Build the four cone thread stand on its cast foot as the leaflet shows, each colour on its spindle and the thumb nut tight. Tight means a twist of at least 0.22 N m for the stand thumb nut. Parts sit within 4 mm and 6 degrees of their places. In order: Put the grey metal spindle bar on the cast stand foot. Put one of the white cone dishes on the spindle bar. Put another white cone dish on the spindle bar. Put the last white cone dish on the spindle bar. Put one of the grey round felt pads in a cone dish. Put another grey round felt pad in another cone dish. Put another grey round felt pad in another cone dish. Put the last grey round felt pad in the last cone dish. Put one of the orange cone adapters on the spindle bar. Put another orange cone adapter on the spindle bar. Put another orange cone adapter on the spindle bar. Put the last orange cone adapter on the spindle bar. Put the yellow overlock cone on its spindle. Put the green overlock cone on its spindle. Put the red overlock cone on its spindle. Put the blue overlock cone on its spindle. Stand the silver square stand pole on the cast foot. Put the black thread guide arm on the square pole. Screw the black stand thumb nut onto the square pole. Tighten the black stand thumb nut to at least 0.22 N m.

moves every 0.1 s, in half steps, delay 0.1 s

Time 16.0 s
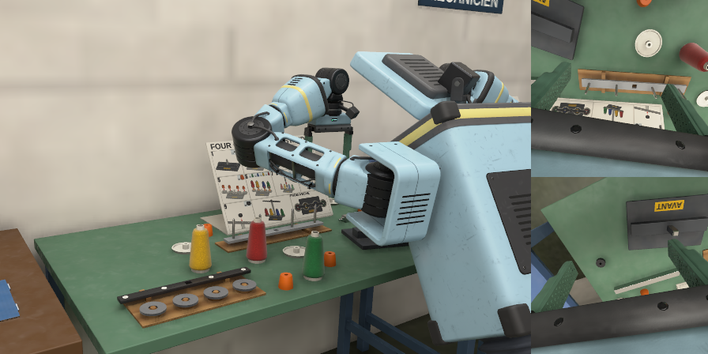C514 R636570632500600500409500458110e703551648 L547576608500600500409500458110e497555561

hold
R500494500 L500494500
R500482498e500484498 L500482500e502486500
R500468498e503468495 L500466498e502468498
R500454500502500500500e501456494 L500454498502500500500e505456495
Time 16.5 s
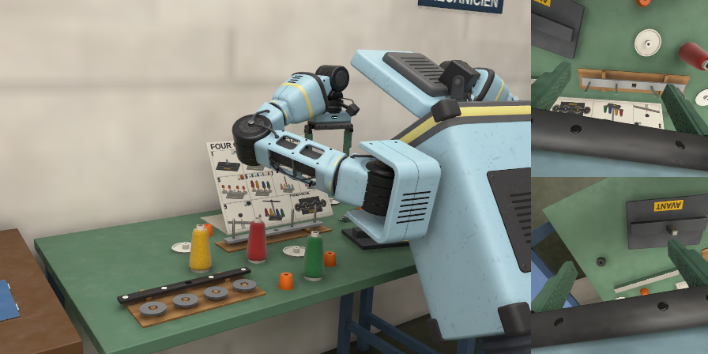C514 R636566632499600500409500458110e703547647 L547571608500600500409500458110e497551561

R500446500e499452494 L500446500e507452497
R500446500e499452494 L500446500e507450497
R500452500e502454492 L500452500e505452497
R500460500e503460495 L500460500e505460497
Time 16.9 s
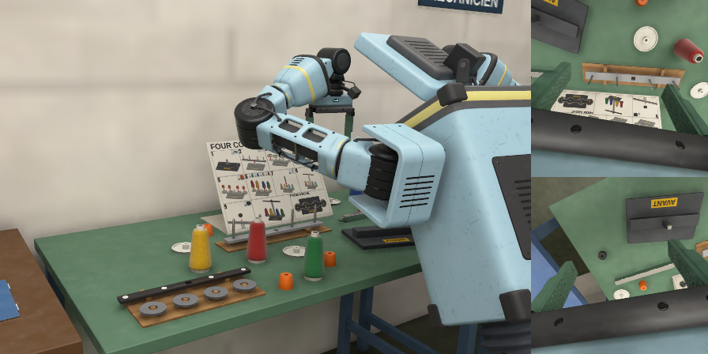C514 R636554632499600501409500458110e702537646 L547560608500600501409500458110e498541560

R500462500e503462495 L500460500e505460497
R500462500e503462495 L500462500e503460495
R500462500e503460495 L500462500e505460495
R500462500e504460493 L500462500e503458495
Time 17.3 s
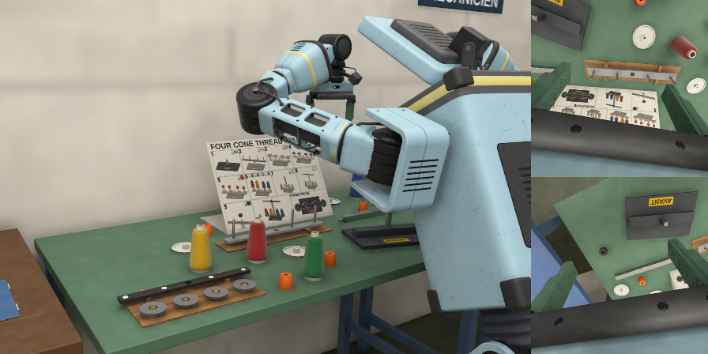C514 R636546632499600501409500458110e703528644 L547552608500600501409500458110e499532559

R500468500e503464495 L500470500e503466495
R500484502498500500500e505476495 L500486502498500500500e501478494
L500498502
R500504502
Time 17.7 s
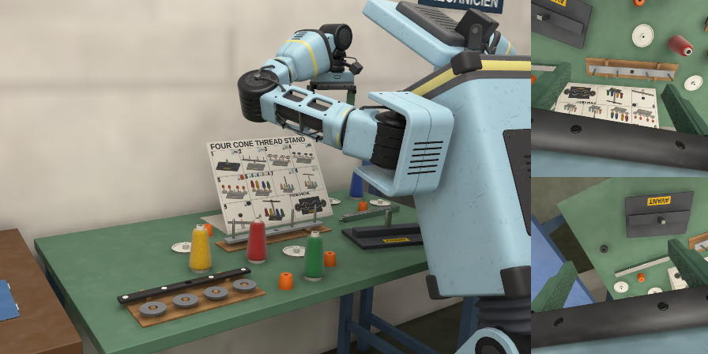C514 R636542632500600500409500458110e704523643 L547548608500600500409500458110e500527558

hold
L500496500
hold
B503501502
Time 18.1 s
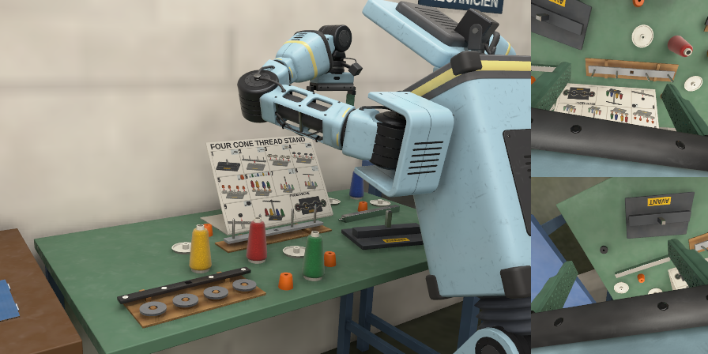C514 R636542632500600500409500458110e704523643 L547548608500600500409500458110e500527558

B514503509
B529507520
B543511529
B551514535
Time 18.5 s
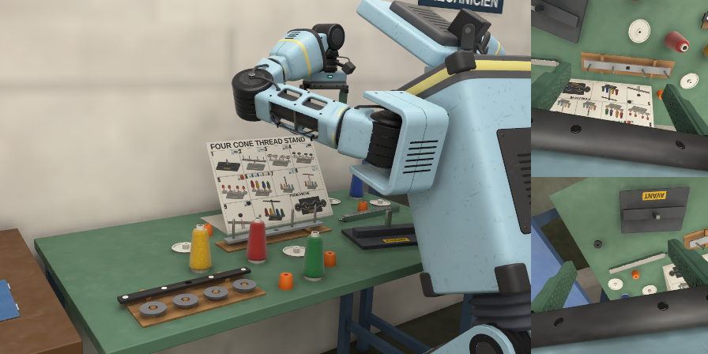C514 R624542641499600500412499453110e691523655 L536548611500600500412500453110e491527560

B552514535
B546512531
B535509524
B520505514
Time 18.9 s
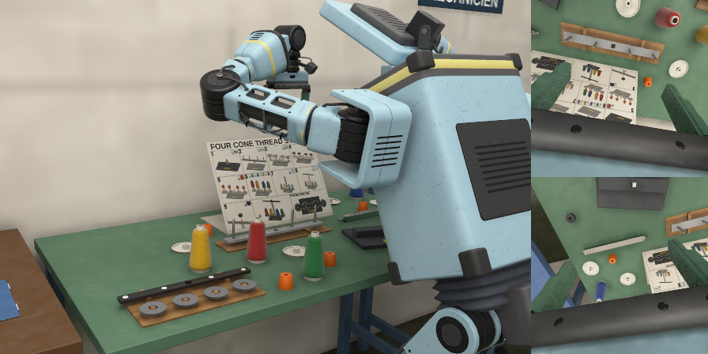C514 R598542656500600500416500445110e664523676 L514548619500600500416500445110e475527562

hold
hold
hold
hold
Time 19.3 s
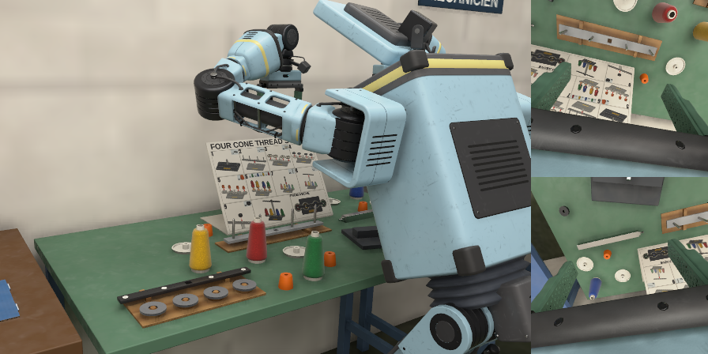C514 R598542656499600500417500444110e663523677 L513548618500600500417500445110e474527562

hold
hold
hold
hold
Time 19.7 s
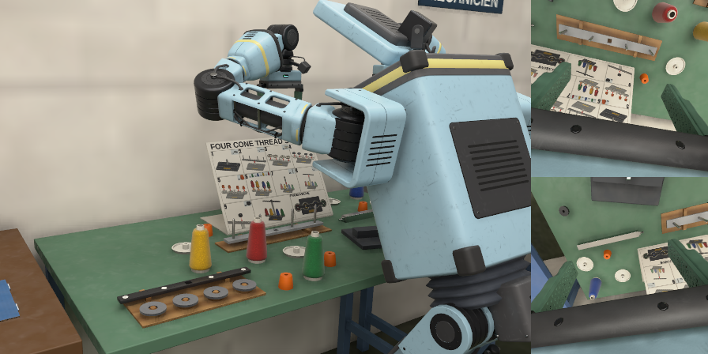C514 R597542656500600500417500444110e663523677 L513548619500600500417500445110e474527562

R511510529502500500460e529496496 L501516506500510500460e496498499
R521522557504500503460e557494489 L500532512500522500460e497496493
R521538578507502506460e562496486 L501544515500530500460e493498493
R512552584507502506460e554498486 L502548513500536500460e497502493
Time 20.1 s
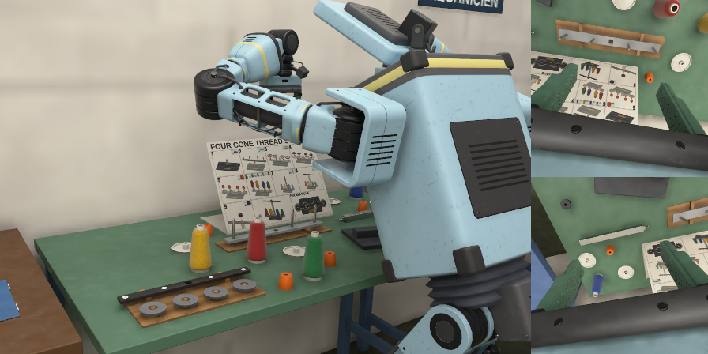C514 R600547666498600503417500445079e672523675 L513554621500600500410500456082e473527561

R501562586507500506460e538506491 L500552510500538500470e495504497
R493568582509500504473e525522499 L500552512500536500500e499506496
R488574579509500504500e507532506 L500554512500536500500e498516502
R483576576509500506500e500534508 L500554512500536500500e497520504
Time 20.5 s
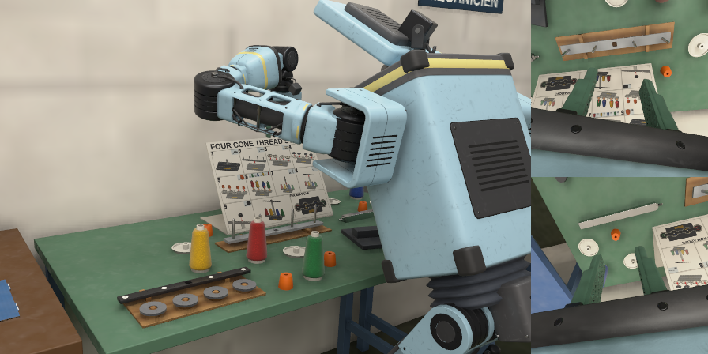C514 R599561684495600508416500445038e677526675 L513565623500600500401500483052e473529561

R479576573509502506500e494532509 L500554510500536500500e497524504
R475578571509502506500 L500554510500536500500e497528504
R470580567509500506500e482540511 L500554510502536500500e497530504
R466580565509500506500e475544511 L500552510502536500500e499530506
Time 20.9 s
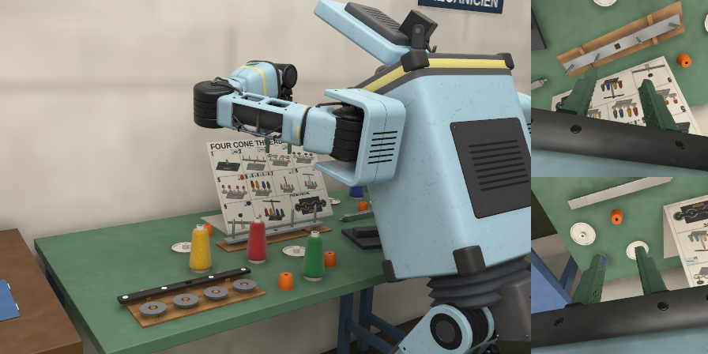C514 R594577700491599514416500446038e675534677 L513577625500600500401500510052e472534562

R465584560509502504500 L500554508500536500500
R464582558509502506500 L500552508500538500500
R458584555509500506500 L500554508500538500500
R455584552509500506500 L500554510500536500500
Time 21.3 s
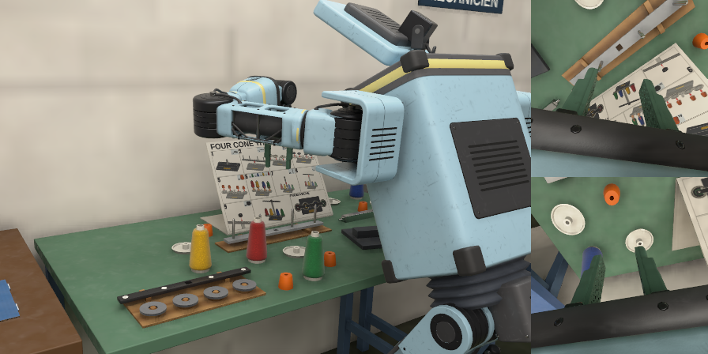C514 R587595713488597519416500447038e668542679 L513588627500600500407500537052e472541563

R452586547509500506500 L500554510500536500500
R448586543507502506500 L500554508500536500500
R444586536509502506500 L501554506500536500500
R443584529509500506500 L500554508502536500500
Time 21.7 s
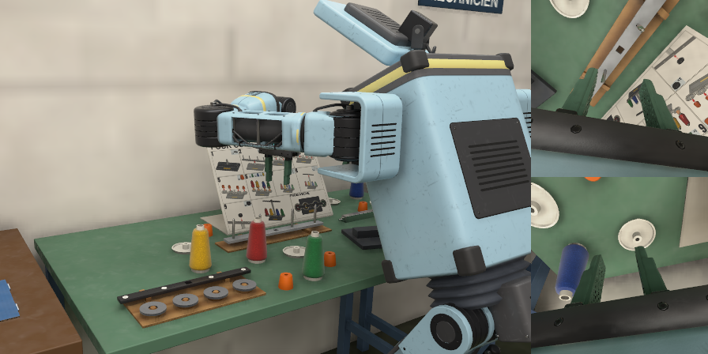C514 R577613722485596525415500447038e656551680 L513600629500600500421500561052e473548564

R447574522507500506500 L501554506500536500500
R453560513505500505500 L501552506500536500500
R471536504504500503500 L499546506500532500500
L499538504500526500500
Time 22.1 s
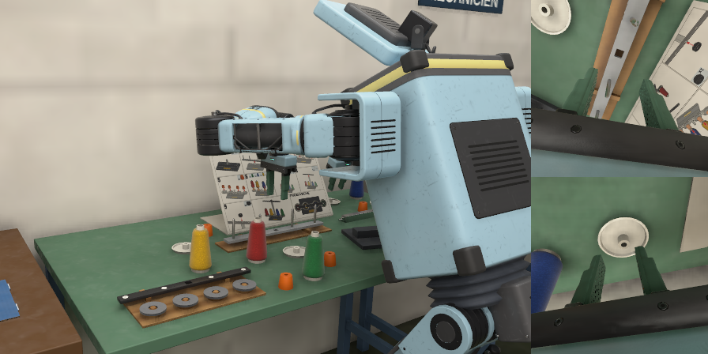C514 R568626726482594528415500447038e647558679 L513611630500600500439500579052e474553565

L502522502502514500500
hold
R498500500 L500500500500500500500
L498498500
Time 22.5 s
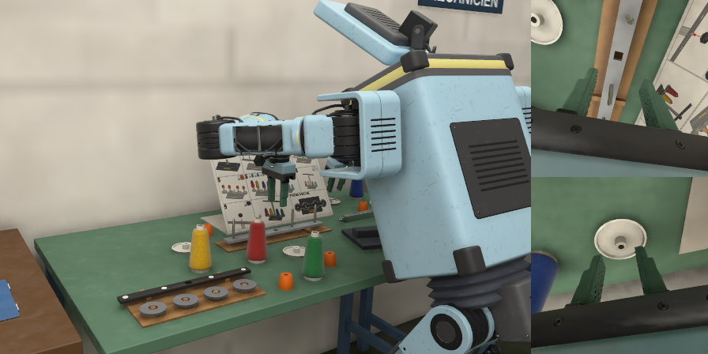C514 R568626726482594529415500447038e647558679 L513614630500600500444500583052e474555565

hold
hold
hold
L502526498
L505554497
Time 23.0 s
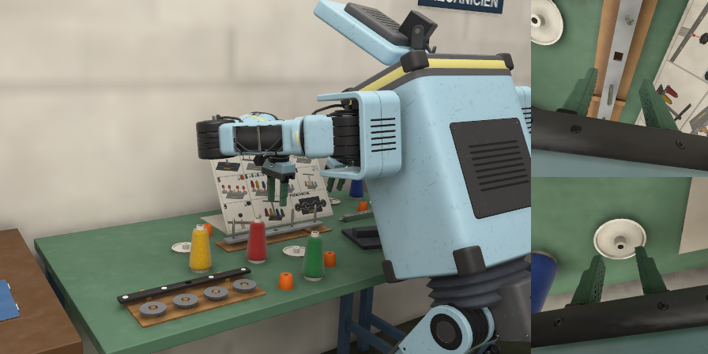C514 R568626726482594529415500447038e646558679 L513614631500600500444500583052e474555565

L503572496
L500574500
L500564500
L500550500
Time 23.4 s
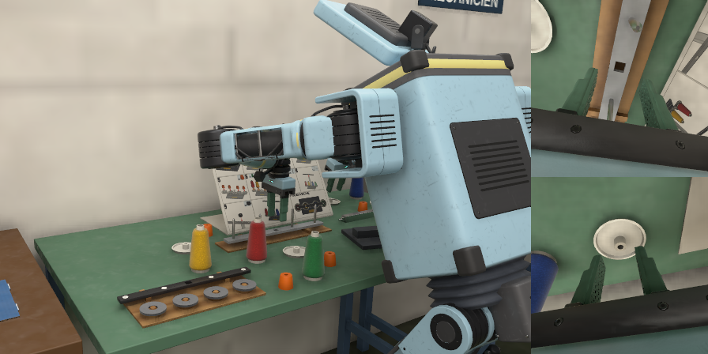C514 R568626726482594529415500447038e646558679 L514629630500600500444500583052e476563565

L500536500
L500524500
L502512500
hold
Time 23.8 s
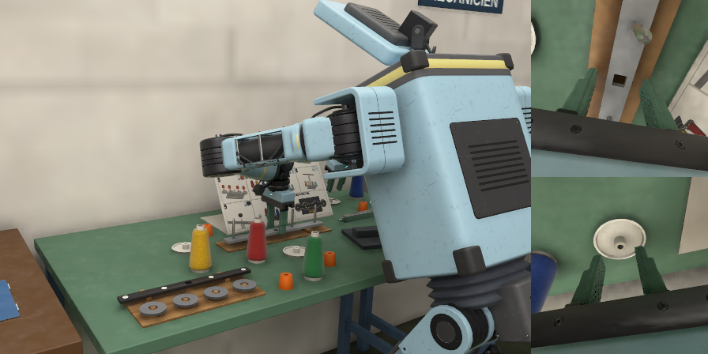C514 R568626726482594529415500447038e646558679 L514636630500600500444500583052e477566565

hold
L500498500502500500465
hold
L498500500500500500500
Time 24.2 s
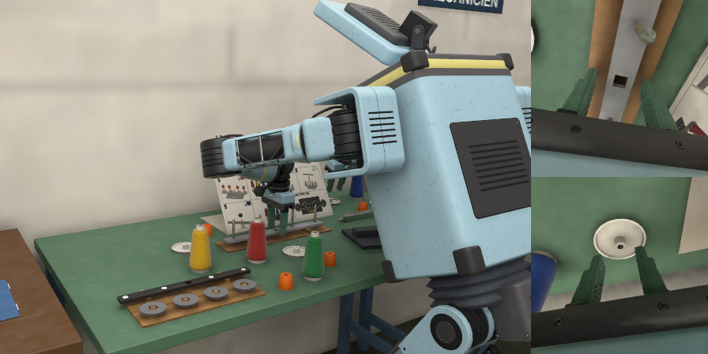C514 R568626726482594529415500447038e646558679 L514636630500600501444499583039e477566565

hold
hold
hold
L502468500
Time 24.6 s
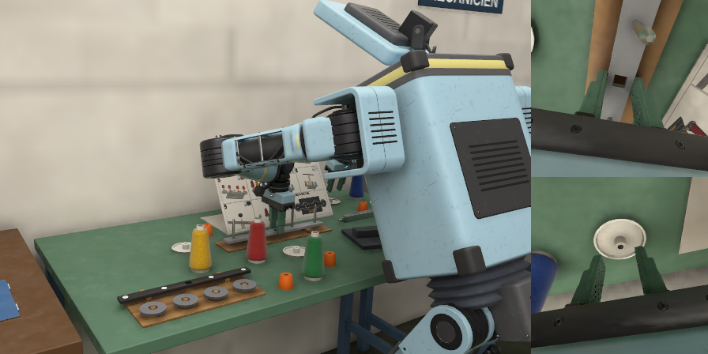C514 R568626726482594529415500447038e646558679 L514636630500600500444500583030e477566565

L508438502e493466505
L538424504500504500500e500462518
L571432502500510500500e513472535
L593444505500512500500e525482548
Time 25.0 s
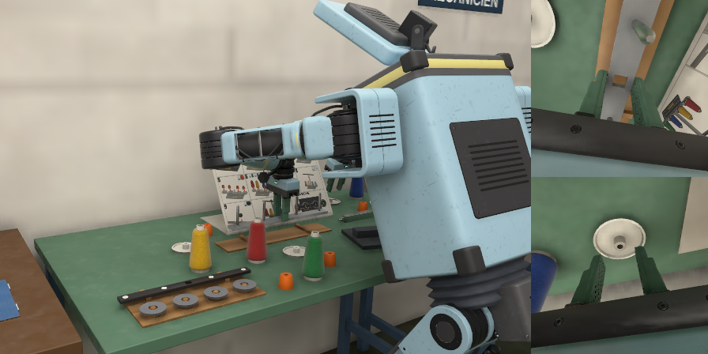C514 R567626726482594529415500447038e646558679 L521623630500600501447499585030e477560568

L599458504498510500500e534488556
L601468504500510500500e541492559
L604474503500510500500e547494561
L605476505500510498500e553496562
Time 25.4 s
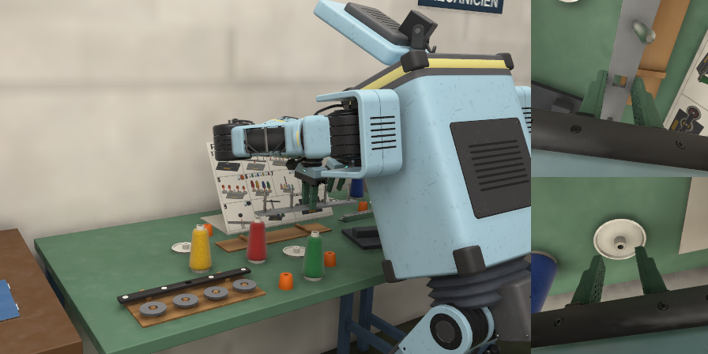C514 R568626726482594529415500447038e646558679 L543615631499600500454500589030e486558581

L607480505500510498500e561496563
L607486503500510500500
L607488503500512500500
L607492503500512500500
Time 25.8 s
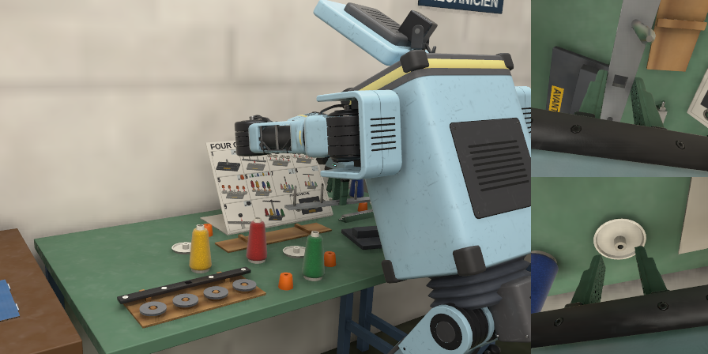C514 R568626726482594529415500447038e646558679 L566612632500600500461500592030e500557594

L607494503500510498500
L607498503500510498500
L603502505500510500500
L591506502500508500500
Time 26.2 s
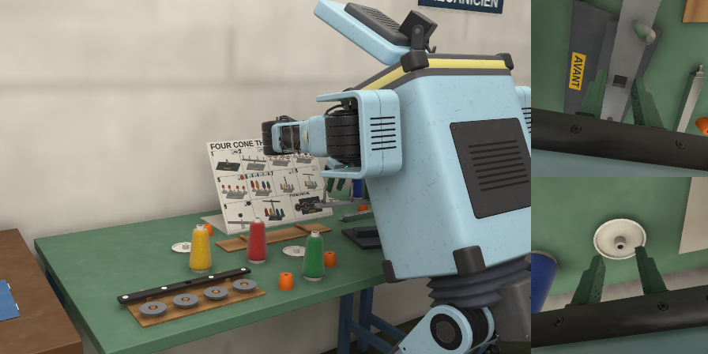C514 R568626726482594529415500447038e646558679 L589612633500600500468500595030e518559604

L575508503500508500500
L543506501
hold
L500498500
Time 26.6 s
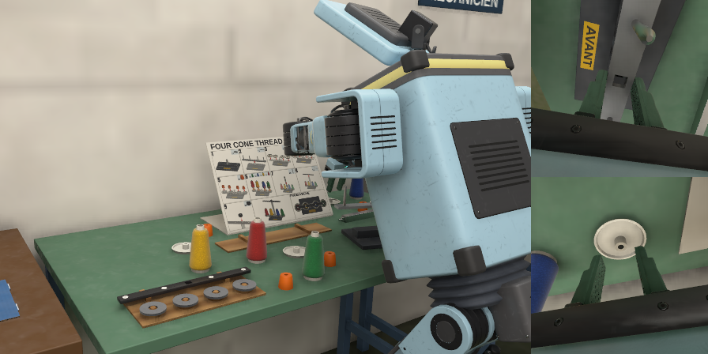C514 R568626726482594529415500447038e646558679 L599613633499600500471500596030e527560607

Le498492502
Re498494502
hold
hold
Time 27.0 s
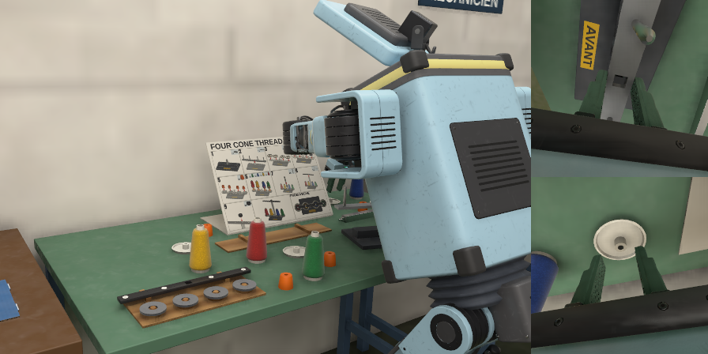C514 R568626726482594529415500447038e646557679 L599613634500600500471500596030e527558607

R494522507
R489540516502502500500
R489544516
R491534513500500500500
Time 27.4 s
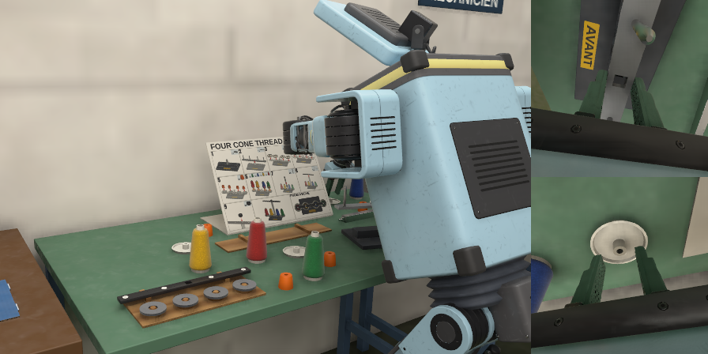C514 R566632728482594529415500448038e642561678 L599613634500600500471500596030e527559607

R494524509
R497518505
hold
hold
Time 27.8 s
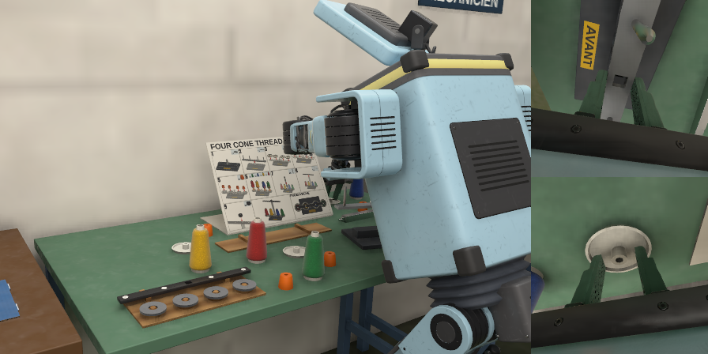C514 R565637729482594529415500448038e639563677 L599613634500600500471500596030e527559607

R498500500
R500500500500500500473
hold
hold
hold
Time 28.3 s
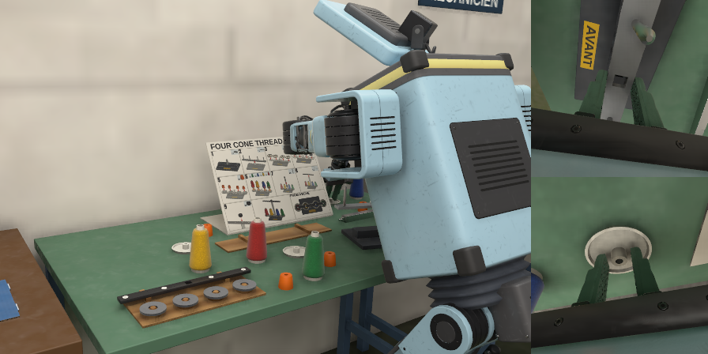C514 R565636729482594529415500448018e639563677 L599613634500600500471500596030e527559607

hold
hold
R500468500
R504436501
R514410503
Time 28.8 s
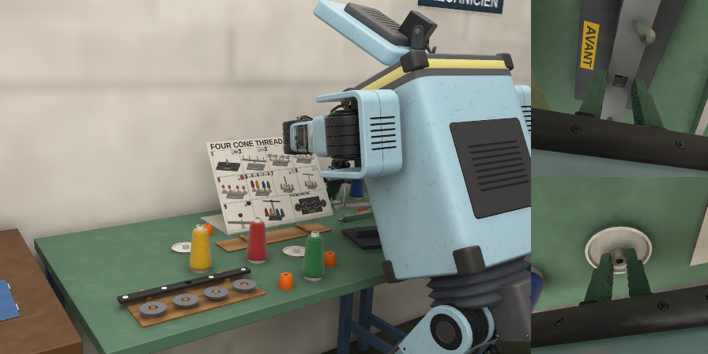C514 R565632730482594529415500448017e641560678 L599613634500600500471500596030e527559607

R524406501500500500500
R535402501
R546408503
R560416504
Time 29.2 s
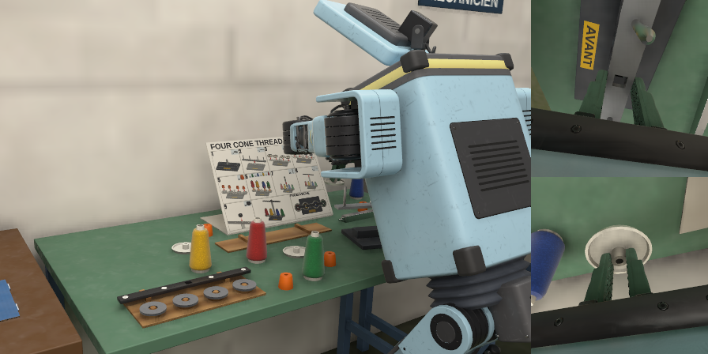C514 R571612730482594530415500448017e652550680 L599613634500600500471500596030e527559607

R571428504
R573454505
R564482505
R538496504
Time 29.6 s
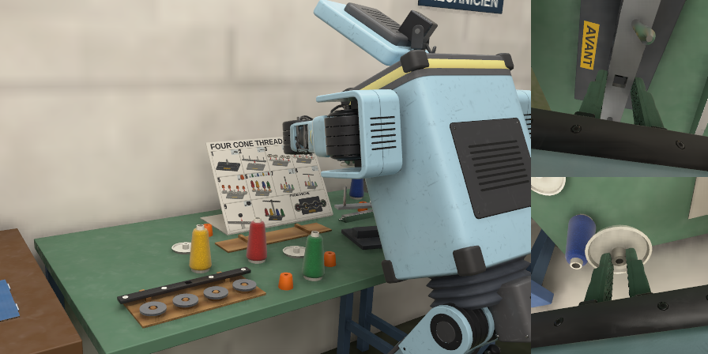C514 R586599731482594530415500447017e666545679 L599613633500600500471500596030e527559607

hold
R500500500
hold
L500500500
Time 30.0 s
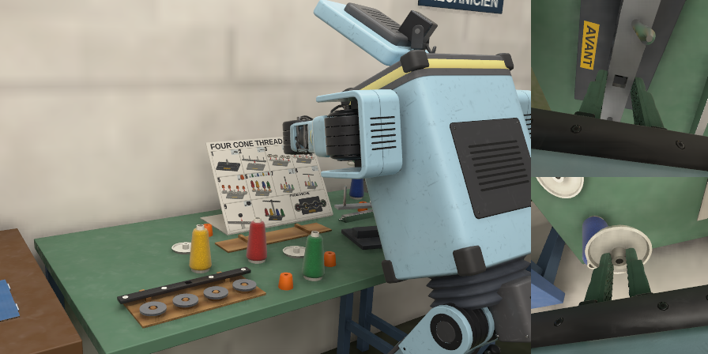C514 R589599731482594529415500447017e667545679 L599613634500600500471500596030e527559607

L502512500
L502522500
L502524500
L502522500502500500500
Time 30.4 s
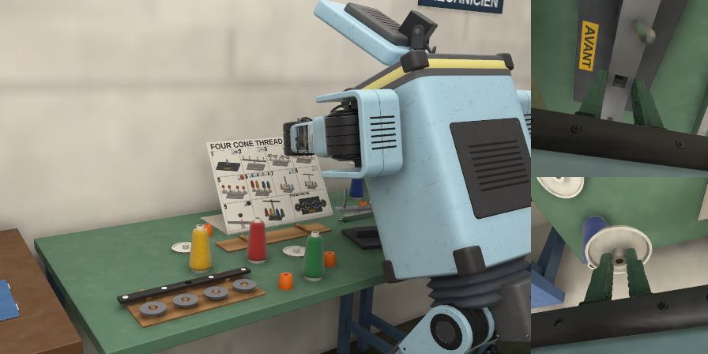C514 R589599731482594529415500448017e667545679 L599617634500600500471500596030e528561607

L500526500
L500534500
L500542500
L500544500
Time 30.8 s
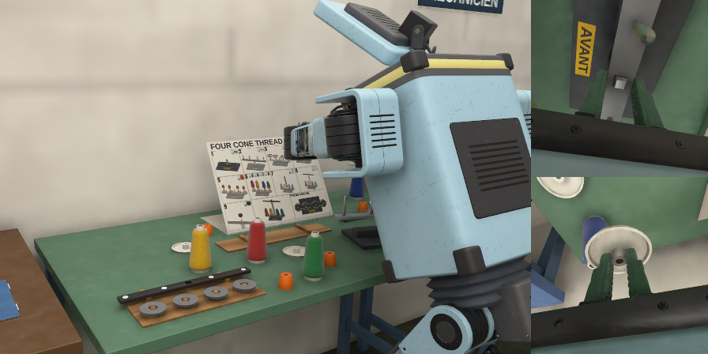C514 R589599731482594529415500448017e667545679 L599623634500600501471499596030e528565606

L500536500
L500524500
hold
hold
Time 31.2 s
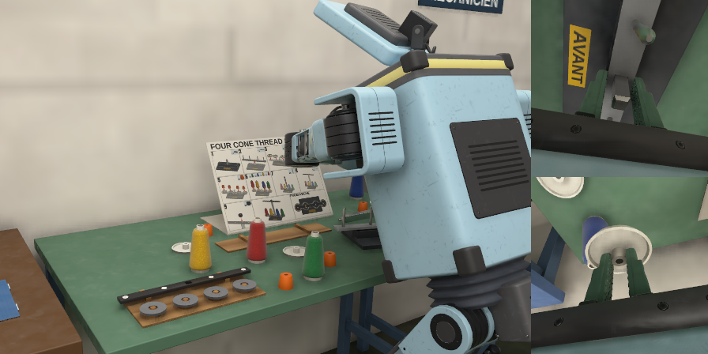C514 R589599731482594529415500448017e667545679 L599630634500600501471499596030e529567605

L500500500
hold
R501500496 L500502500500500500514
R508500481500502500500 L500502500500500500513
R518500463
R521498445500504500500
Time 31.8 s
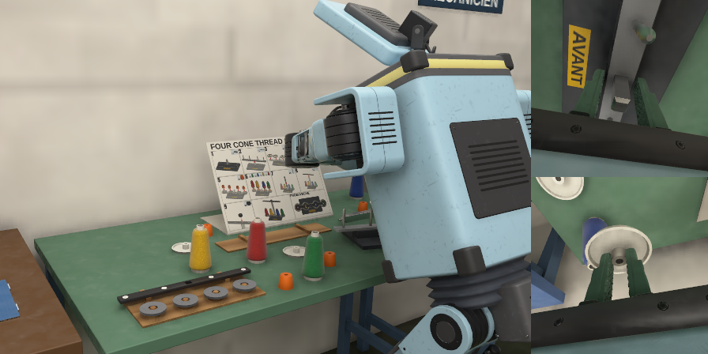C514 R590599728482594530414500448017e671545679 L599631634500600500471499596043e529568605

R518498432500504500500e537490491
R511500425500506500500
R507502424498506500500 L500494500
R503502423498504500500 L500466500
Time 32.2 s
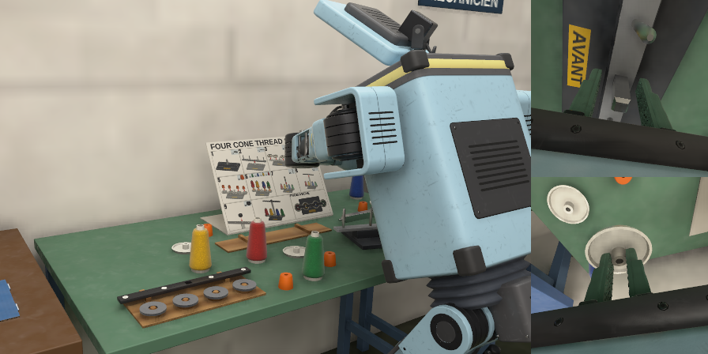C514 R593599714483594531413500451017e678544677 L599630634500600500471499596043e529567605

R501500423498504500500 L498432500
R497500422500504500500 L490408498500498500500e482452507
R495500424500506500500 L476406495500492500495e474446505
R491502423 L443426488500482500500
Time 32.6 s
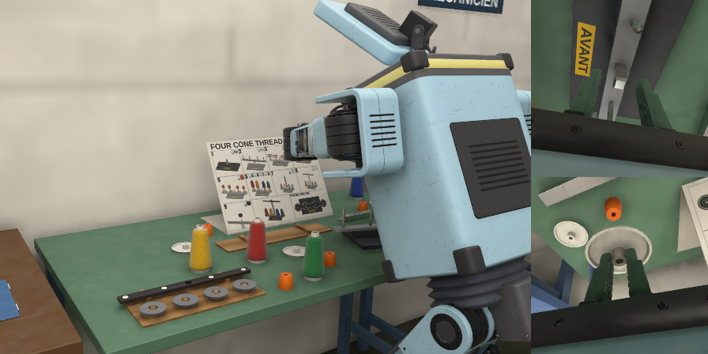C514 R593599697484594531411500454017e679544676 L598615634500600501470499595043e525558606

R489502424498504500500 L412452480498472500500
R487502424498506500500 L392470478498468500500
R485502423 L389482475498468500500
R485502425500504500500e462496509 L389490475500468500500
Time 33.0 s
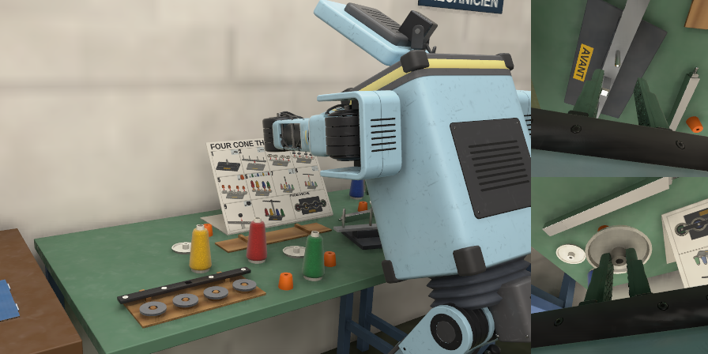C514 R591600681485594531409500458017e674545678 L579605629500600500452500587038e506556598

R483502425500504500500e453496511 L389496475500468500500
R481504425500506500500e447500512 L389500475498468502500
R481506425 L387504475498466502500
R476502428500504500500 L388502477500466500500
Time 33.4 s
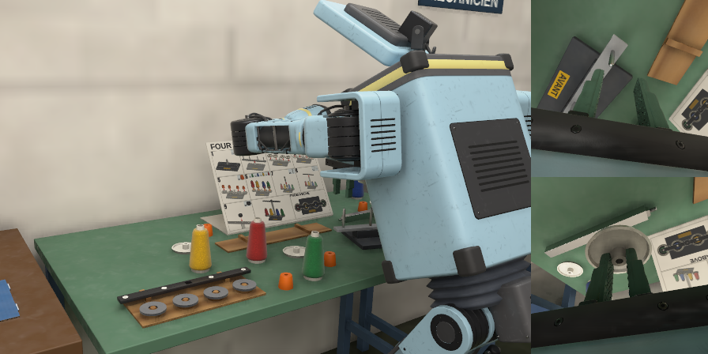C514 R587600664486594532408500461017e663545680 L555605624500600500432500573038e487556583

R474506427498506500500 L389508475500468500500e434496415
R472506427500506500500 L389510475500468500500e442494413
R472506429500504500500 L391512476498468500500e450498412
R467506430500504500500 L391514476498468500500e457498412
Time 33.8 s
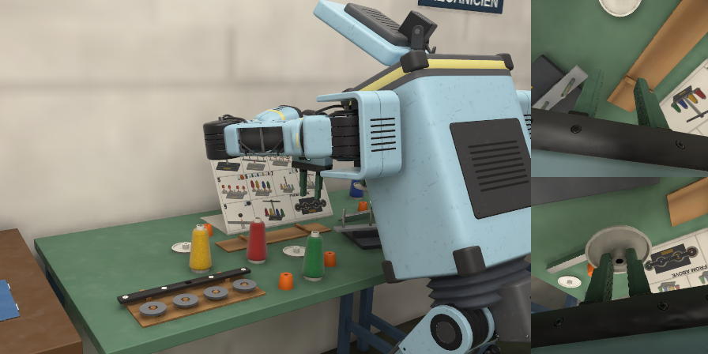C514 R582601649488594532406500465017e645546680 L531606619500600500416500554038e474556564

R465506434498504500500 L391516476500468502500
R460508435498504500500e408502479 L389516475500468502500
R458510436500506500500e406484473 L391518476500468500500
R453510439e409486467 L390520478500468500500
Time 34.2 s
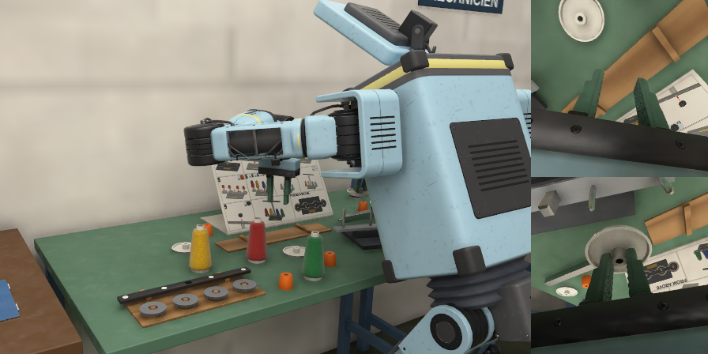C514 R574603634489594532405500468017e625546676 L508610614500600500406500533038e467555546

R452510447500504500500e423500468 L390522478500468500500
R457512459e439510471 L393526476500468500500
R463508470500504502500 L393526476500468502500
R479504483500502502500 L393530476500468502500
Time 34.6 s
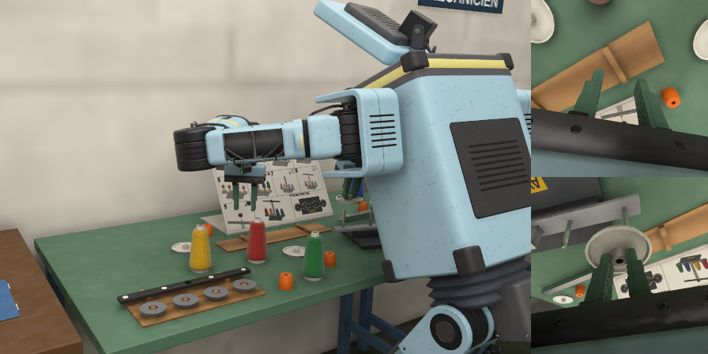C514 R564605624490594533404501471017e611547669 L484615608501600500400501509038e465556533

L395530477500468500500
L397536477500468500500
R500500502 L398538477500468500500e501504486
L412538480500472500500e502504492
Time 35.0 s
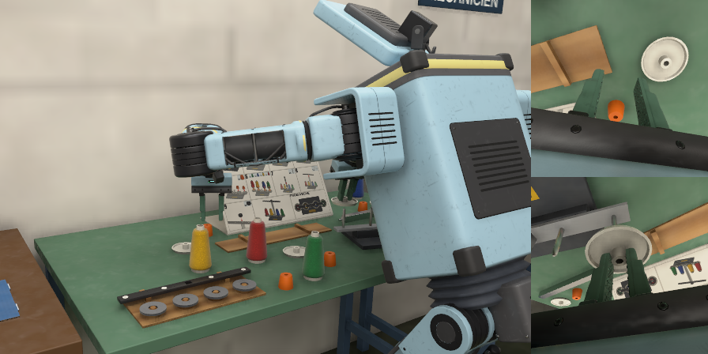C514 R562606623490594533404500471017e610547669 L462622603501600499401501485038e465557528

L428534483502476502500e500504498
L459522492502486502500
hold
hold
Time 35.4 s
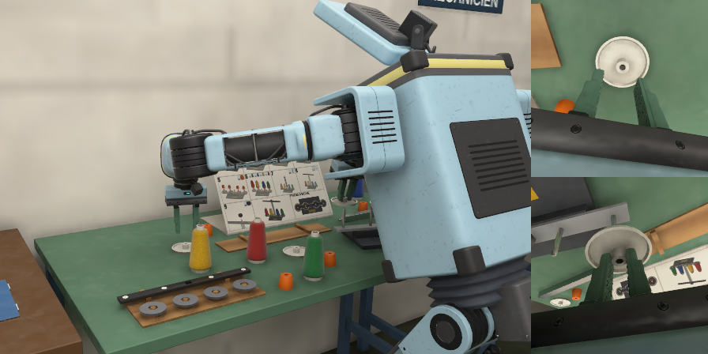C514 R562606623490594533404500471017e610547669 L449628601501600500404501471038e465558527

hold
R502512502 L501522496
R504522503 L499544494498500502500
R504526503 L499548496
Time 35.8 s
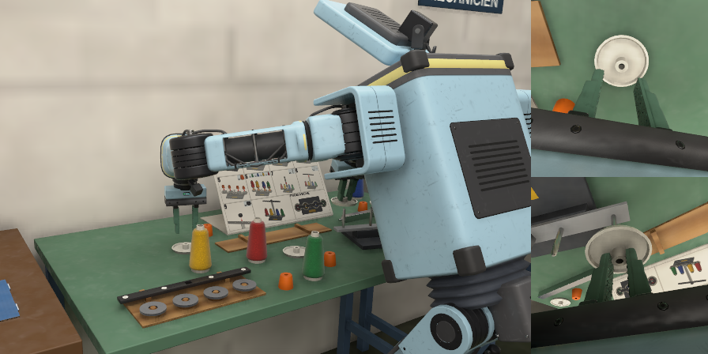C514 R563607623490594533404500471017e611549669 L449631600500600500404500471038e466559528

R502522502 L500536500
R500522500 L502526500
R500524500 L500518500502500500472
R500534498 L500512498
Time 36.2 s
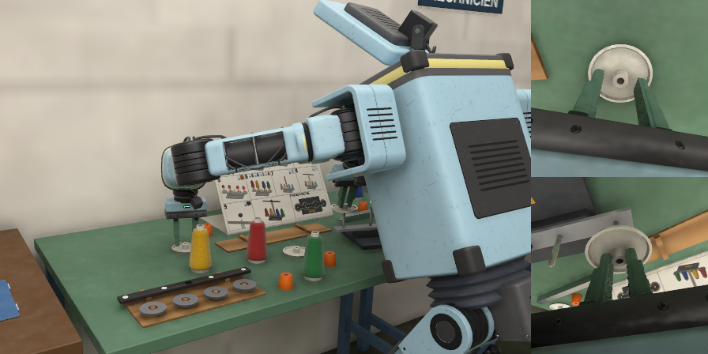C514 R563612623490594533404500471017e611551669 L449638600500600499404500472038e466562529

R500544500
R500546500 L500500500
R500542500
R500532500500500500500
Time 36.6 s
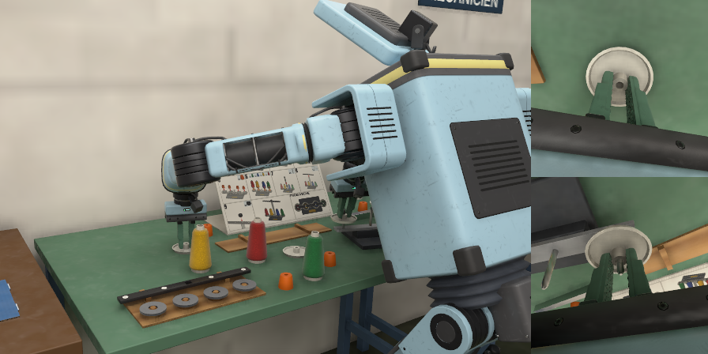C514 R563621623490594533404500471017e611557668 L449639600500600500404500472017e466562528

R502522500
R500510500
R500504500
hold
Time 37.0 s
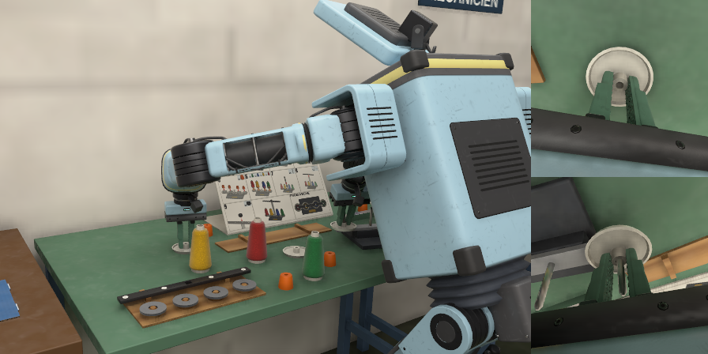C514 R563625623490594533404500471017e611558668 L449639600500600500404500472017e466562528

hold
R500502500500500500514 L500464500
L506430501
L535420509
R500492500 L570432516
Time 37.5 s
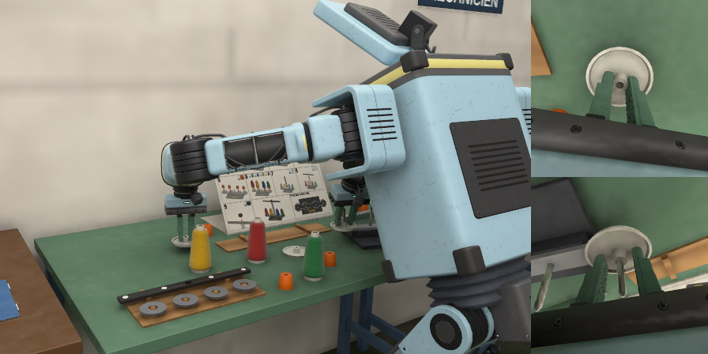C514 R563625623490594533404500471031e611558668 L450629600500600500404500471017e466558526

R500464500 L592444521498500500500e496480507
R502432502 L600454522
R504410509 L605464523
R508410520498502500507 L607470524
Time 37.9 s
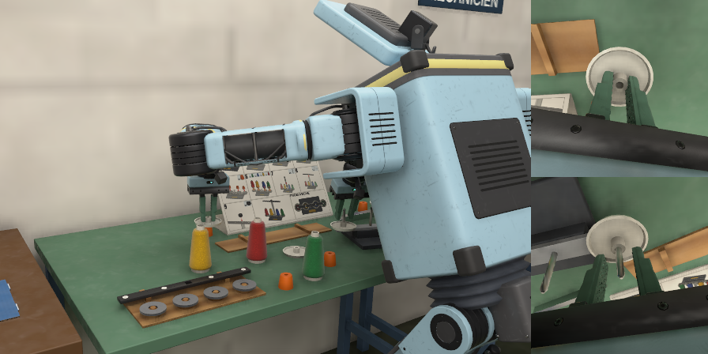C514 R563615624490594533404500471031e612551669 L470618605499600500404499471017e465556529

R524440552495504497500 L609474524
R542476586493506496500 L609476524e504498550
R549498602491508496500 L611480525
R551506602490508498500 L611482525
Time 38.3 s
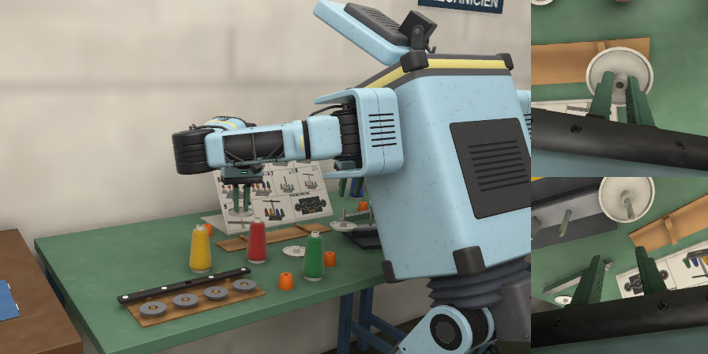C514 R569605637492595529403500474038e630546677 L493612610500600500404500471017e466556540

R549510602492508498500 L609484524
R549514602492508498500 L609484524
R549516600491506496500 L611486525e528502585
R549516600491506496500 L613488525e535500589
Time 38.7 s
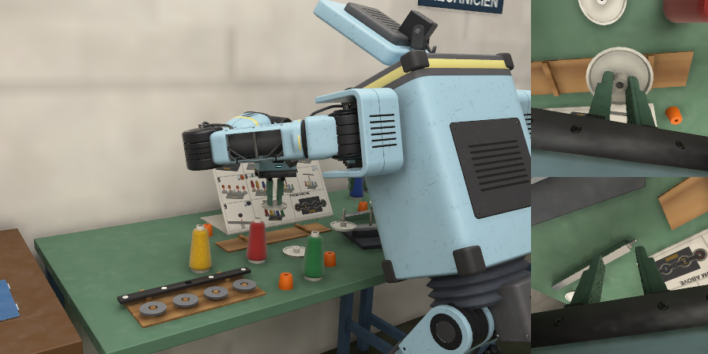C514 R580607659495597523402500480038e654547680 L517609615500600500404500471017e471558557

R549518600492508498500 L611490525
R549520600492508498500 L611492525
R549522600490508498500 L611496525
R547520599492508498500 L611496525
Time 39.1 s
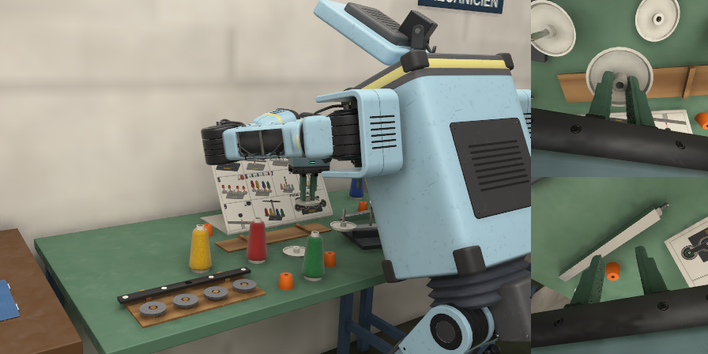C514 R590611680498599516401500485038e669548679 L541607620500600499404500471017e482559576

R547522599492506498500 L611496525
R548526597492506500500e526502493 L612498523e578498577
R548528597490508500500 L612500523
R548528597492508498500 L609502524
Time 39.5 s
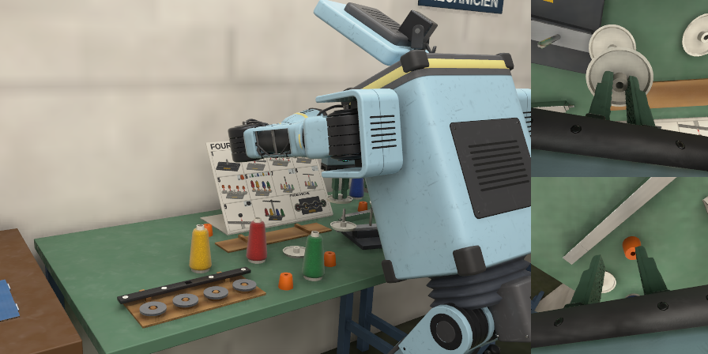C514 R600616701499600509400500490038e675549677 L565606625500600499404500471017e499559593

R546530595492506498500 L598506522
R544532593492506498500 L578508516
R538532583492506500500 L545504509
R531528568494506501500
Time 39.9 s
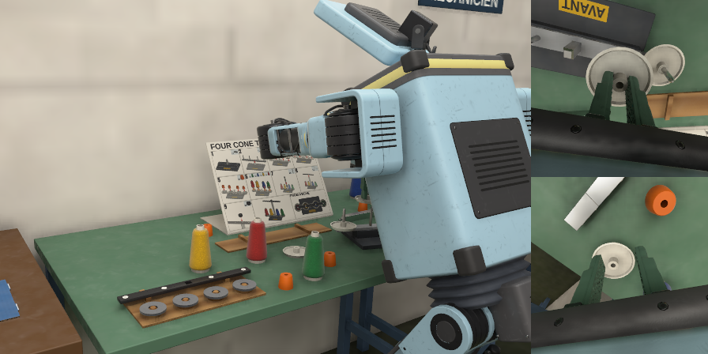C514 R610623722500600502400500495038e672553678 L584608629500600499404500471017e514561602

R517518538 L500500500
hold
hold
hold
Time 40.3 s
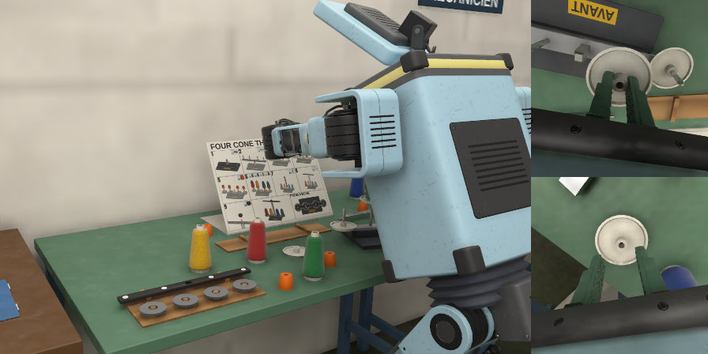C514 R613626729500600500400500497038e669554678 L585608629500600499404500471017e514561602

R498522502500500498500 L498512500
R495546503 L496522499
R496550501 L496524499
R498538500 L498522500
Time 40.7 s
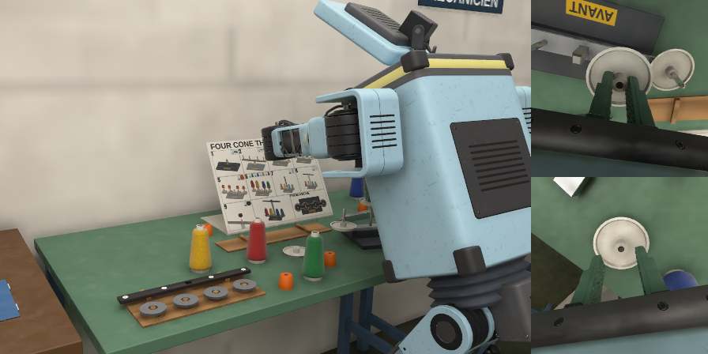C514 R613632729501600500400501497038e667557678 L584611629500600499404500471017e513563601

R502528500 L500522500
R502520500500500500472 L500524500
R500510500 L500534502
R498504500 L500544502
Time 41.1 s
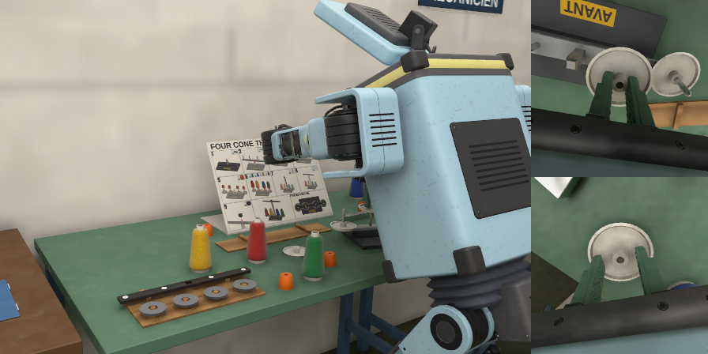C514 R613638729501600500400501497027e666560678 L584616629500600499404500472017e514566600

L500546500
L500542500e501514496
L500532500
L500522502
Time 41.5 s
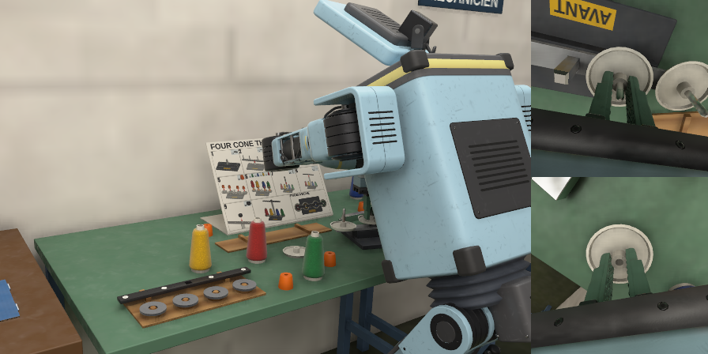C514 R613638729501600500400501497017e665560678 L584625629500600499404500471017e514569599

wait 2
L500502500
hold
R500496500 L500502500500498500515
R500470500 L500502500500498500514
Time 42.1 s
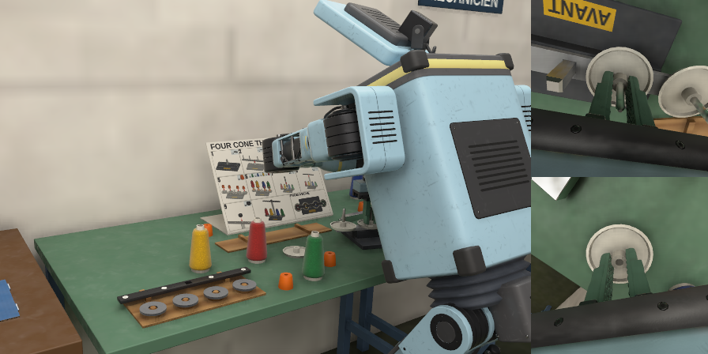C514 R613638729501600500400501497017e666559678 L584627629500600499404500471017e514570599

R500442500
R500430500e516462501
R500436500500500500500 L500494498
R500460500 L500472500
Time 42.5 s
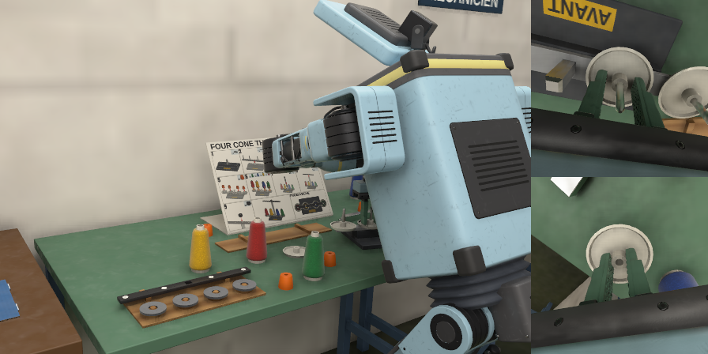C514 R613626729500600500400500497017e669553678 L584627629500600499404500471031e514570599

L500444500
L500420500
R500500500 L500410498
L500416500
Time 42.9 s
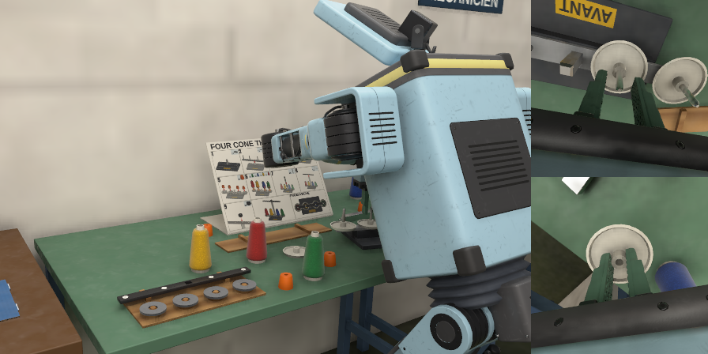C514 R613623729501600500400501497017e669552678 L584614629500600500404500471031e513563601

L500432500
L500462498e501474506
hold
L500500500
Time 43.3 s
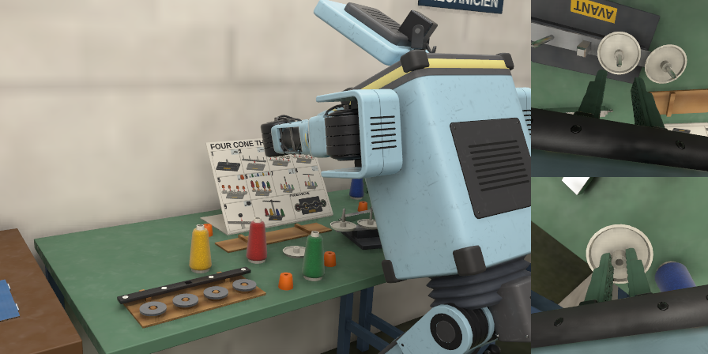C514 R613623729501600500400501497017e669552678 L584602629500600500404500471031e513558602

hold
B499500500
B494504500
B484511500
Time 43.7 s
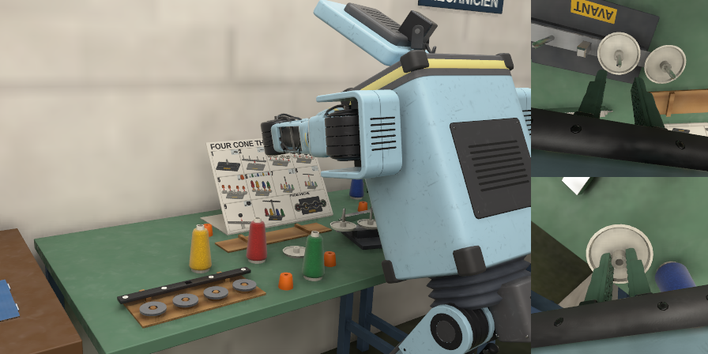C514 R613623728500600500400500497017e669552677 L584603629500600499404500471031e513558601

B472519500
B463525501
B456530501
B453532500
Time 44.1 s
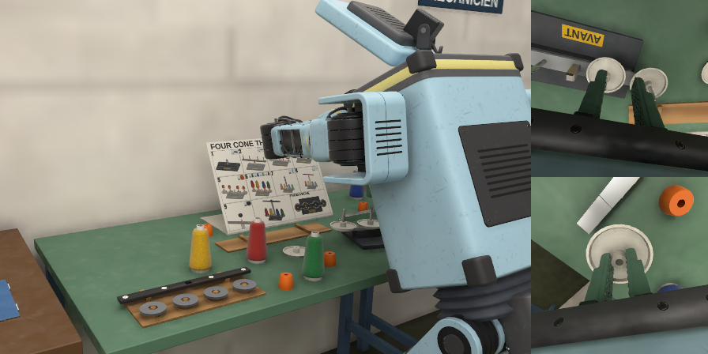C514 R612623710501600500400501497017e669552660 L584602611500600499404500470031e513558583

B453533500
B456530501
B462526501
B470520500
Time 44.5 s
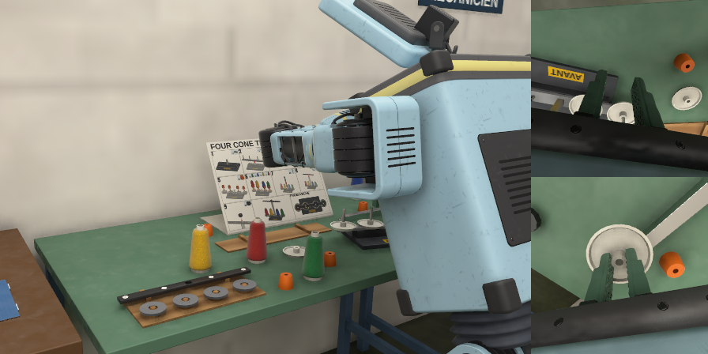C514 R612622687501600500400501497017e668552637 L583602587500600500405500470031e513558560

B481513500
hold
hold
hold
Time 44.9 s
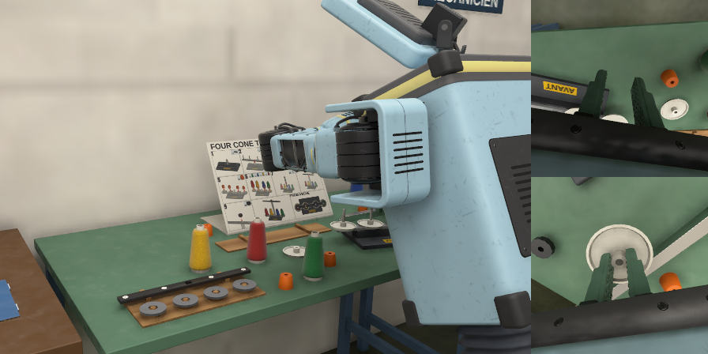C514 R612622681501600500400501497017e668552631 L583602581500600500405500470031e513558554

hold
L501498496
hold
hold
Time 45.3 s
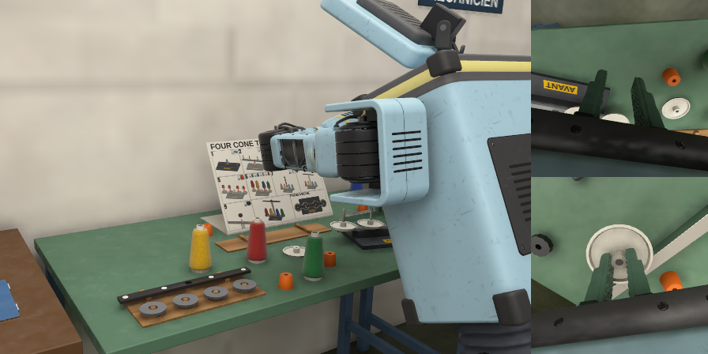C514 R612622681501600500400501497017e668552631 L583602582500600500405500470031e513558554

hold
R500478480500496500500
R501456455500490500500
R501446433500486500500
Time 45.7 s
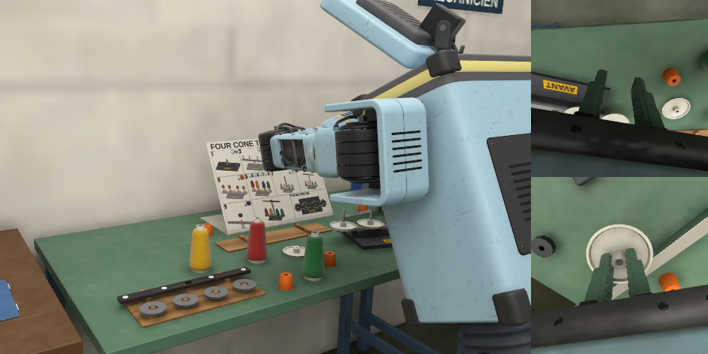C514 R612618677501600501400501493017e672550631 L583602582500600499405500470031e513558554

R503452417498486502500
R502456409498484502500
R503462405498484500500
R504470401498484500500
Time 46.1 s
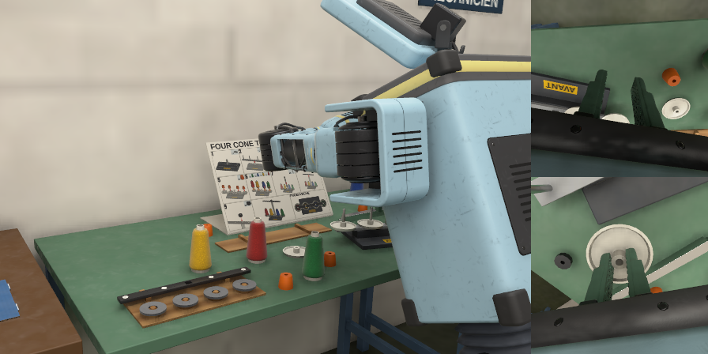C514 R612609658500600501402500482017e683546627 L584602582500600499405500470031e513558554

R504480401498484500500
R501494413498486500500
R502504429498488500500e516496493
R502506460
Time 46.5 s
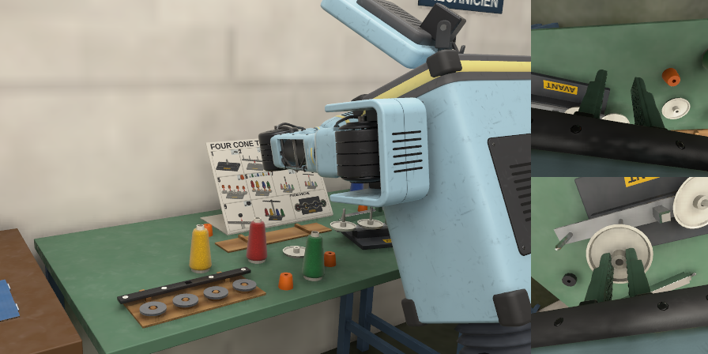C514 R613607640500600500404500472017e689546625 L583602582500600499405500470031e513558554

R499502485
hold
hold
hold
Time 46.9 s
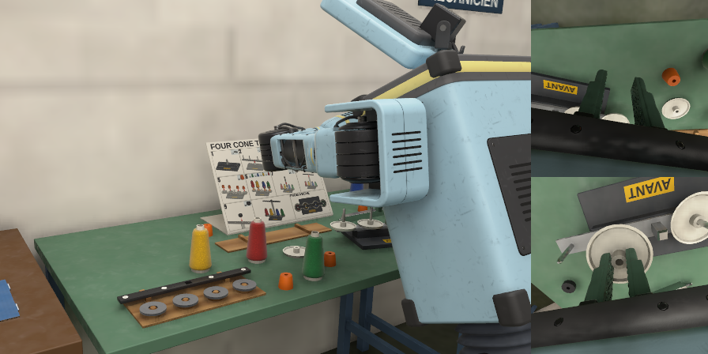C514 R613607638500600500404500471017e689545625 L583602582500600499405500470031e513558554

hold
R500512500
R498524500
R498526500
R500524500
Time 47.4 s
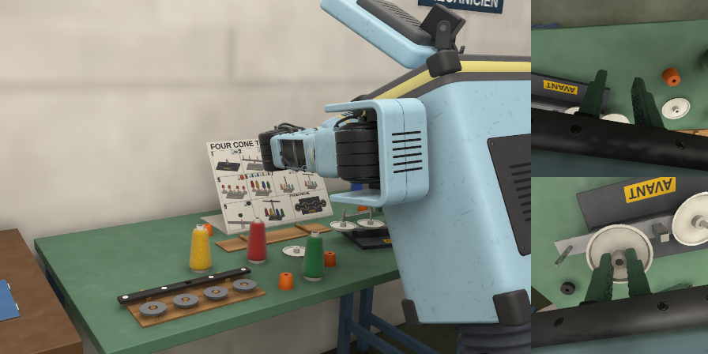C514 R613610638500600500404500471017e688547625 L583602582500600499405500470031e513558554

R500532500
R500544500
R500552500
R500550500
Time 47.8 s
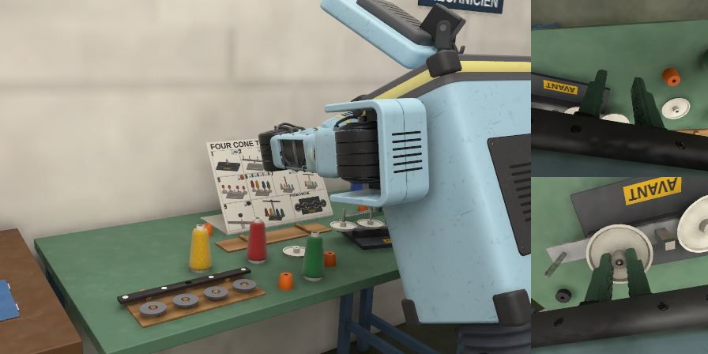C514 R613618638500600500404500471017e687550625 L583602582500600500405500470031e513558554

R500540500
R500528500
R500514500
hold
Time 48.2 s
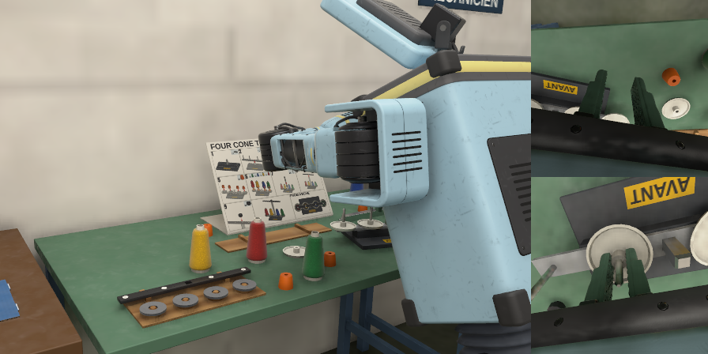C514 R613626638500600500404500471017e686552625 L583602582500600500405500470031e513558554

hold
R500502498500500500515 L474484487500504500540e472484488
R500502498500500500514 L447470471500508500540e444456476
L425468458500510500534e426458463
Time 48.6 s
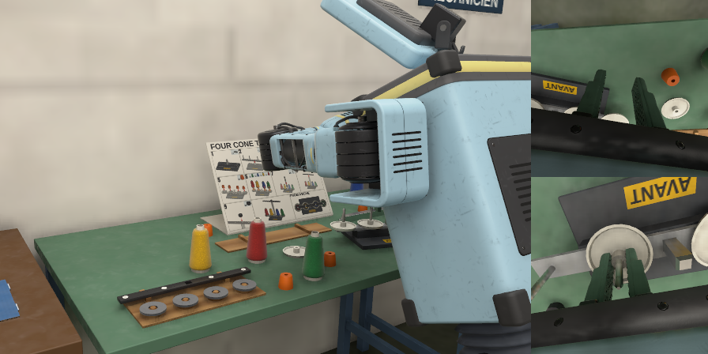C514 R613626638500600500404500471026e687552625 L580600580500600500404500472048e507553552

R500494500 L412478451500510500500e417478446
R500466502 L406486448500510500500
R500434502 L404494448500512500500
R498412500 L402502448498512502500
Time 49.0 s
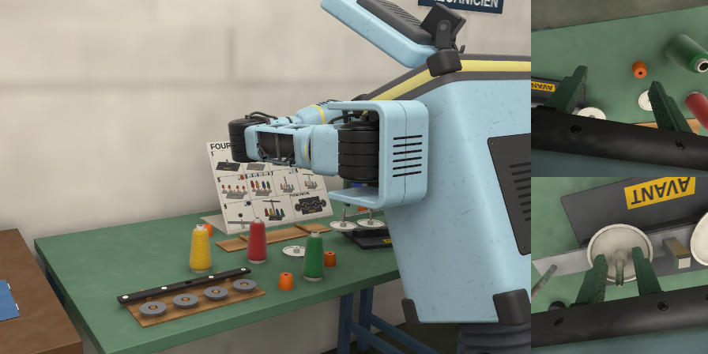C514 R613621638500600500404500471031e688550625 L561596570500600501402500480074e489551538

R489402496500500500507e502460502 L402506448498512502500
R461416482 L404510448498512500500
R431440468 L404512448500510500500
R410466459 L402514448500510502500
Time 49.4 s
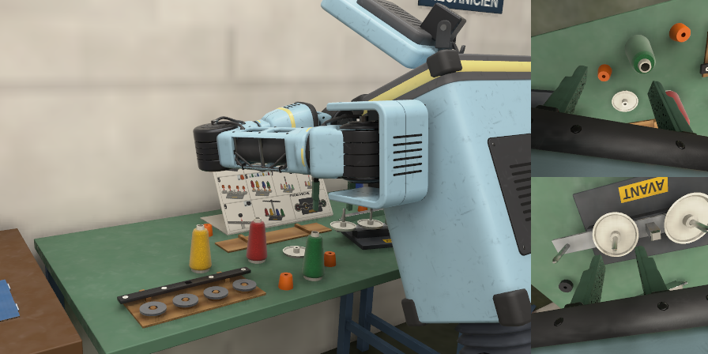C514 R607603635500600500404500471038e682544628 L541597558501600500401501488074e473552517

R402484458 L404518448500512502500e453498380
R401498455 L406520448500512500500e464496376
R403506456 L406522448500512500500e476498375
R403514456 L406524448498510502500e484500376
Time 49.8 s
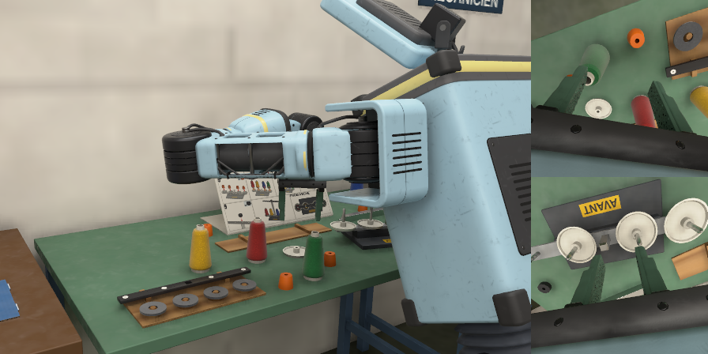C514 R587600626501600500404501471038e661543633 L521601547501600500400501497074e465552490

R403518456 L406526448498510502500e495496383
R405524456 L406528448500512500500e505492385
R404526458502500502500 L406530448500512500500e512488392
R404532458 L408532451500512502500
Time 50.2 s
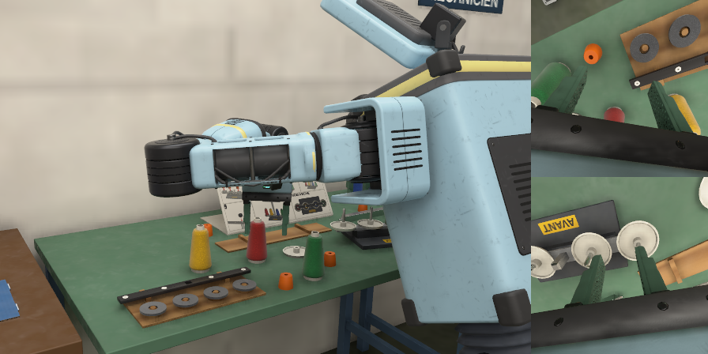C514 R566604617501600500404501471038e639546632 L500607536501600500400501505074e465551465

R406536459 L410534451500512502500
R408540459 L410536451500512500500
R410544459 L410540451500512500500
R414548460 L414544452500512500500
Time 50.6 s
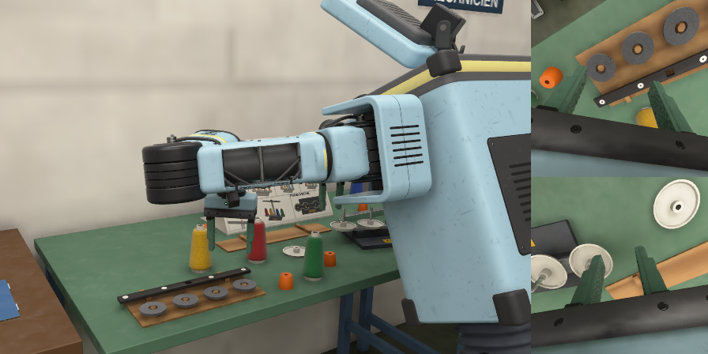C514 R546612608500600500404500471038e618551626 L481614525500600500401500514074e470549449

R418554463 L418546453502510500500
R429554469 L427546459502510502500
R446546475 L441540468500508502500
R470528488 L469524483
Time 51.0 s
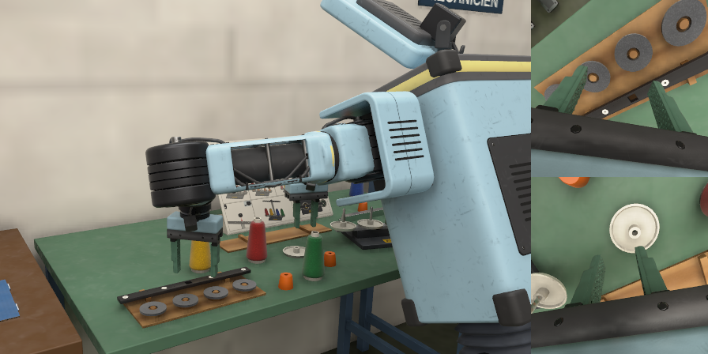C514 R529623600500600500404500471038e603558616 L464624516500600500402500522074e473548443

hold
L500500500
hold
hold
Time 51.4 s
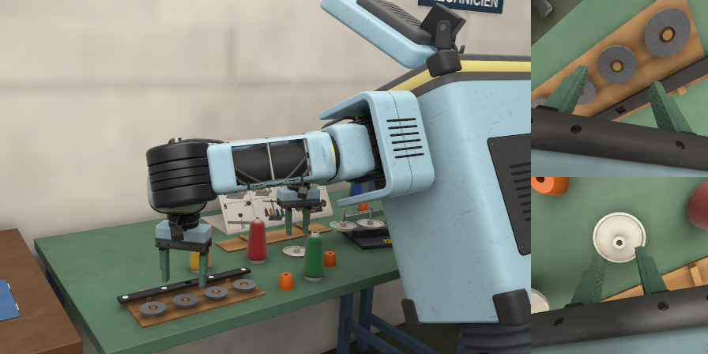C514 R527625599500600500404500471038e602558615 L462626515500600500403500523074e473548442

hold
R501524496 L504520501
R501548494 L506540499
R501554496 L506544499500502498500
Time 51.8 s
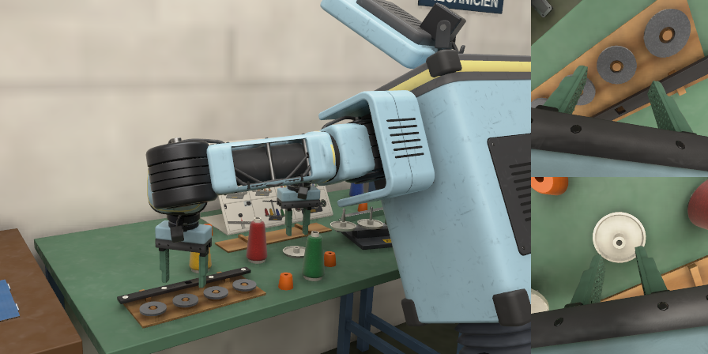C514 R527629599500600500404500471038e601561614 L462629515500600500403500523074e472549443

R498540500 L502534500
R500530498 L500526500
R500520500 L500520498
R500512500
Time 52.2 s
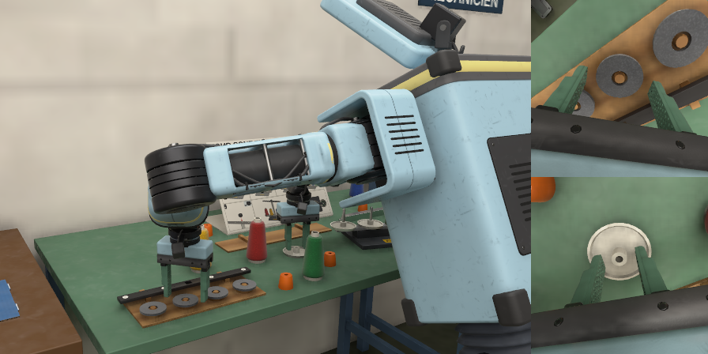C514 R527637598500600500404500471038e601565612 L463636514501600500403500523074e472551445

hold
hold
R500498500500500500472 L500500502500500500473
hold
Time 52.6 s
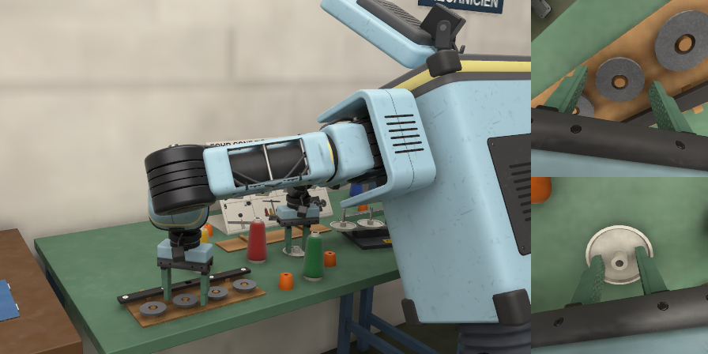C514 R527638598500600500404500471037e601565612 L463637514500600500403500523074e472551445

L500500500
hold
hold
hold
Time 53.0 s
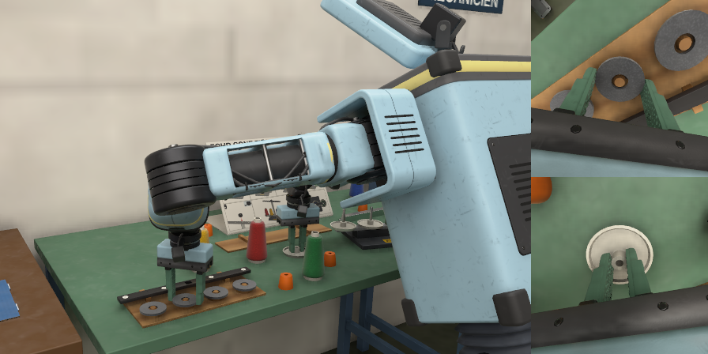C514 R527638598500600500404500471017e601565612 L463637514501600500403500523054e472551445

hold
L500500500500500500490
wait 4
R500468500 L502466500
R504432503 L507436506500498500500
R522412511 L529430530500494502500
R547414520e544446544 L552442557500492500500
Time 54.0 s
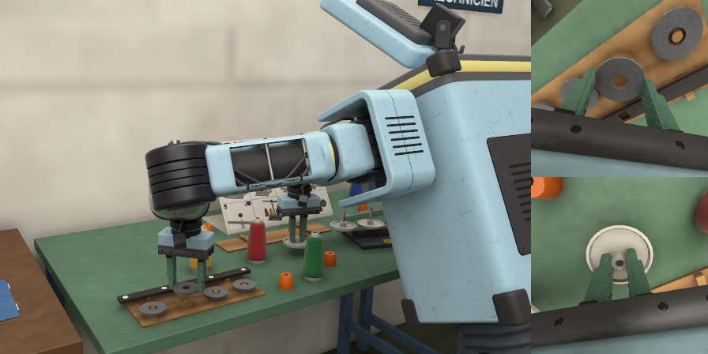C514 R529626599500600500404500471017e604559616 L465627517500600501402500521054e472549444

R565422530 L567454573500490500500e477508554
R578432536 L570462577500488500500
R586444538 L572468578500488500500
R592452539 L574474578500490500500
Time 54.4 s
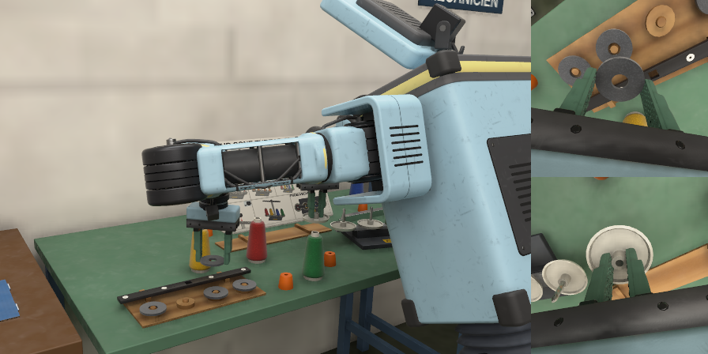C514 R545611606499600500404499471017e619549626 L480618533500600501401500513054e467551458

R596460542 L574478580500490500500
R598466542 L574480580500488498500
R600474543 L574484580500488498500
R601478543 L575484581500490500500e504510613
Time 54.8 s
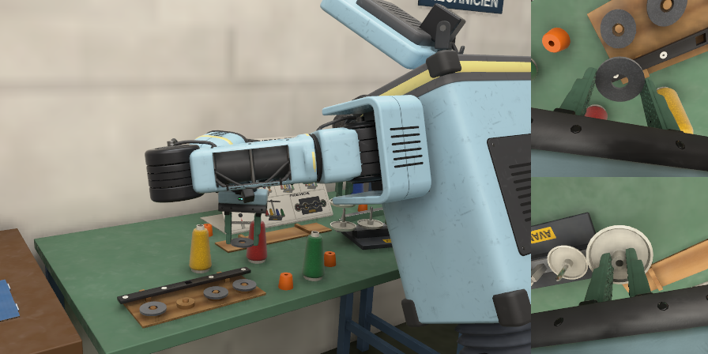C514 R565603615499600501404499471017e641545633 L496614550500600500400500505054e465556480

R601482545 L575486581500490500500e511506615
R601486545 L574488580500490500500
R601490543498500498500e606490491 L574490580500488500500
R601492543e603490484 L575490581502488500500
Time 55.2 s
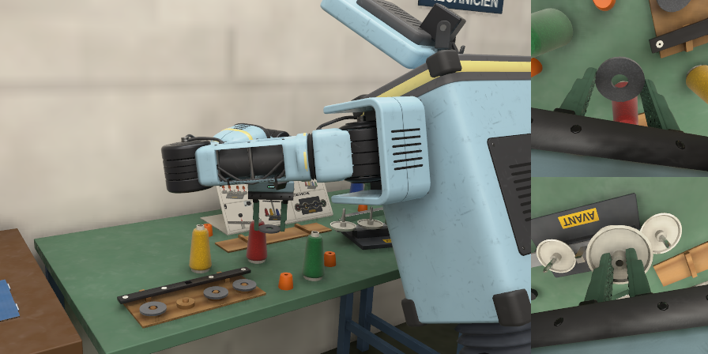C514 R587600625500600500404500471017e664543632 L511611567500600500400500497054e469557504

R601496545e600496478 L575490581502490500500
R601502543e598504471 L576492579500490500500
R601504545e595502464 L575492581500490500500
R601512543 L574496580502490498500
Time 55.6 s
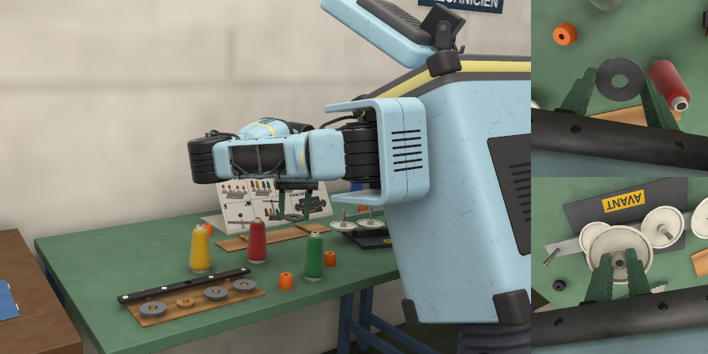C514 R609600634500600500404500471017e686543626 L528609585499600499401499489054e479557526

R601518543 L574498580502488498500
R596520542 L574498578500488500500
R584524538 L576498579500490500500
R568526528 L575500581502490500500
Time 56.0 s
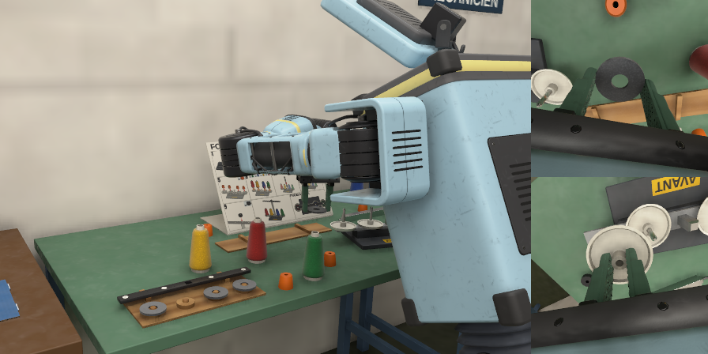C514 R629605643500600500404500471017e702545617 L544609602500600499402500481054e495558543

R540516516 L574502580502488500500e589490565
L572504578502490500500e592486558
R500500502 L563506570502490500500
R498500500 L552508557502492500500
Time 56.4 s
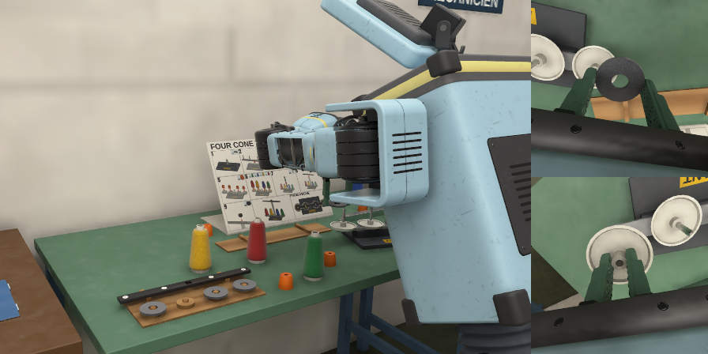C514 R634607645500600500404500471017e705546614 L559609618499600500404499473054e515556556

L530506533
L510502512
hold
hold
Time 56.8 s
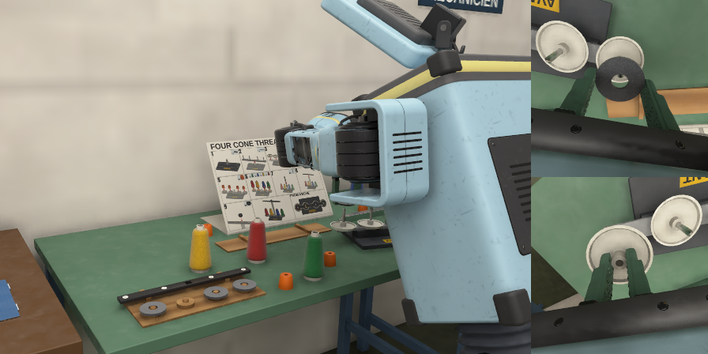C514 R634607645500600500404500471017e705546614 L563610623499600500404499471054e522556558

hold
hold
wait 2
L500500502
hold
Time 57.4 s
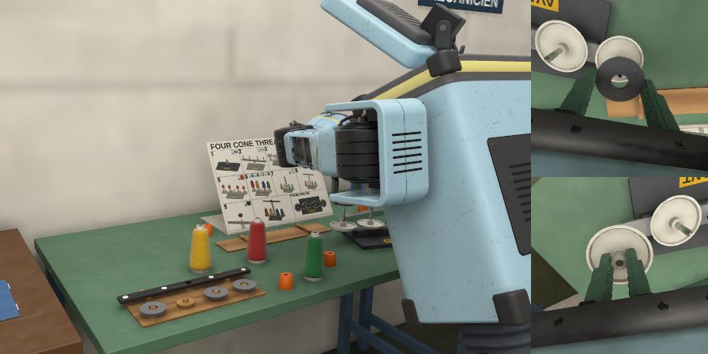C514 R634607645500600500404500471017e705546614 L563610623499600500404499471054e522556558

hold
L500500500
R500506498
R501516496
R501522496
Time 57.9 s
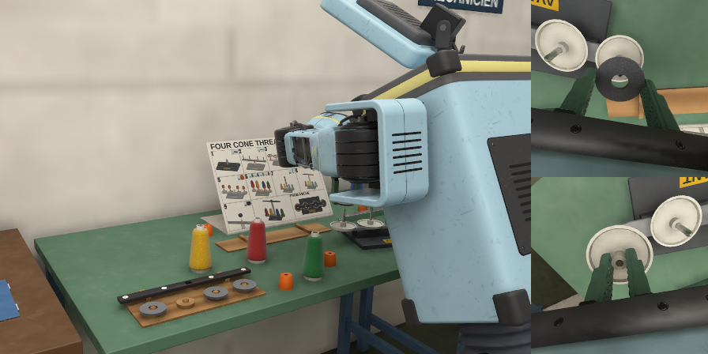C514 R634608645500600500404500471017e705546614 L563610623499600500404499471054e522556558

R500522498
R500522500
R500522500
R500528500
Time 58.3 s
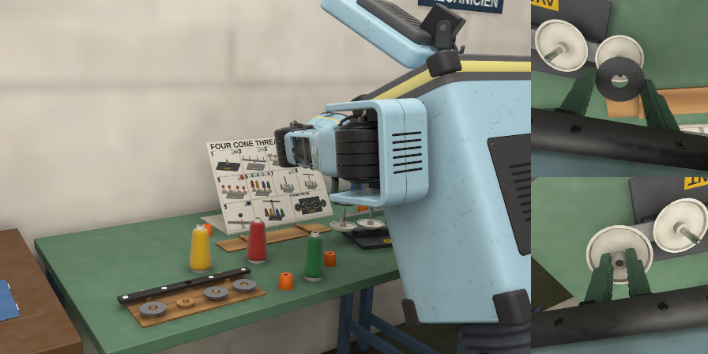C514 R634613644500600500404500471017e705547615 L563610623499600500404499471054e522556558

R500540500
R500546500
R500544498e493504505
R500536500
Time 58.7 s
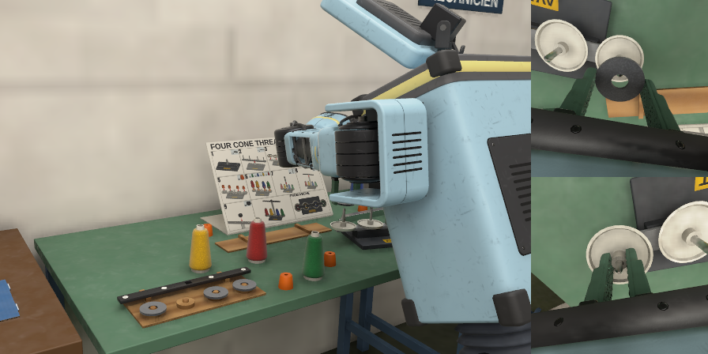C514 R634622644500600500404500471017e703549615 L563610623499600500404499471054e522556558

R500526500
R500516500
R500506500
hold
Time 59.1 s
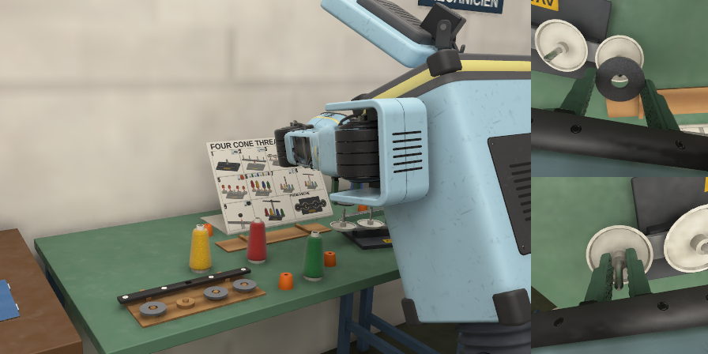C514 R634626645500600500404500471017e703549616 L563610623499600500404499471054e522556558

hold
R500500500500500500514
R500496500
R500478502
R500458502
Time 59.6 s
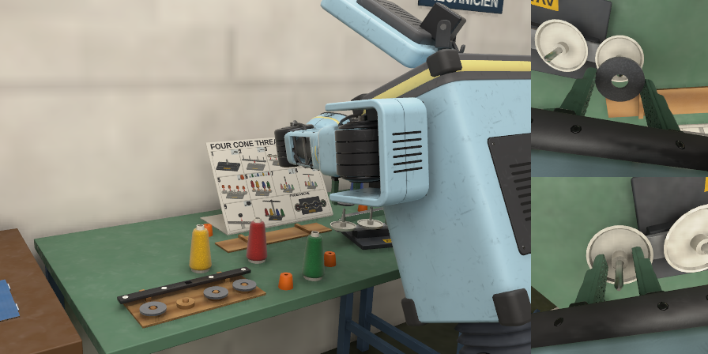C514 R634625644500600500404500471031e703549616 L563610623499600500404499471054e522556558

R500440500
R500432500
R498436500
R500450500498500500500
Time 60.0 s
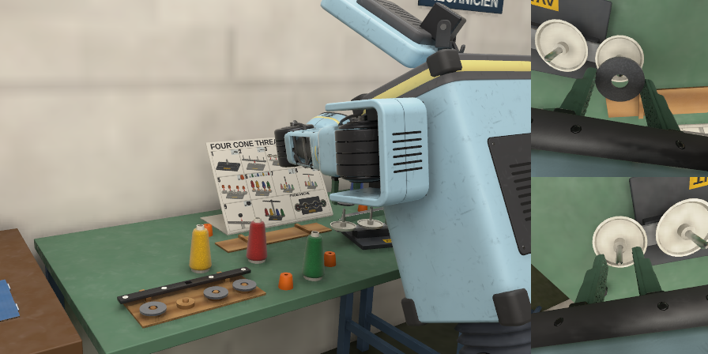C514 R634612645500600500404500471031e705546614 L563610623499600500404499471054e522556558

R500472500
hold
hold
hold
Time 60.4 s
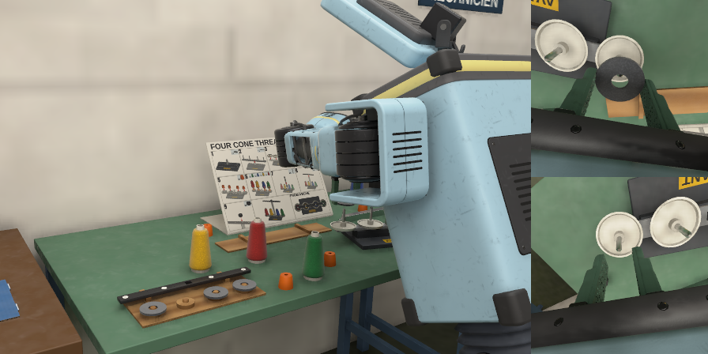C514 R634607645500600500404500471031e705546614 L563610623499600500404499471054e522556558

hold
L500510502
L497522504500500498500
L498524502
L498520502
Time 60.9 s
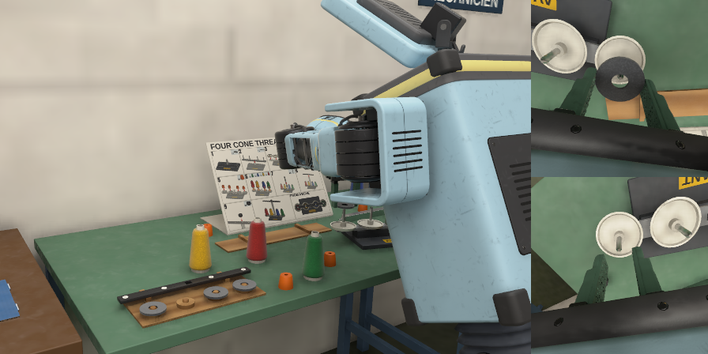C514 R634607645500600499404500471031e705546614 L562614624500600500404500471054e522558558

L500522500
L502528500
L502534500
L500538500
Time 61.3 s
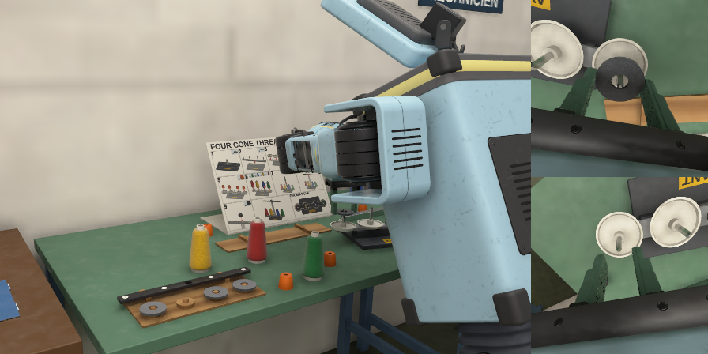C514 R634607645500600500404500471031e705546614 L563619624500600500404500471054e523561558

L500534500
L500524500
L500516500
L498514500
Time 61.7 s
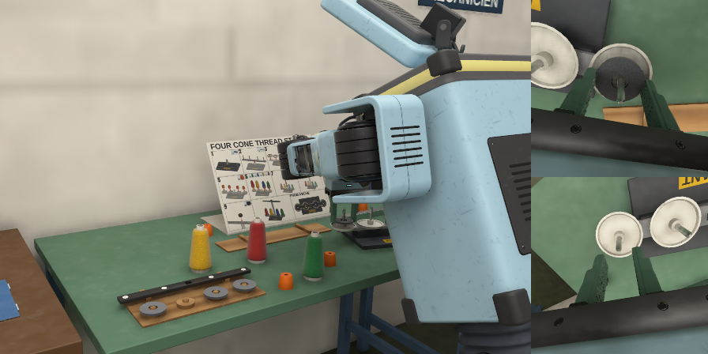C514 R634607645500600500404500471031e705546614 L563625624500600500404500471054e524564557

hold
L500504500
hold
hold
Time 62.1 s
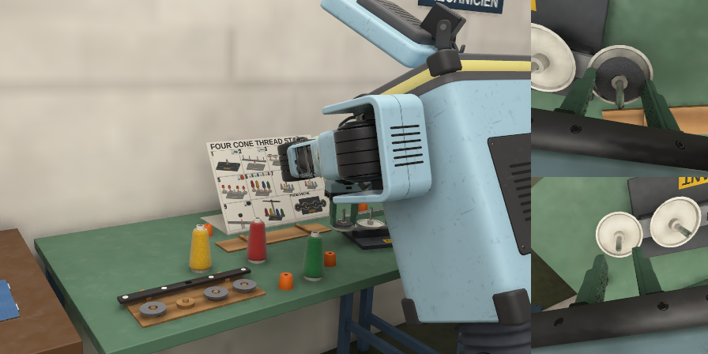C514 R634607645500600500404500471031e705546614 L562627624500600500404500471054e524565557

R500486500 L500498500500500500515
R500470502 L500498500500500500510
R500464502
R500468500 L500496500
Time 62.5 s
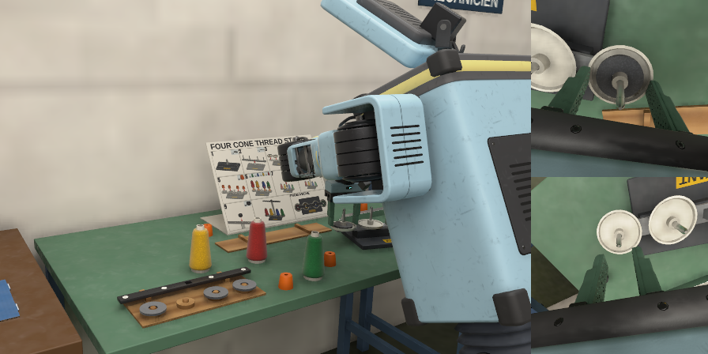C514 R634602645500600500404500471031e705545614 L562626623500600500404500471064e524565557

R500480498 L500472500
L500444500e489466506
L500420500
L500410500
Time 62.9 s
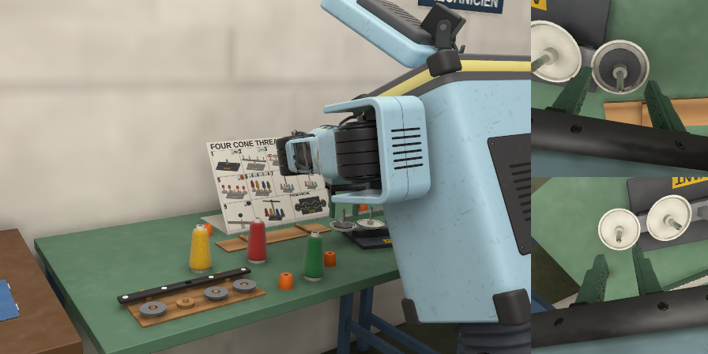C514 R634600645500600499404500471031e705544614 L562616624500600501404500471064e522559558

L500416500
L500434500
L500462500
hold
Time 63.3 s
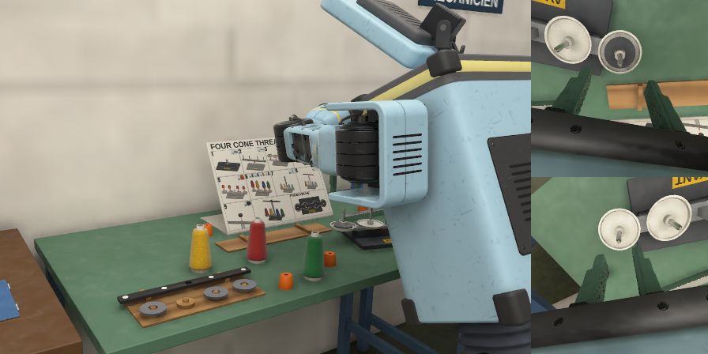C514 R634600645500600500404500471031e705544614 L562602624500600501404500471064e521552559

hold
L500500500
B500500501
B499503508
B497509520
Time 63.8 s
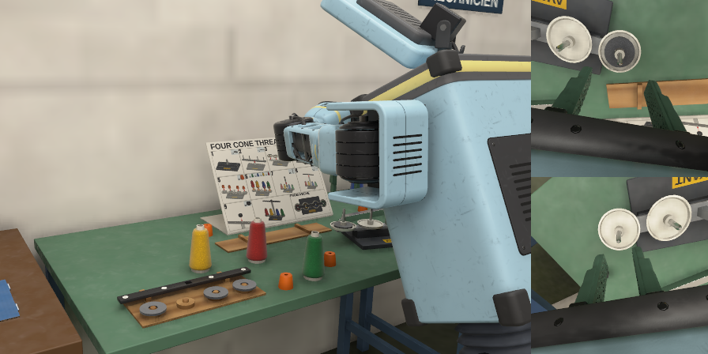C514 R633600645500600499405500470031e704544615 L562601623500600500404500470064e521552558

B495515535
B493521549
B491525560
B490528568
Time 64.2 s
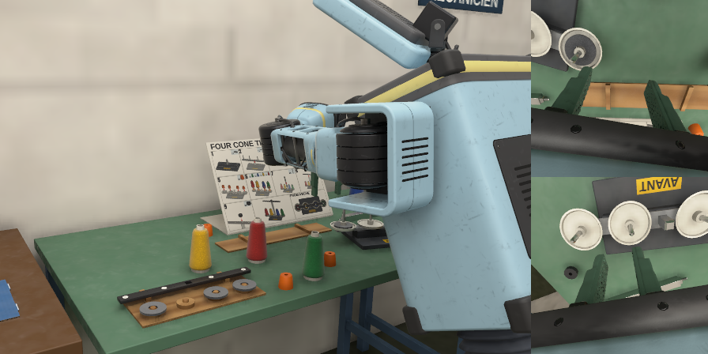C514 R608600640500600499409500458031e683544620 L540601609500600500409500458064e509552538

B489530572
B488531574
B488530572
B490527566
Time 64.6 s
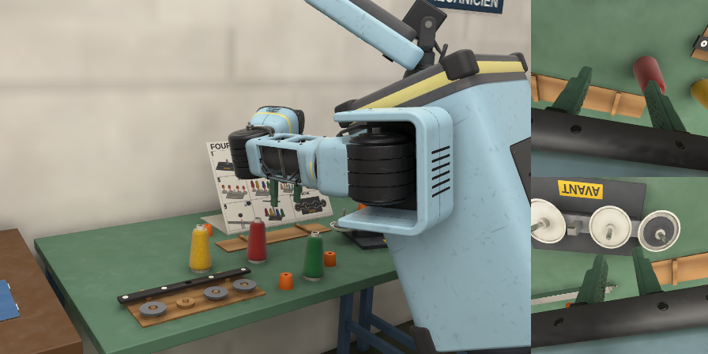C514 R571600624500600499421500439031e648544621 L511601579500600501421500439064e496552504

B491523557
B493519547
B495514534
R502500502 B498508519
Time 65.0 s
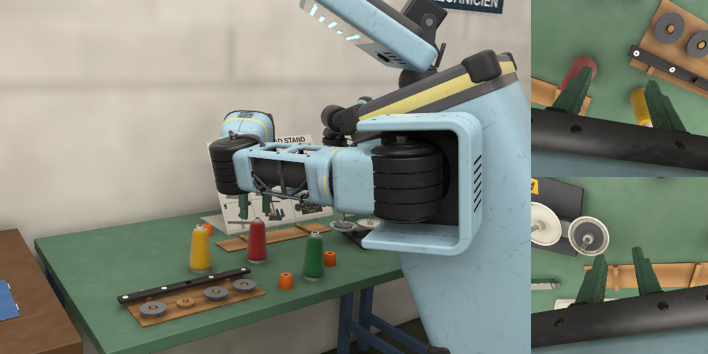C514 R548600610500600500430500428031e625544618 L496601557500600501430501428064e491552480

hold
hold
hold
hold
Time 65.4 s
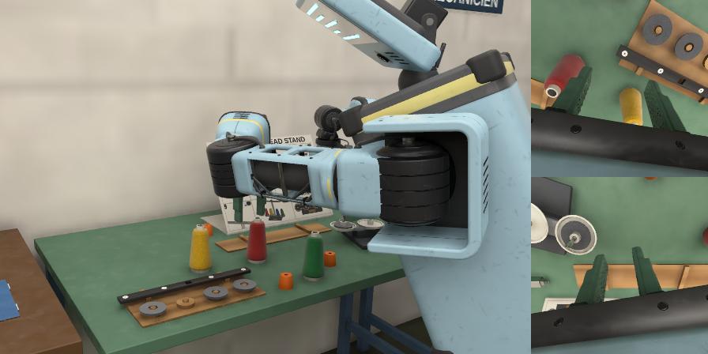C514 R547600610500600499431500428031e624544618 L495601556500600500431500428064e491552479

hold
hold
hold
R478502475500508500540 L489500471500496500510
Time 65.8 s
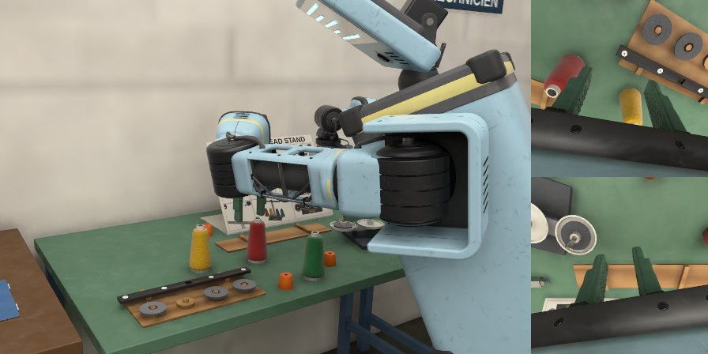C514 R547600609500600500431500428031e624544618 L495601556500600500431500428064e491552479

R456506446500518500540 L478502438500490500500
R437510426500524500540 L464504415500486500500
R431512419500528500528 L462506407500486500500
R429516416500530500500e402504499 L463506403500486500500e450510404
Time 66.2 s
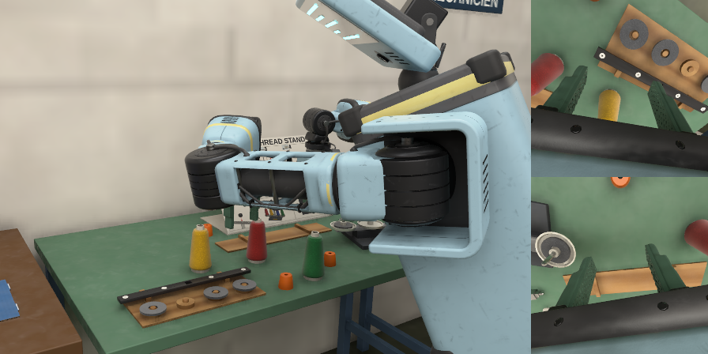C514 R535602595500600499420500440074e609546619 L489602539499600501438500422074e481555463

R431516417502530500500 L463506401498486500500e456506403
R429516416502530500500 L463508401498484498500e465508403
R430520414500530500500 L463510401498484498500
R429520416500530502500 L463508403500486500500
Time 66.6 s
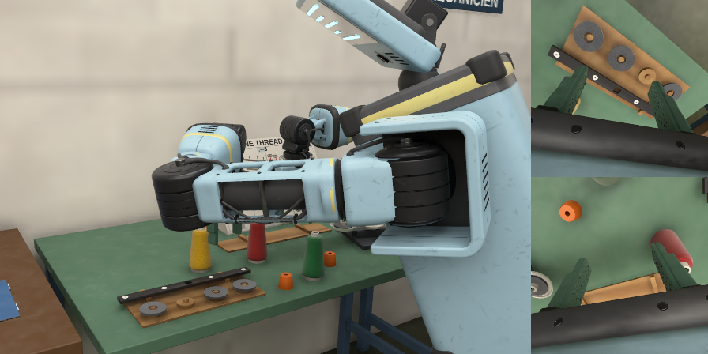C514 R520605577501600500409501459074e586547616 L481604518500600501447500415074e473557442

R431522417500530502500 L463510401500486500500
R433524417500530502500 L463510401498484500500
R431524417500528502500e408512449 L463512403498484500500e497500404
R431524419500528500500 L463514403500486500500e503496403
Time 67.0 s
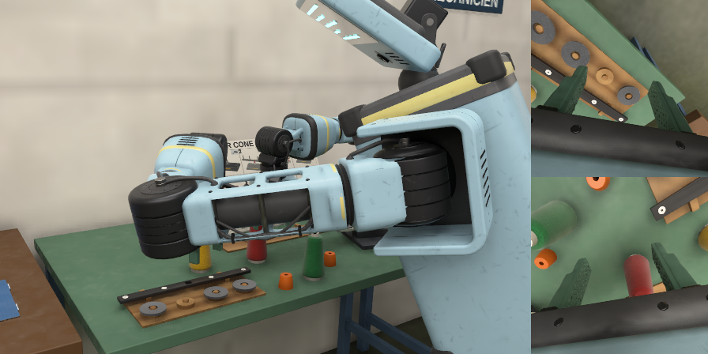C514 R505611559500600500402500480074e566551607 L473606497500600500457500410074e471559421

R431526419500530500500 L463514403500486500500
R433530417500530502500 L465516401498484500500
R433532419500528502500 L465518403498484500500
R432534421502528502500 L462520405500486500500
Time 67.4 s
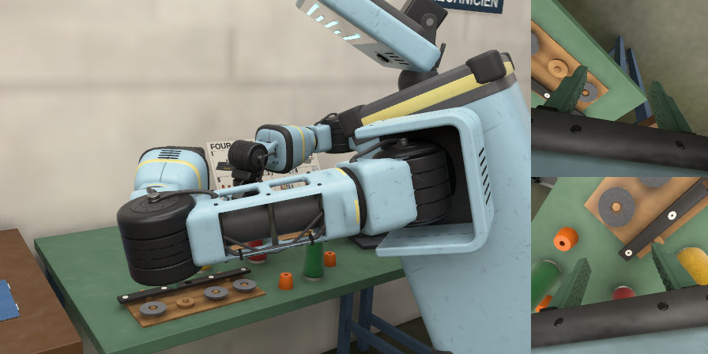C514 R490617542500600500400500502074e549555592 L465609476500600500467500406074e474559400

R434536421502528500500 L464522405500486500500
R443536431500526500500 L470524416500486500500
R456534446500522502500 L477522434498490500500e523490449
R475520471500512502500 L485514464498494500500e511492474
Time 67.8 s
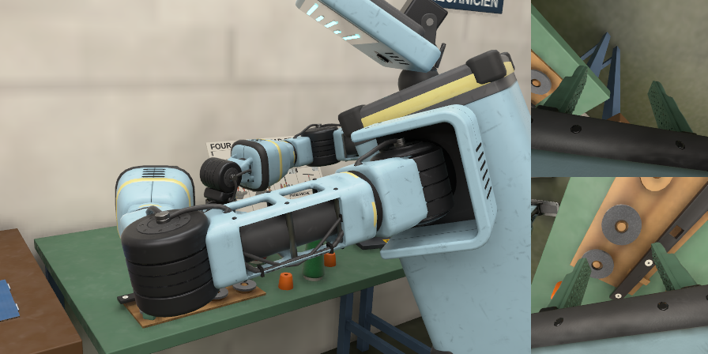C514 R478624527501600500402501522074e537560575 L459614458500600500476500403074e480558385

R491506492
L500500500500500500500
hold
hold
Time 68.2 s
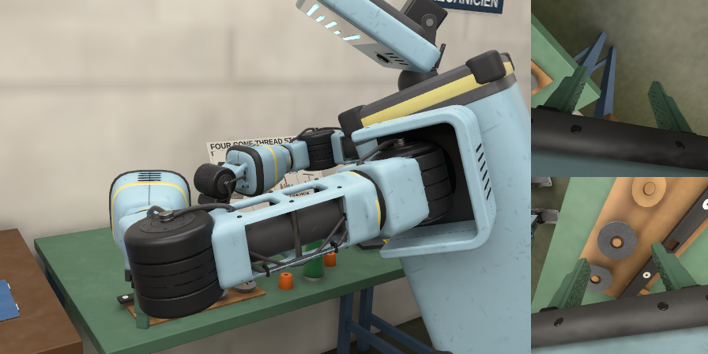C514 R477625526500600500403500523074e537561574 L458615457500600500477500403074e480558384

hold
R501522496
R504542493
R504546493500500502500
R500534498
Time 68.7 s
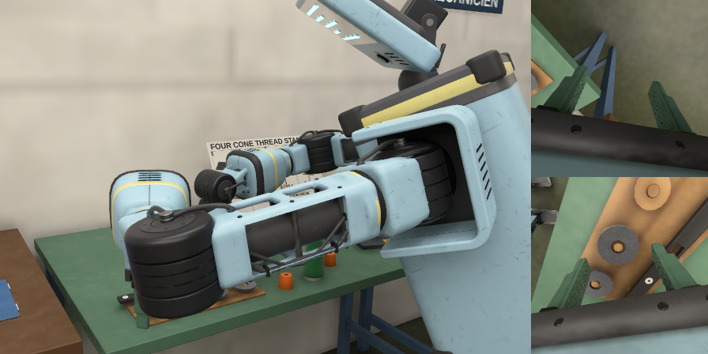C514 R478631525500600500403500523074e537564573 L458615457500600500477500403074e480558384

R500528500
R500520500
hold
hold
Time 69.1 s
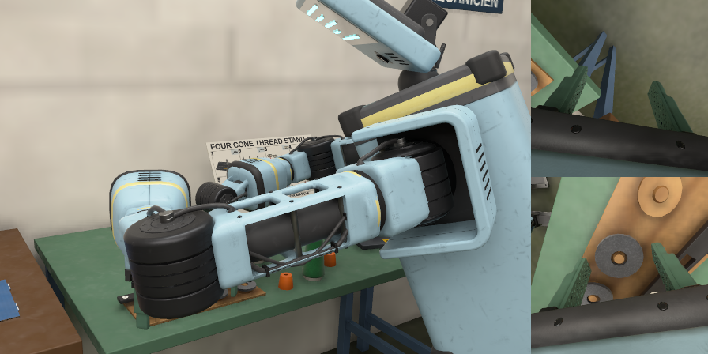C514 R478636525499600500403500523074e537567572 L458615457500600500477500403074e480558384

R500500498500500500473
hold
hold
hold
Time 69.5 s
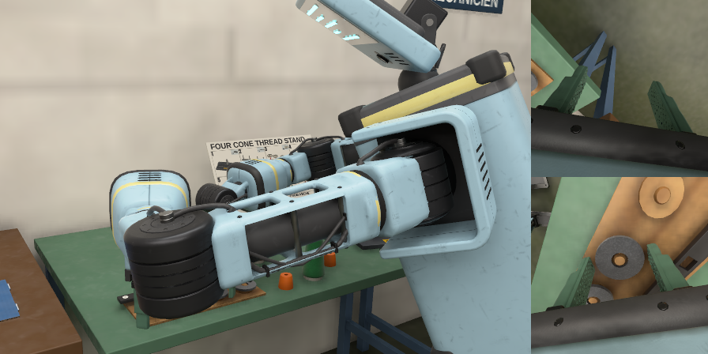C514 R478636524499600500403499523055e537567572 L458615457500600500477500403074e480558384

hold
hold
R500466500 L494502531
R502432502500500500490 L485504566
R515416517500498500500 L477508591
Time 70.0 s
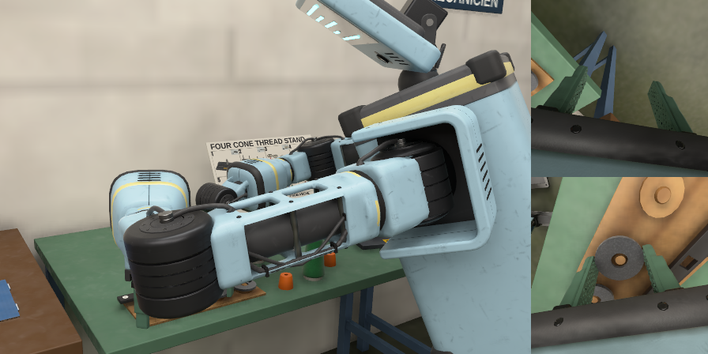C514 R478631524499600500403499523055e537563573 L457615461500600500477500403074e478559390

R534420531500496498500 L476512599
R554428546500492498500 L475516603
R570442559500490498500 L475518603
R578456567500492498500 L475524603e489508606
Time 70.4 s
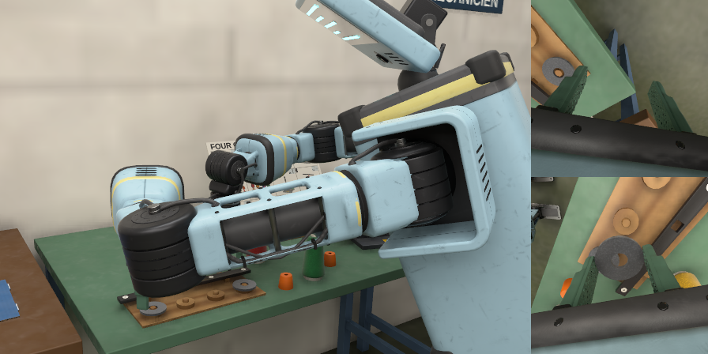C514 R486615532499600500402499519054e544555587 L452618482500600500477500403074e472563412

R580464567500492498500 L476530599e495506603
R582470568498490498500 L479534585
R582474570498490498500e582478570 L485534566
R584476570500492500500 L490522537
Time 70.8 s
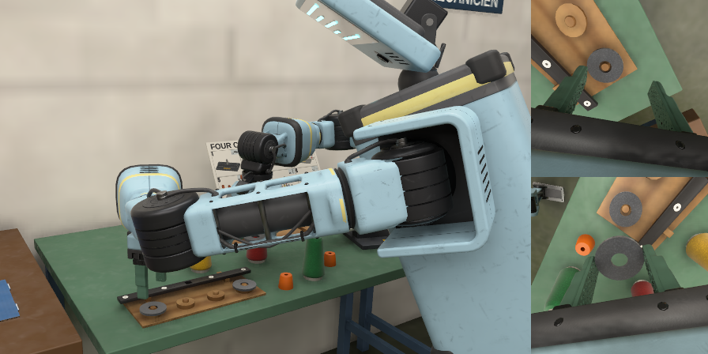C514 R503608546499600500401499512054e560551603 L447624502500600499477499403074e472565432

R586480570500492498500
R584484570500490498500
R584486570500490498500
R584488570500490498500 L500500500
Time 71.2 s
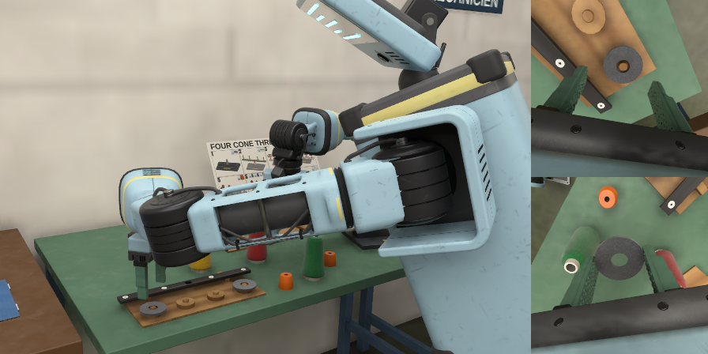C514 R521603561499600500400499505054e582548614 L446626505500600500477500403074e473565433

R586490570500492498500
R586492570500492498500
R584492570500492500500
R584494570500490500500
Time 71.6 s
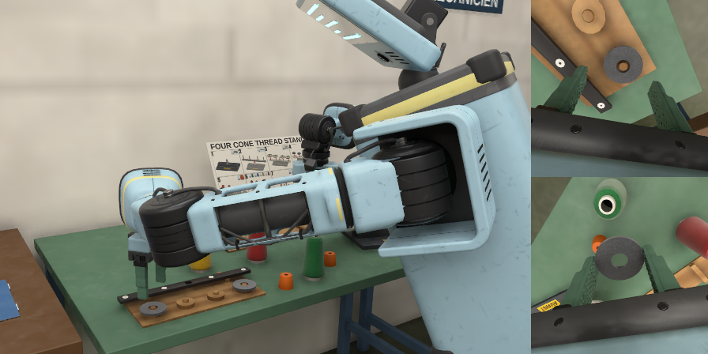C514 R540601577500600500400500499054e608547619 L446626505500600500477500403074e473565433

R584496570500490498500
R584498570500492498500
R586498570500492498500
R586500570500492498500
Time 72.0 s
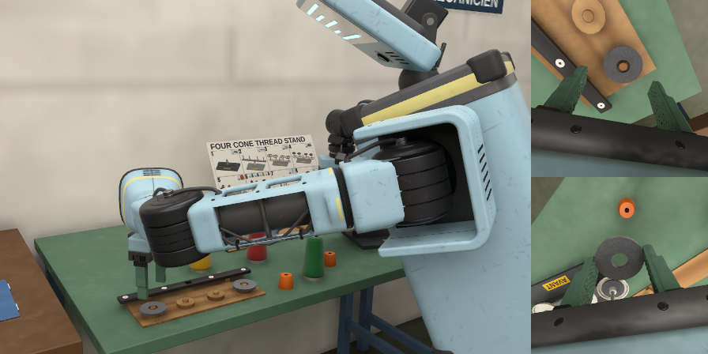C514 R558600592500600500400500492054e634545615 L446626505500600500477500403074e473565433

R585502572500490500500
R583504572500490500500e597494454
R584504570500492498500e583498452
R584506570500492498500e573498452
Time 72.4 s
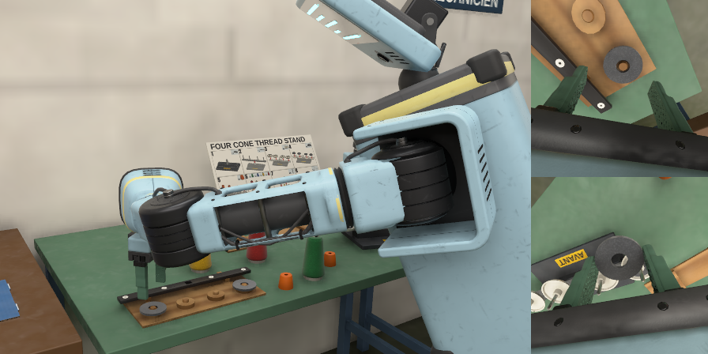C514 R576601607500600500401500485054e655543605 L446626505500600500477500403074e473565433

R586510570500490498500e565496452
R584512570500490500500
R584514570500490500500
R584516568500490498500
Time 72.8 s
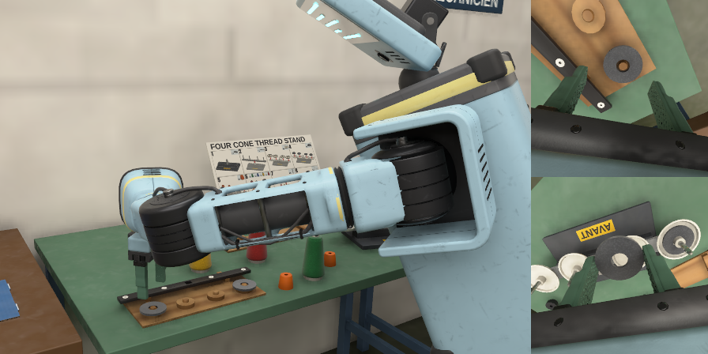C514 R594603622500600500402500478054e668542595 L446626505499600500477500403074e473565433

R580518567502492498500e528500471
R572520559502492500500e521504476
R558520548500494500500e516502483
R533512527
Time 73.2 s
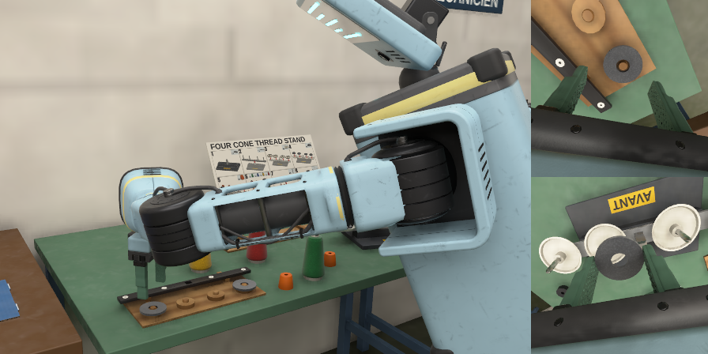C514 R610607636500600500404500472054e672542590 L446626505500600500477500403074e473566433

R510502510
hold
hold
R498512502502500502500 L501522496500500498500
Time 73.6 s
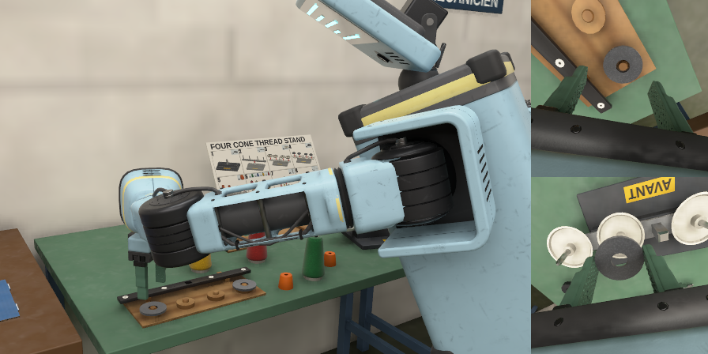C514 R613608638500600500404500472054e672542590 L446626505500600500477500403074e473565433

R498524502501498504500 L502542490
R498528500 L502546492
R498524500 L500534498
R500524500 L500526500
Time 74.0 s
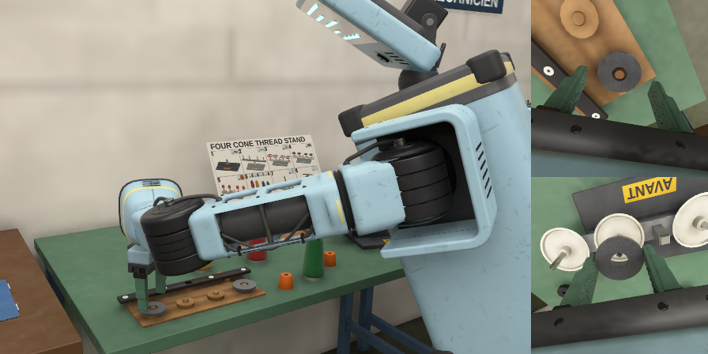C514 R612613638499600500404499471054e672542591 L446634504500600500477500403074e474569433

R500526500 L500518500500498500473
R500534500 L500510500
R500542500e492508509
R500536500e497510504
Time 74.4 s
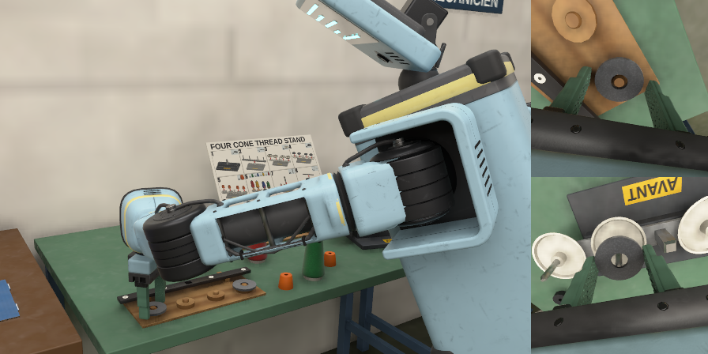C514 R613620638499600500404499471054e671542592 L446637504501600500478500403055e474571433

R500524500
R500518500 L500500500
R500514500
R500510500 L500500500500500500490
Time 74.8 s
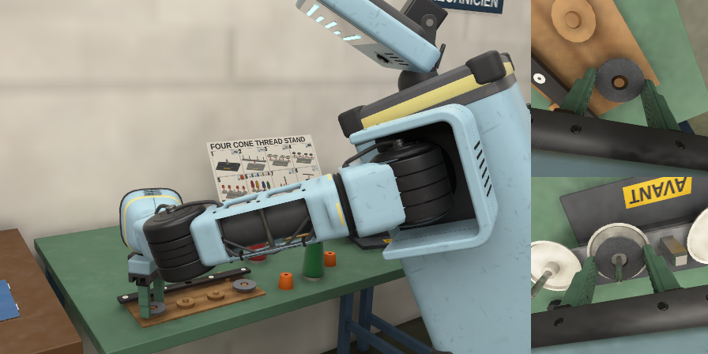C514 R612625638498600500404499471054e670543593 L446637504501600500478500403055e474571433

hold
hold
hold
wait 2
R500500500500500500515 L498476498
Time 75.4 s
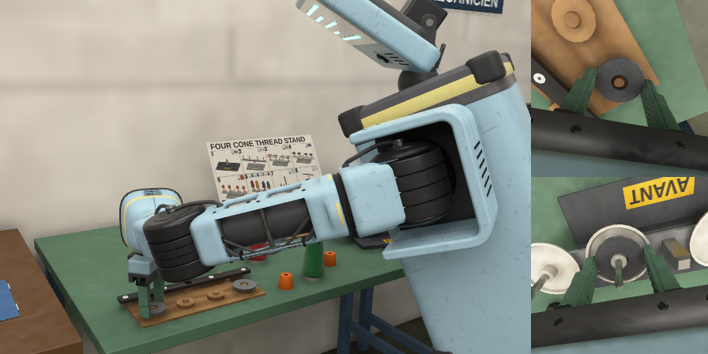C514 R612626638498600500404499471054e670543593 L446637504501600500478500403055e474571433

R500500500500500500510 L496454491
L488442471
R500494500 L480448447e490470449
R500466500 L471464431e492474439
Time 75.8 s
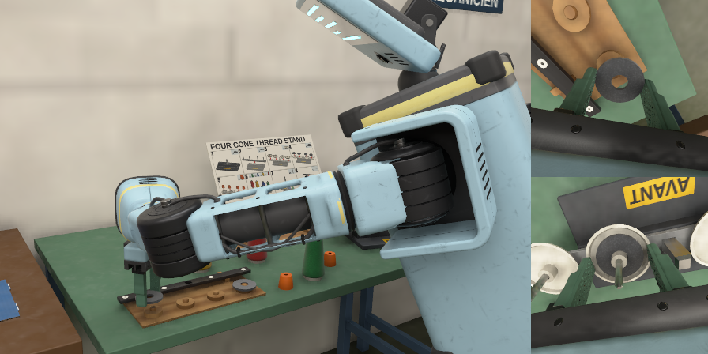C514 R612625638498600500404499471064e670543593 L444626497500600500478500403055e472566426

R498436500 L468482426e496482440
R494416499 L473502433
R480412496500498500510e503498496 L479510451
R446440487500490500500e484502517 L489512473500500500500
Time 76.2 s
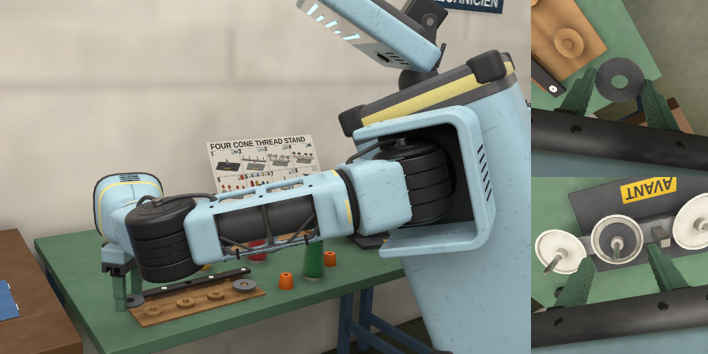C514 R611609638498600501404499470067e672542591 L438625484501600500478500403055e472564416

R413474476498482500500e461504541
R397494465498480500500e451504549
R399500457500480500500e443506550
R402504450500480500500
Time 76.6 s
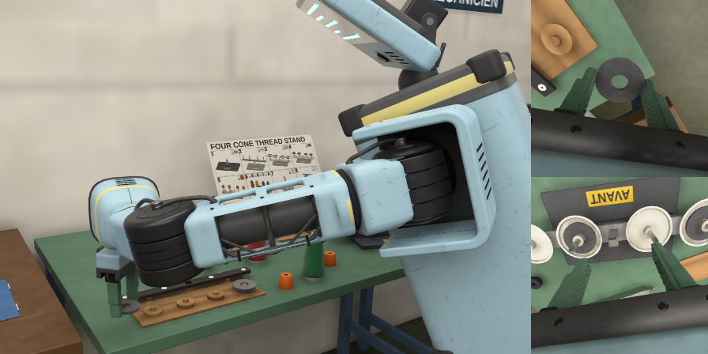C514 R591606631498600500409499458074e662543600 L438626483501600500477500403055e472564415

R405504446500480500500
R405506444500480500500 L498498500
R408508442500480500500
R410510441500480500500
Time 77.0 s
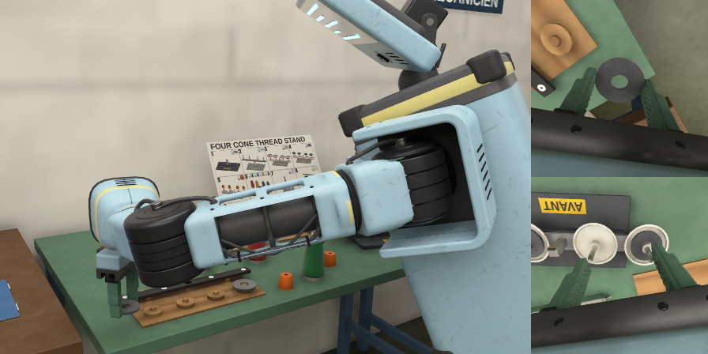C514 R571607619499600500417499445074e647544610 L438626483500600500478500403055e472564415

R411510437500480500500
R411510435500480502500
R413510435500480502500
R414512433498480500500e398504522
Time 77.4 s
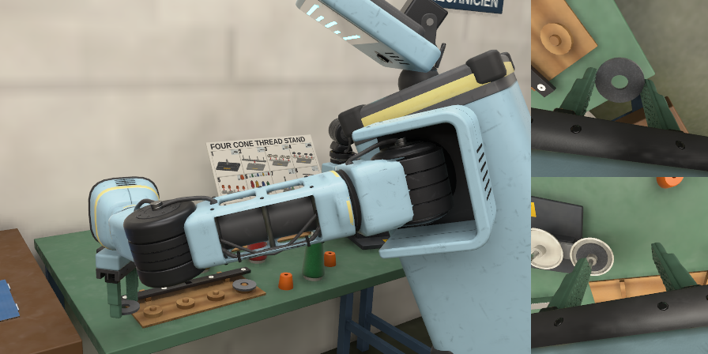C514 R552609605499600500426499433074e628547617 L438626483500600500478500403055e472564415

R416512432498480500500e395504515
R416512432500478500500
R419516428500480500500
R419514426500480502500
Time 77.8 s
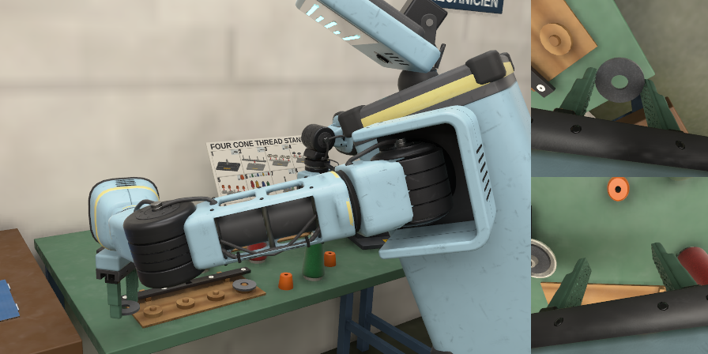C514 R533612590500600500437500422074e605549619 L437626483500600500478500403055e472564415

R421516427500480502500
R423518425500480500500
R424518423500480500500e398508471
R426518420500480500500
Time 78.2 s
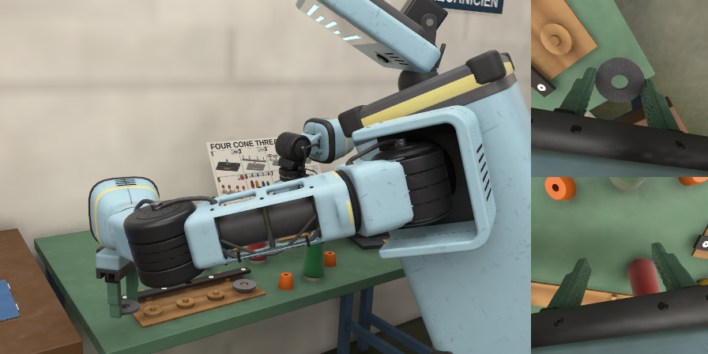C514 R517616574500600500449500414074e582552614 L438626483500600500478500403055e472564415

R429518418500480500500
R433522417500480500500
R436520415500478502500
R443522411500480502500
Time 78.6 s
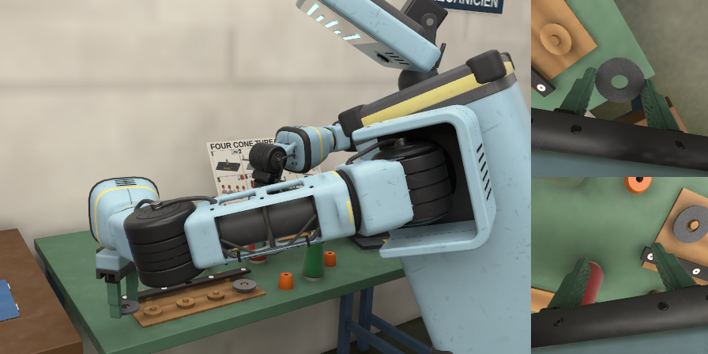C514 R502620556500600500463500407074e562555604 L437626483500600500478500403055e472564415

R449524410500480502500
R459522418500482500500
R471520431500486500500
R484512460500492502500
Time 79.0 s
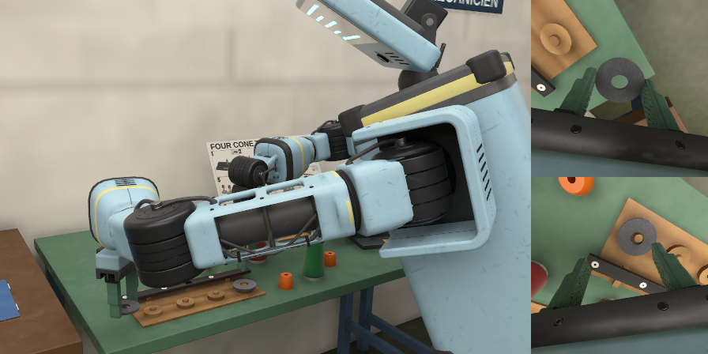C514 R493625538501600500476500403074e549559591 L437626483501600500478500403055e472564415

R495504487
hold
R502498500500500500500
R500502500
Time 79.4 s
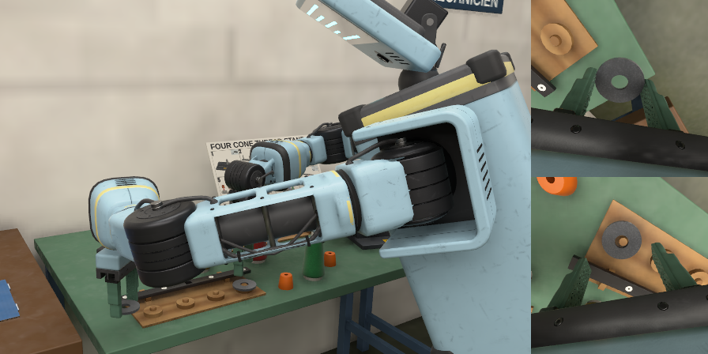C514 R493625537500600500477500403074e548559590 L438626483500600500478500403055e472564415

R503522496
R506540493
R503542495502500500500
R500534498
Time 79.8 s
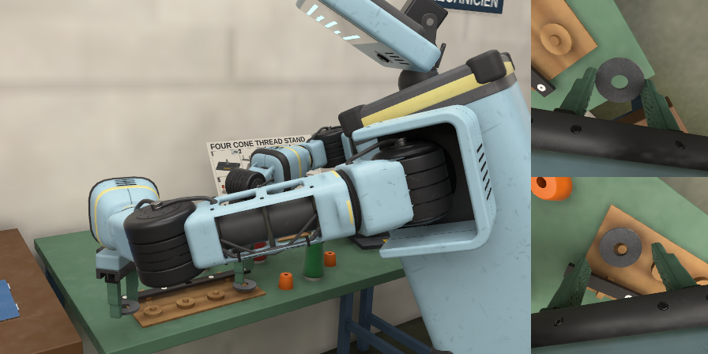C514 R493631536500600500477500403074e547563589 L438626483500600500478500403055e472564415

R500526500
R500520500
R500512500
hold
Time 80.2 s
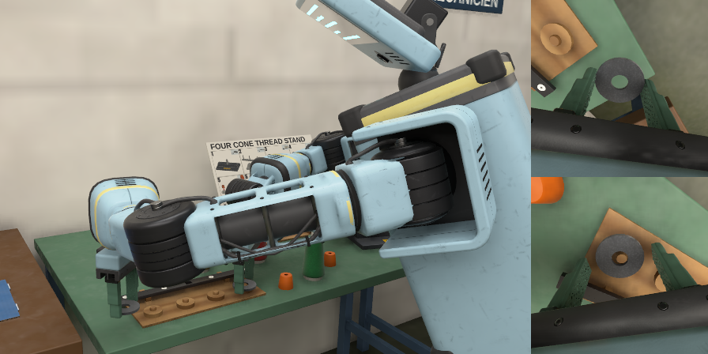C514 R493636536500600501477501403074e548565588 L438626483500600500478500403055e472564415

hold
R500498500500500500473
hold
R500500500
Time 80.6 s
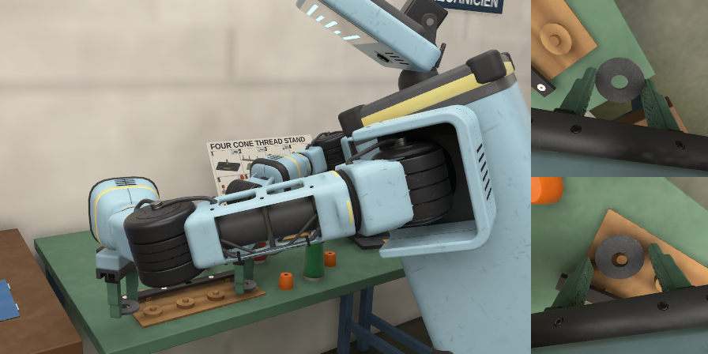C514 R493636536500600501477501403056e548565588 L438626483500600500478500403055e472564415

hold
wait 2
R500470500500500500490 L500472500
R500438500e498460510 L500440500
R498412502 L500416500
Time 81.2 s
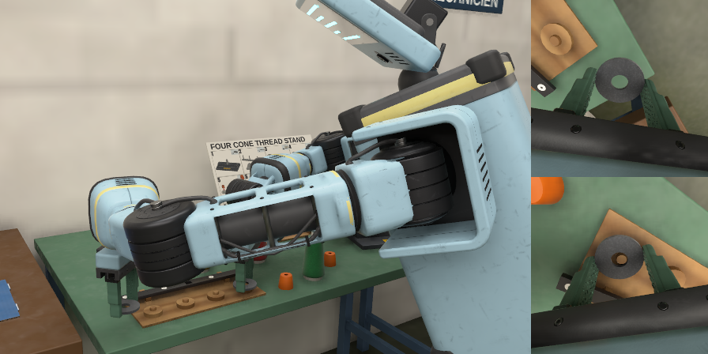C514 R493632536500600501477500403055e547561589 L437622483500600500478500403055e472561414

R500402500 L502410498
R500398500 L502418498
R500400500 L500432500
R500412500 L500462500
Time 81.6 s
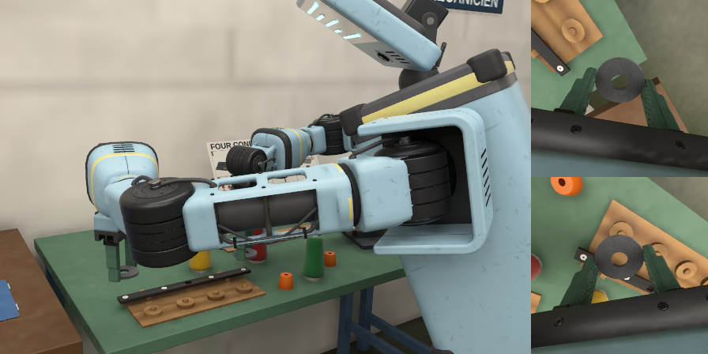C514 R493611536499600501477500403055e547550591 L438604483500600500478500403055e471554414

R500428500
R498460500
hold
R500500502
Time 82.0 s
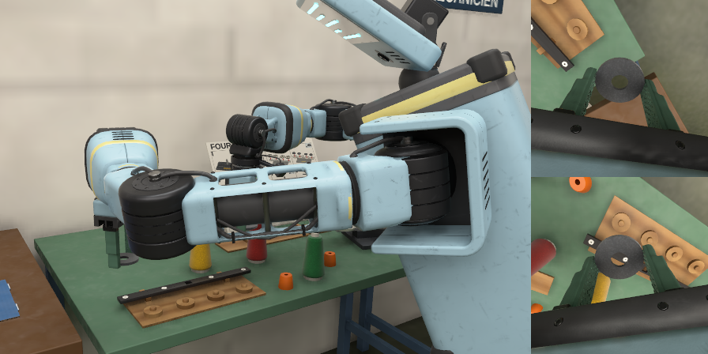C514 R493598536500600501477501403055e547545591 L438601483500600500478500403055e471554414

hold
R500500500 B500500499
B502498494
B504495484
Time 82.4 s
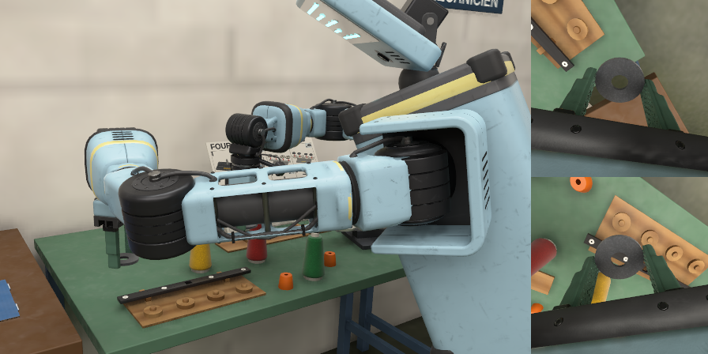C514 R493598536500600501477501403055e547545592 L438601483500600500477500403055e470554415

B507492472
R501502504498500500500 B510489461
B513485451
R500500502 B514482442
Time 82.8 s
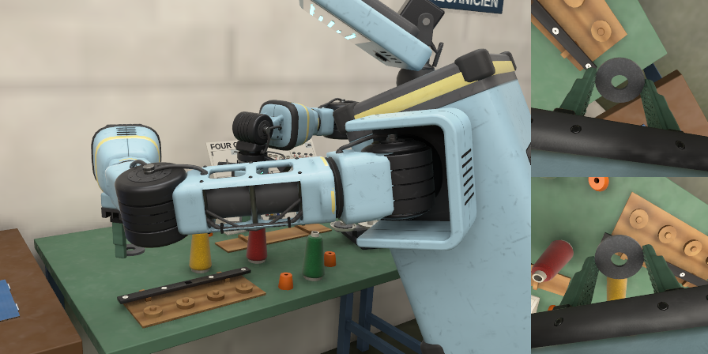C514 R498598550500600500468500405055e559545602 L438601502501600500468500405055e463554435

B516480434
B517479428
B518477424
B519476422
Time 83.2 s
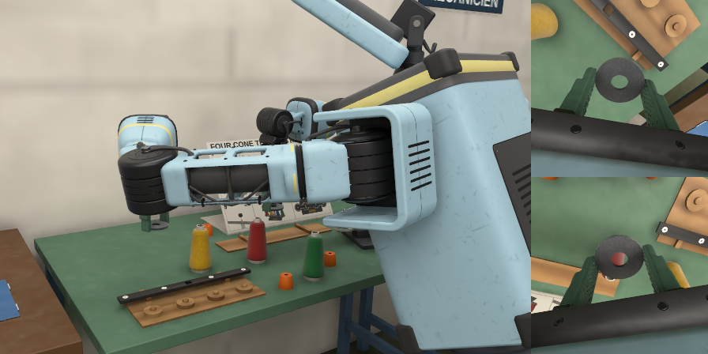C514 R514598579500600500450500414055e586545618 L445601544501600500450500413055e456554475

B519476421
B519477422
B518478425
B517479430
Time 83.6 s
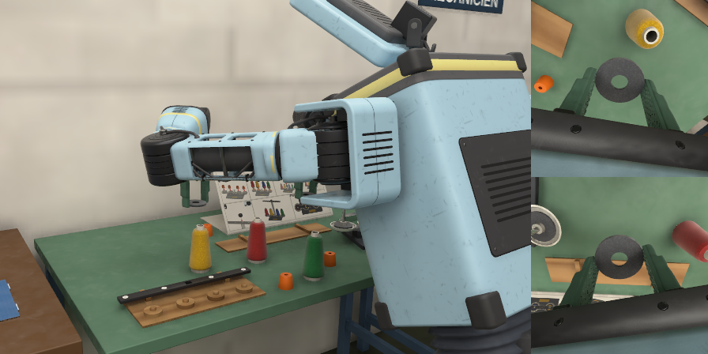C514 R539598608500600500431500428055e617545629 L464601590501600500431500427055e458554519

B515480435
B514483443
B512486452
B509489463
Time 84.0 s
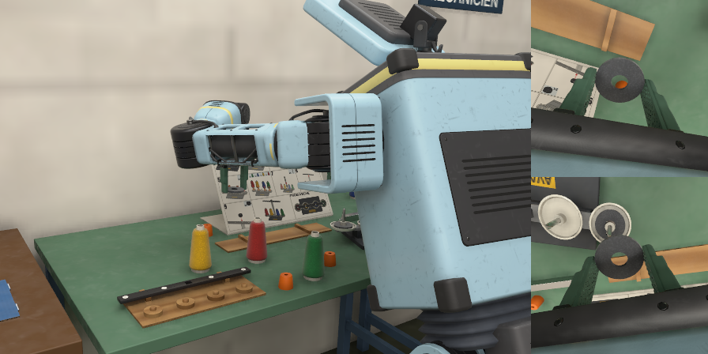C514 R563598626500600500419500442055e642545632 L487601623500600499419500441055e467554552

B506493474
B504496486
hold
hold
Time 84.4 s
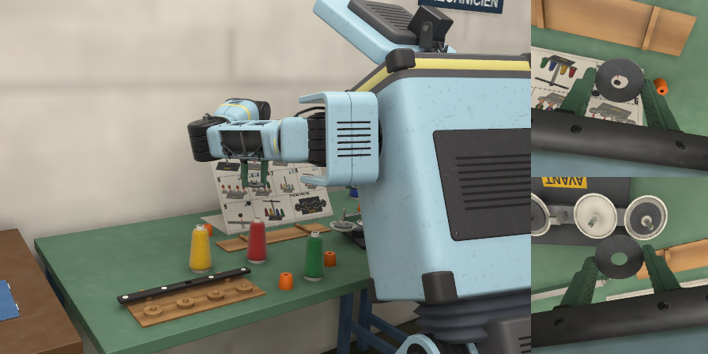C514 R573598631500600500415500447055e650545632 L496601633500600500415500447055e470554561

hold
hold
hold
hold
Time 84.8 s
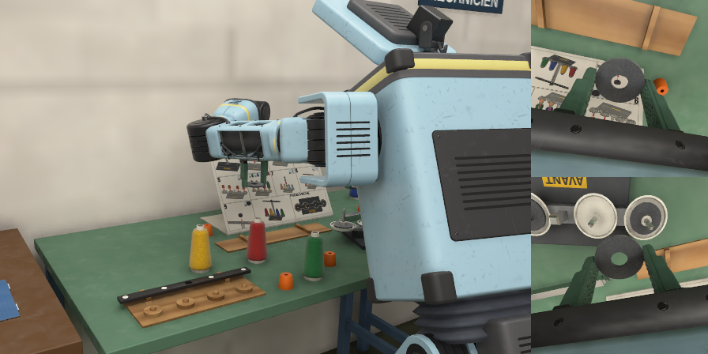C514 R572598631500600500415500447055e650545632 L496601633500600500415500447055e470554561

hold
R533502507500504500500 L533500499500502500500
R569502514500508500500 L570500498500506500500
R594504519500510500500 L598502498500510502500
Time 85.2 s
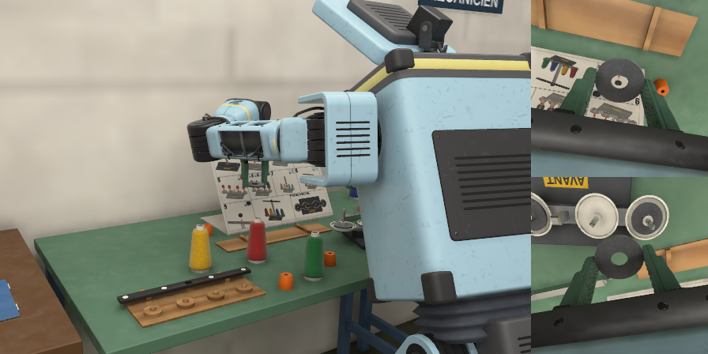C514 R577599632500600500414500449055e657546633 L500601633501600500415500448055e472555563

R604508521498512500500 L609502496500510500500
R607510524498514500500 L611504494500510500500e537504538
R606512521500514500500 L609504496500510500500e545502542
R608514522500512500500 L611506496500510500500e550506543
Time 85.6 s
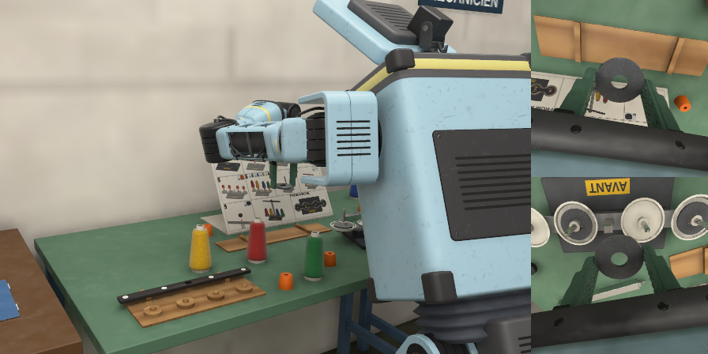C514 R599600637500600500410500457055e679547629 L523602632500600500411500454055e480556571

R608516522500512498500 L613506494500510498500e555508542
R606522521498512498500 L611510494500510498500e561508543
R602524523500512500500 L611508496500510500500
R590530520500512500500 L611512496500508500500
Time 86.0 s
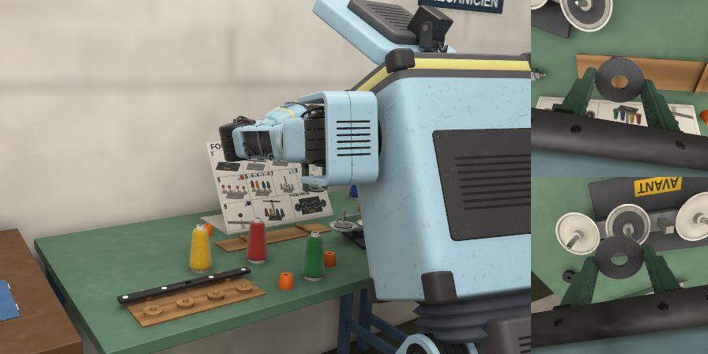C514 R622604642500600500406500466055e698548620 L547603631500600500408500461055e493557580

R573528515500510500500 L611512496500510500500
R541518508 L609516496500510500500
L607520495500510500500
L595522497500508498500e573506523
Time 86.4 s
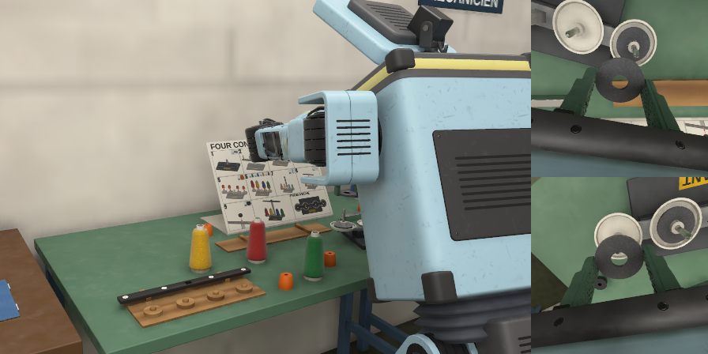C514 R634609645499600500404499471055e706549615 L571606630500600500405499467055e511560587

L576520497500506498500
L543512499
L515504499502502500500
L500500500
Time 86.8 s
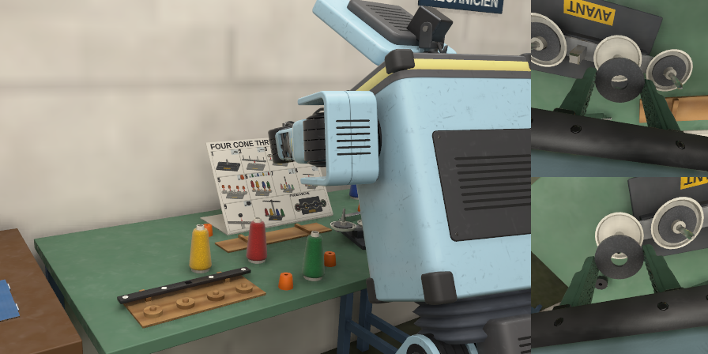C514 R634609645500600500404500471055e706549615 L584610629500600500404500471055e519561589

hold
hold
hold
R502512500 L500512502498500498500
R502522500 L499522504499500496500
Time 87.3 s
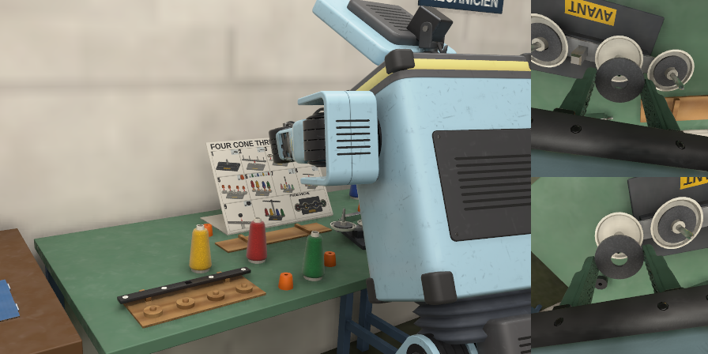C514 R634609645500600500404500471055e706550615 L584610629500600500404500471055e519561589

R502526500502500502500e500502498 L499526504
R502522500 L502522502
R502524500 L502522500
R500530500 L500526498
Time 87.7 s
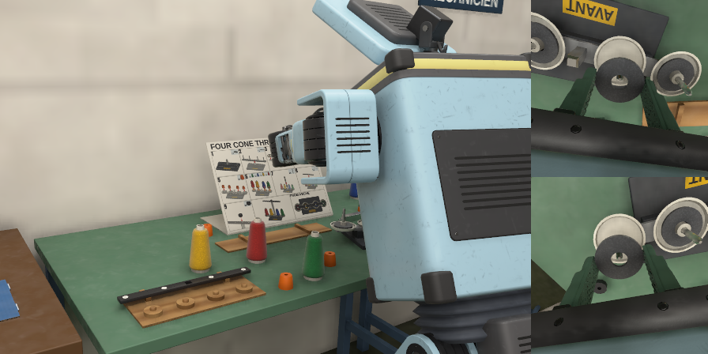C514 R634614645499600501404499471055e706551615 L584615630502600500404502471055e519564589

R500536500 L500536500
R500540500 L500542500
R500532500 L500534500
R500522500 L500524500
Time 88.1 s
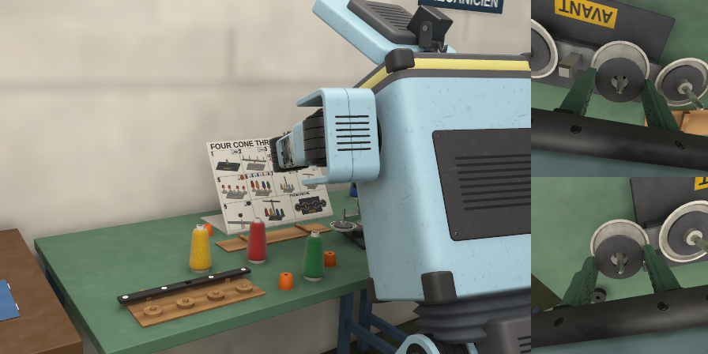C514 R634622645499600501404499471055e705554615 L584623630502600500404502471055e519568587

R500516500 L500516500
R500514500 L500516500
R500510500
hold
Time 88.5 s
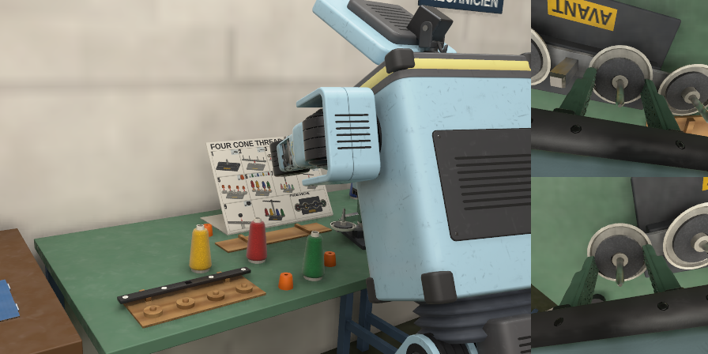C514 R634625645499600501404499471055e705555615 L584626630502600500404502471055e520570587

hold
L500500500
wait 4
R500500500500500500514 L500500500498500500515
R500500500500500500510 L500500500498500500510
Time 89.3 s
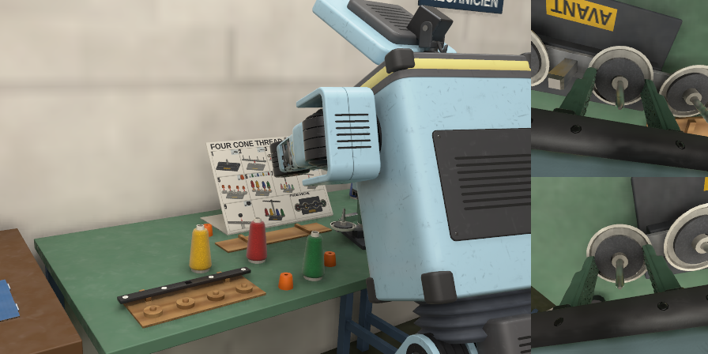C514 R634626645499600501404499471055e705555615 L584627630502600500404502471055e520569587

L500500498500500500500
hold
hold
hold
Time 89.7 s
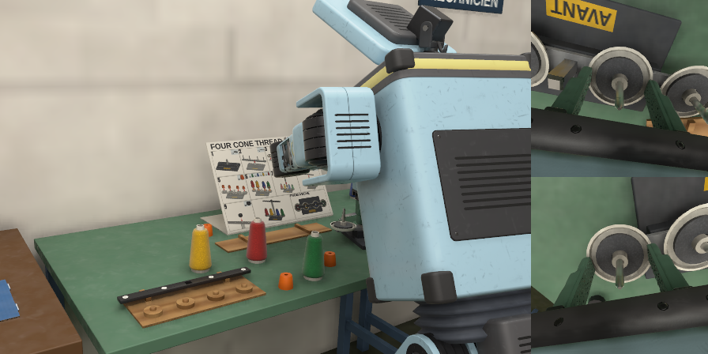C514 R634626645499600501404499471065e705555615 L584626630502600499404502471065e520570587

R500482500 L500482502
R500448500 L500450502
R495420497 L496422499e490456510
R487408491 L490410498e485448511
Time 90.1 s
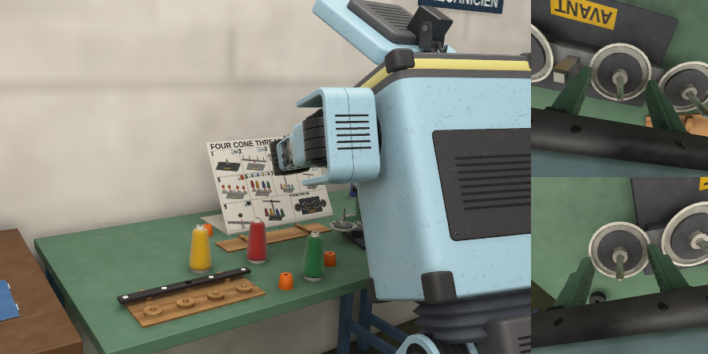C514 R634618645499600501404499471065e706552615 L584620630502600499404502471065e519565588

R466424477498500500491 L465424499502502500491
R434458454498502498500e461484531 L427458499506504501500
R410486439e436496542 L398484500508506502500
R405500434e430502543 L388498500507506504500
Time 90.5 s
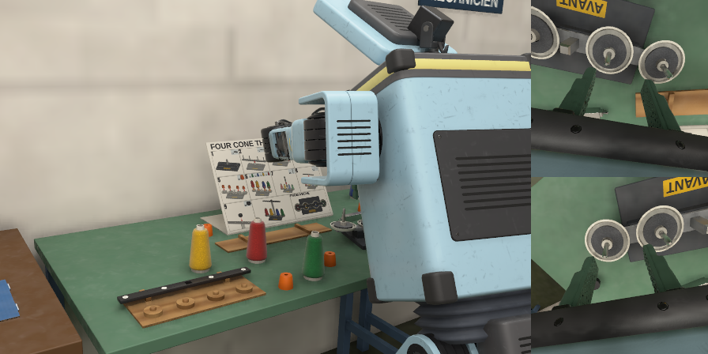C514 R625605637499600501404499471056e698548620 L573606630501600503404502473056e506559586

R408508432 L392504499507506504500
R410510433 L394506499507506504500
R410512433 L392508499507506504500
R407514434 L390510498508506502500
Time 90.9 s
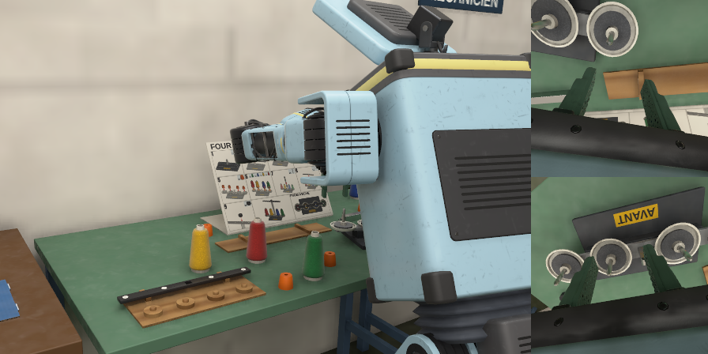C514 R605607623500600501404500472056e679551629 L550607629499600509402501478056e488559576

R409516435e396512522 L392510499508508502500e426496442
R409516435 L393512497508506502500e433494439
R409518435 L393512497510506502500e439498437
R409520435 L392516499510506502500e446500436
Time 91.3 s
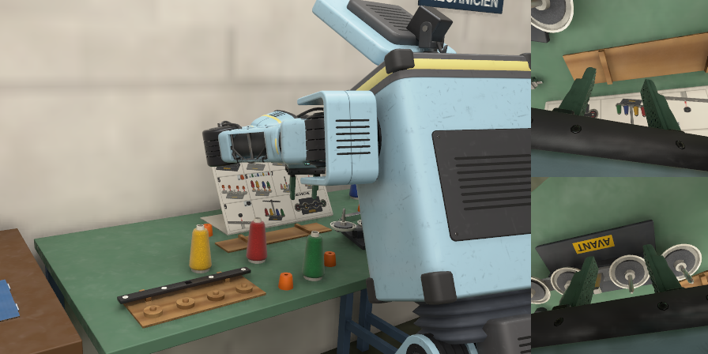C514 R585610609500600500404500472056e656554632 L527609629499599515401501483056e473559563

R411522435 L394516499508506502500
R411524435 L394516499508506502500
R411526435 L394518499510506502500
R411528435500500500500 L393520497510506502500
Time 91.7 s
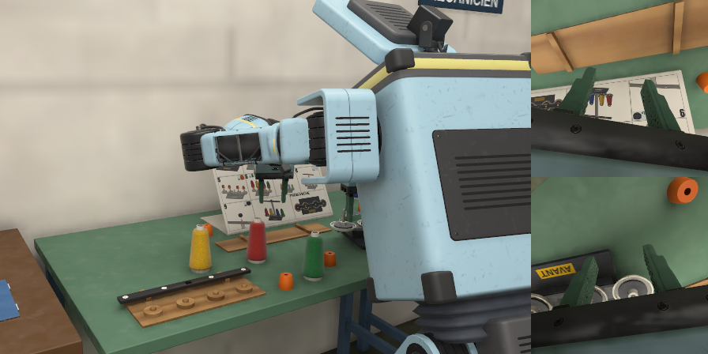C514 R566615595500600500404500472056e632558628 L504613628499598521401501488056e464559550

R418530441 L393520497508506502500
R431530449 L394522497508506502500e475494450
R452522466 L396522499510506502500
R479510483 L396524499510506502500
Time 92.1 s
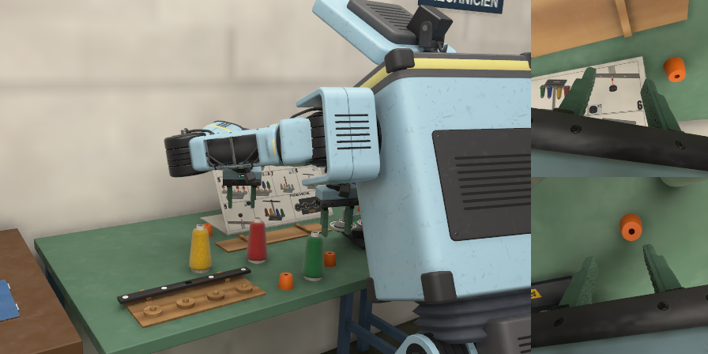C514 R549622583501600500404501472056e615563620 L481618628499596527400501493056e458559539

L404526499508506502500
L417526497508504502500
R500500502 L443518499506502501500
L474510499
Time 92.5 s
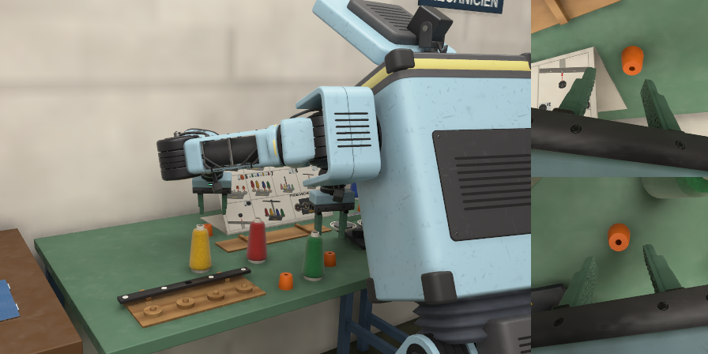C514 R548622582500600500404500472056e615563620 L462623627499594533400500496056e457561533

hold
L502500500
hold
hold
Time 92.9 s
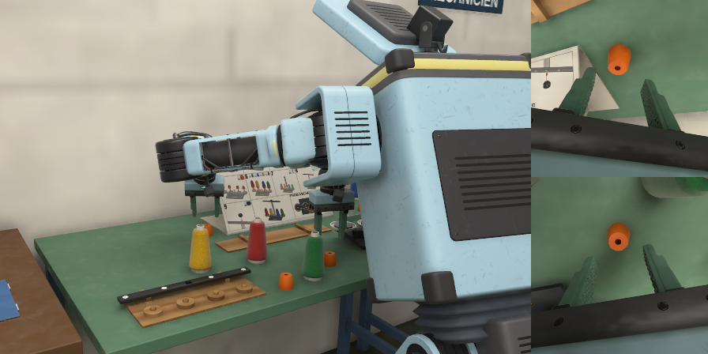C514 R548622582500600500404500472056e615563620 L460623627499594534400500497056e457561533

R503518496 L503518505500502500500
R506538493 L506536509
R504550493 L503550513
R501550496 L499546516
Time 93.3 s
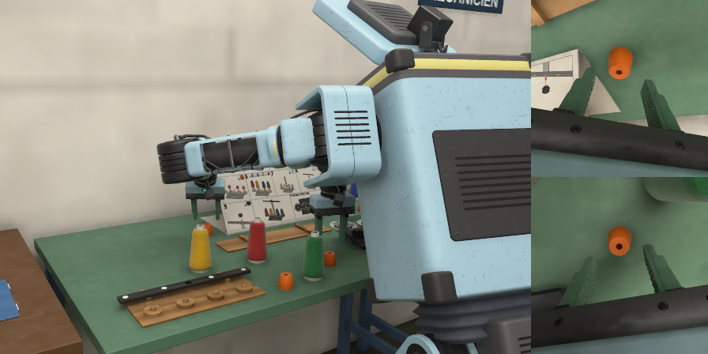C514 R549627581500600500404500472056e615566619 L461628629499594534400500498056e458564535

R500542498 L499538514e509510516
R500528500 L500524510
R500518500 L500516508502500500500
R500514500 L499514504
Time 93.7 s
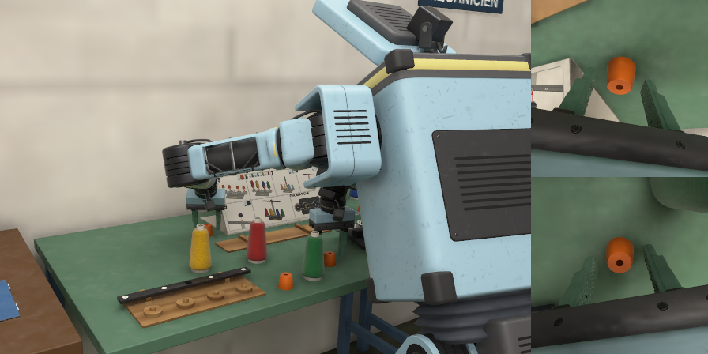C514 R548635581500600500404500472056e615570618 L461636632499594534400500498056e460566539

R500510500 L500508502
hold
hold
R500500500500500500470 L500500500500500500470
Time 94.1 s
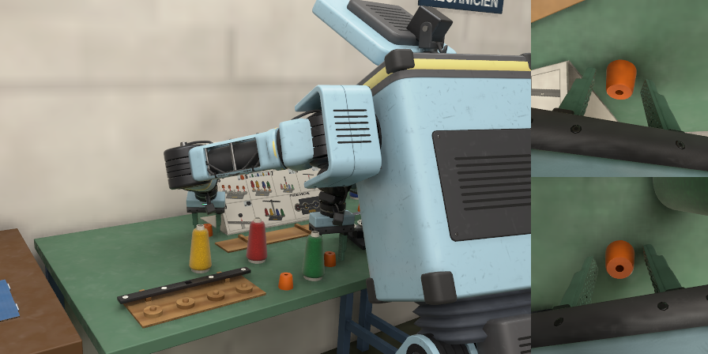C514 R549637581500600500404500472056e615570618 L461637632499594534400500498056e460566539

hold
hold
hold
hold
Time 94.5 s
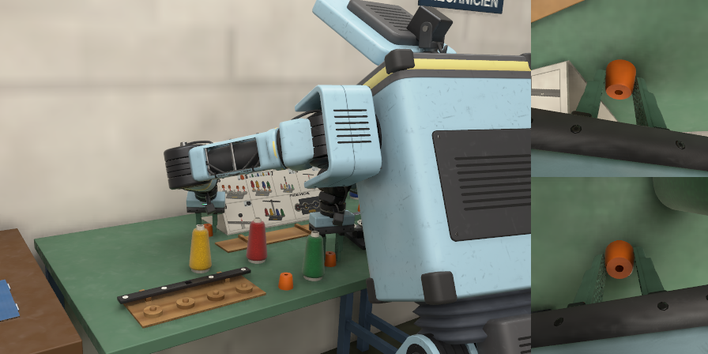C514 R549637581500600500404500472034e615570618 L460637632499594534400500498033e460566539

hold
hold
R500498500500498500490 L500500500500500500490
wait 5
R500468500 L500464500
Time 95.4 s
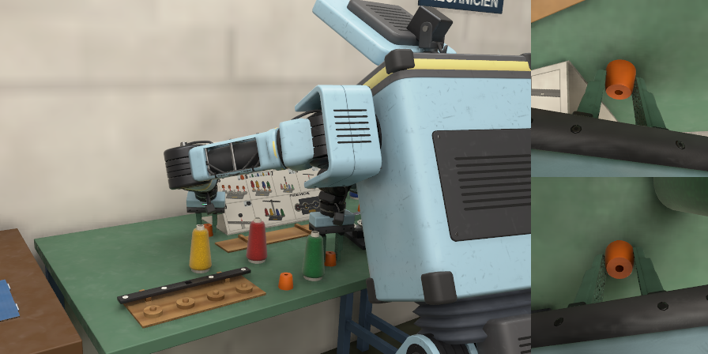C514 R549637581500600500404500471033e615570618 L460637632499594534400500498033e460566539

R504436503 L506430501
R525422517 L535418501500498500500
R550428535 L568432497498494500500
R567438550500502500500 L590440500500492500500
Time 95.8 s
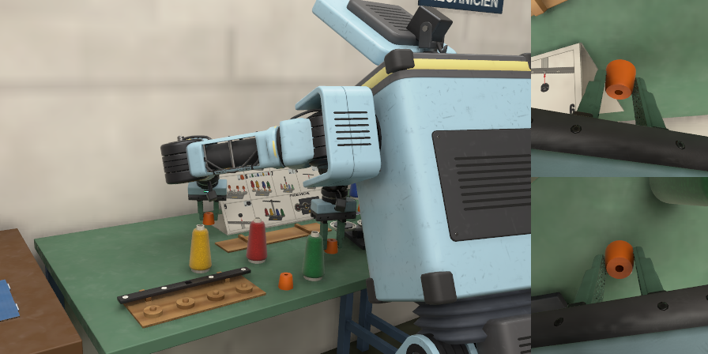C514 R552624583500600500404500471033e620562623 L465624632499594534400500496033e458561538

R576450558 L600450500500494500500e504482519
R582460559 L604464499500494500500e509486528
R581466561 L606468499500494500500
R583472562 L609474498498494500500
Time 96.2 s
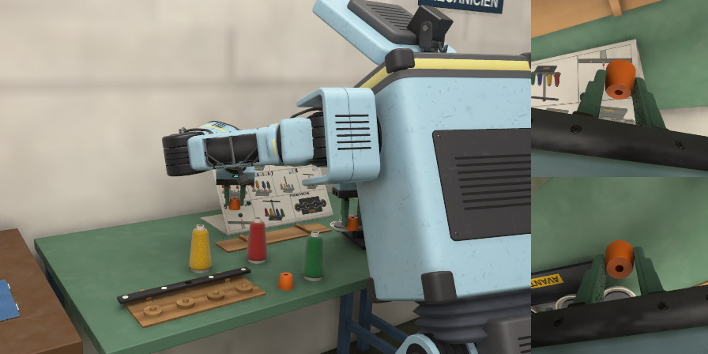C514 R568614595500600500404500471033e640556631 L487614632497594534400500491033e460559543

R585474564 L611474498500494500500
R587480563 L611478498500494500500
R587482563 L611480498500494498500e535500558
R587484563 L610484500500492498500e542498564
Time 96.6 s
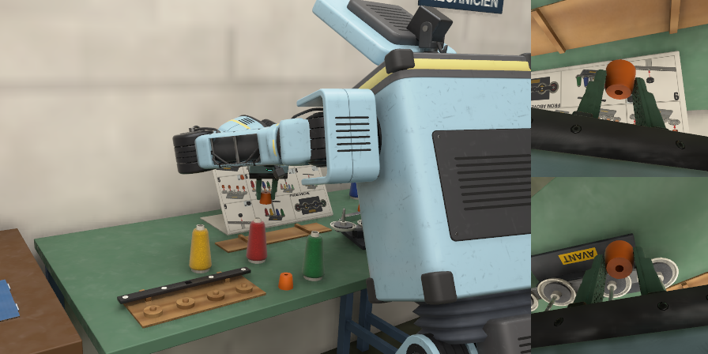C514 R587608609500600500404500471033e664552632 L510609631495594534401500486033e466559554

R587486563 L611486498498492500500
R587490565 L613488498498494500500
R587492565 L613488498500494500500
R587494565 L613490498500494500500
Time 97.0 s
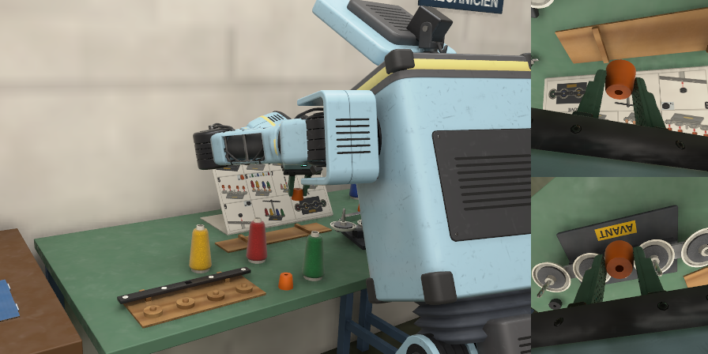C514 R606606623500600500404500471033e685550627 L534606631494594533402500481033e479561568

R587496565e581486461 L613492498500494500500e577500563
R589500563 L611496498500494500500e582498558
R585502562 L611498498500494500500e587500552
R576506556 L613502498500494500500e594502550
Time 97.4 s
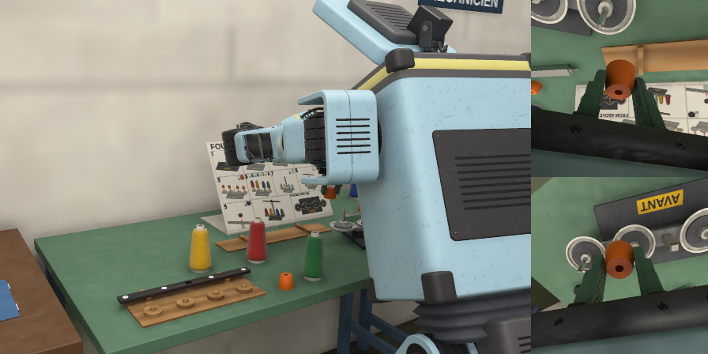C514 R624605636500600500404500471033e701547618 L558604630492594533403500476033e496561581

R562508545 L611502498500494498500
R536506526 L596506497500494498500
R511500508500500500500 L580506498
L545506499500498500500
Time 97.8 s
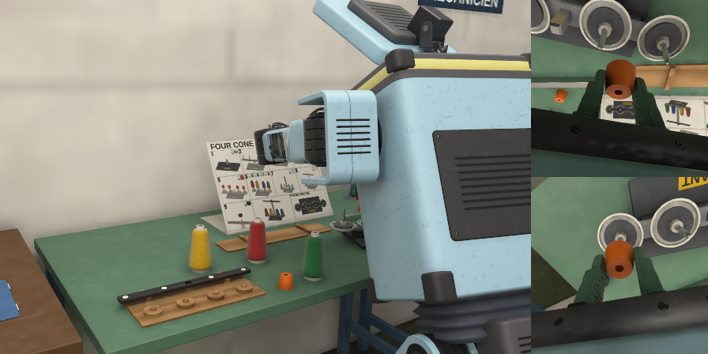C514 R635606644500600500404500471033e707548614 L580605630491594533404500472033e515562588

R498500500 L515502499
hold
hold
R498510500 L500510500
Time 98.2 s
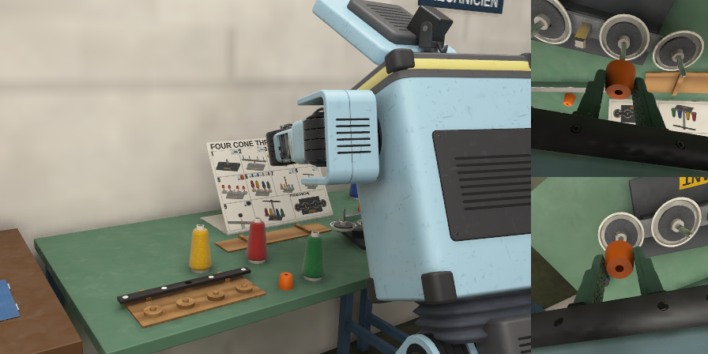C514 R635606644500600500404500471033e706548614 L584606630491594533404500471033e517562589

R496520501 L500522502
R498524502 L498526502
R498522500 L498524502
R500524500 L500524500
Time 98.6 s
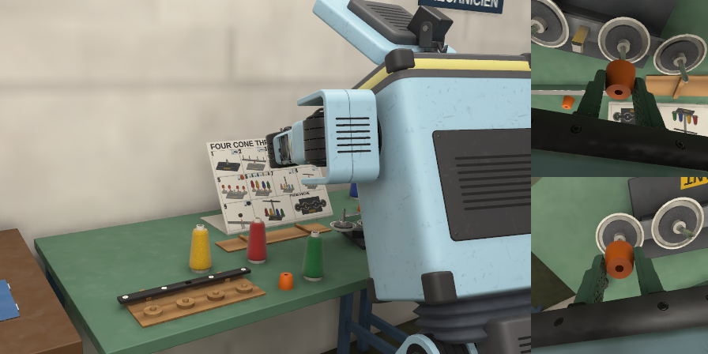C514 R634610644500600500404500472033e706549615 L584610630491594532404500471033e517565588

R500526500 L500526500
R500534500 L500534500
R500538500 L500540500e501514496
R500532500 L500536500
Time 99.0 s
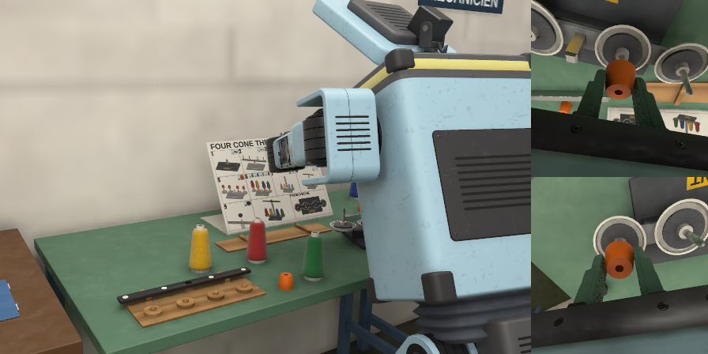C514 R634617644500600500404500472033e705552615 L584617630491594532404500471033e517568587

R500522500 L500522500
R500512500 L500512500
hold
hold
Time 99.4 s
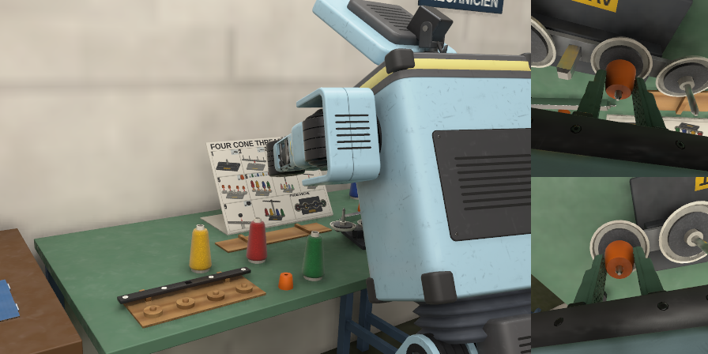C514 R634620644500600500404500472033e705553615 L584621630491594533404500472033e517569586

R500502500500500500514 L500500500500500500515
hold
L500500502
R500496500 L500494502
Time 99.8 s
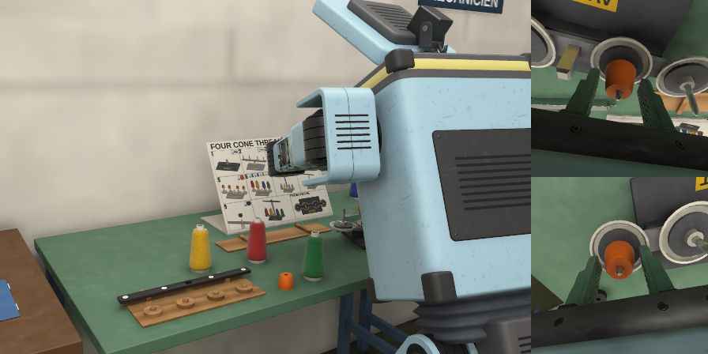C514 R634621644500600500404500472047e705553615 L584621630491594533404500472048e517569586

R500470500 L500468500
R500442500 L500442498
R500430500 L500430500
R500436500e502472500 L500436500
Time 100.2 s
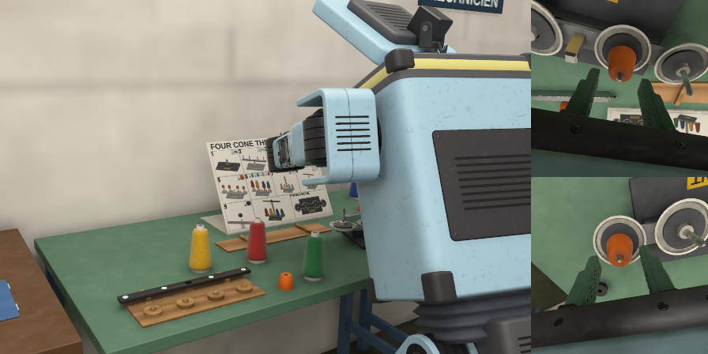C514 R634611644500600500404500472047e706550615 L584611630491594533404501472048e517565588

R500460500 L500460500
R500486500
hold
hold
B500500501
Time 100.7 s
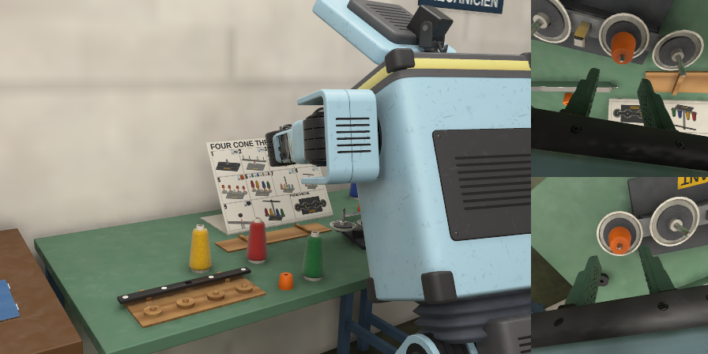C514 R634606644500600500404500471047e706548615 L584606630491594533404500472048e517563588

B499497506
B497491516
B495484529
B493478540
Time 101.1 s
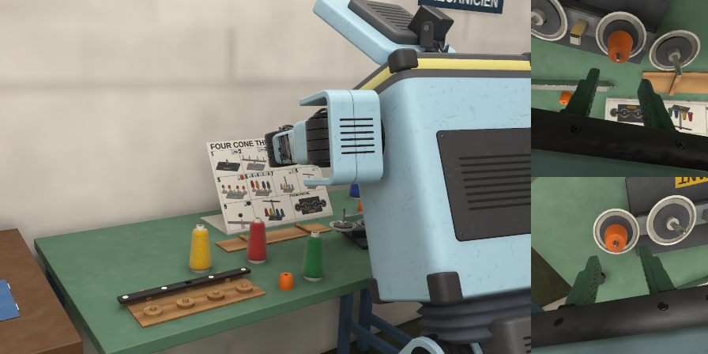C514 R632606646500600500406500467047e705548620 L582606629489594532406501467048e517563584

R502500500 B491473549
B490470556
B490467563
B490465566
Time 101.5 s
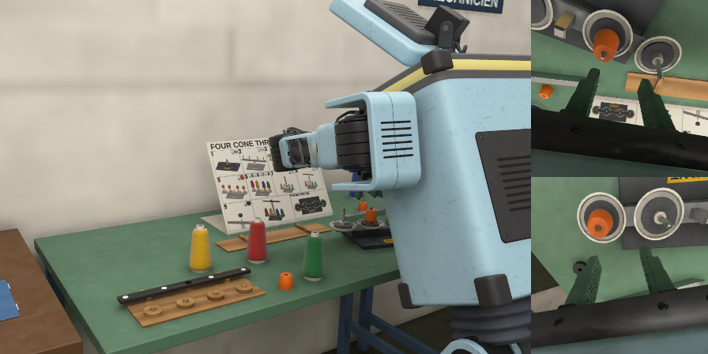C514 R623606650500600500412500452047e700548636 L577606626484594530412501452048e520563571

B489464567
B489465565
B490467561
B491470555
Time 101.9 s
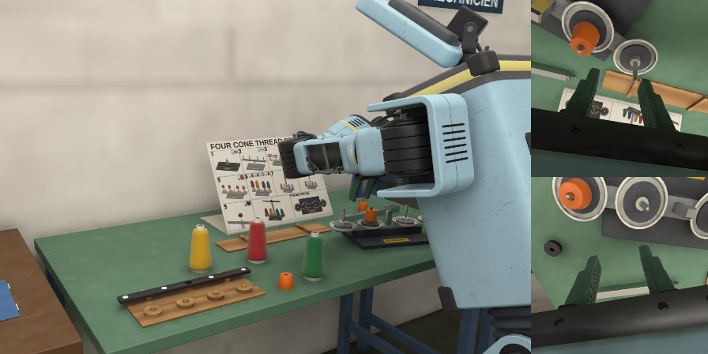C514 R613606653500600500423500436047e690548654 L572606620479594526423500436048e526563555

B492474547
B494480538
B495486527
B497492515
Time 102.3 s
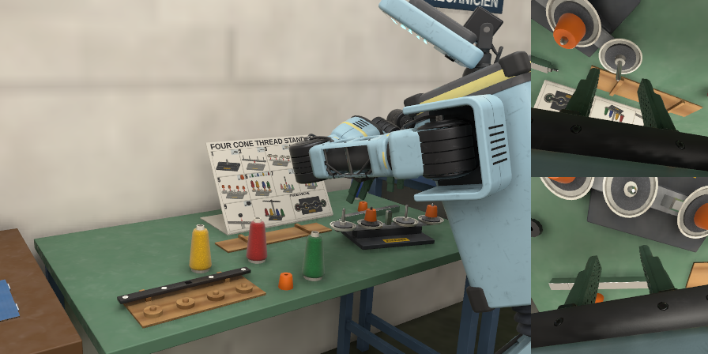C514 R606606654500600500431500427047e682548664 L569606617476594524431500427048e532563547

hold
hold
hold
hold
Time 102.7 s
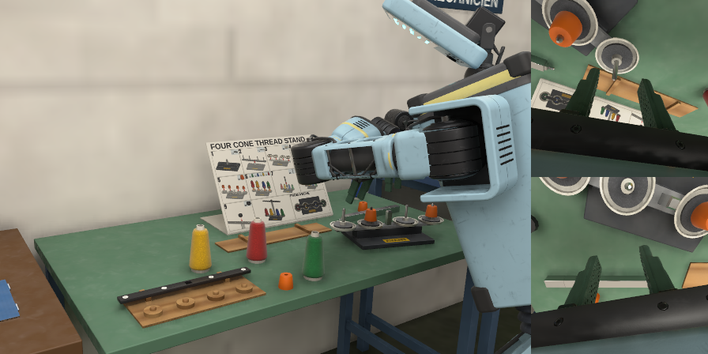C514 R605606654500600500432500427047e682548665 L569606616475594523432500427048e532563546

hold
R494504529500508500509 L476484497498512498509
R486506558500516500500 L451468490495524495500
R480512580500522500500 L429464475493530494500
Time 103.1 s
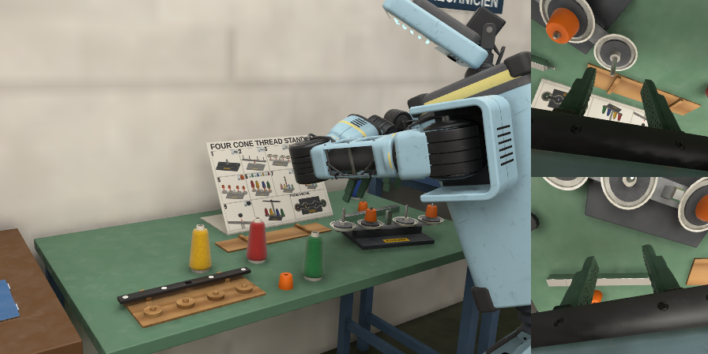C514 R604606660500600500428500431056e681548665 L564602615479595524426500433057e528561543

R478516589500524500500 L422472462493536494500
R479520594500526500500 L418484451491538494500
R477522593500526500500 L420494443491538494500e447490420
R477526593502526500500 L425504436491536496500e454492417
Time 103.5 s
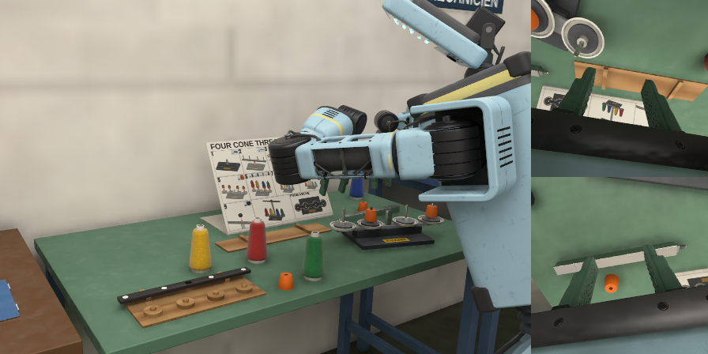C514 R599610680500600499416499446056e675550665 L547599605489597522411500455057e516558527

R479528594502526500500 L430508431490536498500e460496416
R479534592502526498500 L435516426490538498500e468502416
R480540588502526498500 L438520424490538498500e472504415
R481538574502524500500 L440524423490536498500e478502416
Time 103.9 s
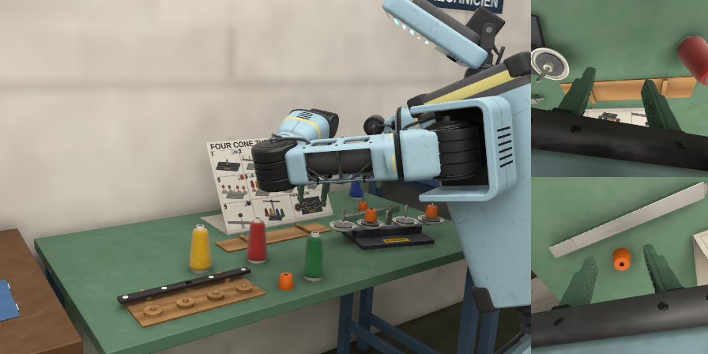C514 R594617699500600499407500463056e663553665 L533601590496598518402500481057e509558509

R486536556502518500500 L445530419488536498500
R492522531502510500500 L452532417488538500500
R498510512 L456536414490538500500
R500500502 L463538413489536502500
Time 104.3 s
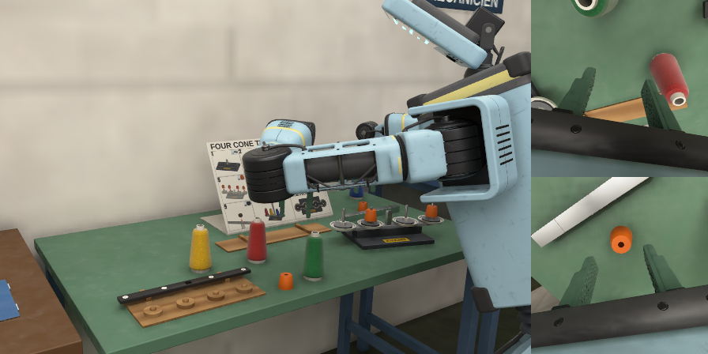C514 R593622707500600500404500471056e655556663 L522608572501599511400500509057e506559491

L469542412489536502500
L477546412489538502500
L487548414491536504500e508498430
L497544424491532504500
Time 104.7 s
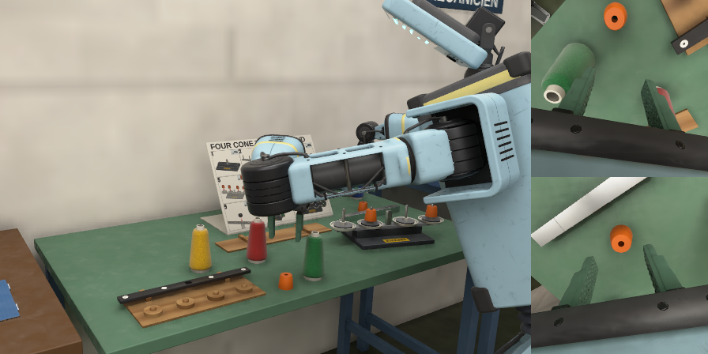C514 R593622707500600500404500471056e655555663 L517618553501600503407500536057e507560475

L502538439493526503500
L503524466496516501500
L502508488
hold
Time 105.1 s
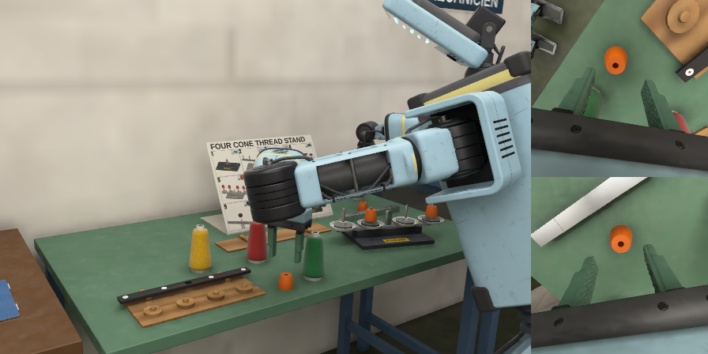C514 R593622707500600500404500471056e655555663 L517623545500600500412500548057e508560469

hold
R498518500 L505518497
R496538497 L509538496
R498552498 L507552495
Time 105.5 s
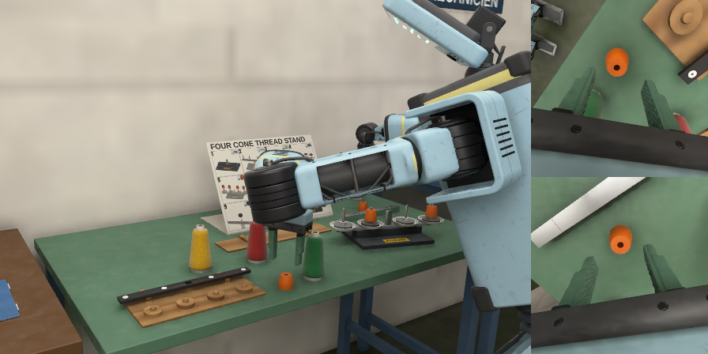C514 R592626707500600500404500471056e654557663 L519627544500600500412500547057e509562469

R500550500 L502552498
R500540498 L500542500
R500528500 L500528500
R500520500 L500520500
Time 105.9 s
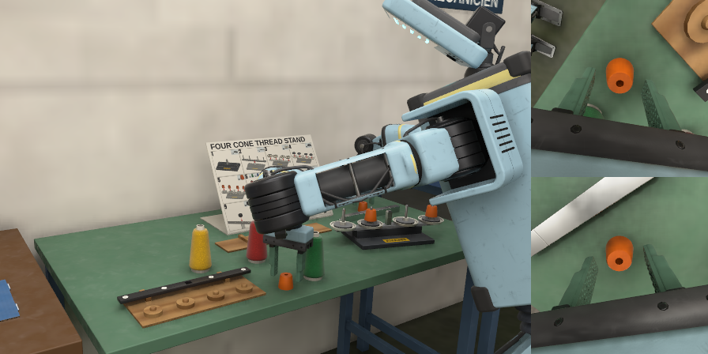C514 R592635707500600500404500471056e652561661 L519636544500600500412500547057e510566469

R500516500 L500516500
R498508500
L500502500
R500500500
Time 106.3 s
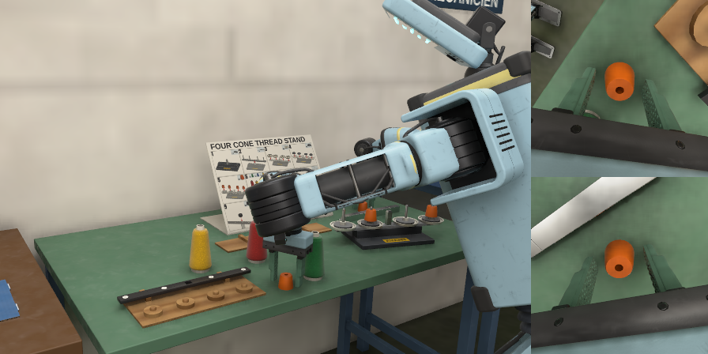C514 R592637707500600500404500471056e651562661 L519638544500600500412500547057e510567470

R502500500500500500470 L500500500500500500470
hold
R500500500
hold
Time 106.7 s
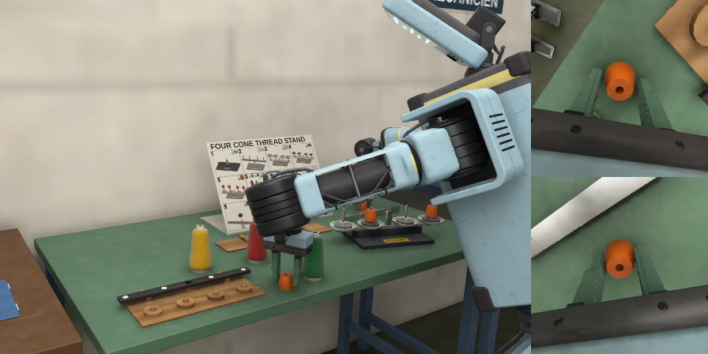C514 R592637707500600500404500471033e652562661 L519638544500600500412500547034e510567470

hold
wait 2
R500500500500500500490 L500500500500498500490
hold
hold
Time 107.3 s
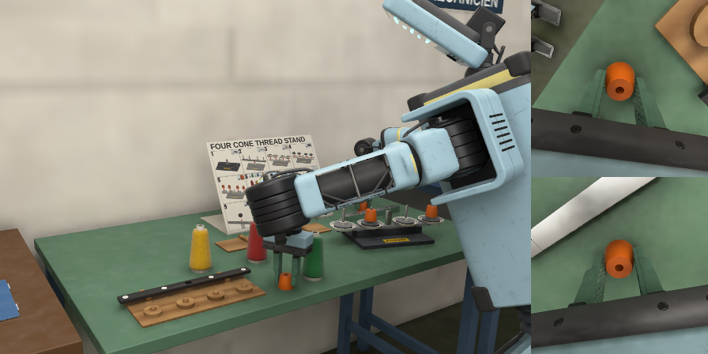C514 R592637707500600500404500471033e651562661 L519638544500600500412500547033e510567470

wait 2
R501468496 L500466500
R505438487 L499434506
R511420466 L496420532500492500500e487470526
R518424442 L492428562500482500500e483476556
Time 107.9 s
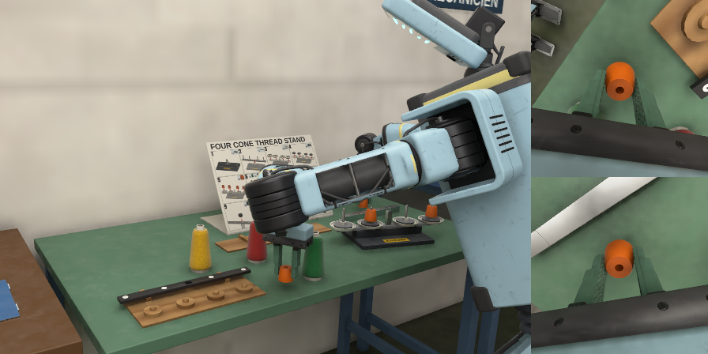C514 R593628704500600500404500471033e658557664 L518629545500600500411500546033e508563471

R523430427 L497436587500478500500
R525442415e566468507 L507446595500476500500
R527450408e563472503 L519456600500476500500
R530458404e553478501 L526462601500476500500
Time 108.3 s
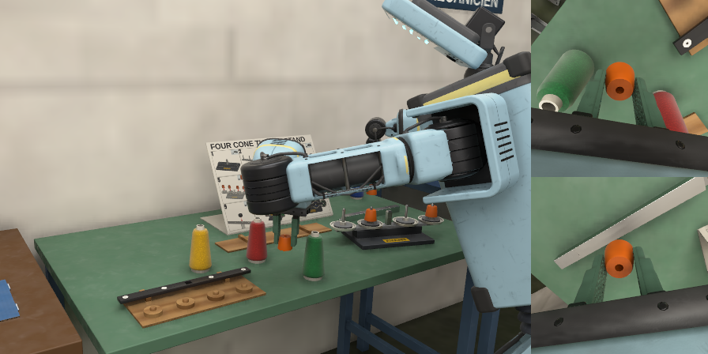C514 R598614688500600501404500471033e673550665 L519616563500600500405500530033e506560491

R530464402 L533468601500476500500
R529470400498500502500 L539472600500476500500
R529476400 L545476599502476500500
R531482398 L552480596502476500500
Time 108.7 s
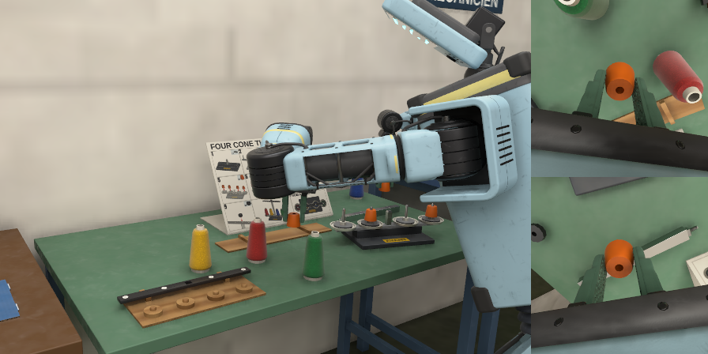C514 R604607667499600501404499471033e683548665 L526610585500600499401501513033e510559513

R531488396 L557484593502476500500e538488595
R531494398 L561488590500476500500
R527502409 L568490587500476500500
R521508427 L575494581502476500500
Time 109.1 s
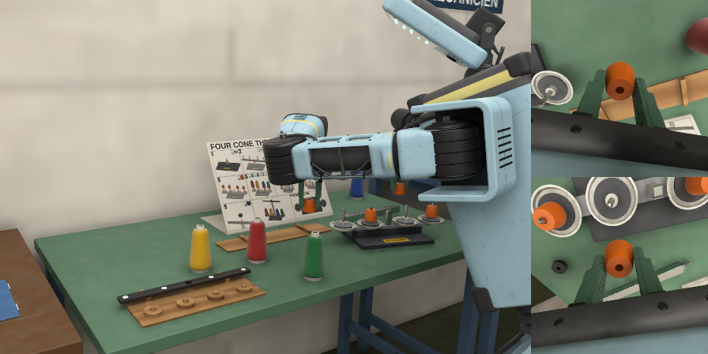C514 R611605646499600501404499471033e686548664 L538606605501600499400500495033e520558534

R511506457 L581498574502476502500
R503502484 L585502564502478500500
L584506548500480500500
L572508529500484500500e541500537
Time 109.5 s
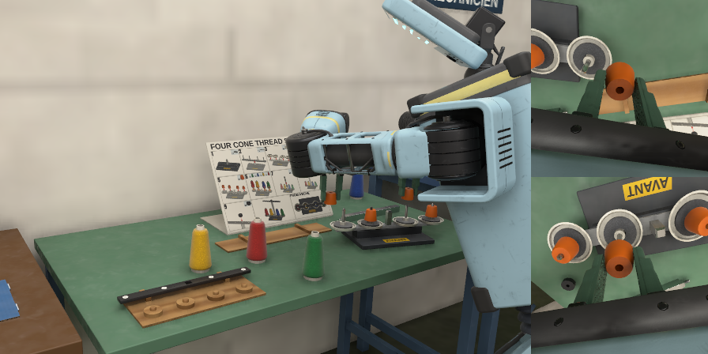C514 R613606638500600500404500471033e686549664 L556606620500600500403500478033e533558549

L542506513502490500500
hold
hold
hold
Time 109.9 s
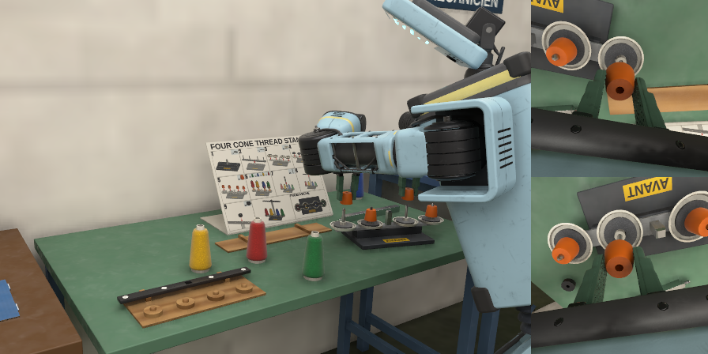C514 R613606638499600500404499471033e686549664 L564607623500600501404500471033e536558551

R500512500 L495512503
R500524500e498502500 L493522505
R500526500 L495524505
R500522500 L498522502
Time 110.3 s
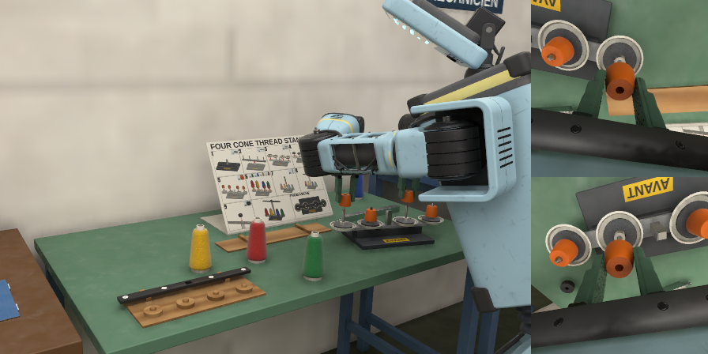C514 R613609638500600500404500471033e686549664 L563610623500600500404500472033e537559551

R502524498 L500524500
R500526500 L500526500
R500534500 L500534500
R500540500 L500540500
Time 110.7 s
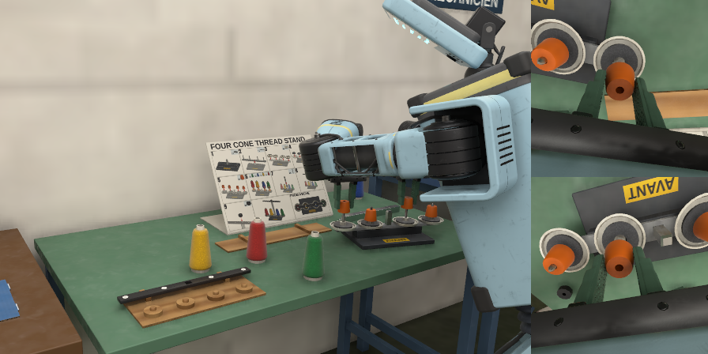C514 R613614638500600500404500471033e685552664 L562615623500600500404500472033e537563551

R500534500 L500534500
R500524500 L500524500
hold
R500504500
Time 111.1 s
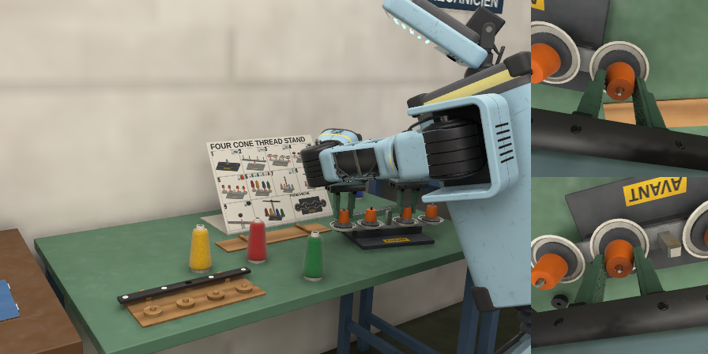C514 R613621638500600500404499471033e685554664 L562622623500600501404500472033e538565550

L500502500
hold
R500502500500500500514 L500502500498500500514
hold
R500500502 L500500500500500500500
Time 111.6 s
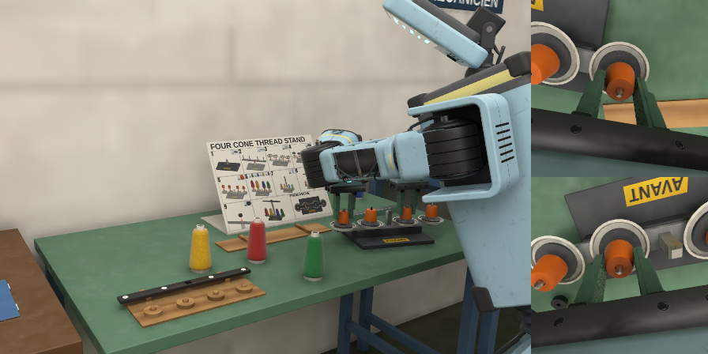C514 R613621638500600500404500471045e685554664 L562622623500600500404500472047e538565551

L500500500
R500492500 L500494500
R500466500 L500464500
R496436497500500500523 L496432499500500500523
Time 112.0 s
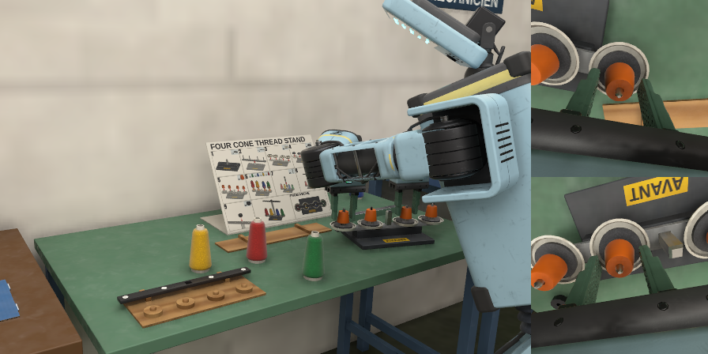C514 R613620638500600500404500471047e685553664 L562621623500600500404500472047e538564551

R483424482 L476422487e473458491
R464432464e449474510 L453434472e457464473
R442452445e414482509 L423454458e444476454
R426474430e391492504 L406474448e441488441
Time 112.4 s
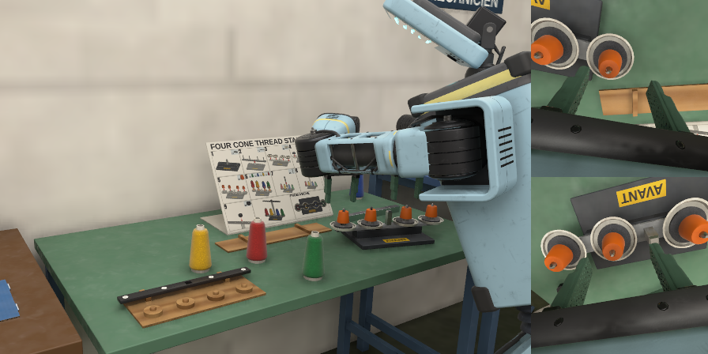C514 R608605633499600500404499471070e675548665 L556606619500600500404500472070e529557545

R420486422 L399484445e442494433
R422490421 L401492443e448496434
R422492421 L401494443e454496434
R422494421 L401494443e458494434
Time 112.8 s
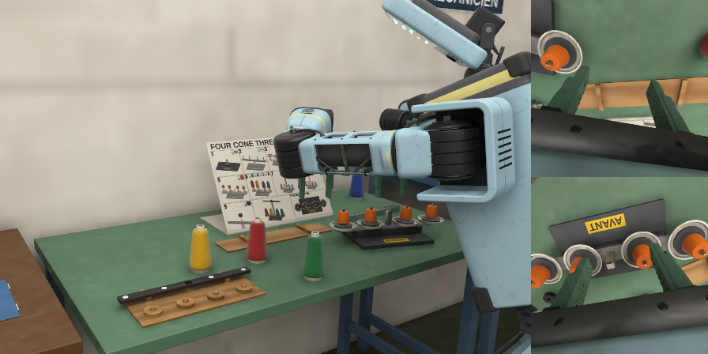C514 R591601617500600500404500471070e649548663 L534603607500600500404500472070e518556531

R422498421 L399496443
R422500421 L399498443
R420498421 L401498443
R422500421 L401502443
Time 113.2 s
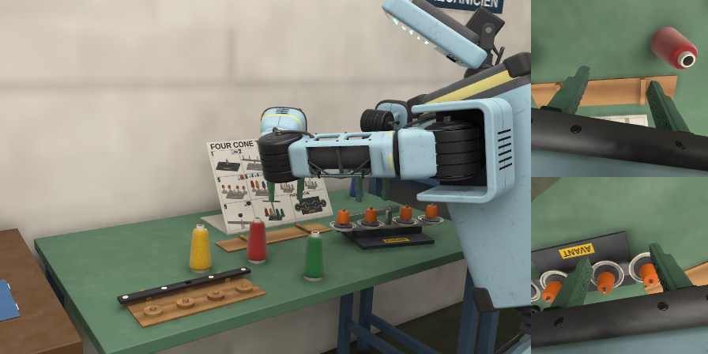C514 R574601600500600500404500471070e626549653 L513602595500600500404500472070e511555517

R422502421 L399502443
R422504423 L401502443e484488456
R422504421 L401504443
R422506421 L401504445500498500500
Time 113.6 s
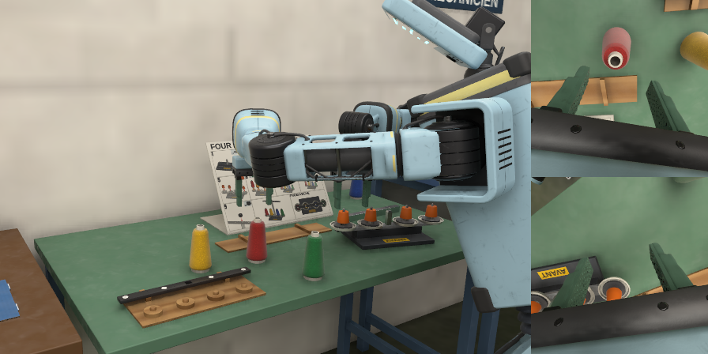C514 R557601583500600500404500471070e608549637 L491602583500600500404500472070e508553507

R422510421 L401510443
R423510425 L403510446
R432512433 L412512450
R444512446 L431510459
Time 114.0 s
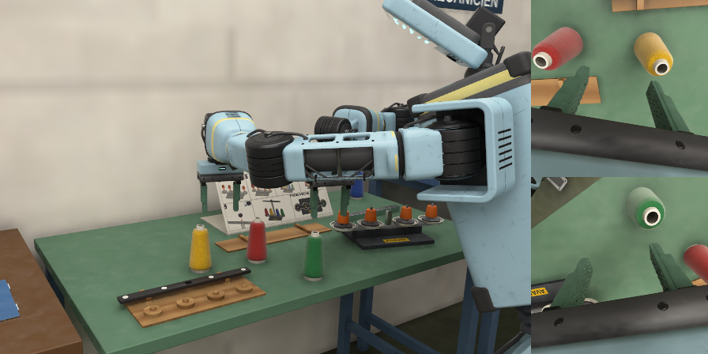C514 R541603566501600500404500471070e595550617 L470604571501600500404500471070e507553504

R468508469 L462506478
L487502493
hold
hold
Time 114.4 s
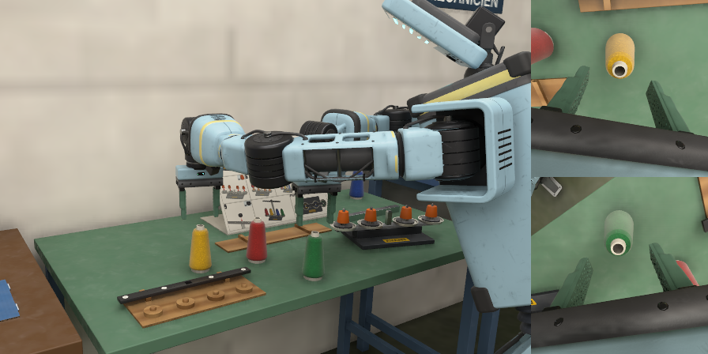C514 R535604560500600500404500471070e593550612 L463605567500600500404500471070e507553504

hold
hold
hold
R498500500
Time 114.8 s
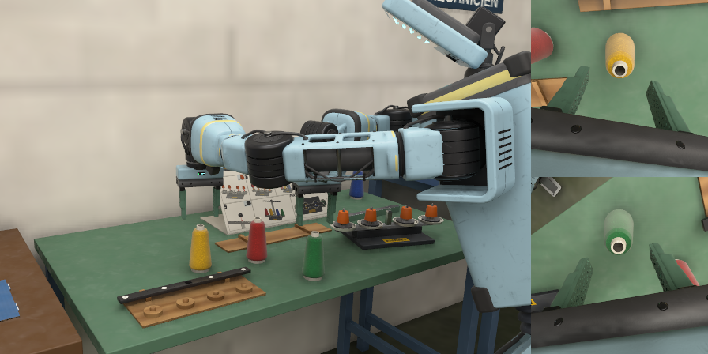C514 R535604560500600500404500471070e593550612 L463605567500600500404500471070e507553504

hold
hold
hold
R502518498 L500520498
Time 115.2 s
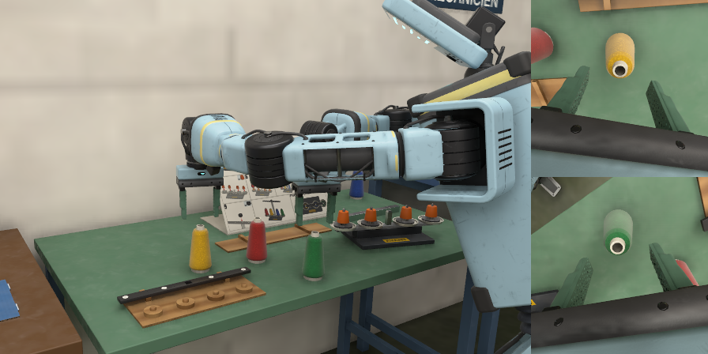C514 R535604560500600500404500471070e593550612 L463605567500600500404500471070e507553504

R505540495502500498500 L501540496e501512496
R505554497 L501554496e500516498
R502554498 L500554498
R500544500 L502546500
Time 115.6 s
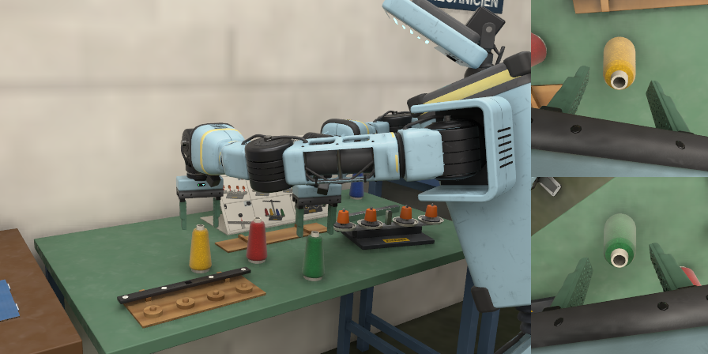C514 R536614559501600501404501471070e593555610 L463616566500600500404500471070e507557503

R500530500 L500528502
R500520500 L500520500
R502516500 L500518498
R500510500
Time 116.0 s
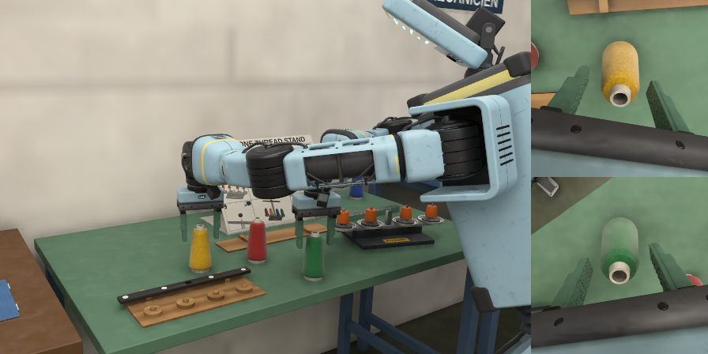C514 R536620559501600501404501471070e593558610 L464621566500600500404500471070e508560504

hold
L500500502
R500498500500500500463 L500500500500500500463
L500500500
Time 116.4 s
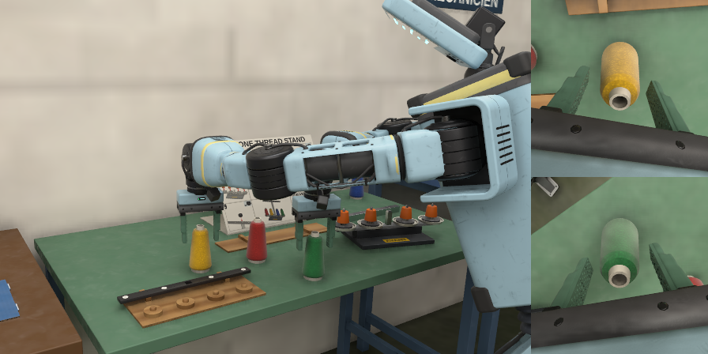C514 R536620559501600501404501471069e593558610 L463621566500600500404500471069e508560504

hold
hold
hold
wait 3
R500468500 L500466500
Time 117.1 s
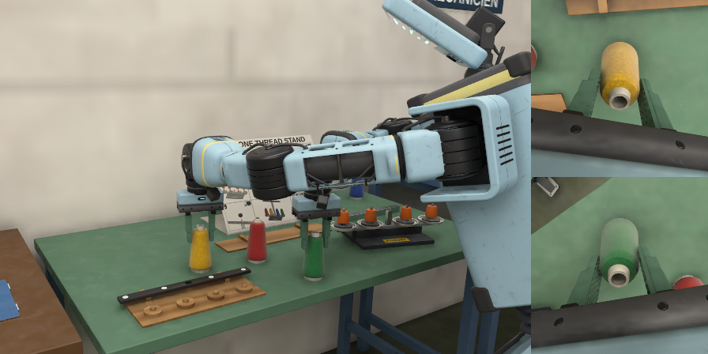C514 R536620559501600501404501471044e593558610 L463621566500600500404500471044e508560504

R503434505 L500430500
R524422523 L504402503
R549430541500500498500 L513398505
R564440556 L537406520
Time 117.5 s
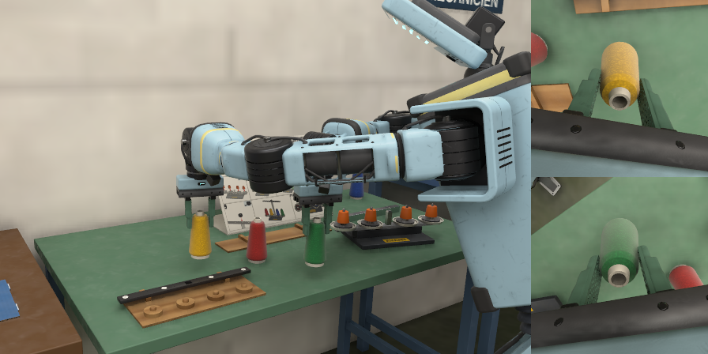C514 R539607562500600501404500471044e596550618 L464606566500600500404500471044e506552502

R573452564 L563424533e497468504
R578462567 L583442543e500476508
R580468567 L590452547e503484517
R580472567 L594464548e503488523
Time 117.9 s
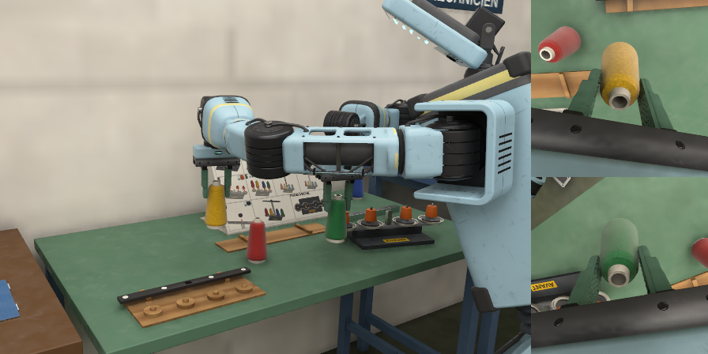C514 R555597576500600501404501471044e607546636 L478591574500600500404500471044e506547504

R582476570 L594470550
R582480570 L596476550
R582480570 L598478552
R582482570e592488561 L598484550500502500500e513484546
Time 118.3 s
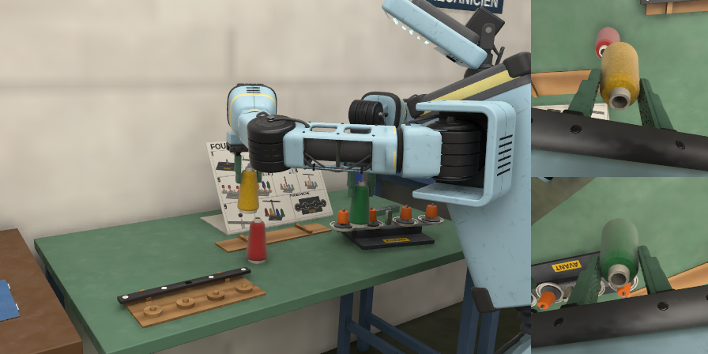C514 R572592590501600501404501471044e623545651 L498584584500600500404500471044e508546511

R583484572e599488557 L600486551e515472546
R584486570500500500500e604492550 L598488550e519478549
R582490570e610498543 L600494551e523492558
R582490570e615498536 L600494551e528496561
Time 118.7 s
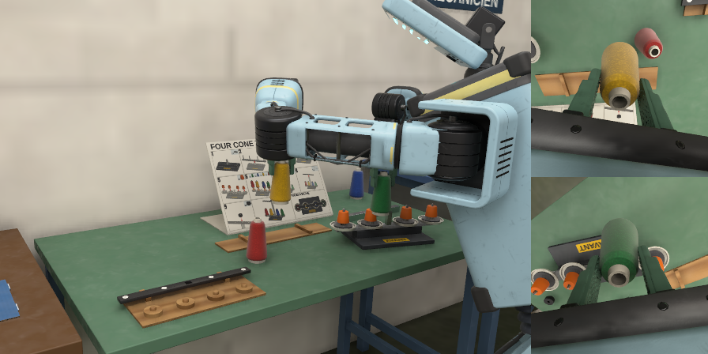C514 R589589606500600501404500471044e645543662 L520582595500600500404500471044e512542522

R582492570e621500527 L600498551e532498564
R584492570e625498517 L598500552e539498567
R584494570e629500508 L598502552e544498566
R582496570e629500496 L598504550e548500567
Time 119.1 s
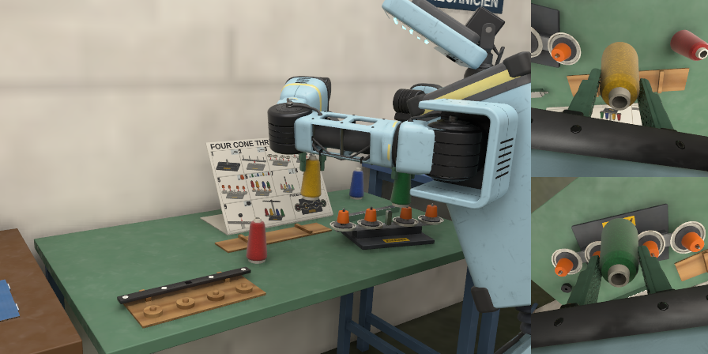C514 R607587621500600501404500471044e672543666 L541582607500600500404500471044e521541536

R582498570498500500500e629502485 L598508550e554500564
R582500570e628502475 L598512550e559502563
R580502567e619500465 L600514551e565502562
R572504559 L598520550e570506559
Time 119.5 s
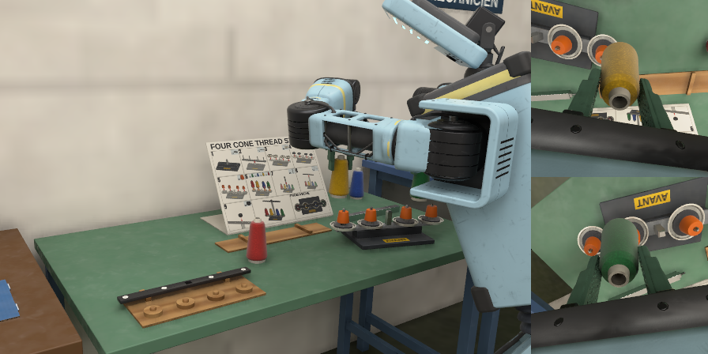C514 R625588636500600500404500471044e700543660 L562584618500600500404500472044e533542550

R557506550 L594520548e572506556
R533506529 L583526541e568510546
L565524534e556508534
L535514519
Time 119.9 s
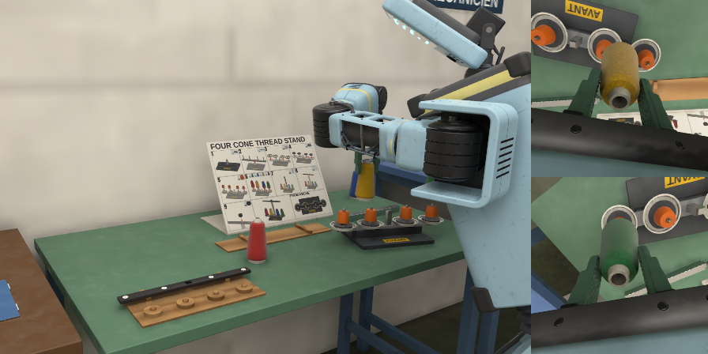C514 R635588644500600500404500471044e711543656 L581589627500600500404500472044e548543560

hold
hold
hold
R502512502 L500502500
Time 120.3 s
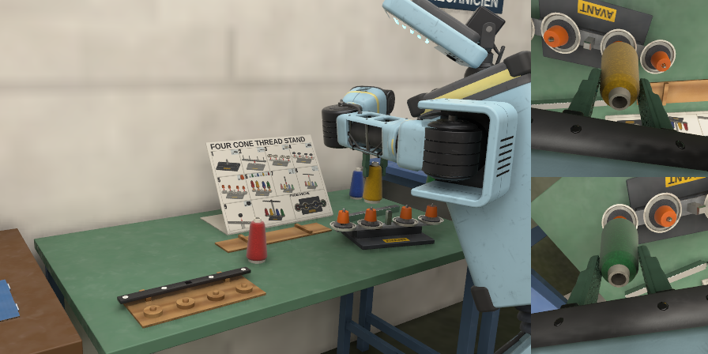C514 R634588644500600500404500471044e710543656 L584590629500600500404500472044e549544561

R502524502
R500518500
R500506500
hold
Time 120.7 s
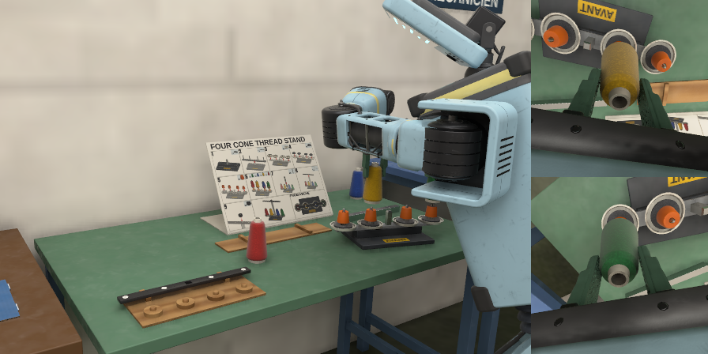C514 R635592645500600500404500471044e711543655 L584590629500600500404500472044e549544561

hold
R500508500 L500510500
R500518500502500498500 L502522502
R500528500 L502526502
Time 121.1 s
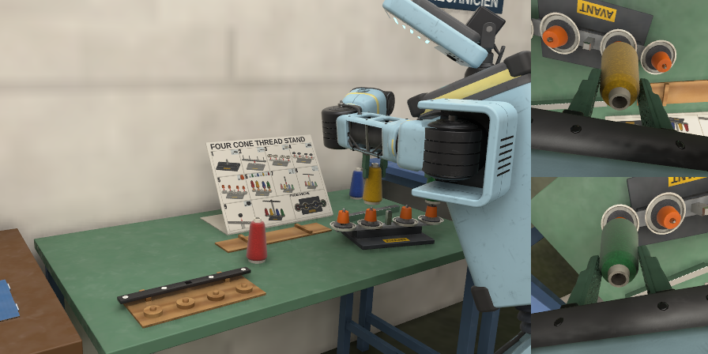C514 R635594645500600501404501471044e711544656 L584593629500600500404500472044e549545561

R500532500 L502524502
R500540500 L502526502
R502548500 L502532502
R502540500 L500542502
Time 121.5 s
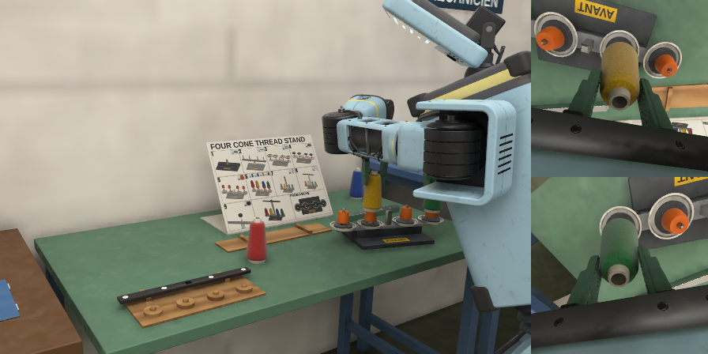C514 R635603645501600501404501471044e711546656 L584599630500600500404500472044e550548561

R500526500 L500546500
L500538500
R500502500 L500524500
L500510500
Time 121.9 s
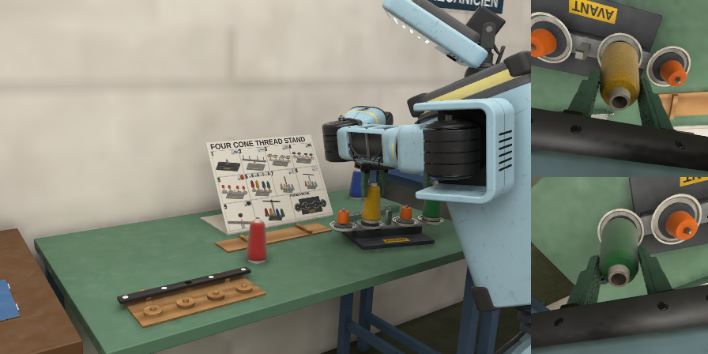C514 R635606645501600501404501471044e711546656 L584607630500600500404500472044e550553561

hold
hold
R500500500500500500518 L500502500500500500517
hold
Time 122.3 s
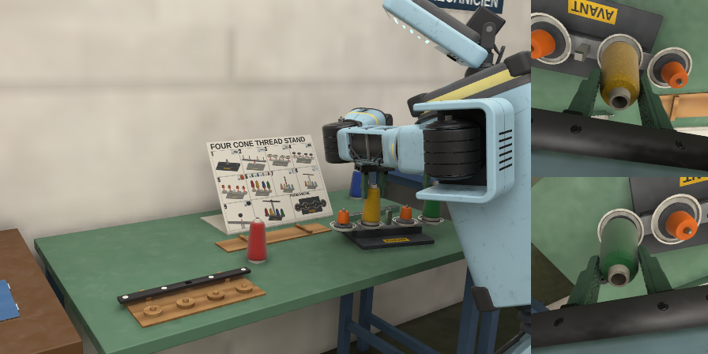C514 R635606645500600501404501471048e711546655 L584607630500600500404500472052e550553561

L500500500
R500494500 L500494500
R500470500 L500464500
R500442500 L498432498e494458501
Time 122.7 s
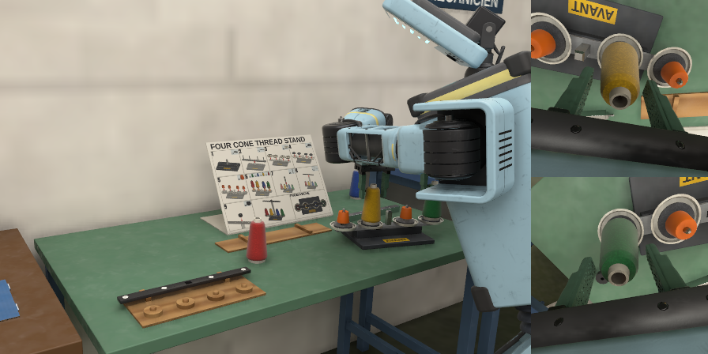C514 R635603645501600501404501471062e711546655 L584604630500600500404500472061e550552561

R500420500 L493410486e483448494
R500410500500500498500 L484404470e467450483
R498416500 L470416445e445462468
R498434500 L460440427e430478453
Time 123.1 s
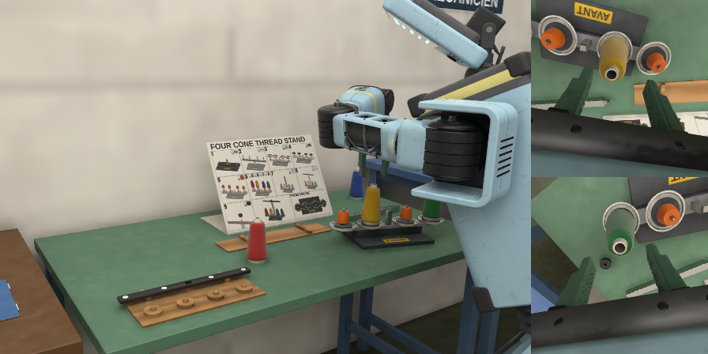C514 R635586645501600502404501471062e709543656 L581585623500600500404500472061e543542557

R498462500 L456470424e429486447
L465496434e437482446
R500500500 L479506461e466486469
L493504486e490494490
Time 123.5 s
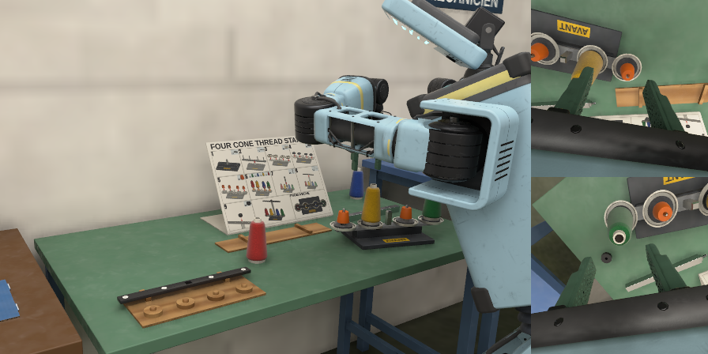C514 R634581644501600502404502471062e708542657 L574582610500600501404500472061e531538548

hold
hold
hold
B503496500
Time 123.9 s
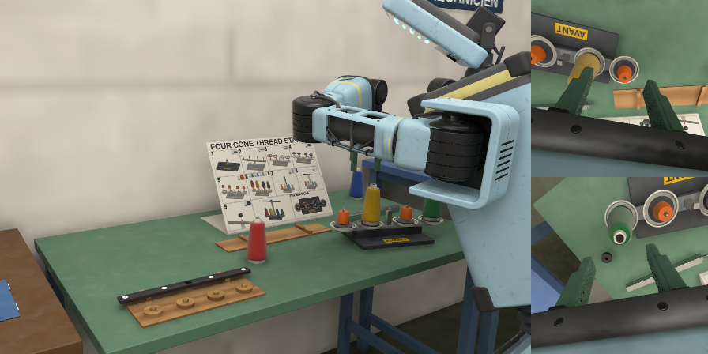C514 R635581645501600502404502471062e708542657 L574582610500600500404500472061e530538547

B508488499
B513479499
B516473499
B517471499
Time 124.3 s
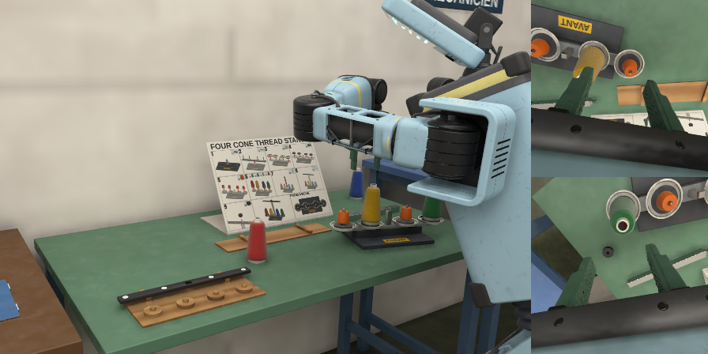C514 R636581653501600502404502471062e710542665 L575582619500600500404500472061e532538557

B516473499
B513478499
B508486500
hold
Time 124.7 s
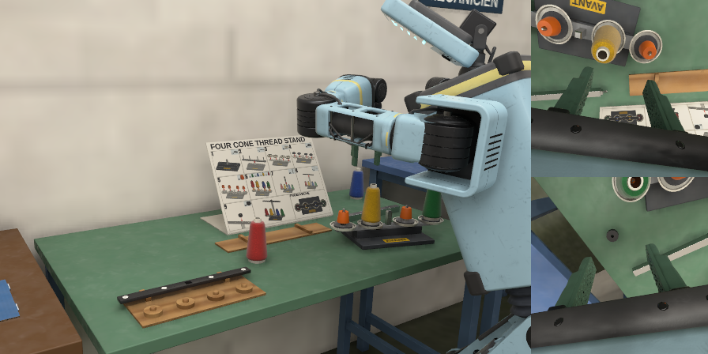C514 R639581665501600501404502471062e713542676 L578582631500600500404500472061e534538568

hold
R496498499502500500508 L495498493500500500509 B500500500
R481504531504500501500 L473502484
R466510567506500501500 L448508473500500500500
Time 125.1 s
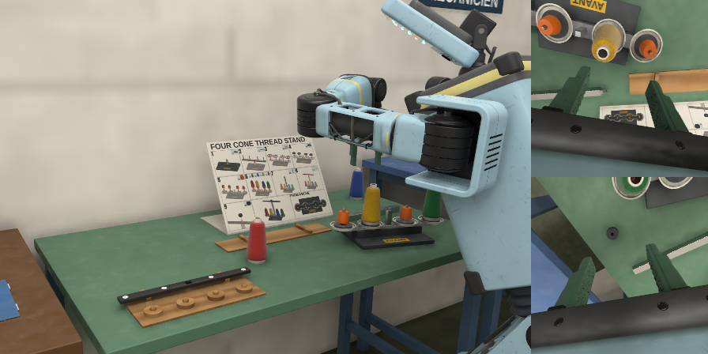C514 R637581667501600503404502471070e711542677 L576582629500600500404500472070e533539567

R454514587509500504500 L424512460
R446514593511500504500 L413512448
R443518599513500505500 L411516445
R444522603513500505500 L410518449e452508425
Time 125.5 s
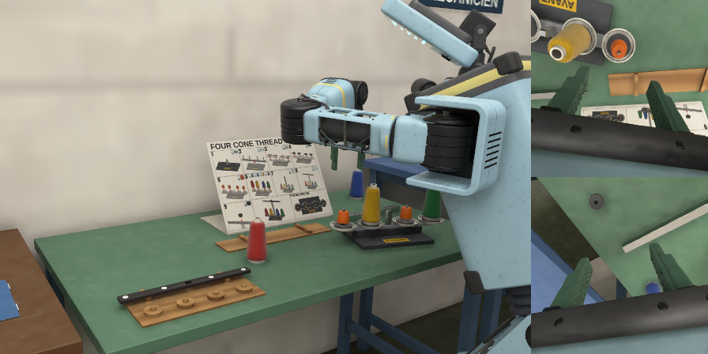C514 R626584687498600510404501472070e703544681 L558585619500600500404500472070e521542553

R444524603513500505500e452504515 L410520451e458506424
R445526601513500505500 L412520450
R443526601513498505500 L413520448500498500500
R445530601513498505500 L411524447
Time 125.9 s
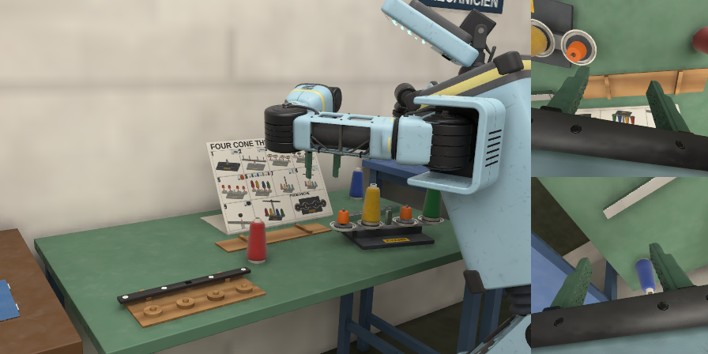C514 R615589709495598518404501471070e692546684 L539589608500600500404500472070e513544536

R445530601513500505500 L410524449
R445534601513500505500 L412526450
R445536599513500505500 L414528450e487506434
R448540596513500505500 L414532450
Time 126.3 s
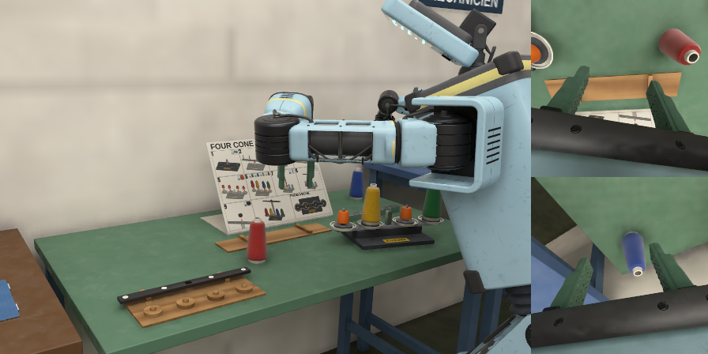C514 R603597730492596526404500472070e678549685 L520595597501600500404501471070e509547521

R455540583513500505500 L414534450
R462538566511500504500 L418536453
R478522538 L429536459
L446532467
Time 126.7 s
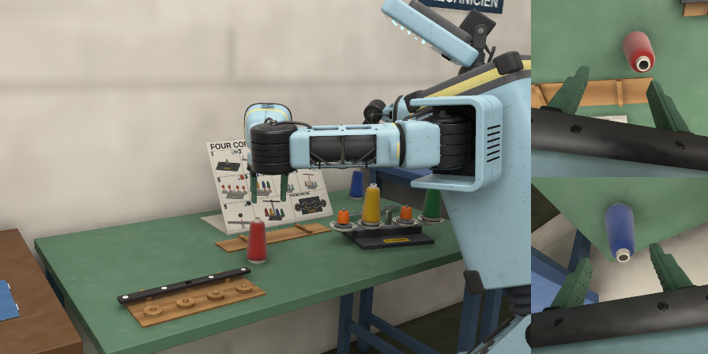C514 R595604744490594532404500472070e666552685 L503603587501600500404501471070e508550511

R500500502502500500500 L469520480
L491506494
hold
hold
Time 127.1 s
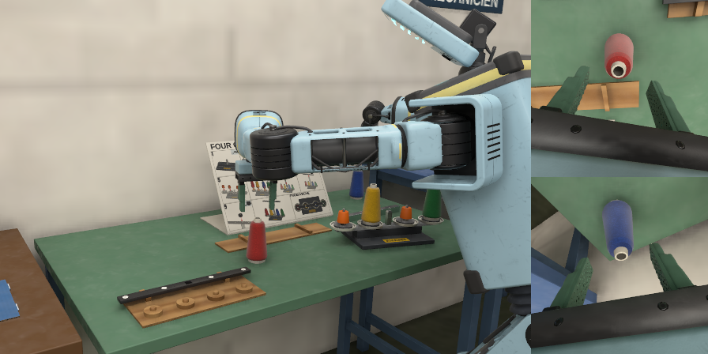C514 R595604744490594533404500472070e666552685 L499605584500600500404500471070e508551508

hold
hold
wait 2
R498518510 L502520500
R496538518 L504540501
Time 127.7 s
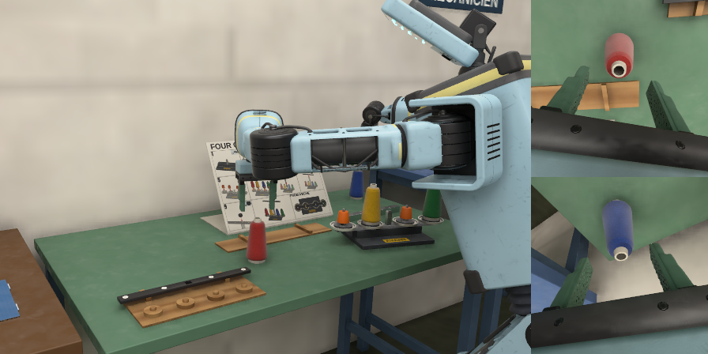C514 R595605745490594533404500472070e665553685 L499606585500600500404500471070e508552508

R494552519500498500500 L502556500e502518500
R494550519 L500556500e502516500
R497542516 L500546500
R498528510 L500532500
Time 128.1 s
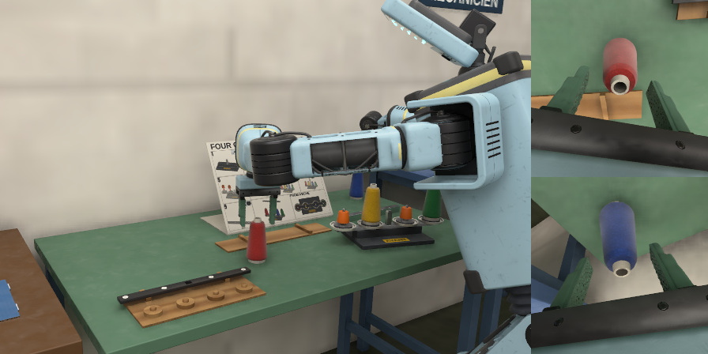C514 R594615749490594533404500471070e660557683 L500618585500600500404500471070e509556509

R497520505 L500522500
R497516505 L500516500
R499508504 L500510500
hold
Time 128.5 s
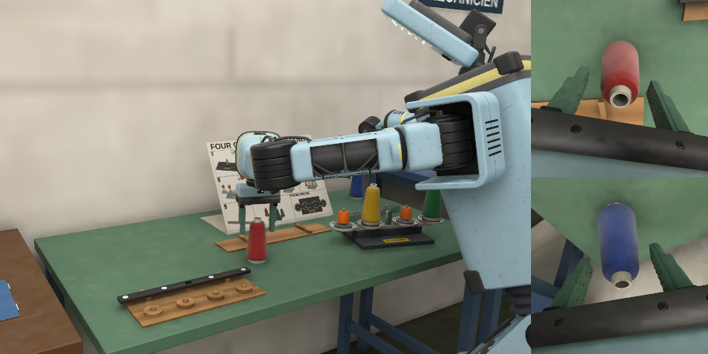C514 R594619750490594533404500471070e658558683 L500621585500600500404500471070e509557509

hold
R500500500500500500463 L500500500500498500462
hold
L500500500
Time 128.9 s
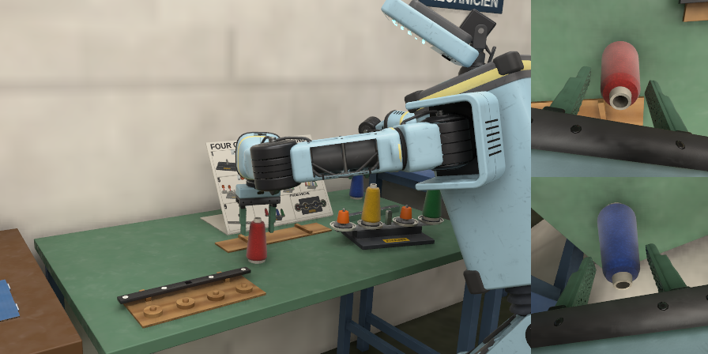C514 R594619750490594533404500471047e658558683 L500621585500600500404500471052e509558509

hold
hold
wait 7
R503472496500504500500 L500464500
R504448491500512500500 L504430501
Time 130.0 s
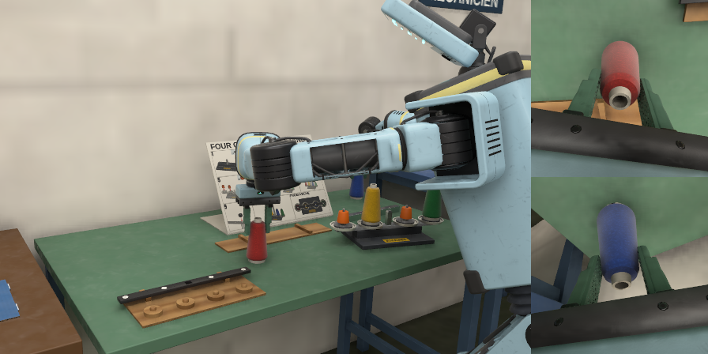C514 R594619750490594533404500471043e659558683 L500621584500600500404500471044e509557509

R507440477500524500500 L526412513
R510454463500534500500 L549416528500502500500e497466526
R509460457500538500500 L569426543e498466540
R511466455500538500500e515480505 L580440549e502472551
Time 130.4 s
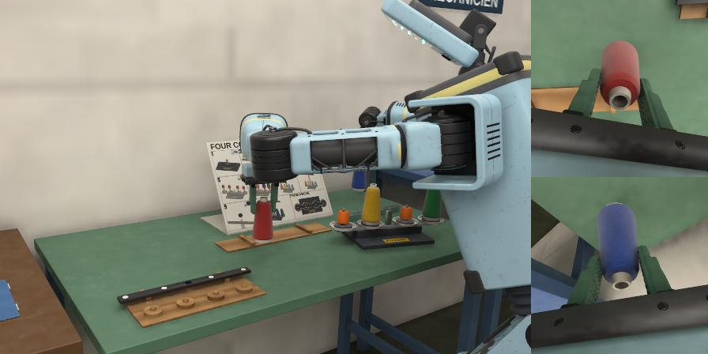C514 R595607744497594534400500490043e663553684 L506603589500600501404500471044e508549513

R510468449500538500500 L587454552
R511470447500540500500 L591458555
R511476445500540500500 L593470556500500500500
R511476445500540500500 L594474558
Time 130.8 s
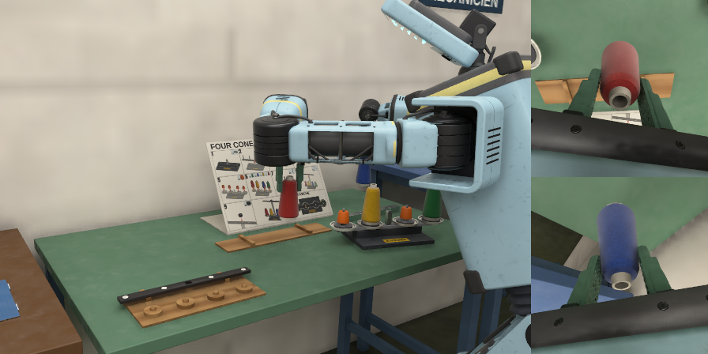C514 R598601733506594534402500519043e666550685 L525593600500600500404500471044e510546527

R514478444498538500500 L594478558e524484580
R512480443498538500500 L594484558e529484579
R512482443500540500500 L596490558
R510482441500540500500 L595496556
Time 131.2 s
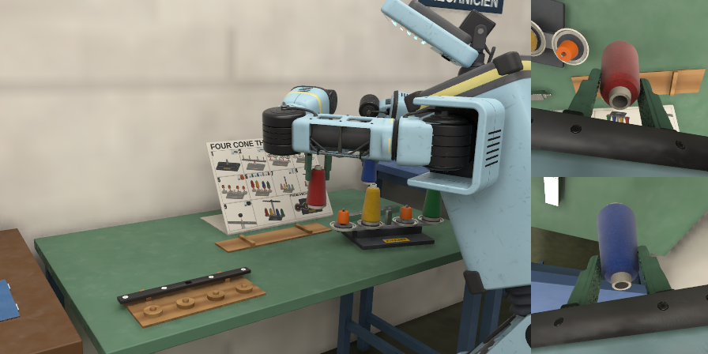C514 R600596721516594530411500546043e666549685 L546589613500600500404500471044e517544545

R510484441500538500500e500490500 L583502552
R510484441500538500500e496478501 L569508541
R512486441500540500500e496470501 L540506522
R510486439500540500500e500468500 L513502507
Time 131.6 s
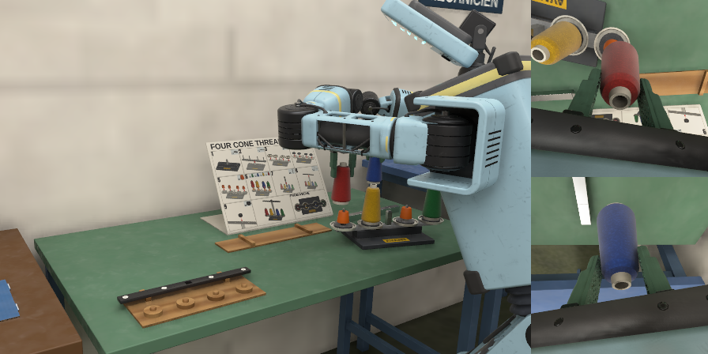C514 R603593708524594525428500570043e666546685 L562590623500600500404500471044e524544557

R510486439500538500500e498466500
R510488439498538500500e496466499
R510490439498540500500e500462498
R510490439500540500500e496464497
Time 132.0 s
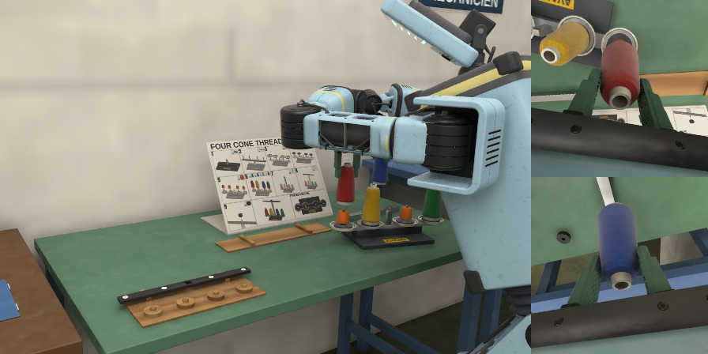C514 R605590695530594517451500587043e666538685 L563590623500600500404500471044e524544557

R510490439500540500500e501458496 L500500500
R510492439500538500500e499462496
R508490438500538500500e497458495
R509492436500540500500e498470498
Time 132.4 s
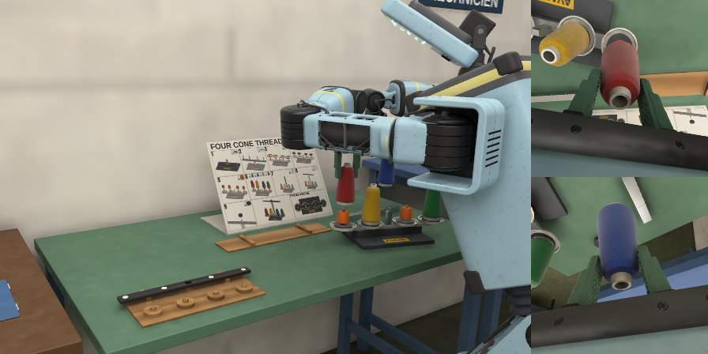C514 R607589682534594508478500598043e665530684 L563590623500600500404500471044e524544557

R508492438500540500500e502486500 L500498500
R508494438498540500500e504496501
R508496438498540500500e504498501
R508496438500538500500e504496501
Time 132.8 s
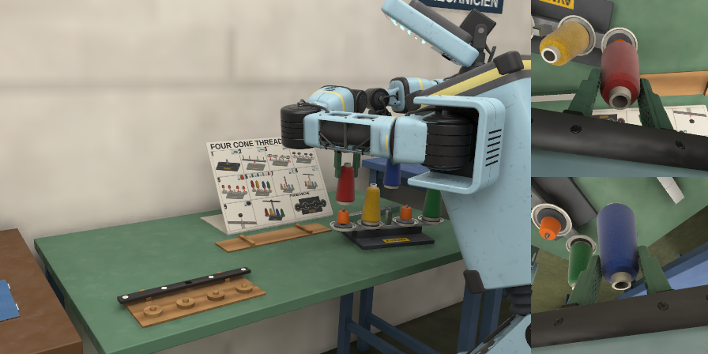C514 R609587669534594497508500600043e666528684 L563590623500600500404500471044e524544557

R509498436500538500500e506494499 Le500498502
R509498436500540500500
R508498438500540500500
R506496440500538500500
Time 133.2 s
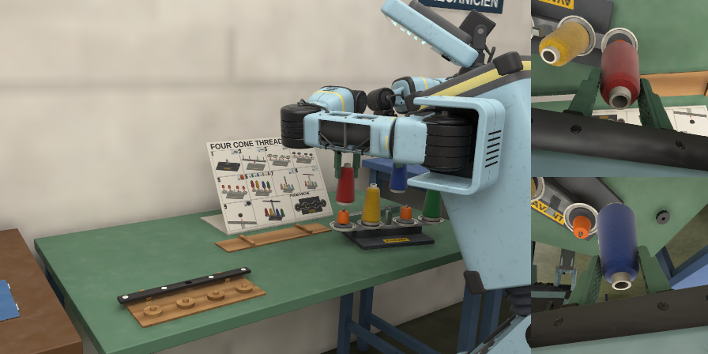C514 R611587655532594488536500593043e667527684 L563590623500600500404500471044e524544557

R506502438500538500500
R506504438500538500500
R507504446500534500500
R505504456500528500500
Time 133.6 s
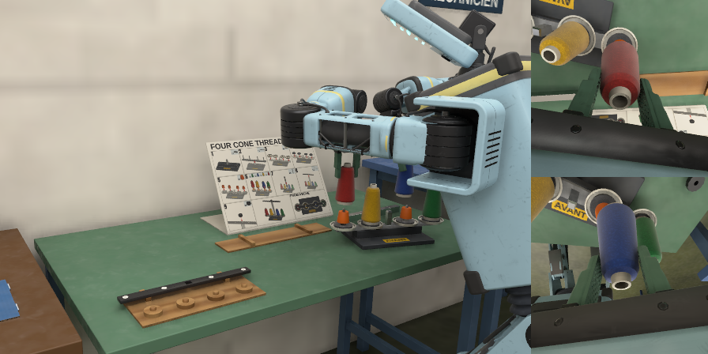C514 R613587642528594480561499579043e668527684 L563590623500600500404500471044e524544557

R503502476500516500500
hold
hold
hold
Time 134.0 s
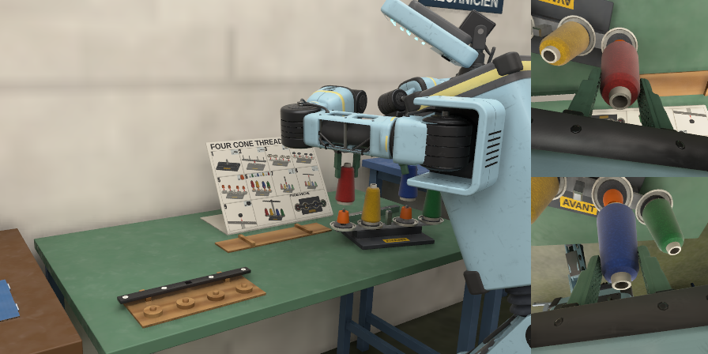C514 R613588638525594477568500573043e668527684 L563590623500600500404500471044e524544557

R502510500497500504500 L500512502
R504520501496500507500 L500524502
R502524500 L502526502
R500524500 L502522502
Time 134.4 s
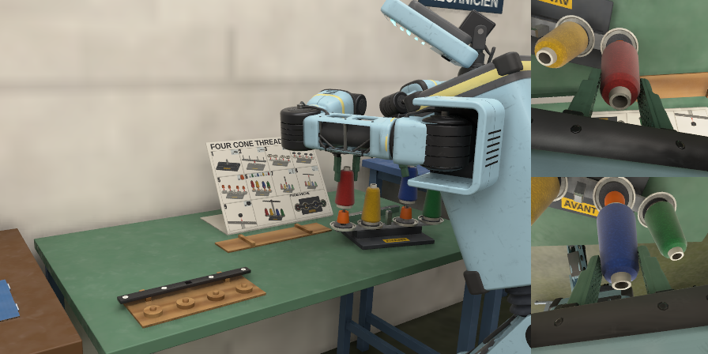C514 R614591638522594475568503573043e670529684 L563594623500600500404500471044e524546557

R500528500 L500528500
R500532500 L498534500
R500542500 L500542500
R500548498 L500546500
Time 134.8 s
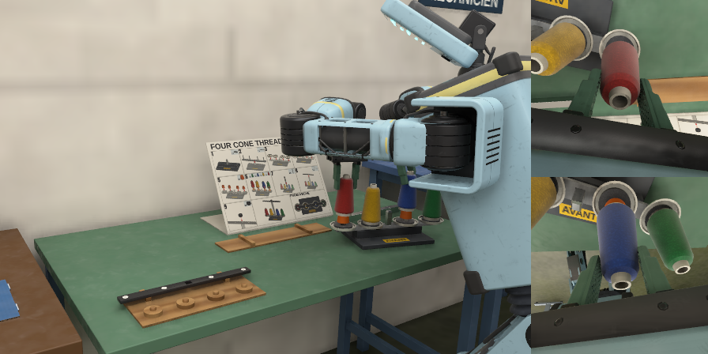C514 R614599638523594475568503573043e669533685 L563601623500600500404500471044e524550557

R500540500 L500538500
R500526500 L500524500
R500512500 L500510500
R500504500
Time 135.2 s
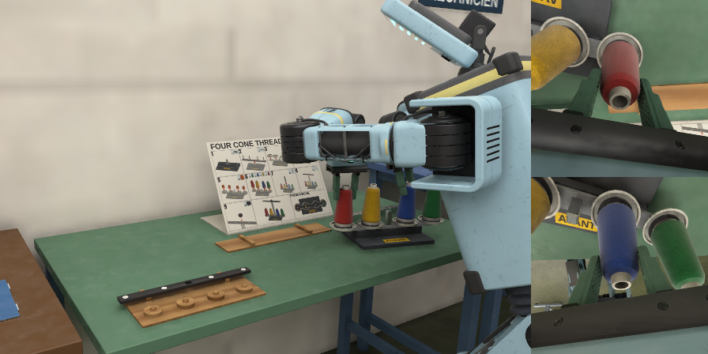C514 R613605638522594475568503573043e668536685 L563607623500600500404500471044e525553557

hold
hold
R500500500500500500518 L500502500500500500517
hold
hold
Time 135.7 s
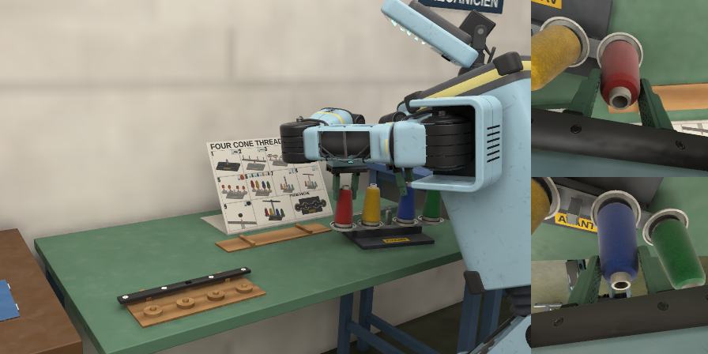C514 R613605638523594475568503573059e668536685 L563607623500600501404500471058e525553557

R500494500 L500494500
R500464500 L500466500
R497432504500498500483 L498434500500502500500
R493424513496488497500 L490414490500506502500e491448492
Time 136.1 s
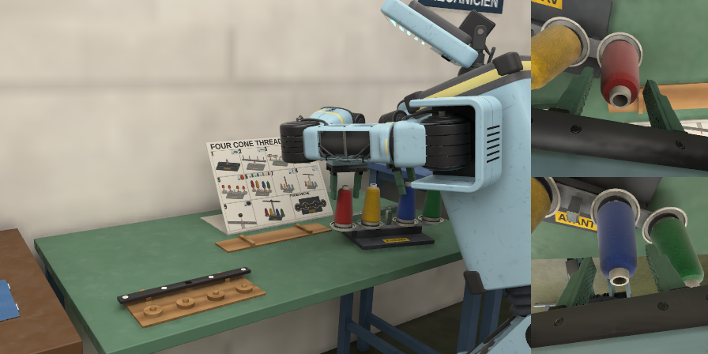C514 R613600638522594475568503573061e669533685 L563603623500600501404500471061e524550557

R489434524495476495500 L476414477500510500485
R479456541493468493500 L450436457500518500500
R473482552494464489500 L427464438498524500500
R470504557496462489500 L416484430498528500500
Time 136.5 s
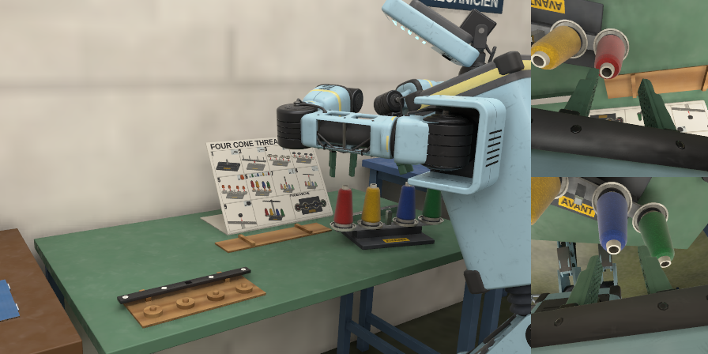C514 R610588644531592477554503584044e664529684 L555587617499600501402500481046e518543547

R470518557498460489500 L415496428498528500500
R474528558498462489500 L417506426500528500500e466502407
R475534554498462489500e449508490 L417510428500528500500e472502407
R475538552498462489500e444496485 L415514428500528500500e479508410
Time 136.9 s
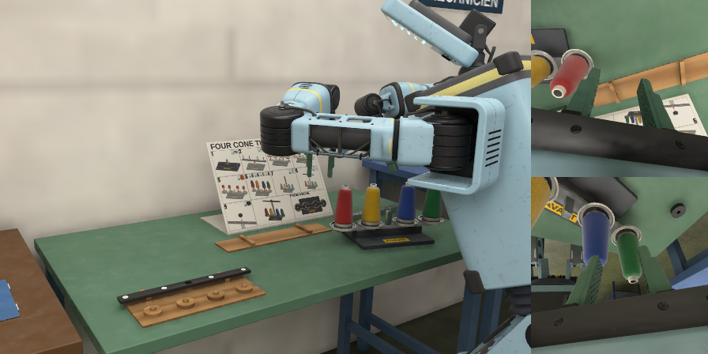C514 R604592657543589485528503596044e653532682 L537587601500600501400500502046e510544527

R473540552500462490500e444498483 L415520428498528500500e485510411
R476544550502462490500e448512483 L417522428498528500500
R478548549502460488500e452524484 L419526428500528502500
R478548549502460488500e453526482 L418528430500528502500
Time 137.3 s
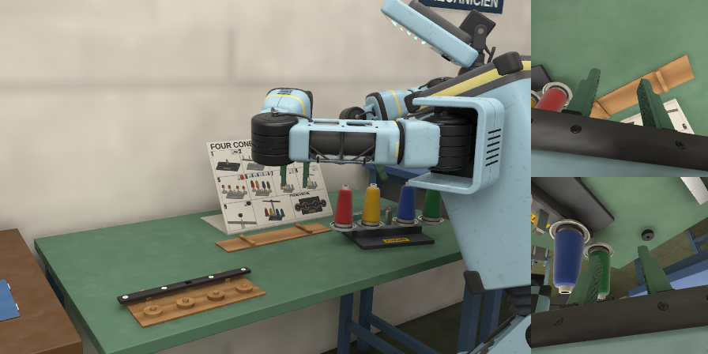C514 R599601668553585498500502600044e642534679 L519591586500600500403500523046e508546508

R479550545502462490500e455522481 L420530431500528500500
R479552543504462491500e463526482 L418532430500528500500
R479556541504462491500e465534483 L420536431498528500500
R480556539504462491500e465530481 L420536431498528500500
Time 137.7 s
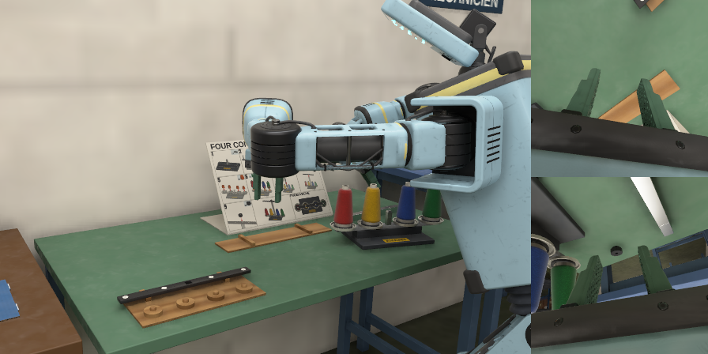C514 R594612677558580516472501596044e633541675 L502598570500600500410500543046e509548493

R480554539506462491500 L420536433500528502500
R483552531506466493500 L422542433500528502500
R489544522505472495500 L424544433500528500500
R493526513505482497500 L424546433500528500500
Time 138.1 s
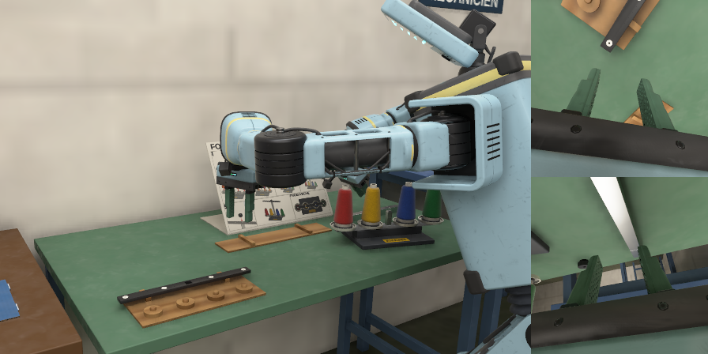C514 R590623685557575533449501586044e627546671 L485606556500600500420500561046e512550484

L425550436500528502500
L427554436500530502500
L429556439500528500500e503508495
L439554447502524500500
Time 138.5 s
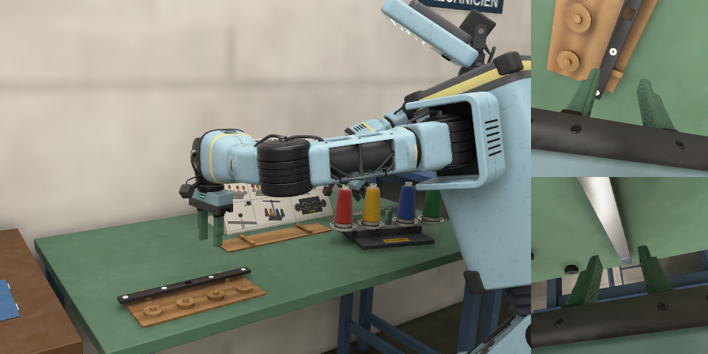C514 R590625686555574537444500583044e626547670 L469617542500600499435501576046e513553481

L453546460502520502500
L474530476500512502500
L491510494
hold
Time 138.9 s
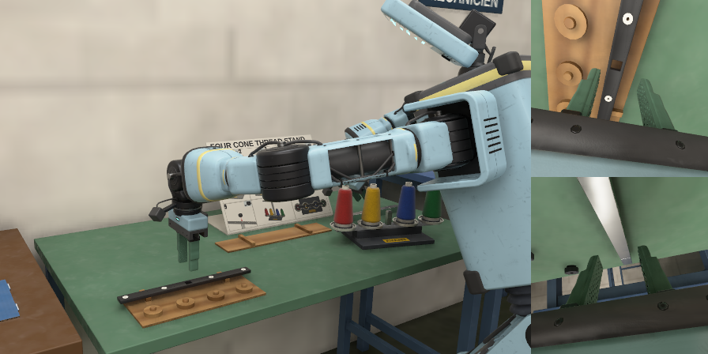C514 R590625685555574537444500583044e626547670 L460625534500600500445500583046e513555481

hold
R482498488
R462494474
R447492461
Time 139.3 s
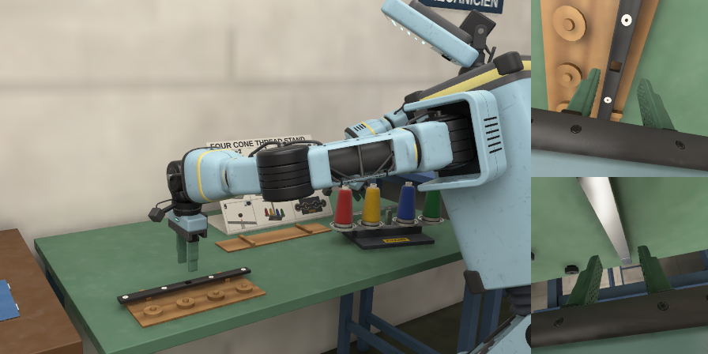C514 R587625684555574537444500583044e623547668 L460625535500600500444500583046e513555481

R440494455
R445502460
R457510471
R477508483
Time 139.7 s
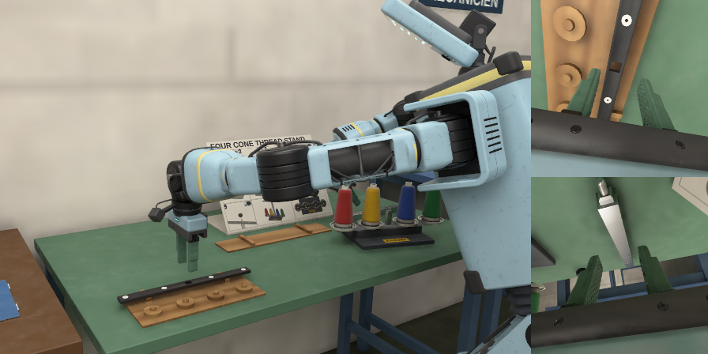C514 R576624676556574537444500583044e614551659 L460625535500600500444500583046e513555481

hold
hold
R493524496
R484546491
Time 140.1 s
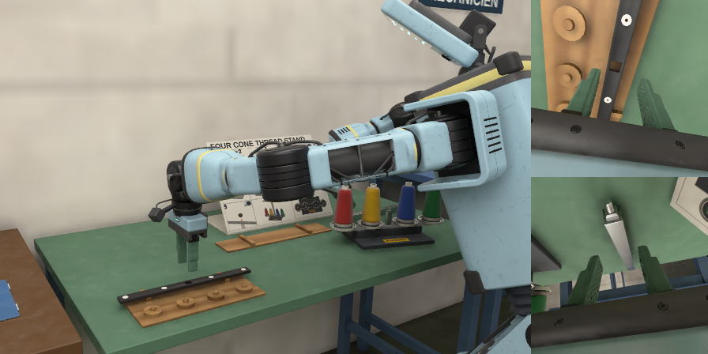C514 R574625674555574537444500583044e612553657 L460625535500600500444500583046e513555481

R487552491
R495544497
R500534500
R500524500
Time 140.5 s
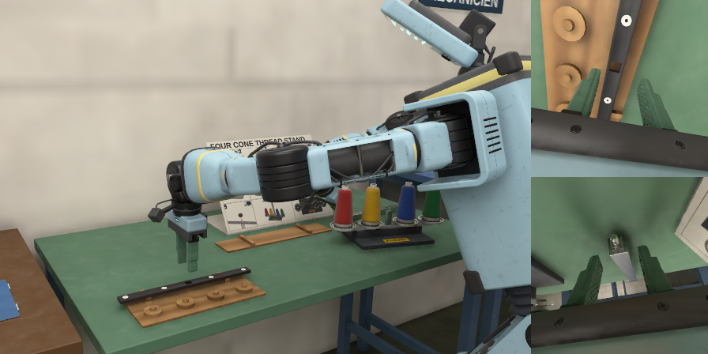C514 R572636673556574537444500583044e610560652 L460625535500600500444500583046e513555481

R500512500
hold
hold
R500500500500500500465
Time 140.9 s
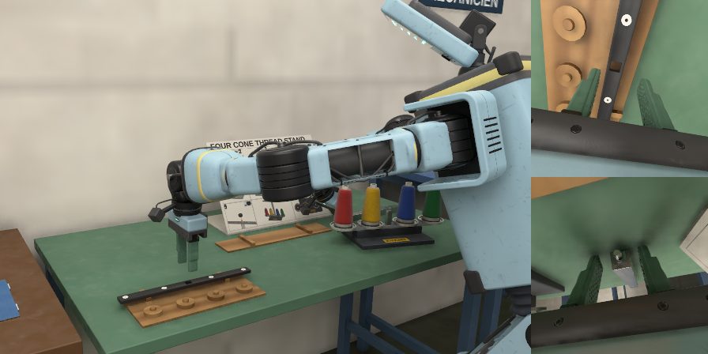C514 R572638673556574537444500583044e609561651 L460625535500600500444500583046e513555481

hold
R500500500
hold
hold
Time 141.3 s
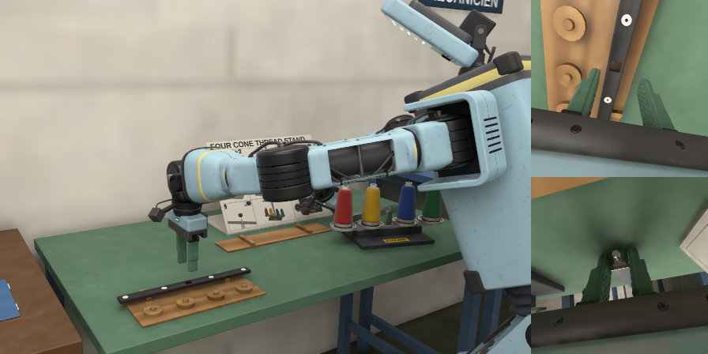C514 R572638673556574537444500583022e609561651 L460625535500600500444500583046e513555481

hold
hold
hold
R500500500500500500522
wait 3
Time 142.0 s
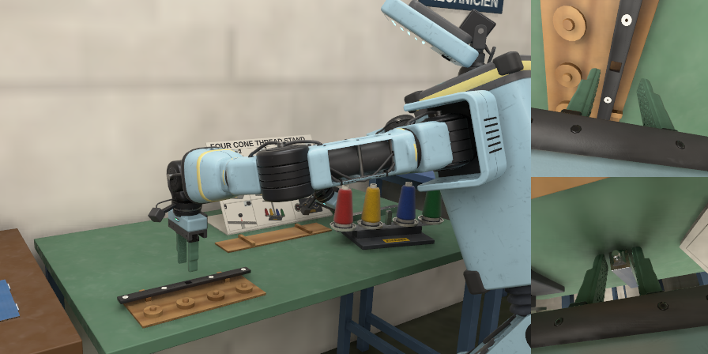C514 R572638673556574537444500583044e609561651 L460625535500600500444500583046e513555481

hold
hold
R509494508
R525488517500498502500
R543486529
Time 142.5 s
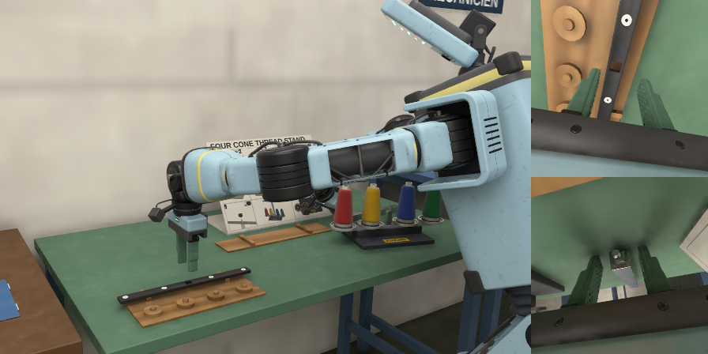C514 R573637674555574537444500583044e612559655 L460625535500600500444500583046e513555481

R556492538500498500500
R561498541
R558502538
R547508532
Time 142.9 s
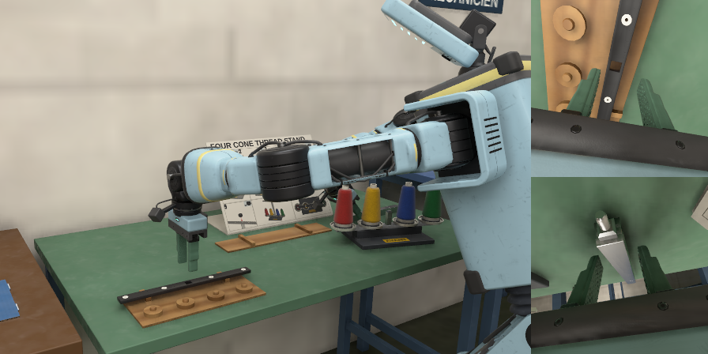C514 R585636682554575538443500582044e622555666 L460625535500600500444500583046e513555481

R532512523
R518510512
hold
hold
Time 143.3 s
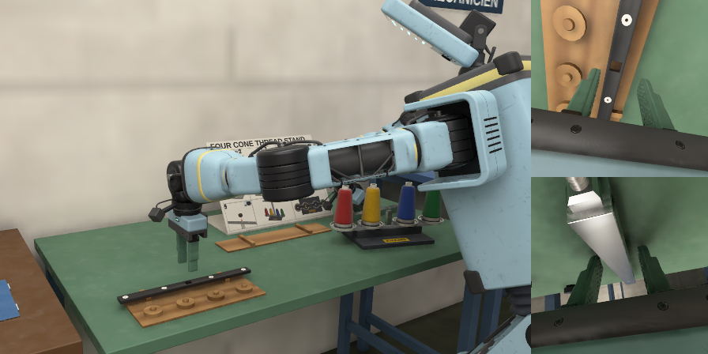C514 R591638686555575538443500582044e625555669 L460625535500600500444500583046e513555481

R500500500500500500466
hold
hold
hold
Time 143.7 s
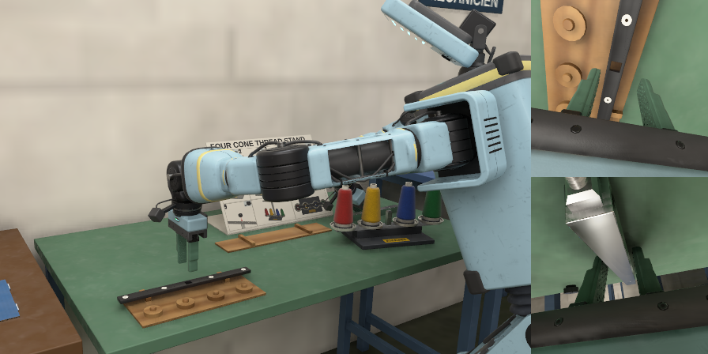C514 R591638686555575538443500582022e625555669 L460625535500600500444500583046e513555481

hold
hold
R500466500
R498432500498498502500
R496426497492490511500
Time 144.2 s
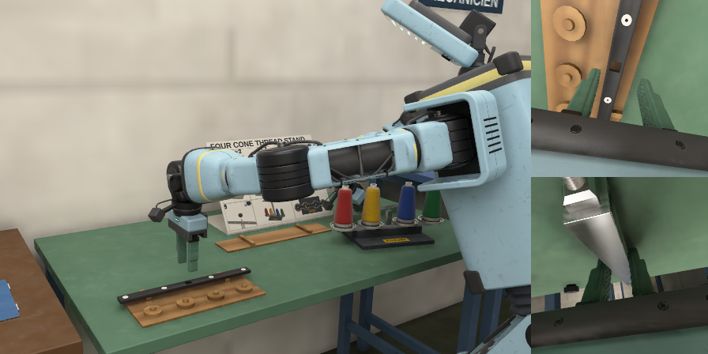C514 R591633686554575538443500582022e627550671 L460625535500600500444500583046e513555481

R498440491486482518500e547440532
R496448489482478521500e555444532
R495450487479476522500
R495452485478476520500 L500500500
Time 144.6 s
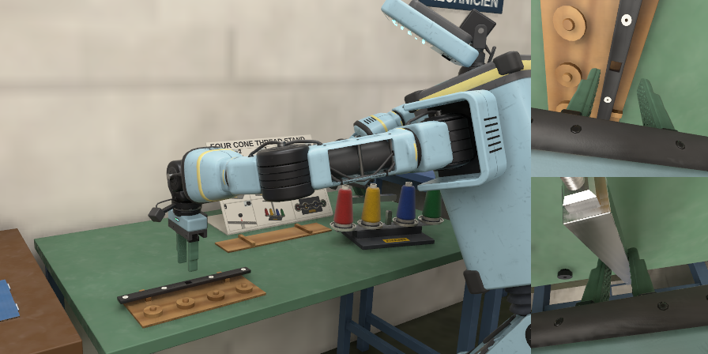C514 R590620684538585536432500573022e639539677 L460625535500600500444500583046e513555481

R495450483478476520500
R498452479476478520500
R498452477476478518500
R499452475476476516500
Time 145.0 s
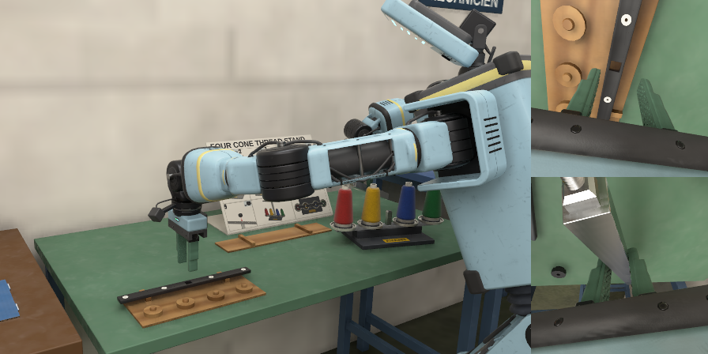C514 R589610680519595525420500560022e652533682 L460625535500600500444500583046e513555481

R500452471474476515500
R500452469473476515500
R502454470473476513500
R502456468473476513500
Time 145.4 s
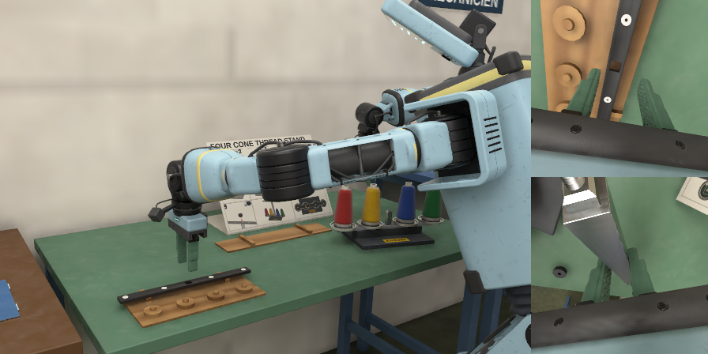C514 R589600673504600508410500544022e663531684 L460625535500600500444500583046e513555481

R503454464471476511500
R506456462472476509500
R506456460470476508500e522498502
R506458458470476506500e514498501
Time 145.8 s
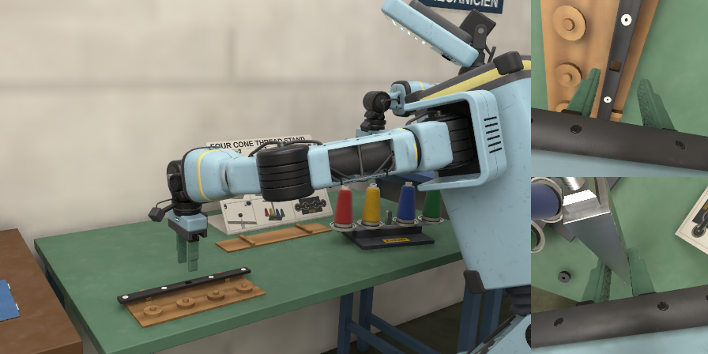C514 R590591666496599487404500527022e669531685 L460625535500600500444500583046e513555481

R507458456470476506500e512498500
R507458455471476504500
R511462455469476502500
R512464451469476502500
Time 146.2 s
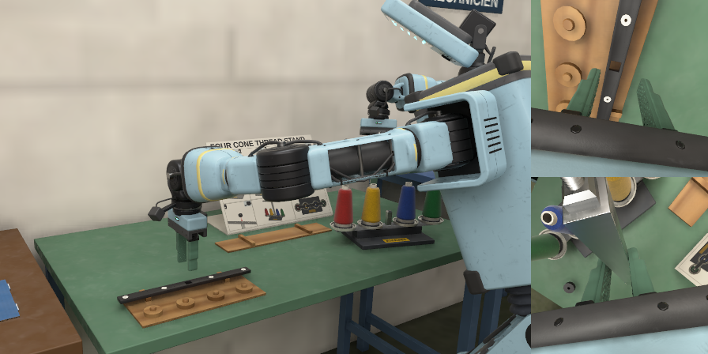C514 R592582656497594465400500509022e670532685 L460625535500600500444500583046e513555481

R512464451469476500500
R512468449470476498500
R513470447470476498500
R515474446468476496500
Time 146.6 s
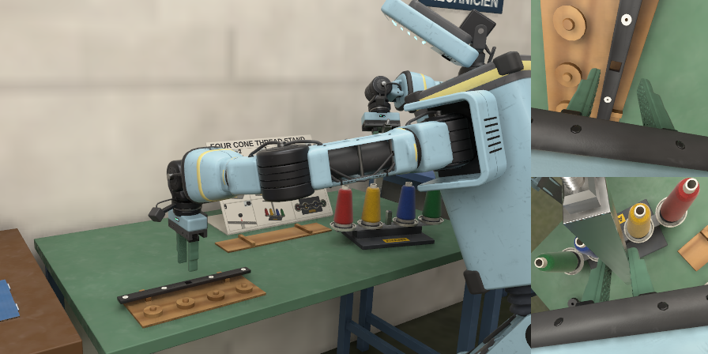C514 R595575645505583445400500491022e668534685 L460625535500600500444500583046e513555481

R517478446471476494500
R516488452475478495500
R512496462478484496500e482510498
R507500477487490495500
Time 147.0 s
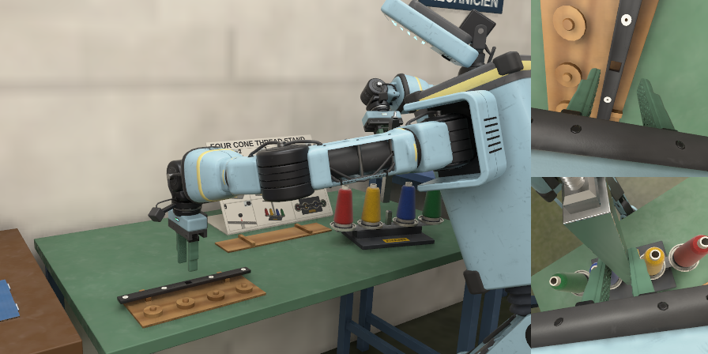C514 R598571635518570431403500474022e664537685 L460625535500600500444500583046e513555481

hold
hold
hold
R500512502 L505522495
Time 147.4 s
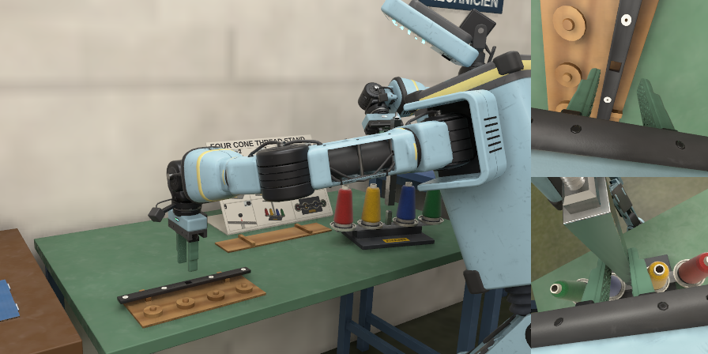C514 R598571633522567429404500471022e663537685 L460625535500600500444500583046e513555481

R502526502 L508542491500502498500
R502530500 L506546491
R502524500 L500534498
R502522500 L500526500
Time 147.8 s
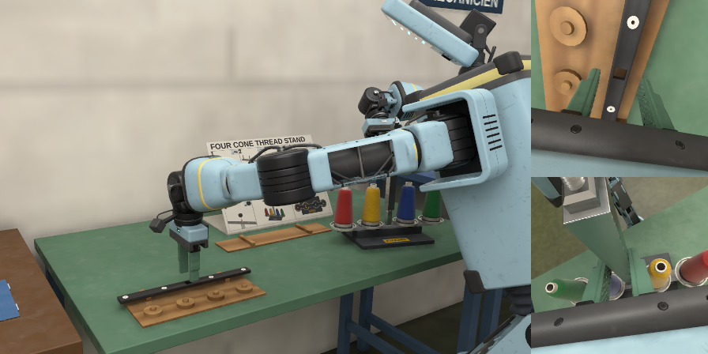C514 R599576633521567429404500471022e663540685 L461633533501600500445500584046e514558481

R502526500500502502500 L500520500500500500465
R500536500 L500512500
R500542500
R500536500
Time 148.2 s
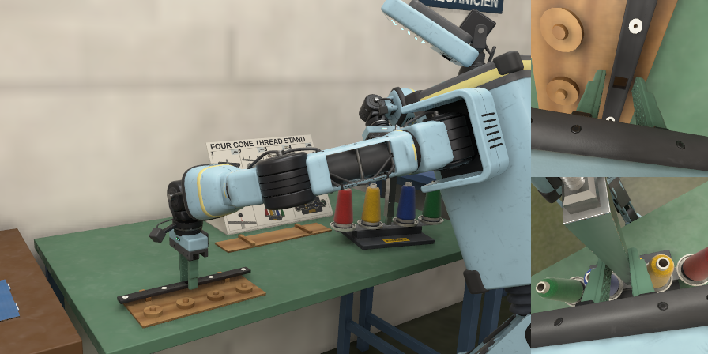C514 R599583633520567429404499472022e664544685 L461636533501600500445500584024e514559482

R500524500
R500512500
hold
hold
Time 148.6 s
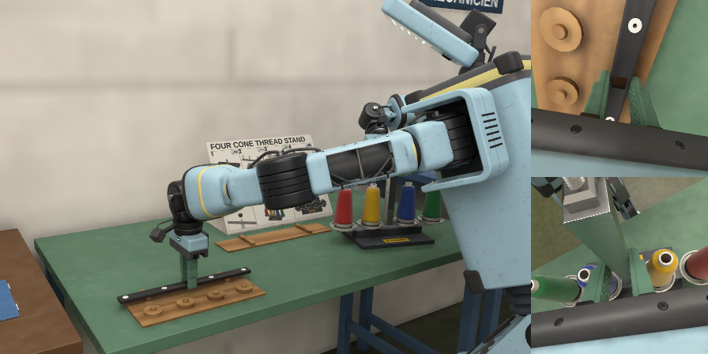C514 R599587633520567429404499472022e664545685 L461636533501600500445500584024e514559482

R500504500500500500515 L500470500
R500500500500500500513e502494500 L500440500
Re502492500 L500426500
L502434500
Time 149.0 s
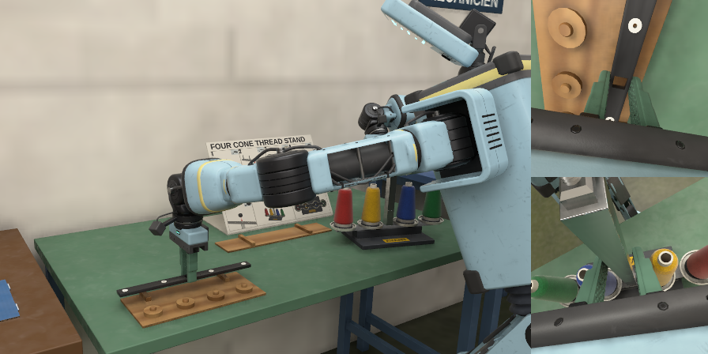C514 R599587633520567429404499472035e664544685 L461628533500600500445500584024e514555480

L500458500
R500494500
R498466500
R500434500
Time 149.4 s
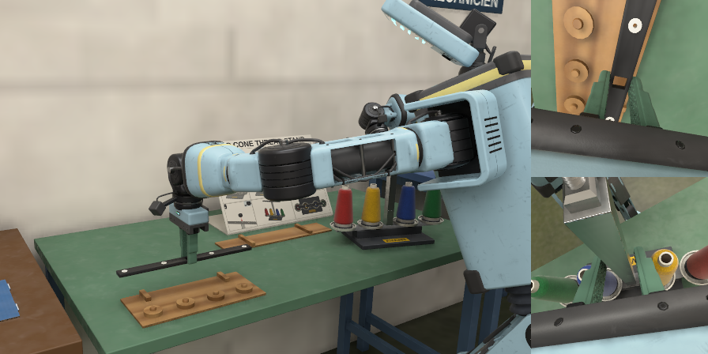C514 R599586633520567429404500472035e664543685 L461621533501600500445500584024e514554479

R500408502502502500500
R500398502505502503500e503446496
R502400509519500506500
R507408516531498508500
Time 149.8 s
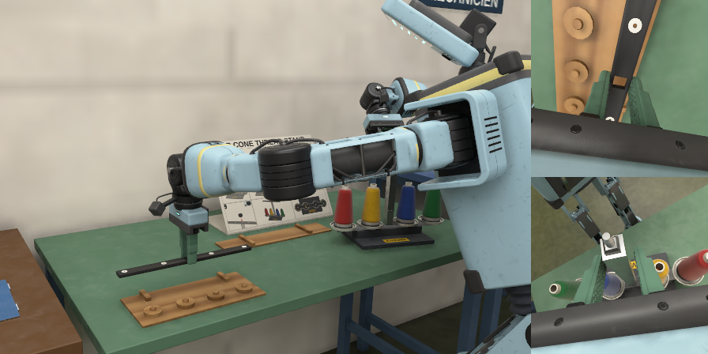C514 R599566634518570431404499473035e665532684 L461621533501600500445500584024e514553479

R518422530535500509500
R532438545537500510500
R543484560537500510500e550470496
R548530565537500510500
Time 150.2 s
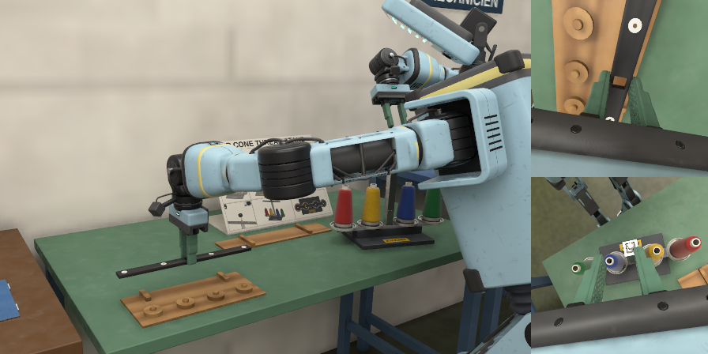C514 R604551641513587452404499473035e672523683 L461621533501600500445500584024e514553479

R545564562537500510500
R536576552537500510500
R528588542537500510500
R521590537537500510500e539522500
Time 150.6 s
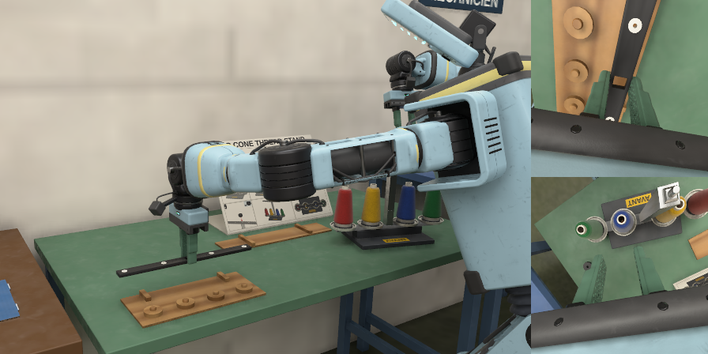C514 R612565653506597477404500473035e684528684 L461621533500600500445500584024e514554479

R515582527533500509500
R510566520527498508500
R506540509515498505500
hold
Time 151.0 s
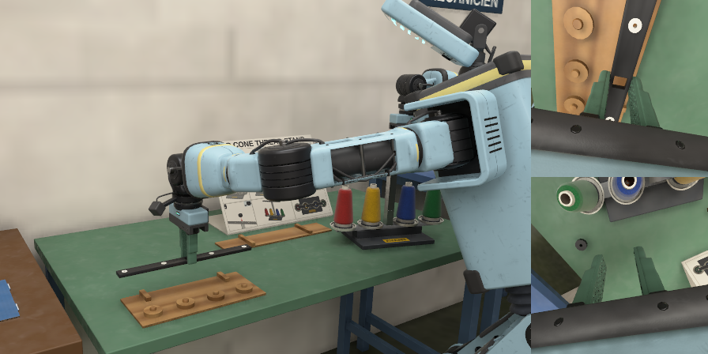C514 R615582659500600499404500472035e689532684 L461621533501600500445500584024e514554479

hold
hold
B496499496
B485496484
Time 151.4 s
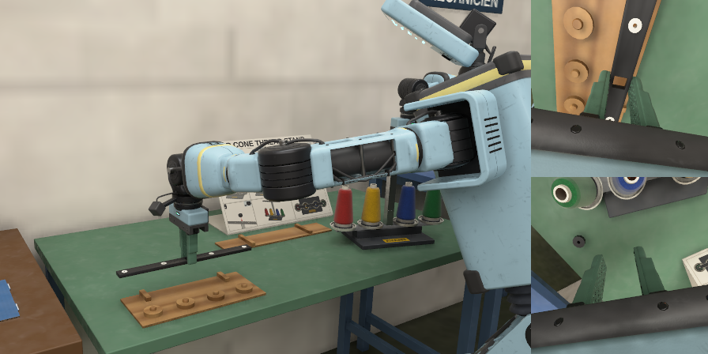C514 R616582659500600500404500473035e690532683 L461622534501600500445500584024e514554479

B470493467
R509498498 L509494498500500502500 B456490452
B447489443
B445489442
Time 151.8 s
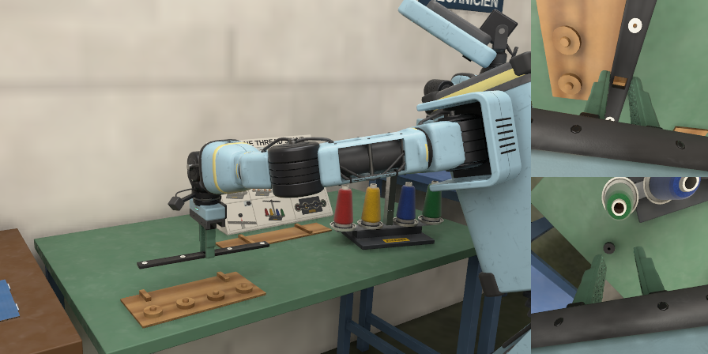C514 R646582653500600500401500485035e722532668 L477621549500600500457501590024e522554488

L498500500 B451490447
B462492458
B476495473
hold
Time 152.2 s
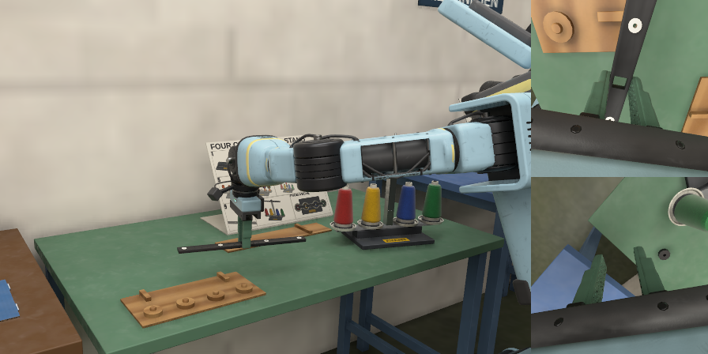C514 R676582642499600500400499498035e752532648 L494621561500600500468500595024e530554495

hold
hold
hold
hold
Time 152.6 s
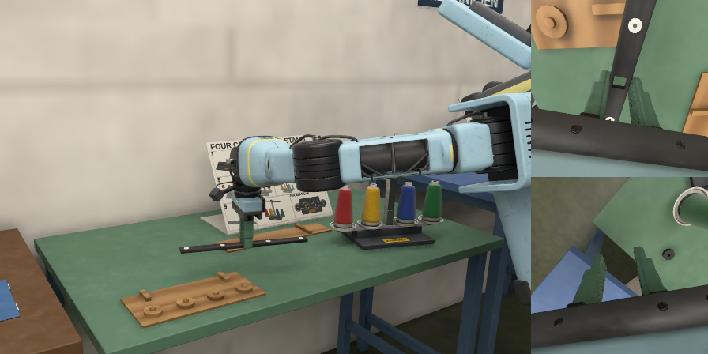C514 R674582643500600500400500498035e752532648 L493622562500600500468501595024e530554495

hold
hold
hold
hold
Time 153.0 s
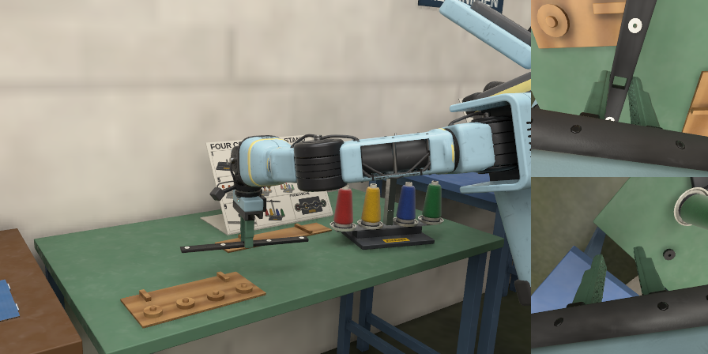C514 R675582643500600500400500498035e752532648 L493621561500600500468500595024e530554495

hold
R479514522500492500521
R458532547500484500500
R445550560500478500500
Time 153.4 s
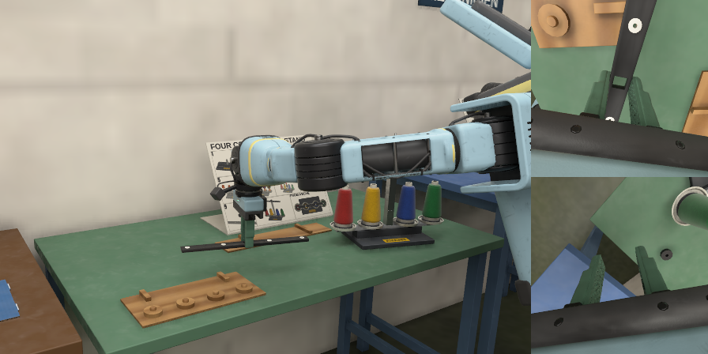C514 R671585648500600500400500492053e748533650 L494621561500600500468500595024e530554495

R442560564500476500500
R442568566500474500500e439520520
R442572564502472500500
R445574562502474500500
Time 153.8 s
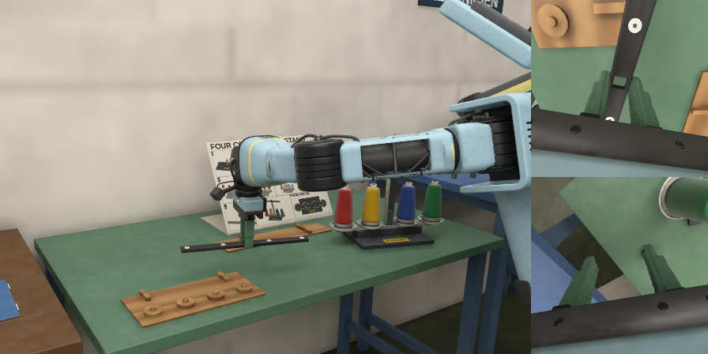C514 R658599661500600499404500473056e735538654 L494621561500600500468500595024e530554495

R447578559502474500500
R450582557502474500500
R455586552502474500500
R463580543500476502500
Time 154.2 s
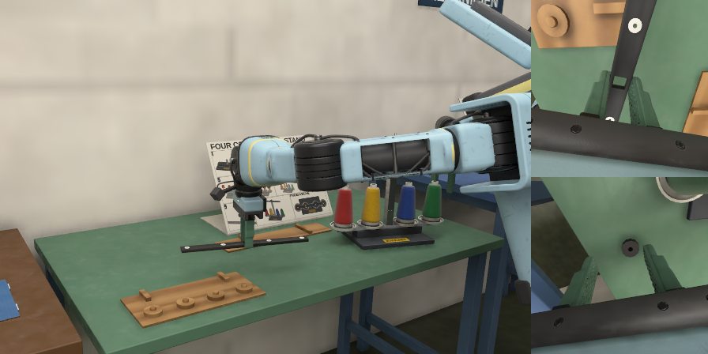C514 R647616673501600500410500456056e721546656 L494621561500600500468500595024e530554495

R471566533502480502500
R484540517
R495514505502496500500
hold
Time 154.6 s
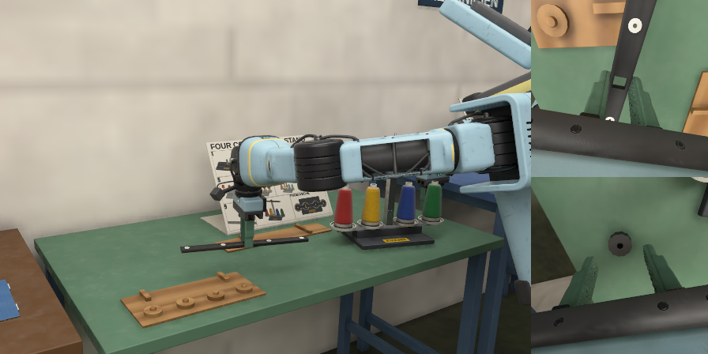C514 R643626678500600500415500448056e715551656 L494621561500600500469500595024e530554495

hold
R500524500
R500546500
R500552500e488520498
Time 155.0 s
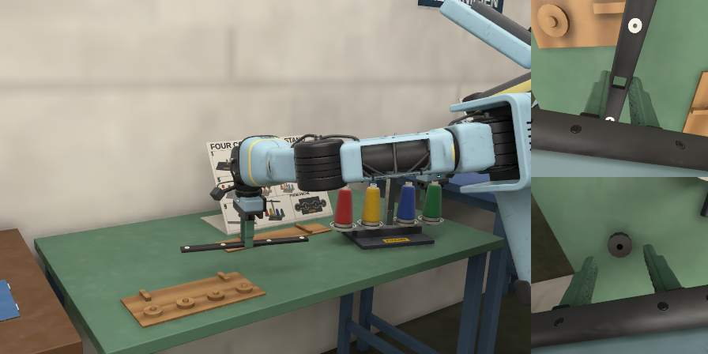C514 R643631677500600500415500447056e714554656 L494621561500600500468500595024e530554495

R498540500e490512498
R498530498
R500520500
R500510502
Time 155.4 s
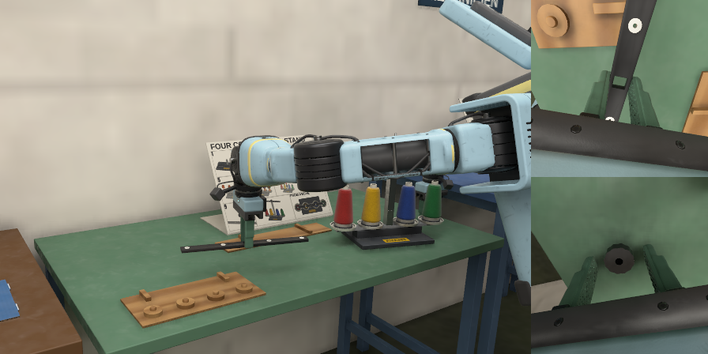C514 R643637677500600500415500447056e712556655 L494621561500600500468500595024e530554495

hold
hold
R500500498500500500469
hold
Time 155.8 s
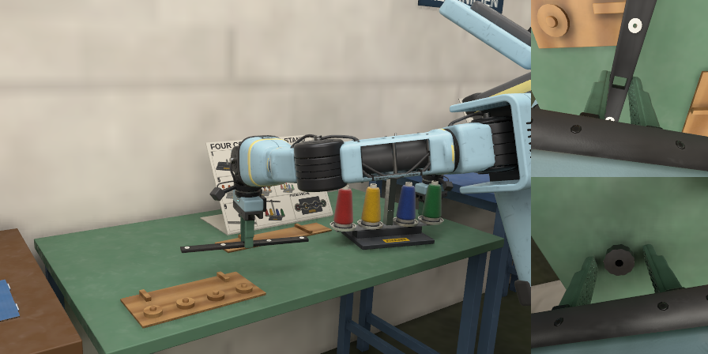C514 R643638677500600500415500447054e712557655 L494621561500600500468500595024e530554495

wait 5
R500500500500500500490
hold
hold
hold
hold
R502470500 L513470507
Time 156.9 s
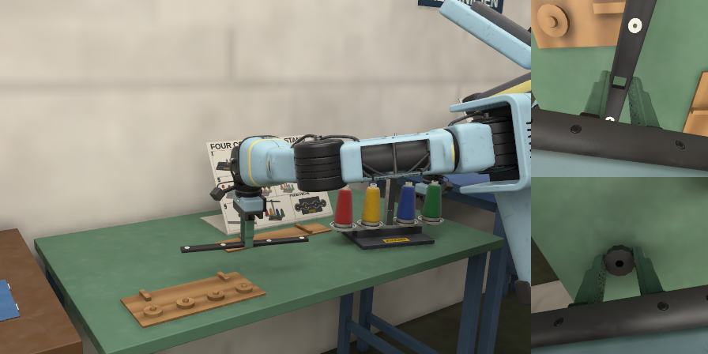C514 R643638677500600500415500447033e712557655 L494621561500600500468500595024e530554495

R504438499 L527438516
R516412493 L542416525
R528410483 L553414529
R537408481 L562414535
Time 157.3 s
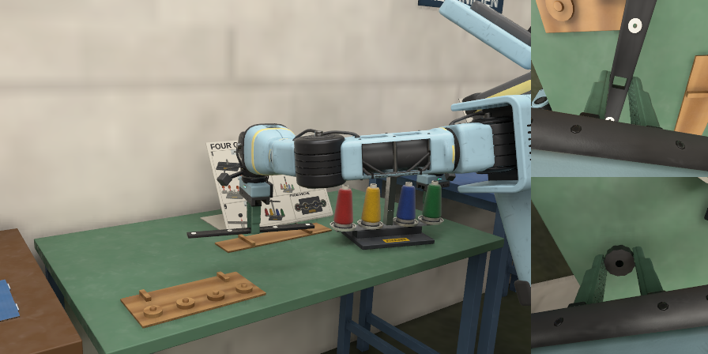C514 R646624676500600501415500447033e719549656 L500608565500600500468500595024e530550495

R542412476498500500500 L568420538500502500500
R551416470 L571426541e497474524
R558422465 L575430542
R563430462e568464485 L577434544
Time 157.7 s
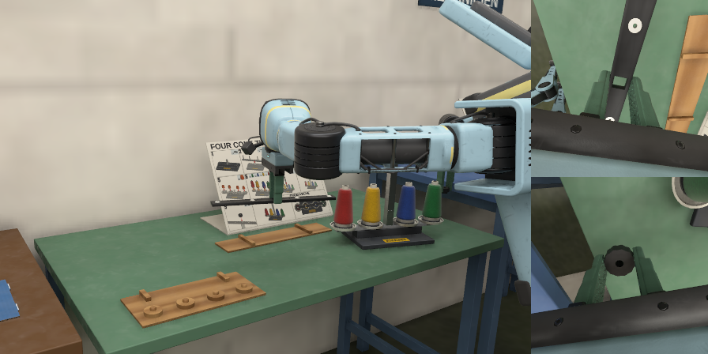C514 R655606670500600500415500447033e733541655 L515591574499600500469500595024e529545500

R567436461 L579438545
R574442458 L580440547
R579450455 L584444548498502498500
R581460451 L586446550e507476565
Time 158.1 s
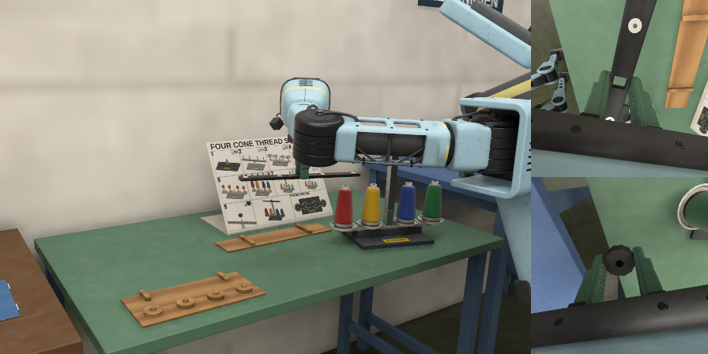C514 R670592662500600501415500447033e749536650 L532578583500600500469500595024e530541511

R581470451 L588450550500502500500e512458564
R574486456 L588452549e516450562
R561498463 L588454549e520448561
R535504479 L588460550e525452566
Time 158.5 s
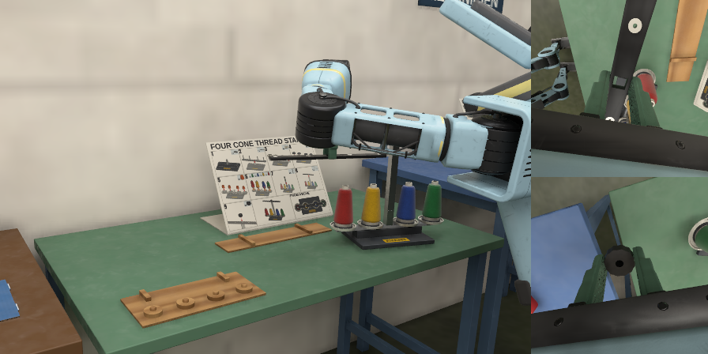C514 R687587652500600500415500447033e765537641 L551567594500600500470500595024e533531524

R512502492 L589462553e531450568
R500500500e500494500 L591464553e537450567
L591466553e543458570
L592472551500502500500e548472575
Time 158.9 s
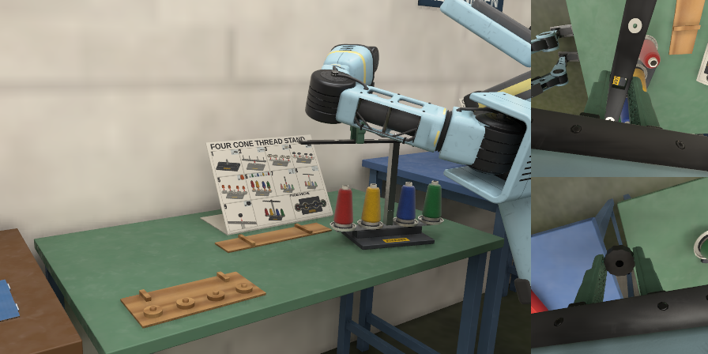C514 R689588650500600500415500447033e766537641 L570559605500600500470500595024e541521539

L593472554e552476574
L595478554e557478571
L593486554e562478568
L584494548
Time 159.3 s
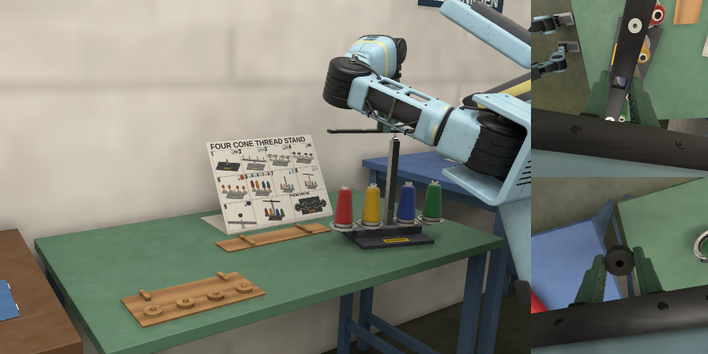C514 R689588650500600500415500447033e766537641 L590554617500600499471500596024e553516555

L570498539
L539502520
L511502506
L500500500
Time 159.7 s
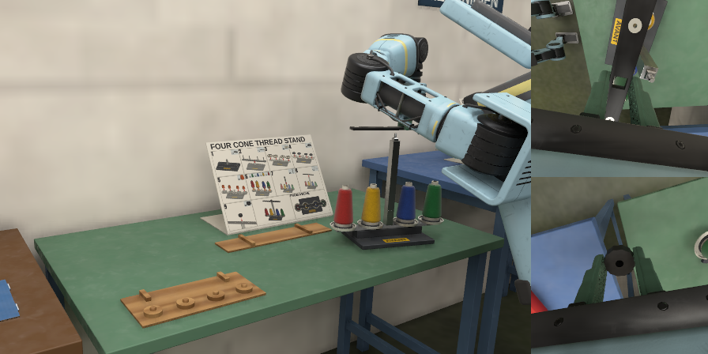C514 R690588650500600500415500447033e766537641 L602554623500600500471500596024e560516562

hold
L499500504
L493502523500502500500
L485506544
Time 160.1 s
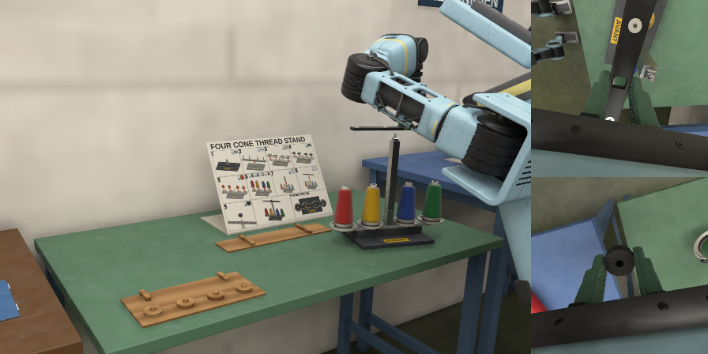C514 R689588650500600500415500447033e766537641 L602554624500600500471500596024e561516563

L482510549500502500500
L488512540
L493516523
L496520507
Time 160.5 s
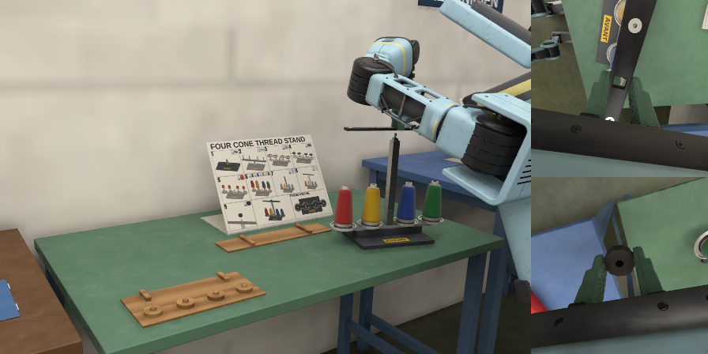C514 R689588650500600500415500447033e766537641 L599556634500600500472500596024e565518567

L498522500
L500520500e495506497
L500518500e496500497
L500518500e496506499
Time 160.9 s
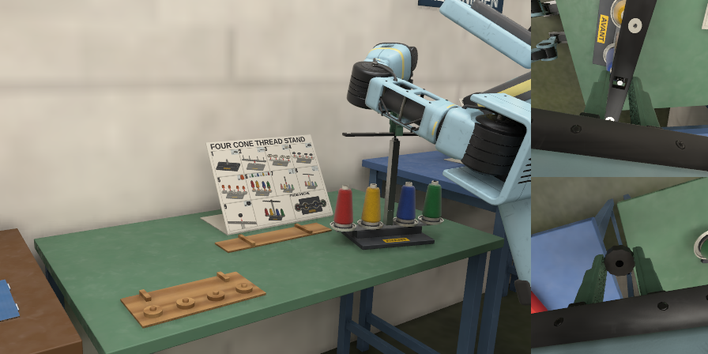C514 R689588650500600500415500447033e766537641 L599561634500600500472500596024e564520567

L500514500500496500500
L500514500500494500500
hold
L500504500500498500500
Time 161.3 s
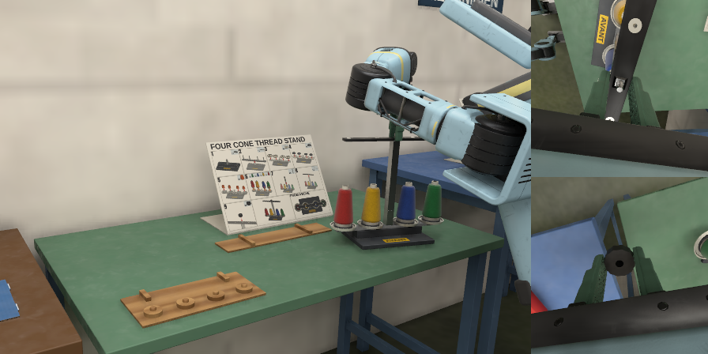C514 R689588650500600500415500447033e766537641 L599563634500600500470500595024e564521567

hold
hold
R485476483 L500502500500500500515
R468454465 L500500500500502500513
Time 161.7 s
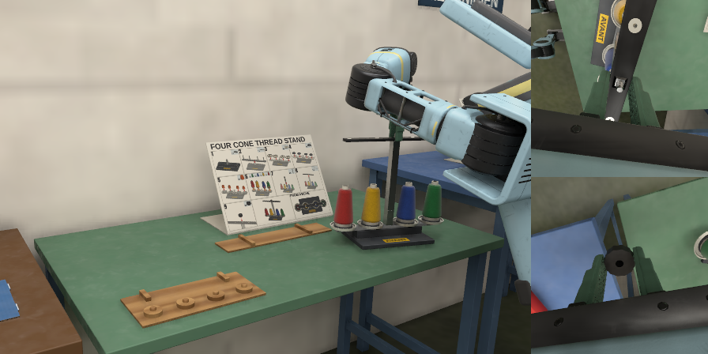C514 R689587650500600500415500447033e765536641 L599564634500600500469500595024e564521567

R448440453
R433438450
R422440453e418452534
R416444461e409448528 L500494500
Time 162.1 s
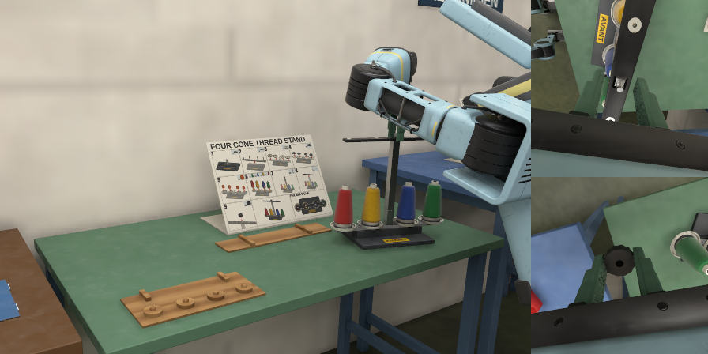C514 R677575640500600500415500447033e751528648 L599564634500600500470500595037e564521567

R411450464e403452523 L499468496
R407454467e396458518 L494442489
R404458472e398460510 L477440463
R401460476 L458454434
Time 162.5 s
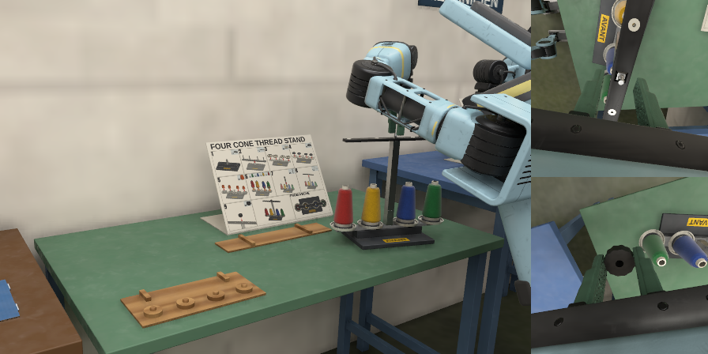C514 R658564632501600500415501447033e729518652 L598555632500600500470500595037e562516564

R398464479 L444480415e431492429
R395466485 L443494411e428500420
R396470491 L443512409e433508419
R396474497 L445522411
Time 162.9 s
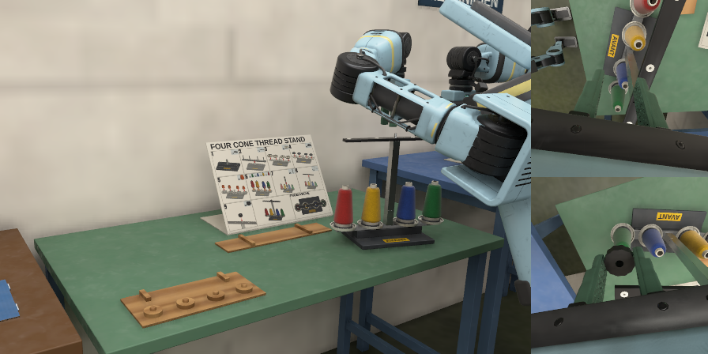C514 R636556628501600500415500447033e706512650 L586552614500600501470499595037e548516547

R395476503502502502500 L446528414
R394484509 L446536414
R396488522 L446538416
R400494531 L447542418e462530407
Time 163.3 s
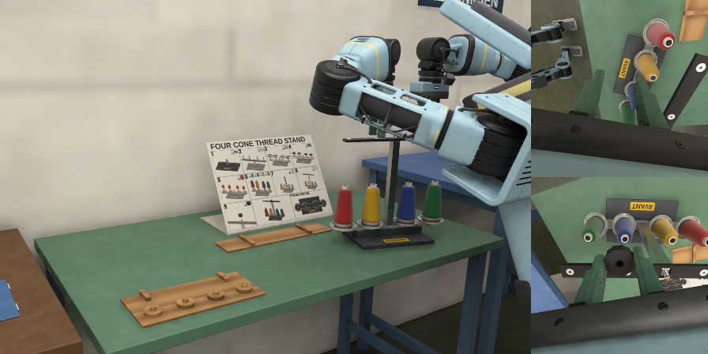C514 R613552629500600500415500448033e685511643 L575558595500600501470500595037e536523529

R415500538 L449546420e470530408
R435506540 L451550421e475534403
R465504530 L452554423
L452560423
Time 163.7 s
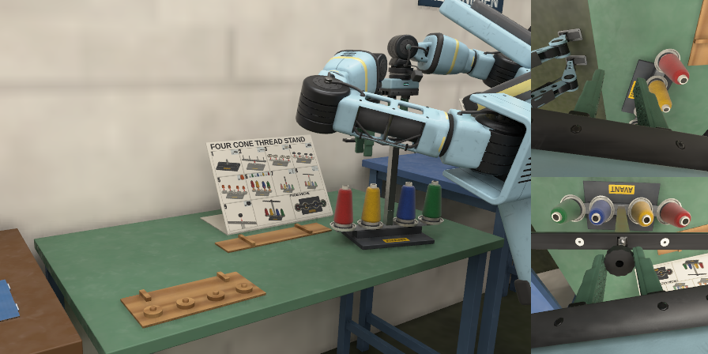C514 R597551636500600499415500448033e672513636 L564568578500600500470500595037e530530508

R501498504 L455560428
L459566432
L464562444
L470554455
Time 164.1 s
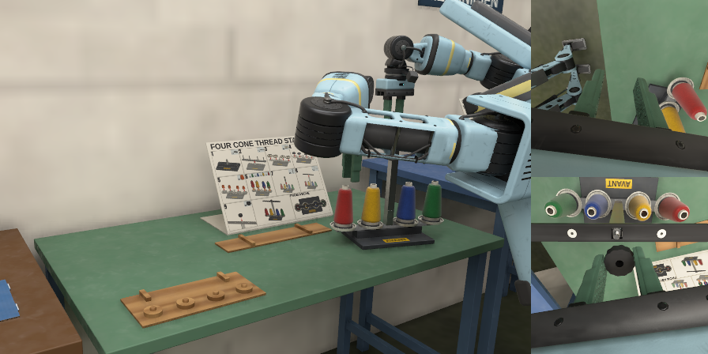C514 R596551637500600500415500448033e672513636 L555582563501600500470500595037e531538489

L485532474
hold
hold
L500500502
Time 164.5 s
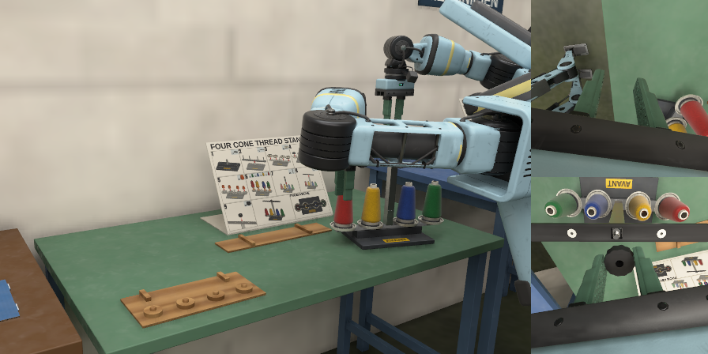C514 R596552637500600500415500448033e672513636 L552588558501600500470500595037e531540485

hold
hold
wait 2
L498500502
hold
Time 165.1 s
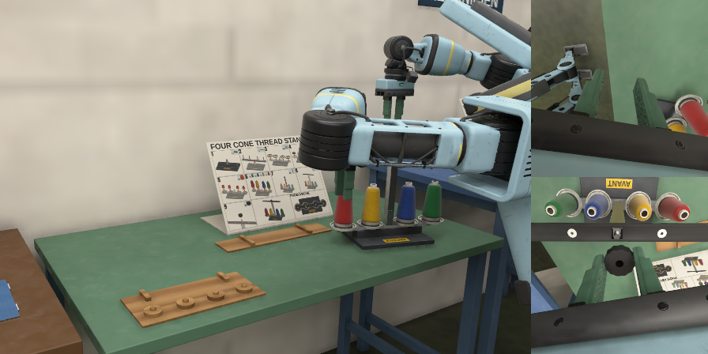C514 R596552637500600500415500448033e672513636 L552588558500600500470500595037e531540485

L500500500
hold
R504502493
R510506480
R513510476
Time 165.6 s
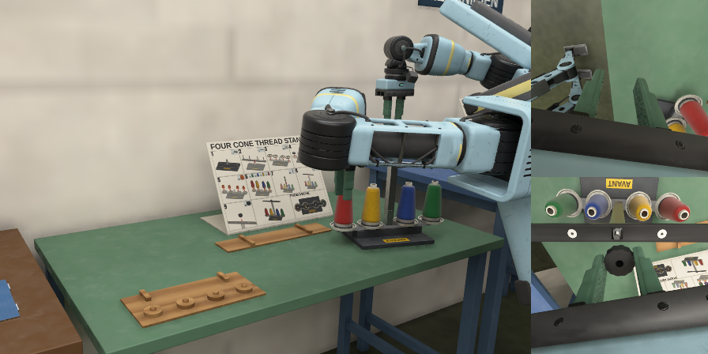C514 R597552636500600500415500448033e673513637 L552588558500600500470500595037e531540485

R509516484
R504520493
R500520498
R500518500
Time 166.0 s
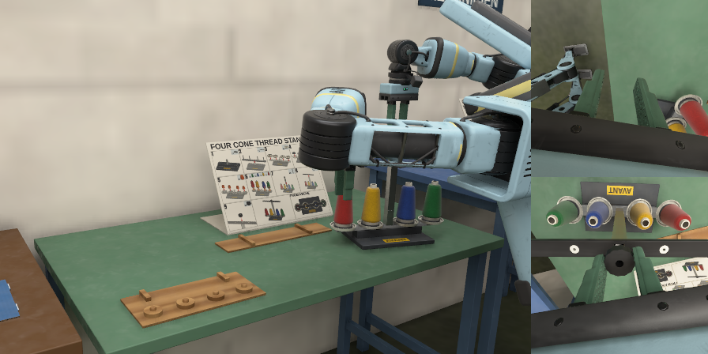C514 R599556633500600500415500448033e675515638 L552588558500600500470500595037e531540485

R500516500
R500512500
R500506500
hold
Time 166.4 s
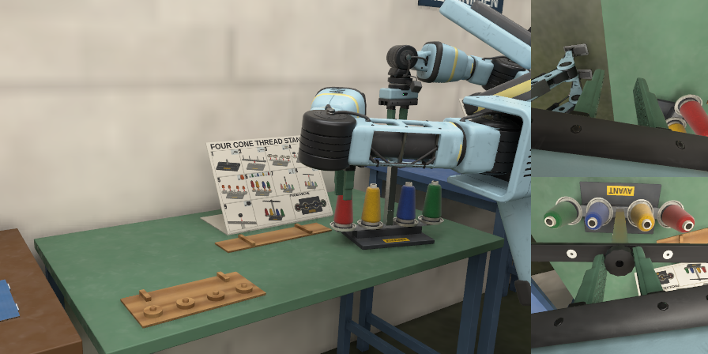C514 R599558633500600500415500448033e675515639 L552588558500600500470500595037e531540485

hold
R498506500500542500500e503490496
R498506500500588500500
R498506500500606500500
R498506502500608500500
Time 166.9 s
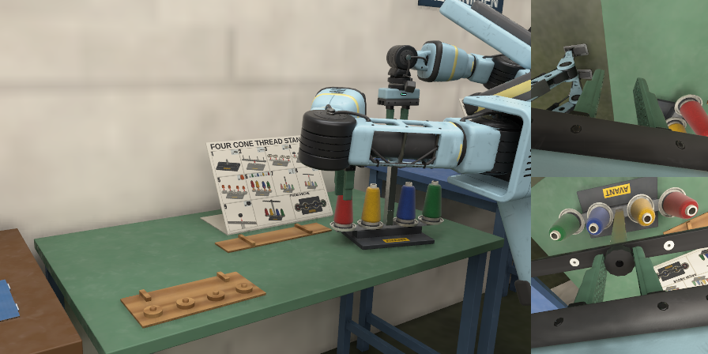C514 R599558633500600500401500486033e675513638 L552588558500600500470500595037e531540485

R498506502500608500500
R498506500500608500500e504482493
R498506502502608500500
R498506502502608500500
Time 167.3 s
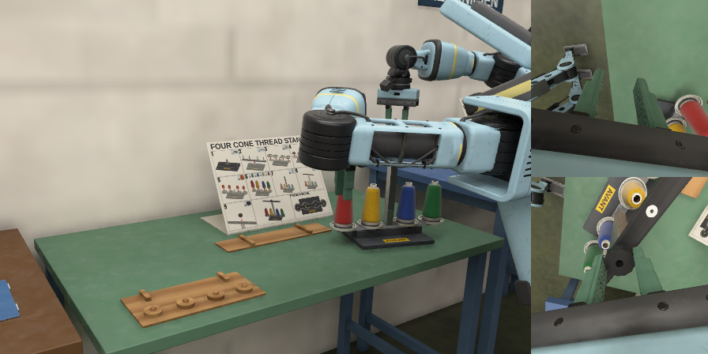C514 R598558633500600500420500561033e675510636 L552588558500600500470500595037e531540485

R498506502500608500500
R500506502502608500500
R500506502502608500500e504480491
R500506502502608500500
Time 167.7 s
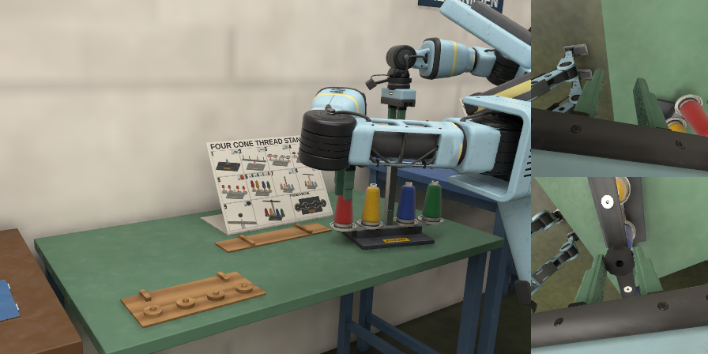C514 R598558633500600500487500599033e675506635 L552588558500600500470500595037e531540485

R500506502502608500500
R499506504500610500500
R501506504500610500500e501478486
R502506502502608500500
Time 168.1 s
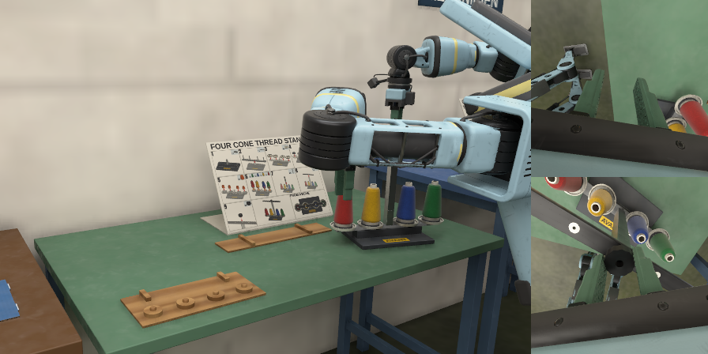C514 R598558634500600499562501579033e676502632 L552588558500600500470500595037e531540485

R500506500502608498500
R500506500500608498500
R502506502500608498500
R502506500500608500500e498476479
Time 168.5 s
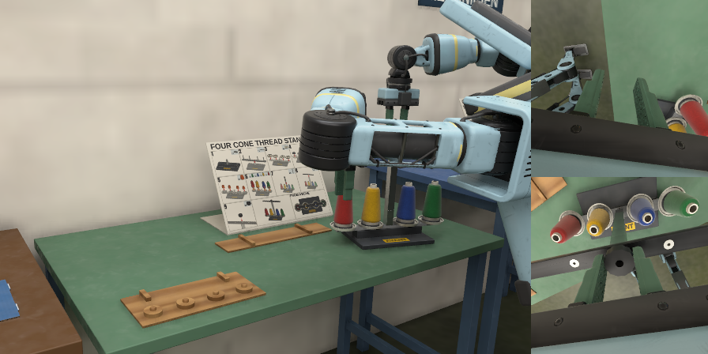C514 R598558634499600500599501511033e676498629 L552588558500600500470500595037e531540485

R502506500500608500500
R502506498500608498500
R500506500500608498500
R500504500500600498515
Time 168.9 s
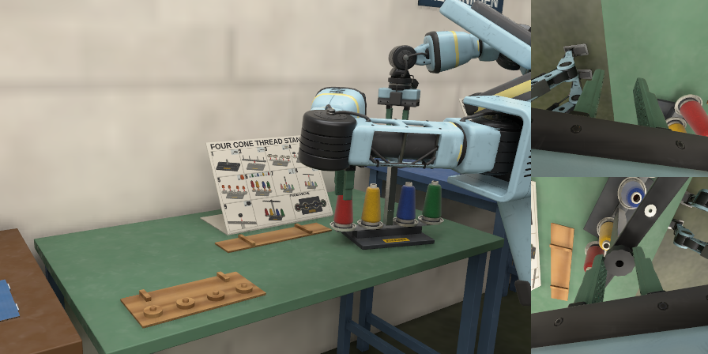C514 R599558633499600500578501437033e675493624 L552588558500600500470500595037e531540485

R500504500500560500512
R498498500500510500500e502502502
R498498498500456500500e506528532 L500500500
R500498500500416500500
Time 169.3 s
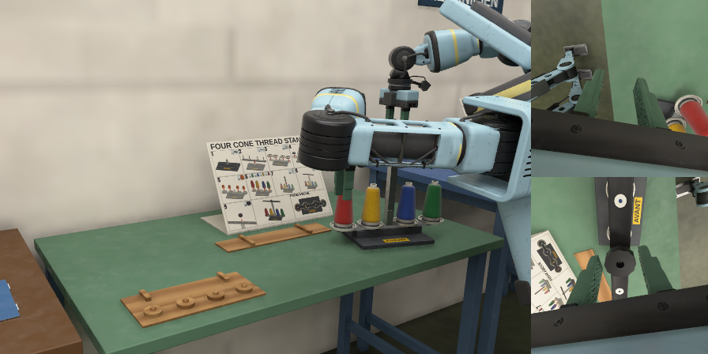C514 R598558633500600500556500417045e675494625 L552588558500600500470500595037e531540485

R502500502500398500500
R500500500500394500500
R498502498500392500500
R500500500500394500500
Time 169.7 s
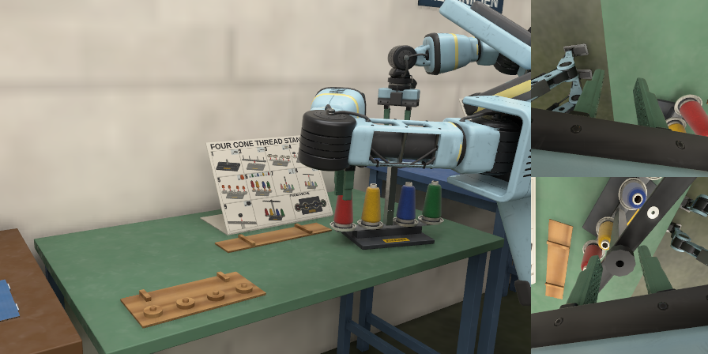C514 R599558633499600500597501478045e676500631 L552588558500600500470500595037e531540485

R500500502500394500500
R500500500500394498500
R500500500500394498500
R500502500500394500500
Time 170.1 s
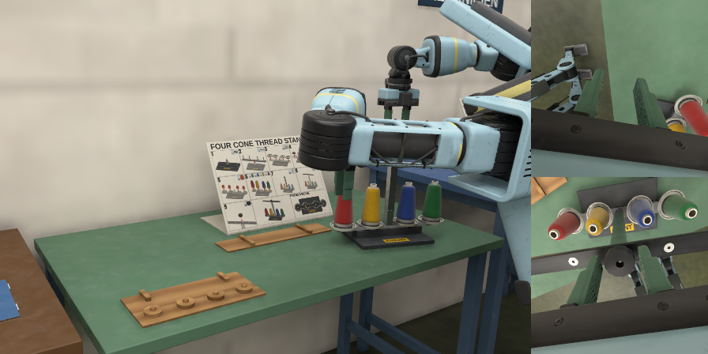C514 R599558633500600500585500553045e676505634 L552588558500600500470500595037e531540485

R500502500498394500500
R500500500498394500500
R500500500500394500500e497506504
R500500500500394500500
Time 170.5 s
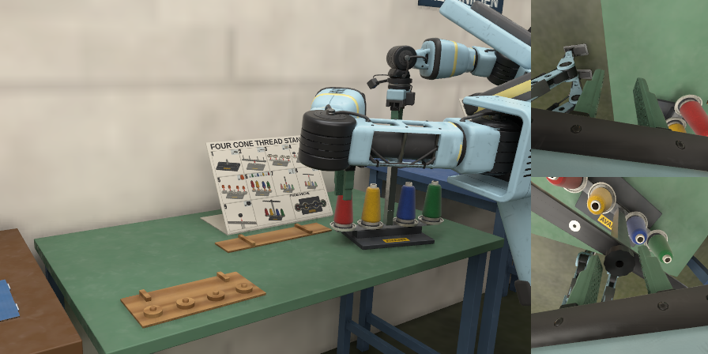C514 R599558633500600500522500598045e676508636 L552588558500600500470500595037e531540485

R500500498500394500500
R500502500500394500500e499512506
R500502500500394500500
R500500500500394500500
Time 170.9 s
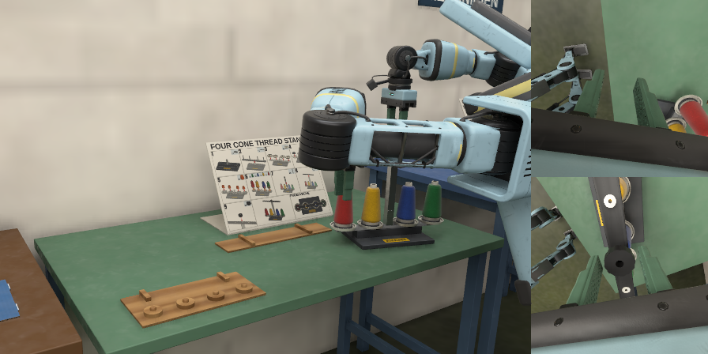C514 R599558633500600500446500584045e675511637 L552588558501600500470500595037e531540485

R500500500498394500500
R500500500498394500500
R500500500500394500500
R500500500500394500500e500506502
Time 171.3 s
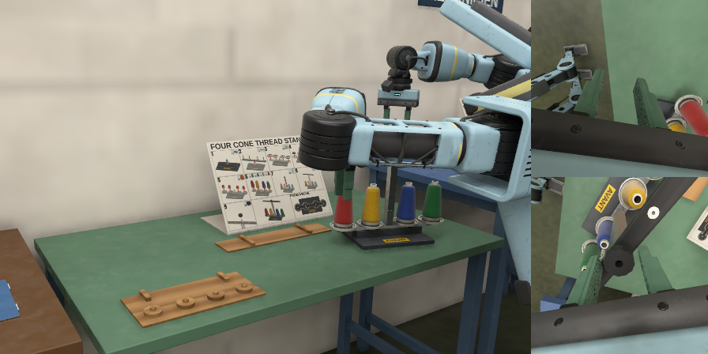C514 R599558633500600500402500522045e675515639 L552588558500600500470500595037e531540485

R500500500500394500500
R500500500500394500500
R500502500500394500500
R500500502500394500500
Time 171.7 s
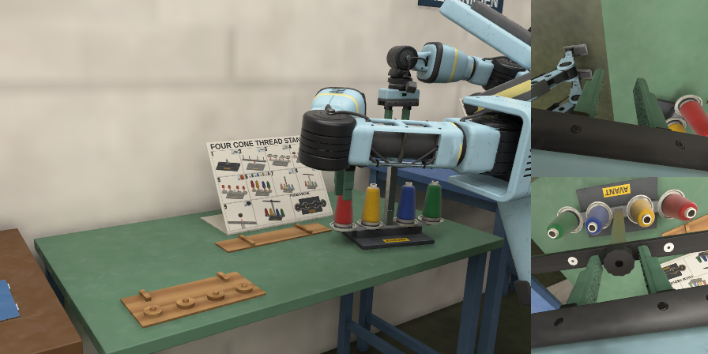C514 R599558633499600500416499446045e675517640 L552588558500600500470500595037e531540485

R500500500500394498500
R500500500500400498477
R498500500500434500500
R500500500500470500500
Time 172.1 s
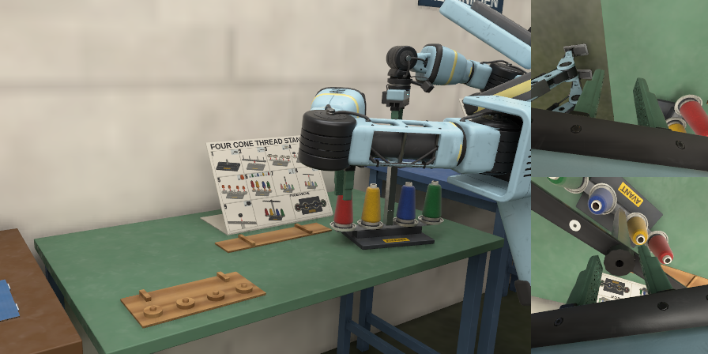C514 R598558633500600500474500403038e674519640 L552588558500600500470500595037e531540485

hold
hold
hold
hold
hold
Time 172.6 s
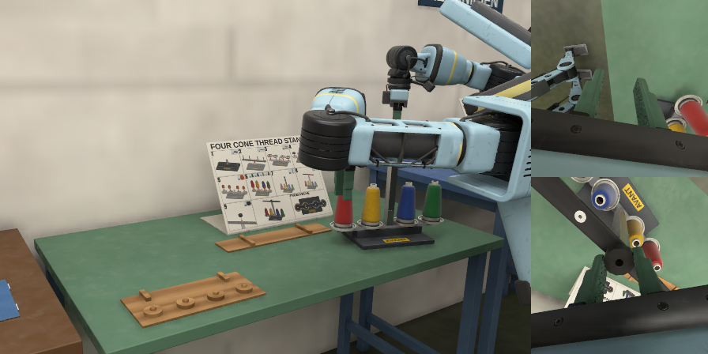C514 R599558633500600500481500402033e674520640 L552588558500600500470500595037e531540485

R500500500500544500500
R500500500500588500500e503486496
R500502500500606500500
R500502500500608500500
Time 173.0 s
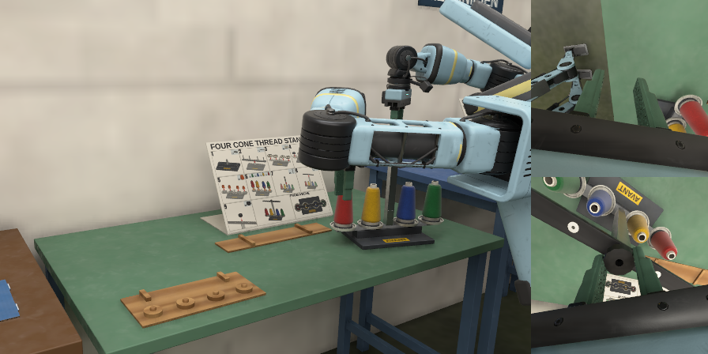C514 R599558633500600500435500424033e674517639 L552588558500600500470500595037e531540485

R500502500500608500500
R500502500500608500500
R500502500500608500500e501480494
R500502500500608500500
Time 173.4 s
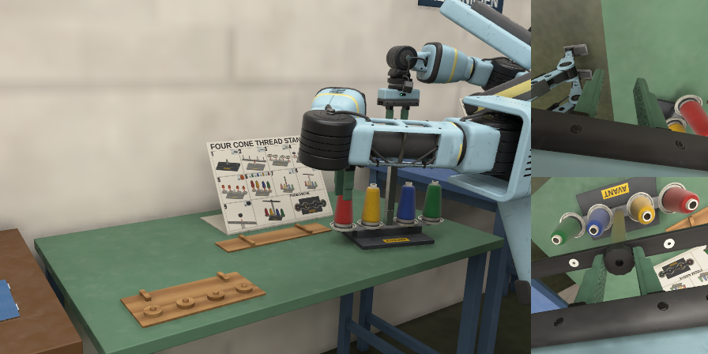C514 R599558633500600500400500493033e675515639 L552588558500600500470500595037e531540485

R498502500502608500500
R498502500502608500500
R500502500500608500500
R500502500500608500500
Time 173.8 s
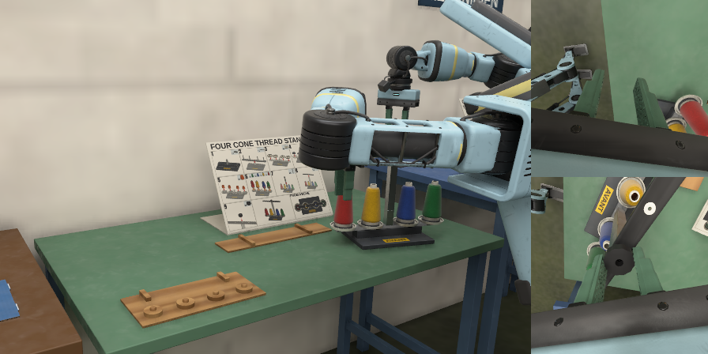C514 R599558633500600500426500567033e675512638 L552588558500600500470500595037e531540485

R498502500502608500500
R498502500502608500500e502480490
R500502500500608500500
R500502502500608500500
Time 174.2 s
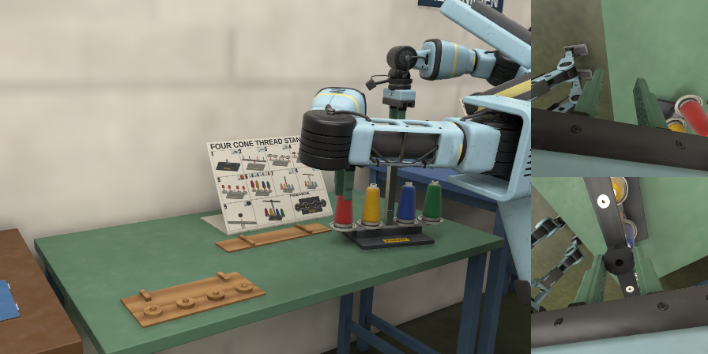C514 R599558633500600500496500600033e676508636 L552588558500600500470500595037e531540485

R498502502502606500500
R498502500502608500500
R500502500500608500500e501476486
R500502502500608500500
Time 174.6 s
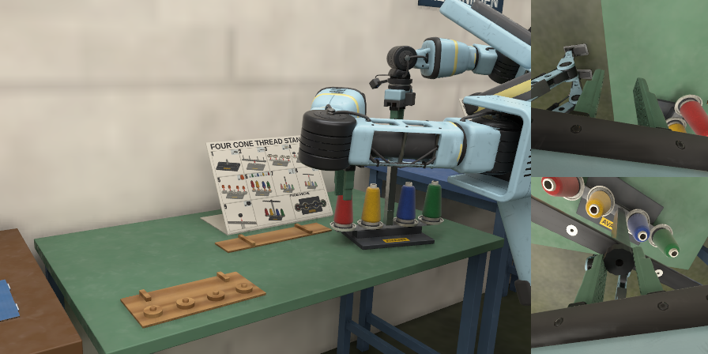C514 R599558633500600500569500573033e676504634 L552588558500600500470500595037e531540485

R500502502500608500500
R500502502500608500500
R500500500502608500500
R500500500502606498500
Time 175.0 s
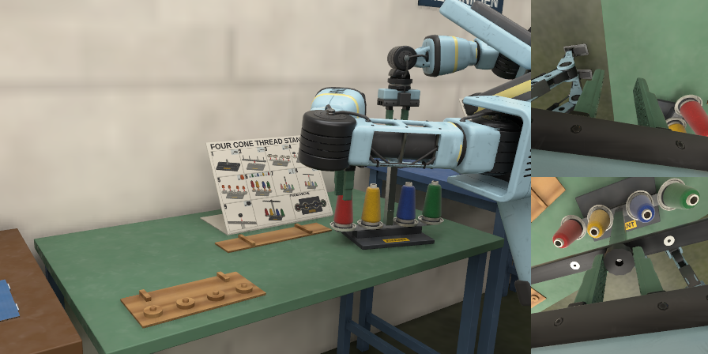C514 R599558633500600500600500501033e676500631 L552588558500600500470500595037e531540485

R500500502500608500500e496476479
R500500502500608500500
R500500500500608500500
R500500500500598500514
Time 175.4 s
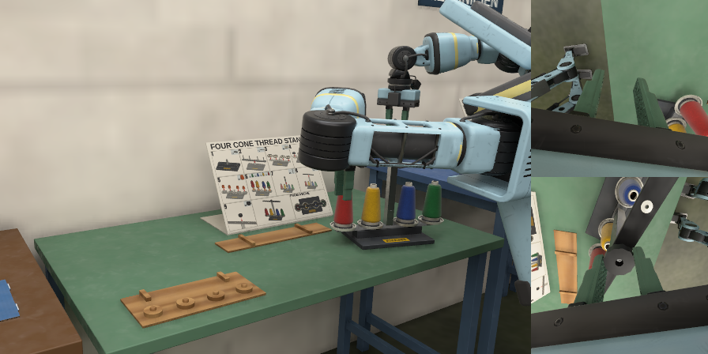C514 R599559633500600500571500429033e675496627 L552588558500600500470500595037e531540485

R500500500500560500512
R500500500500510500500
R500500500500454500500e502518519
R500500500500414500500
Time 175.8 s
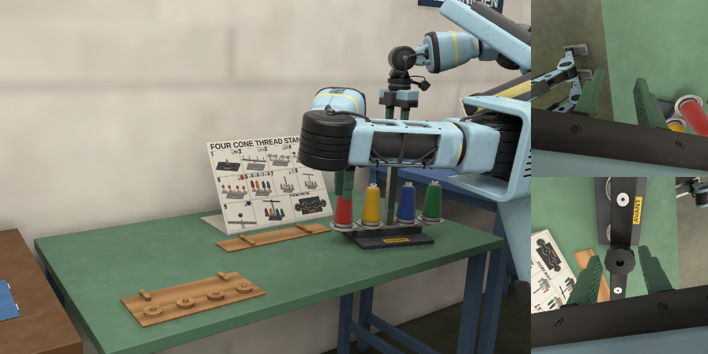C514 R599559633500600500562500422045e675496627 L552588558500600500470500595037e531540485

R500500502500398500500
R500500500500394500500
R500502500500394500500
R500502500500394500500
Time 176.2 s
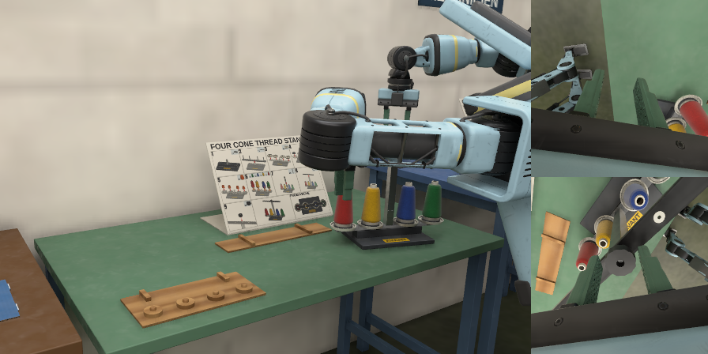C514 R599559633500600500599500487045e676501632 L552588558500600500470500595037e531540485

R500500500500394500500
R500500500500394500500
R500500500500394500500
R500500500500394500500
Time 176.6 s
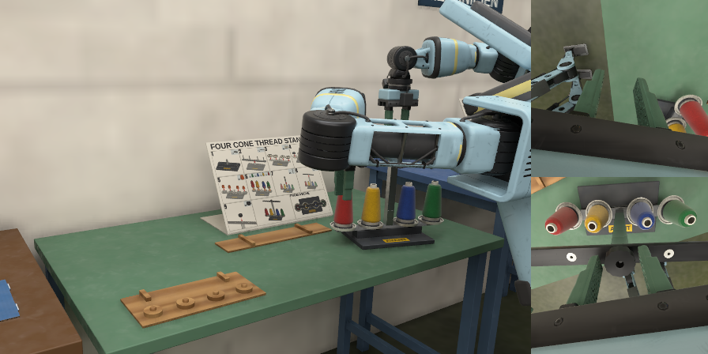C514 R599559633500600500579500561045e676506635 L552588558500600500470500595037e531540485

R500500500500394500500
R500500500500394500500e497510505
R500502500500394500500e496502501
R498500498500394500500
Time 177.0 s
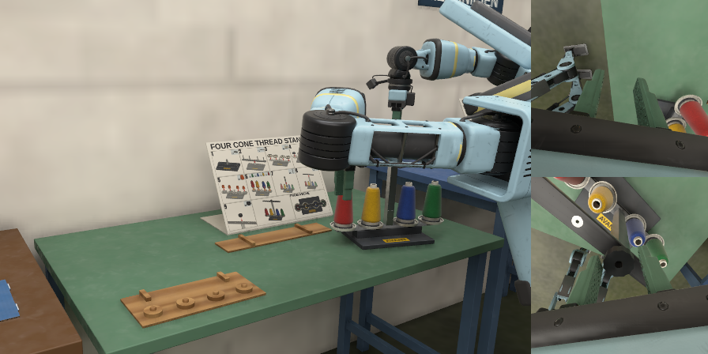C514 R599559634500600500513500599045e676508636 L552588558500600500470500595037e531540485

R500502498500394500500
R500500500500394500500
R500500502500394500500
R500500500500394500500
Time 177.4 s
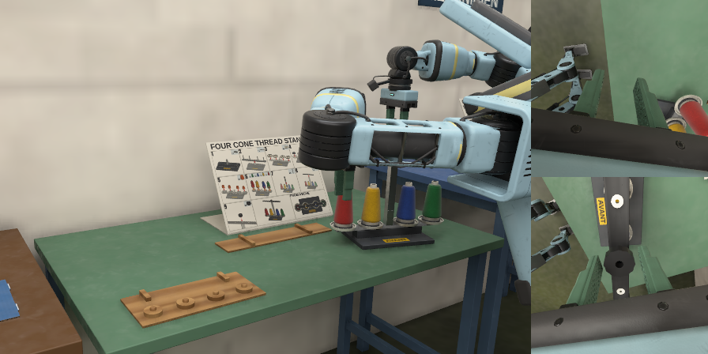C514 R598559633499600500439499579045e675512638 L552588558500600500470500595037e531540485

R500500500500394498500
R500500500500394498500e498510502
R500502500498392500500
R500500500498394500500
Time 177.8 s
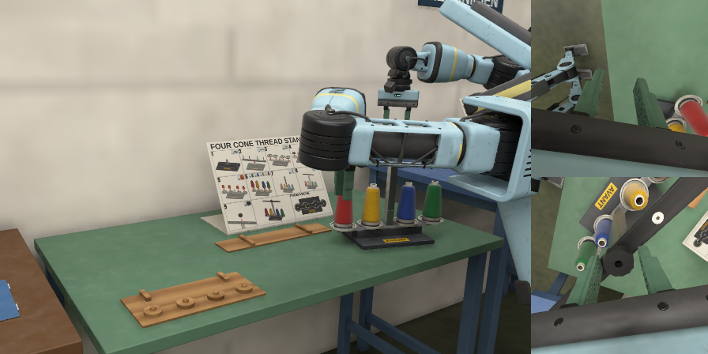C514 R599559633500600500401500512045e675515639 L552588558501600500470500595037e531540485

R500498500500394500500
R500500500500394500500
R500502500500394500500
R500500500500394500500e498506502
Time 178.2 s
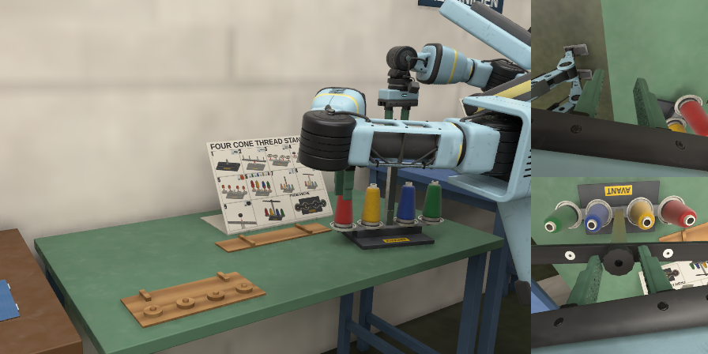C514 R598559633500600500422500438045e674518640 L552588558500600500470500595037e531540485

R500500500500394500500
R500500500500400500477
R500502500500434500500
R500500500500470500500
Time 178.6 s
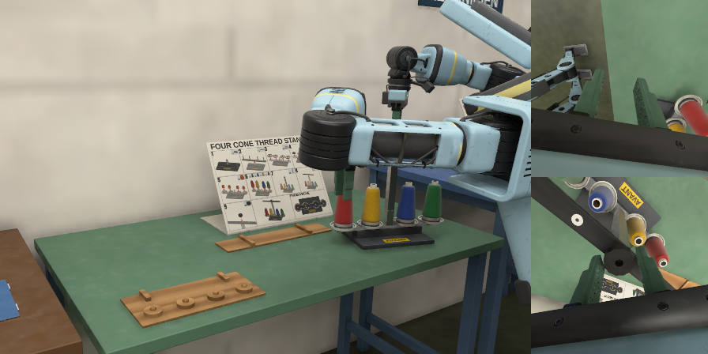C514 R599559633499600500477500403033e674520640 L552588558500600500470500595037e531540485

hold
hold
hold
hold
R500500500500544500500
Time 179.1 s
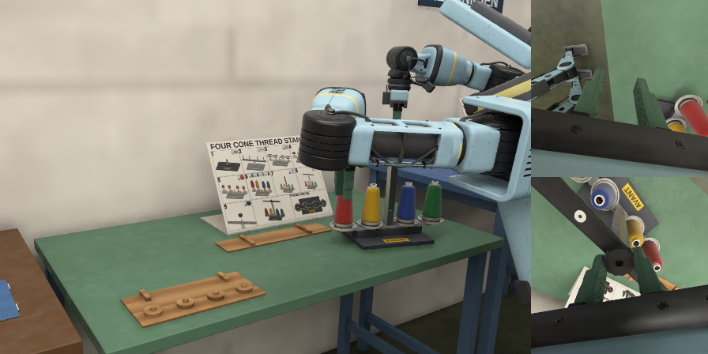C514 R599559633499600500480500402033e674520640 L552588558500600500470500595037e531540485

R500500500500588500500
R500500500500606500500e501484496
R500500500500608500500
R500500500500608500500
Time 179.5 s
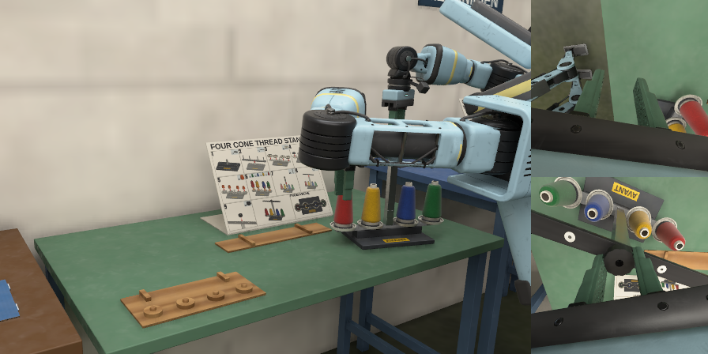C514 R599559633500600500421500439033e675517640 L552588558500600500470500595037e531540485

R500500500500608500500
R500500500500608500500
R500500500500608500500e501482494
R500500500500608500500
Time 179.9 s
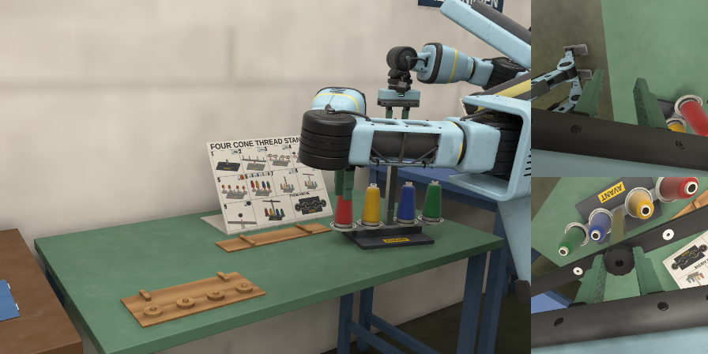C514 R599559633500600500401500514033e675515639 L552588558500600500470500595037e531540485

R498500500500606500500
R498500500500606500500
R500500500500608500500
R500500500500608500500
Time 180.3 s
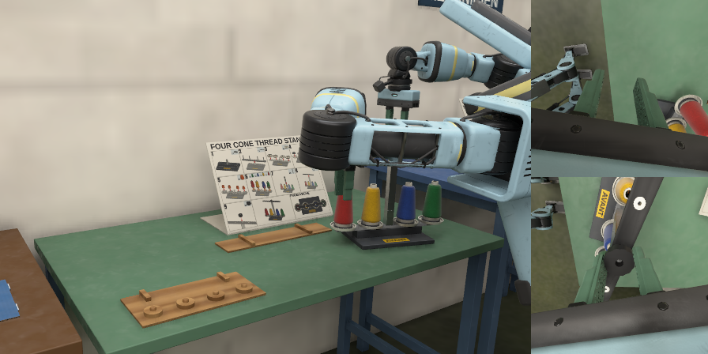C514 R599559633500600500440500580033e675512638 L552588558500600500470500595037e531540485

R500500500500608500500e502478490
R500500500500608500500
R500500500502608500500
R498500500502608500500
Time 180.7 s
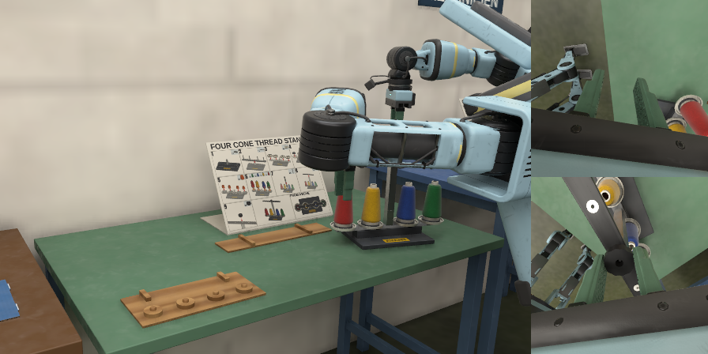C514 R599559633500600500516500599033e676508636 L552588558500600500470500595037e531540485

R498500500500608500500
R500500500500608500500
R500500500502608500500e502478488
R500500500500608500500
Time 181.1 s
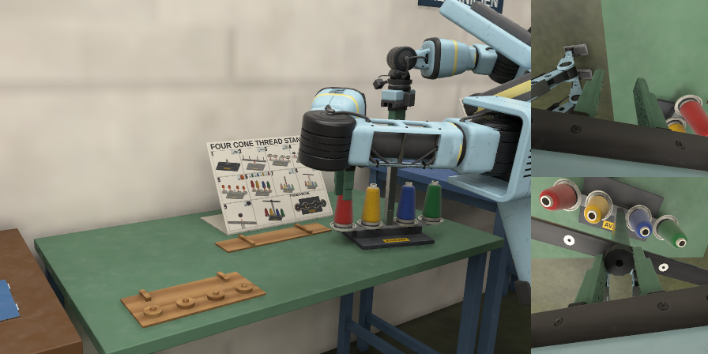C514 R599559633500600500582500557033e676505634 L552588558500600500470500595037e531540485

R500500502500608500500
R500500502500608500500e499478484
R500500500502608500500
R500500500502608500500
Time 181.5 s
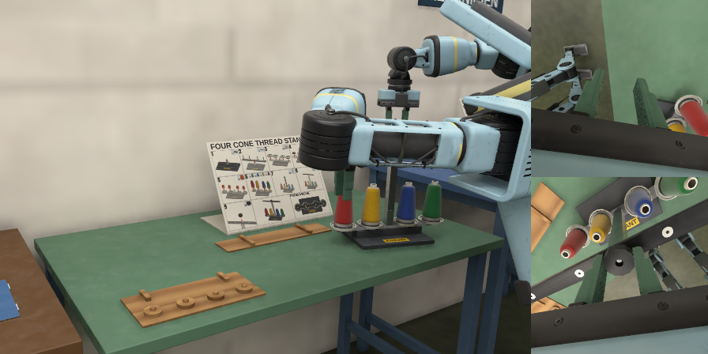C514 R599559633500600500598500481033e676500631 L552588558501600500470500595037e531540485

R500500502500606500500
R500500502500606500500
R500500500500600500514
R500500500500560500513
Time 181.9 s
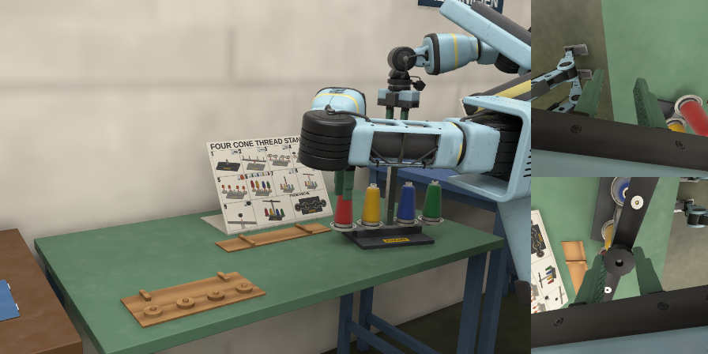C514 R599559633500600500557500418033e675496627 L552588558500600500470500595037e531540485

R500500500500510500500
R500500500500454500500e499504504
R500500500500414500500
R500500500500398500500
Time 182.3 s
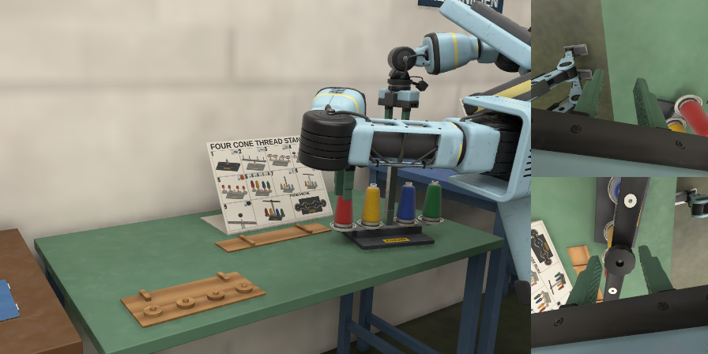C514 R598559633500600500575500434046e675497628 L552588558500600500470500595037e531540485

R500500502500394500500
R500500500500394500500
R500500500500394500500
R500500500500394500500
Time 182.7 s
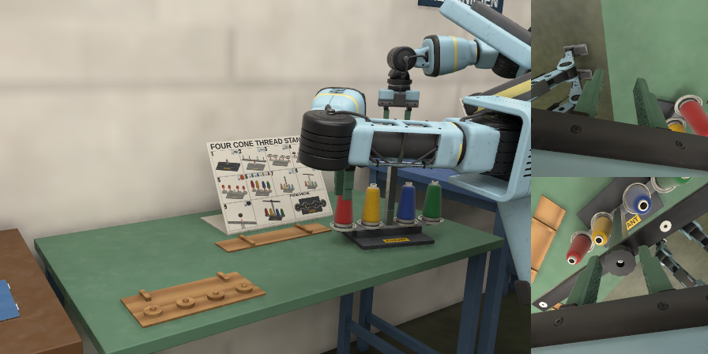C514 R599559633500600500600500507046e676502632 L552588558500600500470500595037e531540485

R500502500500394500500
R500502500500394500500e500516510
R500500500500394500500
R500500500500394500500
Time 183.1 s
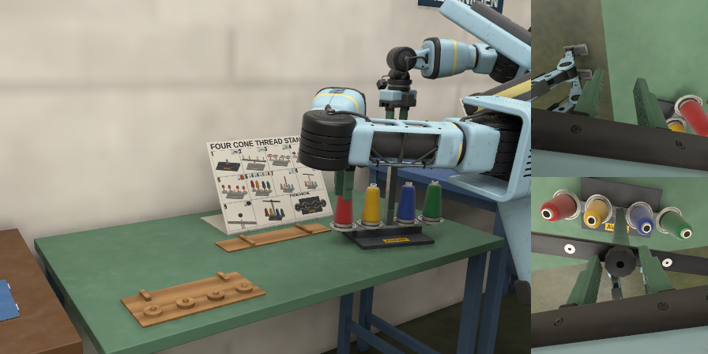C514 R598559633500600500566500576046e676506635 L552588558500600500470500595037e531540485

R500500500500394500500
R500500500500394500500
R500500500500394500500e497510505
R500500500500394500500
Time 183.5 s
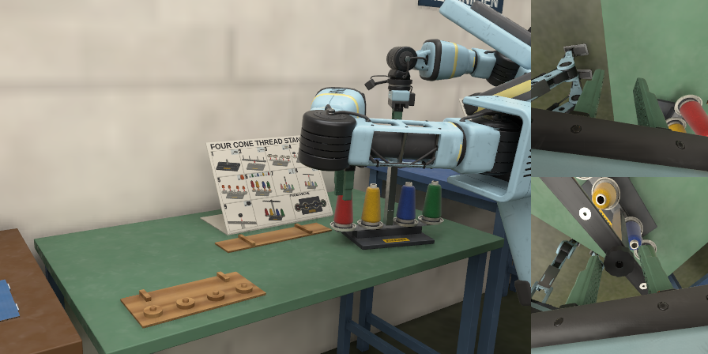C514 R599559633500600500493500600046e676510637 L552588558500600500470500595037e531540485

R500500500498394500500
R500502500498394500500
R500500500500394500500
R500500500500394500500
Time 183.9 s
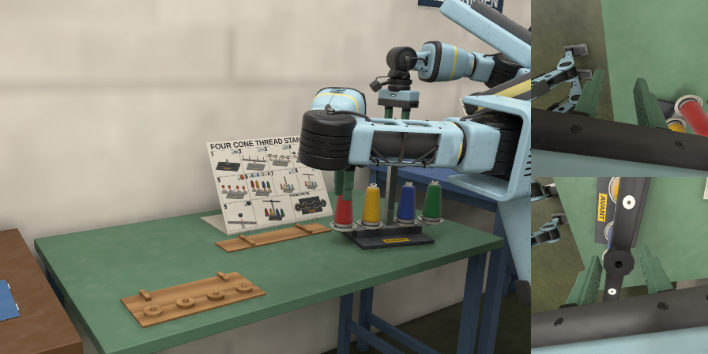C514 R599559633500600500424500565046e675513638 L552588559500600500470500595037e531540485

R500500500500394500500
R500500500500394500500
R500500500500394500500e498506502
R500502500500394500500
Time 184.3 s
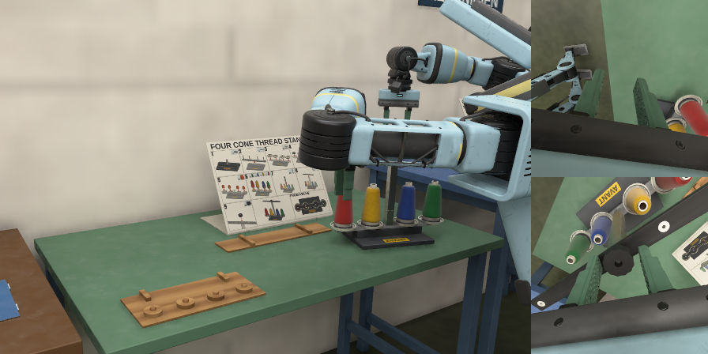C514 R599559633500600500400500492046e675516639 L552588558500600500470500595037e531540485

R500500500500394500500
R500500500500394498500
R500500500500394498500
R500500500500394500500
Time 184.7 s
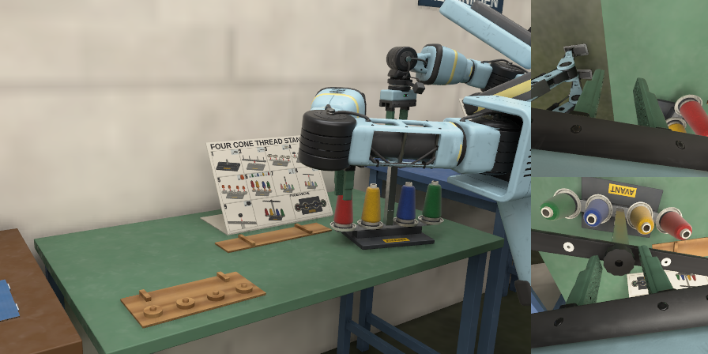C514 R599559633500600500435500424046e674519640 L552588558500600500470500595037e531540485

R500500500498400500477
R500500500500434500500
R500502500500470500500
R500500500
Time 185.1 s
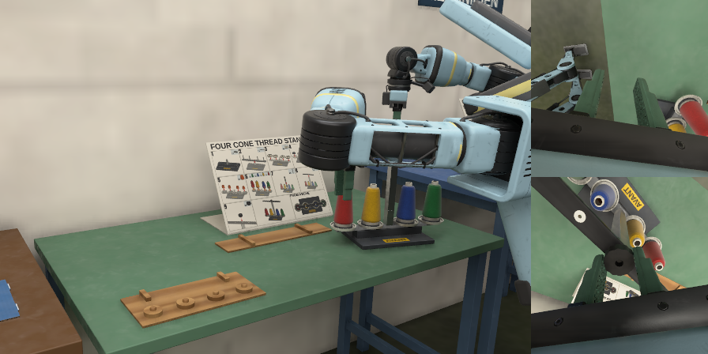C514 R599559633500600500480500402033e674521640 L552588558500600500470500595037e531540485

R500500500500498500500
hold
hold
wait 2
R500500500500544500500
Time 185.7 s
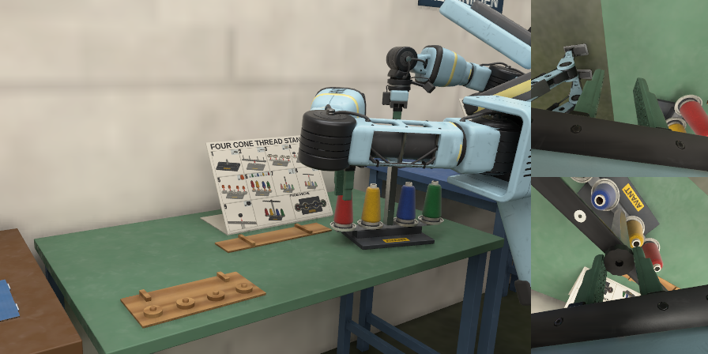C514 R599559633500600500481500402033e674521640 L552588558500600500470500595037e531540485

R500500500500590500500e503484496
R500500500500608500500
R500500500500608500500
R500500500500606500500
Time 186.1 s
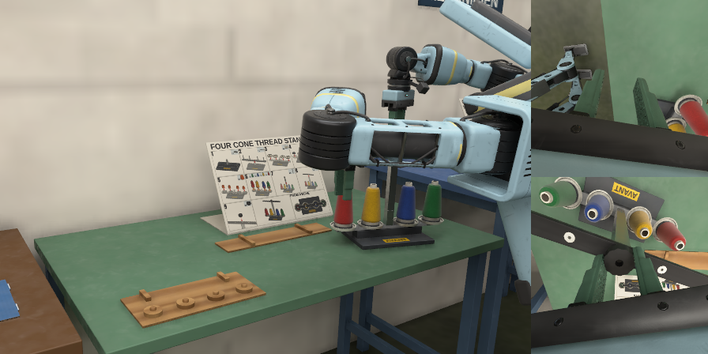C514 R599559633500600500421500439033e674518640 L552588558500600500470500595037e531540485

R500500500500608500500
R500500500500608500500
R500500500500608500500e505482495
R500500500500608500500
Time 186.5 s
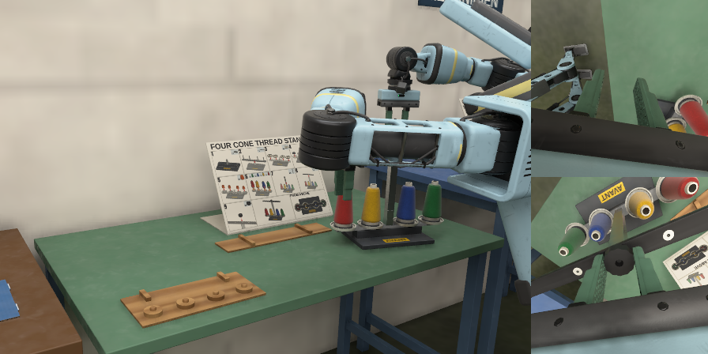C514 R599559633500600500401500514033e675515639 L552588558500600500470500595037e531540485

R498500500502608500500
R498500500502606500500
R500500500500608500500
R500500500500608500500
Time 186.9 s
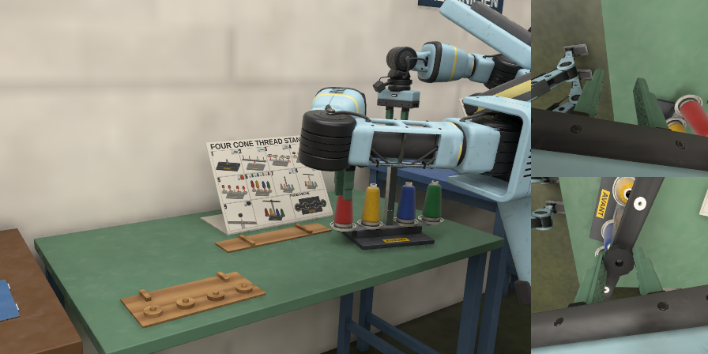C514 R599559633500600500441500581033e675513638 L552588558500600500470500595037e531540485

R500500500502608500500e502480492
R500500500502608500500
R500500500500608500500
R500500502500608500500
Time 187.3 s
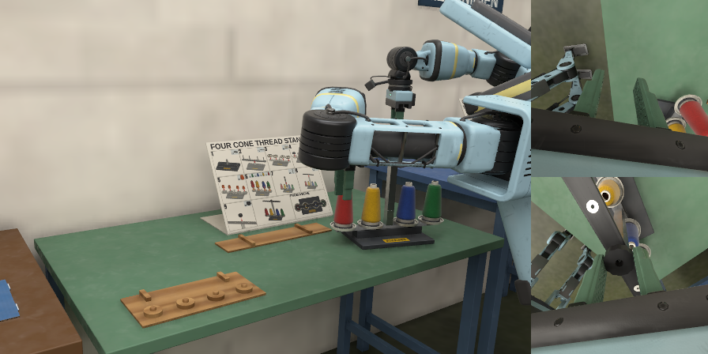C514 R599559633500600500516500599033e676509637 L552588558500600500470500595037e531540485

R498500500500608500500e498478487
R498500500502608500500
R500500500502606500500
R500500502500608500500
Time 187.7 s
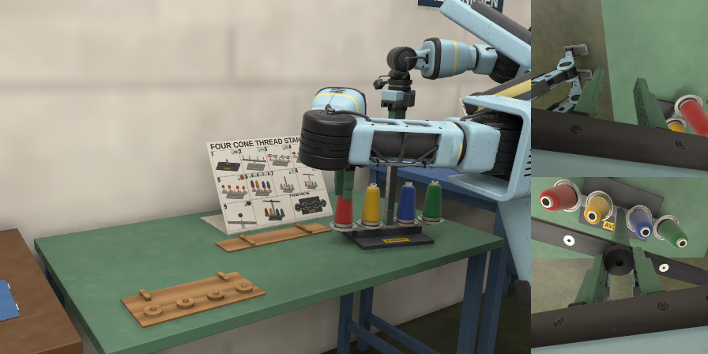C514 R599559633500600500582500557033e676505634 L552588558500600500470500595037e531540485

R500500502500608500500
R500500500500608500500e498474481
R500500500500608500500
R500500500500608500500
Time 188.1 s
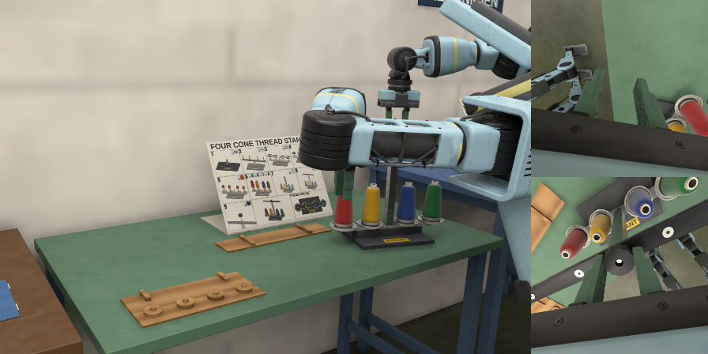C514 R599559633499600500598500481033e676500631 L552588558501600500470500595037e531540485

R500500500500608500500
R500500500500606500500
R500500500500600498514
R500500500500560498512
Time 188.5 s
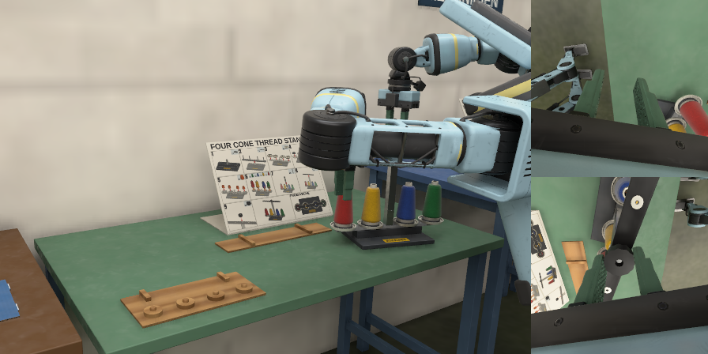C514 R599559633500600500557500418033e675496627 L552588558500600500470500595037e531540485

R500500500500510500500
R500500502500454500500
R502502502500414500500
R500500500500396500500
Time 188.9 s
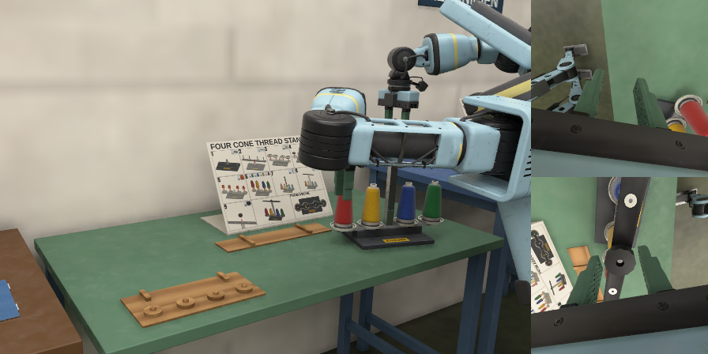C514 R599559633500600500575500434045e675498629 L552588558500600500470500595037e531540485

R500500498500394500500
R500500500500394500500e502516513
R500502500500394500500
R498500500500394500500
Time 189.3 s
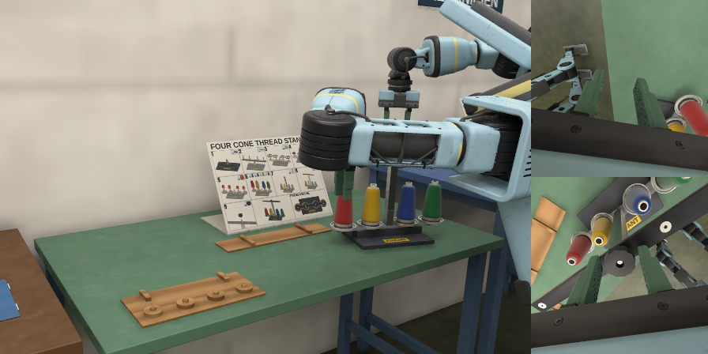C514 R599559633500600500600500507045e676502632 L552588558501600500470500595037e531540485

R500500500500394500500
R500500500500394500500
R500500500500394500500
R500500500500394500500
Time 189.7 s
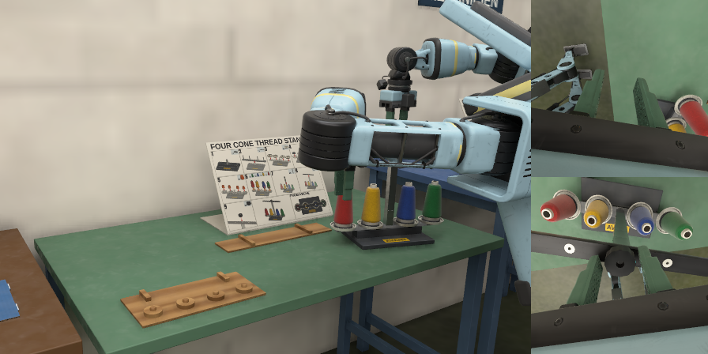C514 R598559633500600500566500575045e676507635 L552588558500600500470500595037e531540485

R500500500500394500500e498514508
R500502500500394498500
R500500500500394500500
R500502500498394500500
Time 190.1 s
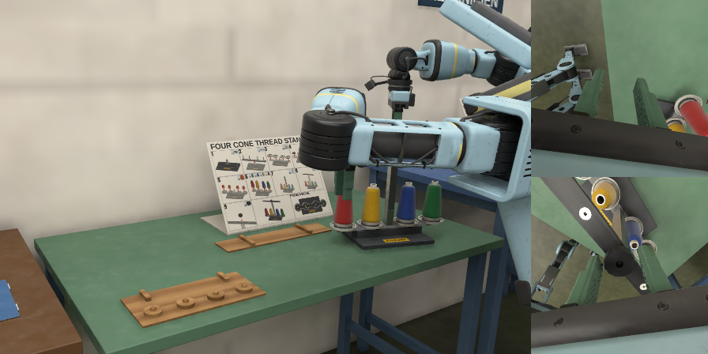C514 R598559633500600500493500600045e676510637 L552588558500600500470500595037e531540485

R500500500498394500500
R500500500500394500500
R500500500500394500500e497510504
R500500500500394500500
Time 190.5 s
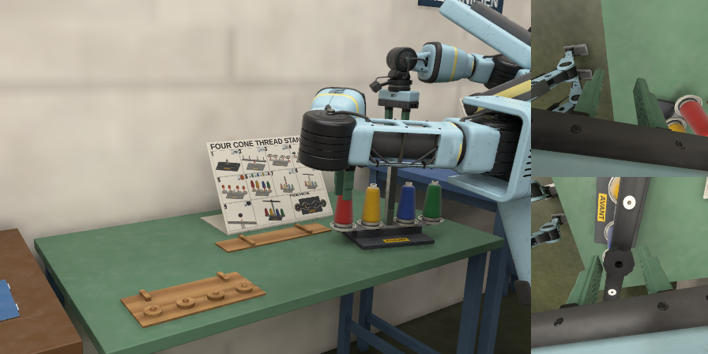C514 R599559633500600500424500565045e675514638 L552588558500600500470500595037e531540485

R500500500500394500500
R500502500500394500500
R500500500500394500500
R500500500500394500500
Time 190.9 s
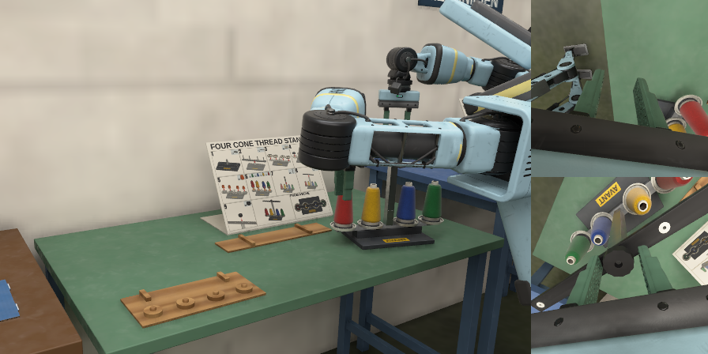C514 R599559633500600500400500492045e675517640 L552588558500600500470500595037e531540485

R500500500500394500500e498506502
R500500500500394500500
R500500500500394500500
R500500500500394498500
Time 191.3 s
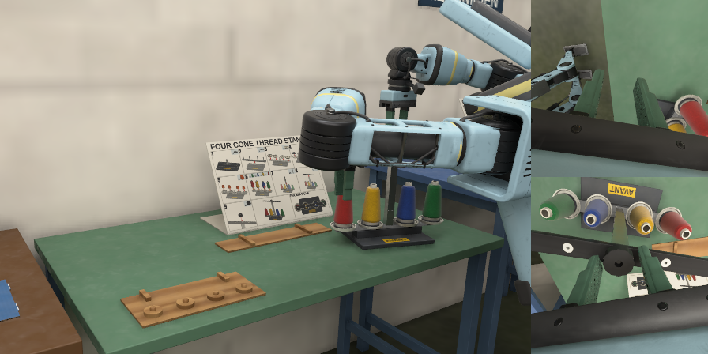C514 R599559633499600500435500424045e675519640 L552588558500600500470500595037e531540485

R500500500500400498477
R500500500500434500500
R500502500500470500500
R500500500
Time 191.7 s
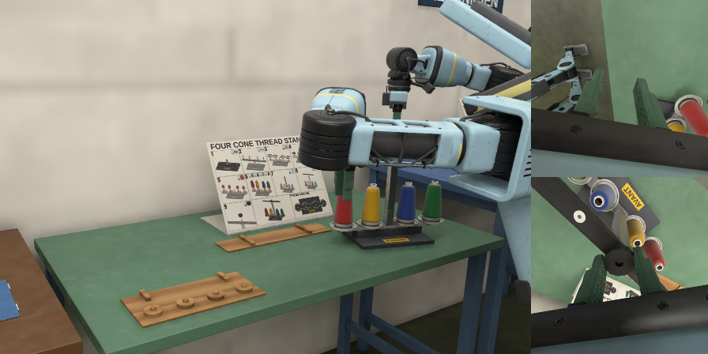C514 R599559633500600500480500402033e674521640 L552588558500600500470500595037e531540485

R500500500500498500500
hold
hold
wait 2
R500500500500544500500
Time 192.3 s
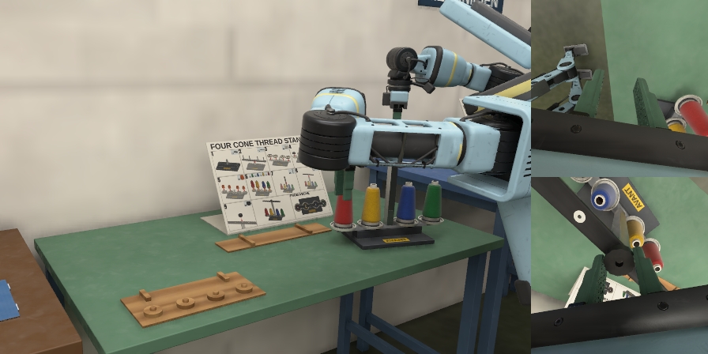C514 R599559633500600500481500402033e674521640 L552588558500600500470500595037e531540485

R500500500500590500500
R500500500500608500500e503486496
R500500500500606500500
R500500500500608500500
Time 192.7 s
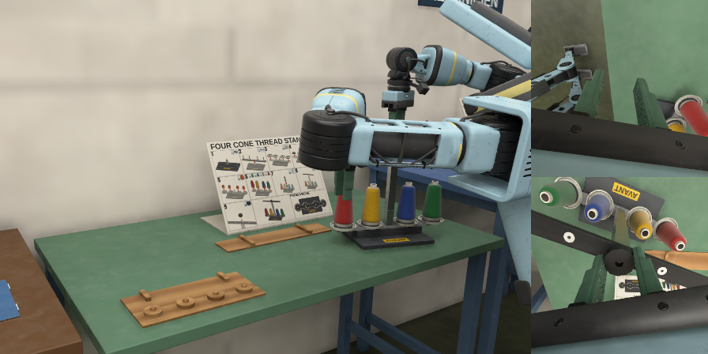C514 R599559633500600500421500439033e674518640 L552588558501600500470500595037e531540485

R500500500500608500500
R500500500500608500500e503486496
R500500500500608500500
R498500500502608500500
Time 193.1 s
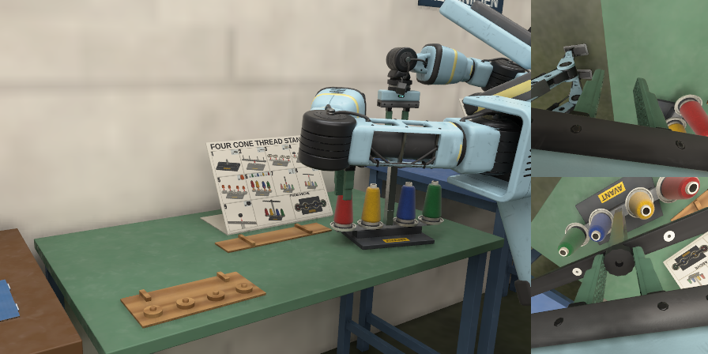C514 R599559633500600500401500514033e675516639 L552588558500600500470500595037e531540485

R498500500502608500500
R500500500502608500500e503484495
R500500500502608500500
R500500500502608500500
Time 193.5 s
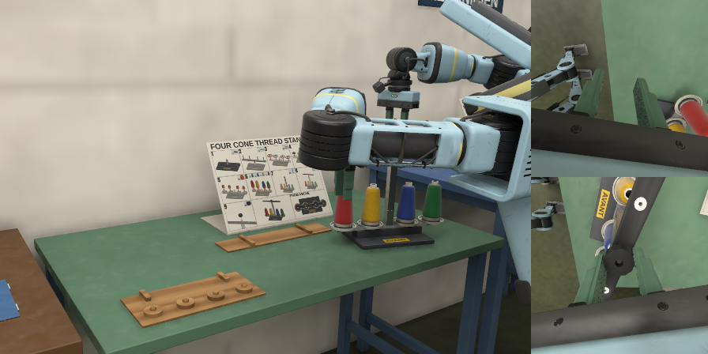C514 R599559633500600500441500581033e675513638 L552588558501600500470500595037e531540485

R500500502502608500500e502480492
R500500502502606500500
R500500502502606500500
R498500500502608500500
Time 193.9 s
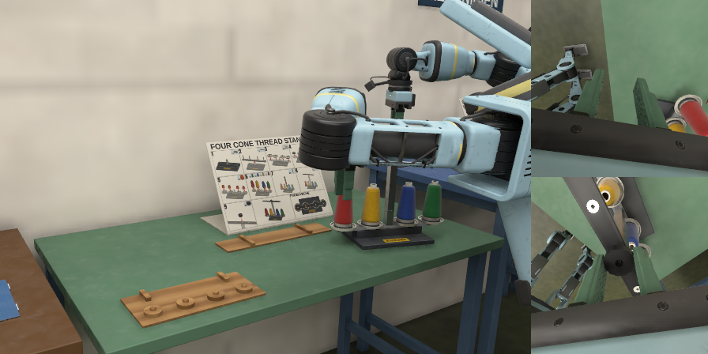C514 R599559633500600500516501599033e676510637 L552588558500600500470500595037e531540485

R500500500502608500500e500480490
R500500502502608500500
R500500502502608500500
R500500502500608498500e497476483
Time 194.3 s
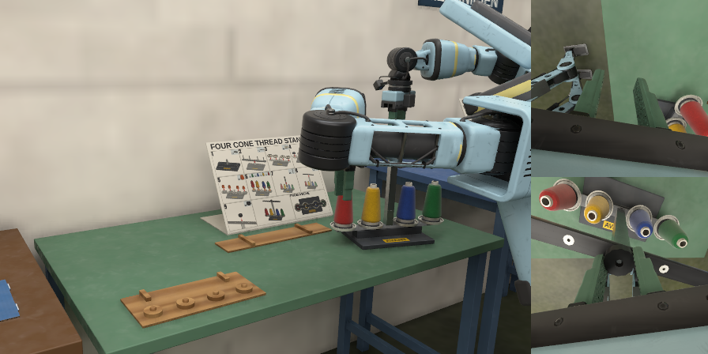C514 R599560633499600500582501557033e676506635 L552588558500600500470500595037e531540485

R500500500500608500500
R500500500502608500500
R500500500502608498500
R500500502500606498500
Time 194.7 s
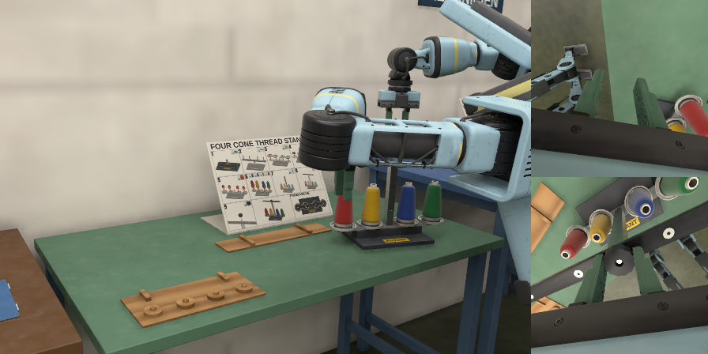C514 R599560633499600500598501481033e676501632 L552588558500600500470500595037e531540485

R500500502500608500500
R500500500500610500500
R500500500500602500515e495476476
R498500500500562500512
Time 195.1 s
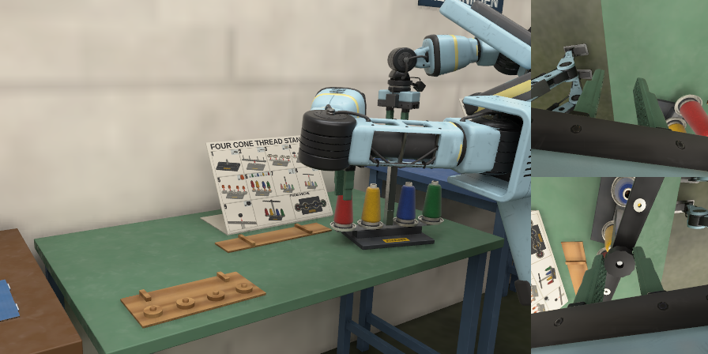C514 R599560633500600500558500418037e675497628 L552588559500600500470500595037e531540485

R498500500500512500500
R500500500500456500500
R502500502500414500500
R500500500500394500500
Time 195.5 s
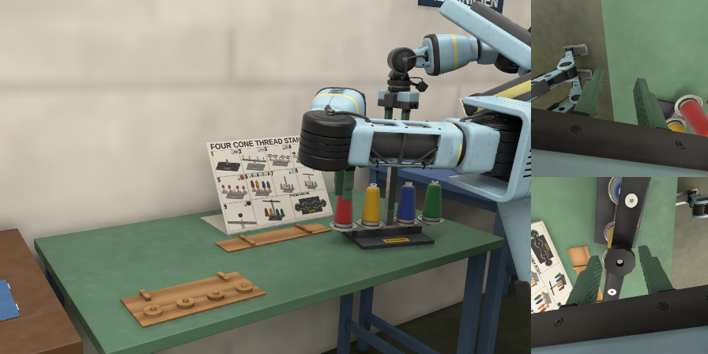C514 R599560633500600500575500434045e675498629 L552588558500600500470500595037e531540485

R500500500500392500500
R500500500500392500500
R500500500500398500477
R500502500500432500500
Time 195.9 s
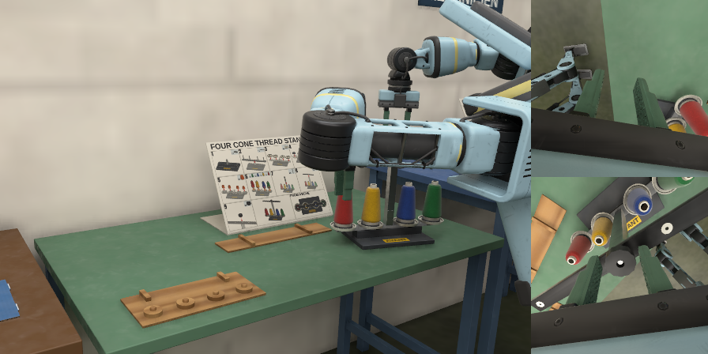C514 R599560633500600500600500507040e676503633 L552588558500600500470500595037e531540485

R500500500500470500500
hold
hold
hold
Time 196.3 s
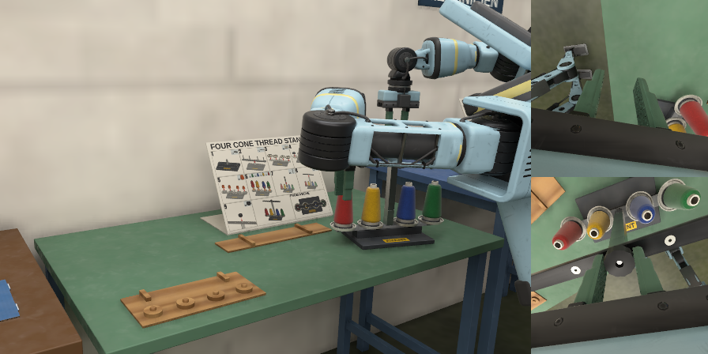C514 R599560633500600500598500520033e676504633 L552588558500600500470500595037e531540485

hold
R500500500500528500500
R500500500500558500500e498484489
R500500500500570500500
R498500500500572500500
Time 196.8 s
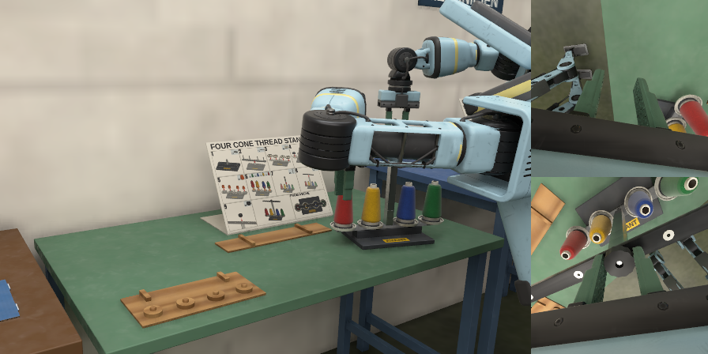C514 R599560633500600500599500488033e676501632 L552588558500600500470500595037e531540485

R498500500500574500500
R498500500500568500500
R500500500500542500500
R500500500500518500500
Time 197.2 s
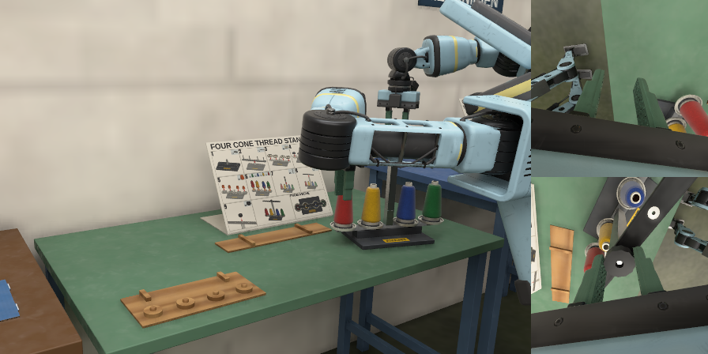C514 R599560633500600500585500447033e676499630 L552588558500600500470500595037e531540485

hold
hold
R500502500500492500500
R500502500500484500515
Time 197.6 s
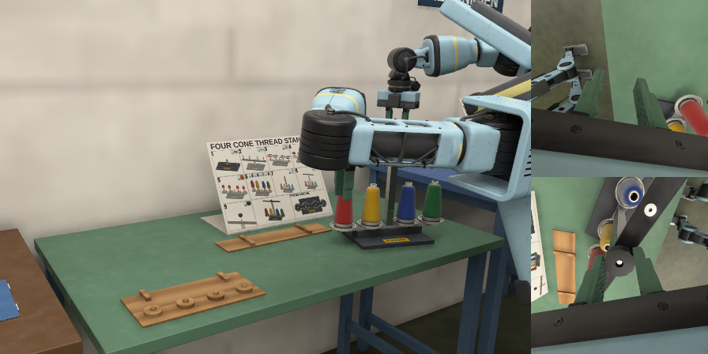C514 R599560633500600500585500448033e676499630 L552588558500600500470500595037e531540485

R500502500500488500513
R500502500
hold
R500496500
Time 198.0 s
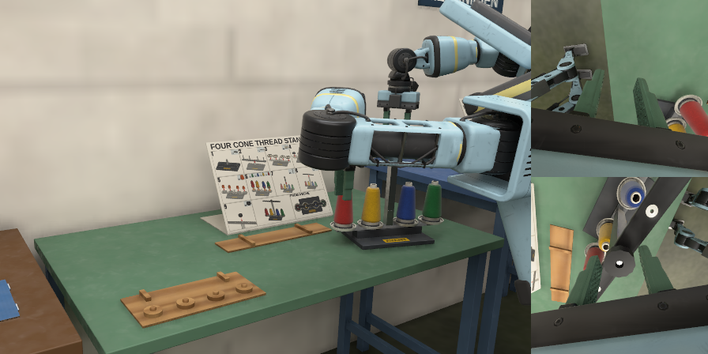C514 R599560633500600500588500452046e676500631 L552588558500600500470500595037e531540485

R504470499500508500500
R513440495500516500524
R536424485500512500500
R560426475
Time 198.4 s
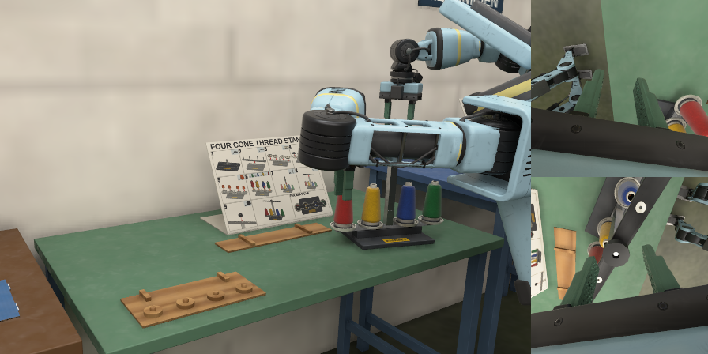C514 R602550632500600500584500446068e680494629 L552588558501600500470500595037e531540485

R580440469e577474522
R589456465e585494536
R595472464e586506540
R595482462e583506531
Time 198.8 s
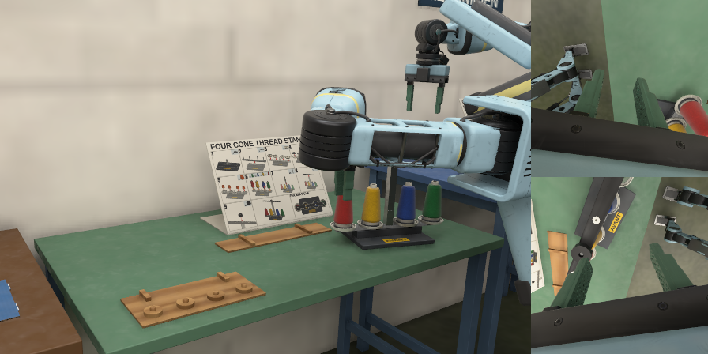C514 R621539625499600501584501446070e697491635 L552588559501600500470500595037e531540485

R587500465e571516531
R571510472e556520526
R540510484
hold
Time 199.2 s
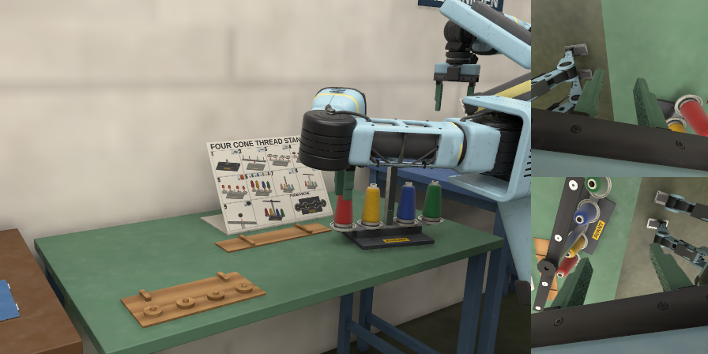C514 R635540619500600501584501446070e709494639 L552588558501600500470500595037e531540485

hold
hold
hold
hold
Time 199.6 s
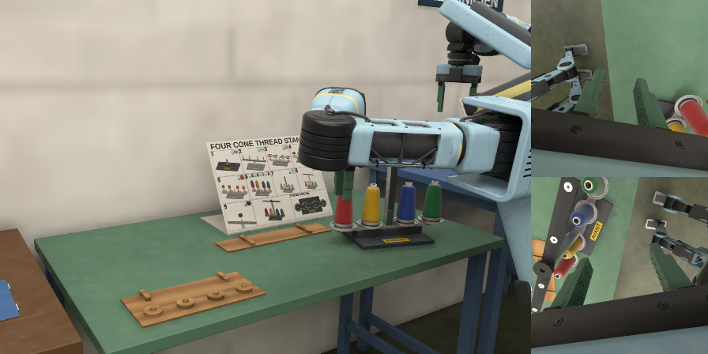C514 R635540619500600500584500446070e709494639 L552588558500600500470500595037e531540485

hold
hold
hold
hold
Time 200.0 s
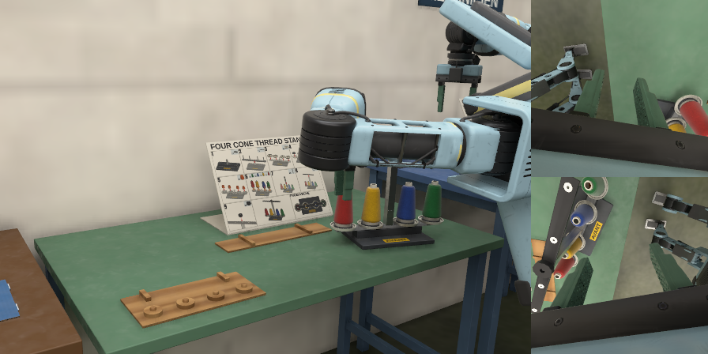C514 R635540619500600500584500446070e709494639 L552588558500600500470500595037e531540485

hold
hold
hold
hold
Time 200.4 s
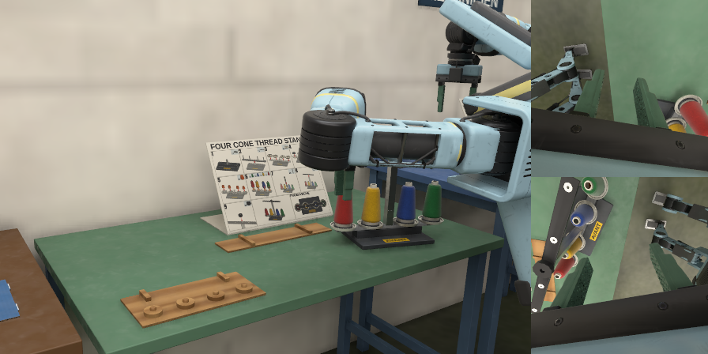C514 R635540619500600500584500446070e709494639 L552588558500600500470500595037e531540485

done
